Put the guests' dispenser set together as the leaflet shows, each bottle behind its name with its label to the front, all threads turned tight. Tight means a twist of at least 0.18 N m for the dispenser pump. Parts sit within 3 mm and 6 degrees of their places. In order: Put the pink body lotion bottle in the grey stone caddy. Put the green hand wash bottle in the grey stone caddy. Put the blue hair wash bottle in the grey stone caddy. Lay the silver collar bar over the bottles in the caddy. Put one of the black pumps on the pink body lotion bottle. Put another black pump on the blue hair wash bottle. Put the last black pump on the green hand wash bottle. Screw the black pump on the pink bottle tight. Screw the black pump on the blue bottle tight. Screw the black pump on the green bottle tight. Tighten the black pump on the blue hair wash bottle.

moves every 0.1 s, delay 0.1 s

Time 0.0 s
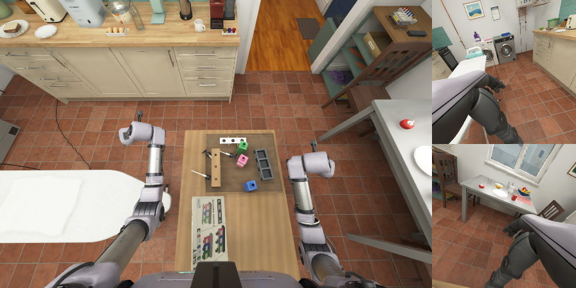C568 R614669291504597522598500483096t515488623i526605624m505606625r484606622l460602603e582647206 L392669331492592539599503514096t515512623i526395624m505394625r484394622l460398603e436645237

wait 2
Rr501490501l500498501
Rr504458494l505476507
Rr505437467l511447495
Rr503450447l512441467
Rr501480458l507463454
Rr500498478l501491467
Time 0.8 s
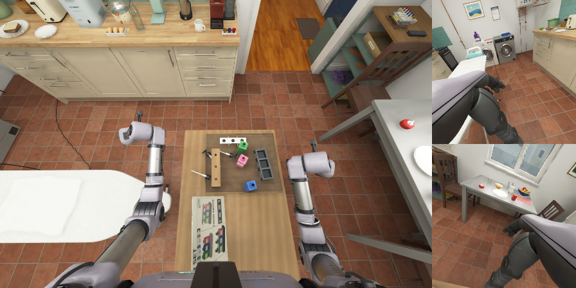C568 R614669291504597522598500483096t515488623i526605624m505606625r489540579l473539585e582647206 L392669331492592539599502514096t515512623i526395624m505394625r484394622l460398603e436645237

Rr500500492l499502486
Rr500500496l500501494
B496504500
B487513500
Rl500500499 B475523500
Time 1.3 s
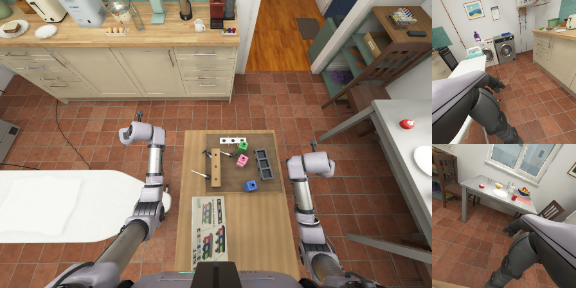C568 R613669290504597523598500483096t515488623i526605624m505606625r489540566l473538560e580647204 L392669330492592539599502514096t515512623i526395624m505394625r484394622l460398603e434645235

B468530500
B468530500
B476523500
B488511500
hold
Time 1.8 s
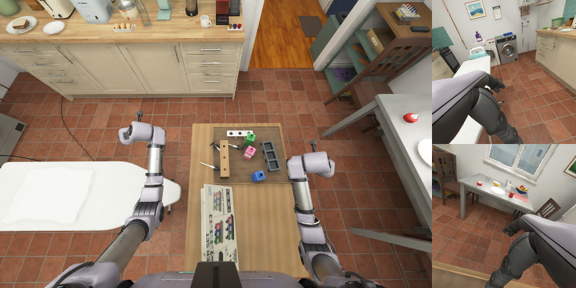C569 R614670287504597522599500483096t515488623i526605624m505606625r489540566l473538560e583647202 L393670326492592539599503514096t515512623i526395624m505394625r484394622l460398603e437646233

hold
hold
hold
hold
hold
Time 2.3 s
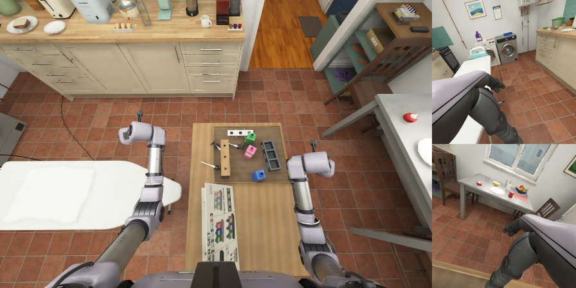C569 R615669290504597523599500483096t515488623i526605624m505606625r489540566l473538560e584647205 L394669329492592539599502515096t515512623i526395624m505394625r484394622l460398603e438646236

R489504505504493500500t500503501i500497501m500497500
R478508510507487499500t500507501i499493501m500493500
R472511512509484499500t500509501i499491501m500490500
R473511513510483500500t500510500i499490500m500489500
R474510513510482501500t500510500i499491500m500489500
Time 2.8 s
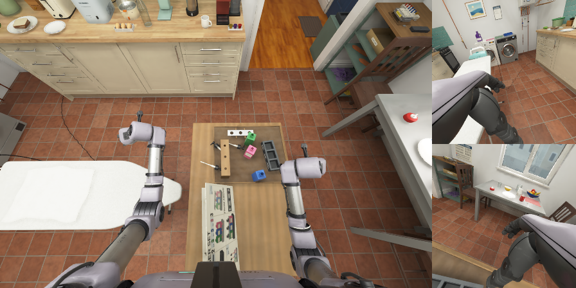C569 R605673295498594533600500504083t515498624i525595626m505596625r489540566l473538560e575650199 L394669329492592539599503515096t515512623i526395624m505394625r484394622l460398603e438646236

R474510513510483501500t500511500i499490500m500490500
R473510513510483502500t500506500i500496500m500495500
R473511513510483502500t500505500i500497500m500495500
R474511513509483503500t500505500m500498500
R474511513509483504500t500517499i500493500m500492499r500500498l500500498
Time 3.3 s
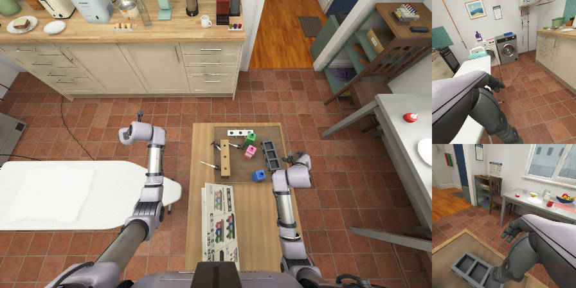C569 R591678302484588545594500534062t515509624i524586626m505585625r489540566l473538560e567650191 L394669328492592539599503515096t515512623i526395624m505394625r484394622l460398603e438646236

R475510513509483504500t500501500i500499500m500499500r500500499l500499500
R475511513509482504500t500496500i500500499r500500501l500500501
R475511514509483505500r500500501l500500501
R475510514508483506500
R475510514508483506500
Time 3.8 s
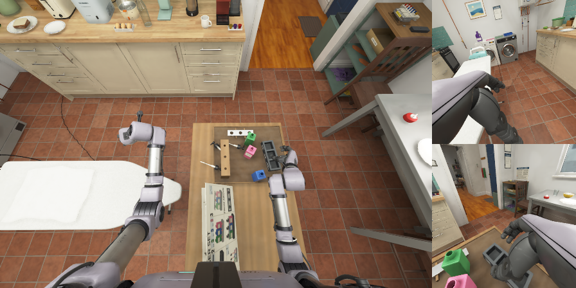C569 R577683310462578550580500560059t515510624i524584625m505584625r489540566l473537560e565650189 L394669329492592539599503515096t515512623i526395624m505394625r484394622l460398603e438646236

R475510514507483506500i500500501
R475511515507483507500
R476511515506483507500
R477515514505485507500
R480517513504488506500
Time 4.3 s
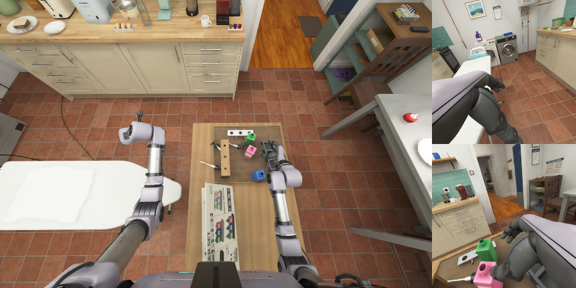C569 R563689317440567544559500581060t515510624i524584626m505584625r489540566l473537560e566651195 L394669329492592539599503515096t515512623i526395624m505394625r484394622l460398603e438646236

R486515508503492504500
R493511504
R498507501
hold
hold
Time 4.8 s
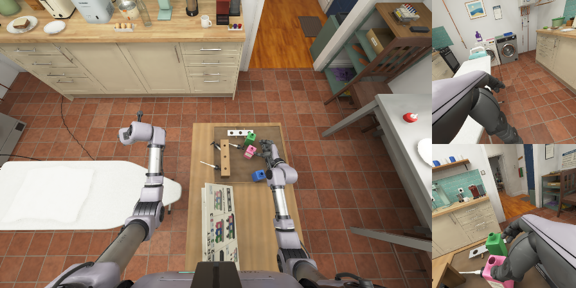C569 R559694319435564541553500585060t515510624i524584626m505584625r489540566l473537560e566651198 L394669329492592539599503515096t515512623i526395624m505394625r484394622l460398603e438646236

hold
R491507498499498500500
R483515496499496500500
R481523498
R487526502t500502500m500498500
R493521504500499500500t500505500i500496500m500495500
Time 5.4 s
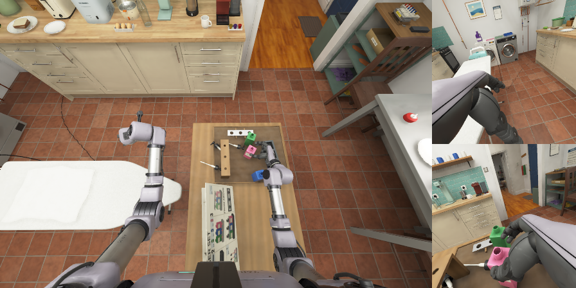C569 R553701318434564538550501586060t515510624i524584626m505584625r489540566l473537560e561652200 L394669328492592539599503515096t515512623i526395624m505394625r484394622l460398603e438646236

R496515503t500505500m500495500
Rt500505500i500496500m500495500
R499502500t500504500i500495500m500495500
Rt500504500i500495500m500495500
Rt500499500i499494500m500499500
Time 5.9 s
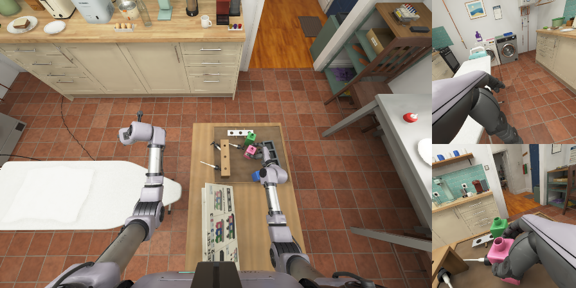C569 R552706319433564538550500587047t515516624i523578626m505577625r489540566l473537560e560652202 L394669329492592539599502515096t515512623i526395624m505394625r484394622l460398603e438646236

Ri499494500m500501500
Rt500506499i500497499m500497499
Rt501520497i499493498m500491498r500500497l500500498
Rt502531493i499487497m500485496
R501498500t503532492i499484497m500485496r500500497l500500497
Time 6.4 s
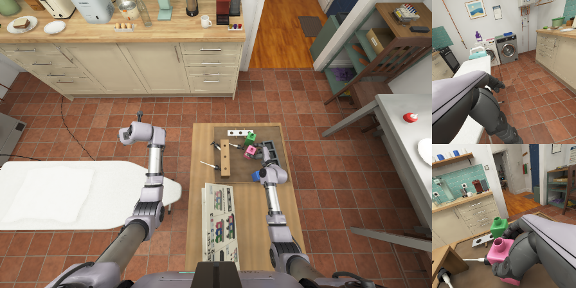C569 R552706319433564538550501587043t515517624i523575625m505575625r489540564l473537558e560652202 L394669329492592539599502515096t515512623i526395624m505394625r484394622l460398603e438646236

R502488499500501500500t503532491i499483496m500484495r500500497
R505477498500503500500l500500498
R512475494500509500500m500484495r500500497l500500498
R520482489500514500500r500500497l500500498
R525488486500517500500
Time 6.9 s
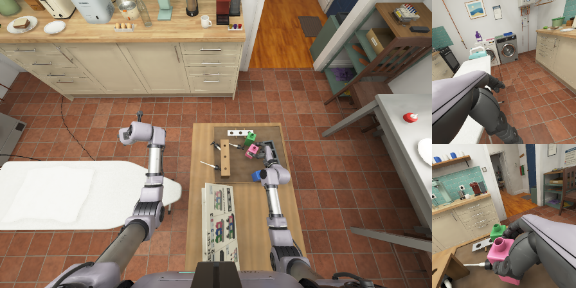C569 R555698317437565543557501582042t515518624i523574625m505575625r489540560l473538555e560651196 L394669329492592539599502515096t515512623i526395624m505394625r484394622l460398603e438646236

R526492486500518500500r500501497l500501498
R526493487500519500500
R526494486500518500500
R525493487501518500500r500501499l500501498
R526493486501519500500
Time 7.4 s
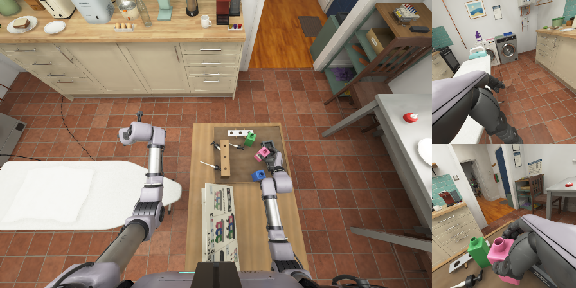C569 R570693311453565560579501561042t515518624i523574625m505575625r488541557l473538553e560650187 L394669329492592539599502515096t515512623i526395624m505394625r484394622l460398603e438646236

R525493487501519500500
R526494487500518500500
R526493488500518500500
R526494488500518500500
R522501489500516500500
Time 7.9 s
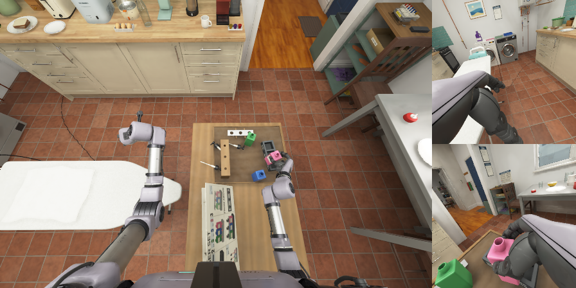C569 R584690305475565572595501532042t515518624i523574625m505575625r488542556l472539551e564648182 L394669329492592539599502515096t515512623i526395624m505394625r484394622l460398603e438646236

R518508491500513500500
R511510494500508500500
R504509498
R501506500500501500500
hold
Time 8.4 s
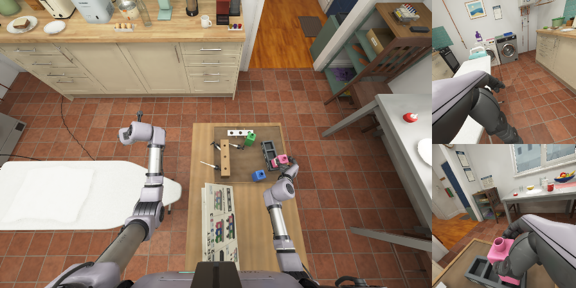C569 R591693302487565575599501517042t515518624i523574625m505575625r488542556l472539551e565648182 L394669329492592539599502515096t515512623i526395624m505394625r484394622l460398603e438646236

hold
hold
R498504501500501500500
R498508501
R498512501
R500515500
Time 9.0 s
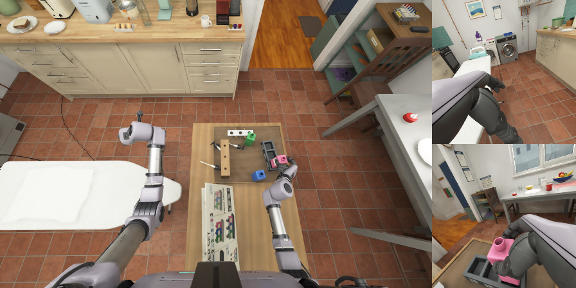C569 R590696302487565575599501516042t515518624i523574625m505575625r488542556l472539551e564649184 L393669329492592539599503515096t515512623i526395624m505394625r484394622l460398603e438646236

R500519499
R500520499
R500514500
R500505500
hold
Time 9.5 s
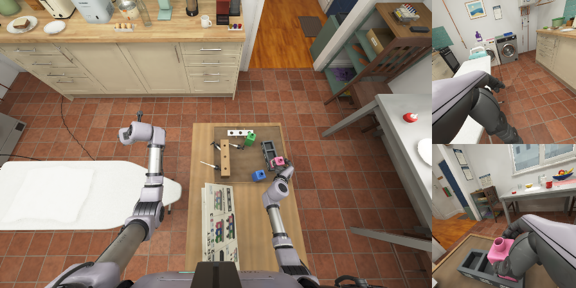C569 R590704302488565575599501516042t515518624i523574625m505575625r488542556l472539551e565649186 L394669329492592539599503515096t515512623i526395624m505394625r484394622l460398603e438646236

hold
R500500500t503524494i499488497m500487496r500501500l500501500
Rt501508499i500496499m500496499r500501500
R500499500t500499500i500501500m500501500r500499500l500499500
Rr500499500l500499500
Ri500501500m500501500
Rt500500499i500501500m500501500
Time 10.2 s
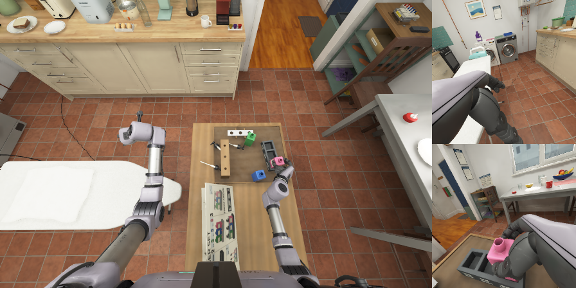C569 R590704302487565575599501516046t515515624i523576625m505577625r488542556l473539551e565649185 L394669329492592539599502515096t515512623i526395624m505394625r484394622l460398603e438646236

Rt500498500i500503500m500503500
Rt500494500i501506500m500506500r500499503l500499502
Rt500493500i501507500m500507500r500499505l500499505
Rt500496500r500499507
Rm500502500r500499506l500499505
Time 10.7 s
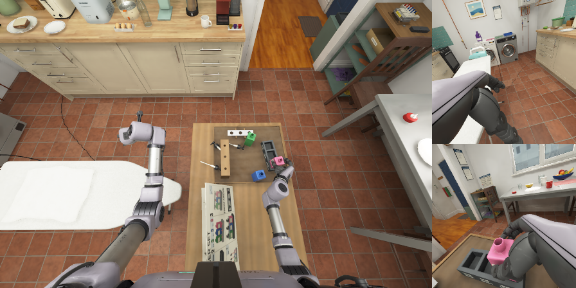C569 R590704302487565575599501516059t515509624i524583625m505583625r488541560l473538554e565649185 L394669329492592539599502515096t515512623i526395624m505394625r484394622l460398603e438646236

R500498500r500499504l500500504
R500486497500499500500r500500503l500500503
R499473496500497500500
R493470503499492500500
R487474515498486499500
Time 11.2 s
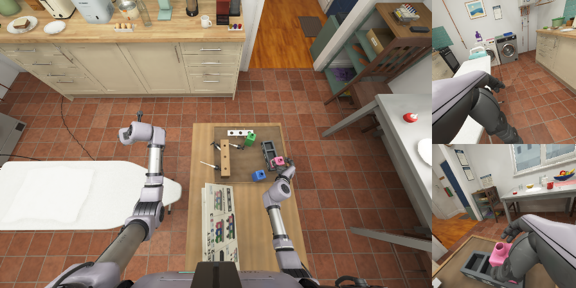C569 R590696301485565574598501519061t515509624i524584625m505584625r489540566l473538559e565648182 L394669328492592539599502515096t515512623i526395624m505394625r484394622l460398603e438646236

R483479524498482499500
R482482526498481499500
R482485526498481499500
R482487526498481499500
R482490526499481498500
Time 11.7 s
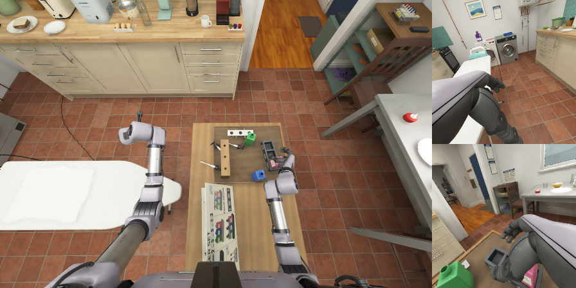C569 R580687312464568564588501548061t515509624i524584625m505584625r489540566l473538559e565650190 L394669329492592539599503515096t515512623i526395624m505394625r484394622l460398603e438646236

R482493526499481498500
R481497526498481498500
R481499527498481498500
R481502527498481498500
R482504527498481498500
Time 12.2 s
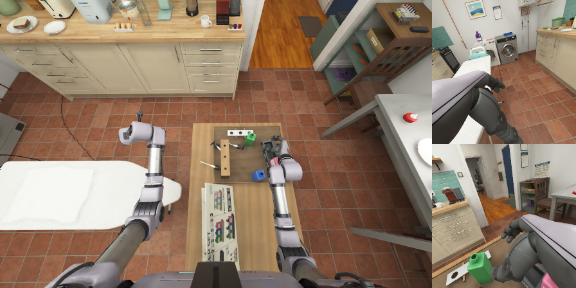C569 R569685325447570547567500574061t515509624i524584625m505584625r489540566l473538559e566651205 L394669329492592539599503515096t515512623i526395624m505394625r484394622l460398603e438646236

R482506526499481498500
R482508526499481499500
R482513523499483499500
R485516520499487498500
R489515512499492499500
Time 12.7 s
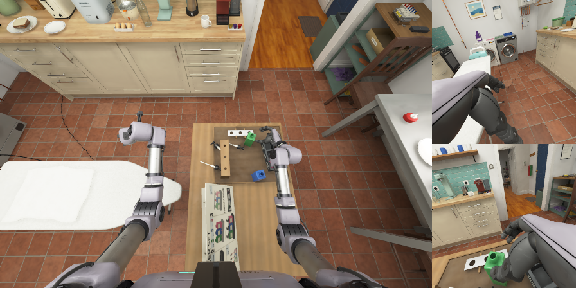C569 R559689338437572528540500592061t515509624i524584625m505584625r489540566l473538559e567650222 L394669329492592539599503515096t515512623i526395624m505394625r484394622l460398603e438646236

R495511505
R499507501
hold
hold
hold
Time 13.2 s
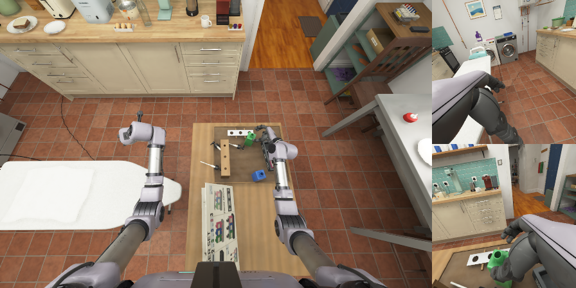C569 R557693340436573524536500593061t515509624i524584625m505584625r489540566l473538559e567649225 L394669329492592539599502515096t515512623i526395624m505394625r484394622l460398603e438646236

hold
R497511500
R494521502500500499500
R492527502
R493524503t500502500i500498500m500498500
R496519501t500506500i500495500m500495500
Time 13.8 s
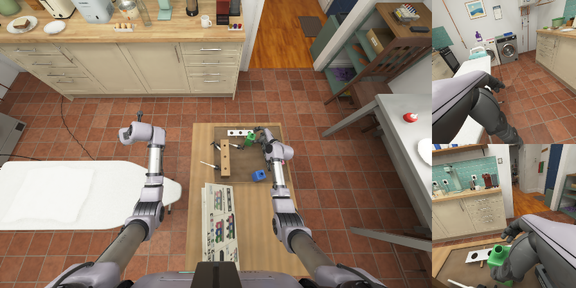C569 R555702340437573524535500594061t515509624i524584625m505584625r489540566l473538559e564649228 L394669329492592539599503515096t515512623i526395624m505394625r484394622l460398603e438646236

R497511501m500495500
R498505501t500505500i500495500m500495500
Rt500504500i500495500m500495500
Rt500504500i500495500m500495500
Rt500504500i500495500m500495500
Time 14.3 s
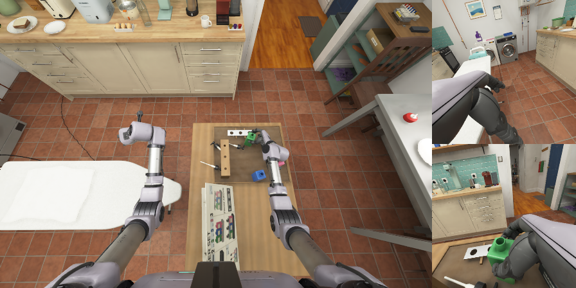C569 R554706341437574524536500593046t515516624i523577625m505577625r489540566l473538559e563648229 L394669329492592539599502515096t515512623i526395624m505394625r484394622l460398603e438646236

Rt501505500i500498500m500498499
Rt502518497i499493499m500493498r500500498l500500498
Rt503529493i499488497m500488496r500500497
Rt503531492i499485497m500485496r500500497l500500497
R500498500t502532491i499483496m500483495r500500497
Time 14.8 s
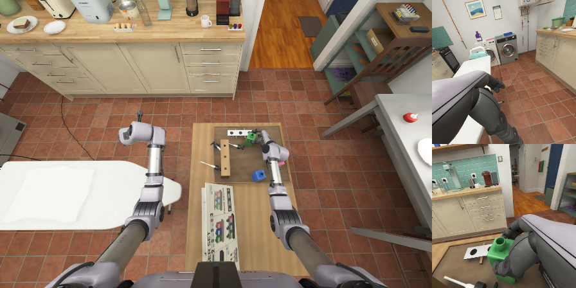C569 R554706341437574524536500593042t515518624i523575625m505575625r489540563l473538557e563648229 L394669329492592539599502515096t515512623i526395624m505394625r484394622l460398603e438646236

R500487500r500500497l500500498
R500474500r500500497l500500498
R501462500t504532491r500500497l500500498
R501459500
R500473500r500501497l500501498
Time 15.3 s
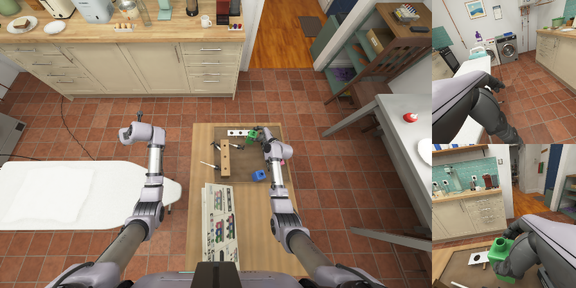C569 R554692341437574524536500593042t514518624i523575625m505575625r489540559l473538554e563649225 L394669329492592539599502515096t515512623i526395624m505394625r484394622l460398603e438646236

R500489501
hold
Rr500501499l500501498
R500500500
hold
B502499503
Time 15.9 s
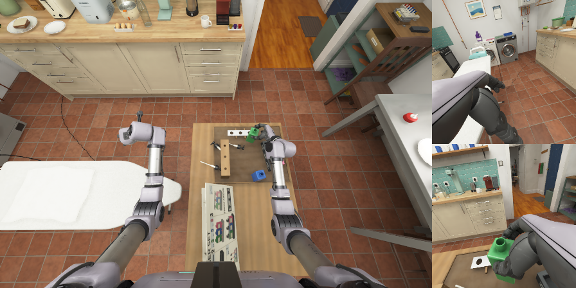C569 R554689341437574524536500593042t514518624i523575625m505575625r488542556l472539551e564649225 L394669329492592539599502515096t515512623i526395624m505394625r484394622l460398603e438646236

B507495513
B515490528
B524485544
B531482556
B537479566
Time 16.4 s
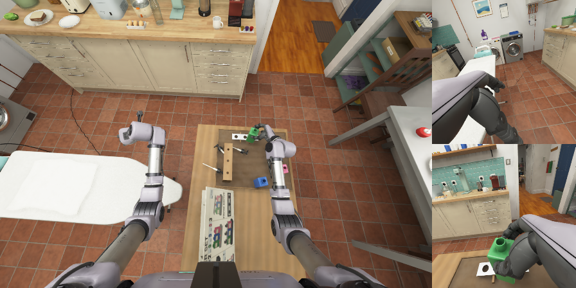C569 R550690351436574522532500595042t514518624i523575625m505575625r488542556l472539551e564650237 L390670333490592539598502519096t515512623i526395624m505394625r484394622l460398603e438646242

B540477572
B542476576
B543476577
Rt505532491r500501500l500501500 B540478572
B537479568
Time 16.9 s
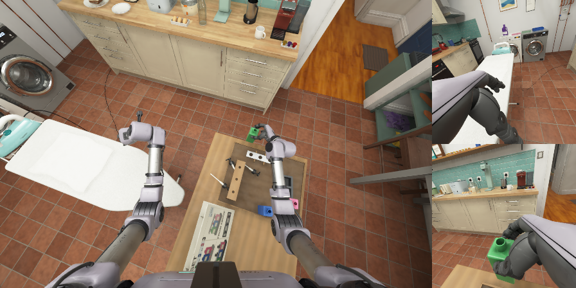C568 R548689349436574521532500595042t514518624i523575625m505575625r488542556l472540551e562648234 L388668330491592539598502519096t515512623i526395624m505394625r484394622l460398603e436645239

B531482557
B525485545
B516490530
B508495515
hold
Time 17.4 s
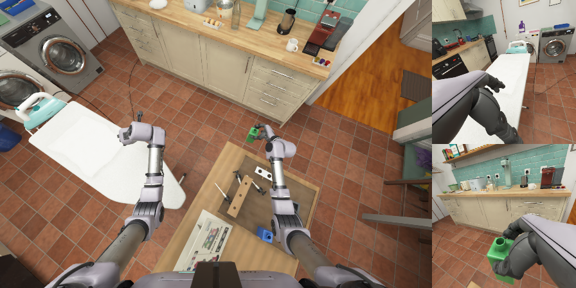C569 R556690342437574524536500593042t515518624i523575625m505575625r488543556l472540551e566650226 L396670330492592539599502515096t515512623i526395624m505394625r484394622l460398603e440646237

hold
hold
hold
R510500483500492500500
R520500465500484500500
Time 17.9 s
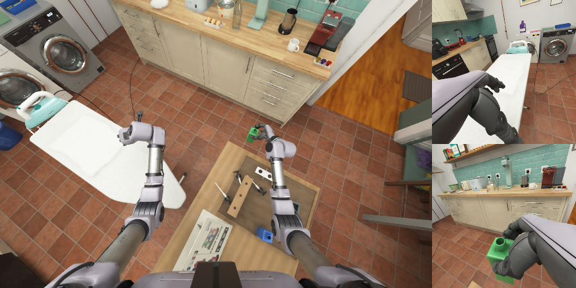C569 R557690339436573523533500594042t515518624i523575625m505575625r488543556l472540551e568650224 L396669330492592539599503514096t515512623i526395624m505394625r484394622l460398603e440646237

R527500454500480500500
R525499455500479500500
R525499455500478500500
R525499455499479501500
R526499454499479501500
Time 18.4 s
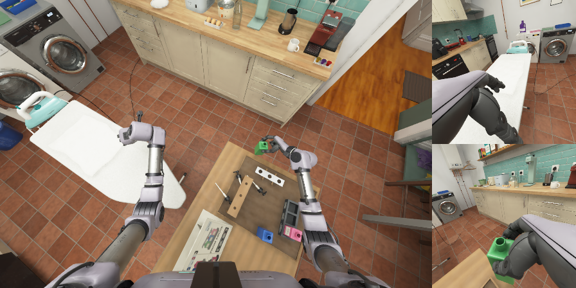C569 R570690315433574499498500600042t515518624i523575625m505575625r488543556l472540551e595644211 L397670330492592539599502514096t515512623i526395624m505394625r484394622l460398603e440646237

R525499455500479501500
R524499455500478500500
R524499455499479500500
R525499455499479500500
R525499455499479501500
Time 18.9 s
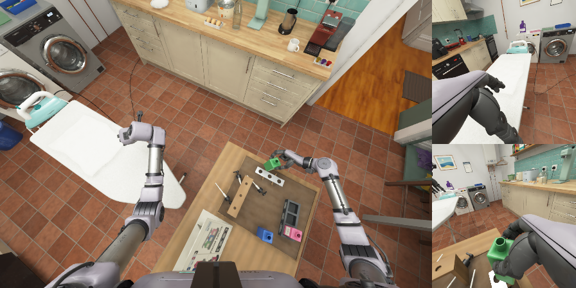C569 R583689291438574475462500593042t515518624i523575625m505575625r488543556l472540551e615631204 L397670330492592539599502514096t515512623i526395624m505394625r484394622l460398603e440646237

R524499456500479501500
R523500455500479500500
R523499454499478500500
R523499454499479500500
R524499454499479500500
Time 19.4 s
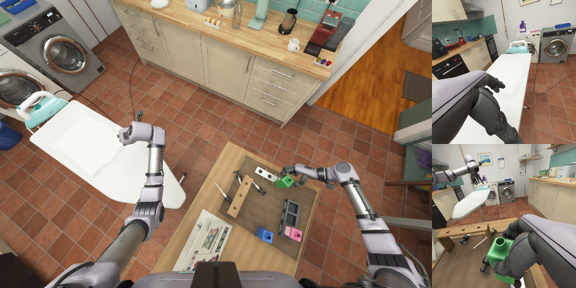C569 R595689267451574454432500573042t515518624i523575625m505575625r488543556l472540551e624621201 L396670330492592539599502514096t515512623i526395624m505394625r484394622l460398603e440646237

R524500454499479500500
R523499454499478501500
R523500455499479501500
R520505460499482500500t502532491i499484497
R517511466499485500500
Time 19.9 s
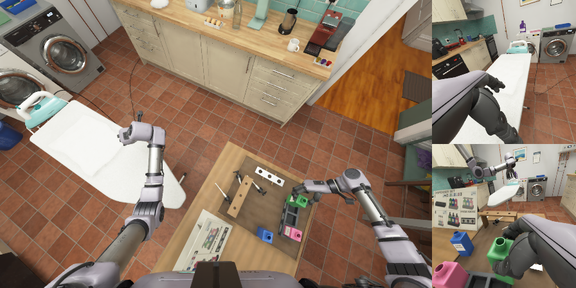C569 R607690244469574440411500545042t515518624i523575625m505575625r488543556l472540551e628615198 L397670330492592539599502514096t515512623i526395624m505394625r484394622l460398603e440646237

R509513479499490500500
R503511492
R501506500
R501503500
hold
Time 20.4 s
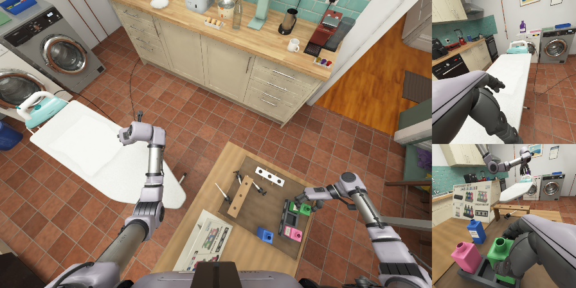C569 R610694239475573437407500537042t514518624i523575625m505575625r488543556l472540551e625618198 L397670330492592539599503514096t515512623i526395624m505394625r484394622l460398603e440646237

hold
hold
R500504500500500499500
R500508499
R500512499
R500515500t505532490m500484495
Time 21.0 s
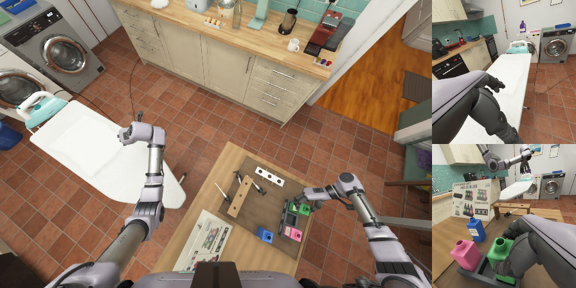C569 R610697239475574437407501537042t514518624i523575625m505575625r488543556l472540551e623621198 L396670330492592539599503514096t515512623i526395624m505394625r484394622l460398603e440646237

R500519500
R500520500
R500513500
hold
hold
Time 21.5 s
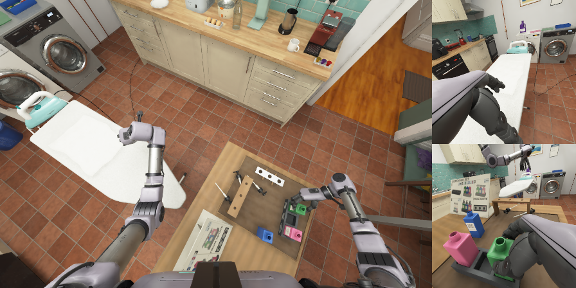C569 R610704239475574437407500537042t515518624i523575625m505575625r488543556l472540551e618627201 L397670330492592539599503514096t515512623i526395624m505394625r484394622l460398603e440646237

R501500500500500499500
Rt502524495i499488498m500488497
Rt501508499i500496499m500496499
R500499500t501500500i500501500m500501500
Rt501500500
Rt501500500i500501500
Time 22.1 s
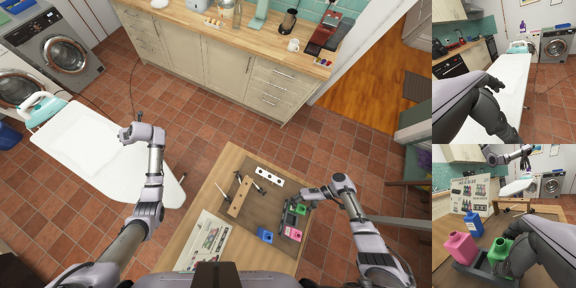C569 R610704239476574437407501537046t515516624i523577625m505577626r488543556l472540551e618627201 L397670330492592539599502514096t515512623i526395624m505394625r484394622l460398603e440646237

Rt500500499m500501500
Rt500498500i500503500m500503500
Rt500493500i501506500m500507500r500499503l500499502
Rt500492500i501508500m500507500r500499505l500499504
Rt500495500i500505500m500504500r500499505l500499504
R501494501t500499500i500501500r500499505l500499505
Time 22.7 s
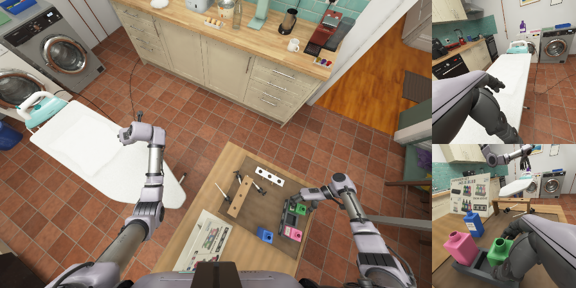C569 R610704239476574437407501537061t515508624i524585625m505584626r488542561l473539554e618627201 L396670330492592539599502514096t515512623i526395624m505394625r484394622l460398603e440646237

R502482504r500499504l500499504
R503470506r500499504l500499504
R503463506l500499502
R502458504r500499501
R501455502
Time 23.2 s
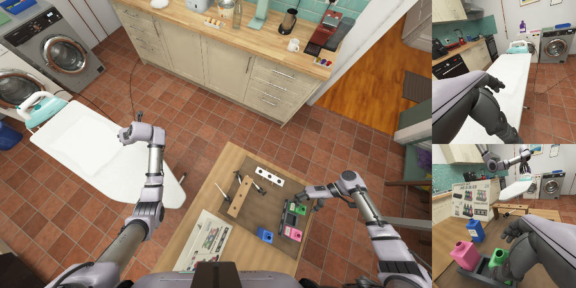C569 R611689241476574437407502537060t515509624i524584625m505584626r489540566l473538559e629614198 L396670330492592539599502514096t515512623i526395624m505394625r484394622l460398603e440646237

R500462500
R499478499
R499493500
hold
hold
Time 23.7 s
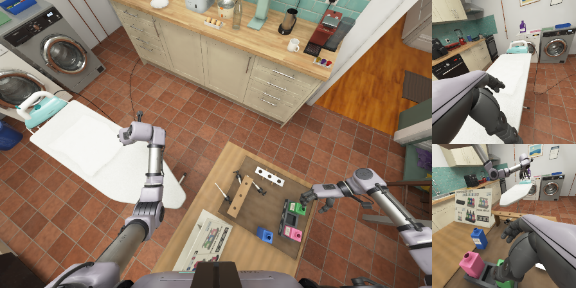C569 R611679241476574437407501537060t515509624i524584625m505584626r489540566l473538559e636601198 L396670330492592539599503514096t515512623i526395624m505394625r484394622l460398603e440646237

B498501499
B491504495
B480508489
B469513483
B459517478
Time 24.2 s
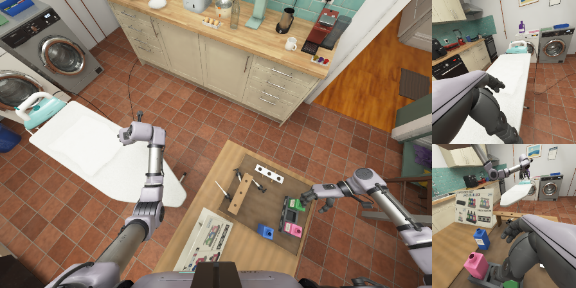C568 R608678237474574437408501539060t515509624i524584625m505584626r489540566l473538559e632600194 L396669330493592539599502512096t515512623i526395624m505394625r484394622l460398603e437645236

B450522473
B444524470
B439527467
B437527466
B437528465
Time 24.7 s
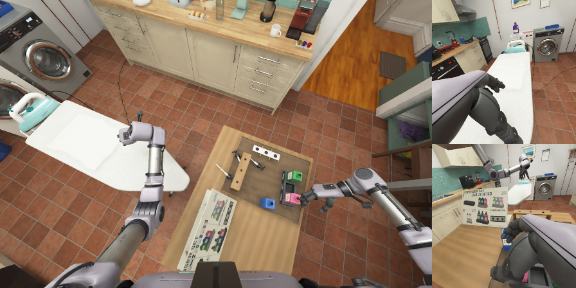C568 R607679234474574438408501540060t515509624i524584625m505584626r489540566l473538559e630601191 L395670330493592539599503511096t515512623i526395624m505394625r484394622l460398603e436646235

B439527467
B444525469
B449522472
B457518476
B466514481
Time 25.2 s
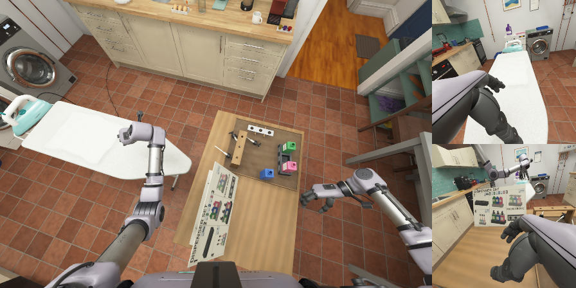C568 R609678234474574437408501539060t515509624i524584625m505584626r489540566l473538559e633600192 L396669327493592539599503512096t515512623i526395624m505394625r484394622l460398603e438645233

B476510487
B487506493
hold
hold
hold
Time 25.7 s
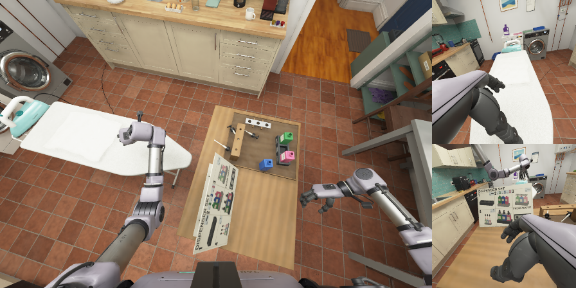C569 R607683239476574437407501537060t515509624i524584625m505584626r489540566l473538559e632606196 L393674327492592539599502514096t515512623i526395624m505394625r484394622l460398603e436651234

hold
hold
hold
R493501509507498497500
R487502517514496495500
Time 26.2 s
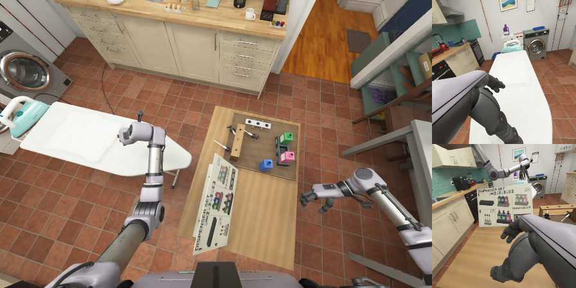C569 R606684239477576439407501537060t515509624i524584625m505584626r489540566l473538559e632605195 L393674327492592539599502514096t515512623i526395624m505394625r484394622l460398603e436651234

R483502521518495494500
R484503521518495494500
R484503521519495494500
R483503521519496495500
R484503520519496495500
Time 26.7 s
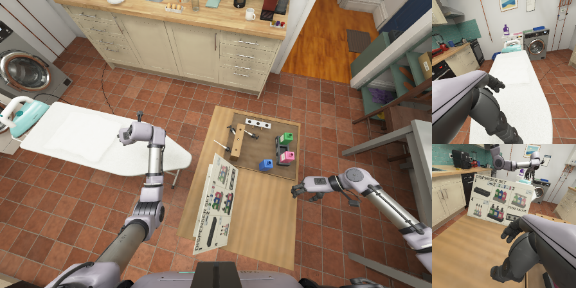C569 R598686251491593465404501528060t515509624i524584625m505584626r489540566l473538559e634600196 L393674327492592539599503514096t515512623i526395624m505394625r484394622l460398603e436651234

R483504521519495495500
R484504520518495496500
R483505521519496496500
R485505520519496496500
R484505520519496496500
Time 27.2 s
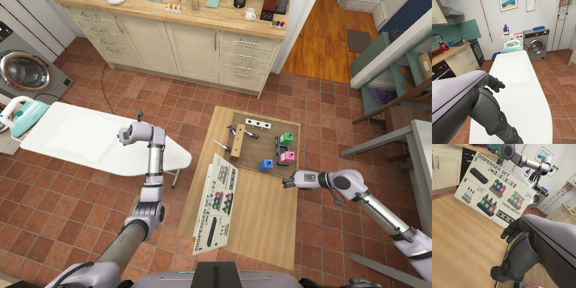C569 R590688263500600497402501521060t515509624i524584625m505584626r489540566l473538559e632605192 L393674327492592539599502514096t515512623i526395624m505394625r484394622l460398603e436651234

R484504520519495497500
R484505521519495497500
R485505520519495497500
R484505520520496497500
R485505520519496498500
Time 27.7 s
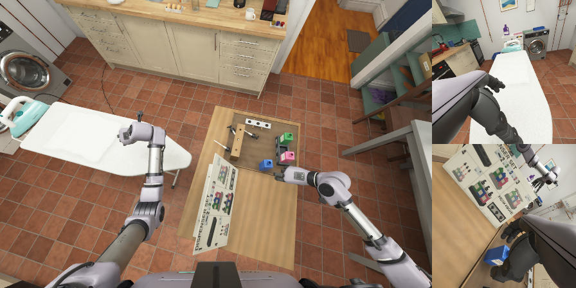C569 R582690275504595531401500512060t515509624i524584625m505584626r489540566l473538559e621621184 L393674327492592539599503514096t515512623i526395624m505394625r484394622l460398603e436651234

R485506520519495498500
R485506521519495498500
R485507520519496499500
R487511520517496499500
R489515519515497500500
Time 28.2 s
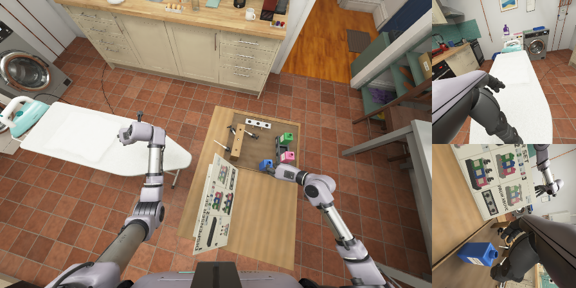C569 R575694287503580560400500504060t515509624i524584625m505584626r489540566l473538559e606636181 L393674327492592539599503514096t515512623i526395624m505394625r484394622l460398603e436651234

R492514514510498500500
R497510506
R500506502
hold
R500501500
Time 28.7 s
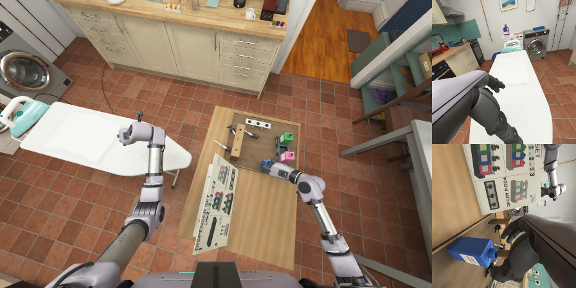C569 R573698291502574567400500503060t515509624i524584625m505584626r489540566l473538559e600641182 L393674327492592539599503514096t515512623i526395624m505394625r484394622l460398603e436651234

hold
hold
hold
R501510503
R501521506500499500500
R500526508
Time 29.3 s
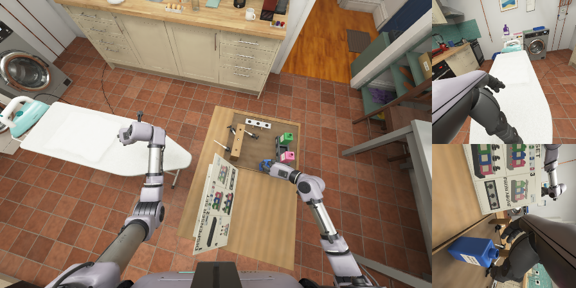C569 R573701292502574567400500502060t515509624i524584625m505584626r489540566l473538559e597643184 L393674327492592539599502514096t515512623i526395624m505394625r484394622l460398603e436651234

R500524508500499500500t500502500i500498500m500498500
R500519505t500506500i500495500m500495500
R500512503m500495500
R501505501t500505500i500495500m500495500
Rt500504500i500495500m500494500
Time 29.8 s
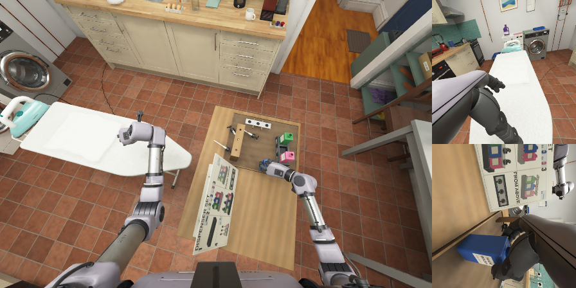C569 R573710295500574567400500501051t515514624i523580625m505580626r489540566l473538559e592646188 L393674327492592539599503514096t515512623i526395624m505394625r484394622l460398603e436651234

Rt500504500i500495500m500494500
R500500500t500499500i500495500m500494500
Rt500506500i500498500m500497499
Rt501520497i499493499m500493497r500501498l500500498
Rt503532492i499488497m500488495r500500497
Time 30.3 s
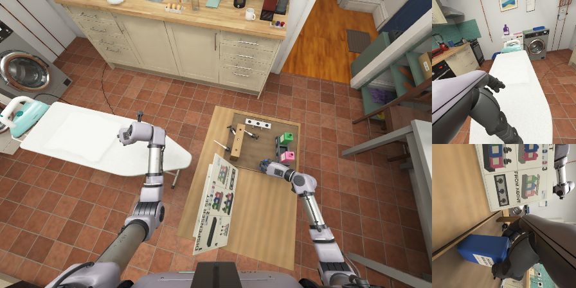C569 R573711295501574567400500501045t515515624i523575626m505575626r489540566l473538559e593646188 L393674327492592539599502514096t515512623i526395624m505394625r484394622l460398603e436651234

Rt503532491i499486496m500486495r500500497l500500497
R500498500t503532491i499483496m500483495r500500497
R500487500r500500497l500500498
R500474500r500500497l500500498
R500462500r500501497l500500498
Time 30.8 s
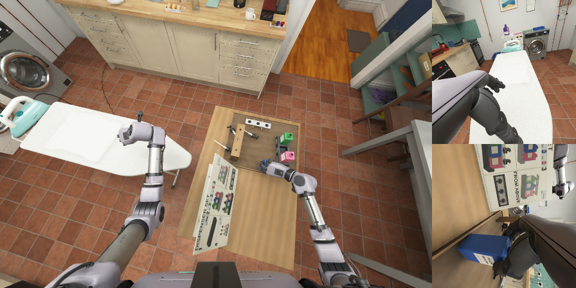C569 R573707295501574567400500501042t515518624i523575625m505575625r489540561l473538556e595645187 L393674327492592539599502514096t515512623i526395624m505394625r484394622l460398603e436651234

R500459500
R500472500r500501498l500501498
hold
Rr500501498l500501498
hold
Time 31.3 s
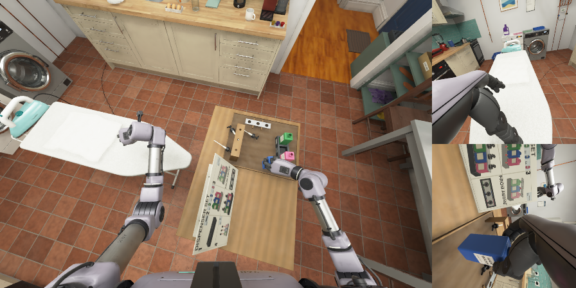C569 R573694294501574567400500501042t515518624i523575625m505575625r488542557l473538553e601640185 L393674327492592539599502514096t515512623i526395624m505394625r484394622l460398603e436651234

hold
Rr500501499l500501499
R500500501
R501500501
hold
hold
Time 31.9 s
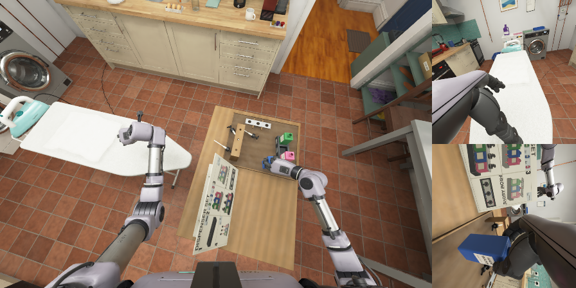C569 R573694295501574567400500501042t515518624i523575625m505575625r488543555l472540551e601640186 L393674327492592539599502514096t515512623i526395624m505394625r484394622l460398603e436651234

hold
B501500500
B504503497
B509508493
B517514487
B524519481
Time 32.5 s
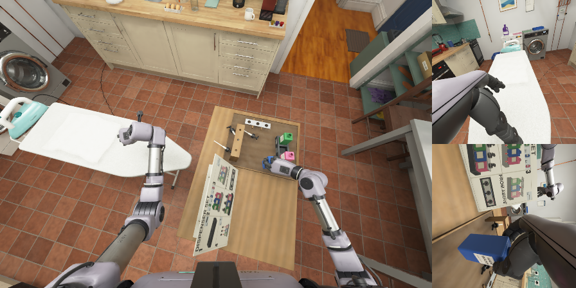C569 R573694295501574567400500502042t515518624i523575625m505575625r488543555l472540551e599640187 L393674329492592539599502513096t515512623i526395624m505394625r484394622l460398603e434651237

B531524475
B537529470
B542534466
B546537463
B550540460
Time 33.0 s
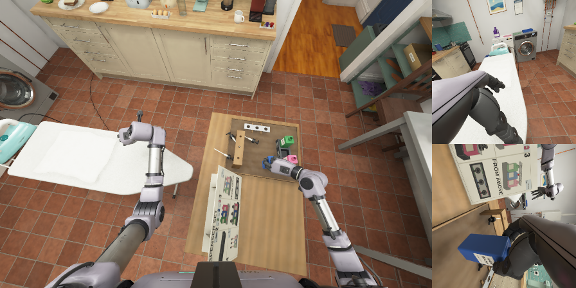C569 R569690301502574567400500504042t515518624i523575625m505575625r488543555l472540551e592636192 L390670338493592539599503511096t515512623i526395624m505394625r484394622l460398603e429646247

B554542458
B558544455
B558544454
B558545454
B559546453
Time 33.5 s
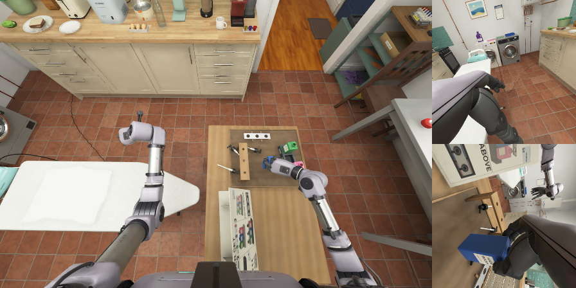C569 R574691298504574567400500506042t515518624i523575625m505575625r488543555l472540551e594637189 L396671339494592539600503509096t515512623i526395624m505394625r484394622l460398603e433647248

B556544456
B554541458
B550538461
B547536462
B541533466
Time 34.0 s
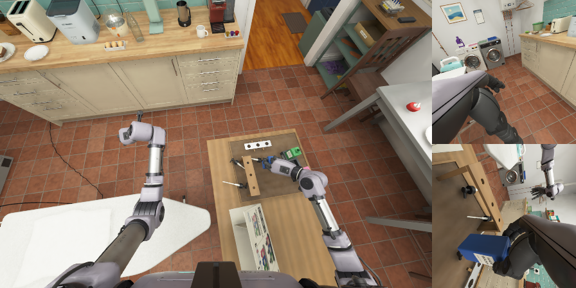C569 R575692297502574567400500503042t515518624i523575625m505575625r488543555l472540551e599638188 L395672332493592539599503512096t515512623i526395624m505394625r484394622l460398603e435649241

B536529471
B529524477
B523519482
Rt504532490l500501500 B516513487
B509507492
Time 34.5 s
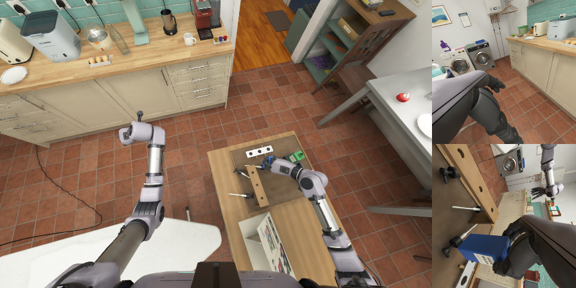C568 R579691299502574567400500503042t515518624i523575625m505575625r488543555l472540551e605637190 L399671335493592539599503512096t515512623i526395624m505394625r484394622l460398603e440647241

hold
hold
hold
hold
hold
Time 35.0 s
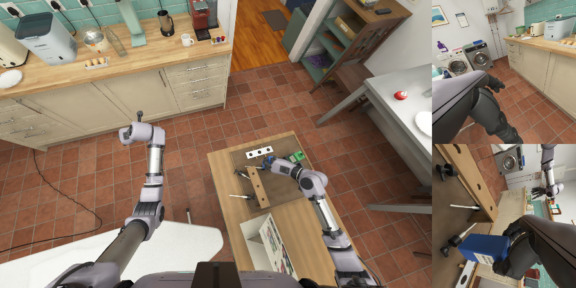C569 R576692298501574567400500502042t515518624i523575625m505575625r488543555l472541551e603639189 L395672331492592539599502514096t515512623i526395624m505394625r484394622l460398603e438649238

hold
R504497500500508500500
R509493500500516500500
R511492499500520500500
R511492499500520500500
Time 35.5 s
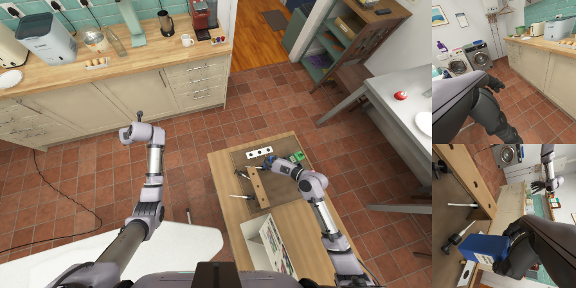C568 R578691298510575566401500516042t515518624i523575625m505575625r488543555l472541551e602639185 L395673331492592539599502514096t515512623i526395624m505394625r484394622l460398603e438649238

R511491500501520500500
R512491500501521500500
R512492500500521499500
R511493500500520499500
R511492500500520499500
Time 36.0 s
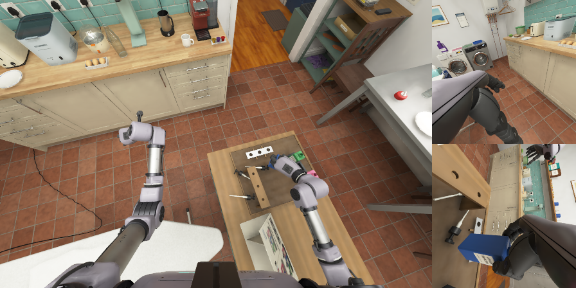C569 R585687298533575558413500549042t515518624i523575625m505575625r488543555l472541551e592642179 L395672331492592539599502514096t515512623i526395624m505394625r484394622l460398603e438649238

R511492500501520500500
R512491501501521500500
R512491501500521499500
R512491502500521499500
R512492501500521499500
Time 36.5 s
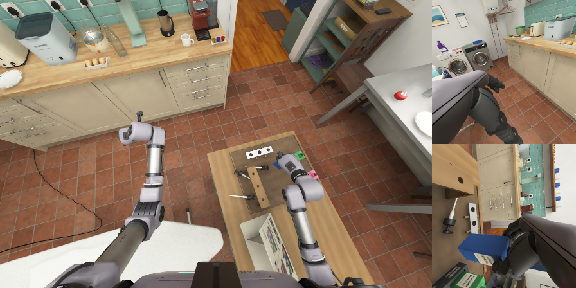C569 R592682298551575543436500577042t515518624i523575625m505575625r488543555l472541551e580647180 L395672331492592539599502514096t515512623i526395624m505394625r484394622l460398603e438649238

R512492501500520499500
R513492501500520499500
R513492502500521499500
R512492502500521499500
R512492502500521500500
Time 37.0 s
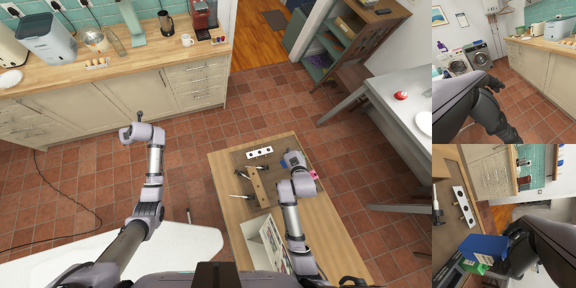C568 R599678297563574523467499594042t515518624i523575625m505575625r488543555l472541551e571651186 L395673331492592539599502514096t515512623i526395624m505394625r484394622l460398603e438649238

R513492501500520500500
R514491501500520499500
R513492501500520499500
R513492502500521499500
R514492502499521500500
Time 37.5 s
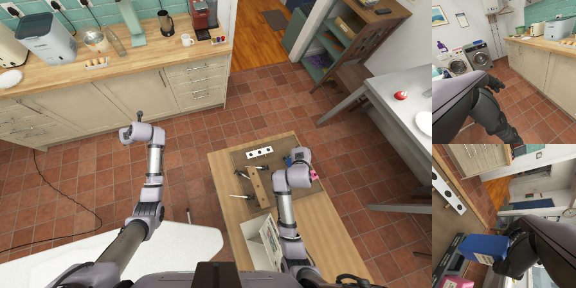C569 R606674297567574499502499600042t515518624i523575625m505575625r488543555l472541551e567654197 L395672331492592539599503514096t515512623i526395624m505394625r484394622l460398603e438649238

R514491502499520500500
R514491502500520500500
R513492501500520499500
R514492502499520499500
R514492502499520500500
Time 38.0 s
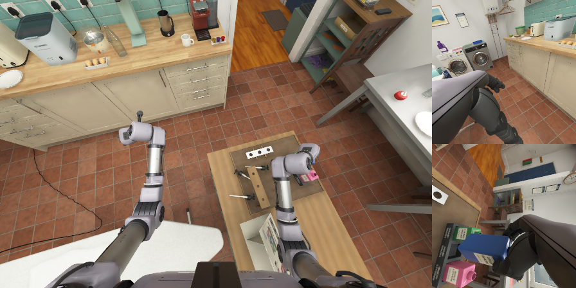C568 R613670297562574476537499593042t515518624i523575625m505575625r488543555l472541551e568654210 L395672331492592539599503514096t515512623i526395624m505394625r484394622l460398603e438649238

R515492502500520500500
R515493501500520500500t502532491
R514494501500520500500
R515495501499520499500
R514497501499520499500
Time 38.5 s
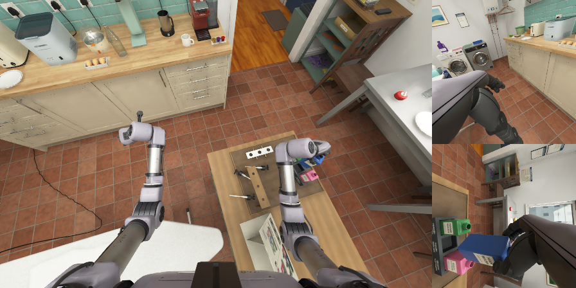C569 R620667296549575455568499573042t514518624i523575625m505575625r488543555l472541551e573651225 L395672331492592539599502514096t515512623i526395624m505394625r484394622l460398603e438649238

R515501501500520500500
R515505501500520500500
R515516501500518500500
R513528501500517500500
R508542500500511500500
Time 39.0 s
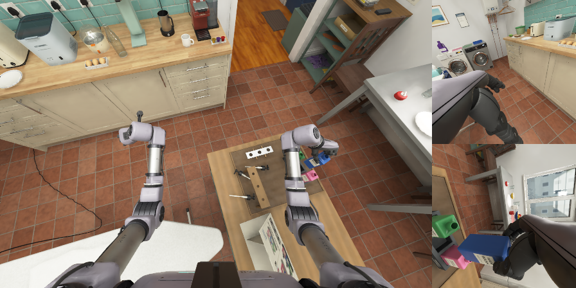C568 R627671296531574441589500546042t514518624i523575625m505575625r488543555l472541551e577647236 L395672331492592539599502514096t515512623i526395624m505394625r484394622l460398603e438649238

R503551500
R499551499
R499544499
R500529500
R500516501
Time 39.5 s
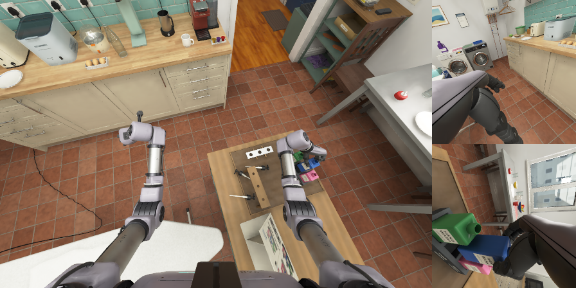C569 R628694296527574438592500539042t514518624i523575625m505575625r488543555l472541551e574647238 L395672331492592539599503514096t515512623i526395624m505394625r484394622l460398603e438649238

R500507501
hold
R500500500
hold
hold
Rt504532491
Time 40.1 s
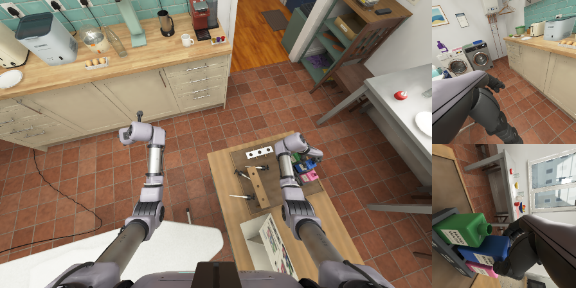C568 R628697296527574439592500540042t515518624i523575625m505575625r488543555l472541551e573647238 L395672331492592539599502514096t515512623i526395624m505394625r484394622l460398603e438649238

hold
hold
R500499499
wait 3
R499504501
R498509501499500500500
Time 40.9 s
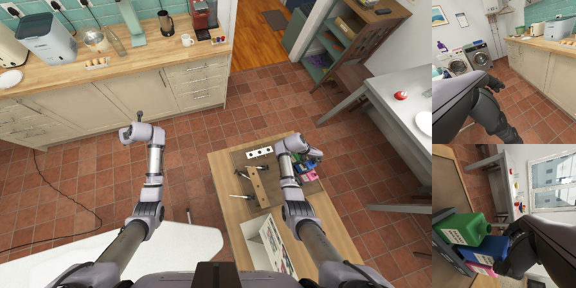C568 R628697296527574439592500540042t515518624i523575625m505575625r488543555l472541551e573647238 L395672331492592539599502514096t515512623i526395624m505394625r484394622l460398603e438649238

R498513501
R499515500
R500518500
R500520500
R500514500
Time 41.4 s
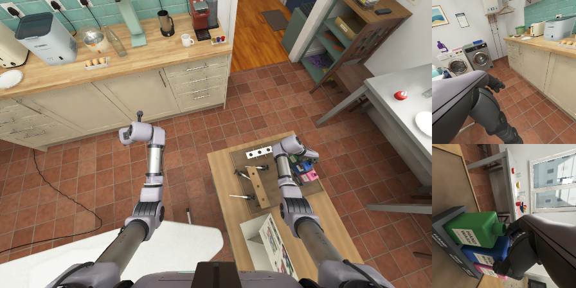C568 R628706296527574438592500540042t515518624i523575625m505575625r488543555l472541551e572646241 L395672331492592539599503514096t515512623i526395624m505394625r484394622l460398603e438649238

hold
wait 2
Rt502517497i499492499m500492498
R500499500t500499500i500499500m500499500
Ri500501500m500501500
hold
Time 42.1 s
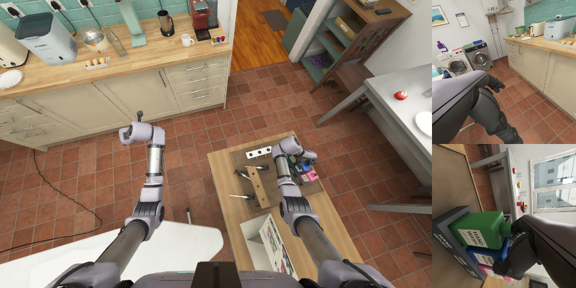C568 R628707296527574438592500540045t515516624i523576625m505575626r488543555l472541551e572646241 L395672331492592539599502514096t515512623i526395624m505394625r484394622l460398603e438649238

Rt500501500i500501500m500501500
Rt500500499i500501500m500501500
Rt500496500i500505500m500505500r500500501
Rt500492500i501508500m500508500r500498505l500498504
Rr500499505l500499504
R499491503500499500500t500497500i500503500m500503500r500499505l500499504
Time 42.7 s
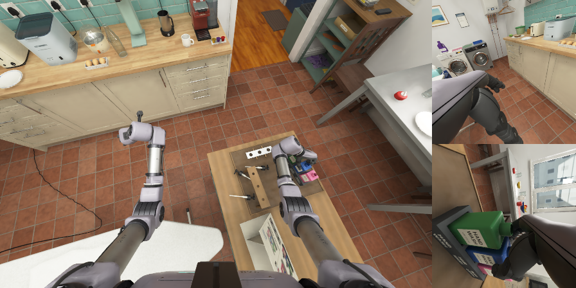C568 R628707296527574438592500540058t515510624i524583625m505583626r488542558l472539553e572646241 L395672331492592539599502514096t515512623i526395624m505394625r484394622l460398603e438649238

R496478507501497500500t500502500m500499500r500498507l500498506
R495473511504493502500t500505500i500496500m500496500
R494478511506488503500t500510500m500496499r500499503l500499502
R495485510507484504500t500502500i500499500m500499500r500500501l500500501
R495490509507483504500t500502500i500498500m500498500
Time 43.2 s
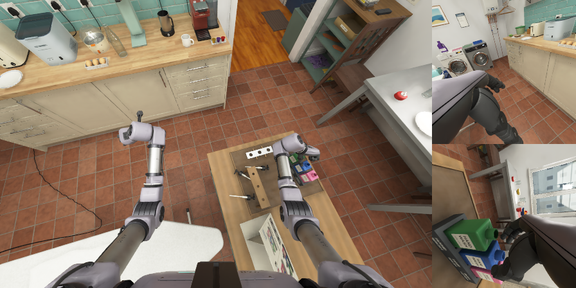C568 R626697301532578447586500552051t515515624i524581625m505581625r489540566l473537559e572649233 L395673331492592539599502514096t515512623i526395624m505394625r484394622l460398603e438649238

R496493508507484505500t500497500i500499500m500500501
R496494508507484506500m500500499
R495495508506483506500m500501500
R494496508506483506500
R493497508506483507500
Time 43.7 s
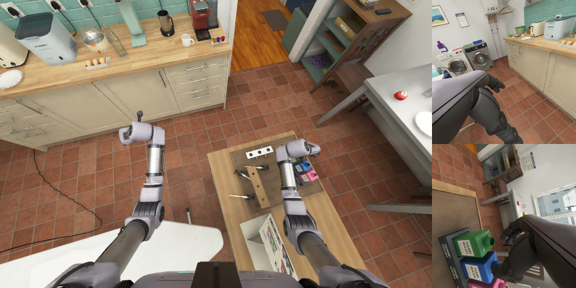C568 R623694306538587467566500575053t515513624i524581625m505581625r489540566l473537560e576651222 L395672331492592539599502514096t515512623i526395624m505394625r484394622l460398603e438649238

R493497508506484507500
R490499509505484507500
R487500509505483508500
R482504508504483508500
R476509508503483508500
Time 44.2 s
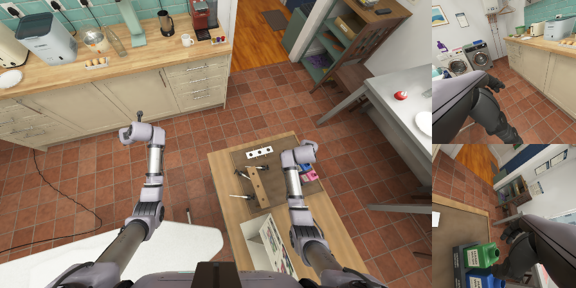C568 R618693311533593486541499591053t515513624i524581625m505581626r489540566l473537560e580651215 L395672331492592539599502514096t515512623i526395624m505394625r484394622l460398603e438649238

R468513509503484509500
R463516509503484509500
R462517509502483509500
R462518509502483509500
R461518510502483509500
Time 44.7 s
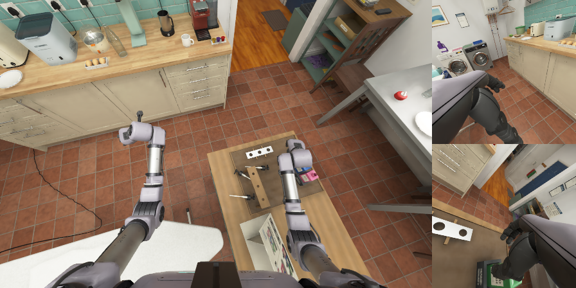C568 R600701316521598498513499599053t515513624i524581625m505581626r489540566l473537560e574653213 L395673331492592539599503514096t515512623i526395624m505394625r484394622l460398603e438649238

R460518510501483509500
R461517510500483509500
R461518510499483510500
R465520509499485509500
R471523508499487507500
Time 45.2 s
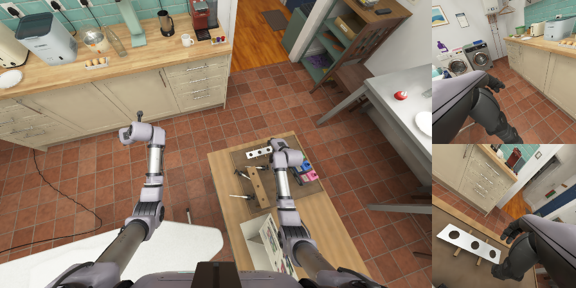C568 R579710322505600503483498598053t515513624i524581625m505581626r489540566l473537560e568653219 L395672331492592539599503514096t515512623i526395624m505394625r484394622l460398603e438649238

R481520505499492505500
R491514502499496503500
R497509501
R500505500500500500500
hold
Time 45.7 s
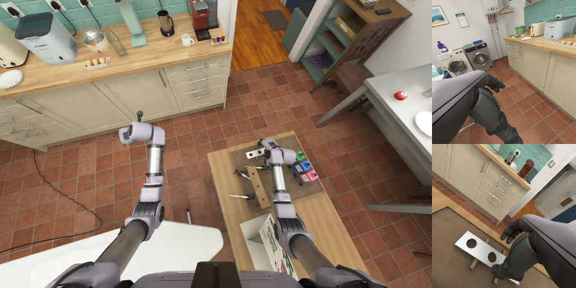C568 R572718323499600502473498596053t515513624i524581625m505581626r489540566l473537560e566653223 L395673331492592539599503514096t515512623i526395624m505394625r484394622l460398603e438649238

hold
hold
R500509500
R500519500
R500522500
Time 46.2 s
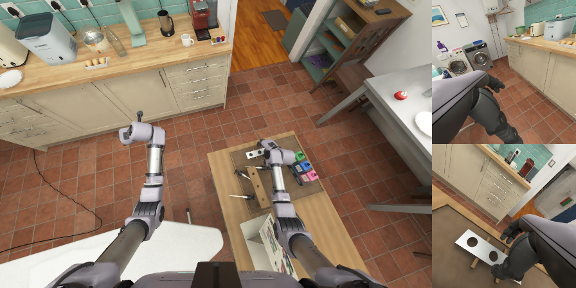C568 R572722323499600502473498596053t515513624i524581625m505581626r489540566l473537560e566653224 L395672331492592539599502514096t515512623i526395624m505394625r484394622l460398603e438649238

R500519500t500502500i500498500m500498500
R500514500t500505500i500495500m500495500
R500510499t500505500m500495500
R500505500t500505500i500495500m500495500
Rt500504500i500495500m500495500
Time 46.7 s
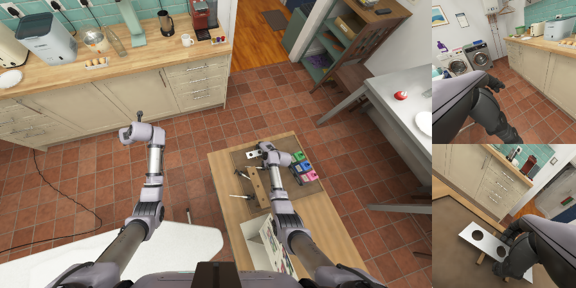C568 R572729323499600502473498596043t515518624i523576625m505576626r489540566l473537560e565652226 L395672331492592539599503514096t515512623i526395624m505394625r484394622l460398603e438649238

Rt500504500i500495500m500495500
Rt500499500i500499500m500498500
Rt500505499i500498499m500498499r500500499l500500499
Rt501511498i500496499m500496498r500500497l500500497
Rt501515498i500493499m500494498
Rt501514498r500500497l500500497
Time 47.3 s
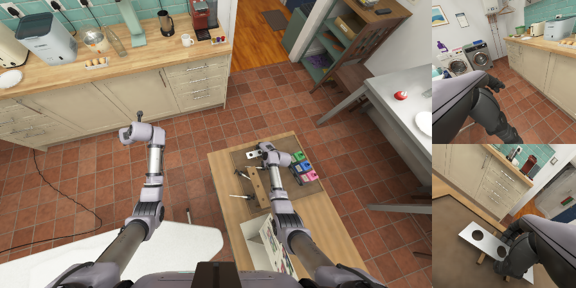C568 R572729323499600502473498596038t515520624i523573625m505573625r489540564l473537557e565652226 L395672331492592539599502514096t515512623i526395624m505394625r484394622l460398603e438649238

R500497500t501514498i499492499m500492498r500500497l500500498
R501486500r500500497l500500498
R503474499500502500500t501514497r500500497l500500498
R511465495500508500500m500493498r500501497l500500498
R518463491500514500500
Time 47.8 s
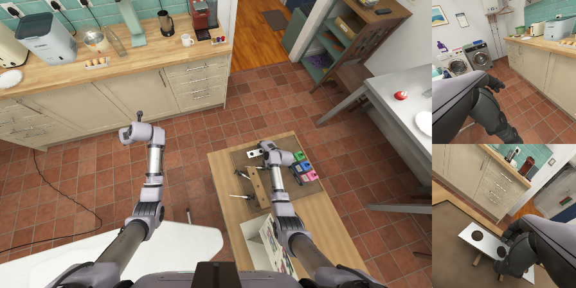C568 R574720323499600502478498597037t515520624i523572625m505572625r489540559l473537554e566653221 L395672331492592539599502514096t515512623i526395624m505394625r484394622l460398603e438649238

R523464488500517500500r500501498l500501498
R524465488500518500500
R525466488500519500500
R525467488500519500500r500501499l500501499
R525468488500518500500
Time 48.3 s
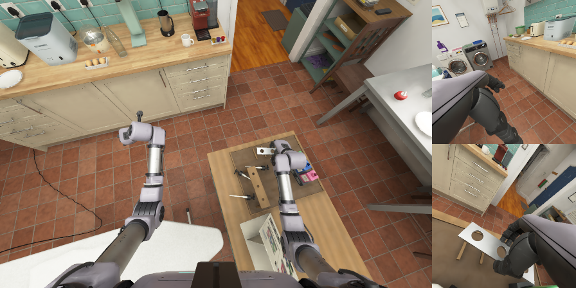C568 R586701316500600503510497599037t515520624i523572625m505572625r488542557l473539552e573653211 L395672331492592539599502514096t515512623i526395624m505394625r484394622l460398603e438649238

R525468488499518500500
R526471488499519500500
R526476488499520500500r500501499l500501499
R526483487500519500500
R525488487500519500500
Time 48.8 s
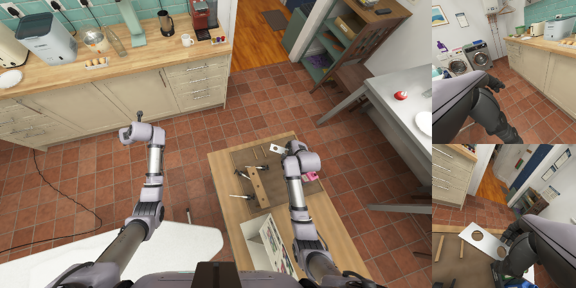C568 R600688310500600502543498590037t515520624i523572625m505572625r488543556l472540551e582651206 L395672331492592539599502514096t515512623i526395624m505394625r484394622l460398603e438649238

R525493488499519499500
R525495489499519499500
R525499488500518500500
R525502487500519500500
R525504487500519500500
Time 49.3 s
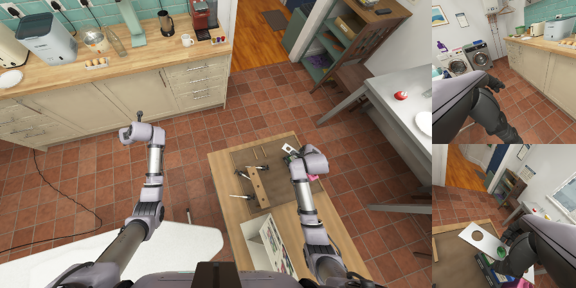C568 R613686303501600502570498571037t515520624i523572625m505572625r488543556l472540551e589649203 L395673331492592539599502514096t515512623i526395624m505394625r484394622l460398603e438649238

R525504488500519500500
R525505488499518499500
R525506488499518499500
R521512489500517500500
R518516491500514500500
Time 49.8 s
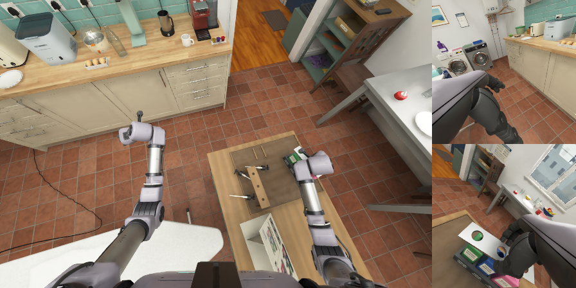C568 R625690297501600501590498544037t515520624i523572625m505572625r488543556l472540551e594646203 L395672331492592539599502514096t515512623i526395624m505394625r484394622l460398603e438649238

R510515495500508500500
R504510499
R501506500
hold
hold
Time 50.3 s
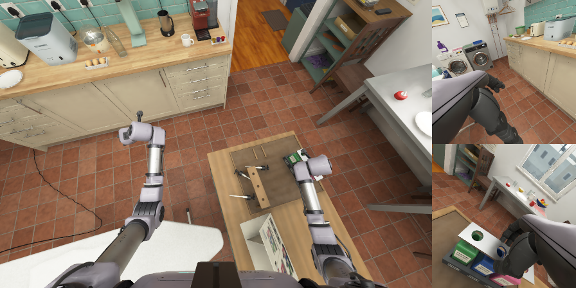C568 R628695296501600501592498538037t515520624i523572625m505572625r488543556l472540551e593647204 L395672331492592539599502514096t515512623i526395624m505394625r484394622l460398603e438649238

hold
R500503500501500501500
R501506500502499502500
R501508499
R501508499
R500509500
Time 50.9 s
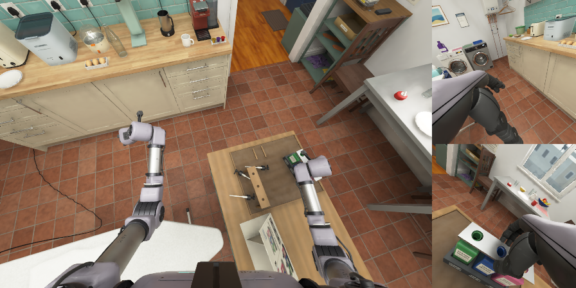C569 R628698295499600503592499539037t515520624i523572626m505572625r488543556l472540551e593647203 L395672331492592539599502514096t515512623i526395624m505394625r484394622l460398603e438649238

R500510500
hold
R500503500
Rt502515497m500494499
hold
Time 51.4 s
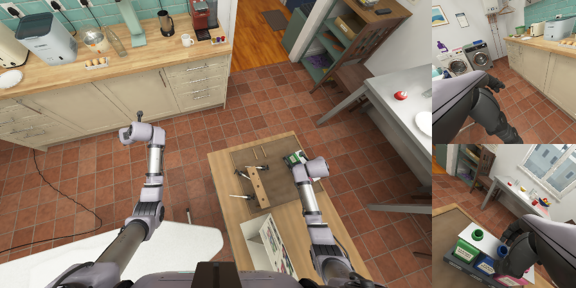C568 R628701295500600503592499539037t515520624i523572625m505572625r488543556l472540551e592647203 L395672331492592539599502514096t515512623i526395624m505394625r484394622l460398603e438649238

Rt501511498i500495499m500496499
R499500500t500504500i500498500m500498500
Rt500499500i500501500m500500499
R500500500
Rt500499500i500501500m500501500
Ri500501500m500501500
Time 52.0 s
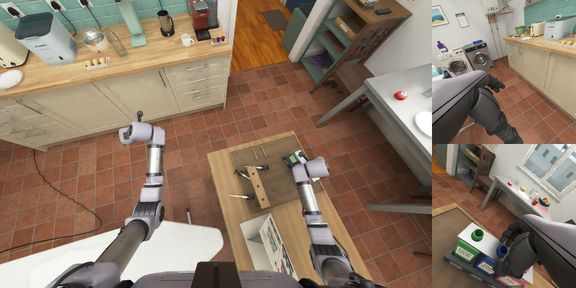C568 R628701295500600503592499539041t515517625i523574626m505574625r488543556l472540551e592647203 L395672331492592539599502514096t515512623i526395624m505394625r484394622l460398603e438649238

Rt500498500i500503500m500503500
Rt500494500i501507500m500507500r500499503l500499502
Rr500498506l500499504
Rt500497500r500497507l500499505
R499494500501500500500r500498506l500499505
R497480500502498501500r500499504l500499504
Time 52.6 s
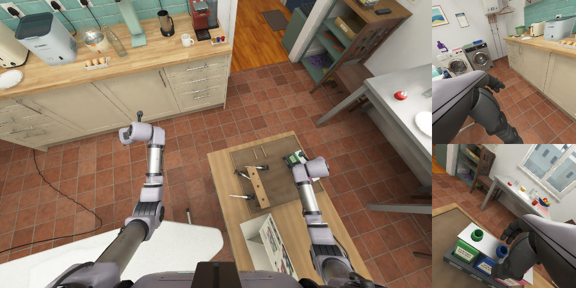C568 R628701295500600503592499539053t515512625i524581626m505581625r489540562l473539555e592647203 L395672331492592539599502514096t515512623i526395624m505394625r484394622l460398603e438649238

R494472499503495502500t500504500i500497500m500498501r500500503l500499504
R487478499506490503500t500505500i500495500m500495501
R480490499508487505500t500505500i500495500m500495500
R477497499509485506500i500498500m500498500
R478500499510484507500t501508499i500496499m500497499r500500499l500500498
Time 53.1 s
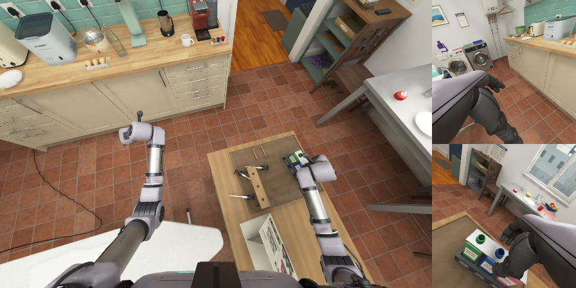C568 R622691295493599512586500552044t515517625i523576626m505576626r489540566l473538560e599643193 L395673331492592539599502514096t515512623i526395624m505394625r484394622l460398603e438649238

R478502499510484507500t500501500i500499500m500499500r500500501l500500499
R478504499509485508500r500500501
R478506500508485509500l500500501
R478507500508484509500t500499500
R478509500508484509500
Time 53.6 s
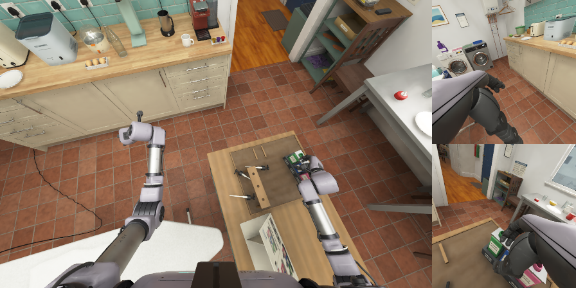C569 R610693296476594523568500573041t515519625i523575626m505575625r489540567l473538559e602638184 L395672331492592539599502514096t515512623i526395624m505394625r484394622l460398603e438649238

R478511500507484510500
R479512501506485510500r500500499
R479514500506485510500
R479518500505484511500
R479520501505485511500
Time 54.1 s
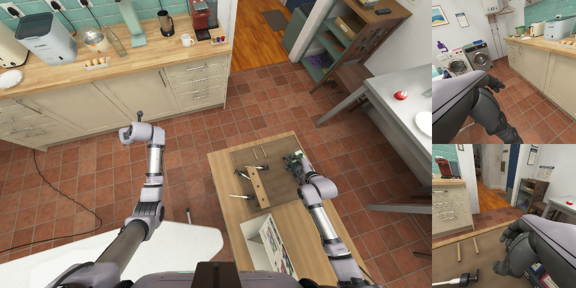C568 R597699296454586524546500589041t515519624i523575626m505575625r489540566l473538560e603638184 L395672331492592539599503514096t515512623i526395624m505394625r484394622l460398603e438649238

R479521502504485511500
R479523502503485511500
R479524502503484511500
R480524502503485511500
R480525502502487510500
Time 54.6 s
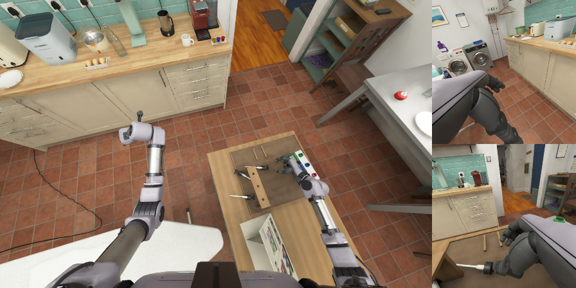C568 R585710296433573513520500598041t515519624i523575626m505575625r489540566l473538560e602641194 L395672331492592539599503514096t515512623i526395624m505394625r484394622l460398603e438649238

R483524502501491507500
R489518502500495504500
R495511501
R499505500
hold
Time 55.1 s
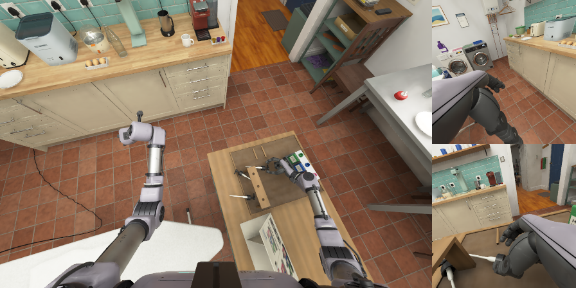C568 R579719296426567507509500600041t515519624i523575626m505575625r489540566l473538560e597644202 L395672331492592539599503514096t515512623i526395624m505394625r484394622l460398603e438649238

R500501500
hold
hold
R497509500
R494517501
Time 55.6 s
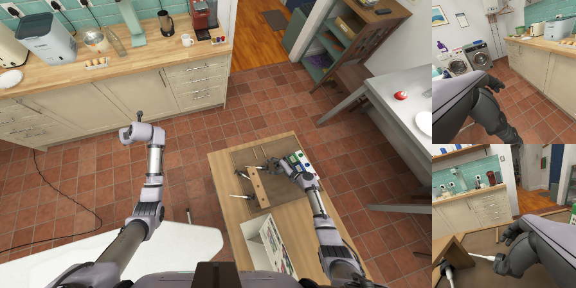C568 R579720296426567507509500600041t515519624i523575626m505575625r489540566l473538560e596645203 L395673331492592539599502514096t515512623i526395624m505394625r484394622l460398603e438649238

R492520501
R494518501t500502500i500497500m500498500
R496514500t500505500i499494500m500495500
R498509500t500505500m500495500
R499505501t500505500i499494500m500495500
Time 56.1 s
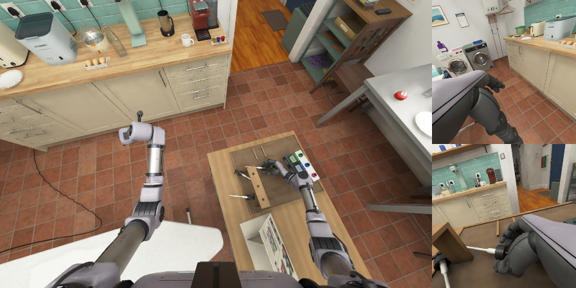C568 R576729297426567507509500600033t515523624i523570626m505571625r489540566l473538560e592647209 L395672331492592539599503514096t515512623i526395624m505394625r484394622l460398603e438649238

Rt500504500i499494500m500495500
R500501500500499500500t500504500i499494500m500495500
Rt500499500i500498500m500495500
Rm500494500
R499501498t500506499i500495499m500498499
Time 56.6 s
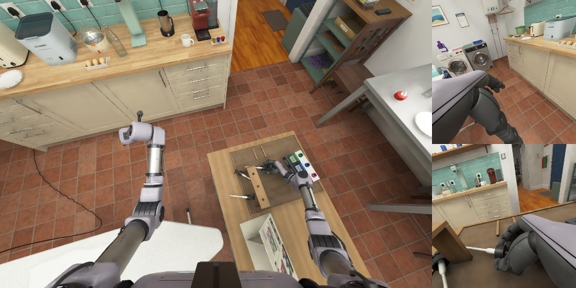C568 R576729297426567506508500600028t515523625i522566626m505565626r489540566l473538560e592647210 L395672331492592539599502514096t515512623i526395624m505394625r484394622l460398603e438649238

Rt501512497i499494498m500498498r500500498l500500498
Rt501516497i499492498m500496498r500500497
R500499499m500495498r500500497l500500497
R501487500500500499500t501513497r500500497
R503472501500500497500t501510498i499492498m500495498r500500497l500500498
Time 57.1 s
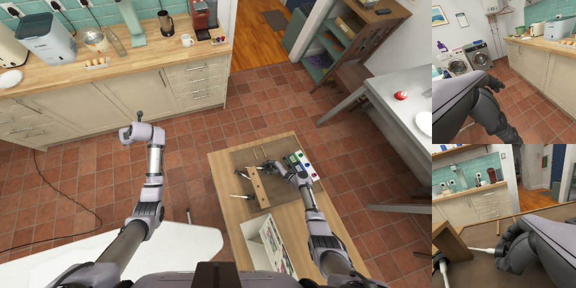C568 R576727297426567506508500600025t514526625i522565626m505566625r489540562l473538556e592647208 L395672331492592539599502514096t515512623i526395624m505394625r484394622l460398603e438649238

R510458506499500493500t502509498i499493498m500496499r500500497l500500498
R516451510499500488500t502510498r500501497l500500498
R520446513499501484500t502512497m500495498r500501497l500500498
R521446513499501482500t501513497i499492498l500501498
R521448514499501482500r500501498l500501498
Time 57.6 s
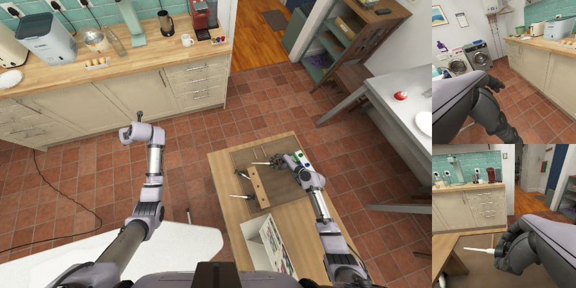C568 R584703301443582505509500600025t515525625i522565626m505565625r488541557l473538553e601641196 L395673331492592539599502514096t515512623i526395624m505394625r484394622l460398603e438649238

R522447515499500481500l500501498
R522449514498500481500r500501499
R523449513498500481500
R523452510498501481500t502513497r500501499l500501499
R524457506498500480500
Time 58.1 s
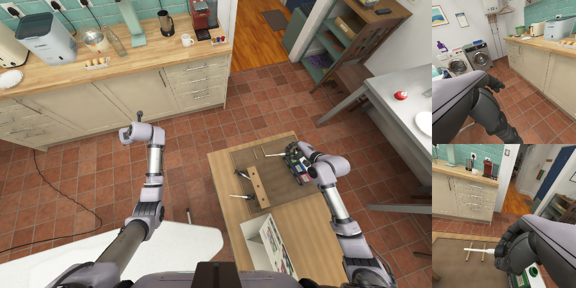C568 R597677308474597503510500599025t514526625i522565626m505565625r488542556l472539551e612634200 L395672331492592539599502514096t515512623i526395624m505394625r484394622l460398603e438649238

R523467499498500480500
R524472494498500480500
R524480488498500480500
R524486484497500480500
R524492480497501480500
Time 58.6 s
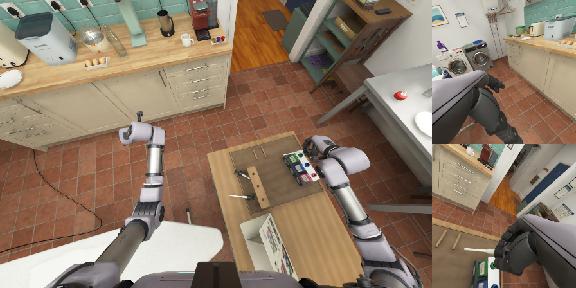C568 R611664304509600499510500599025t515525625i522565626m505565625r488543555l472540551e620626200 L395673331492592539599502514096t515512623i526395624m505394625r484394622l460398603e438649238

R524495478497501480500
R524498475498500480500
R524500473498500480500
R525501472497500479500
R523503474497500480500
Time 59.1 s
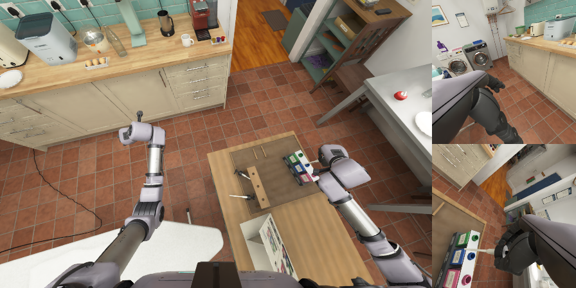C568 R625662291544590495511500599025t515525625i522565626m505565625r488543555l472540551e626617191 L395673331493592539599502514096t515512623i526395624m505394625r484394622l460398603e438649238

R521508476498500482500
R519514479498501485500t501511497i499493498m500497499
R511514487498501492500t501512497i499492498m500496499
R504512495499500496500t501509498i499494498m500497499
R501506500r500500501
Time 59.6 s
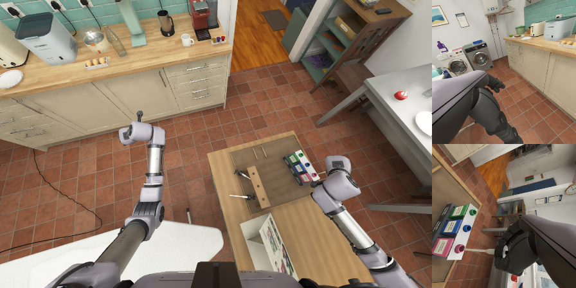C569 R633667282562578492512500599025t515525624i522565626m505566625r488543555l472540551e621621183 L395672331492592539599502514096t515512623i526395624m505394625r484394622l460398603e438649238

R500503500
hold
hold
R500505500502501501500
R500512499503501501500
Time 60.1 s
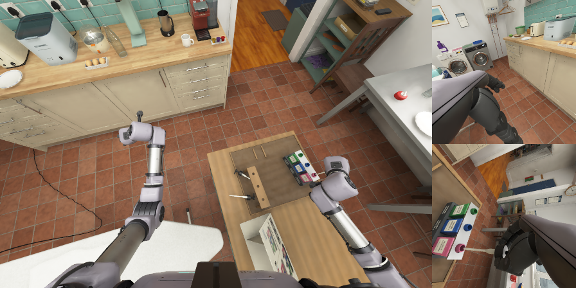C568 R633668282561579493512499599025t515525624i522565626m505566625r488543556l472540551e619622183 L395672331492592539599502514096t515512623i526395624m505394625r484394622l460398603e438649238

R500521498503500500500
R500529499
R500538500
R500544500
R499543500500500500500t502511498i499493498
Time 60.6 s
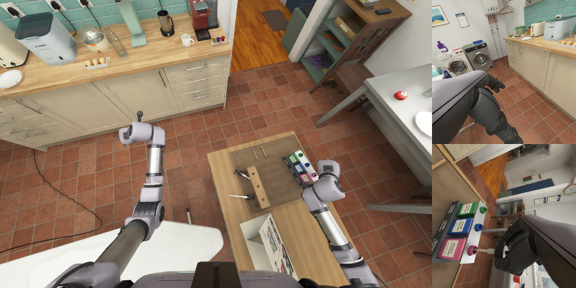C568 R633685282561579495512497599025t515525624i522565626m505566625r488543556l472540551e605635180 L395672331492592539599503514096t515512623i526395624m505394625r484394622l460398603e438649238

R499539500t502512497i499492498m500496499
R500528500t502513497
R500516500500501500500
R501507500500505500500m500495498
R500503501500510500500t501509498i499493498m500497499
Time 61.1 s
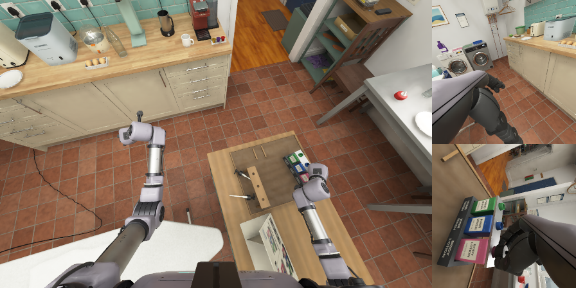C568 R633697282561579493515497599025t514526624i522565626m505566625r488543556l472540551e595642183 L395673331492592539599502514096t515512623i526395624m505394625r484394622l460398603e438649238

R500501501500513500500t502510498
R500501501500513501500t503511498m500496499
R501501501500508500500t503513497i499493498
R500501500500504500500t503514497
hold
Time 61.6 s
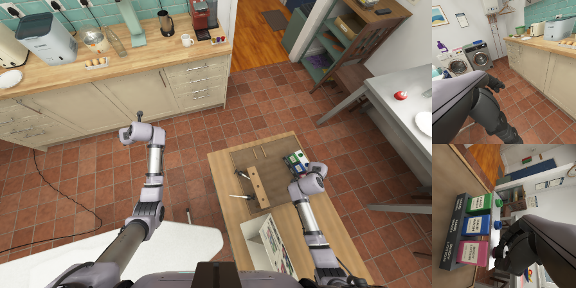C568 R633697282559579483531497595025t514525624i522564625m505565625r488543556l472540551e591646188 L395673331492592539599503514096t515512623i526395624m505394625r484394622l460398603e438649238

hold
Rt503510498i500495499m500497499
R501500499t501503500i500498500m500499500
Rt500499500i500501500m500501500
hold
Ri500501500m500501500
Rt500499500i500501500m500501500
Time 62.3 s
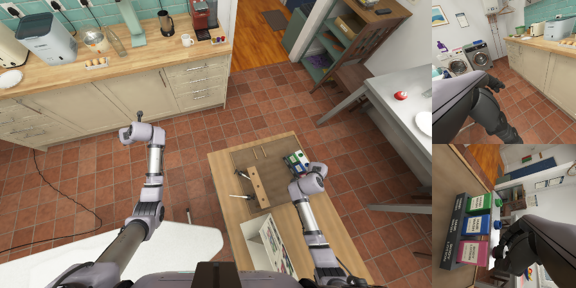C568 R633697282559579483531497595028t514523625i522566626m505567625r488543556l472540551e591645188 L395672331492592539599502514096t515512623i526395624m505394625r484394622l460398603e438649238

R500500500t500497500i500503500m500503500
Rt501493500i501509500m500507500r500499503l500499502
Rt501495500m500507500r500498506l501498505
Rt501498500r500498507l501498506
R498496501r500499505l500499505
R492483502r500499504l500500504
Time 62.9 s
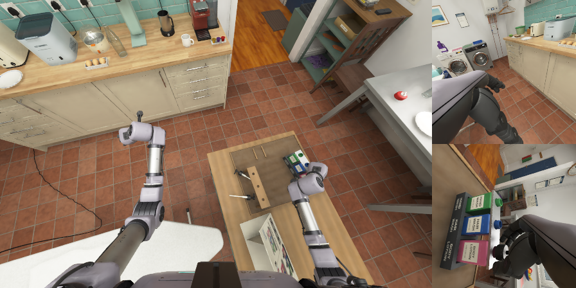C568 R633697282559579483531497595042t515518625i523575626m505575625r489541563l473538556e591645188 L395672331492592539599502514096t515512623i526395624m505394625r484394622l460398603e438649238

R488468503
R491455503
R496448502
R500445501
R500452500
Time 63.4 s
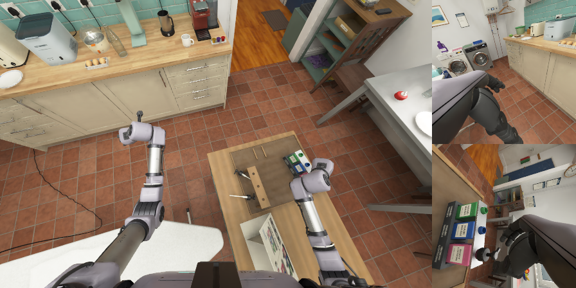C568 R629677283559579483531497595042t515518625i523575626m505575625r489540566l473538559e598642187 L395673331492592539599502514096t515512623i526395624m505394625r484394622l460398603e438649238

R500472500
R500490500
hold
hold
hold
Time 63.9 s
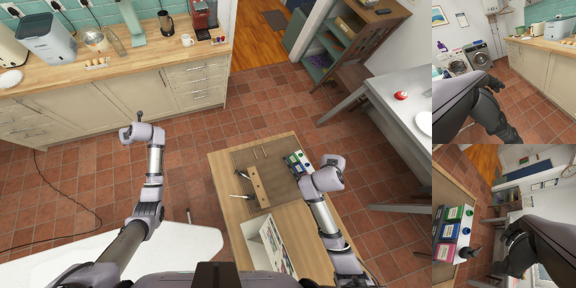C568 R629667283559579483531497595042t515518625i523575626m505575625r489540566l473538559e603639188 L395672331492592539599502514096t515512623i526395624m505394625r484394622l460398603e438649238

hold
B497503503
B492511508
B484522516
B477533523
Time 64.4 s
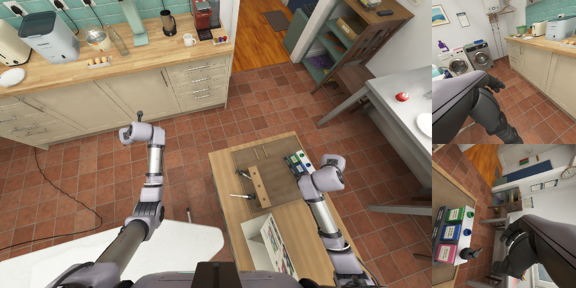C569 R626664280559579483531497595042t515518625i523575626m505575625r489540566l473538559e599636184 L392669327492592539599502514096t515512623i526395624m505394625r484394622l460398603e434646234

B471541529
B465548534
B461553538
B460555539
B461553539
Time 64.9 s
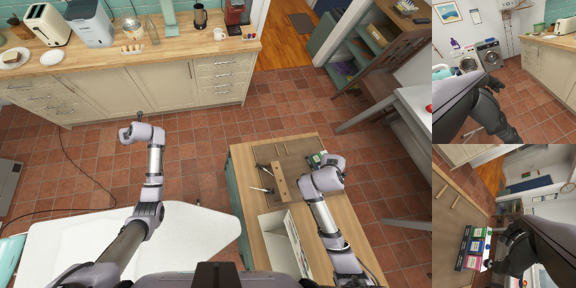C569 R621667281560579485528497596042t515518625i523575626m505575625r489540566l473538559e597639185 L385672321491592539599503517096t515512623i526395624m505394625r484394622l460398603e432649229

B462551537
B466545533
B471540529
B478531522
B485522516
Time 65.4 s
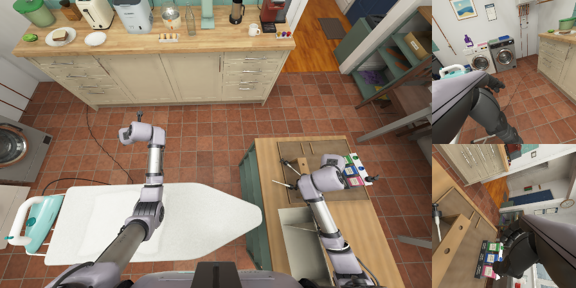C569 R627667283560579484530497595042t515518625i523575626m505575625r489540566l473538559e602639188 L392672328492592539599502515096t515512623i526395624m505394625r484394622l460398603e437649235

B493510508
hold
hold
hold
hold
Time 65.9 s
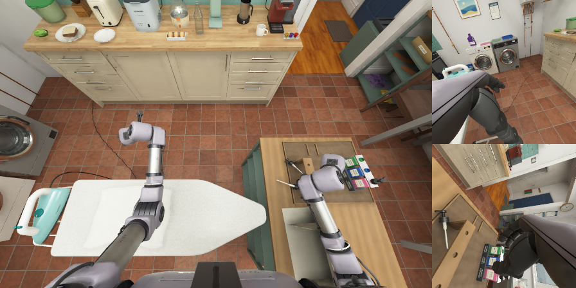C569 R629666285559579483530497595042t515518625i523575626m505575625r489540566l473538559e603637190 L395671332492592539599502514096t515512623i526395624m505394625r484394622l460398603e439647239

hold
hold
R485516498499501498500
R470532497498502496500
R458542496497502495500
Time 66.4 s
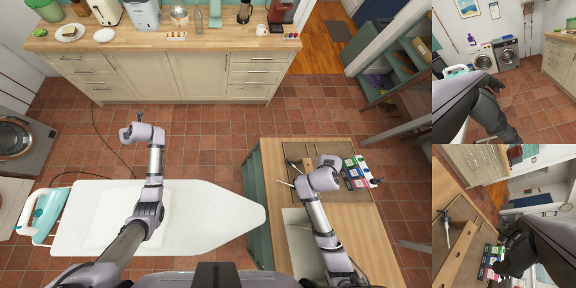C569 R623672285561577482532498595042t515518625i523575626m505575625r489540566l473538559e589645190 L395671332492592539599502514096t515512623i526395624m505394625r484394622l460398603e439647239

R460539496497501494500
R462539496497501494500
R461540496497501494500
R461540496497502494500
R463540495497502495500
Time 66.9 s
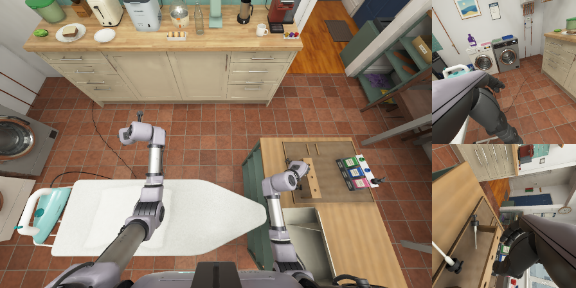C569 R604692282568569475534499594042t515518625i523575626m505575625r489540566l473538559e556652192 L395671332492592539599503514096t515512623i526395624m505394625r484394622l460398603e439647239

R473538494498501496500
R485536493499500497500
R500530492499500498500
R511523493
R518517493
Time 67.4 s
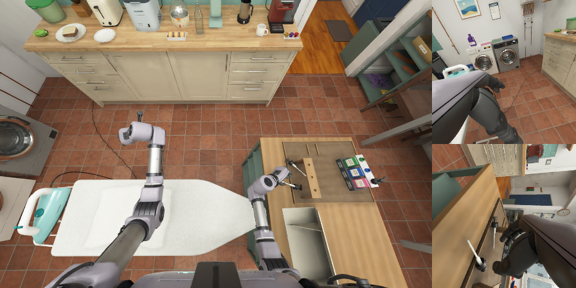C569 R598708279572564473535500594042t515518625i523575626m505575625r489540566l473538559e552652193 L395671332492592539599503514096t515512623i526395624m505394625r484394622l460398603e439647239

R519516493
R518516493
R518516493
R519517493
R518515493
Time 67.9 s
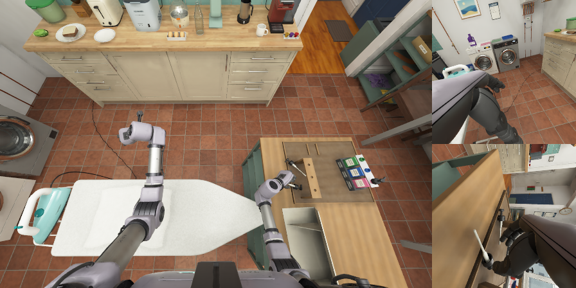C569 R607717275572564473535500594042t515518625i523575626m505575625r489540566l473538559e560652192 L395671332492592539599502514096t515512623i526395624m505394625r484394622l460398603e439647239

R513512495
R508508497
R504504498
hold
hold
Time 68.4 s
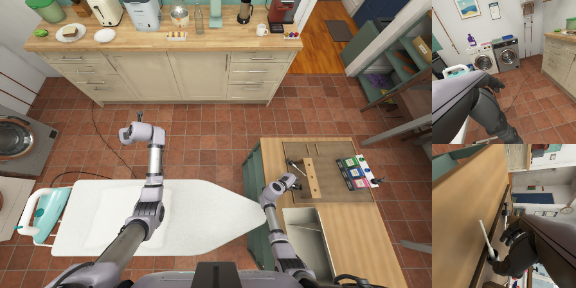C569 R612721274572564473535500594042t515518625i523575626m505575625r489540566l473538559e563652192 L395671332492592539599502514096t515512623i526395624m505394625r484394622l460398603e439647239

hold
R507506498
R514512495
R516514494
R514512494t500502500i500497500m500498500
R510510496t500506500i499493500m500495500
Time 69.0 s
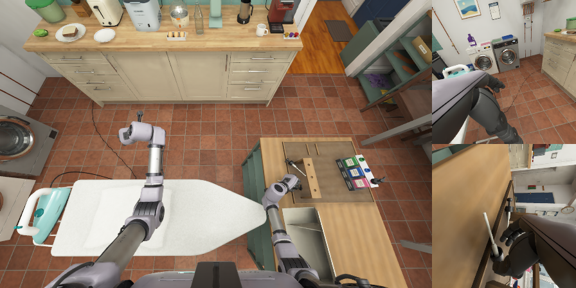C569 R617725272572564473535500594042t515518625i523575626m505575625r489540566l473538559e568651193 L395671332492592539599502514096t515512623i526395624m505394625r484394622l460398603e439647239

R507506498m500495500
R504503499t500505500i499493500m500495500
Rt500505500i499493500m500495500
Rt500505500i499493500m500495500
Rt500500499i500498499m500495500
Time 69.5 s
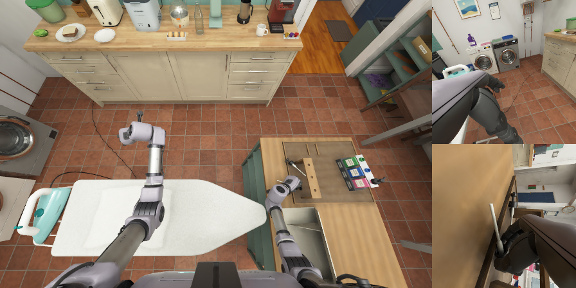C569 R619727271572564473535500594027t515525625i522566626m505567626r489540566l473538559e569651194 L395671332492592539599502514096t515512623i526395624m505394625r484394622l460398603e439647239

Rt501504499i500495498m500499499
Rt501509498i499494498m500498499r500500499l500500499
Rt501514497i499493498m500497498r500500497l500500497
Rt501515496i499492498m500495498
R498499501t501514497r500500497l500500498
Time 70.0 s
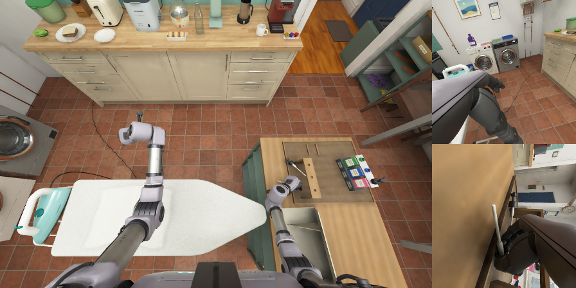C569 R619727271572564473535500594025t514525624i522565626m505565625r489540564l473538557e569651194 L395671332492592539599502514096t515512623i526395624m505394625r484394622l460398603e439647239

R492494503r500500497l500500498
R484490506t502513497l500500498
R473491510r500500497l500500498
R469491512
R478478509r500501497l500501498
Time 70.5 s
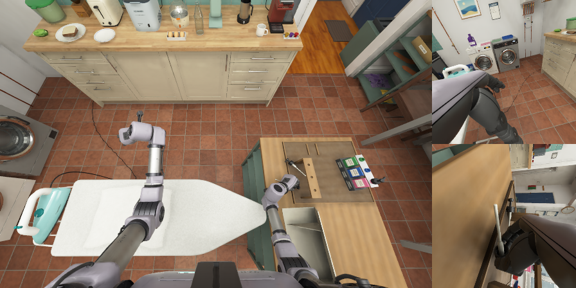C569 R611724274571565473535500594025t515525624i522565626m505565625r489540559l473538554e562652194 L395671332492592539599503514096t515512623i526395624m505394625r484394622l460398603e439647239

R491462504
R504451498
R510447497r500501499l500501498
R512446496
R511446496
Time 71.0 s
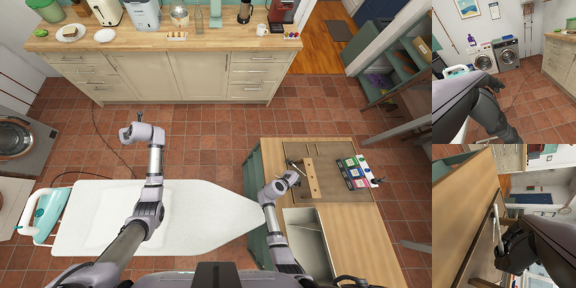C569 R610702275571565473535500594025t515525624i522565626m505565625r488541557l472539552e563650186 L395671332492592539599502514096t515512623i526395624m505394625r484394622l460398603e439647239

R511447495499501499500r500501499l500501500
R512446496
R512446496
R513447495
R519450493
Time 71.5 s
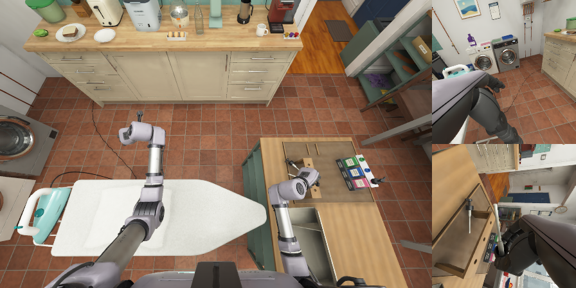C569 R616675272571565473535500594025t515525624i522565626m505565625r488543556l472540551e572648182 L395671332492592539599502514096t515512623i526395624m505394625r484394622l460398603e439647239

R527456490
R535469487
R540482485
R530492488
R515495495
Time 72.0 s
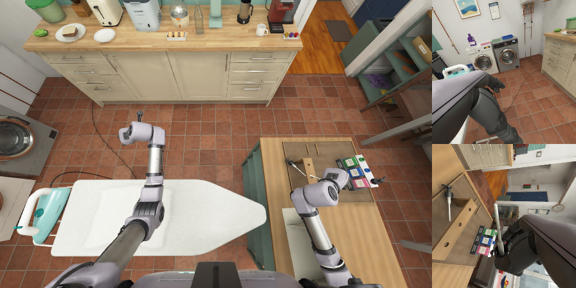C569 R631658266572564473535500594025t515525624i522565626m505565625r488543556l472540551e609628178 L395671332492592539599502514096t515512623i526395624m505394625r484394622l460398603e439647239

R502500499
hold
hold
B501497500
B502491500
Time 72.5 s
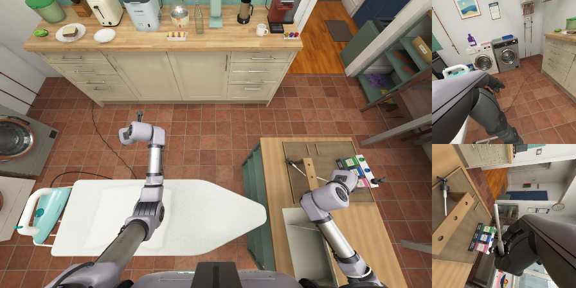C569 R633658265572564472536500593025t515525624i522565626m505565625r488543556l472540551e611627178 L395671332492592539599502514096t515512623i526395624m505394625r484394622l460398603e439647239

B504483500
B506475500
B508466499
R501499501 B510458499
B512452499
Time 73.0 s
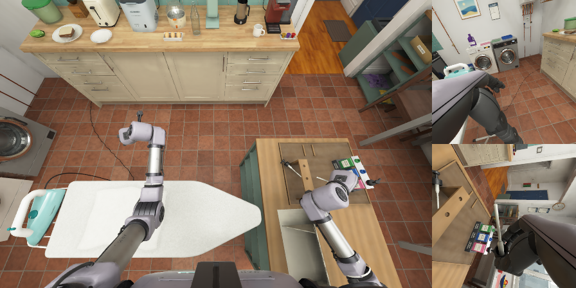C568 R637655264572564472536500593025t515525624i522565626m505565625r488543556l472540551e617624177 L399668331492592539599502514096t515512623i526395624m505394625r484394622l460398603e445644238

B514445500
B515439500
B516436500
B516433499
B517431499
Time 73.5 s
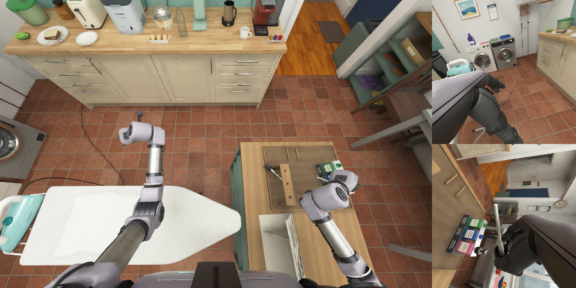C569 R638656267572564472536500593025t515525624i522565626m505565625r488543556l472540551e619625180 L400669333492592539599502514096t515512623i526395624m505394625r484394622l460398603e447645241

B518428499
B518428500
B517429500
B517430499
B516434499
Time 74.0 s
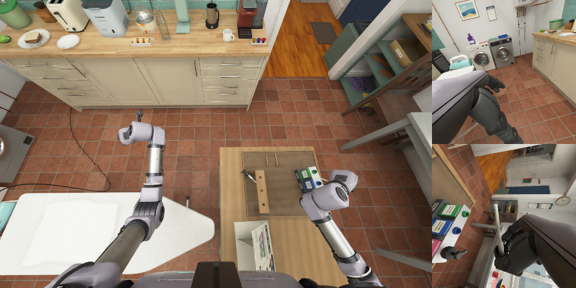C569 R646659268572564472536500593025t515525624i522565626m505565625r488543556l472540551e627628181 L408672334492592539599502514096t515512623i526395624m505394625r484394622l460398603e455649242

B515438499
B514442500
B513449500
B511455500
B509462499
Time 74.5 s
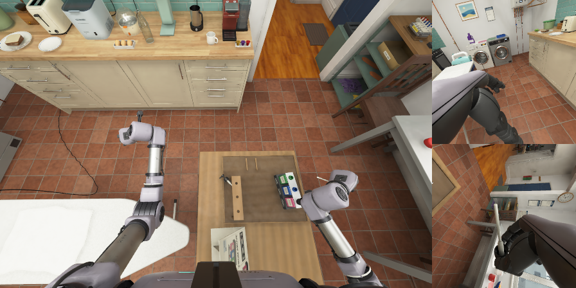C569 R638657266571564472537500593025t515525624i522565626m505565625r488543556l472540551e617626179 L400670335492592539599502514096t515512623i526395624m505394625r484394622l460398603e445646242

B507469499
B506478500
B504486500
hold
hold
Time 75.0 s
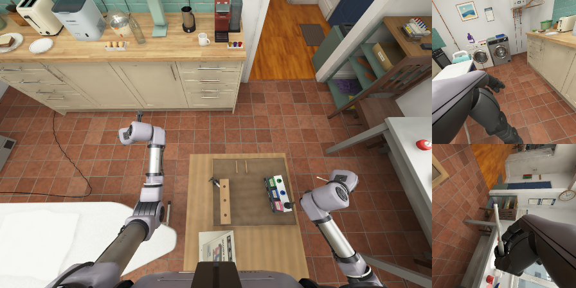C569 R634658266572564472536500593025t515525624i522565626m505565625r488543556l472540551e612627178 L396671333492592539599502514096t515512623i526395624m505394625r484394622l460398603e440647240

hold
hold
hold
hold
R497500502500499500500
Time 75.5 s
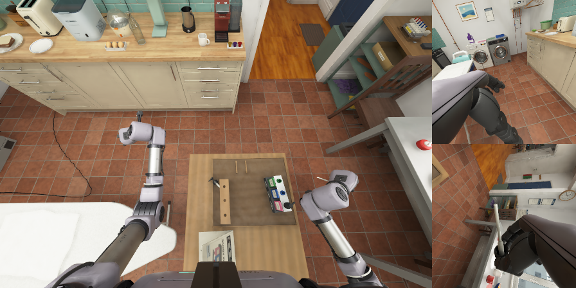C569 R633658263571564471537500593025t515525624i522565626m505565625r488543556l472540551e610627175 L396672332493592539599502513096t515512623i526395624m505394625r484394622l460398603e438648238

R483501513500496500500
R467502525500493499500
R458506531501491499500
R458510532501490498500
R462517530501490498500
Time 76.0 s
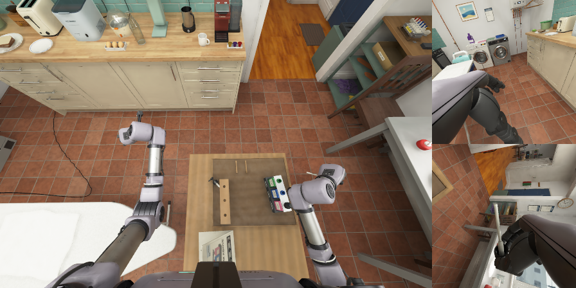C569 R620660273574564479527500596025t515525624i522565626m505565625r488543556l472540551e578648183 L395671332492592539599503513096t515512623i526395624m505394625r484394622l460398603e438648238

R464525528501491499500
R468534524501492499500
R473540520500493500500
R478545516500494500500
R480549515501495500500
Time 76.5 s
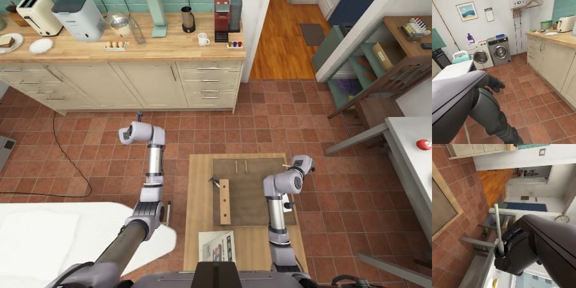C569 R604675287578562490514499599025t515525624i522565626m505565625r488543556l472540551e554653189 L396672332492592539599503513096t515512623i526395624m505394625r484394622l460398603e438648238

R482550513501495500500
R483551513501495500500
R483550513501496500500
R484550513501496500500
R483550513501495501500
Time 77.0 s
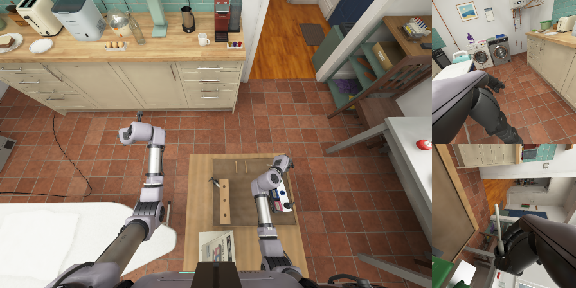C569 R594700295579561496506498600025t515525624i522565626m505565625r488543556l472540551e550653195 L396672332492592539599503513096t515512623i526395624m505394625r484394622l460398603e438648238

R484549512501495501500
R487547510500496501500
R490542508500497500500
R495533504
R499522501
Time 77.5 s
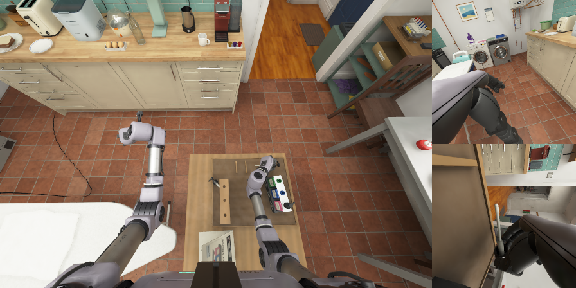C569 R586723301580560502500498600025t515525624i522565626m505565625r488543556l472540551e551654206 L396672332492592539599503513096t515512623i526395624m505394625r484394622l460398603e438648238

R502513499
R502506499
R500503499
hold
hold
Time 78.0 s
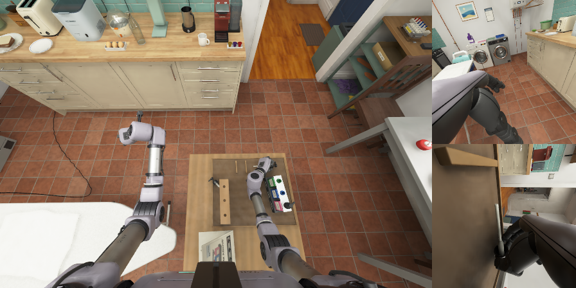C569 R586728300579561502499497600025t515525624i522565626m505565625r488543556l472540551e552654208 L396672332493592539599502513096t515512623i526395624m505394625r484394622l460398603e438648238

hold
Rt501510498i500494499m500497499
R500499500t500503500i500498500m500499500
Rt500499500i500500499m500501500
Ri500501500
Ri500501500m500501500
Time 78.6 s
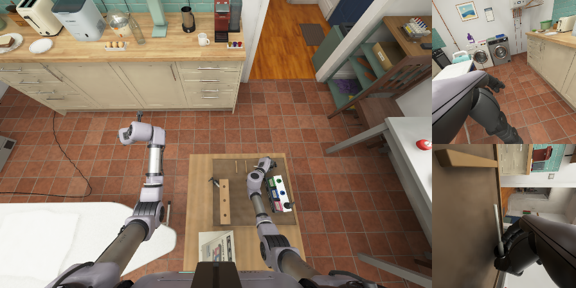C569 R586728300579561502499497600027t514524625i522566626m505566625r488543556l472540551e552654208 L396672332493592539599502513096t515512623i526395624m505394625r484394622l460398603e438648238

Rt500499500i500501500m500501500
Rt500497500i500503500m500503500
Rt500493500i501508500m500506500r500499503l500499502
Rt500495500i501508500m500507500r500498506l500499504
Rt501498500r500497506l500499504
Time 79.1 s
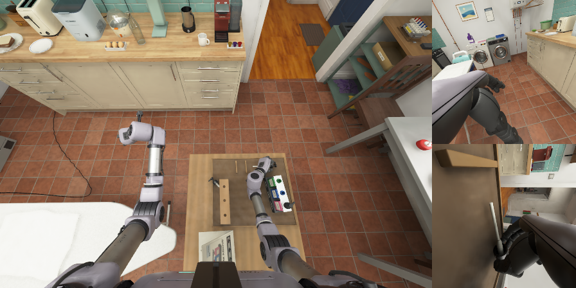C569 R586728300579561502499497600038t514519625i523572626m505571625r488542557l472540552e552654208 L396672332493592539599502513096t515512623i526395624m505394625r484394622l460398603e438648238

Rr500499506l500499505
Rr500500504
R501492500500500504500r500500503l500499503
R501479500500500509500r500500502l500499502
R504475500500500514500
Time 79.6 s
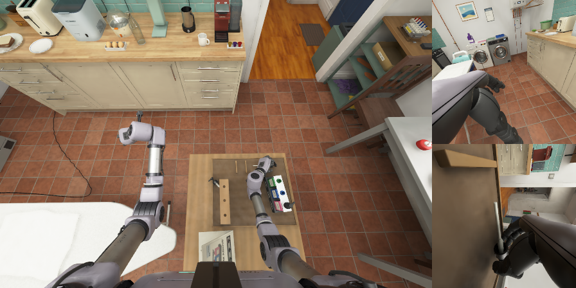C569 R586726300577564502500497600042t515518625i523575626m505575625r489540565l473538559e552654205 L396671332493592539599502513096t515512623i526395624m505394625r484394622l460398603e438648238

R509480500499499517500
R514486501499499519500
R515488501500499520500
R514491500500500520500
R514491500499500520500
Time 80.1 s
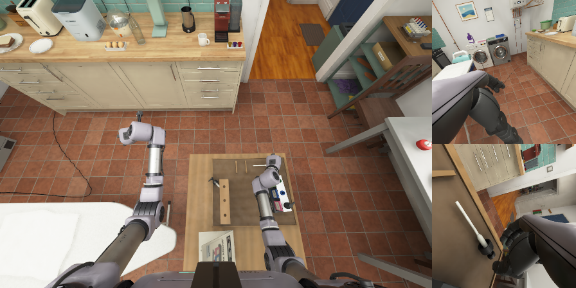C569 R591718301553585503499497600042t515518625i523575626m505575625r489540566l473538559e558654199 L396672332493592539599502513096t515512623i526395624m505394625r484394622l460398603e438648238

R515491501499500520500
R515492501499499520500
R515492500499499521500
R515492500499500520500
R515492500499500520500
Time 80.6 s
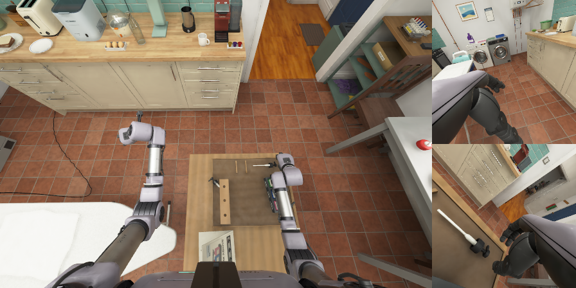C569 R597714301520598502498498600042t515518625i523575626m505575625r489540566l473538559e578651197 L396672332493592539599502513096t515512623i526395624m505394625r484394622l460398603e438648238

R515493501499500520500
R515492501499500521500
R515492501499500521500
R516493500499499521500
R516493501499499520500
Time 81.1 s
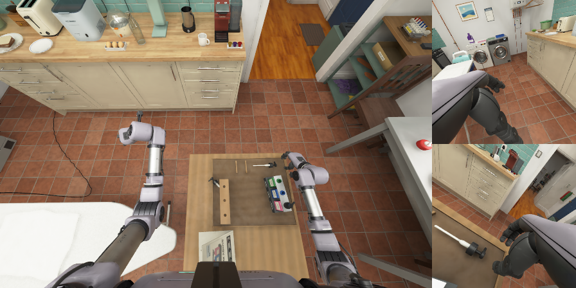C569 R603710301485599501498499600042t515518625i523575626m505575625r489540566l473538559e600641199 L396672332493592539599502513096t515512623i526395624m505394625r484394622l460398603e438648238

R516493501499500520500
R515494501499500520500
R515495500499500521500
R515495501499500521500
R513496501499500520500
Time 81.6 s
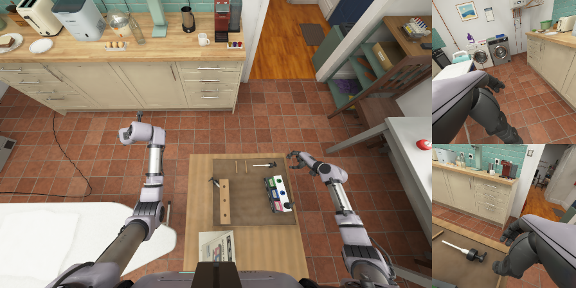C569 R610707301451587499497499600042t515518625i523575626m505575625r489540566l473538559e613632208 L396672332493592539599502513096t515512623i526395624m505394625r484394622l460398603e438648238

R510498501499500520500
R503503500499500519500
R494510500499500515500
R486515500499500509500
R481518499
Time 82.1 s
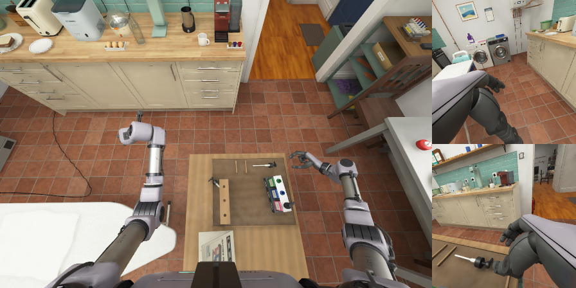C569 R611708301427568498497500600042t515518625i523575626m505575625r489540566l473538559e610632223 L396672332492592539599503513096t515512623i526395624m505394625r484394622l460398603e438648238

R480518499
R479519499500500500500
R480518500
R480518500
R483515499
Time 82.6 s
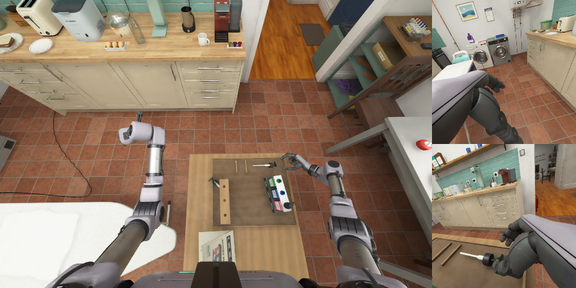C569 R600717301425566498497500600042t515518625i523575626m505575625r489540566l473538559e603637225 L396672332492592539599503513096t515512623i526395624m505394625r484394622l460398603e438648238

R488512499
R494506499
R498502500
R499501500
hold
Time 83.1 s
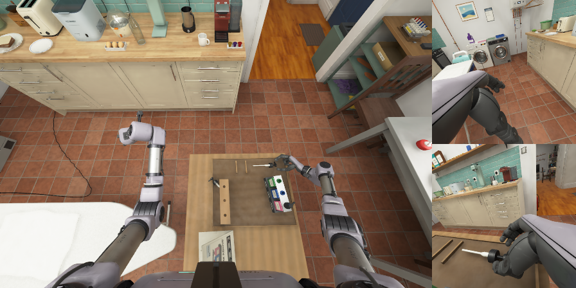C569 R596721301426567498497500600042t515518625i523575626m505575625r489540566l473538559e601638225 L396672332493592539599502513096t515512623i526395624m505394625r484394622l460398603e438648238

hold
hold
R494506500500501500500
R487512501
R484515501500501500500
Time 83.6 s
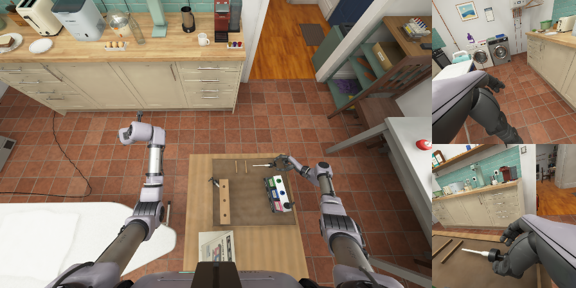C569 R593723301425567499498500600042t515518625i523575626m505575625r489540566l473538559e599639226 L396672332493592539599502513096t515512623i526395624m505394625r484394622l460398603e438648238

R486513501t500502500i500497500m500498500
R490510500t500505500i499493500m500495500
R493507499t500505500
Rt500505500i499493499m500495500
R499501500t500505500i499493499m500495500
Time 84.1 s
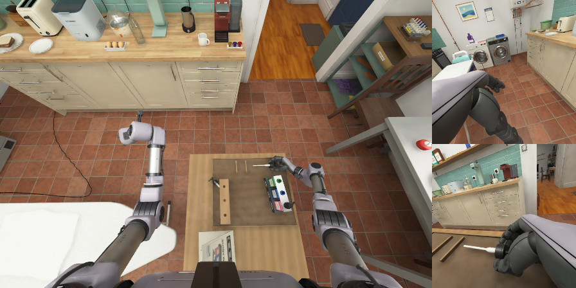C569 R588728301425567499499500600030t515524625i522568626m505570625r489540566l473538559e596640229 L396672332492592539599503513096t515512623i526395624m505394625r484394622l460398603e438648238

Rt500504500i499494500m500495500
R500500500t499500500i500501500m500495500
Rt500503499i500498499m500499499
Rt500508498i500496499m500499499r500500499l500500499
Rt501513497i499494498m500497498r500500497l500500497
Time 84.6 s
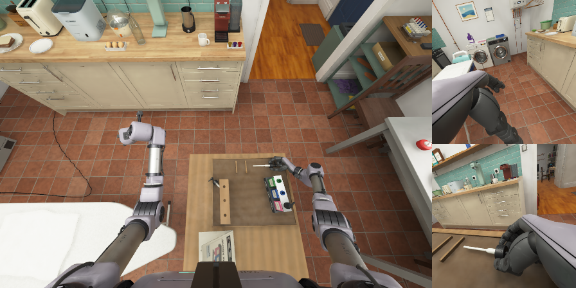C569 R588728301426567499499500600026t515525624i522566625m505566625r489540566l473538559e596641229 L396672332493592539599502513096t515512623i526395624m505394625r484394622l460398603e438648238

Rt501513497i499493498m500495498
R500498500r500500497l500500497
R501489500r500500497l500500498
R501478500l500500498
R501469500r500500497l500500498
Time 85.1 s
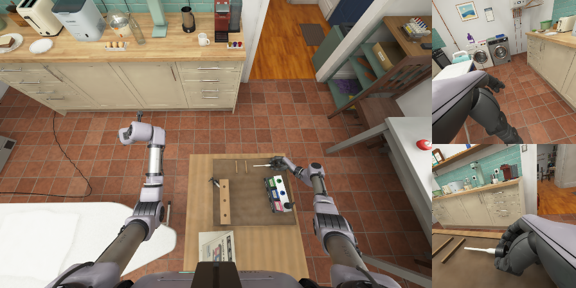C569 R589723301426567499499500600025t515526624i522565625m505566625r489540561l473538555e598641222 L396672332493592539599502513096t515512623i526395624m505394625r484394622l460398603e438648238

R500463500
R499458500r500501497l500501498
R499455500
R499455500
R499457500r500501498l500501499
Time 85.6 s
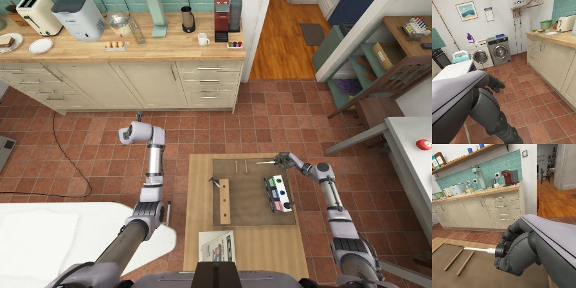C569 R588702301426567499499500600025t515526624i522565625m505566625r488541557l473538552e608636206 L396672332493592539599502513096t515512623i526395624m505394625r484394622l460398603e438648238

R500472500
hold
Rr500501500l500501499
R499500500
hold
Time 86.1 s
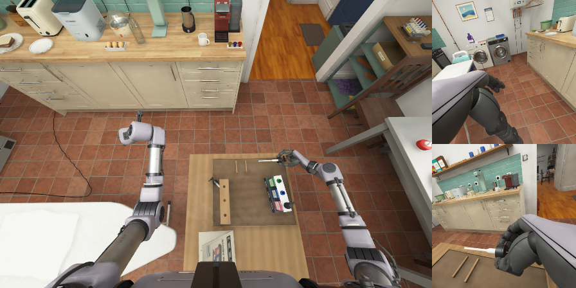C569 R588695301426567499499500600025t515526624i522565625m505566625r488543556l472540551e612633203 L396672332493592539599502513096t515512623i526395624m505394625r484394622l460398603e438648238

hold
B499501500
B496508500
B490521501
B483536501
B478548501
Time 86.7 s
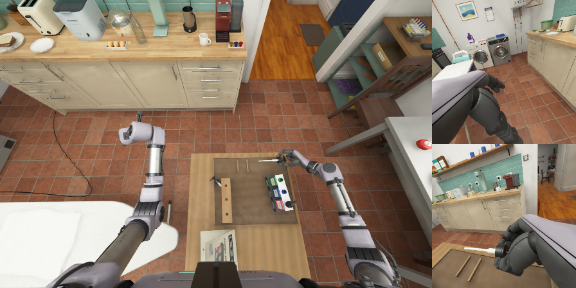C568 R585691301426567499498500600025t515526624i522565625m505566625r488543556l472540551e608630203 L392668331492592539599502514096t515512623i526395624m505394625r484394622l460398603e435645237

B476552501
Rt503512498 B477550501
B479543501
B485531501
B492516501
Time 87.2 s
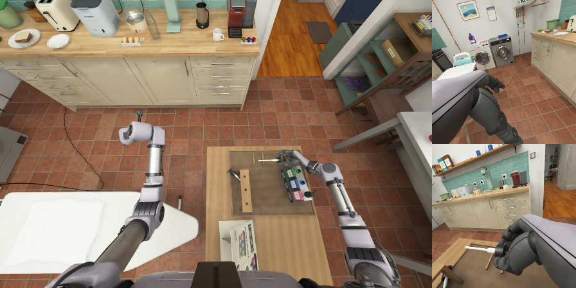C569 R585694301425567498497500600025t516526625i522566625m505566625r488543556l472540551e611631204 L392670329492592539599503515096t515512623i526395624m505394625r484394622l460398603e436646236

hold
hold
Rt500512497
hold
hold
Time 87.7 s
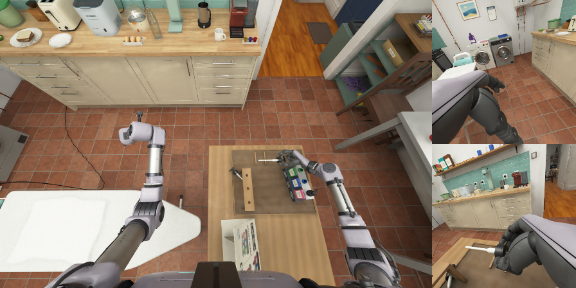C569 R592692303426567498497500600025t516526625i522566625m505566625r488543556l472540551e617629205 L399668331492592539599502514096t515512623i526395624m505394625r484394622l460398603e443644238

hold
R505494495500502492500
R509487489500504485500
R512483486500505481500
R511483487499505481500
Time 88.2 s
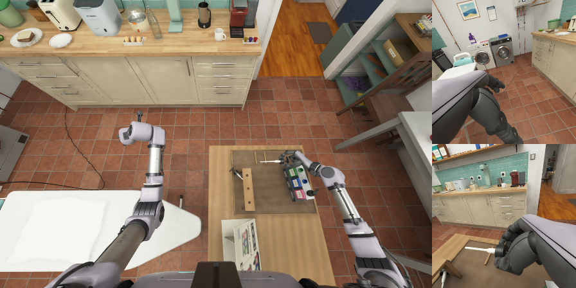C569 R596688299438578501502500600025t515526625i522566625m505566625r488543556l472540551e622624197 L399668331492592539599502514096t515512623i526395624m505394625r484394622l460398603e443644238

R510483488499505481500
R510483488499505481500
R510484488499505481500
R510485488498506481500
R511485488498506481500
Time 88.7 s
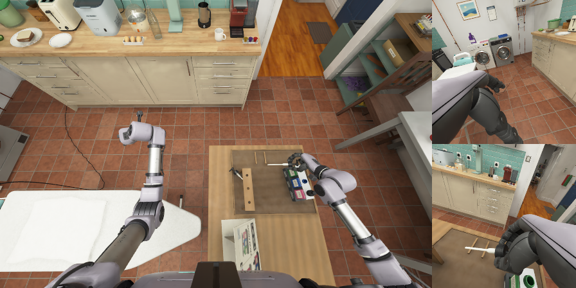C569 R602680293468595503511500599025t515526625i522566625m505566625r488543556l472540551e626617188 L399668332492592539599502514096t515512623i526395624m505394625r484394622l460398603e443644238

R511485488497505481500
R511485488497505481500
R511485488497505481500
R511486488496505481500
R511486488495505481500
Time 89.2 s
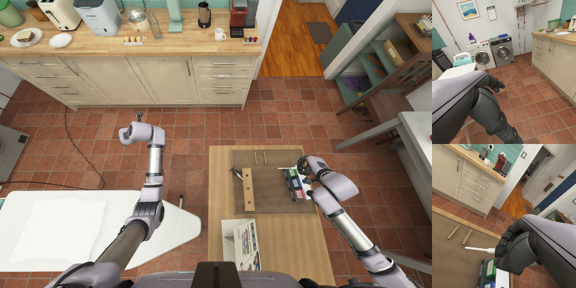C569 R609672287501600500521500598025t515526625i522566625m505566625r488543556l472540551e625616184 L399668331492592539599502514096t515512623i526395624m505394625r484394622l460398603e443644238

R511486489495505481500
R511486488494505481500
R511487488494505481500
R511487489493505481500
R511487489493505481500
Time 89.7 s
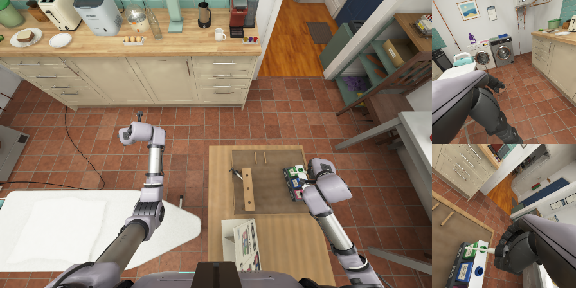C569 R616664281533594490530500596025t515526625i522566625m505566625r488543556l472540551e610630183 L399668331492592539599502514096t515512623i526395624m505394625r484394622l460398603e443644238

R511489489493505482500
R511495489493505482500
R510501490493505484500
R506507494494503489500
R502509498
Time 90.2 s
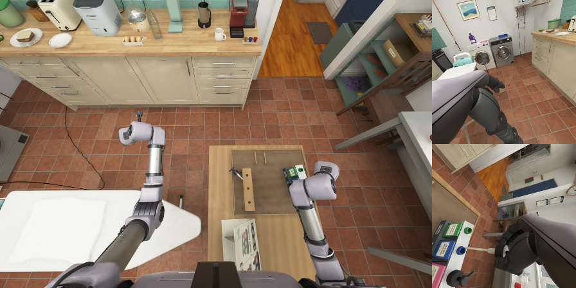C569 R622662275556580477537500593025t515526625i522566625m505566625r488543556l472540551e593641185 L399668331492592539599503514096t515512623i526395624m505394625r484394622l460398603e443644238

R501507500
hold
hold
hold
hold
R500505499
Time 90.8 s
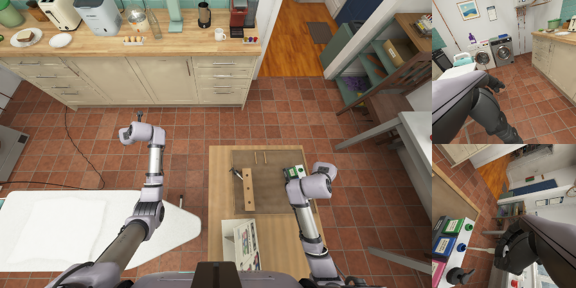C569 R622664275557579476537501593025t515526625i522566625m505566625r488543556l472540551e591642185 L399668331492592539599502514096t515512623i526395624m505394625r484394622l460398603e443644238

R501511499
R501521499
R500529500
R499537500
R500543500
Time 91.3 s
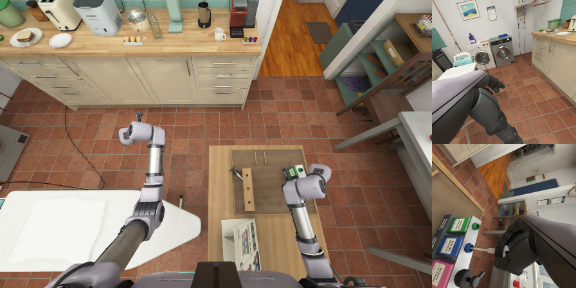C569 R622675275557579476538501593025t515526625i522566625m505566625r488543556l472540551e587643183 L399668332492592539599503514096t515512623i526395624m505394625r484394622l460398603e443644238

R500544500
R500540500
R499529500
R500516500500500500500
R501507501500505500500
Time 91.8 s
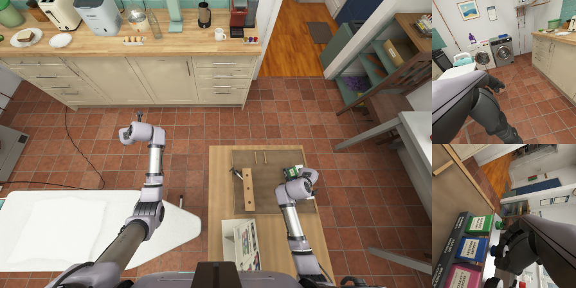C569 R622692275557579476538501593025t515526625i522566625m505566625r488543556l472540551e581645184 L399668331492592539599503514096t515512623i526395624m505394625r484394622l460398603e443644238

R501503501500510500500
R500501501500513500500
R501501500500513500500
Rt503513497m500496500
R500501500500503500500
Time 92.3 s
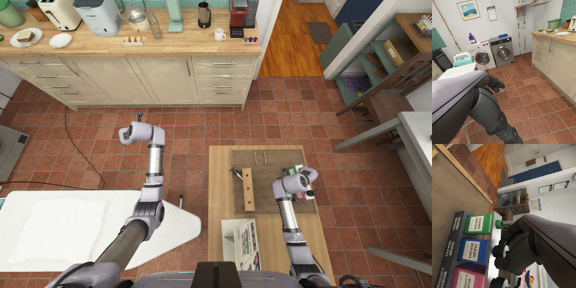C569 R623693275552579467553501585025t514526625i522565625m505566625r488543556l472540551e578647190 L399668332492592539599503514096t515512623i526395624m505394625r484394622l460398603e443644238

R500501499
hold
Rt502510498i500495499m500497499
Rt501503500i500498500m500499500
R500500499t500499500i500501500m500501500
hold
Rt500499500i500501500m500501500
Ri500501500m500501500
R501500500t500497500i500503500m500503500
Rt500495500i501507500m500507500r500499503l500499502
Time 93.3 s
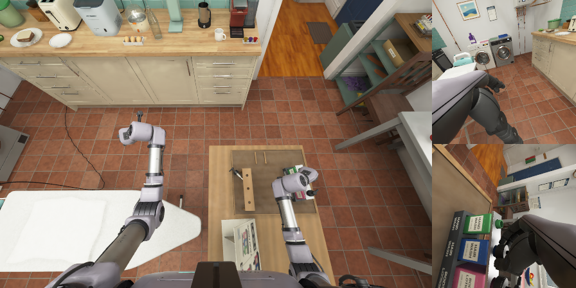C569 R623693275552579466554501584029t514524625i522568625m505568626r488543556l472540551e578647190 L399668332492592539599502514096t515512623i526395624m505394625r484394622l460398603e443644238

Ri501508500r500498506l501498505
Ri500505500r500498507l501498506
R497496502i500501500r500499505l500499505
R493487504r500499504l500500504
R491476506l500500502
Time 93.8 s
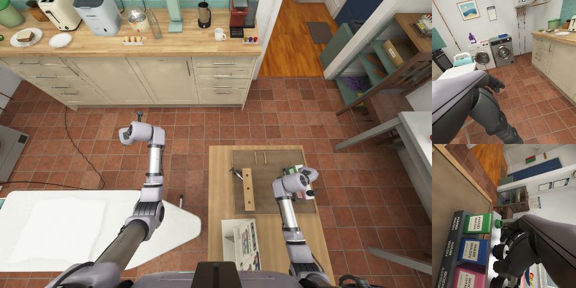C569 R622692275552579466554501584041t514519625i523575625m505574626r489540564l473538558e577647191 L399668331492592539599502514096t515512623i526395624m505394625r484394622l460398603e443644238

R493468505
R495463503
R498462501
R499467501m500500499
R500483501
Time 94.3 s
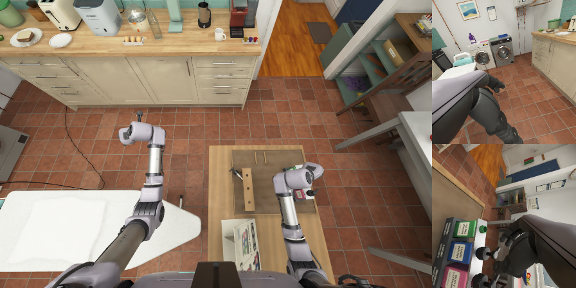C569 R619674277552579467554500584041t514519625i523575625m505574626r489540566l473538559e578648193 L399668331492592539599502514096t515512623i526395624m505394625r484394622l460398603e443644238

R500495500
hold
hold
B500499502
B500497508
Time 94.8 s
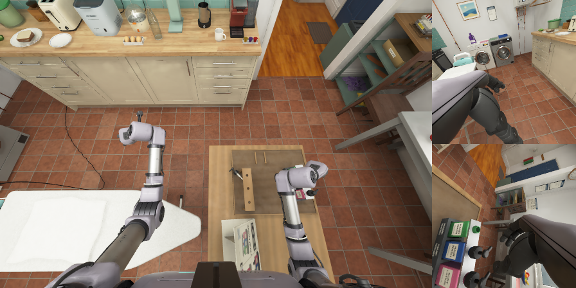C569 R619672277552579466554501584041t514519625i523575625m505574625r489540566l473538559e578648194 L399668331492592539599502514096t515512623i526395624m505394625r484394622l460398603e443644238

B499494516
B498491526
B498488536
B498485545
B497482554
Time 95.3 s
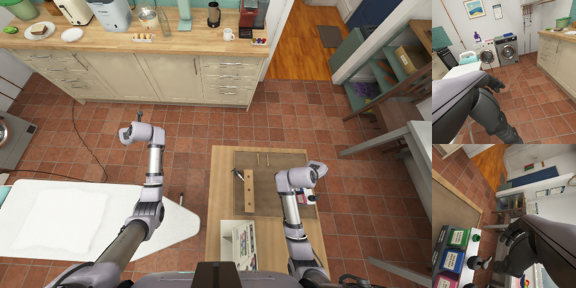C569 R618672280553579468551501586041t514519625i523575625m505574625r489540566l473538559e580648197 L396668328491592539598502517096t515512623i526395624m505394625r484394622l460398603e443644235

B497480561
B497478567
B497476574
B497474578
B496472583
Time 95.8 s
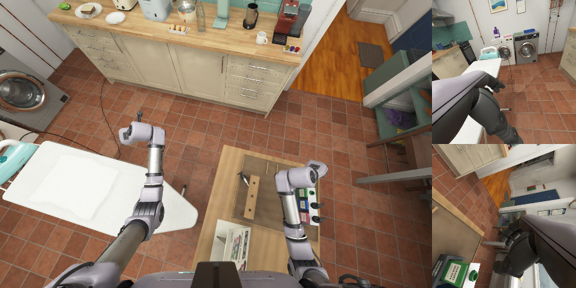C569 R614673283554579469549501587041t514519625i523575625m505574625r489540566l473538559e579649199 L391669325490592539598502520096t515512623i526395624m505394625r484394622l460398603e440645232

B496472585
B496472585
B497471587
B497472584
B497473581
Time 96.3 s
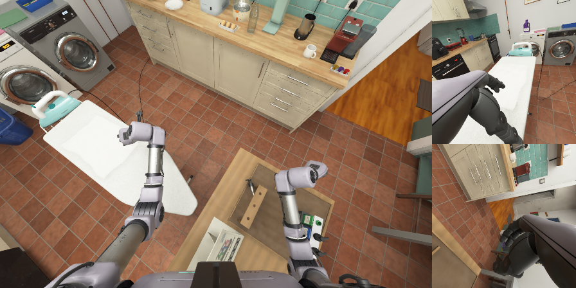C568 R615673281553578468550501587041t514519625i523575625m505574625r489540566l473538559e579649198 L393670325491592539598502519096t515512623i526395624m505394625r484394622l460398603e441646232

B497474580
B497475575
B497477569
B497479563
B497482556
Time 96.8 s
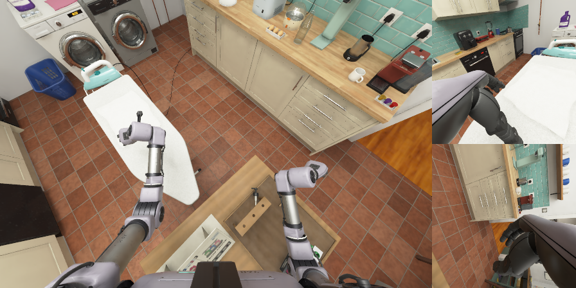C569 R614673281553579468551501586041t514519625i523575625m505574625r489540566l473538559e577649197 L392669326491592539598502518096t515512623i526395624m505394625r484394622l460398603e440646233

B497484548
B498487540
B498490530
B499494520
B499497510
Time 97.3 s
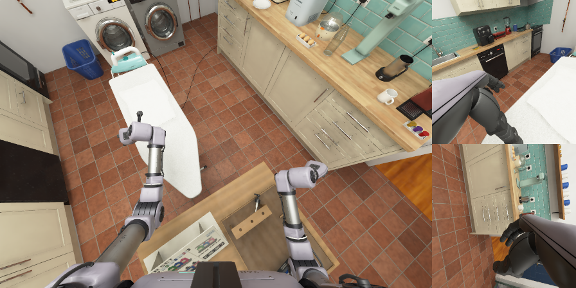C569 R615673278552579467553501585041t514519625i523575625m505574625r489540566l473538559e575649194 L395669330492592539599502515096t515512623i526395624m505394625r484394622l460398603e439646236

hold
hold
R499501499500499501500
R494504496503494504500
R489508492506488507500
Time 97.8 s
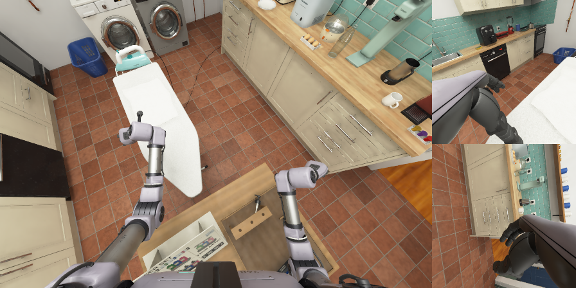C569 R616675276551579467552501585041t514519625i523575625m505574625r489540566l473538559e576650191 L396671330492592539599502515096t515512623i526395624m505394625r484394622l460398603e440647237

R485510489507484509500
R485510490507484510500
R485510491507484511500
R486511491506484511500
R486511490505483512500
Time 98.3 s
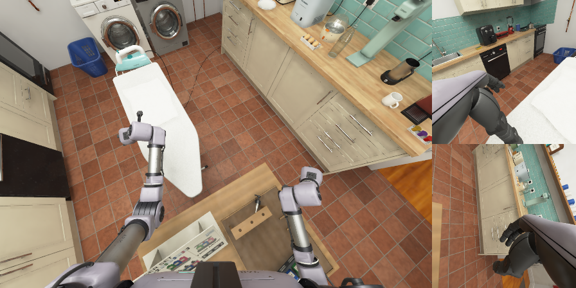C569 R608680273543590490528497596041t514519625i523575625m505574625r489540566l473538559e584642171 L396671330492592539599502515096t515512623i526395624m505394625r484394622l460398603e440647237

R487511491504484512500
R487510491504483512500
R486511491503483512500
R487511492502484512500
R487511492502484512500
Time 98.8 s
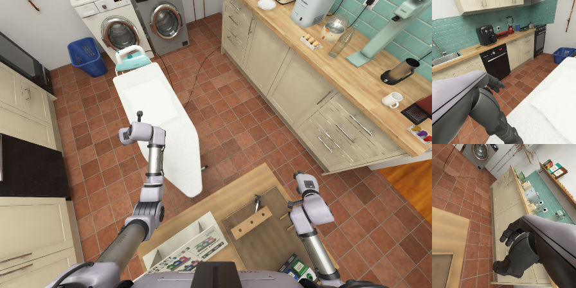C569 R601686268525597506500494600041t514519625i523575625m505574625r489540566l473538559e601627162 L396671330492592539599502515096t515512623i526395624m505394625r484394622l460398603e440647237

R487510492501484513500
R487511492500483513500
R488511493500483513500
R487511494500483512500
R488511493498484512500
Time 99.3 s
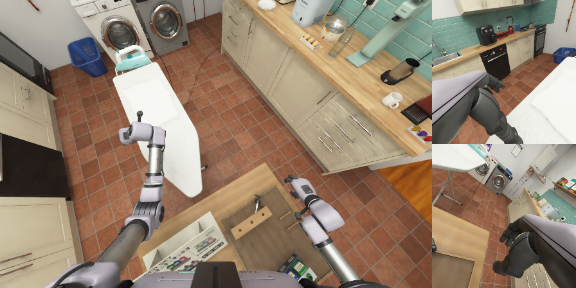C569 R593692265501599511473490596041t514519625i523575625m505574625r489540566l473538559e615615163 L396671330492592539599502515096t515512623i526395624m505394625r484394622l460398603e440647237

R488511494497484512500
R488511494497483511500
R487512495497483511500
R487512494496483511500
R488510495495483511500
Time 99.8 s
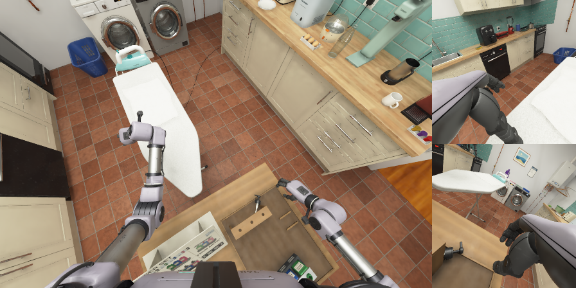C569 R585698261480598503449487585041t514519625i523575625m505574625r489540566l473538559e624611173 L396671330492592539599503515096t515512623i526395624m505394625r484394622l460398603e440647237

R488510495494483511500
R487510496494483510500
R485510496494483510500
R486510496493482510500
R486511496492482509500
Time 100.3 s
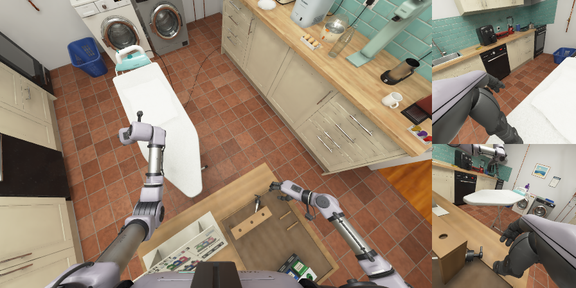C569 R578703257465593486428483568041t514519625i523575625m505574625r489540566l473538559e619623182 L396671330492592539599503515096t515512623i526395624m505394625r484394622l460398603e440647237

R486511496492483508500
R486511495492483508500
R486511495491483508500
R485511496491482507500
R485512496491482506500
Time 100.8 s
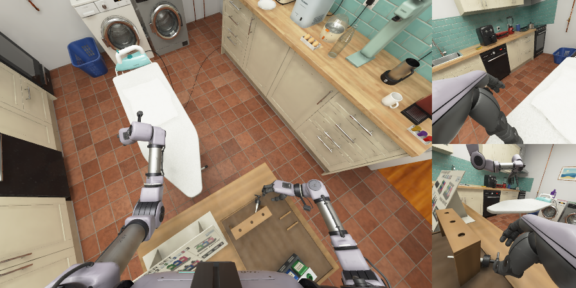C569 R571709254460583462414480546041t514519625i523575625m505574625r489540566l473538559e604639194 L396671330492592539599503515096t515512623i526395624m505394625r484394622l460398603e440647237

R485516495491484505500
R486519495492486504500
R490517496495491502500
R495511497498496501500
R499506498
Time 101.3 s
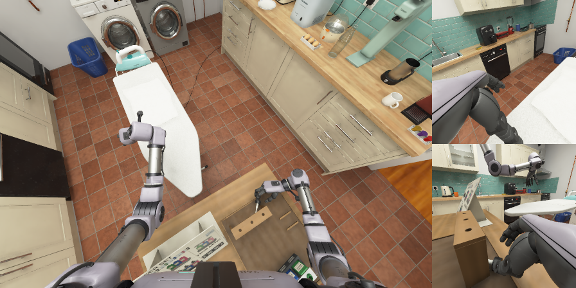C569 R565716251464575444407477529041t514519625i523575625m505574625r489540566l473538559e591647206 L396671330492592539599503515096t515512623i526395624m505394625r484394622l460398603e440647237

hold
R500501501
hold
hold
hold
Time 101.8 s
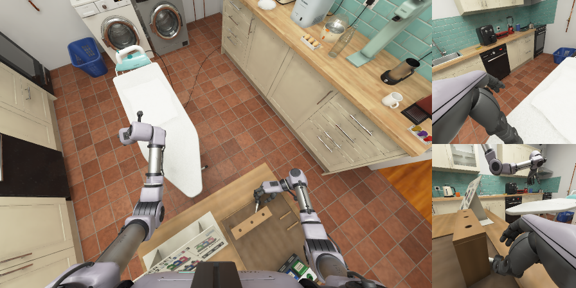C569 R565717250464575444407477528041t514519625i523575625m505574625r489540566l473538559e590647207 L396671330492592539599502515096t515512623i526395624m505394625r484394622l460398603e440647237

R499509497500499500500
R497518495
R496521495
R497518496500500499500t501503499i500498500m500499500
R499513497t501507499i500495500m500496500
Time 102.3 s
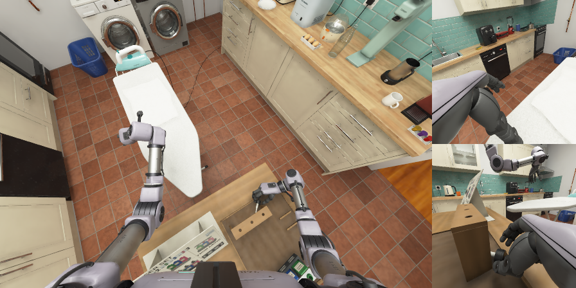C569 R564725249465575443407477528040t515519625i523574625m505574625r489540566l473538559e586649210 L396671330492592539599503515096t515512623i526395624m505394625r484394622l460398603e440647237

R498510497
Rt500504500i500495500m500496500
Rt500503500i500495500m500496500
Rt500503500i500495500m500496500
Rt500498500i500500499m500495500
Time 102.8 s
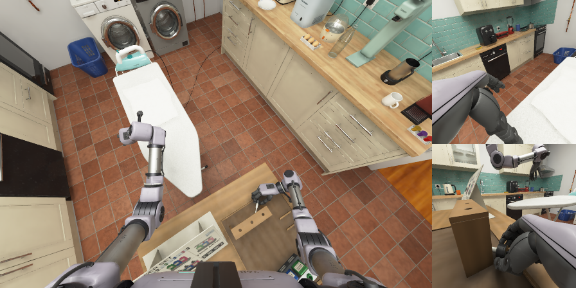C569 R563727248465575443407477528028t515525624i522568626m505570625r489540566l473538559e585649211 L396671330492592539599502515096t515512623i526395624m505394625r484394622l460398603e440647237

Ri500501500m500495500
Rm500495500
Rm500494499
Rm500494499
Rm500493499
hold
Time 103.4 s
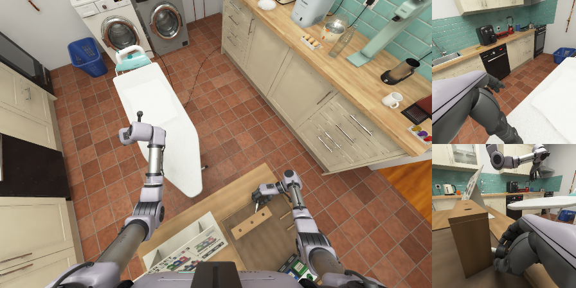C569 R563727248465575443407477528030t515523624i522569626m505568626r489540566l473538559e585649211 L396671330492592539599503515096t515512623i526395624m505394625r484394622l460398603e440647237

Rm500493499
Rm500493499
Rm500492499
hold
Rm500491498
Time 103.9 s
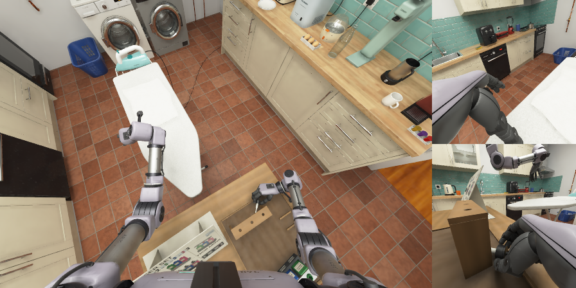C569 R563727248465575444407477528030t515523624i522569626m505567627r489540566l473538559e585649211 L396671330492592539599502515096t515512623i526395624m505394625r484394622l460398603e440647237

Rm500491498
R502502498
R503501498m500491498
Rm500490498
Rt500501500i500498500m500495498
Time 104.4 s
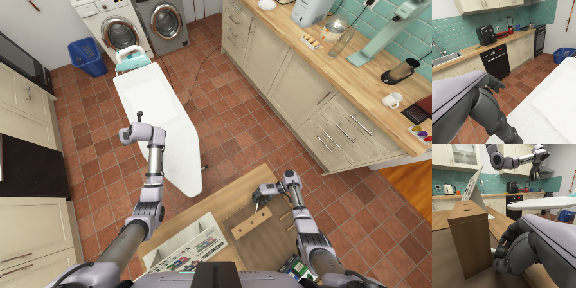C569 R563726248465575444407477528029t515523624i522569626m505565627r489540566l473538559e585649211 L396671330492592539599502515096t515512623i526395624m505394625r484394622l460398603e440647237

Rt500507499i500496499m500494497
Rt501511498i500494498m500492496r500500497l500500498
Rt501512498i500495499m500491497
Rm500491497r500500497l500500497
R501500499i500496499r500500497
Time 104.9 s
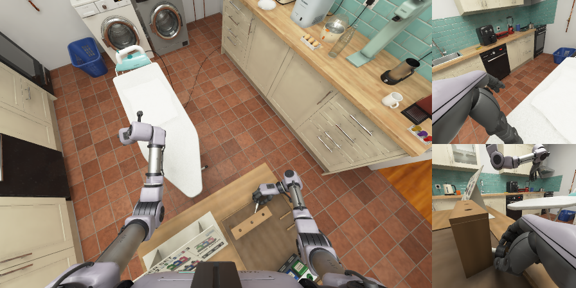C569 R563727248465575443407477528025t515526624i522566625m505565626r489540563l473538557e585649211 L396671330492592539599502515096t515512623i526395624m505394625r484394622l460398603e440647237

R501497500i500495499l500500498
R500493502m500491497r500500497l500500498
R497491514t500507498i500498499m500493498r500501497l500500498
R494492526m500494498l500501498
R492493534t500508498r500501498l500501498
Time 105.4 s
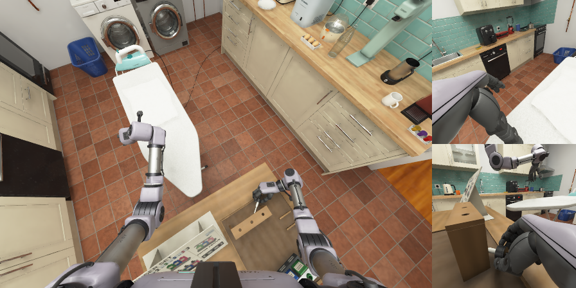C569 R562724253465575443407478528025t515524624i522565625m505564626r488541558l473538553e585649213 L396671330492592539599503515096t515512623i526395624m505394625r484394622l460398603e440647237

R491493535r500501499
R491491534
R492487532i500498500r500502499l500501499
R496478521
R498471509
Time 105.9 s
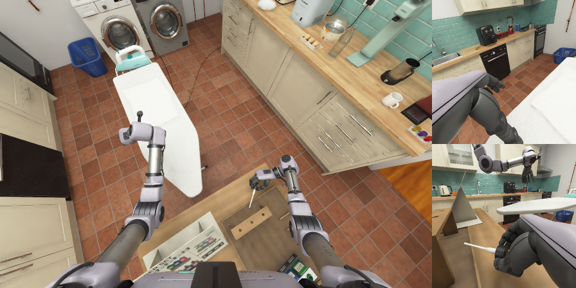C569 R558717269465575443407478528025t515524624i522565625m505564626r488543556l472540552e581648225 L396671330492592539599503515096t515512623i526395624m505394625r484394622l460398603e440647237

R500479500
Rt500511498m500494498
Rt500512497i500497499
R500500500t500509498i500498499m500495498
Ri500498500m500494498
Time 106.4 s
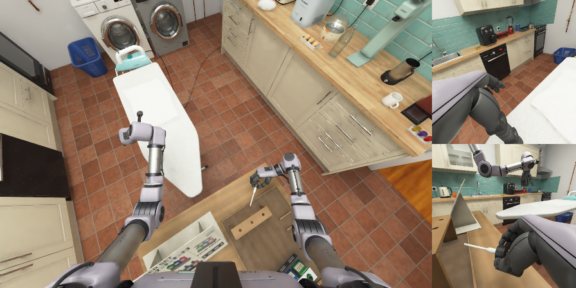C569 R558712269466575443406478528025t515525624i522565625m505564626r488543556l472540551e583648222 L396671330492592539599502515096t515512623i526395624m505394625r484394622l460398603e440647237

R500496500e500496500 L500496500e500496500
R500489499e500489500 L500489500e500489500
R500481500e500481500 L500480500e500481500
R500474500e501477498 L500474500e500477501
R500471500e502477497 L500472500e500476501
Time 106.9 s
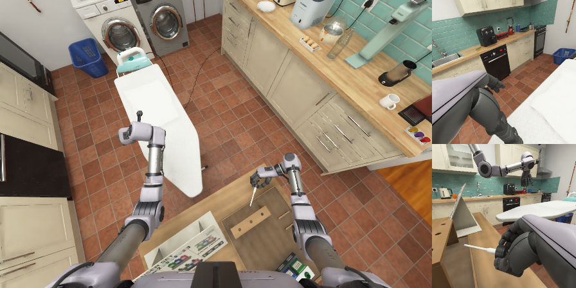C569 R558706271465575444407478529025t515525624i522565625m505564626r488543556l472540551e583643223 L396664334492592539599502514096t515512623i526395624m505394625r484394622l460398603e439642240

R500475500e501478499 L500475500e500477501
R500477500e500478500 L500477500e500478500
R499478500e500478501 L500478501e500478500
R500478500e500478501 L500479500e500478500
R500479500e500478501 L500479500e500479500
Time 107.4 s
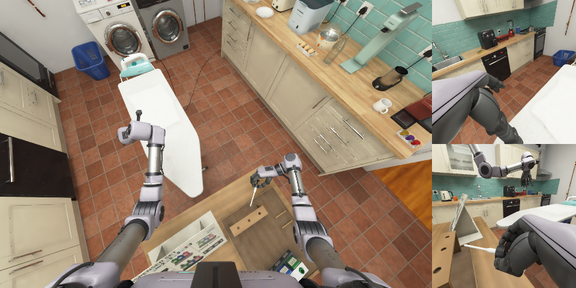C569 R559706269465575444407478529025t515525624i522565625m505564626r488543556l472540551e584644221 L398665333493592539599502513096t515512623i526395624m505394625r484394622l460398603e440643240

R500479500e499478501 L500479500e500478499
R500484500e497478504 L500483500e500478499
R500492500e497486504 Le500486498
hold
hold
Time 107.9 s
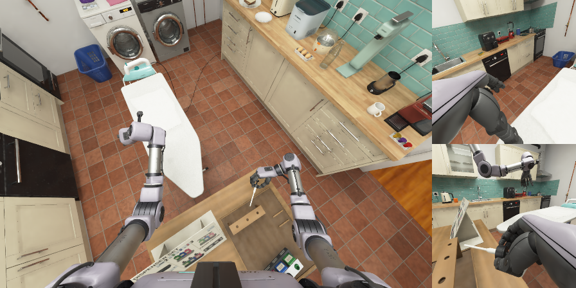C569 R561716271465575443407478528025t515525624i522565625m505564626r488543556l472540551e586653224 L400676333492592539599503514096t515512623i526395624m505394625r484394622l460398603e443652239

L500499500
hold
hold
B500501497
B500502490
B500505479
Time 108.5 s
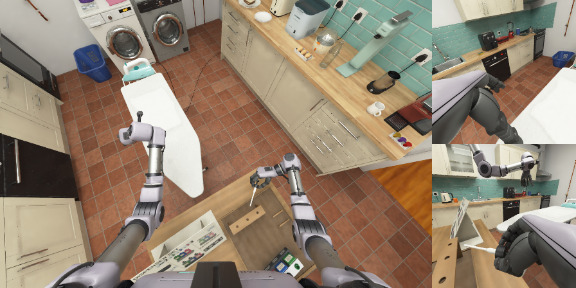C569 R562716270465575444407478529025t515525624i522565625m505564626r488543556l472540551e586653223 L400675334492592539599502513096t515512623i526395624m505394625r484394622l460398603e443652240

B501507469
B501510459
B501511451
B502513443
B502515436
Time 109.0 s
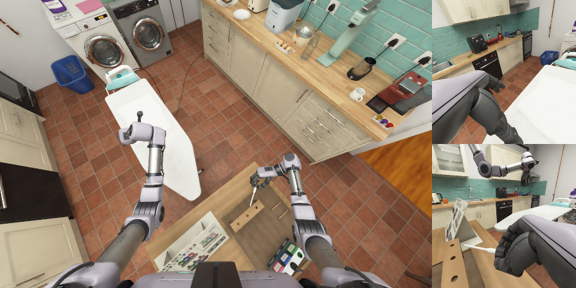C569 R557711267462575445408478533025t515525624i522565625m505564626r488543556l472540551e579648218 L399670337494592539600503509096t515512623i526395624m505394625r484394622l460398603e437647242

B502516430
B502518424
B503518421
B503519418
B503519414
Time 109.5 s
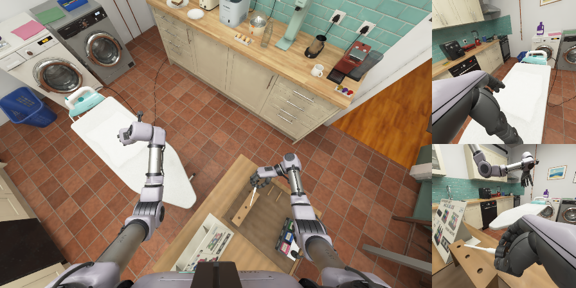C569 R561712264462575446409478534025t515525624i522565625m505564626r488543556l472540551e583648215 L403671336494592539600503508096t515512623i526395624m505394625r484394622l460398603e441647240

B503520414
B503520415
B502519416
Rt500509498i500497499m500494498 B502518419
Rt500508498 B503518421
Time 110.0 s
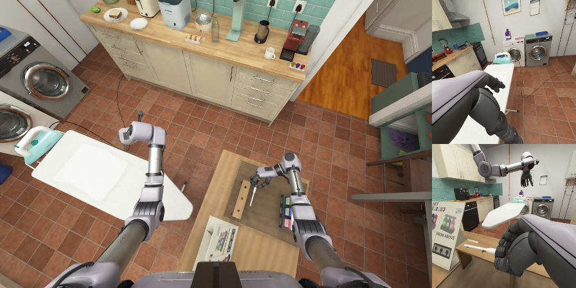C567 R559709271462575446408478533025t515525624i522565625m505564626r488543556l472540551e581646222 L401669341494592539600503509096t515512623i526395624m505394625r484394622l460398603e439645246

Rt500509498 B503518425
Rt500510498i500497499 B502516431
Rt500511498i500496499m500493498 B501514439
Rt500508498i500498499m500495498l500501499 B501512446
B501511453
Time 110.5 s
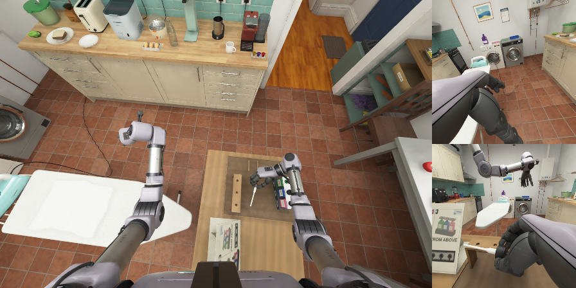C569 R556710265463575445408478532025t514525624i522565625m505564627r488543556l472540551e579646217 L397669333493592539599503510096t515512623i526395624m505394625r484394622l460398603e437645238

Rt501509498i500497499m500494498 B501509463
Rt501508499i500498500 B501506472
Rl500500501 B501504481
hold
hold
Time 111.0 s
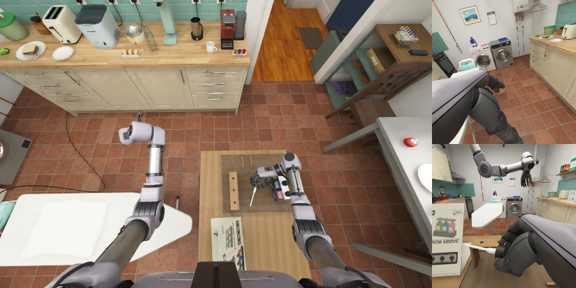C568 R555710269465575444407478529025t515524624i522565625m505564627r488543556l472541551e580646222 L394669332492592539599503514096t515512623i526395624m505394625r484394622l460398603e437645238

hold
hold
hold
R505497501503507498500
R509495503507513496500
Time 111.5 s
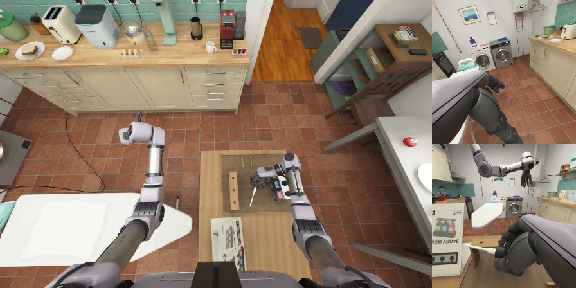C568 R555710270464576446407478531025t515525624i522565625m505564627r488543556l472541551e581646220 L393669331492592539599503514096t515512623i526395624m505394625r484394622l460398603e437645238

R512493502508516494500t501509498i500497499
R511493503509517494500t501510498
R510493503508517494500t501512497i500496499m500493498l500500499
R511493502508517494500
R510493503508517493500
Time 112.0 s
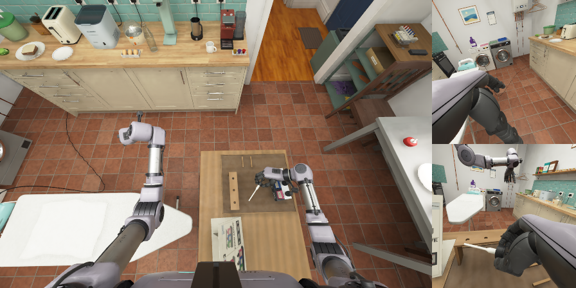C568 R561706273461586469417482554025t515525624i522565625m505564627r488543556l472541551e593642202 L393669331492592539599502514096t515512623i526395624m505394625r484394622l460398603e437645238

R511493502507517492500
R510494503507517492500
R510494503507517492500
R510494503506517491500
R510494503505517491500
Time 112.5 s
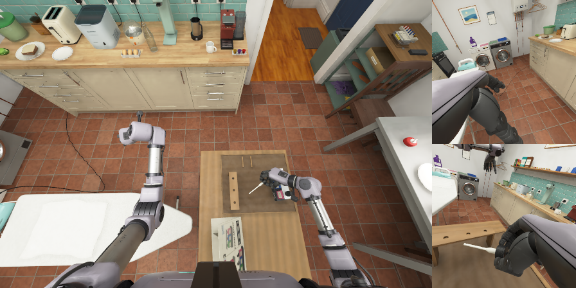C568 R567703275468594490434486574025t515525624i522565625m505565627r488543556l472541551e600636187 L393669331492592539599502514096t515512623i526395624m505394625r484394622l460398603e437645238

R509494504505516491500
R509494504505516490500
R509493504504516489500
R509493504504517489500
R509494505503517489500
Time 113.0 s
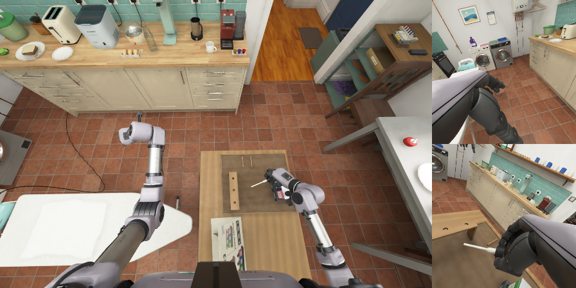C568 R572700278484599504456489589025t515525624i522565625m505565627r488543556l472541551e594636176 L393669331492592539599502514096t515512623i526395624m505394625r484394622l460398603e437645238

R509495505502517489500
R508495505502516488500
R509495505501516488500
R509495505500517488500
R509494506499517488500
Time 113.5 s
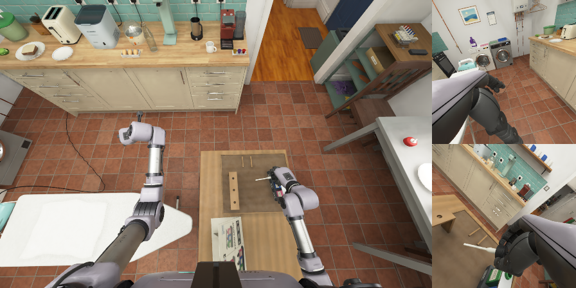C568 R578697281505599509482492598025t515525624i522565625m505565627r488543556l472541551e577641173 L393669331492592539599502514096t515512623i526395624m505394625r484394622l460398603e437645238

R509494506499517488500
R509495506498516488500
R509495506497516488500
R509495507497517488500
R509494507496517488500
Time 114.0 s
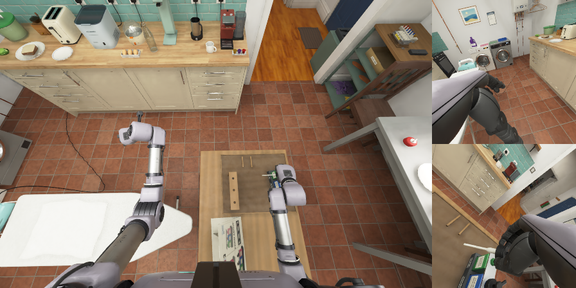C568 R583693284526597501510496599025t515525624i522565625m505565627r488543556l472541551e559647179 L393669331492592539599503514096t515512623i526395624m505394625r484394622l460398603e437645238

R510495507495516489500
R510495508495516489500
R510495508494516489500
R510495507494517489500
R510494508493517490500
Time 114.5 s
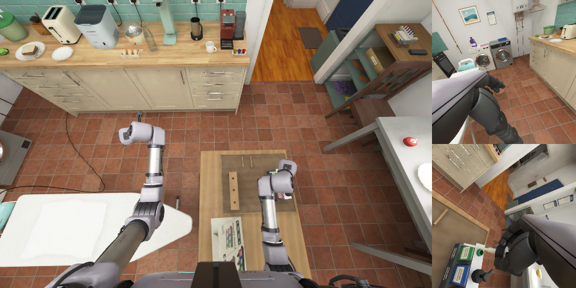C568 R589690287541590484537500593025t515525624i522565625m505565627r488543556l472541551e550650192 L393669331492592539599503514096t515512623i526395624m505394625r484394622l460398603e437645238

R510495508492516490500
R511494509492516491500
R511495508492516491500
R512496508491516492500t500510498
R511502508490515493500t500511497
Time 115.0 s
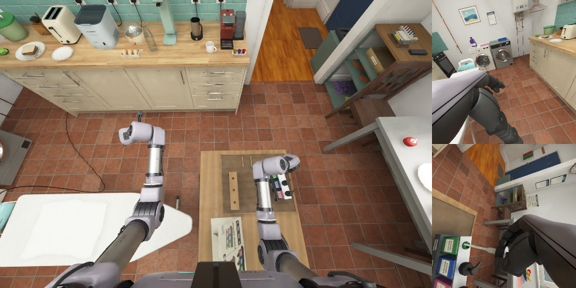C568 R595688290547579459562504578025t515525624i522565625m505565627r488543556l472541551e549652210 L393669331492592539599503514096t515512623i526395624m505394625r484394622l460398603e437645238

R510506508491514494500
R507508505494509495500t500508498i500497499m500494498
R503508502498504498500t500509498
R501507499t500508498
R500503500500500500500
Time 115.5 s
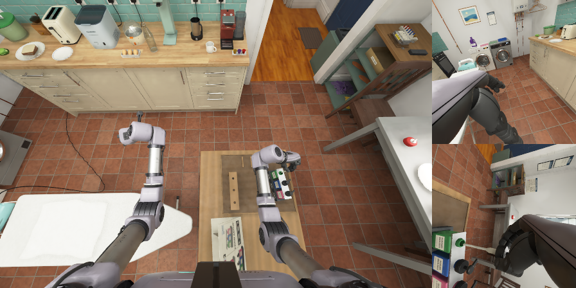C568 R598691291545572446573506568025t515525624i522565625m505565627r488543556l472541551e551651220 L393669331492592539599503514096t515512623i526395624m505394625r484394622l460398603e437645238

hold
Rl500500501
R500500500
hold
R500501500
R501505500500500498500
R501511499500500496500
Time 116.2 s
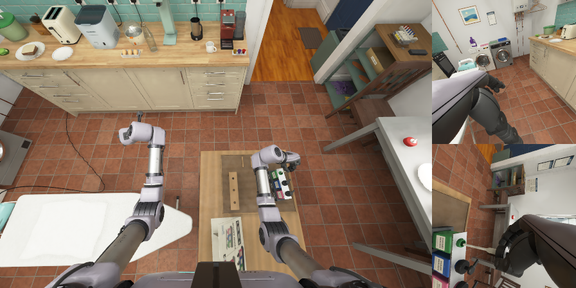C568 R598691291545571446573506568025t515525624i522565625m505565627r488543556l472541551e551651220 L393669331492592539599502514096t515512623i526395624m505394625r484394622l460398603e437645238

R500520499
R500528499
R501536500
R500543500t501510498
R499544500501500500500t501511498m500493497
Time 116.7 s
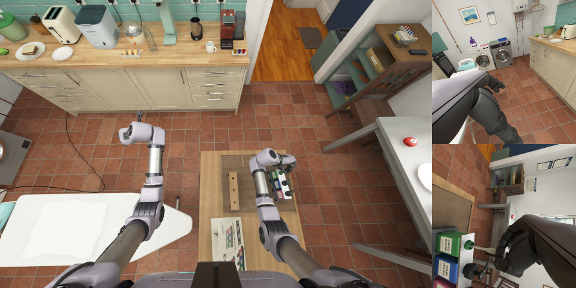C568 R598705291547570446573503568025t515525624i522565625m505565627r488543556l472541551e551650223 L393669331492592539599503514096t515512623i526395624m505394625r484394622l460398603e437645238

R500540500t501512497i500496499l500500499
R500529500
R500517500500501500500
R500507501500505501500
R502503501501510501500t501508499i500498500m500494498
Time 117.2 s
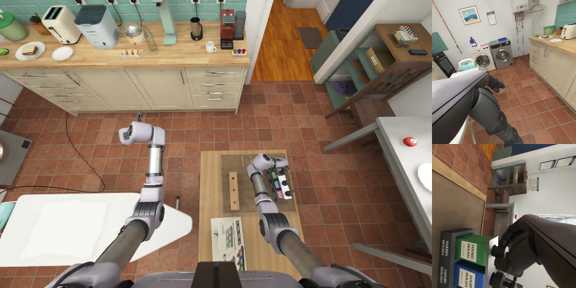C568 R598720291547569445574503567025t515525624i522565625m505565627r488543556l472541551e552649229 L393669331492592539599503514096t515512623i526395624m505394625r484394622l460398603e437645238

R503501501501513500500
R502501500500513500500
R501501500500508500500t502511497i500498499
Rt502512497i500497499m500494498
R500501499500501500500t503513497
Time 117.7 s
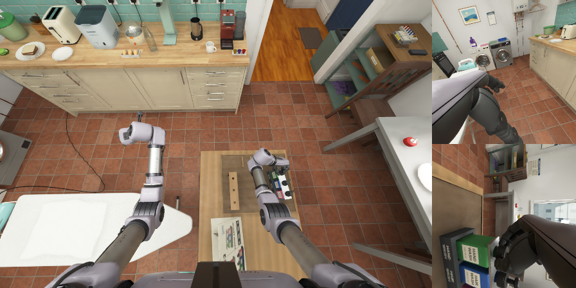C568 R598721291537570439585502553025t514524624i522564625m505564626r488543556l472541551e552647237 L393669331492592539599502514096t515512623i526395624m505394625r484394622l460398603e437645238

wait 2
Rt502509498m500495498
R501500499t501503500i500499500m500498500
Rt500499500i500501500m500501500
hold
Ri500501500m500501500
Rt500499500i500501500m500501500
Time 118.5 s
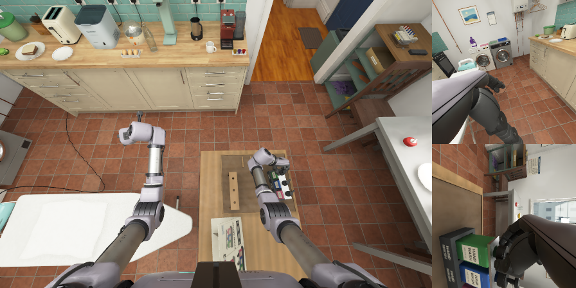C568 R598721291536570439585502553028t514523624i522565625m505566627r488543556l472541551e553646237 L393669331492592539599502514096t515512623i526395624m505394625r484394622l460398603e437645238

R500500500t500497500i500503500m500503500
Rt500493500i501509500m500508499r500499503l500499502
Rt501494500i501510500m500509499r500499505l501498505
R496493506501499501500t501497500i501509500r500499505l501498506
R491483515504497503500t501501500r500499505l500498505
R490474515508495505500i500500501r500499504l500499504
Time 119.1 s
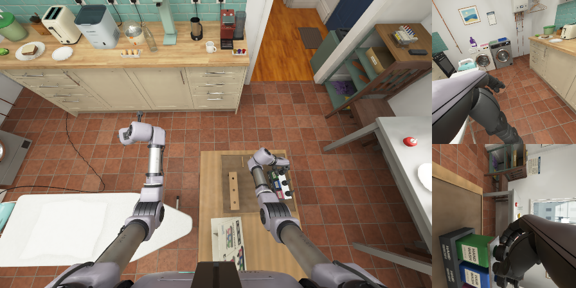C568 R598719293536571440584503554044t515517624i523576625m505575626r488542561l473538556e552647236 L393669331492592539599502514096t515512623i526395624m505394625r484394622l460398603e437645238

R495470504511494507500i500498501r500499504
R501473489513493509500t500501500
R505481478514492510500m500499500r500499501
R507489469514491510500
R509495464513491510500
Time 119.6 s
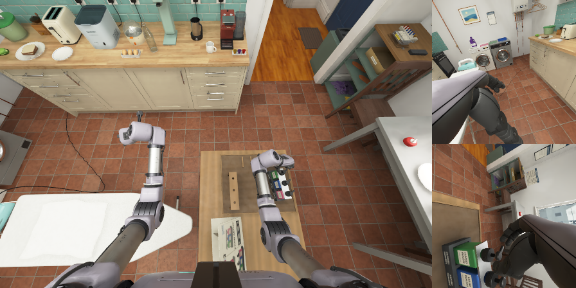C568 R596707291530587461577502564042t515518624i523575626m505575626r489540566l473537559e555652210 L393669331492592539599502514096t515512623i526395624m505394625r484394622l460398603e437645238

R509498462513492511500
R510499461512492512500
R510499461512492512500
R510499462512492512500
R509500462511492513500
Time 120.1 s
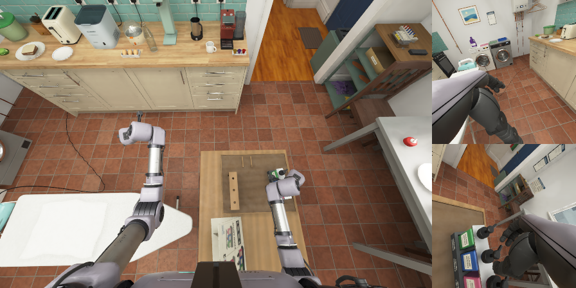C568 R601706272515598486566500576041t515518624i523575626m505575626r489540566l473538559e571644177 L393669331492592539599502514096t515512623i526395624m505394625r484394622l460398603e437645238

R510500462511491513500
R508500471508481511500
R504500485503466506500
R501500498500457502500
R500500501500458501500
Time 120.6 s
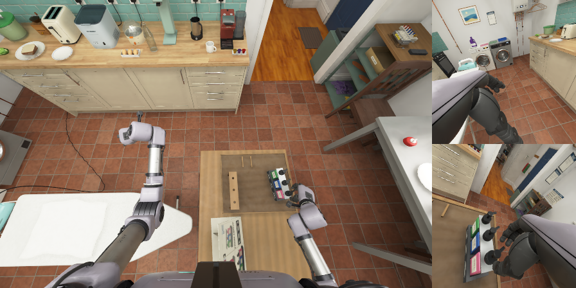C568 R603706259500600500533500594041t515518624i523575626m505575626r489540566l473538559e597625161 L393669331492592539599502514096t515512623i526395624m505394625r484394622l460398603e437645238

R501501500500466500500
R502502501501479500500
R501502501500490500500
hold
R500501501
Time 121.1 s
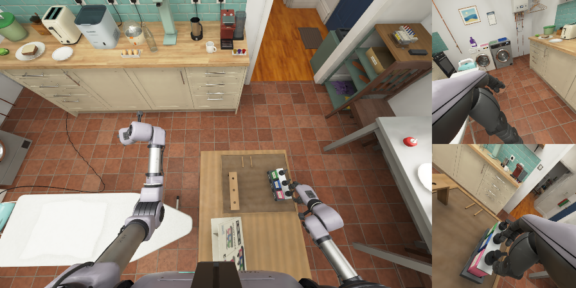C568 R603707259500600500491500600041t515518624i523575626m505575626r489540566l473538559e608618165 L393669331492592539599502514096t515512623i526395624m505394625r484394622l460398603e437645238

R500501501500500500500
hold
hold
R500500500500495500500
R500503500500491500500t500501501i500497500m500498500
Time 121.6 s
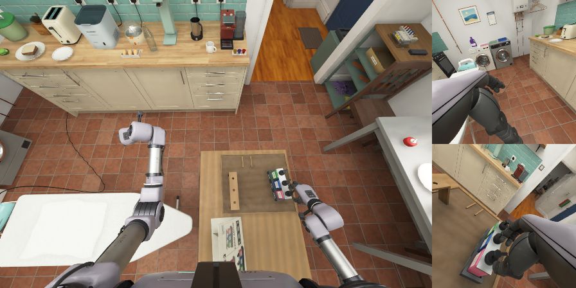C568 R603707259500600500490500600041t515518624i523575626m505575626r489540566l473538559e608618165 L393669331492592539599502514096t515512623i526395624m505394625r484394622l460398603e437645238

R501518500500492500500t500504501i499494500m500494500
R501533500t500505500i499494500
R499532500t500506500i499494500m500494500
R500521500t500506500i499494500m500494500
R501509500t500505500i499494500m500494500
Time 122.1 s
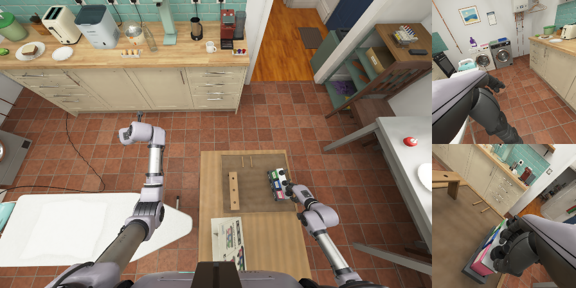C568 R603718259500600500481500598029t515524625i522567626m505567626r489540566l473538559e602626168 L393669331492592539599503514096t515512623i526395624m505394625r484394622l460398603e437645238

Rt500500499i500498500m500494500
R500502499t501511497i500494498m500496498
Rt502528490i499486495m500489494r500501498l500500498
R500502499500502500500t505542482i498479492m500483491r500500497
R500502499500512500500t506545479i498478491m500481490r500500497l500500497
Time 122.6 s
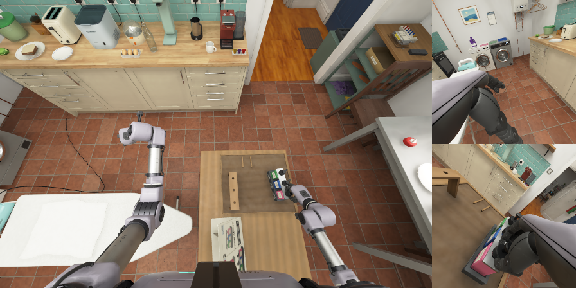C568 R603719260500600500481500598023t515526624i522564625m505563625r489541564l473538558e601627168 L393669331492592539599502514096t515512623i526395624m505394625r484394622l460398603e437645238

R499502499500523501500i498477491r500500497
R499502499500533501500r500500497l500500498
R500502499500538500500t506543479r500500497l500500498
R499502500500544499500r500501497l500500498
R499502500500550499500
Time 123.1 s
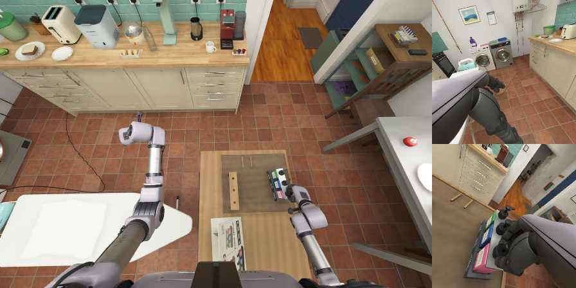C568 R604719259499600500530500595022t514527624i522564625m505563625r488541559l473538554e586634165 L393669331492592539599502514096t515512623i526395624m505394625r484394622l460398603e437645238

R499502500500553500500r500501498l500501498
R499502500500555500500
R499502500500555499500r500501498
R499502500500556499500l500501499
R499502500499555499500
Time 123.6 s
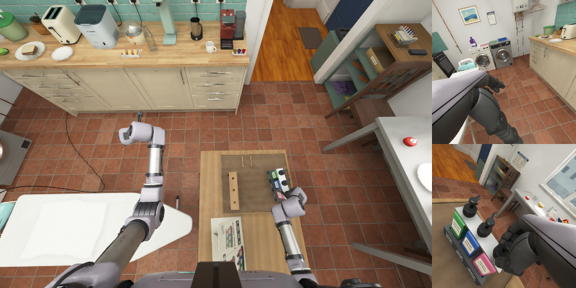C568 R603719259499600500595500532022t514527624i522564625m505563625r488543557l473538552e568645176 L393669331492592539599503514096t515512623i526395624m505394625r484394622l460398603e437645238

R499502500499556500500
R499502501499556500500t504526492i499487496m500489496
R499502501499556500500t500502500i500499500m500499500
R499501501499546499500t500499500i500501500m500501500
R499501500499525499500
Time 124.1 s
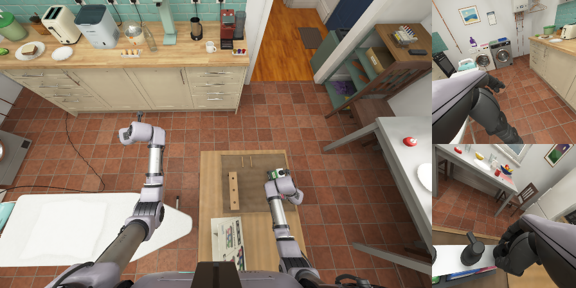C568 R603719259499600501580501440025t513525624i522565626m505564625r488543556l472539552e566651198 L393669331492592539599502514096t515512623i526395624m505394625r484394622l460398603e437645238

R500502500499509500500t500500499i500501500
R500501500m500501500
R500490501t500497500i500504500m500504500r500500501
R500468500t501494500i501508499m500509500r500498505l500499504
R501460500500490499500i501508499r500499505l500498505
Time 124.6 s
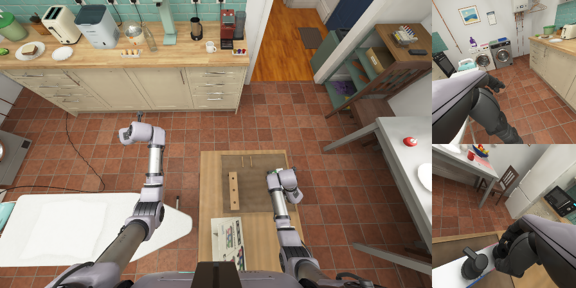C568 R603717259499600500571500430031t513523624i522569626m505568625r488543557l472539552e567650199 L393669331492592539599503514096t515512623i526395624m505394625r484394622l460398603e437645238

R502474500500468500500t501498500i500504500r500499506l500498505
R500493499500450500500r500499505l500500504
R500500498500443500500i500499500r500499504l500500503
R500499499501442499500i500499500
R501499500501443499500
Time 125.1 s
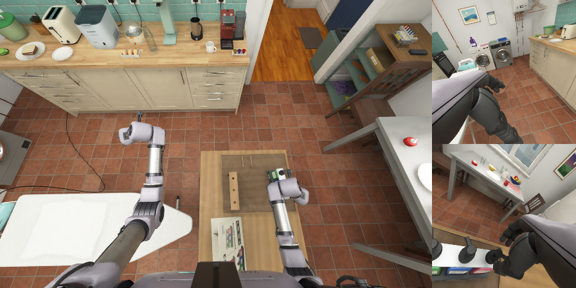C568 R603708259499600499600501492040t514519624i523574625m505574625r489541565l473538559e568646179 L393669331492592539599502514096t515512623i526395624m505394625r484394622l460398603e437645238

R500499500501442500500r500500501
R500499500501441500500
R500499499501442500500
R500500499501441501500
R500499500501443501500
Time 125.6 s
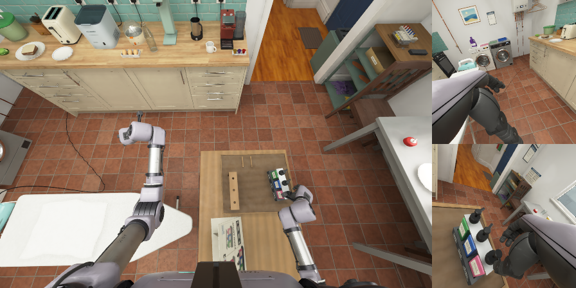C568 R603708259501600499559500581040t514519624i523574625m505574625r489541566l473537559e588631162 L393669331492592539599502514096t515512623i526395624m505394625r484394622l460398603e437645238

R501498500501447501500
R500499500501451501500
R501499500501455501500
R501499500500458501500
R501499500500459501500
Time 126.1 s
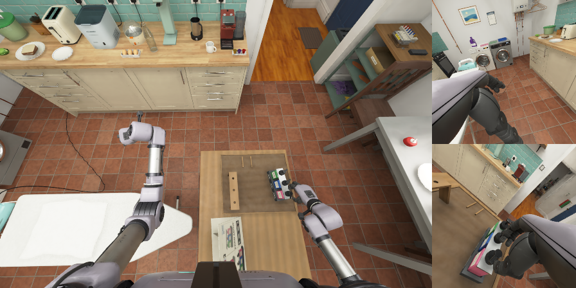C568 R603708259501600500475500597040t514519624i523574625m505574625r489541566l473537559e613615169 L393669331492592539599503514096t515512623i526395624m505394625r484394622l460398603e437645238

R501500500499459501500
R501499501499458500500
R500498501500456501500
R499498501500451501500
R499498501499444501500
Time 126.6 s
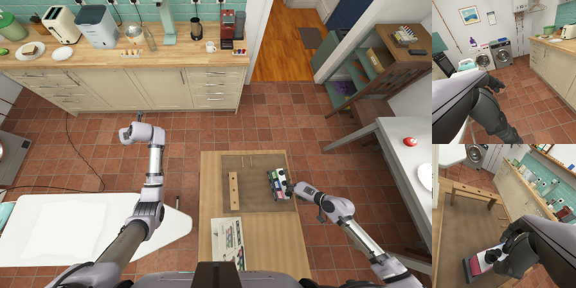C568 R603708259501600501416501554040t514519624i523574625m505574625r489541566l473537559e624611185 L393669331492592539599503514096t515512623i526395624m505394625r484394622l460398603e437645238

R500499501499443501500
R500506500499451501500t501502500i500497500m500498500
R501523500499472500500t501504500i500495500m500495500
R500534500498490500500t500504500i500495500
R500530499t500504500i500495500m500495500
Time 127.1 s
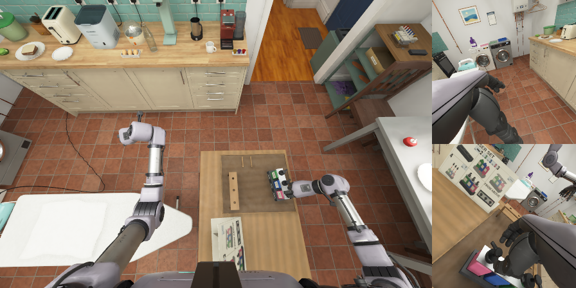C568 R603713259500600501402500482034t515522624i523570625m505571625r489541566l473537559e610630198 L393669331492592539599503514096t515512623i526395624m505394625r484394622l460398603e437645238

R500517500t500503500i500495500m500495500
R500507499500500499500t500503500i500495500m500495500
R500502500t500503500i500499500m500495500
Rt500499500i500501500m500495500
Rt501512498i499492498m500495498r500500499
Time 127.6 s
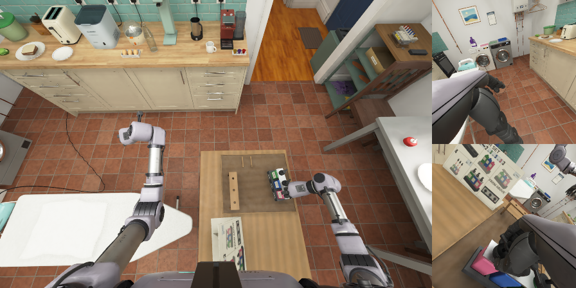C568 R603719259500600500402500482026t515524624i522566626m505565626r489541566l473537559e607633200 L393669331492592539599502514096t515512623i526395624m505394625r484394622l460398603e437645238

R500501500500508500500t502526492i499484496m500489495r500500497l500500498
R500501500500529500500t502528491
R501501499500548500500t504531489i499484495m500487494r500500497l500500497
R501501499500557500500t505534486i499482493m500485492r500500497
R500501500501556500500t506537484i498480492m500483491l500500498
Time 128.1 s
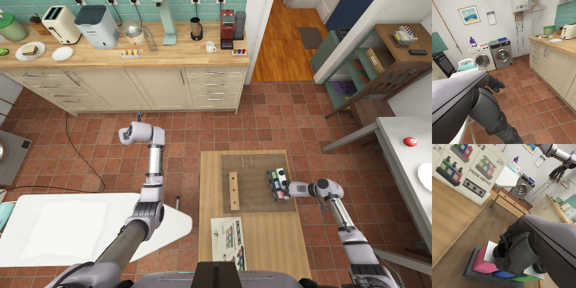C569 R604721262500600499404500528022t513527624i522565626m505563625r489541562l473537557e614627191 L394671334492592539599502514096t515512623i526395624m505394625r484394622l460398603e437647240

R500501499501553500500t507541481i498478491m500481490r500500497l500500498
R500501499501550500500l500500498
R500501499501547500500r500501497l500501498
R499501499501544500500r500501497l500501498
R499501500501542499500
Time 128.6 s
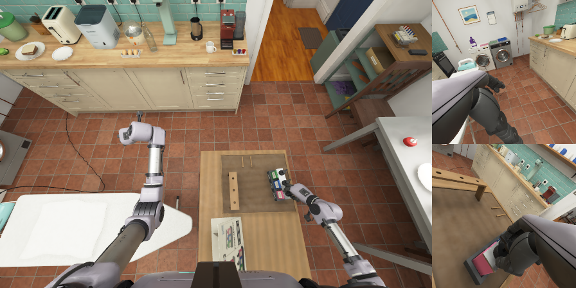C568 R604720259499600499462501592022t513527624i522564625m505563625r488541558l473538553e606625171 L393669331492592539599502514096t515512623i526395624m505394625r484394622l460398603e437645238

R498500500501541499500
R498500500501541499500t508540480r500501499l500501499
R499501500500544499500
R500501501500548499500
R499501501500554499500t509540481r500501500l500501499
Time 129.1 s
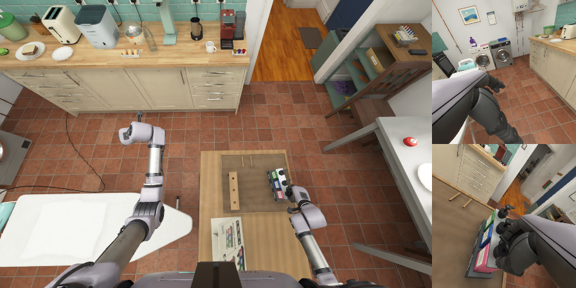C568 R603720259499600499534501594022t513527624i522564625m505564625r488542556l472539552e585634165 L393669331492592539599502514096t515512623i526395624m505394625r484394622l460398603e437645238

R499501500500557499500
R499500500500558499500
R499501501500559499500
R499501501499559499500
R499500501499559500500
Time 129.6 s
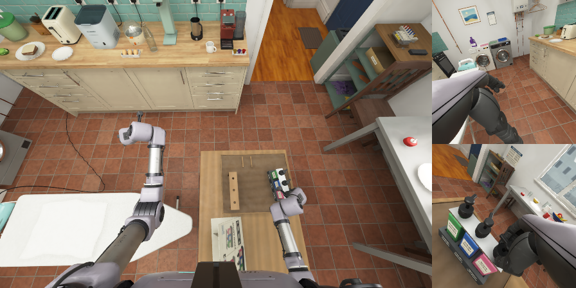C568 R604720259500600501598500522022t515527624i522565625m505563625r488543556l472540551e566646179 L393669331492592539599503514096t515512623i526395624m505394625r484394622l460398603e437645238

R499500501499558500500t504528490i499485495m500487494
R499500501499559500500t501507499i500496499m500497499
R499500501499553500500t500499500i500501500m500501500
R499500501499531500500
Rt501500500i500501500m500501500
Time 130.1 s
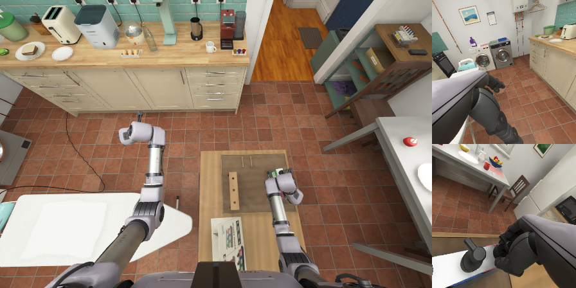C568 R603720259500600501574501433026t514525624i522566626m505565625r488543556l472540551e566651200 L393669331492592539599503514096t515512623i526395624m505394625r484394622l460398603e437645238

Rt501500500
R500493501t501497500i500503500m500503500
R500472501t501494500i501507500m500508500r500498504l500499503
R500460500500494500500t500494500i501507500m500509500r500497506l501498505
R501472499500473500500t500497500i500504500m500505500r500497507l501498506
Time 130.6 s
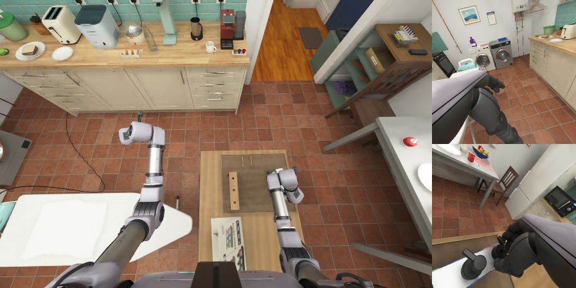C568 R603713260500600501572500431036t515521624i523572626m505571625r488542558l472539553e568650198 L393669331492592539599502514096t515512623i526395624m505394625r484394622l460398603e437645238

R500490499499453500500m500501500r500499505l500499505
R499500498499444500500t500501500r500500504
R500500500500441500500l500500502
R501499500501441500500
R500499499501440500500
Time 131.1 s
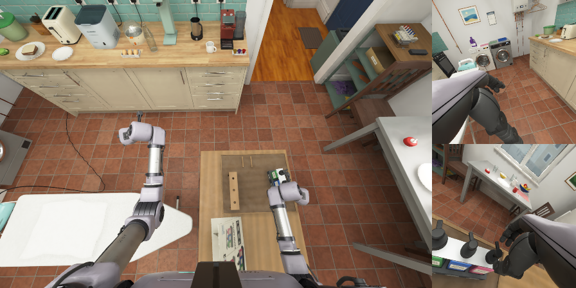C568 R604708260500600499600501508040t515520624i523574626m505574625r489540565l473538559e569644175 L393669331492592539599502514096t515512623i526395624m505394625r484394622l460398603e437645238

R499500499501440500500
R500500499501440500500
R500500500501442501500
R500499499501442501500
R500499500501447501500
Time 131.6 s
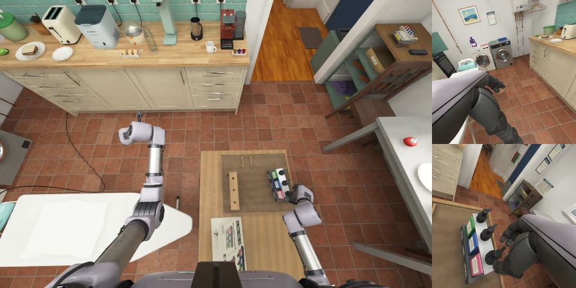C568 R603708259500600499543501590039t515520624i523574626m505574625r489540566l473538559e594627162 L393669331492592539599502514096t515512623i526395624m505394625r484394622l460398603e437645238

R500499500501452501500
R500499500501455501500
R501499500500458501500
R501500500500459500500
R501500500500460500500
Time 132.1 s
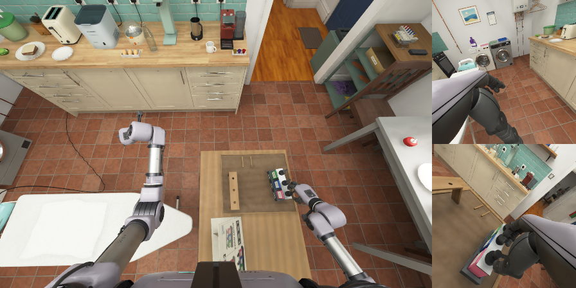C568 R603708259500600500463500593039t515520624i523574626m505574625r489540566l473538559e617613172 L393669331492592539599502514096t515512623i526395624m505394625r484394622l460398603e437645238

R501499500499458501500
R501501501499460501500t500501500i500497499m500499500
R500516501500474501500t500504500i499494499m500495500
R499532500t500504500
R498531499t500504500i500496500m500495500
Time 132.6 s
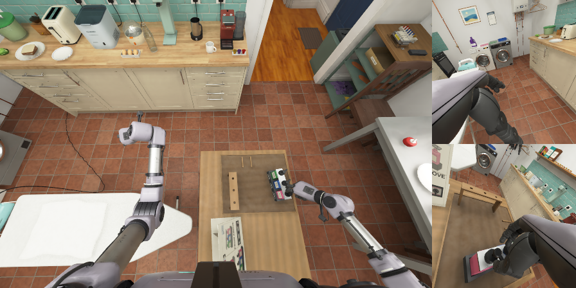C569 R604714262501600500418500557034t515522624i523570625m505571625r489540566l473538559e619619186 L394671334492592539599503514096t515512623i526395624m505394625r484394622l460398603e437647240

R500521501t500504500i500497500m500495500
R501509500500500500500t500499500i500497500m500495500
Ri500497500m500495500
R500500500i500502500m500495500
Rt501510499i500498500m500497499
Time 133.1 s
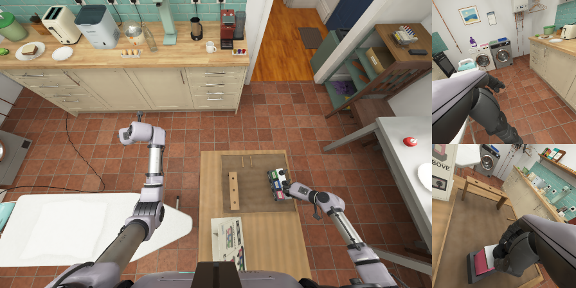C568 R603720259500600500418500557028t515522624i522566625m505564625r489540566l473538559e614623184 L393669331492592539599502514096t515512623i526395624m505394625r484394622l460398603e437645238

Rt502522495i499492498m500492496r500500497l500500498
R500500500500504500500
R500500500500511500500t502523493i499489497m500489495r500500497l500500497
R500501499500525500500t502527491i499487496m500487494r500500497
R500501499500538499500t503529489i499486495m500486493l500500498
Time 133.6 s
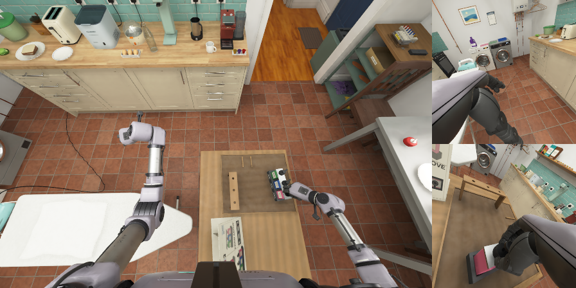C568 R603720259500600500424500565023t515527624i522566625m505563625r489540562l473538557e613622181 L393669331492592539599502514096t515512623i526395624m505394625r484394622l460398603e437645238

R499501499500544500500t504530488i499485495m500485493r500500497l500500498
R499501500501544500500t505534486i499483494m500483492r500501497l500500498
R500501500501542500500t506539481i498480492m500480489l500501498
R499500500501541499500r500501498l500501498
R499500500500540499500r500501498l500501498
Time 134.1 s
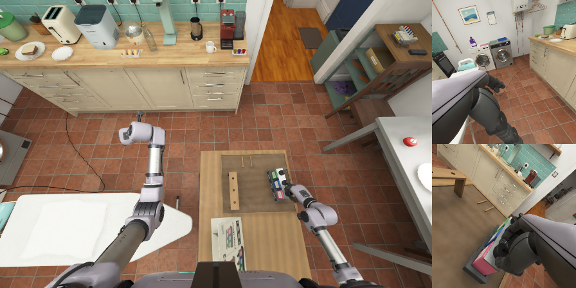C568 R604720259499600500489500599022t514528624i522565625m505564625r488541558l473538553e597629167 L393669331492592539599502514096t515512623i526395624m505394625r484394622l460398603e437645238

R499501500500541499500t507539482l500501498
R499501500500547499500
R499501500500554499500
R499501501500557499500
R500501501500558499500
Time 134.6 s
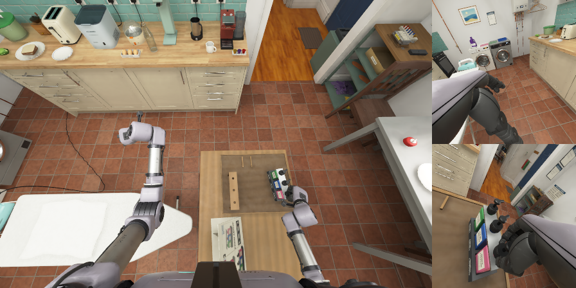C568 R603720259499600500565501576022t513528624i522565625m505564625r488542556l472539551e577639168 L393669331492592539599502514096t515512623i526395624m505394625r484394622l460398603e437645238

R500501501500558499500
R499501500499558499500
R499501500499558500500
R499501501499557500500t506530489i499485495m500484493r500501500l500501500
R499501501499557500500t502511497i500495498m500494498
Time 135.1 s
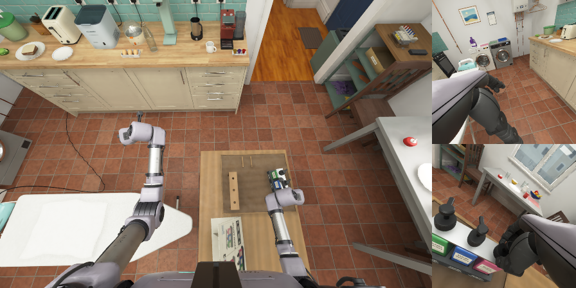C568 R604720259500600501599500484022t513527624i522565625m505564625r488542556l472539551e565649188 L393669331492592539599503514096t515512623i526395624m505394625r484394622l460398603e437645238

R499501501499554500500t500499500i500501500m500501500r500499500l500499500
R499500501498535500500r500499500l500499500
hold
R499501499499503501500t501500500i500501500m500500499
R500497500t501498500i500503500m500502500
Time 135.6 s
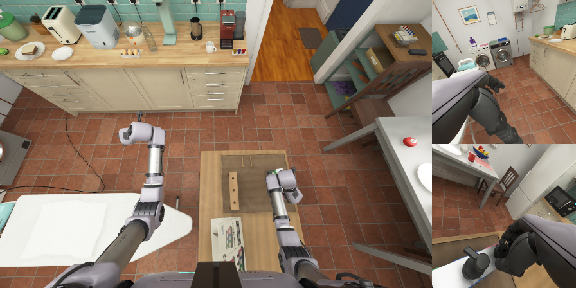C569 R604722262500600500572500430026t513525624i522567625m505566625r488542556l472539551e567652203 L393671334492592539599503514096t515512623i526395624m505394625r484394622l460398603e437647240

R500477500t501493500i501508500m500507500r500499503l500499502
R500459500500496500500t501493500i501509500m500508500r500499505l500499505
R501467500500477500500t501496500i501506500m500505500r500498506l500499506
R500487500499457500500t501500500i500501500r500499506l500499505
R499499498499445500500i500498501
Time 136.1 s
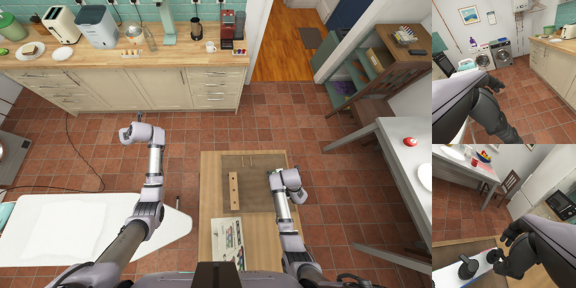C568 R604708260500600500584500446041t514519624i523576625m505574625r489540562l473538557e567649191 L393669331492592539599502514096t515512623i526395624m505394625r484394622l460398603e437645238

R500500499500443500500r500500503l500500502
R501499499501441500500
R500499500501442500500
R499500500501442500500
R500500500501443500500
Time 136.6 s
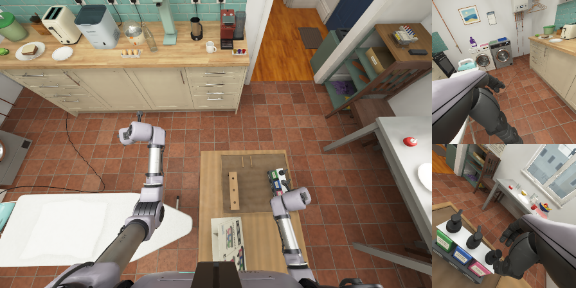C568 R603708259500600499591500542039t515520624i523574626m505574625r489540566l473538559e575640168 L393669331492592539599502514096t515512623i526395624m505394625r484394622l460398603e437645238

R500499499501441500500
R500499499501442501500
R500499500501446501500
R500499500501450501500i500498500m500501501
R501510500501463501500t500503501i500495500m500497501
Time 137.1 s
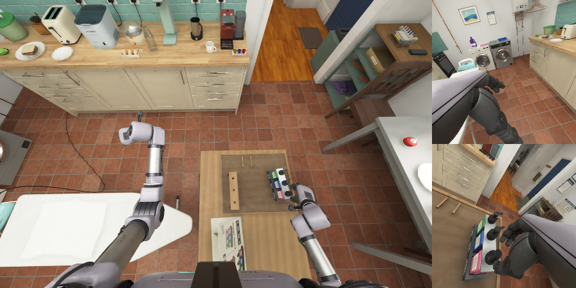C568 R603708259501600499515500599039t515520624i523574626m505574625r489540566l473538559e601623163 L393669331492592539599502514096t515512623i526395624m505394625r484394622l460398603e437645238

R501528500501482501500t500504500i499494499m500495500
R499534500t500504500i499493499m500494499
R498526500t500505500i499494500m500494500
R501513500m500495500
Rt500499500i500501500m500495500
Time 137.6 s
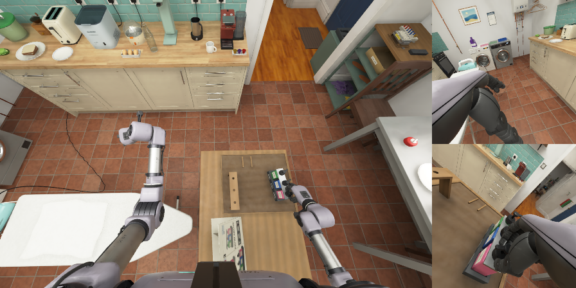C568 R603720259500600500490500600027t515524625i522566626m505567625r489540566l473538559e598628167 L393669331492592539599503514096t515512623i526395624m505394625r484394622l460398603e437645238

Rm500495500
Rt500503500i500497500m500499500
Rt502522494i499488497m500493496r500501499l500500499
R500500500500502500500t503530491i499485496m500490495r500500497l500500497
R500500500500506500500t503531489i499484494m500487494
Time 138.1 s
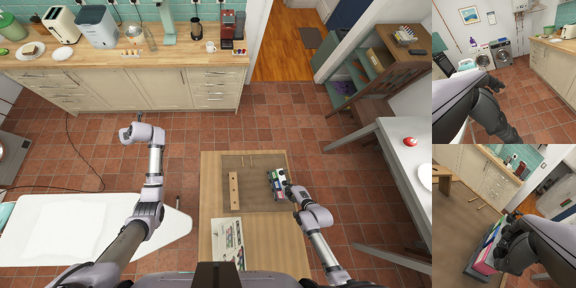C568 R603720259500600500490500600024t515526624i522565626m505564625r489540565l473538559e598629167 L393669331492592539599502514096t515512623i526395624m505394625r484394622l460398603e437645238

R499500500500514500500t504532488i499483494m500486494r500500497l500500498
R500500500500526500500i499482494r500500497l500500498
R499500500500536500500t506534486i498481493m500485493r500500497l500500498
R499501500500544500500t506538483i498479492m500483492r500500497l500500498
R500501500500551499500t507541480i498477490m500481490r500501497l500501498
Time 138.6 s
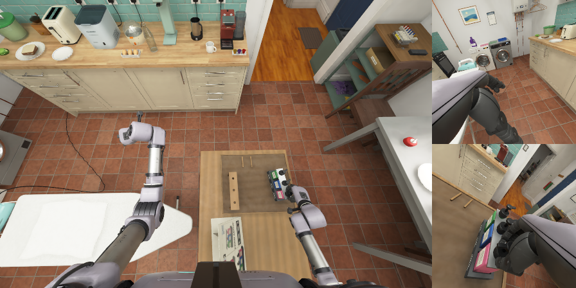C568 R603720259499600500531500595022t514527624i522565625m505564625r489540560l473538555e586634165 L393669331492592539599502514096t515512623i526395624m505394625r484394622l460398603e437645238

R500501500500555499500t507541480i498476490m500480490l500501498
R499501500500556499500r500501498l500501498
R500500500499555500500r500501498l500501498
R499501500499556500500
R499501501499556500500
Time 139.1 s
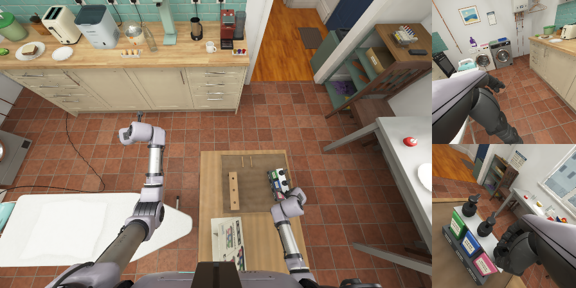C568 R604720259499600501596501529022t513527624i522565625m505564625r488542556l472539552e567645177 L393669331492592539599503514096t515512623i526395624m505394625r484394622l460398603e437645238

R499501501499556500500t507540481i498477491m500482491r500501500l500501499
R499501500499556500500t503520494i499489497m500491497
R499501500499555500500t500499500i500499500m500499500r500499500l500500501
R499500501499543500500i500501500m500501500r500499500l500499501
R499500501498521501500
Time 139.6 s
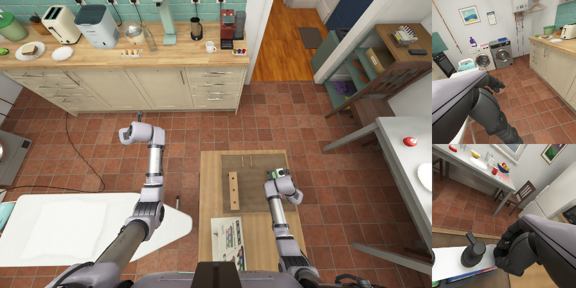C568 R604721259501600502578500437025t513525624i522565626m505565625r488542556l472540551e566651199 L393669331492592539599503514096t515512623i526395624m505394625r484394622l460398603e437645238

Rt501501500i500501500
Rt501500500i500501500m500501500
R500486500t501495500i500505500m500505500r500500501l500500501
R500464500t502492500i501509500m500509500r500499505l500499504
R500461500500486500500t501495500i501507499m500507500r500499507l500498505
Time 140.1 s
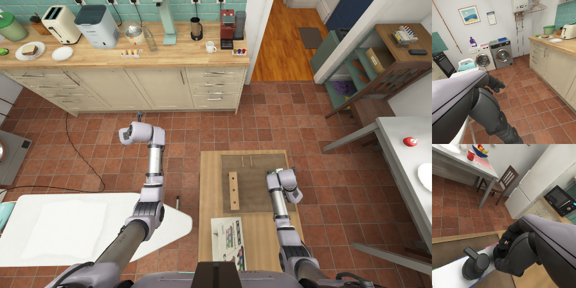C568 R603717259500600500571500430033t514522624i523570626m505569625r488541557l472539552e568650199 L393669331492592539599503514096t515512623i526395624m505394625r484394622l460398603e437645238

R500478500500464500500t501499500i500503500m500503500l500499505
R499496498500448500500r500500505l500499504
R500500498500444500500i500499500
R500500500500442500500t500501500
R500500500501442499500
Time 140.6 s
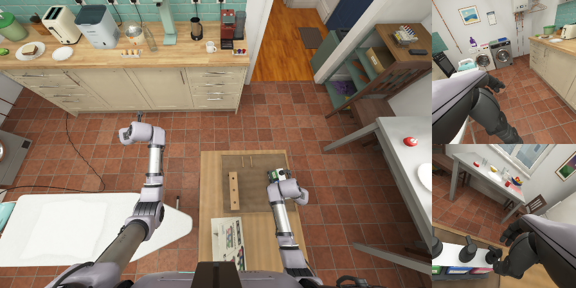C568 R603709259499600499600500494040t515519624i523574625m505574625r489540565l473537559e568646179 L393669331492592539599502514096t515512623i526395624m505394625r484394622l460398603e437645238

R500500499501442500500
R500499499501442500500
R500499500501442501500
R499499500501442501500
R500499499501444501500
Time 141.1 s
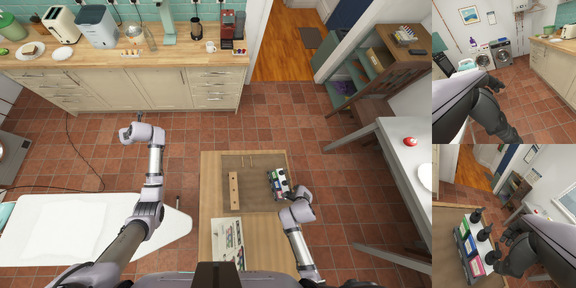C568 R603709259500600499558501582039t515520624i523574625m505574625r489540566l473537559e588631162 L393669331492592539599502514096t515512623i526395624m505394625r484394622l460398603e437645238

R500499499501448501500
R500499500501450501500
R501499501501454501500
R501499501500458501500
R501500500500459500500
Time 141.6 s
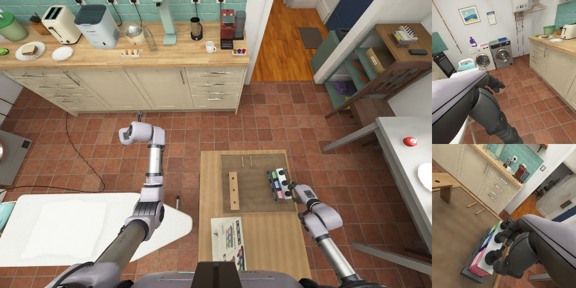C568 R603709259500600500474500597039t515520624i523574625m505574625r489540566l473537559e613616169 L393669331492592539599502514096t515512623i526395624m505394625r484394622l460398603e437645238

R501499500500459500500
R500500500499459501500t500501500i500499500m500499500
R500512501499470501500t500504500i500496500m500496500
R500529501500487501500t500505500i500495500m500495500
R498533499i500495500m500495500
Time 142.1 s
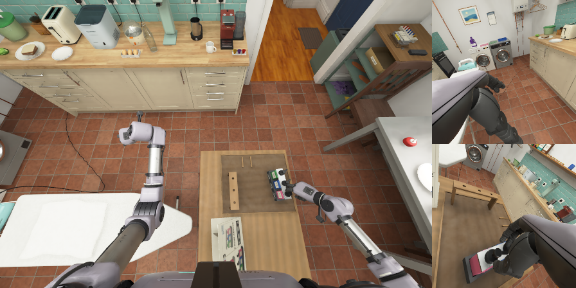C568 R604712259501600500423501564035t515522624i523571625m505572625r489540566l473537559e618617181 L393669331492592539599502514096t515512623i526395624m505394625r484394622l460398603e437645238

R499523500t500504500i500495500m500495500
R500511501500500500500t500504500i500495500m500495500
Rt500499500i500495500m500495500
Ri500501500m500495500
R500501499i500501500m500495500
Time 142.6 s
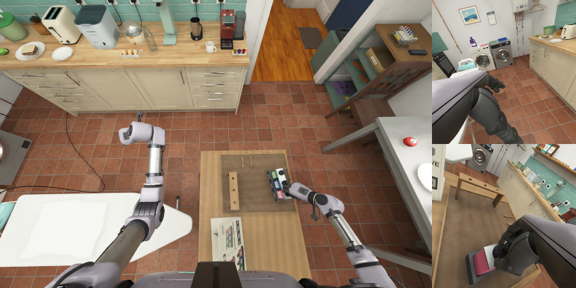C568 R603720260500600500423500564027t515523625i522565626m505564625r489540565l473537559e613623183 L393669331492592539599502514096t515512623i526395624m505394625r484394622l460398603e437645238

Rt501509499i500495499m500498499
R500501499499503500500t502526492i499486496m500491495r500500498l500501498
R500501499499509500500t504540484i498480493m500483491r500500497l500500497
R500501499500521500500t506543479i498478491m500480489
R500501499500535500500t506543480i498477491m500480490r500500497l500500498
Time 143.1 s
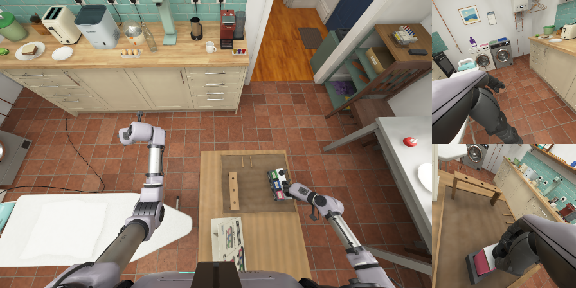C569 R604722262500600500433500574021t513527624i522564625m505562625r489541563l473537556e613624183 L394670334492592539599502514096t515512623i526395624m505394625r484394622l460398603e437647240

R500501499500542500500t507542480i498476491r500500497l500500498
R499501499501542500500l500500498
R499501500501542499500t509542480r500501497l500501498
R499501500500542499500
R499501500500542499500t508537484i498480492m500482491l500500498
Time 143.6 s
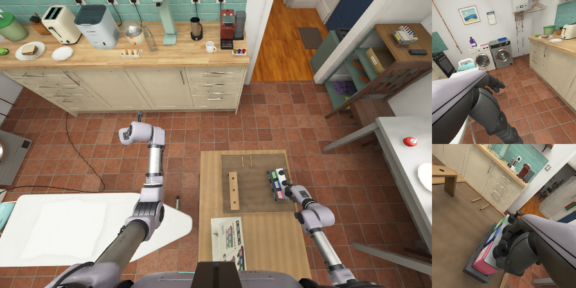C568 R604721259499600499499501600021t512527624i522564625m505562625r488542558l473538554e596630167 L393669331492592539599502514096t515512623i526395624m505394625r484394622l460398603e437645238

R499501500500544499500t503516495i499491497m500492497r500499500l500499500
R499501500501545499500t499500500i500501500m500501500r500499502l500499501
R499501500501534499500t499500500
Rt499500500i500501500m500501500r500500501
R500501500500504499500t501500500i500501500
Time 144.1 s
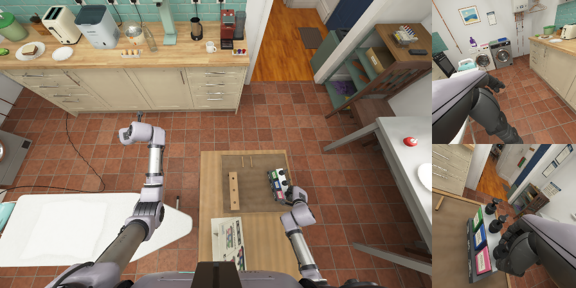C568 R603721259500600500556500583026t511524624i522566626m505565625r488541560l473537554e581637166 L393669331492592539599502514096t515512623i526395624m505394625r484394622l460398603e437645238

R500499500t501499500i500502500m500502500
R499482500500500500500t502496500i501506500m500506500r500500501l500500501
R500461500500498500500t503493500i501508500m500510500r500499504l500500503
R501463500500482500500t503496500i501506500m500507500r500499505l500500504
R500484501499462500500i500502500m500503500r500500504l500500504
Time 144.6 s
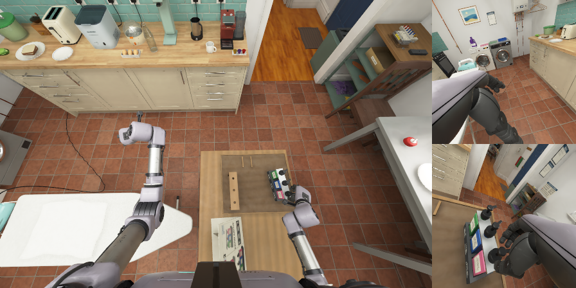C568 R603710259500600500549500587040t514519624i523574626m505574625r489540563l473537557e588631162 L393669331492592539599502514096t515512623i526395624m505394625r484394622l460398603e437645238

R500497500500453500500t501501500
R501499501500453501500r500500501
R501499500500455501500r500500501
R501499501500457501500
R501500501500458500500
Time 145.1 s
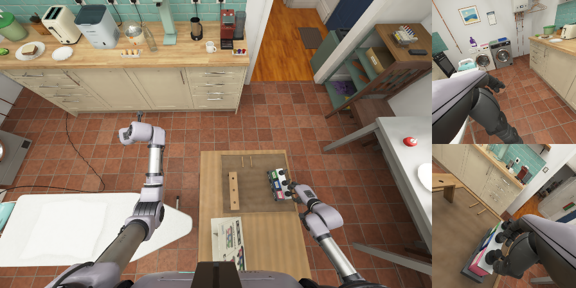C568 R603709259500600500471501596040t515519624i523574626m505574625r489540566l473537559e612617168 L393669331492592539599502514096t515512623i526395624m505394625r484394622l460398603e437645238

R501500501500459500500
R501499501500457501500
R501498501500455501500
R500498502500452501500
R500499501499448501500
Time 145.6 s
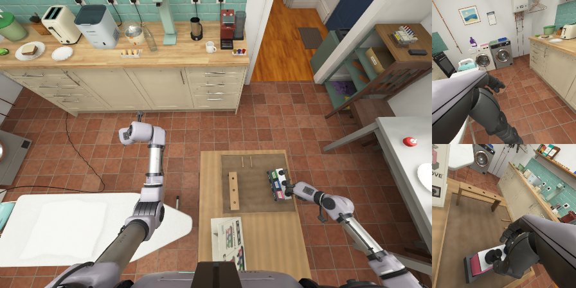C568 R603709259501600501412501548040t515519624i523574626m505574625r489540566l473537559e623613185 L393669331492592539599503514096t515512623i526395624m505394625r484394622l460398603e437645238

R500499501499446501500
R500499501499447501500
R500500501499451500500
R500500502499458500500
R500499501499471500500
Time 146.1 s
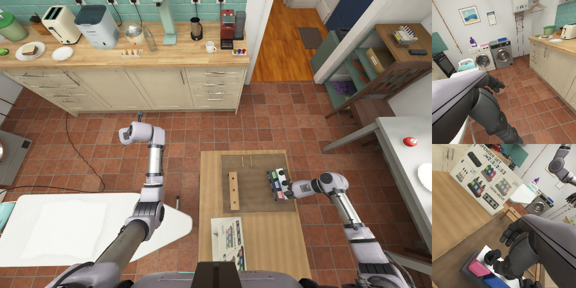C568 R603709259500600501408500462039t515519624i523574626m505574625r489540566l473537559e612629199 L393669331492592539599503514096t515512623i526395624m505394625r484394622l460398603e437645238

R501498501499485499500
R501498500499493499500
hold
hold
hold
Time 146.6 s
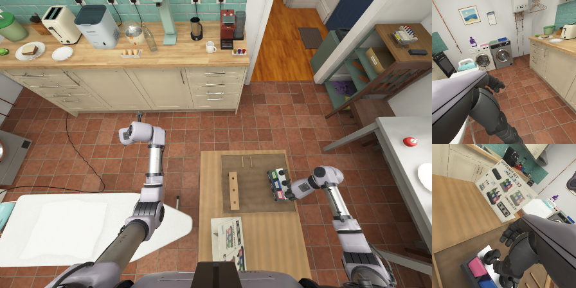C568 R603708259500600500414500449039t515519624i523574626m505574625r489540566l473537559e609632202 L393669331492592539599502514096t515512623i526395624m505394625r484394622l460398603e437645238

hold
R500500500500494500500
R500502500500489500500t500502500i500497500m500498500
R499516500500491500500t500505500i499494500m500495500
R500530499500496500500
R499530499t500504500i499494500m500495500
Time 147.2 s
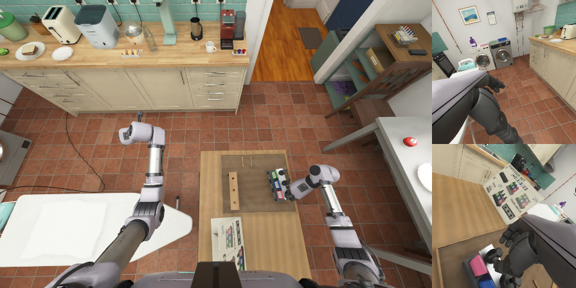C568 R603714259500600500420500440031t515523624i522569626m505570625r489540566l473537559e602637205 L393669331492592539599503514096t515512623i526395624m505394625r484394622l460398603e437645238

R499521500t500504500i499494500m500495500
R500509500t500504500i499494500m500495500
Rt500499500i500498499m500495500
Rm500495500
Rt501510498i499492498m500497499
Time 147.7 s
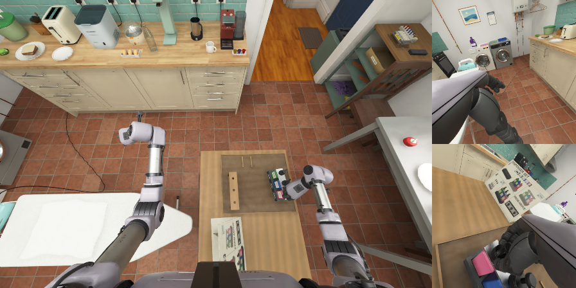C568 R603719259500600500420500439027t515523625i522565625m505563626r489540566l473537559e599639207 L393669331492592539599502514096t515512623i526395624m505394625r484394622l460398603e437645238

R500501500500501500500t503528492i499485496m500491496r500500498l500501498
R500501500500516500500t505541484i498478493m500485492r500500497l500500497
R501501500500538500500i498478492m500484492r500500497
R501500499500553500500t506541481i498476490m500483491r500500497l500500498
R500500499500558500500t507542479i498474489m500482490r500500497l500500498
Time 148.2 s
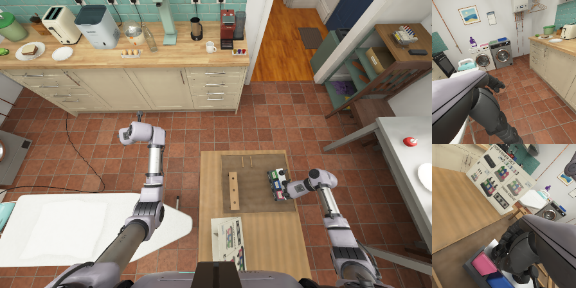C569 R604721262501600500402501480022t513527624i522565626m505562625r489540562l473537556e607635203 L394670334492592539599502514096t515512623i526395624m505394625r484394622l460398603e437647240

R500500499501558500500r500500497l500500498
R500500499501558501500t509542480r500501497l500500498
R500500499501556501500r500501497l500501498
R500501499501553500500
R500501499501551500500
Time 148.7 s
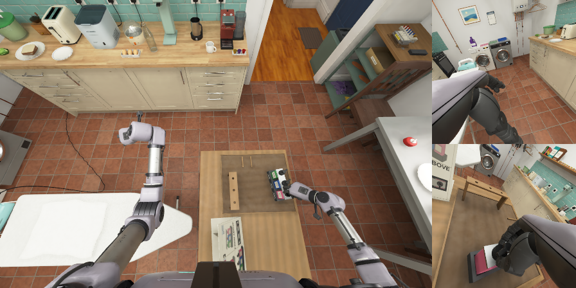C568 R603720259500600499430501571022t512527624i522564626m505563624r488541558l473538553e613622180 L393669331492592539599502514096t515512623i526395624m505394625r484394622l460398603e437645238

R499501499501547500500t510542480m500481491r500501498l500501498
R499500499501543500500
R499500499501542499500
R498500500501542499500
R498501500501541499500
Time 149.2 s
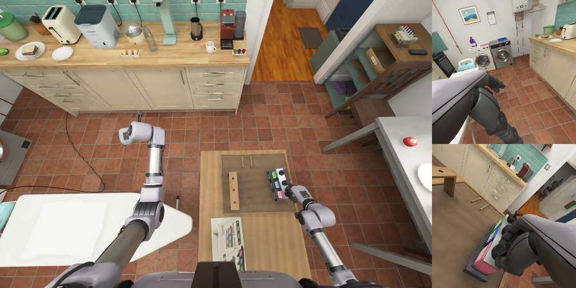C568 R604720259499600499500501600022t514527624i522565626m505562624r488542556l472539551e596629166 L393669331492592539599502514096t515512623i526395624m505394625r484394622l460398603e437645238

R499501500500542499500
R499502500500543499500
R499503500501538499500
R499503500501533499500
R499504500500528500500
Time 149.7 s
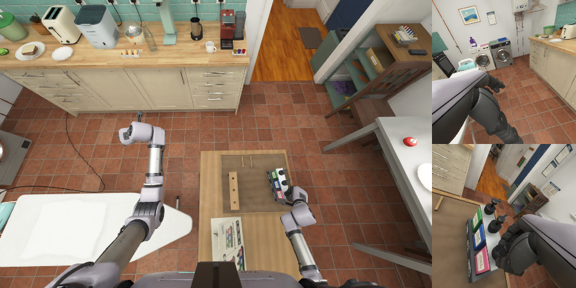C568 R603720259500600501562500578021t512527624i522564626m505563625r488542556l472539551e579637166 L393669331492592539599502514096t515512623i526395624m505394625r484394622l460398603e437645238

R499504500499526500500
R499504500499522500500t514542479r500501500l500501500
R498504499500520500500
R499505499500517500500
R499505499499515500500t517542479i498476490
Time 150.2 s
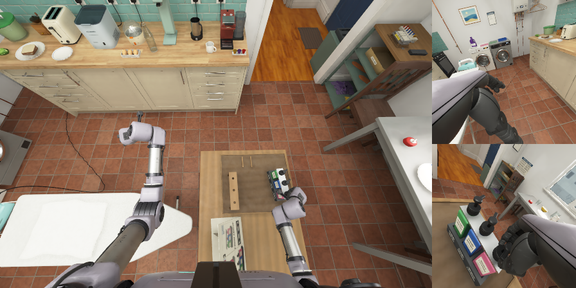C568 R603720259500600501586500551021t507527623i522563625m505563625r488543556l472540551e572642171 L393669331492592539599502514096t515512623i526395624m505394625r484394622l460398603e437645238

R499505499499514500500
R499505499499512500500t519543479
R499505499499510500500
R499505499499509500500
R498505500499507500500t521543479
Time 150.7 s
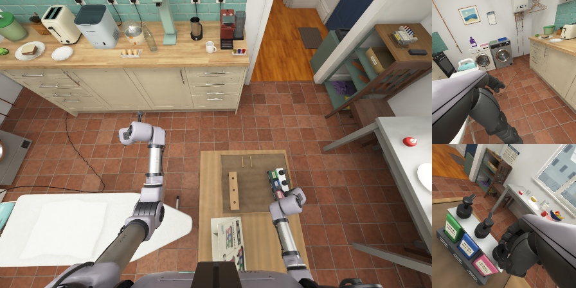C568 R604720259500600501593500537020t507528623i522563626m505563625r488543556l472540551e569644173 L393669331492592539599502514096t515512623i526395624m505394625r484394622l460398603e437645238

R498505500499506500500
hold
Rt509541481
Rt504538481i498471488m500495498
hold
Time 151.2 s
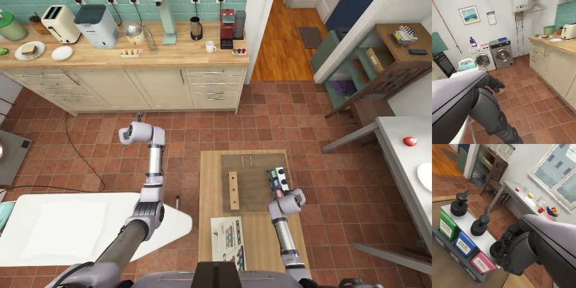C568 R604721258500600500595500533011t510533622i522566626m505552620r488543556l472540551e569644174 L393669331492592539599502514096t515512623i526395624m505394625r484394622l460398603e437645238

R498502504t507531486i498475490m500498499
R498501504500492500500t504513496i499489497m500499499
R498501504500481500500t502499501i500501500m500500499
R498500504500474501500t502498500m500501500
R498499504500472501500t501499500
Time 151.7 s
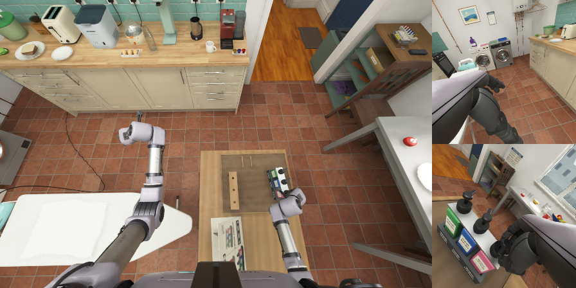C568 R604721258501600500586500552014t510531623i522567626m505551619r488543556l472540551e572642171 L393669331492592539599502514096t515512623i526395624m505394625r484394622l460398603e437645238

R499498504500474501500t501499500i500501500m500503501
R499496503500478500500t500499500i500502500m500504501
R499481502501485500500t501495500i501506500m500511502r500499502l500499502
R499464501500491500500t503490501i501507500m500519504r500498506l500499504
R501456500500490501500t505487501i501508499m500523504r500497507l501498505
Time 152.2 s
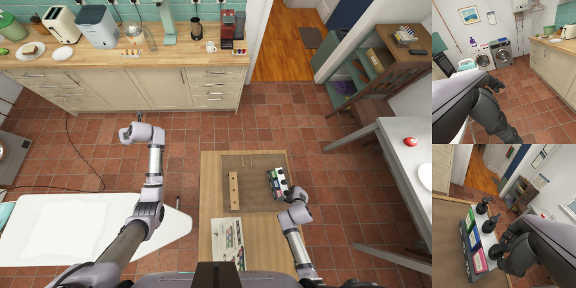C568 R603713259500600500564500576029t511524623i523573626m505564622r488542558l472539553e581635164 L393669331492592539599502514096t515512623i526395624m505394625r484394622l460398603e437645238

R501459500500485500500t503492501i500504499m500514503r500498506l500498505
R500469499500485500500m500505501r500499504l500499504
R499481500500489500500r500500503
R500491500500494501500m500499500
R500497500500497501500l500500501
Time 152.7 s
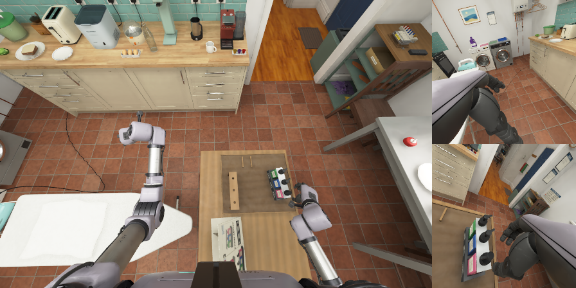C568 R603699259500600500548500588046t514516624i523577625m505577625r489540565l473538559e595625160 L393669331492592539599502514096t515512623i526395624m505394625r484394622l460398603e437645238

R500499500500498500500
hold
R500500500
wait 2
R499504510500493500500t501503500i500498500m500498500
R497509521500485500500t501505500
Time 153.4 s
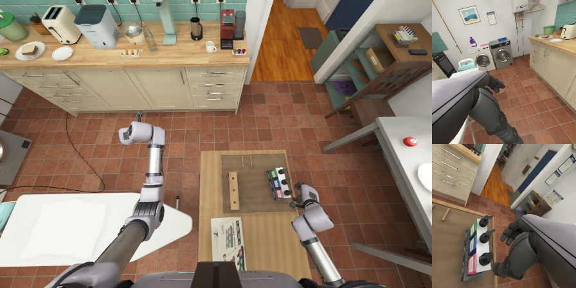C568 R603699259500600500546500589045t514516624i523577625m505577625r489540566l473538559e596625161 L393669331492592539599502514096t515512623i526395624m505394625r484394622l460398603e437645238

R496511528500480500500t502519497i499491499m500492498r500500498l500500498
R496511527500480500500t500501500i500498500m500498500r500500501l500500501
R497510526500481500500r500500501l500500501
R497509524500481500500m500503501l500500501
R498506516500483500500
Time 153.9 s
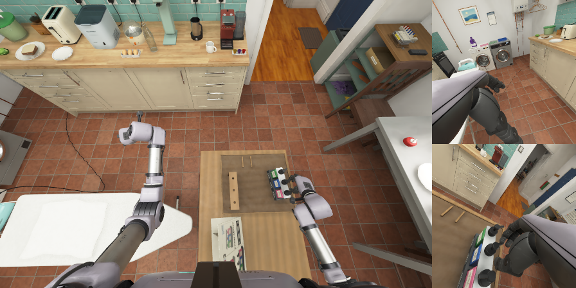C568 R601705273500600500514500599036t515522624i523573625m505573625r489540566l473538560e597632172 L393669331492592539599503514096t515512623i526395624m505394625r484394622l460398603e437645238

R499503506500486500500
R500502500500489500500
R500502500500491500500
R500501500500494501500
R500501500
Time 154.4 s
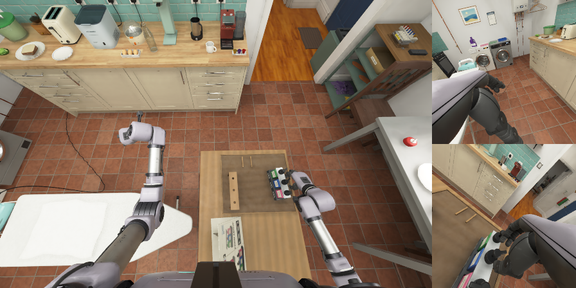C568 R601707275500600500492500600039t515520624i523573625m505574625r489540566l473538560e601630175 L393669331492592539599502514096t515512623i526395624m505394625r484394622l460398603e437645238

hold
hold
hold
R500500500500495500500
R500503500500491499500t500502500i500499500m500499500
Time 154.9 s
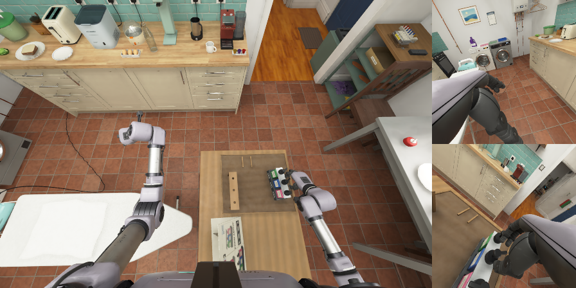C568 R601707275499600500488500599039t515520624i523573625m505574625r489540566l473538560e602630175 L393669331492592539599503514096t515512623i526395624m505394625r484394622l460398603e437645238

R500518499500492499500t500505500i500496500m500496500
R499533498
R498532499t500504500i500496500m500496500
R499521500t500504500i500496500m500496500
R500509500i500501500m500496500
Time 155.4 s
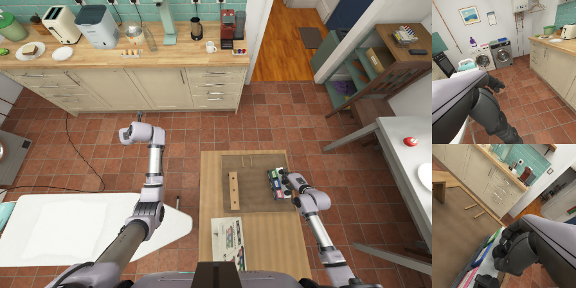C568 R600718275500600500481500598028t515526624i522569625m505569625r489540566l473538560e596635179 L393669331492592539599503514096t515512623i526395624m505394625r484394622l460398603e437645238

Rt500504500m500496500
R500502499500500500500t500507498i500496499m500497499
Rt502524492i499487497m500490496r500500498l500500498
Rt504538483i498480494m500482492r500500497
R500502499500502500500t505541480i498480493m500481491r500500497l500500497
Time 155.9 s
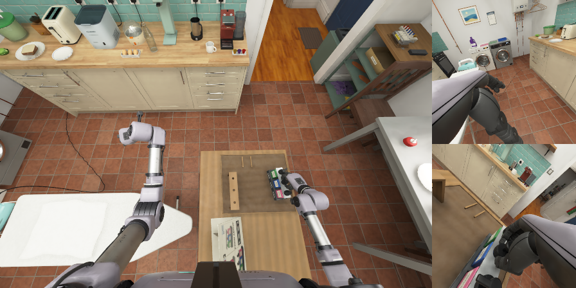C568 R600719275500600501481500598023t515528624i522566625m505566625r489541564l473538558e596636179 L393669331492592539599502514096t515512623i526395624m505394625r484394622l460398603e437645238

R500502499500511500500t505541480i498479493m500480491r500500497
R500502499500523501500r500500497l500500498
R500503499499535501500l500500498
R500503499499544500500r500500497l500500498
R499503498500549499500
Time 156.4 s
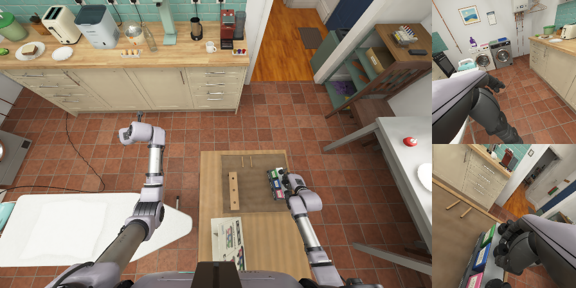C568 R601719275500600500526500597022t515529624i522566625m505566625r488541561l473538555e584641177 L393669331492592539599502514096t515512623i526395624m505394625r484394622l460398603e437645238

R499503498500553499500r500501497l500501498
R500503498500555500500
R500503499500556500500
R500503498500555499500t505541479r500501497l500501498
R500503498499555499500
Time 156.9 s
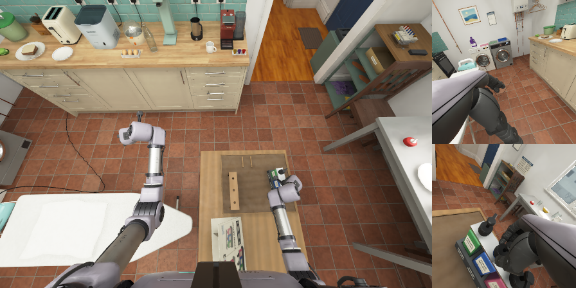C569 R601720278499600501593500537022t515529624i522565625m505566624r488543558l473539552e566650190 L393670334492592539599503514096t515512623i526395624m505394625r484394622l460398603e437647240

R500503498499557500500
R500502498499556500500t504537484i499482494m500483493l500501499
R500502498499556500500t501518494i499492498m500492497r500500499
R500503498499555500500t500500499i500501500m500499500r500500501l500500501
R500502498498541499500t500499500m500501500r500500501l500499501
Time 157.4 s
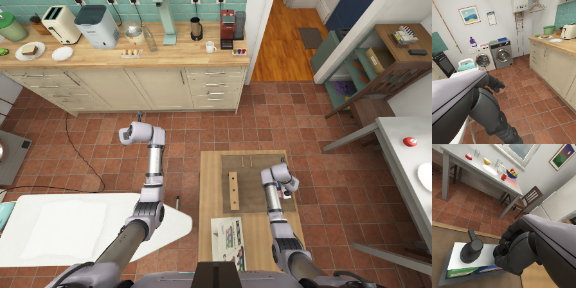C569 R601720278500600502582501443024t515527624i522566625m505566625r488544557l472540551e563653214 L394670334492592539599503514096t515512623i526395624m505394625r484394622l460398603e437647240

R499502498498519499500i500501500
R499501498499505500500t500501500i500501500m500501500
Rt500500499i500502500m500502500
R501483500t500496499i501506500m500506500r500499501l500500501
R501461500t500493500i501508500m500507500r500498504l500499504
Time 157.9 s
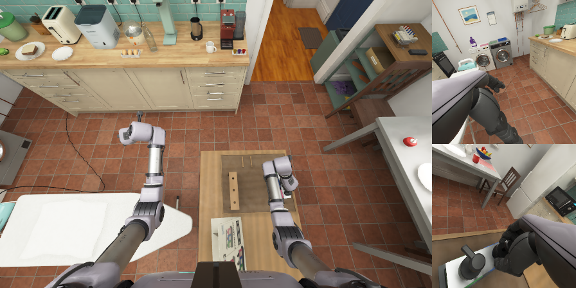C568 R600718275500600500572500430031t515524624i523570625m505569625r488543558l472539552e563651216 L393669331492592539599503514096t515512623i526395624m505394625r484394622l460398603e437645238

R501462500500484500500i500505500r500499504l500499505
R500482500500462500500t500498500i500501500m500502500r500499504l500499505
R499497498499448500500r500498504l500499504
R500500499500445499500t500501500
R500499500501443499500r500499502
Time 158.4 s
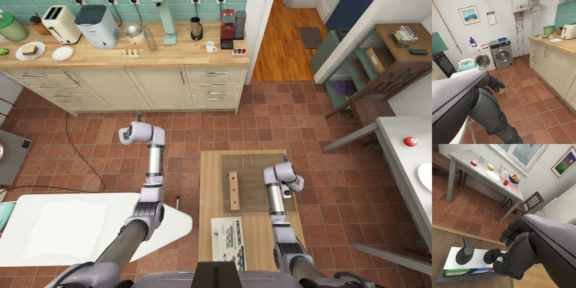C568 R601708275500600500599500485040t515519624i523574625m505574625r489540565l473537559e562651198 L393669331492592539599502514096t515512623i526395624m505394625r484394622l460398603e437645238

R500500499501442500500
R500499499501442500500r500500501
R500499500501443500500
R500499500501443500500
R500499500501443500500
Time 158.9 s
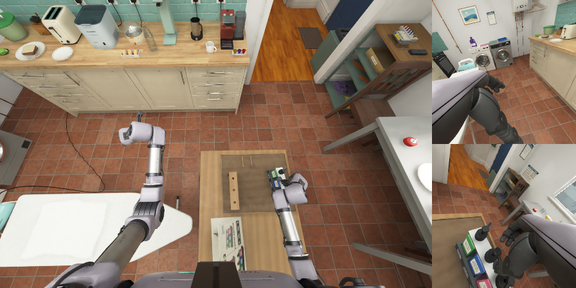C568 R600708275501600499565500576040t515520624i523574625m505574625r489540566l473537559e577643176 L393669331492592539599502514096t515512623i526395624m505394625r484394622l460398603e437645238

R500499500501443501500
R500499500501443501500
R501498501501446501500
R501498501500448501500
R501499500500449501500
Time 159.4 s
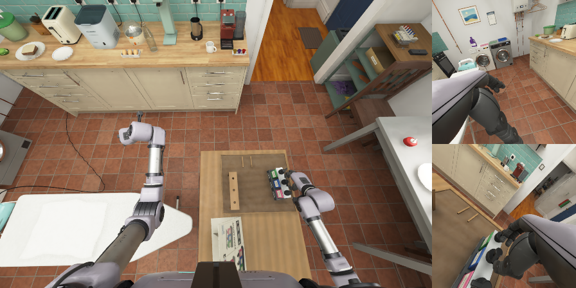C568 R600708275501600500474501596040t515520624i523574625m505574625r489540566l473537559e605628177 L393669331492592539599502514096t515512623i526395624m505394625r484394622l460398603e437645238

R501500500500449501500
R500499501500448501500
R500498501499446501500
R499498501499444501500
R499498501499443501500
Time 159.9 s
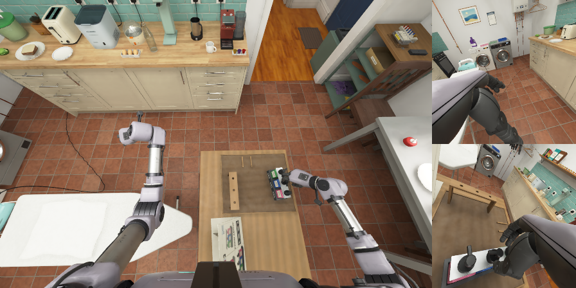C568 R601708275502600500407501537040t515520624i523574625m505574625r489540566l473537559e614626195 L393669331492592539599503514096t515512623i526395624m505394625r484394622l460398603e437645238

R499504501499449501500t500501500i500498500m500499500
R500520501499470501500t500504500i500496500m500496500
R500533500i500496500
R499530499t500504500i500496500m500496500
R500518500t500503500i500496500m500496500
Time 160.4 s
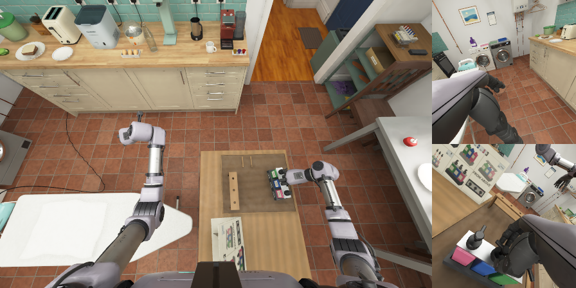C568 R600717275500600500400500490032t515523624i523570625m505570625r489540566l473537559e602637211 L393669331492592539599503514096t515512623i526395624m505394625r484394622l460398603e437645238

Rt500503500i500496500m500496500
R500502500t500503500i500496500m500496500
Rt500499500i500496500m500501500
Ri500496500
R500500500500501500500t501513497i500495498m500494498r500500499
R500500500500505500500t503529491i499489496m500487495r500500497l500500498
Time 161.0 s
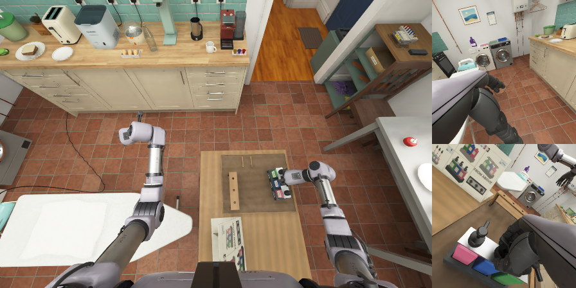C568 R600719275500600500400500491027t515524624i522564625m505568625r489540566l473537559e601638212 L393669331492592539599502514096t515512623i526395624m505394625r484394622l460398603e437645238

R500500500500514500500
R500500500500532500500t503528490i499487496m500487495r500500497l500500497
R500500500500547500500t503528489i499486495r500500497
R501500499501555500500t503531488i499484495m500485494l500500498
R500501500501555500500t504535485i499482494m500482493r500500497l500500498
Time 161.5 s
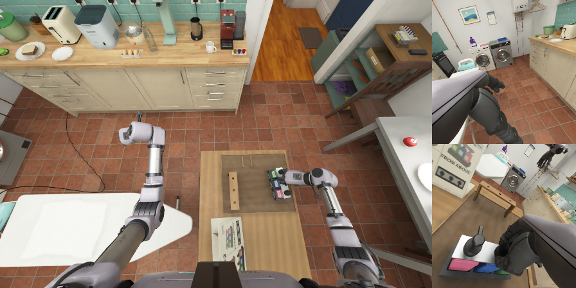C568 R601719275501600499408501539022t515528624i522564625m505566624r489540561l473537556e607633197 L393669331492592539599502514096t515512623i526395624m505394625r484394622l460398603e437645238

R500501499501554500500t505539481i498480492m500480491l500500498
R500501499501551500500t506539481r500501497l500501498
R500501499501549500500l500501498
R499501499501548500500r500501498l500501498
R499501499501547499500
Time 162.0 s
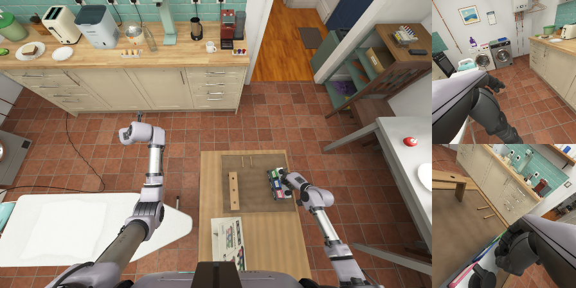C568 R601719275499600499475501597022t514529624i522564625m505566625r488541558l473538553e596636180 L393669331492592539599502514096t515512623i526395624m505394625r484394622l460398603e437645238

R499501499501548499500
R499501500500550499500r500501499l500501499
R499501500500552499500
R500501500500554498500
R500501499499556498500
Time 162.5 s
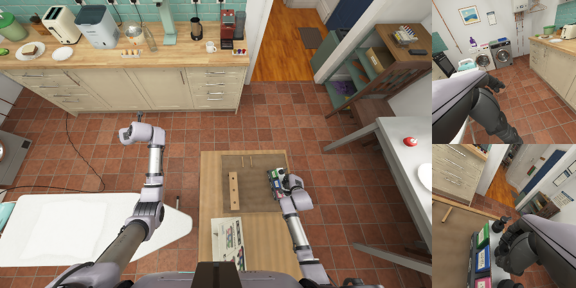C568 R600719275499600501558500581022t514529624i522564625m505566625r488542556l472539551e574645180 L393669331492592539599502514096t515512623i526395624m505394625r484394622l460398603e437645238

R500501499499556499500
R500501499499556499500
R500501499499555499500
R500501499499556500500
R500501499499556500500t504525491i499487496m500487495
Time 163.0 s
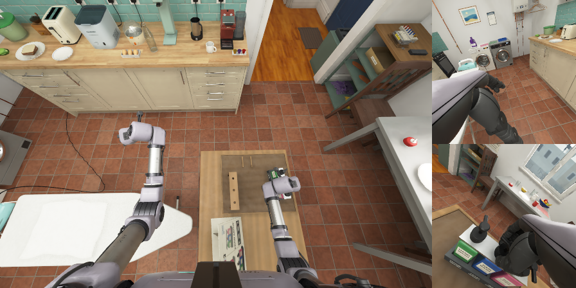C568 R601720275500600501600500497022t514529624i522564625m505566625r488542556l472539551e561651199 L393669331492592539599503514096t515512623i526395624m505394625r484394622l460398603e437645238

R500501499499557500500t501504499i500498499m500498499
R499501499498548500500t500499500i500501500m500501500
R499500499498528500500
R499500499498510500500i500501500m500501500
Rt500500499
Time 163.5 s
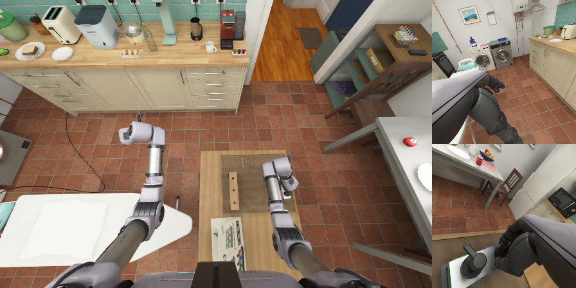C568 R601721278500600501572501431026t514526624i522566625m505568625r488542556l472539551e563652219 L393670334492592539599502514096t515512623i526395624m505394625r484394622l460398603e437647240

Rt500497500i500504500m500504500
R500497499t500493500i501508500m500507500r500499504l500499503
R500477499t501493500i501508500r500498506l501498505
R500459500500496500500t501496500i500503500m500502500r500498507l500499506
R501466501500478500500t501500500r500499505l500499505
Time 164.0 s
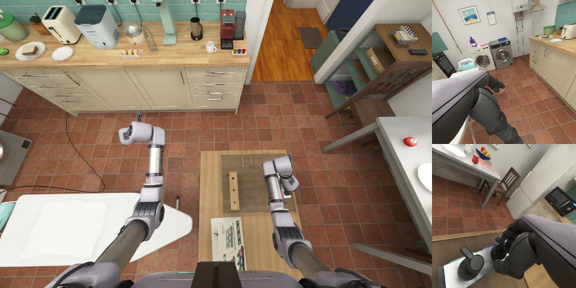C568 R600714275500600500572500430041t515519624i523575625m505575625r489541561l473538555e564651214 L393669331492592539599502514096t515512623i526395624m505394625r484394622l460398603e437645238

R500486500500458500500r500500504
R499499498499446500500t500501501l500500502
R499501499500443500500
R500500500500443499500
R500500499501442499500
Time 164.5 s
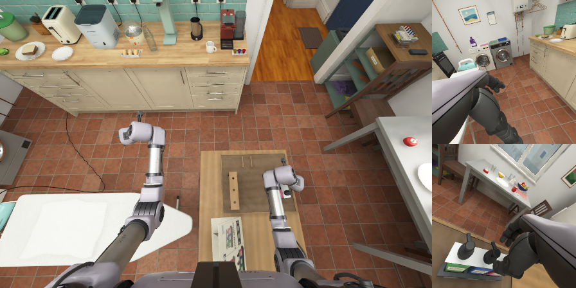C568 R600708275500600500600500501039t515519625i523574625m505574625r489540566l473538559e564650192 L393669331492592539599502514096t515512623i526395624m505394625r484394622l460398603e437645238

R500500499501443500500
R500500500501444501500
R500499500501444500500
R500499500501443500500
R500499499500443501500
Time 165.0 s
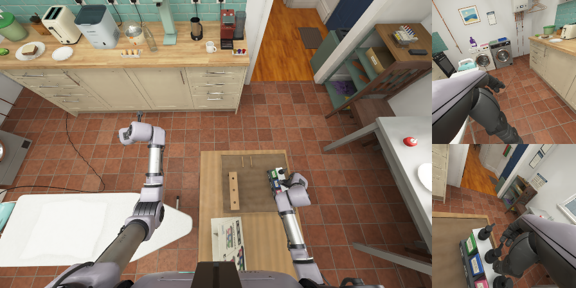C568 R600708275501600500554500584039t515520625i523574625m505574625r489540566l473538559e583640174 L393669331492592539599502514096t515512623i526395624m505394625r484394622l460398603e437645238

R501499500500443501500
R501499500501446501500
R501499501501448501500
R501499500500448501500
R501499501500449501500
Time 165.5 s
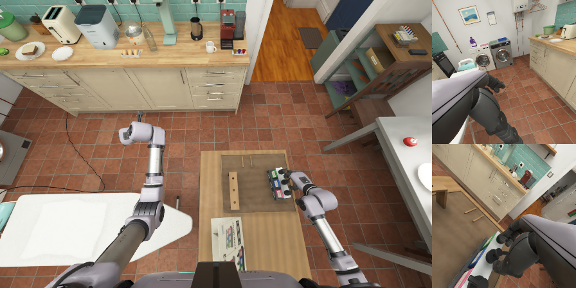C568 R601708275501600500462501592039t515520625i523574625m505574625r489540566l473538559e610626181 L393669331492592539599502514096t515512623i526395624m505394625r484394622l460398603e437645238

R500499501500447501500
R500498501500445501500t500501500m500501501
R500509501500458501500t500504500i500497501m500497501
R500527501499479501500t500506499i500496500m500495500
R498534499t500505500i500495500m500494500
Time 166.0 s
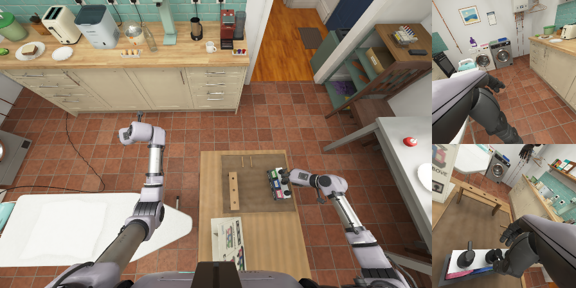C568 R601711275501600501406501535036t515522625i523572626m505573626r489540566l473538559e611630198 L393669331492592539599503514096t515512623i526395624m505394625r484394622l460398603e437645238

R499525500t500504500i499494500m500494500
R501513500500500500500t500503500m500495500
R500505500t500499500i500495500m500499500
Rt500510498i500495499m500495498
Rt502527491i499488496m500488495r500500498l500500498
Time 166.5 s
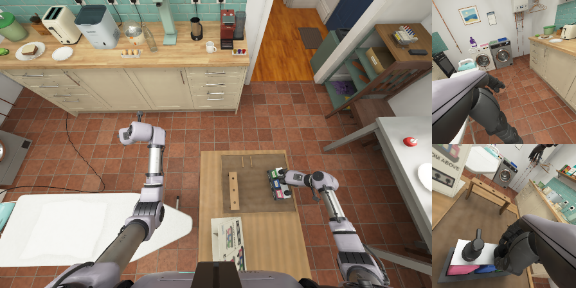C568 R600720275500600500406500533026t515525625i522566626m505567626r489540566l473538559e606634201 L393669331492592539599502514096t515512623i526395624m505394625r484394622l460398603e437645238

Rt504538484i499483493m500482492r500500497
R501500500500514500500t503530489i499486495m500485494l500500497
R501501501500535500500t503530488i499485495m500484493r500500497
R500501499500549500500m500483493r500500497l500500498
R499501499500552500500t505534485i499483494m500481492l500500498
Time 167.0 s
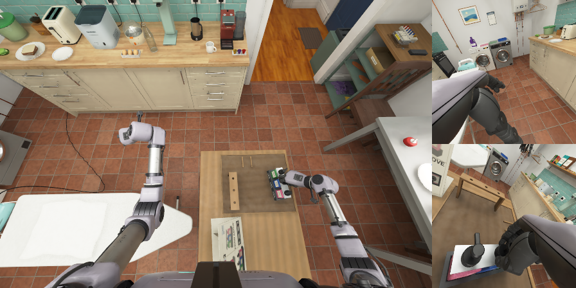C569 R601721278500600500420501560022t515529624i522564625m505566625r489540562l473538556e607634194 L394671334492592539599502514096t515512623i526395624m505394625r484394622l460398603e437647240

R500501499501552500500t506539481i498480492m500479490r500501497l500500498
R500501500501549500500t506541480i498479492m500478490l500501498
R499501499501548499500r500501497l500501498
R499501499501547499500l500501498
R499501499501546499500
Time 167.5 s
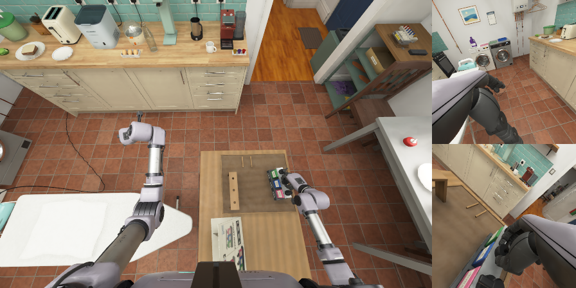C568 R601720275500600500495500600021t515529624i522564625m505566625r488542557l473539553e590638178 L393669331492592539599502514096t515512623i526395624m505394625r484394622l460398603e437645238

R500501499500550499500t506540480m500477489r500501499l500501499
R499502500500553499500
R499502500500556499500
R500501499500556499500
R500501499499557499500
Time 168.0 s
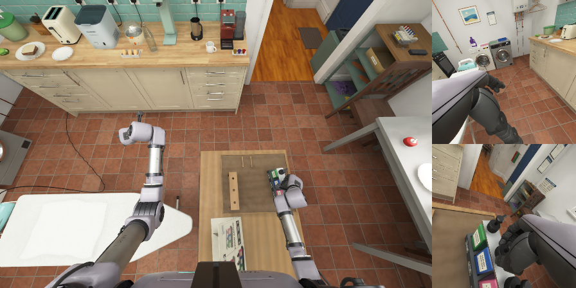C568 R600720275499600501576500565021t515529624i522564625m505566625r488543556l472540552e569647183 L393669331492592539599503514096t515512623i526395624m505394625r484394622l460398603e437645238

R500501499499557500500
R500501499499558500500
R500501499499556499500t506539482i498480493m500478490l500501499
R500501499499556500500t502520494i499490497m500489496
R499501499499556500500t500500499i500500499m500499500l500499500
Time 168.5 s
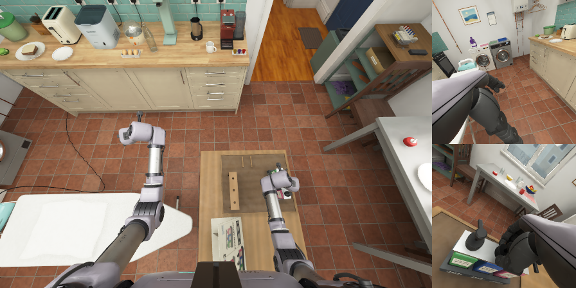C568 R601720275500600502596500472021t515529624i522564625m505566625r488543556l472540551e561651206 L393669331492592539599503514096t515512623i526395624m505394625r484394622l460398603e437645238

R500501499498543500500t500499500i500501500m500501500l500499501
R499501499498521500500
Rt500501500i500501500m500501500
R499500498t500501500i500501500m500501500
R500485500t500496500i500505500m500505500r500500501l500500501
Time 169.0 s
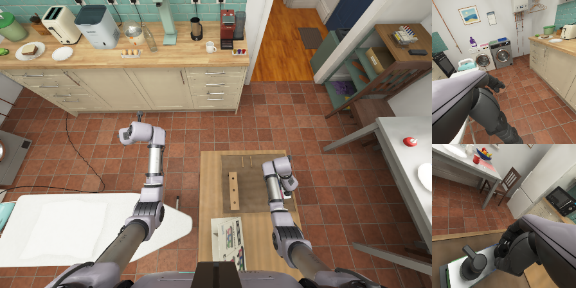C569 R601721278501600501572500430027t514525624i522567625m505568625r488543556l472540552e563652219 L393671334492592539599502514096t515512623i526395624m505394625r484394622l460398603e437647240

R500463500t501492500i501509500m500507500r500498505l500499504
R501461500500488500500t501492500i501507500m500505500r500499505l500499505
R500480500500468500500t500497500i500503500m500502500r500499505l500499505
R499497499499453500500t500501500i500499500r500499505l500499504
R499500499499447500500r500499504
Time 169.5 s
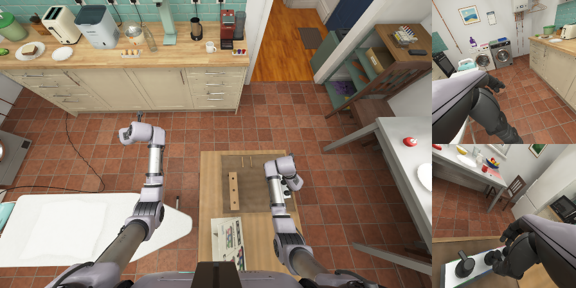C569 R601709278500600501588500453042t515518624i523575625m505574626r489541562l473538557e562653207 L393670334492592539599502514096t515512623i526395624m505394625r484394622l460398603e437647240

R500500500500447500500
R500500500501448500500r500500501
R500500499501447500500r500500501
R501499499501447500500
R500499500501448500500
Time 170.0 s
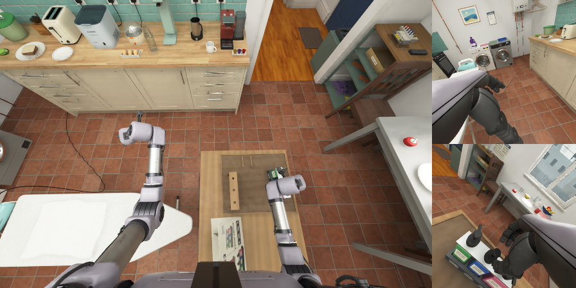C568 R600708275500600499591500542039t515520624i523574625m505574626r489540566l473538559e569647182 L393669331492592539599502514096t515512623i526395624m505394625r484394622l460398603e437645238

R500499500501447500500
R500500500501447500500
R501500500501447501500
R501499500501448501500
R501498500500448501500
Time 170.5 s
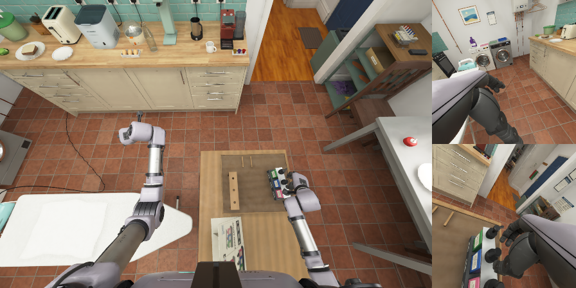C568 R601708275501600500520500598039t515520624i523574625m505574626r489540566l473538559e594635174 L393669331492592539599502514096t515512623i526395624m505394625r484394622l460398603e437645238

R500499501500447501500
R500499501500449501500
R501508501500460501500t500503500i500497500m500496500
R501525501500480501500t500505500i500496500m500495500
R499533500i500496500m500495500
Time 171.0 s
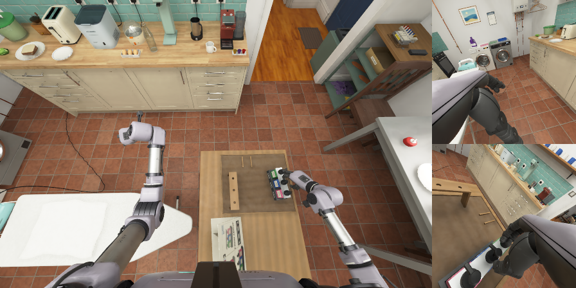C568 R601710275501600500443501582036t515521624i523572625m505572626r489540566l473538559e609628184 L393669331492592539599502514096t515512623i526395624m505394625r484394622l460398603e437645238

R498527499500499501500t500504500i500496500m500494500
R501514500t500504500i500496500m500494500
R501506500t500504500i500496500m500500499
Rt500504500i500501500
Rt501514496i499493498m500491497r500500499l500500499
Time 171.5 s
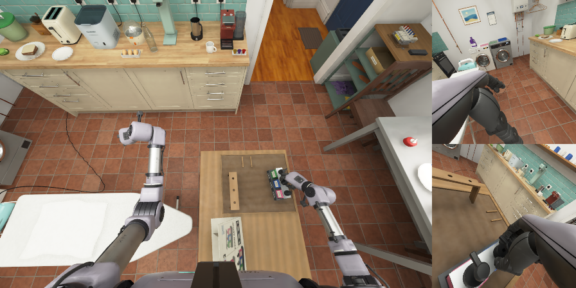C568 R600720275500600500441500581026t515527624i522567625m505568625r489540566l473538559e605632187 L393669331492592539599503514096t515512623i526395624m505394625r484394622l460398603e437645238

Rt502526491i499486496m500483495r500500497l500500497
R500500500500503500500t503528489i499483495m500482494
R500500500500507500500t503528489m500482493r500500497l500500498
R500501499500517500500m500483493r500500497l500500498
R500501499500532500500l500500498
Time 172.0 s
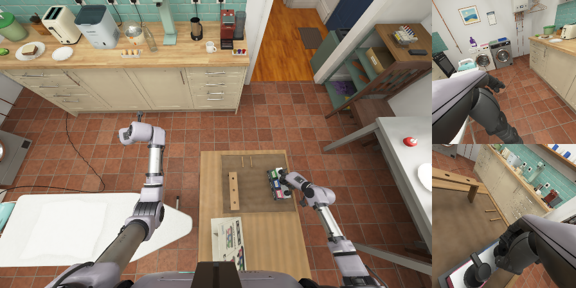C568 R601720275500600500447500585022t515529624i522566625m505566625r489540562l473538556e603633185 L393669331492592539599502514096t515512623i526395624m505394625r484394622l460398603e437645238

R500501499500543500500t504531487i499483494m500482492r500500497l500500498
R499501499500546500500t504534484i498481493m500480491l500501498
R499501499500546500500t505538482i498479493m500478490r500501497l500501498
R499501500500548499500t505540480i498478492m500477489l500501498
R500501500500553499500r500501498l500501498
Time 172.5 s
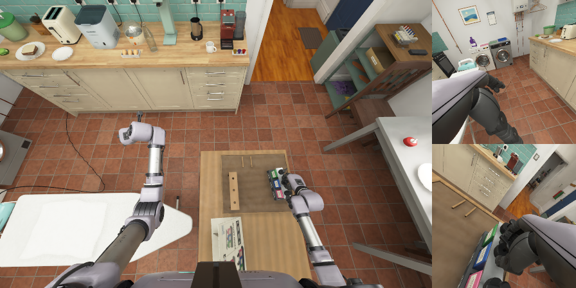C568 R601720275499600500519500598021t515529624i522566625m505566625r488541558l473539553e583641177 L393669331492592539599502514096t515512623i526395624m505394625r484394622l460398603e437645238

R499501500500555499500r500501498
R500501499500557499500
R500501499500558499500
R500501499499558499500
R500501500499558500500
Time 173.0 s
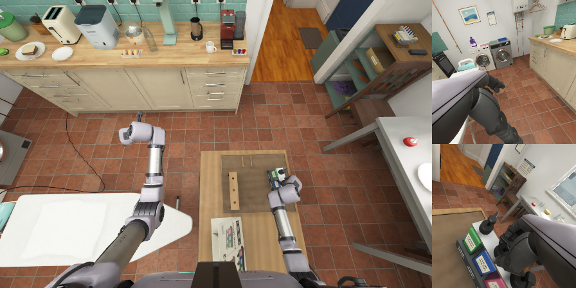C568 R601720275500600501593500537021t514529624i522566625m505566625r488542556l472539551e564649190 L393669331492592539599503514096t515512623i526395624m505394625r484394622l460398603e437645238

R500502500499558500500
R500501499499558500500t504524491i499488496m500487495
R499501499499559500500t500502500i500499500m500499500
R500501499498548500500t500499500i500501500m500501500
R500501499498527500500
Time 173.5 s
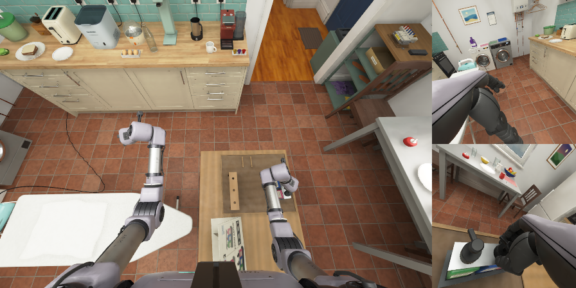C569 R601722278501600502581501441024t514527624i522566625m505566626r488542556l472539551e563652217 L393670334492592539599503514096t515512623i526395624m505394625r484394622l460398603e437647240

Ri500501500m500501500
Rt500501500i500501500m500501500
R500489500t500497499i500504500m500504500
R500468500t501492500i501509500m500507500r500499504l500499504
R500460500500490500500t501492500i501507500r500498506
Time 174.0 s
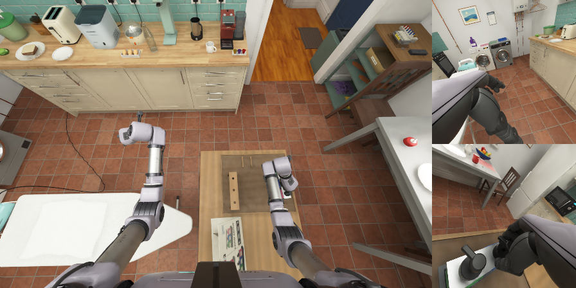C568 R600718275501600500571500430031t514524624i523570625m505570625r488542556l472539551e563651215 L393669331492592539599502514096t515512623i526395624m505394625r484394622l460398603e437645238

R501474500500471500500t501496500i500503500m500503500r500498508l500499505
R500493500499455500500i500499500l500499505
R500500499499448500500t500501500i500498500r500500504
R500500500500446500500
R500500500501446500500
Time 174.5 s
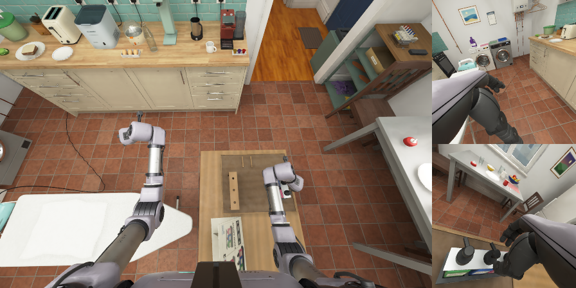C568 R601708275500600499599500484040t515519624i523574625m505574626r489540565l473538559e563651196 L393669331492592539599502514096t515512623i526395624m505394625r484394622l460398603e437645238

R499500500501446500500
R500500500501446500500
R500499500501445500500
R500499499501446500500
R500499500501446500500
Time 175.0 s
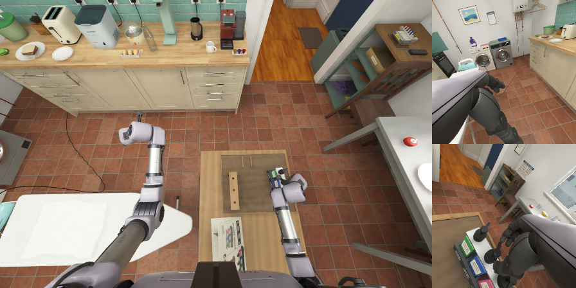C568 R601708275501600499570500571040t515519624i523574625m505574626r489540566l473538559e577643176 L393669331492592539599502514096t515512623i526395624m505394625r484394622l460398603e437645238

R500500500501447501500
R500499500501447501500
R501499500500448501500
R501505501500456501500t500502500i500498500m500497500
R501521501501475501500t500504500i500495500m500494500
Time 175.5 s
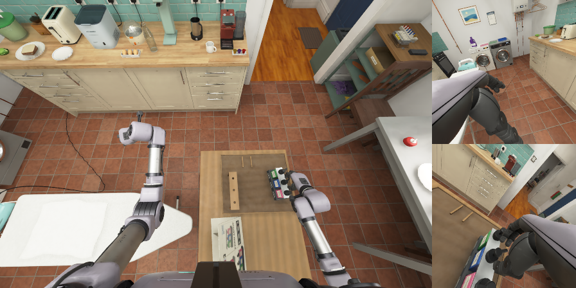C568 R601709275501600499487501599040t515519624i523574625m505574626r489540566l473538559e602630176 L393669331492592539599502514096t515512623i526395624m505394625r484394622l460398603e437645238

R499533500t500504500
R498529500500499501500t500504500i500495500m500494500
R500516501t500504500i500495500m500494500
R501507500i500495500m500499499
Rt500504500i500501500
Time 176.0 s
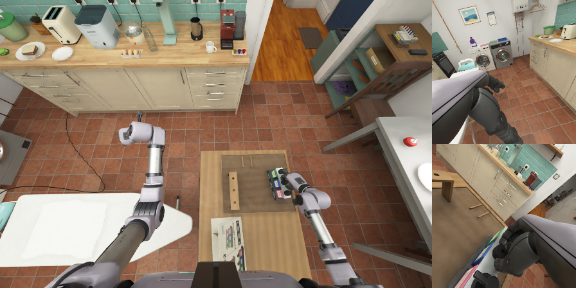C568 R601720275500600500473500596027t515525624i522567625m505566626r489540566l473538559e598635181 L393669331492592539599503514096t515512623i526395624m505394625r484394622l460398603e437645238

R500501499t501511497i500494498m500493497r500500499
Rt503527491i499485495m500484494r500500497l500500498
Rt505539482i498477492m500477490
Rt505540481r500500497l500500497
R500500499500502500500i498478492r500500497
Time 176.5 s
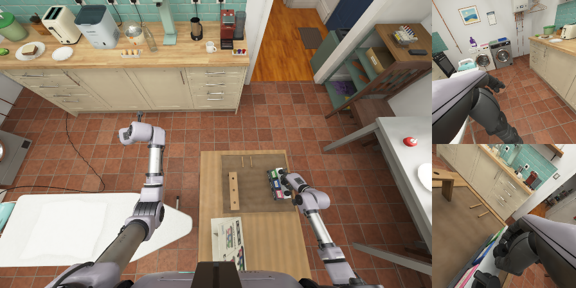C568 R600720275500600500473500596022t514528624i522565625m505564624r489540563l473538557e597635181 L393669331492592539599502514096t515512623i526395624m505394625r484394622l460398603e437645238

R500500499500506500500l500500498
R500501499500516500500m500478490r500500497l500500498
R500501499500530500500l500500498
R499501499500540500500r500501497l500501498
R499501499500545500500
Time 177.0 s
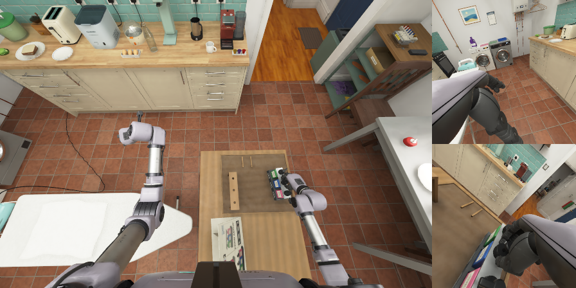C569 R601722278500600501502499600022t514528624i522566625m505564625r489540559l473538554e588641180 L393670334492592539599502514096t515512623i526395624m505394625r484394622l460398603e437647240

R500501500500546500500t503523492i499487496m500487495r500500499l500500499
R500502500500546499500t500502500i500499500m500499500r500499501l500499501
R500501500500539499500t500499500i500501500m500501500
R499501499500521499500r500500501
Ri500501500m500500499
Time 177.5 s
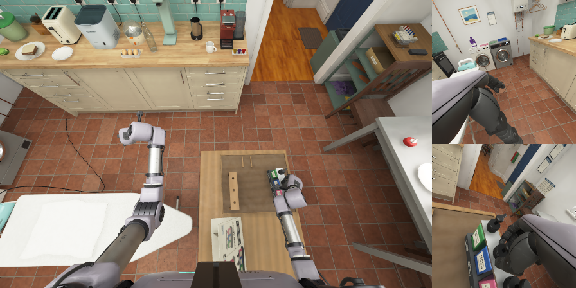C568 R600720275500600501568499573026t514526624i522567625m505566626r489540558l473537554e572646180 L393669331492592539599503514096t515512623i526395624m505394625r484394622l460398603e437645238

Rt500500499i500501500m500500499
R500490500t500496500i500504500m500504500
R500468500t501491500i501508500m500508500r500500503l500500503
R500459500499490500500t501493500i501509499r500499505l500500504
R500475500499470500500t501497501i500503500m500503500r500500506l500500504
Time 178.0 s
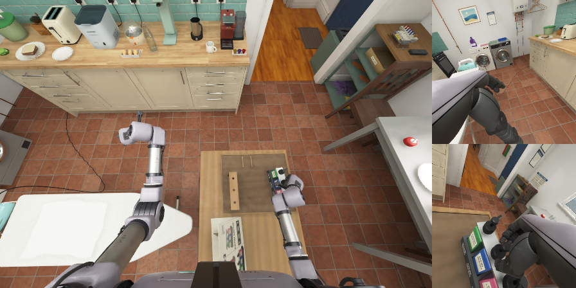C568 R600712275500600501569499572038t514520624i523574625m505572625r489540560l473537556e576643177 L393669331492592539599502514096t515512623i526395624m505394625r484394622l460398603e437645238

R501492500499453500500i500499500r500500504
R501499500500446500500i500497500
R501499501501447501500t500501500i500498500r500500501l500500501
R500499501500449501500
R501499501500450501500
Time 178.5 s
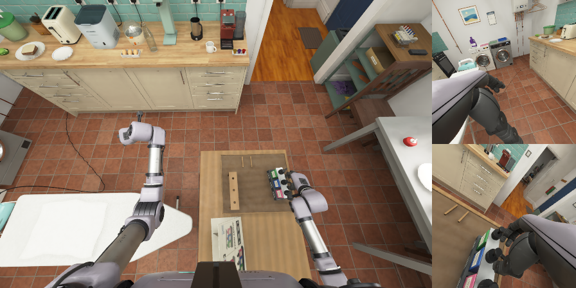C568 R600709275501600500494500600040t515519625i523574625m505574625r489540566l473537559e601631176 L393669331492592539599502514096t515512623i526395624m505394625r484394622l460398603e437645238

R500499501500450501500
R501499501500451501500
R500499501499448501500
R500498501499447501500
R500498501500445501500
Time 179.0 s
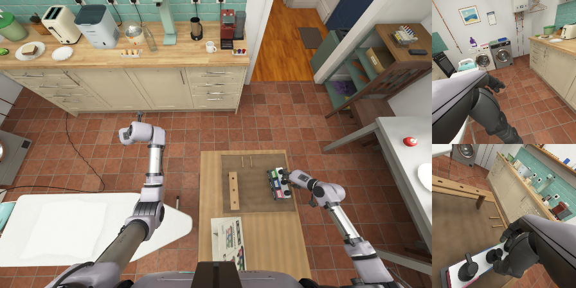C568 R600709275502600500418501557039t515520625i523574625m505574625r489540566l473537559e614626193 L393669331492592539599503514096t515512623i526395624m505394625r484394622l460398603e437645238

R500499501499447501500
R500499501499449501500
R499499501499456501500
R500498500499469500500
R500498500498482499500
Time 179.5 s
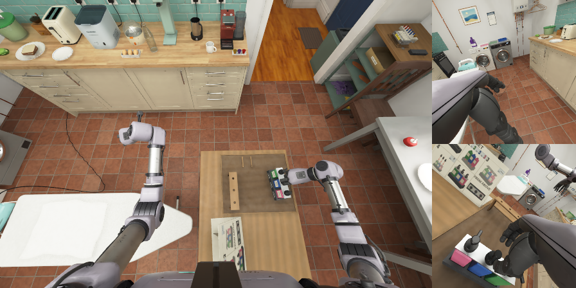C568 R600708275500600502403500475039t515520625i523574625m505574625r489540566l473537559e605635211 L393669331492592539599503514096t515512623i526395624m505394625r484394622l460398603e437645238

R501498500499492499500
hold
hold
R500500500499500500500
hold
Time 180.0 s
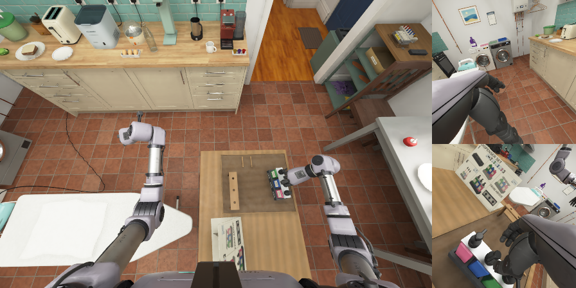C568 R601708275500600501406501465039t515520625i523574625m505574625r489540566l473537559e603636213 L393669331492592539599502514096t515512623i526395624m505394625r484394622l460398603e437645238

hold
hold
R500517501t500504500i500497500m500497500
R501532501t500505500i500496500m500495500
R499531501t500505500i500496500m500495500
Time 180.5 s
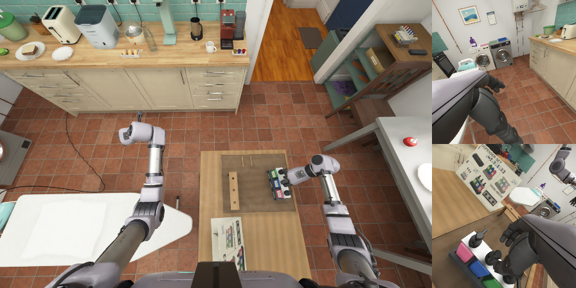C568 R601712275500600500406500465036t515522625i523572625m505572625r489540566l473537559e599638216 L393669331492592539599502514096t515512623i526395624m505394625r484394622l460398603e437645238

R500519500500501500500t500505500i500496500m500495500
R500509500t500505500i500496500m500495500
Rt500502500i500496500m500495500
Rt500499500i500496500m500501500
Rt500503499i500501500m500499499
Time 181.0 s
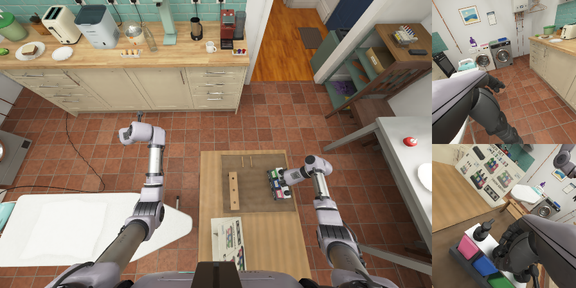C568 R601719275500600500406500466026t515525625i522567625m505566626r489540566l473537559e597640219 L393669331492592539599502514096t515512623i526395624m505394625r484394622l460398603e437645238

R500500500500503500500t502520495i500494498m500492497r500500499l500500499
R501501500500519500500t504534487i499486495m500484493r500500497l500500497
R501501500500538500500t504539483i498481494m500481492
R500501499500548500500t505539482i498480493m500479491r500500497l500500497
R499500500501550500500t505541480i498478492m500478490r500500497l500500498
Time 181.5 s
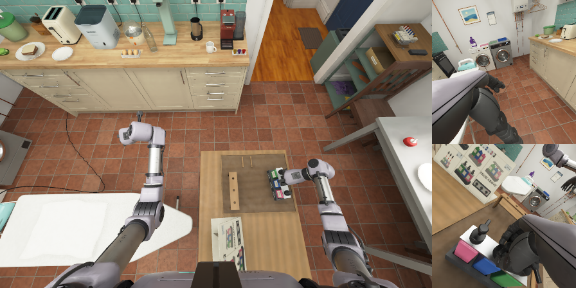C569 R601721278500600499400500500022t514529624i522566625m505566625r489540563l473537557e604638211 L394671334492592539599502514096t515512623i526395624m505394625r484394622l460398603e437647240

R500501500501550500500i498479492l500500498
R500501500501551500500t506541479r500500497l500500498
R500501500501551500500l500501498
R500501500501550500500t507541479r500501497l500501498
R500501500501549500500
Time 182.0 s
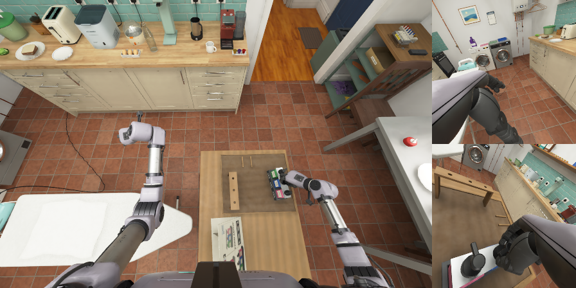C568 R601719275500600499437501577022t513529624i522565625m505566625r489540559l473538553e605632187 L393669331492592539599502514096t515512623i526395624m505394625r484394622l460398603e437645238

R500501500501549499500
R500501500501548499500t508541479r500501499l500501499
R499501500501547499500
R499502500500545499500
R499503500500544499500m500477489r500501499l500501499
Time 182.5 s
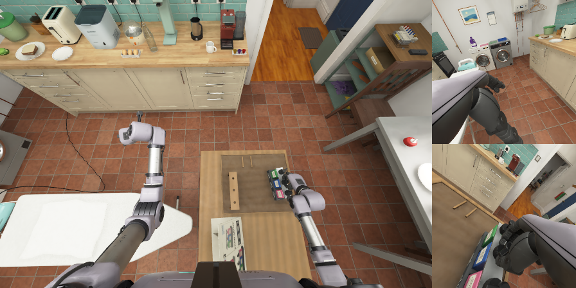C568 R601719275499600500517500599022t514529624i522566625m505566625r488542557l472539552e585640177 L393669331492592539599502514096t515512623i526395624m505394625r484394622l460398603e437645238

R500503500500539498500
R500504499500534498500
R500504499500528499500
R501505499499525500500
R501505498499522499500
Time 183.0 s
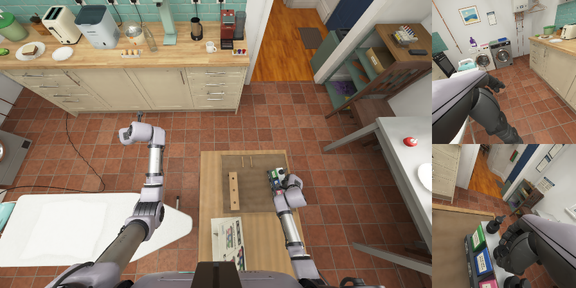C568 R600720276499600501570500572022t510529624i522565625m505567625r488543556l472540551e572646181 L393669331492592539599503514096t515512623i526395624m505394625r484394622l460398603e437645238

R501505497499520499500t513541480
R500505498499518499500
R501505499499515500500
R500505499499513500500t515541480
R500505499499512499500
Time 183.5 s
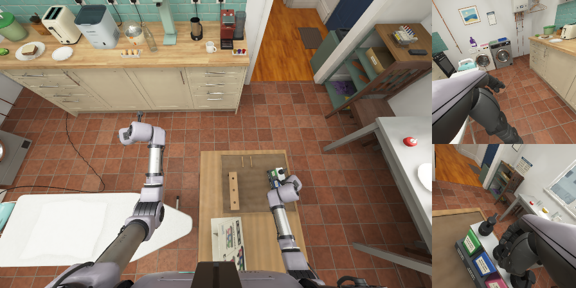C568 R601720275499600501587500549021t509530623i522566625m505565625r488543556l472540551e567648185 L393669331492592539599503514096t515512623i526395624m505394625r484394622l460398603e437645238

R500505500498511499500
R500505500498509500500t517540480i498477491m500480490
R499505502499506500500
R499505502499505499500m500483491
Rt509539481i498478492m500484492
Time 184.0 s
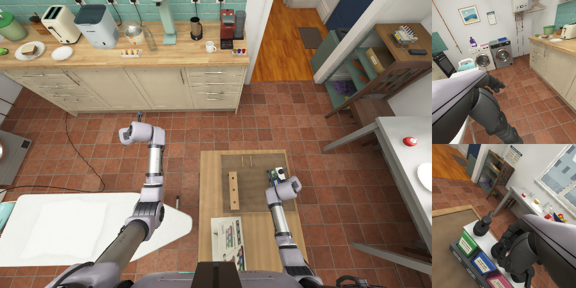C568 R601720274500600501592500538018t511531623i522567625m505561624r488543556l472540551e566649187 L393669331492592539599502514096t515512623i526395624m505394625r484394622l460398603e437645238

R499504504
hold
hold
R497501504500490501500t511532486i498481494m500489495
R498501504500479501500t505514496i499492498m500495498
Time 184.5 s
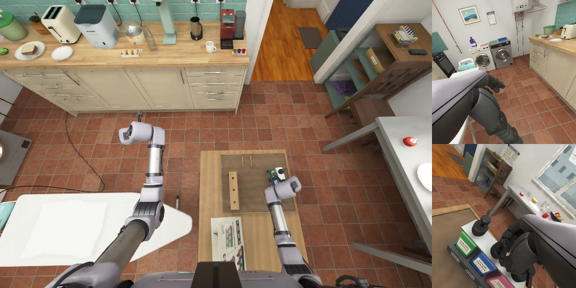C568 R601721274501600500593499537014t508533622i522566625m505558622r488543556l472540551e566648187 L393669331492592539599502514096t515512623i526395624m505394625r484394622l460398603e437645238

R498500504500473501500t499500500i500499500m500501500
R497500504500473501500t498500500i500500499
R498499504501475501500t499500499i500500499m500502500
R499495502501480500500t500500499i500501500m500502501
R499477502501486500500t501499500i500502501m500504501
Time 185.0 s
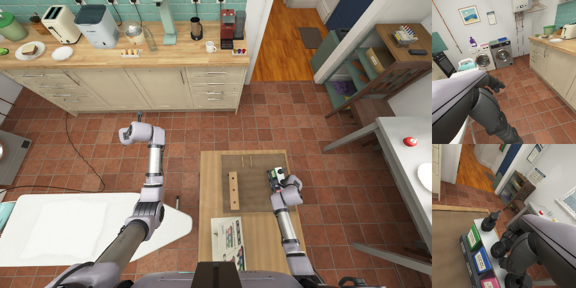C568 R601720275500600500568500573019t508530623i522568624m505559622r488543556l472540551e573645180 L393669331492592539599502514096t515512623i526395624m505394625r484394622l460398603e437645238

R499461501500491500500t502494500i501506501m500509501r500499502l500499502
R501456500499489500500t505489501i501509500m500514501r500499505l500499504
R501461500499485501500t505488502i501509500m500513502r500499505l501498505
R501472500500485501500t504493501r500499506l500498505
R500483500500489500500i500501500r500499505l500499504
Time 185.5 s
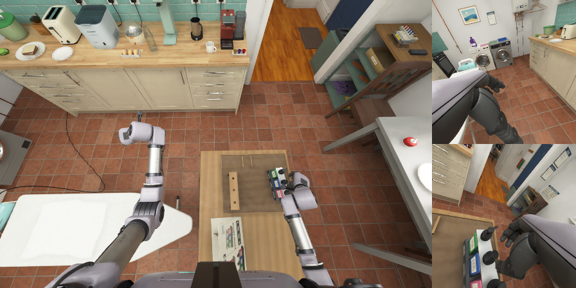C568 R601702275500600500549500587043t513519624i523578625m505575625r488541561l473538555e587638173 L393669331492592539599502514096t515512623i526395624m505394625r484394622l460398603e437645238

R499492499500494500500t502499500i500499500m500501500r500499504l500500503
Ri500498500
R500499500i500498500
Rr500500501
hold
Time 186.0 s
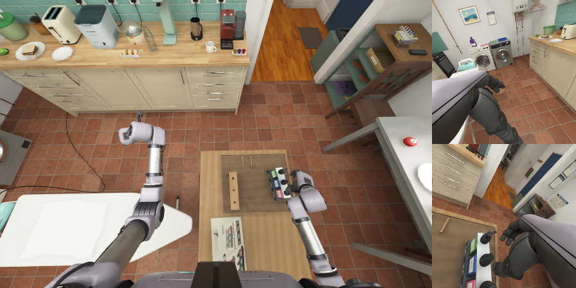C568 R601699275500600500543500590045t515517624i523577625m505576625r489540566l473538559e590636172 L393669331492592539599502514096t515512623i526395624m505394625r484394622l460398603e437645238

hold
R501516500500504500500
R501533500500507500500t500501500i500498500m500499500
R499543500500506500500t500505500i500495500m500495500
R499543500500503500500
R500533500500505500500t500504500i500495500m500495500
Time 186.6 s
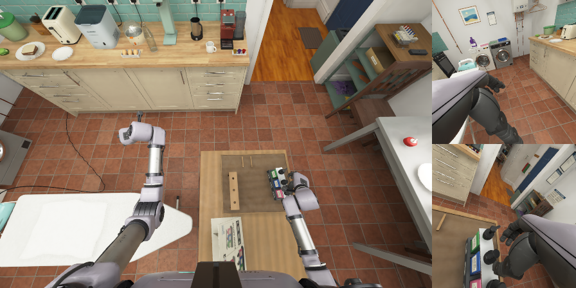C568 R601712275500600500549500587039t515519624i523574625m505573625r489540566l473538559e580642176 L393669331492592539599503514096t515512623i526395624m505394625r484394622l460398603e437645238

R500520500500507500500t500503500i500495500m500495500
R500509500500506500500t500503500i500495500m500495500
Rt500503500i500495500m500495500
Rt500504500i500499500m500495500
Rt500504500i500501500m500495500
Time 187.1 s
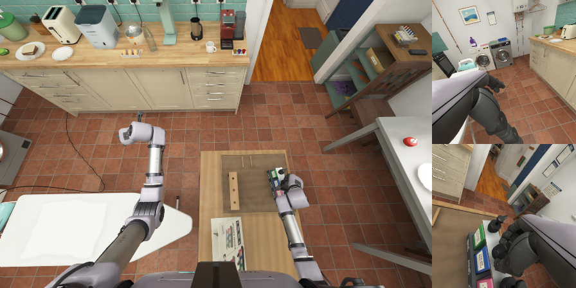C568 R601720275500600500555500583027t515524624i522568626m505566625r489540566l473538559e576644179 L393669331492592539599502514096t515512623i526395624m505394625r484394622l460398603e437645238

R500500499500502500500t500499500i500498500m500499500
R500501499500512500500t501515496i499489497m500493497r500500498l500500499
R500502500500523500500t503531489i499482495m500485493r500500497l500500497
R499503500500527500500t504538484i498480493m500482491r500500497
R499502500500525500500t507540481i498478492m500481490r500500497l500500498
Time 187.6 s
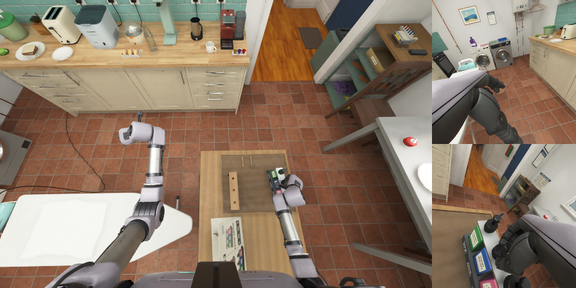C568 R601720275499600500575500566022t511527623i522565625m505564625r489540563l473538557e571646182 L393669331492592539599503514096t515512623i526395624m505394625r484394622l460398603e437645238

R500502500500520499500r500500497l500500498
R500503499499518499500t512539481m500480490r500500497l500500498
R501503499499516500500r500500497l500500498
R501503499500514500500
R501504499499513500500t517538482r500501497l500501498
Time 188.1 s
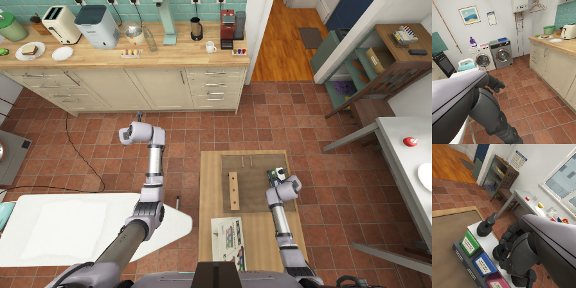C568 R601720275500600501591500541018t508530622i522565625m505562624r489540559l473538554e566648187 L393669331492592539599502514096t515512623i526395624m505394625r484394622l460398603e437645238

R499503501499511500500
R498502504500510500500t515536483i498477491m500489494l500501498
R498502503500508500500r500501499
R498501505500506501500t513533484i498474490m500493498l500501499
R499501504500505501500t511531484i498470488m500494499r500501499
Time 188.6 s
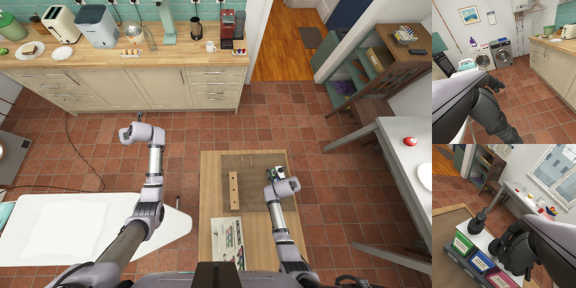C568 R601721274500600500596500527004t514537621i522566625m505547618r488542556l472539551e564649190 L393669331492592539599502514096t515512623i526395624m505394625r484394622l460398603e437645238

hold
R499502505500502500500t511533483i497469487m500494497l500501499
Rt504529484i498479492m500494498
R499500504m500495498
Rt498487506i501507502m500512508r500497510l501497509
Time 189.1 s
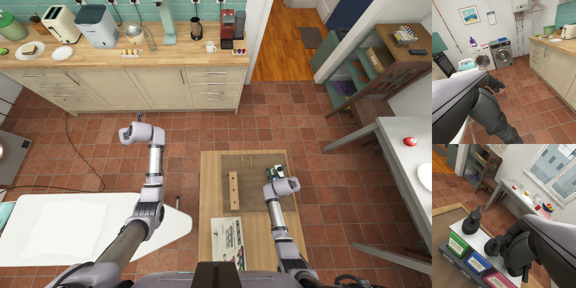C568 R601721274501600500597500523000t516549618i521554624m505542617r488543556l472540550e563650191 L393669331492592539599502514096t515512623i526395624m505394625r484394622l460398603e437645238

Rt499491506m500509508
Rt499489505i500503501m500513507
R499501503500492501500t499486504i500504501m500516504
R499500503500481501500t499482503i501508501m500518504
R499500502501474500500t500480503i501513501m500517503
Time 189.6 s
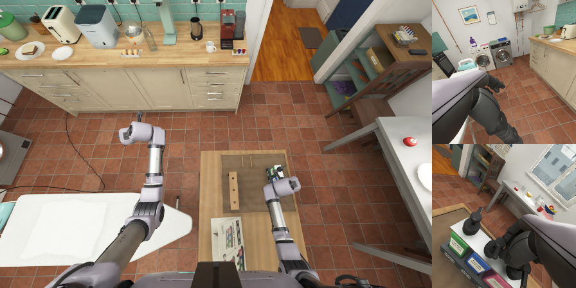C568 R601721275500600500594500534009t514537623i522562625m505559625r489540566l473537559e565649189 L393669331492592539599502514096t515512623i526395624m505394625r484394622l460398603e437645238

R499499501501472500500t501481501i501511500m500513501
R500497500500475500500t501482500i501510500m500512500
R500496500500478500500t500490500i501507500m500509500
R500483500500484500500t500497500
R500466500500491501500
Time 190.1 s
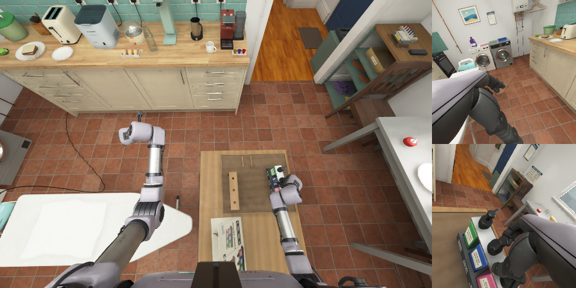C568 R601718275500600500573500569046t515515624i523576625m505576626r489540566l473537559e572646181 L393669331492592539599502514096t515512623i526395624m505394625r484394622l460398603e437645238

R501456500500491501500t500502500
R501458500500486500500
R500470499500485500500
R500480500500488500500
R500490500500493501500
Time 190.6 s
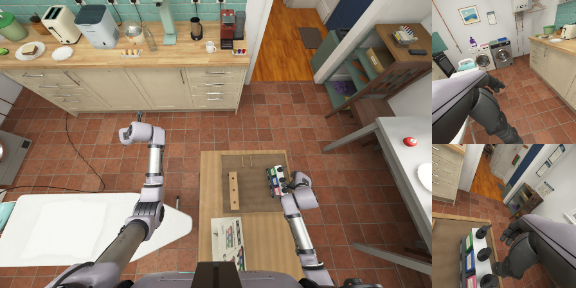C568 R601700275500600500557500582045t515517624i523577625m505577626r489540566l473537559e583640174 L393669331492592539599502514096t515512623i526395624m505394625r484394622l460398603e437645238

R500495501500496500500
R500498500500498500500
hold
hold
hold
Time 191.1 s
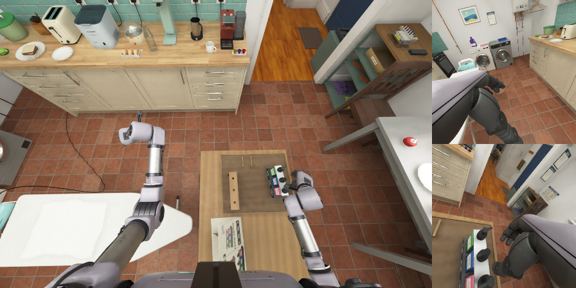C568 R601699275500600500554500584045t515517624i523577625m505577626r489540566l473537559e585638173 L393669331492592539599502514096t515512623i526395624m505394625r484394622l460398603e437645238

R498505512500493500500t500501500i500499500m500499500
R495509525500485500500
R494510533500480500500t500510499i500495500m500495499r500501499l500500499
R494510530500481500500t500501500i500499500m500498500r500500501l500501500
R495510529500481500500t500506499i500497499m500496499r500500501
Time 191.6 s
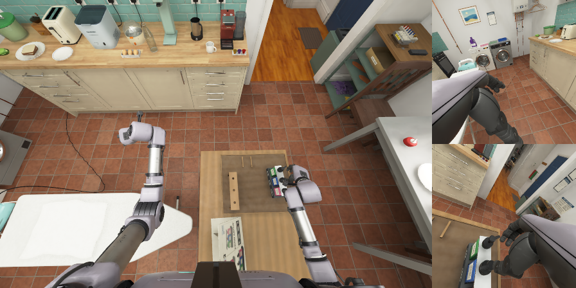C569 R599704289500600499532500595036t515522624i523573625m505573625r489540565l473538559e586644186 L393670334492592539599503514096t515512623i526395624m505394625r484394622l460398603e437647240

R494509528500480500500t500497500i500501500m500501500l500500501
R497506519501478500500
R499503507501478500500i500501501
R501502499500482500500
R500502499500488501500
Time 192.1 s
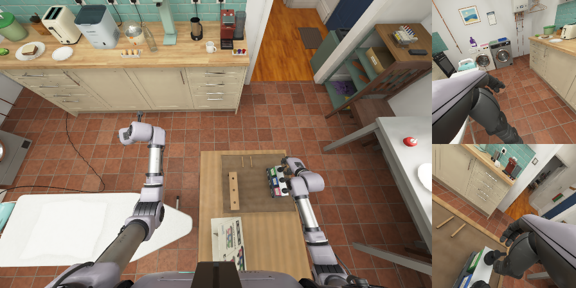C568 R597706294501600500496500600039t515520624i523574626m505574625r489540566l473538560e590642191 L393669331492592539599502514096t515512623i526395624m505394625r484394622l460398603e437645238

R500502500500493501500
hold
R500501500
hold
hold
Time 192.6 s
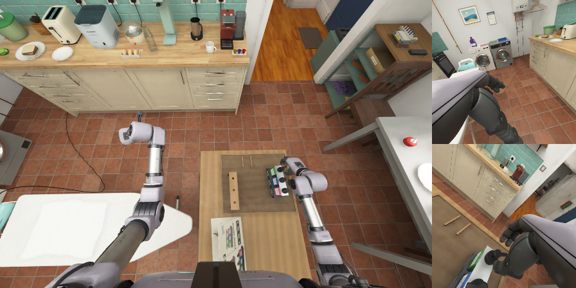C568 R597707294500600500490500600039t515520624i523574626m505574625r489540566l473538560e592641191 L393669331492592539599502514096t515512623i526395624m505394625r484394622l460398603e437645238

hold
R500518499t500503500i500495499m500497500
R500534499t500505500i499493499m500496500
R499534499m500496500
R500521500t500504500i500496500m500496500
R500509499t500503500i500501500m500496500
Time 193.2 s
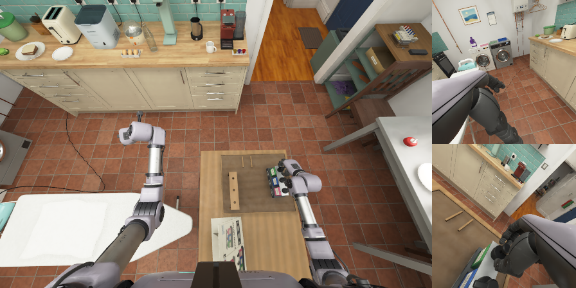C568 R597718294499600500490500600030t515524624i522568625m505570625r489540566l473538560e587644195 L393669331492592539599503514096t515512623i526395624m505394625r484394622l460398603e437645238

R500503499t500503500m500496500
Rt500498500m500496500
Rt500506499i500497500m500497499l500500499
R500502499499502500500t502523493i499489498m500490496r500501498l500500498
R500502499499511500500t504538484i498481494m500483492r500500497l500500497
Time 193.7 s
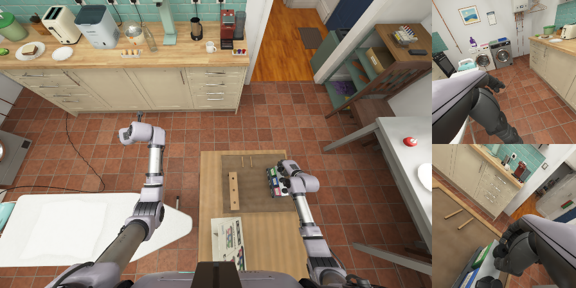C568 R597719294500600500491500600024t515527624i522567625m505566625r489540565l473538559e586645195 L393669331492592539599502514096t515512623i526395624m505394625r484394622l460398603e437645238

R500502499499523500500t505540481i498480493m500480491r500500497
R499502498500537500500t505540481i498479492m500480491r500500497l500500498
R499502499500547500500r500500497l500500498
R499502499500552500500i498478492r500500497l500500498
R500502499499555499500r500500497l500500498
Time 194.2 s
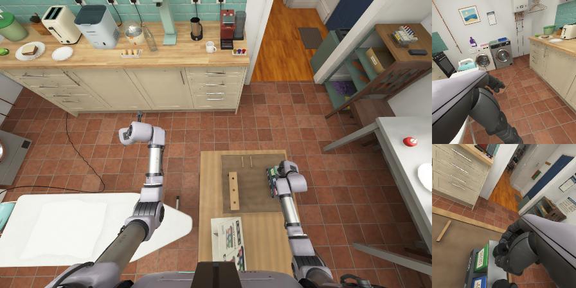C568 R597719294499600500553501585022t515529624i522566625m505565624r489541561l473538555e571649196 L393669331492592539599502514096t515512623i526395624m505394625r484394622l460398603e437645238

R500502499499555499500
R499502499499555499500t505540480r500501497l500501498
R500502498500555499500
R500502498499555499500
R500502498499556499500r500501498l500501498
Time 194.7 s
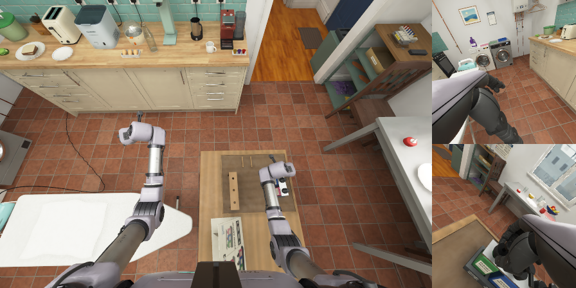C569 R598721297499600501600501504022t515529624i522566625m505564624r488542558l473539553e559653217 L393670334492592539599503514096t515512623i526395624m505394625r484394622l460398603e437647240

R500502499499556499500t504533486i499483494m500484493l500501499
R500502498499555500500t501513496i499493498m500494498r500500499
R500502498499554500500t500499500i500501500m500501500r500499501l500499501
R500501498498536500500
R499501498498515500500i500501500m500501500
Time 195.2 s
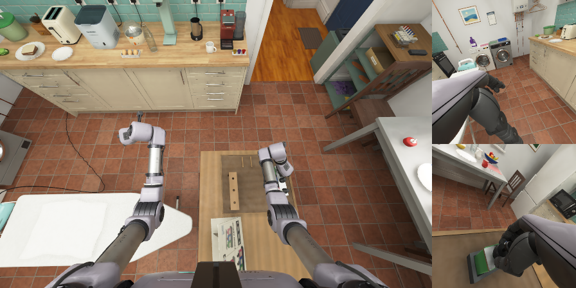C569 R598721297500600500567500426026t515525624i522567625m505566625r488542557l473538552e560647241 L394670334492592539599502514096t515512623i526395624m505394625r484394622l460398603e437647240

Rt500501500i500501500m500501500
R500498499t500499500i500503500m500503500
R500479500t500494499i501506500m500506500r500499502l500500502
R501460500500498500500t500493499i501506500m500506500r500499505l500499504
R501465500500480500500t500496500r500499506l500499505
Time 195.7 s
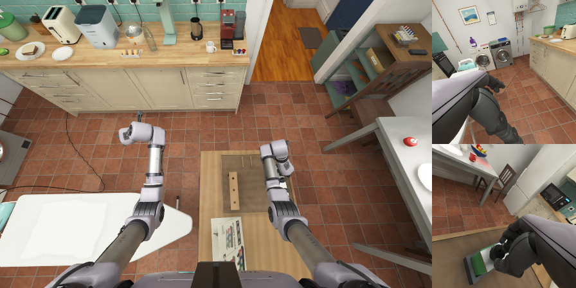C568 R597712294500600500566500425037t515521623i523573625m505571625r488541560l473538555e560646236 L393669331492592539599502514096t515512623i526395624m505394625r484394622l460398603e437645238

R501484500500458500500t500499501i500501501r500499505l500500504
R499499498500446500500m500501501r500499503l500500503
R499500499500442500500i500499500r500500502
R500499500500441500500
R500499500501441500500r500500501
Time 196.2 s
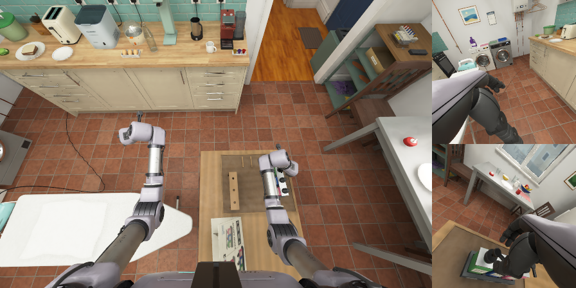C568 R597708294499600499600501502039t515519624i523574625m505574626r489540566l473537559e559651213 L393669331492592539599502514096t515512623i526395624m505394625r484394622l460398603e437645238

R501500500501441500500
R500500500501442500500
R500499500501441500500
R501499500502441501500
R501499500501443501500
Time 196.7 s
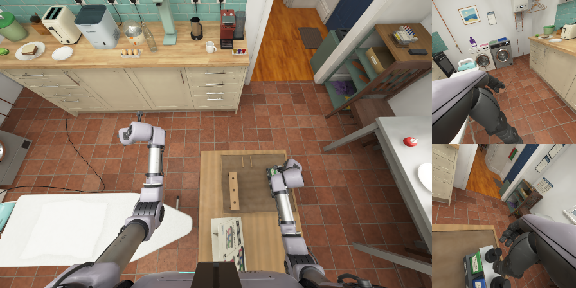C568 R597708294500600498550501587039t515519624i523574625m505574626r489540566l473537559e574648193 L393669331492592539599502514096t515512623i526395624m505394625r484394622l460398603e437645238

R501498501501441501500
R500498501501442501500
R500499500501443502500
R500499500500442502500
R501498501500441502500
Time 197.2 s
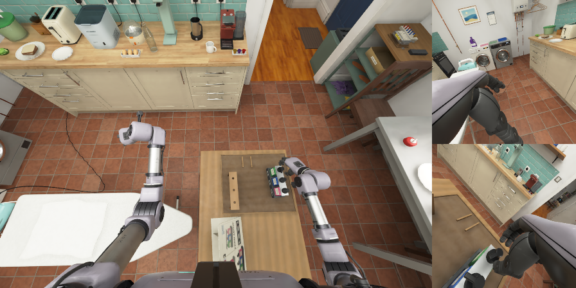C568 R597708293501600499452502588039t515519624i523574625m505574626r489540566l473537559e600638196 L393669331492592539599502514096t515512623i526395624m505394625r484394622l460398603e437645238

R501497502500441502500
R500498501500442502500
R500498501500442501500
R499501501500444501500t500502500i500499500m500498500
R499515501499463501500t500505500i500496500m500494500
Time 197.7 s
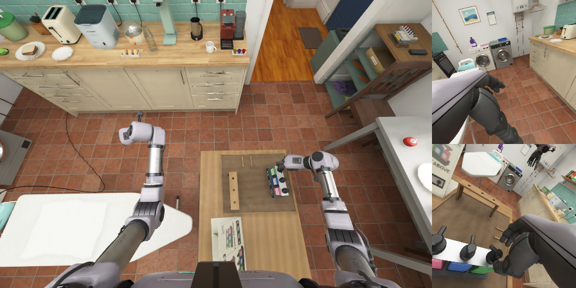C568 R597708294501600501400501504039t515520624i523573625m505573626r489540566l473537559e599637222 L393669331492592539599503514096t515512623i526395624m505394625r484394622l460398603e437645238

R499531501t500505500i500495500
R499533499t500505500i500495500m500494500
R500521500499499500500t500504500i500495500m500494500
R500510500t500499500i500495500m500494500
Ri500495500m500499499
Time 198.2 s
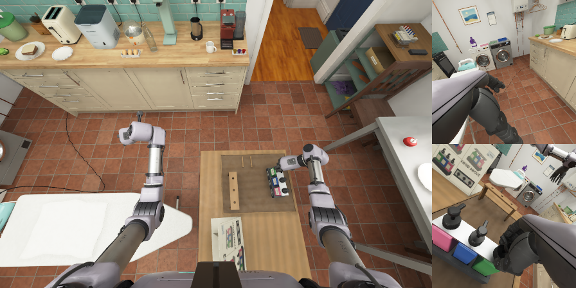C568 R597719294499600499400499490026t515524625i522566625m505565626r489540566l473537559e592638234 L393669331492592539599503514096t515512623i526395624m505394625r484394622l460398603e437645238

Ri500495500
Rt500507499i500498500m500496499
R501500500500503500500t502522494i499491497m500488496r500500498l500500498
R501501500500521499500t503530490i499487495m500485494r500500497
R501501500500542499500t503532488i499485494m500484492r500500497l500500497
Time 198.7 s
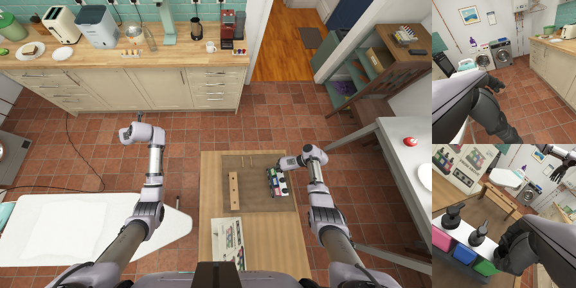C568 R597719294500600499400500502023t515526624i522563625m505564625r489540564l473537558e593639230 L393669331492592539599502514096t515512623i526395624m505394625r484394622l460398603e437645238

R501501499501554500500t504533488i499484494m500482492r500500497
R501501499501557500500t505536485i499483493m500480491r500500497l500500498
R500500499501558500500t506540482i498481492m500479490r500500497l500500498
R500501499501556500500t506542480i498480492m500478489r500500497l500500498
R500501498501554500500r500501497l500501498
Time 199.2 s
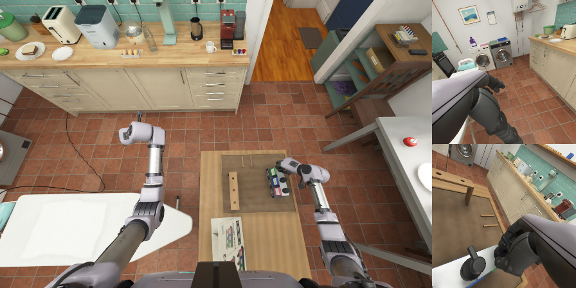C568 R597719294500600499446501584022t514527624i522563625m505564625r489540560l473537554e596641202 L393669331492592539599502514096t515512623i526395624m505394625r484394622l460398603e437645238

R500501499501552499500l500501498
R500501499500551499500
R499501498500550499500r500501498l500501498
R499501498500552499500
R499501498500555499500
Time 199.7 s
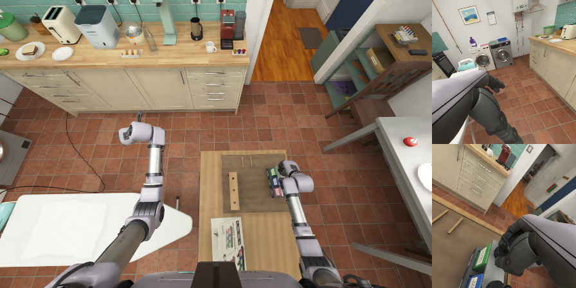C569 R598721297499600500531501595022t514527624i522563625m505564625r488542556l472539551e577649197 L393670334492592539599502514096t515512623i526395624m505394625r484394622l460398603e437647240

R499502498500558499500
R500502498499558498500
R500502498499558499500
R499501498499559499500
R499501498499558499500
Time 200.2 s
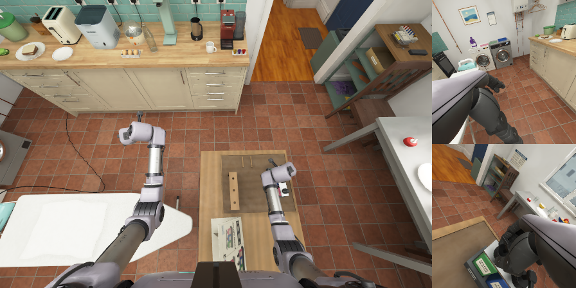C568 R598721297499600501597501523022t515527624i522563625m505564625r488542556l472539551e560653212 L393670334492592539599503514096t515512623i526395624m505394625r484394622l460398603e437647240

R499501498498559499500
R499501498498558500500t504528490i499486495m500484493r500501500l500501500
R499501499499559500500t501507499i500497499m500496499r500501500l500501500
R499500499499551500500t500499500i500501500m500501500r500499500l500499500
R499500499498531500500r500499500l500499500
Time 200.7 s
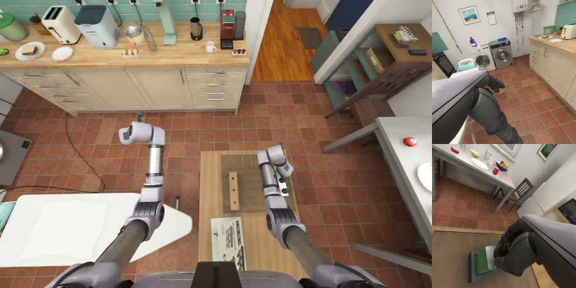C568 R597720294501600501572500430025t515525624i522564625m505565626r488542556l472540551e559646236 L393669331492592539599503514096t515512623i526395624m505394625r484394622l460398603e437645238

Ri500501500m500501500
Rt500500499
R500493500500500500500t500497500i500503500m500503500
R500473500t500494500i501508500m500507500r500499504l500499503
R500459500500493500500i501510499m500507499r500499505l500499505
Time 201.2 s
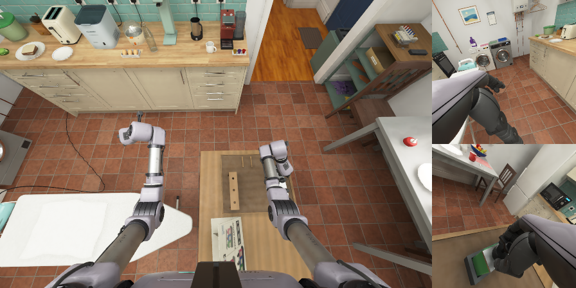C568 R597715294500600500565499424033t515521624i522569625m505569626r488541557l473539552e560646238 L393669331492592539599502514096t515512623i526395624m505394625r484394622l460398603e437645238

R501471500500472501500t500497500i501506500r500500507l500500506
R500490499500453501500t500500501i500501500m500502500r500499506l500500505
R499500498499444500500t500501500
R499500500500441499500r500500502
R500499500501440500500r500500501
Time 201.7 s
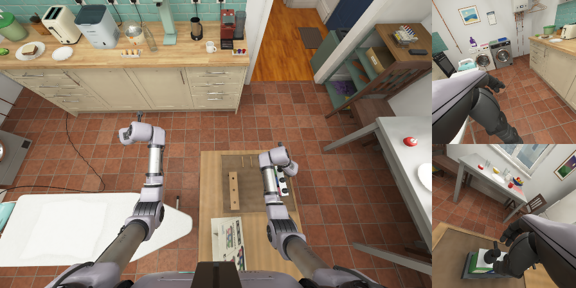C568 R597708294500600499599500489040t515520624i523574625m505574625r489540565l473538559e558651217 L393669331492592539599502514096t515512623i526395624m505394625r484394622l460398603e437645238

R501500499501441500500r500500501
R501499500501442500500
R500500500501440500500
R500499500501441500500
R500499500501441501500
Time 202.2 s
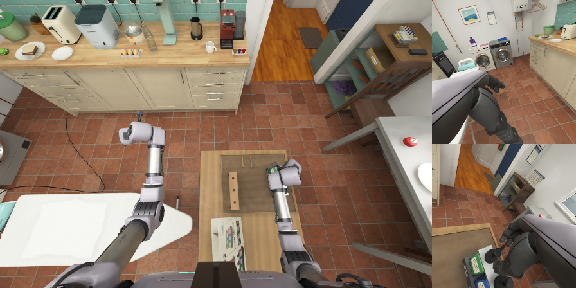C568 R597708294500600498560501580039t515520624i523574625m505574625r489540566l473538559e572649194 L393669331492592539599502514096t515512623i526395624m505394625r484394622l460398603e437645238

R501499501501441501500
R501499501501442501500
R501499500501442501500
R500498500501441502500
R501498501500442502500
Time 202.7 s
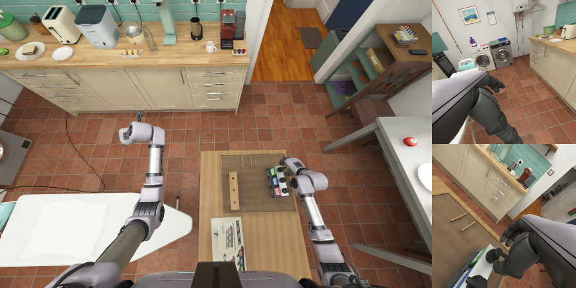C568 R597708293501600499462501592039t515520624i523574625m505574625r489540566l473538559e598639195 L393669331492592539599502514096t515512623i526395624m505394625r484394622l460398603e437645238

R500503501500448502500t500502500i500498500m500497500
R500519502501468502500t500504500i500496500m500495500
R499532500t500504500i500496500m500495500
R499531499t500504500i500496500m500495500
R500518500t500503500i500496500m500495500
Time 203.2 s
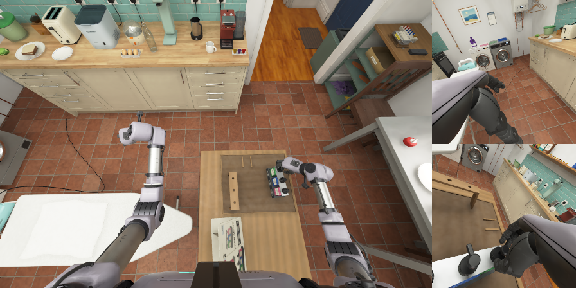C568 R597718294500600500423500564030t515524624i522569625m505569625r489540566l473538559e599639208 L393669331492592539599503514096t515512623i526395624m505394625r484394622l460398603e437645238

R501507501t500503500i500496500m500499500
Rt500504500i500496500
Rt500501500i500500501m500498499
Rt501517495i499492498m500489496r500500498l500500499
R500501500500501500500t503529489i499486495m500484493r500500497l500500497
R500500500500505500500t503530489i499485495m500484494r500500497
R500500500500514500500i499485495m500483494r500500497l500500498
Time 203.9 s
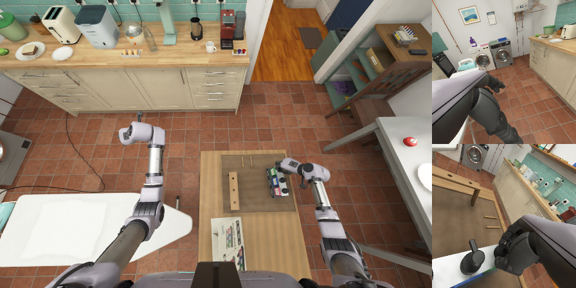C568 R597720294500600500424500565023t515528624i522565625m505566625r489540564l473538557e598640208 L393669331492592539599502514096t515512623i526395624m505394625r484394622l460398603e437645238

R500501500500531499500t503529489r500500497l500500498
R500501500500546499500r500500497l500500498
R500501499500552500500t504534486i499484494m500482492r500500497l500500498
R500501499500552500500t505539482i498481493m500479490r500501497l500501498
R500501499500552499500t506541480i498480492m500478489l500501498
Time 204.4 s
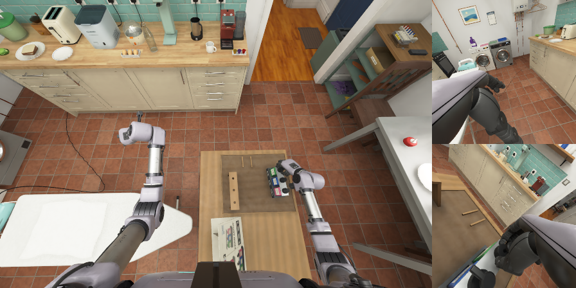C568 R597720294499600499480501598022t514528624i522565625m505566625r489540559l473538554e587644196 L393669331492592539599502514096t515512623i526395624m505394625r484394622l460398603e437645238

R499501499500553499500r500501498l500501498
R499501499500553499500m500477489r500501499
R500502499500555498500
R500502499499558498500t506540481r500501499l500501499
R500502498499558499500
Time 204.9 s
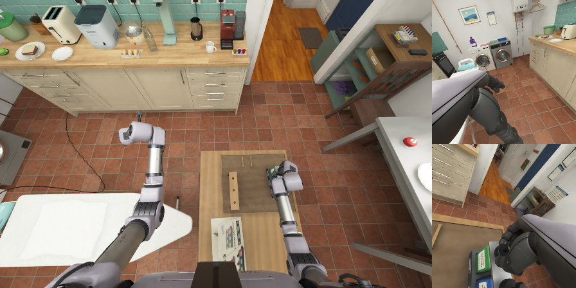C569 R597721297499600500568500574022t515529624i522565625m505566625r488542557l472539552e566652202 L393670334492592539599503514096t515512623i526395624m505394625r484394622l460398603e437647240

R500502498499558499500
R500501498499558499500
R500501498499557499500
R500501498499557500500t504536484i498481493m500480490r500501500
R500501498499556500500t502518495i499491498m500490497
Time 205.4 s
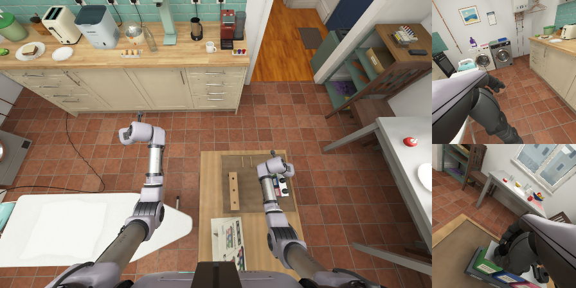C568 R597721297500600501598500480022t515528624i522565625m505565625r488542556l472540551e558651226 L393670334492592539599503514096t515512623i526395624m505394625r484394622l460398603e437647240

R500501498498555500500t500500499i500501500m500500501r500499500
R499501498498540500500t500499500m500501500r500499500
R499501499499519500500i500501500
Rt500501500m500501499
Rt500500499i500502500m500502500
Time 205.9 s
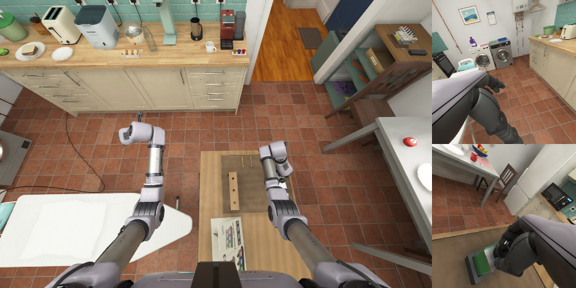C568 R597722297500600500565500424027t515525624i522567625m505567625r488542556l472540551e560647242 L393671334492592539599502514096t515512623i526395624m505394625r484394622l460398603e437647240

R501484500t500496500i501506500m500505500r500500502l500499501
R500462500500499500500t500493500i501509500m500507500r500499505l500499504
R501461500500485500500i501506500m500505500r500498506l501498505
R501481501500465500500t500498500i500502500r500498506l500498505
R499497499500452500500i500499500r500499505l500499504
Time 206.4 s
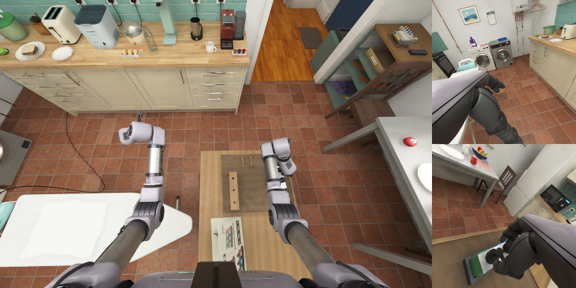C568 R597708294500600500575500434041t515519624i523575625m505574625r489540561l473538555e559648230 L393669331492592539599502514096t515512623i526395624m505394625r484394622l460398603e437645238

R499500499500448500500l500500503
R500500500500447500500l500500502
R501499500500447500500r500500501
R500499500501447500500l500500501
R500499500501446500500
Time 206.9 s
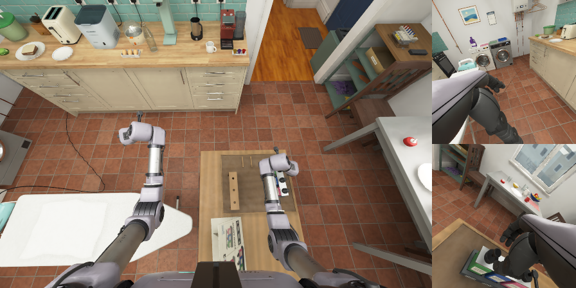C568 R597708294499600499598501518040t515519624i523574625m505574625r489540566l473538559e561651207 L393669331492592539599502514096t515512623i526395624m505394625r484394622l460398603e437645238

R500499500501447500500
R501499500501446500500
R500499500501447501500
R500499500501447501500
R500498501502447501500
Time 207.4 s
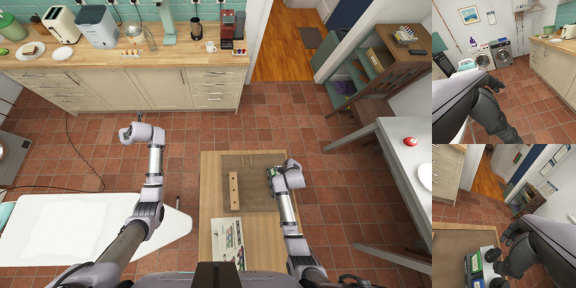C568 R597708294500600498545502589040t515519624i523574625m505574625r489540566l473538560e578647192 L393669331492592539599502514096t515512623i526395624m505394625r484394622l460398603e437645238

R501498501502447501500
R501498501501447501500
R501499500500447501500m500499500
R500511501501462501500t500503500i500496500m500496500
R500528501501481501500t500504500m500495500
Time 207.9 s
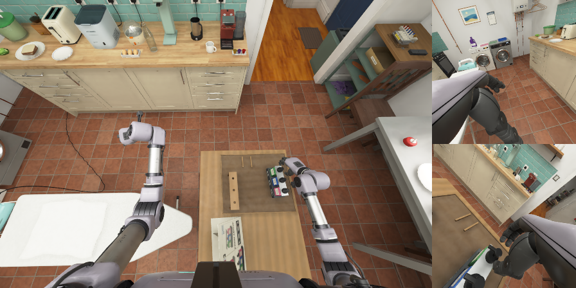C568 R597709294501600499457501590039t515519624i523574625m505573625r489540566l473538560e599638197 L393669331492592539599502514096t515512623i526395624m505394625r484394622l460398603e437645238

R498533500t500504500i500496500m500495500
R499524500t500503500i500496500m500495500
R501511500t500503500i500496500m500495500
Rt500503500i500496500m500500499
R500501499t500503500i500496500
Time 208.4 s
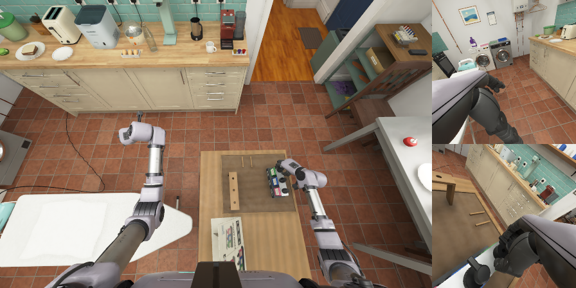C568 R597720294500600500449500586027t515525624i522567625m505566626r489540566l473538560e595641201 L393669331492592539599503514096t515512623i526395624m505394625r484394622l460398603e437645238

Rt500504500i500501500m500502500
Rt501510498i500494499m500493499r500500499l500500499
R500501500500503500500t502525491i499486495m500485495r500500497l500500497
R500501500500508500500t504536484i498478492m500479491
R500501500500522500500t503529488i499483494m500485493r500500497l500500497
R501500500500537500500t504527490i499485495m500486494r500500497l500500498
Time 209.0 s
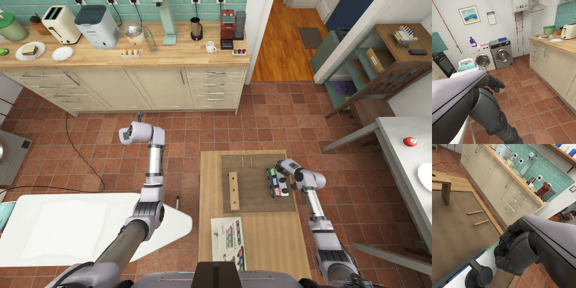C568 R597720294500600499462501593022t514529624i522565625m505566625r489540563l473538556e592642199 L393669331492592539599502514096t515512623i526395624m505394625r484394622l460398603e437645238

R499501499500547500500t505531487i499483494m500484493l500500498
R499501499500551499500t506535485i498481493m500482492r500500497l500500498
R499501500500551499500t506538482i498479492m500480491l500501498
R499501500500555499500r500501497l500501498
R500501499500556499500l500501498
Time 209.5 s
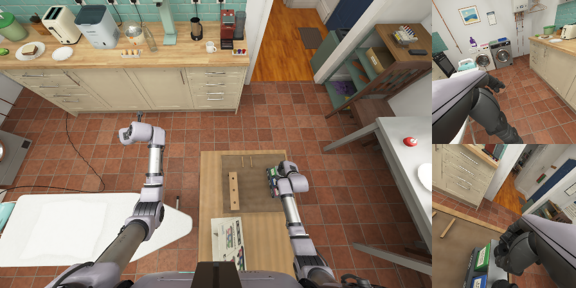C568 R597720294499600499547501588022t515529624i522565625m505565625r489540558l473539553e573649195 L393669331492592539599502514096t515512623i526395624m505394625r484394622l460398603e437645238

R500501499500558499500l500501498
R500501499499559499500r500501499
R500501499499559499500
R500501499499558499500
R500501499499558499500r500501499l500501499
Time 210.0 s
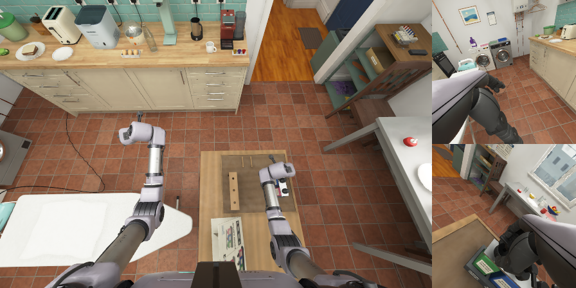C569 R598722297499600501600501504022t515529624i522565625m505565625r488542557l472539551e559653217 L393670334492592539599503514096t515512623i526395624m505394625r484394622l460398603e437647240

R499501499498557500500t504528489i499485495m500485494l500501500
R500501499498558500500t501509498i500495499m500496499l500500501
R500501498499552500500t500499500i500501500m500501500r500499501l500499501
R500500499499533500500l500499500
R499501498499512500500i500501500m500501500
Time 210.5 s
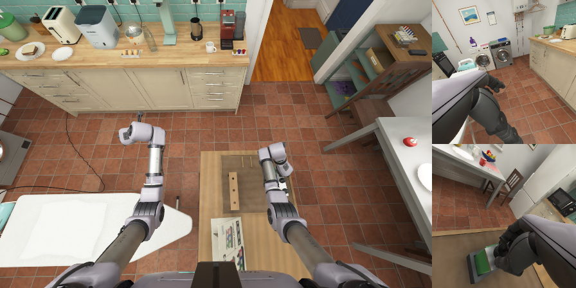C568 R598722297500600500566500425026t515526624i522567625m505567625r488541557l472539552e560647241 L394670334492592539599502514096t515512623i526395624m505394625r484394622l460398603e437647240

Rt500501500i500501500m500501500
R500495500t500498500i500503500m500503500
R501474501t500494500i501507500m500507500r500499503l500499503
R501459501500495500500t500493500r500499505l500499505
R500470500500476500500t500496500i500503500r500499506l500498505
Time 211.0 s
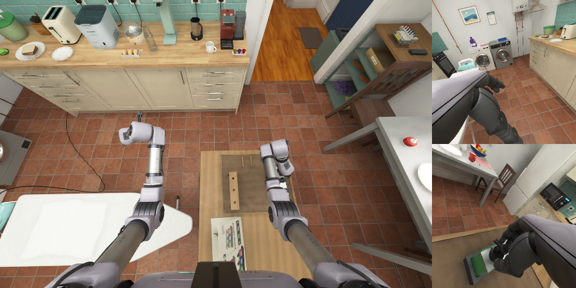C568 R597712294500600500566500425038t515520624i523574625m505573625r489540560l473538554e560646236 L393669331492592539599502514096t515512623i526395624m505394625r484394622l460398603e437645238

R500488500500457500500t500499500r500500505l500499505
R499499498500447500500r500500504
R500500500500445500500
R500499500500445500500
R500499500501444500500r500500501
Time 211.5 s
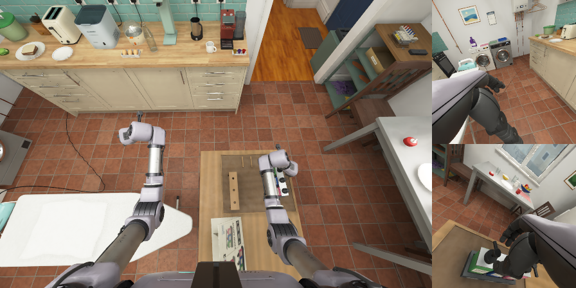C568 R597709294499600499600501501040t515519624i523574625m505574625r489540565l473537559e559651214 L393669331492592539599502514096t515512623i526395624m505394625r484394622l460398603e437645238

R501499500501445500500
R501500500501444500500
R500499501501444500500
R500499500502444500500
R500499500502444501500
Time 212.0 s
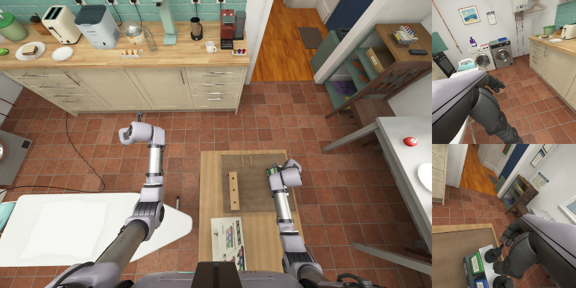C568 R597709294500600498555501583040t515519624i523574625m505574625r489540566l473537559e573649194 L393669331492592539599502514096t515512623i526395624m505394625r484394622l460398603e437645238

R501498500501446501500
R500498501501445501500
R500502501501450501500t500502500i500498500m500498500
R500518501501468501500t500505500i500495500m500495500
R500531501
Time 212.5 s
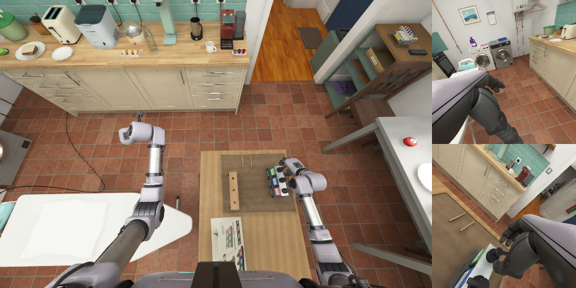C568 R598711294501600499475501597035t515521624i523572625m505572625r489540566l473537559e593641194 L393669331492592539599502514096t515512623i526395624m505394625r484394622l460398603e437645238

R498532500t500504500i500495500m500495500
R500519500t500503500i500495500m500495500
R501508500t500503500i500495500m500501500
Rt500503500i500500499m500502500
Rt501507499i500495499m500495499
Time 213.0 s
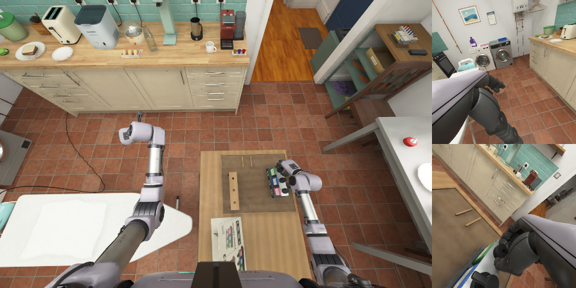C569 R597722297500600500474500596027t515526624i522567625m505569625r489540566l473537559e590645200 L393670334492592539599502514096t515512623i526395624m505394625r484394622l460398603e437647240

Rt502524492i499487496m500486495r500500497l500501498
Rt504537483i498479493m500480491l500500497
R500501499500505500500t505540481i498478492m500481491r500500497
R500501499500512500500t505540480i498477491m500480491r500500497l500500498
R500501499500526500500l500500498
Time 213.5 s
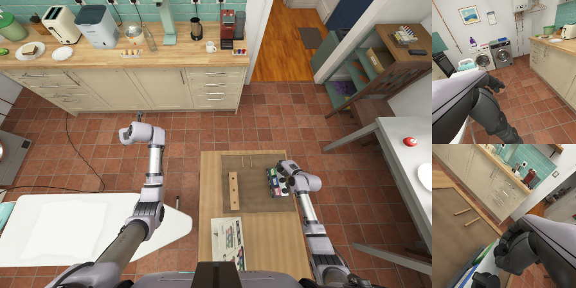C568 R597720294500600500481500598022t515529624i522565625m505565625r489540562l473538556e588644196 L393669331492592539599502514096t515512623i526395624m505394625r484394622l460398603e437645238

R500501499499538500500t505539481r500500497l500500498
R499502499500545500500m500479490r500500497l500501498
R500502500500546499500t504529489i499483495m500485494r500500499l500500499
R500502499500545499500t501509498i500495499m500495499r500500501l500500501
R500502499500541499500t501500500i500501500m500501500r500500502
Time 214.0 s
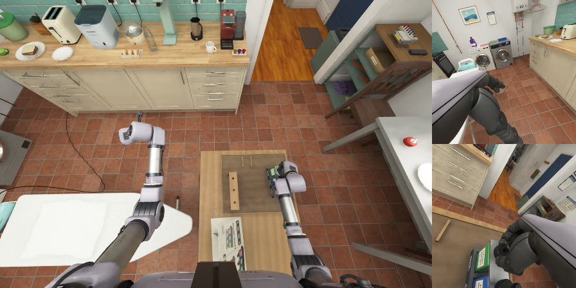C568 R597720294499600500551500586022t514528624i522566625m505566625r489540559l473538554e571649196 L393669331492592539599503514096t515512623i526395624m505394625r484394622l460398603e437645238

R500502499500527499500t501500500
Rt500500499i500501500m500501500
R500501499
R500496499t500498500i500503500m500503500
R500476499t500493500i501507500m500508500r500500502l500500502
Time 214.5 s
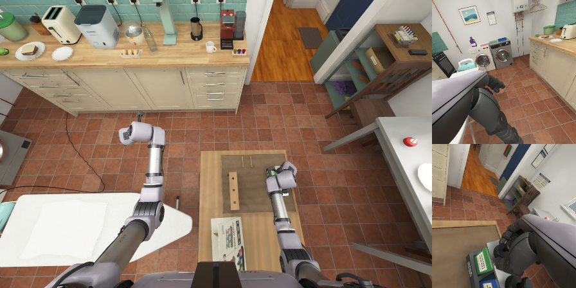C568 R597720294500600500570500571028t514526624i522569625m505568625r489541561l473538555e567650198 L393669331492592539599503514096t515512623i526395624m505394625r484394622l460398603e437645238

R501459500499496500500t501491501i501509500m500508500r500500504l500500503
R501467501499477500500t501495501i501506500m500504500l500500503
R500488500499457501500i500500499m500499500r500500503l500500502
R501498499500447501500t500501500i500497500l500500502
R501499500501445501500m500499500
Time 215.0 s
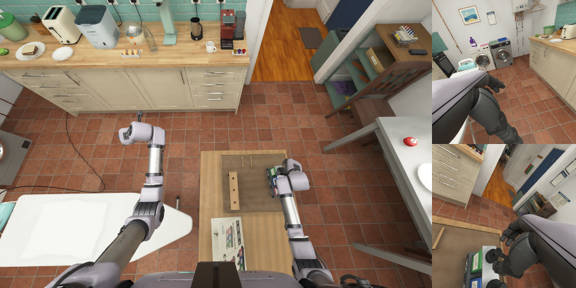C568 R597709294500600499528501596040t515519625i523575625m505574625r489540566l473538559e580646191 L393669331492592539599502514096t515512623i526395624m505394625r484394622l460398603e437645238

R500499501501445501500
R500499501500445501500
R501498501500445501500
R501498501500445501500
R501499501500446502500
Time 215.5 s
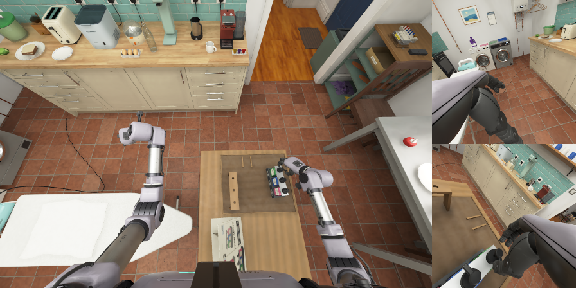C568 R597709293502600499437502578039t515519624i523574625m505574625r489540566l473538559e602637200 L393669331492592539599502514096t515512623i526395624m505394625r484394622l460398603e437645238

R500499501500445502500
R500498502500446502500
R500499501499446501500
R499499501499450501500
R499499501499455500500
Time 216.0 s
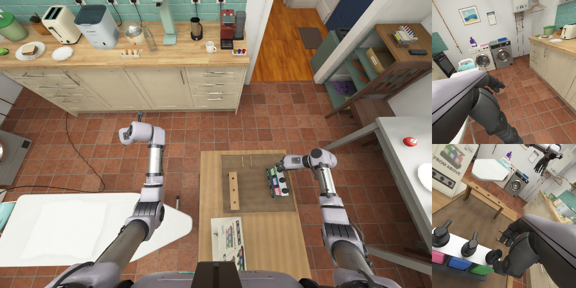C568 R597709294500600501400500494039t515519624i523574625m505574625r489540566l473538559e597638226 L393669331492592539599503514096t515512623i526395624m505394625r484394622l460398603e437645238

R500498501499470500500
R500497500499483500500
hold
hold
hold
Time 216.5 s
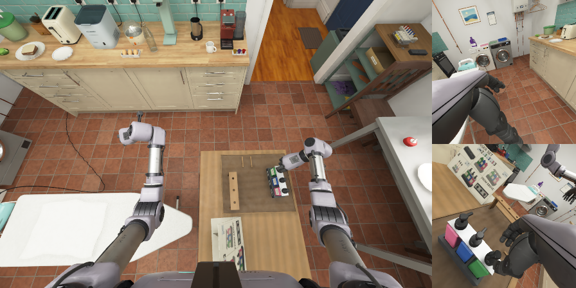C568 R597708294500600500406500465039t515519624i523574625m505574625r489540566l473538559e593638234 L393669331492592539599503514096t515512623i526395624m505394625r484394622l460398603e437645238

hold
hold
R500516501500503500500t500502500i500498500m500498500
R500531501500507500500t500505500i500495500m500495500
R499531500500509500500i500495500m500495500
R501520500500509499500t500505500i499495500m500495500
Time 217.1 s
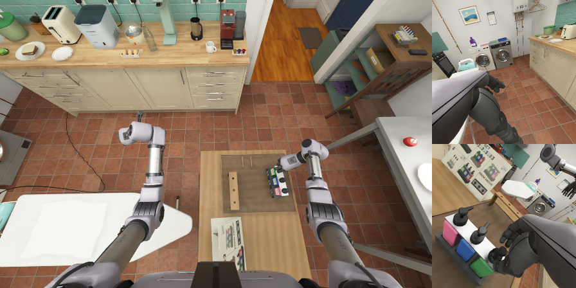C568 R597717294499600500404499473031t515523624i522570625m505569625r489540566l473538559e590638238 L393669331492592539599503514096t515512623i526395624m505394625r484394622l460398603e437645238

R501509500t500504500i499495500m500495500
Rt500499500i499495500m500495500
Rt500501500i500499500m500499500
Rt502518495i499492497m500494497r500500499l500500499
R501500500500504500500t504535487i499485495m500487494r500500497l500500497
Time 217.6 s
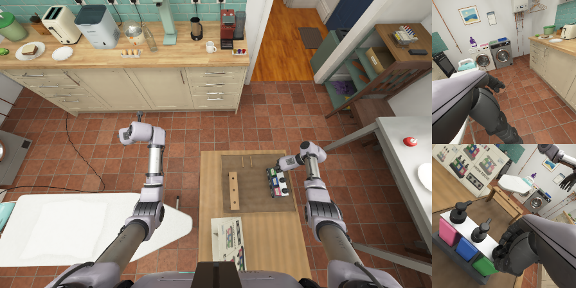C568 R597719294500600500403500477025t515525624i522566625m505565625r489540566l473538559e590638238 L393669331492592539599502514096t515512623i526395624m505394625r484394622l460398603e437645238

R501501500500520500500t505543479i498479491m500481490
R500501500500538500500t505541480r500500497l500500498
R500501500500547500500t506541480i498477491m500480490r500500497l500500498
R499500500501550500500l500500498
R500500500501550500500r500500497l500500498
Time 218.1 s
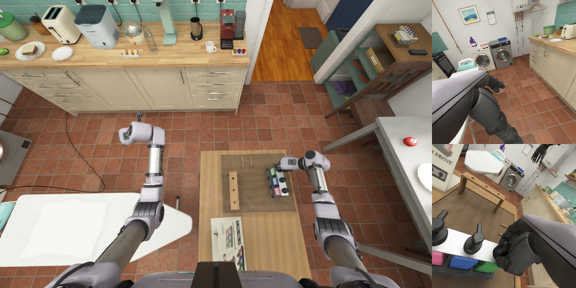C568 R597719294501600499407501537022t513528624i522565625m505565624r489541561l473538555e597640219 L393669331492592539599502514096t515512623i526395624m505394625r484394622l460398603e437645238

R500501499501551500500
R500501500501551500500m500480491r500501497l500501498
R500501500501550499500
R500501500501550499500
R499501500501550499500t508541480r500501499l500501498
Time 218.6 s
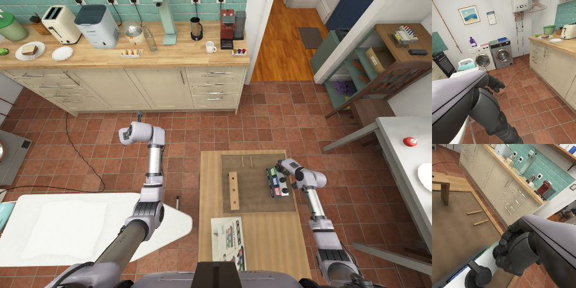C568 R597720294500600498472501596022t513528624i522565625m505565625r488541557l473539553e591643198 L393669331492592539599502514096t515512623i526395624m505394625r484394622l460398603e437645238

R499501500501549499500
R499501500501550499500
R500501500501547498500
R500502500500543498500
R500503500500538499500
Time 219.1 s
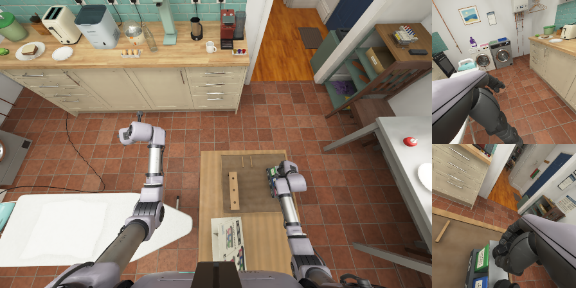C568 R597720294499600500552500585022t514528624i522565625m505565625r488542556l472540551e572649196 L393669331492592539599503514096t515512623i526395624m505394625r484394622l460398603e437645238

R500503500500532499500
R500504499499528499500
R500505498499525499500
R501505497499521499500t513541480i498480492m500479490r500501499l500501500
R501505497499519499500
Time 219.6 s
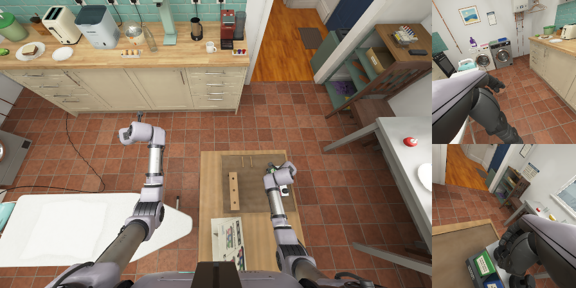C568 R597721298500600501585500553022t508528623i522563625m505566625r488543556l472540551e564653206 L393670334492592539599503514096t515512623i526395624m505394625r484394622l460398603e437647240

R501506497499517500500t516542480m500478490
R501506497499515500500
R500505498499513500500
R500505498499512499500
R500505499499510499500t517542479i498478491m500480490
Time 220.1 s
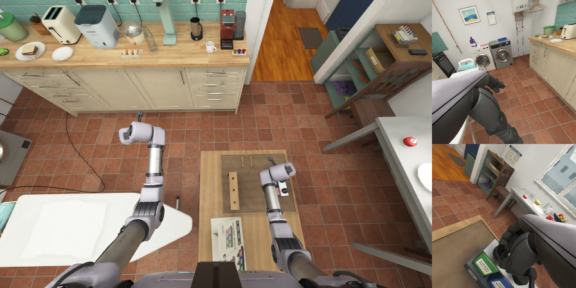C568 R597720294500600501595500533021t508529623i522564625m505564625r488543556l472540551e560652207 L393669331492592539599502514096t515512623i526395624m505394625r484394622l460398603e437645238

R500505499499508500500
R500505499499506500500t519541479
R500505499498505500500
R500505499498504499500t520542479
hold
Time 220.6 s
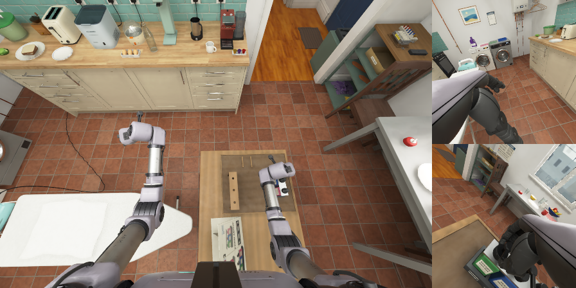C568 R597720295500600501596500527021t509529623i522565625m505564624r488543556l472540551e560652209 L393669331492592539599502514096t515512623i526395624m505394625r484394622l460398603e437645238

hold
hold
R501504499499492500500t514533487i498482494m500486494
R501504499499481500500t505512497i499494498m500495498
R501503499499475499500t499500500i500500499m500501500
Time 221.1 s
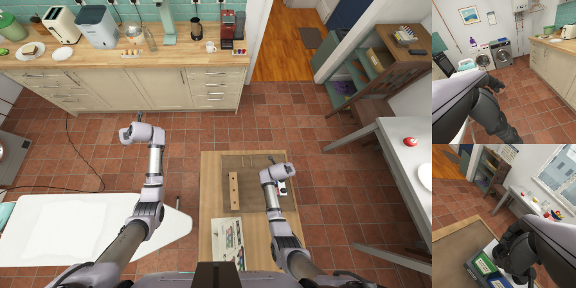C568 R597720294499600500592501539022t513527624i522566625m505563624r488543556l472540551e561651206 L393669331492592539599502514096t515512623i526395624m505394625r484394622l460398603e437645238

R500502499499474499500t498500500i500501500
R500500499500477499500t498500499m500502500
R500495500500480500500m500502500
R499479500500487500500t499498500i500502500m500503500
R500461501500491500500t501493500i501506499m500507500r500499503l500499502
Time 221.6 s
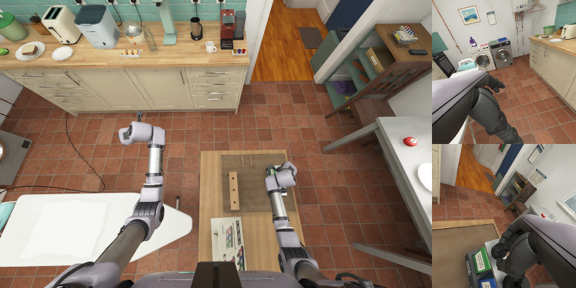C568 R597717294501600500571500570027t511526623i522568625m505566624r488543556l472540551e567650198 L393669331492592539599502514096t515512623i526395624m505394625r484394622l460398603e437645238

R500455500500489500500t503491501i501510500m500510501r500497506l501498505
R501459500500485501500i501508500r500497507l501498506
R501472500500486501500t502496501i500503501r500499506l500498505
R500484500500490500500t501499500m500502500r500500504l500499503
R499493500500494500500t501500500i500499500r500500503l500500502
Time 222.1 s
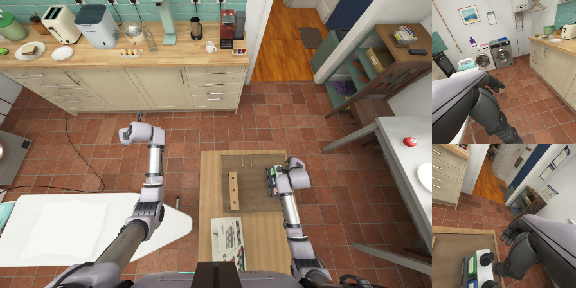C568 R597700294500600500555500583045t514517624i523577626m505576625r489540564l473537558e575648192 L393669331492592539599502514096t515512623i526395624m505394625r484394622l460398603e437645238

R499496500
Rl500500501
R500500500
hold
hold
R500510485500507500500t500503500i500497500m500497500
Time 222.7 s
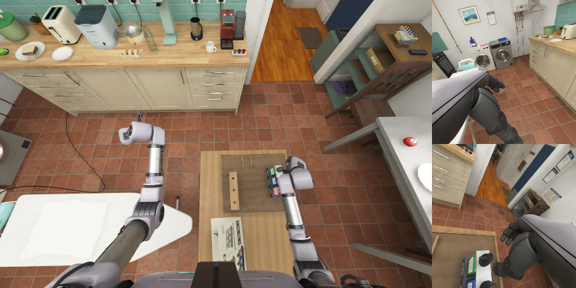C568 R597699294500600500554500584045t515517624i523577625m505577625r489540566l473538560e576648192 L393669331492592539599502514096t515512623i526395624m505394625r484394622l460398603e437645238

R501519471500514500500t501509499i500496499m500496499r500500499l500500499
R501525462500518500500t500501500i500499500m500499500r500500501l500500501
R501523465500517500500t501505500i500497500m500497500r500499500l500500499
R500515477500511500500t500498501i500500501m500500501r500500501l500500501
hold
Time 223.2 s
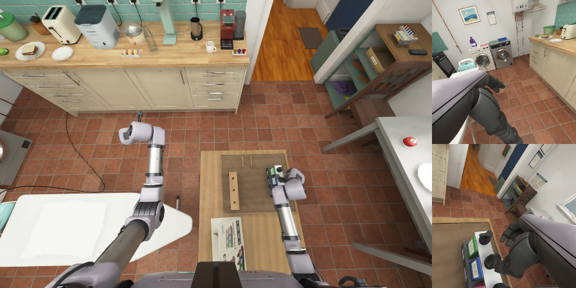C568 R597709279500600500573500569035t515522624i523573625m505573625r489540566l473538559e570646182 L393669331492592539599502514096t515512623i526395624m505394625r484394622l460398603e437645238

R501500500500501500500i500501500m500501500
hold
R500500500t500499500l500500499
R500502501t500503500i500498500m500498500
R500515501t500506500i500495500m500495500
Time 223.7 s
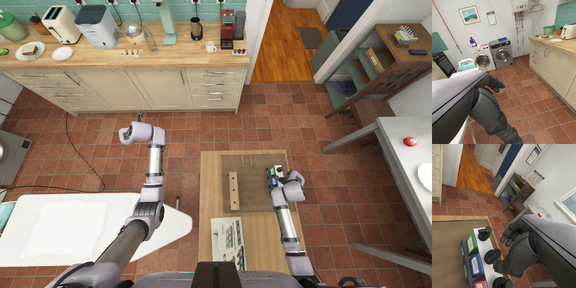C568 R598709279500600500573500568038t515521625i523573625m505573625r489540567l473538559e570646182 L393669331492592539599502514096t515512623i526395624m505394625r484394622l460398603e437645238

R500527501m500495500
R499528500t500505500i500495500m500495500
R500519500t500505500i500495500m500495500
R500509500t500505500i500495500m500495500
Rt500501500i500499500m500498500
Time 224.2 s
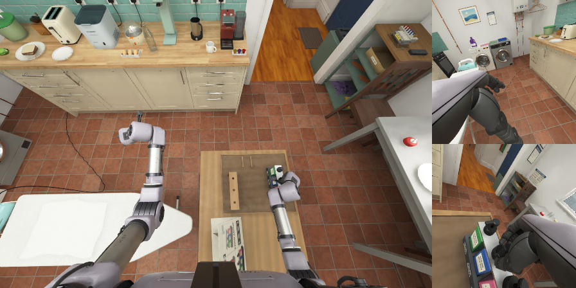C568 R598719279500600500573500568026t515526625i522567626m505566626r489540567l473538559e568648185 L393669331492592539599503514096t515512623i526395624m505394625r484394622l460398603e437645238

Rt502518495i499492498m500494497r500500498l500500499
R500501499t504534486i499485494m500486493r500500497l500500498
Rt506545477i498478491m500480490r500500497l500500497
R500502500500503499500t505543478m500481491r500500497
R501504501500506499500i498477492m500480491r500500497l500500498
R500505501500511500500r500500497l500500498
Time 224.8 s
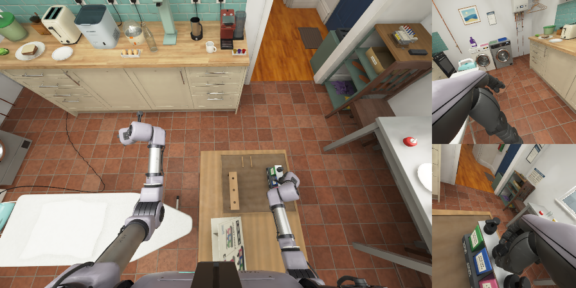C568 R598720279500600500576500565022t514529624i522566625m505565625r489540562l473538556e567648186 L393669331492592539599503514096t515512623i526395624m505394625r484394622l460398603e437645238

R501505500500515500500t507542479r500500497l500500498
R500506500500516500500
R500507499500516500500t510543479r500501497l500501498
R501507499499514500500
R501507499499514500500t514543479r500501498l500501498
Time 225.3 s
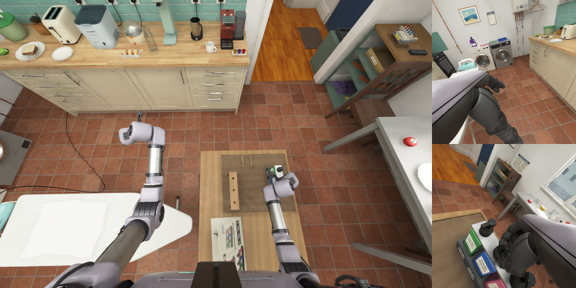C568 R597720280500600501590500544021t507529623i522565625m505565625r488541558l473538553e563650190 L393669331492592539599503514096t515512623i526395624m505394625r484394622l460398603e437645238

R501506499499512500500t512542480r500501499
R501506499499511499500
R501506499498509499500r500501499l500501499
R500505499498506500500
R500505498498504500500
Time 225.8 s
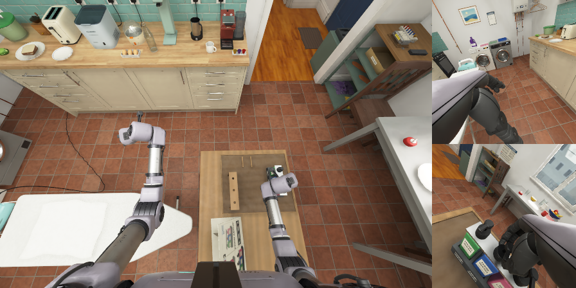C568 R598721280500600501595499531018t501531622i522563625m505564624r488542556l472539551e561650193 L393669331492592539599502514096t515512623i526395624m505394625r484394622l460398603e437645238

Rt520540481l500501500
hold
hold
R500504498498491501500t511522494i499490497m500491497
R500503499498480501500t499500500i500499500m500500501
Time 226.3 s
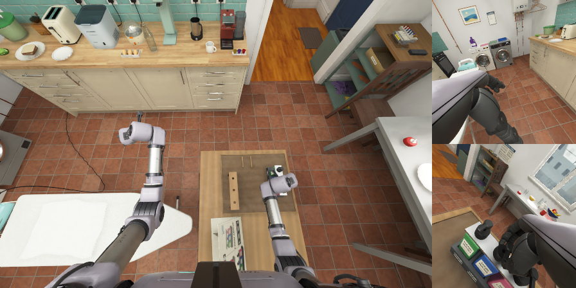C568 R598721280501600501594499535018t502530622i522563625m505563624r488543556l472540551e562650192 L393669331492592539599502514096t515512623i526395624m505394625r484394622l460398603e437645238

R500502498498474500500t499500500i500501500m500501500
R500501498499473500500t498501499
R500499499500476501500t499501499i500500499m500501499
R500495500500480501500t500499500i500501500m500502500
R499478500500487500500t501495500i500504500m500505500r500500501l500499500
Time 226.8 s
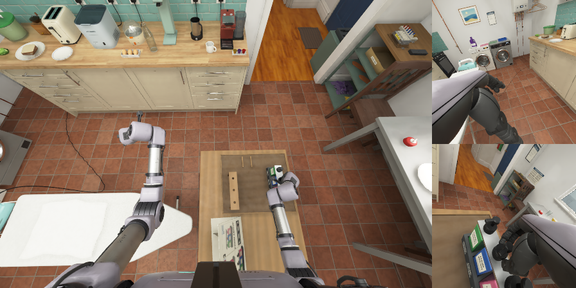C568 R598720279500600500570500571022t501529622i522566625m505565624r488543556l472540551e569647185 L393669331492592539599502514096t515512623i526395624m505394625r484394622l460398603e437645238

R500461500500492500500t507491502i501509501m500509501r500498505l500498504
R500455500500489500500t510489502i501512500m500511501r500499505l500499504
R500460500500485500500t510492501i501507500r500499505l500499505
R500472500500486500500t507496501i500502500m500503500r500499505l500499504
R500484500500490501500r500499505l500499504
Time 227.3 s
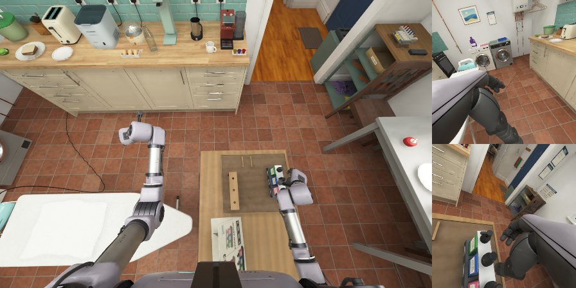C568 R598702279501600500554499584046t513517624i523577625m505577625r489541563l473538557e579643177 L393669331492592539599502514096t515512623i526395624m505394625r484394622l460398603e437645238

R500492500500494501500
R500497500499497500500t501500500
R500499500
hold
hold
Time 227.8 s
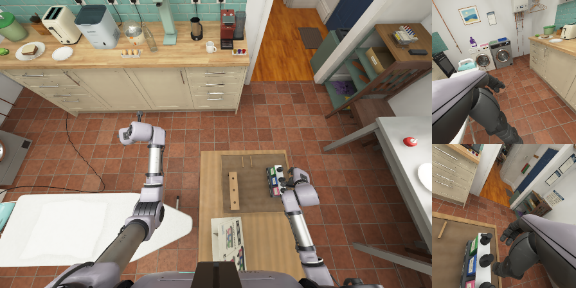C568 R598699279500600500549500587045t514516624i523577625m505577625r489540566l473538559e582641177 L393669331492592539599502514096t515512623i526395624m505394625r484394622l460398603e437645238

hold
hold
R500491507502506503500t501497500i500504500m500504500
R501482515504512506500t501493500i501507500m500507500
R501476520505515507500t500492500i501508500m500508500
R501477518505514507500
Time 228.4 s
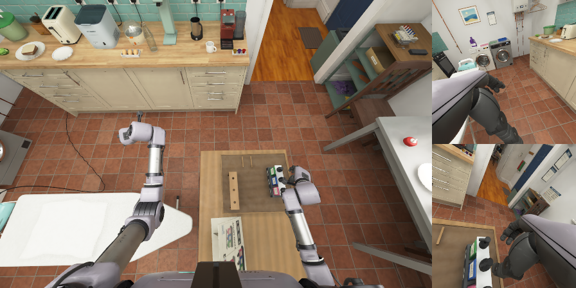C568 R598694283495600503558500582055t515512624i524582625m505582625r489540566l473538559e583642180 L393669331492592539599502514096t515512623i526395624m505394625r484394622l460398603e437645238

R500477517506515506500i500502500
R501477518506515506500
R500477518506515506500
R501477518506515505500
R500478517506514505500
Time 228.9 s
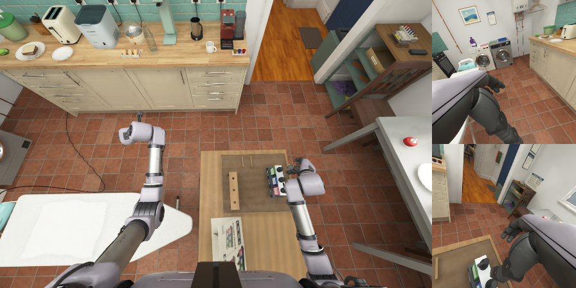C568 R598682293486598516577500563062t515508624i524585625m505585625r489540566l473538559e583645188 L393669331492592539599502514096t515512623i526395624m505394625r484394622l460398603e437645238

R500478517507514504500
R500481515506512503500
R499486511505509503500
R500491507503506502500
R501494504502504501500
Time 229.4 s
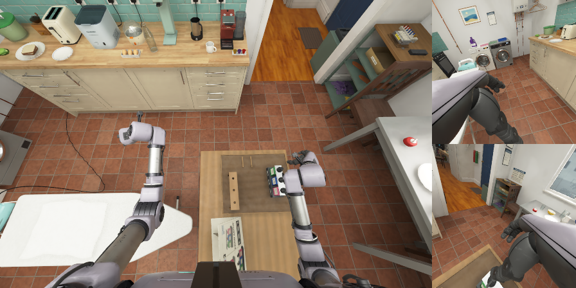C568 R597673301485594529589500546062t515508624i524585625m505585625r489540566l473538559e579647195 L393669331492592539599503514096t515512623i526395624m505394625r484394622l460398603e437645238

R500497503
hold
hold
hold
hold
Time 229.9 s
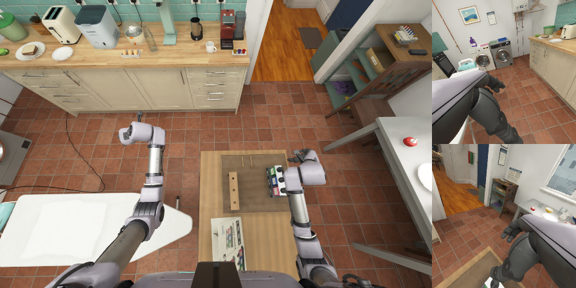C568 R598672302485594531590500544062t515508624i524585625m505585625r489540566l473538559e579647196 L393669331492592539599502514096t515512623i526395624m505394625r484394622l460398603e437645238

hold
hold
hold
hold
hold
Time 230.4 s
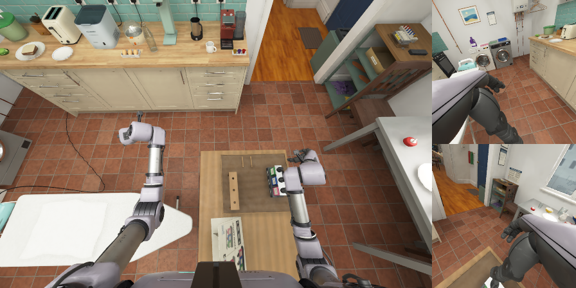C568 R598672302485594531590500544062t515508624i524585625m505585625r489540566l473538559e579647196 L393669331492592539599502514096t515512623i526395624m505394625r484394622l460398603e437645238

hold
hold
hold
hold
hold
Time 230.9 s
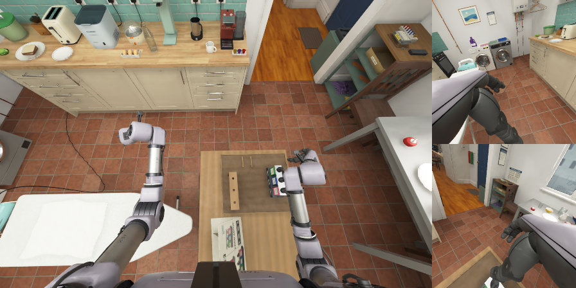C568 R598672302485594531590500544062t515508624i524585625m505585625r489540566l473538559e579647196 L393669331492592539599502514096t515512623i526395624m505394625r484394622l460398603e437645238

done
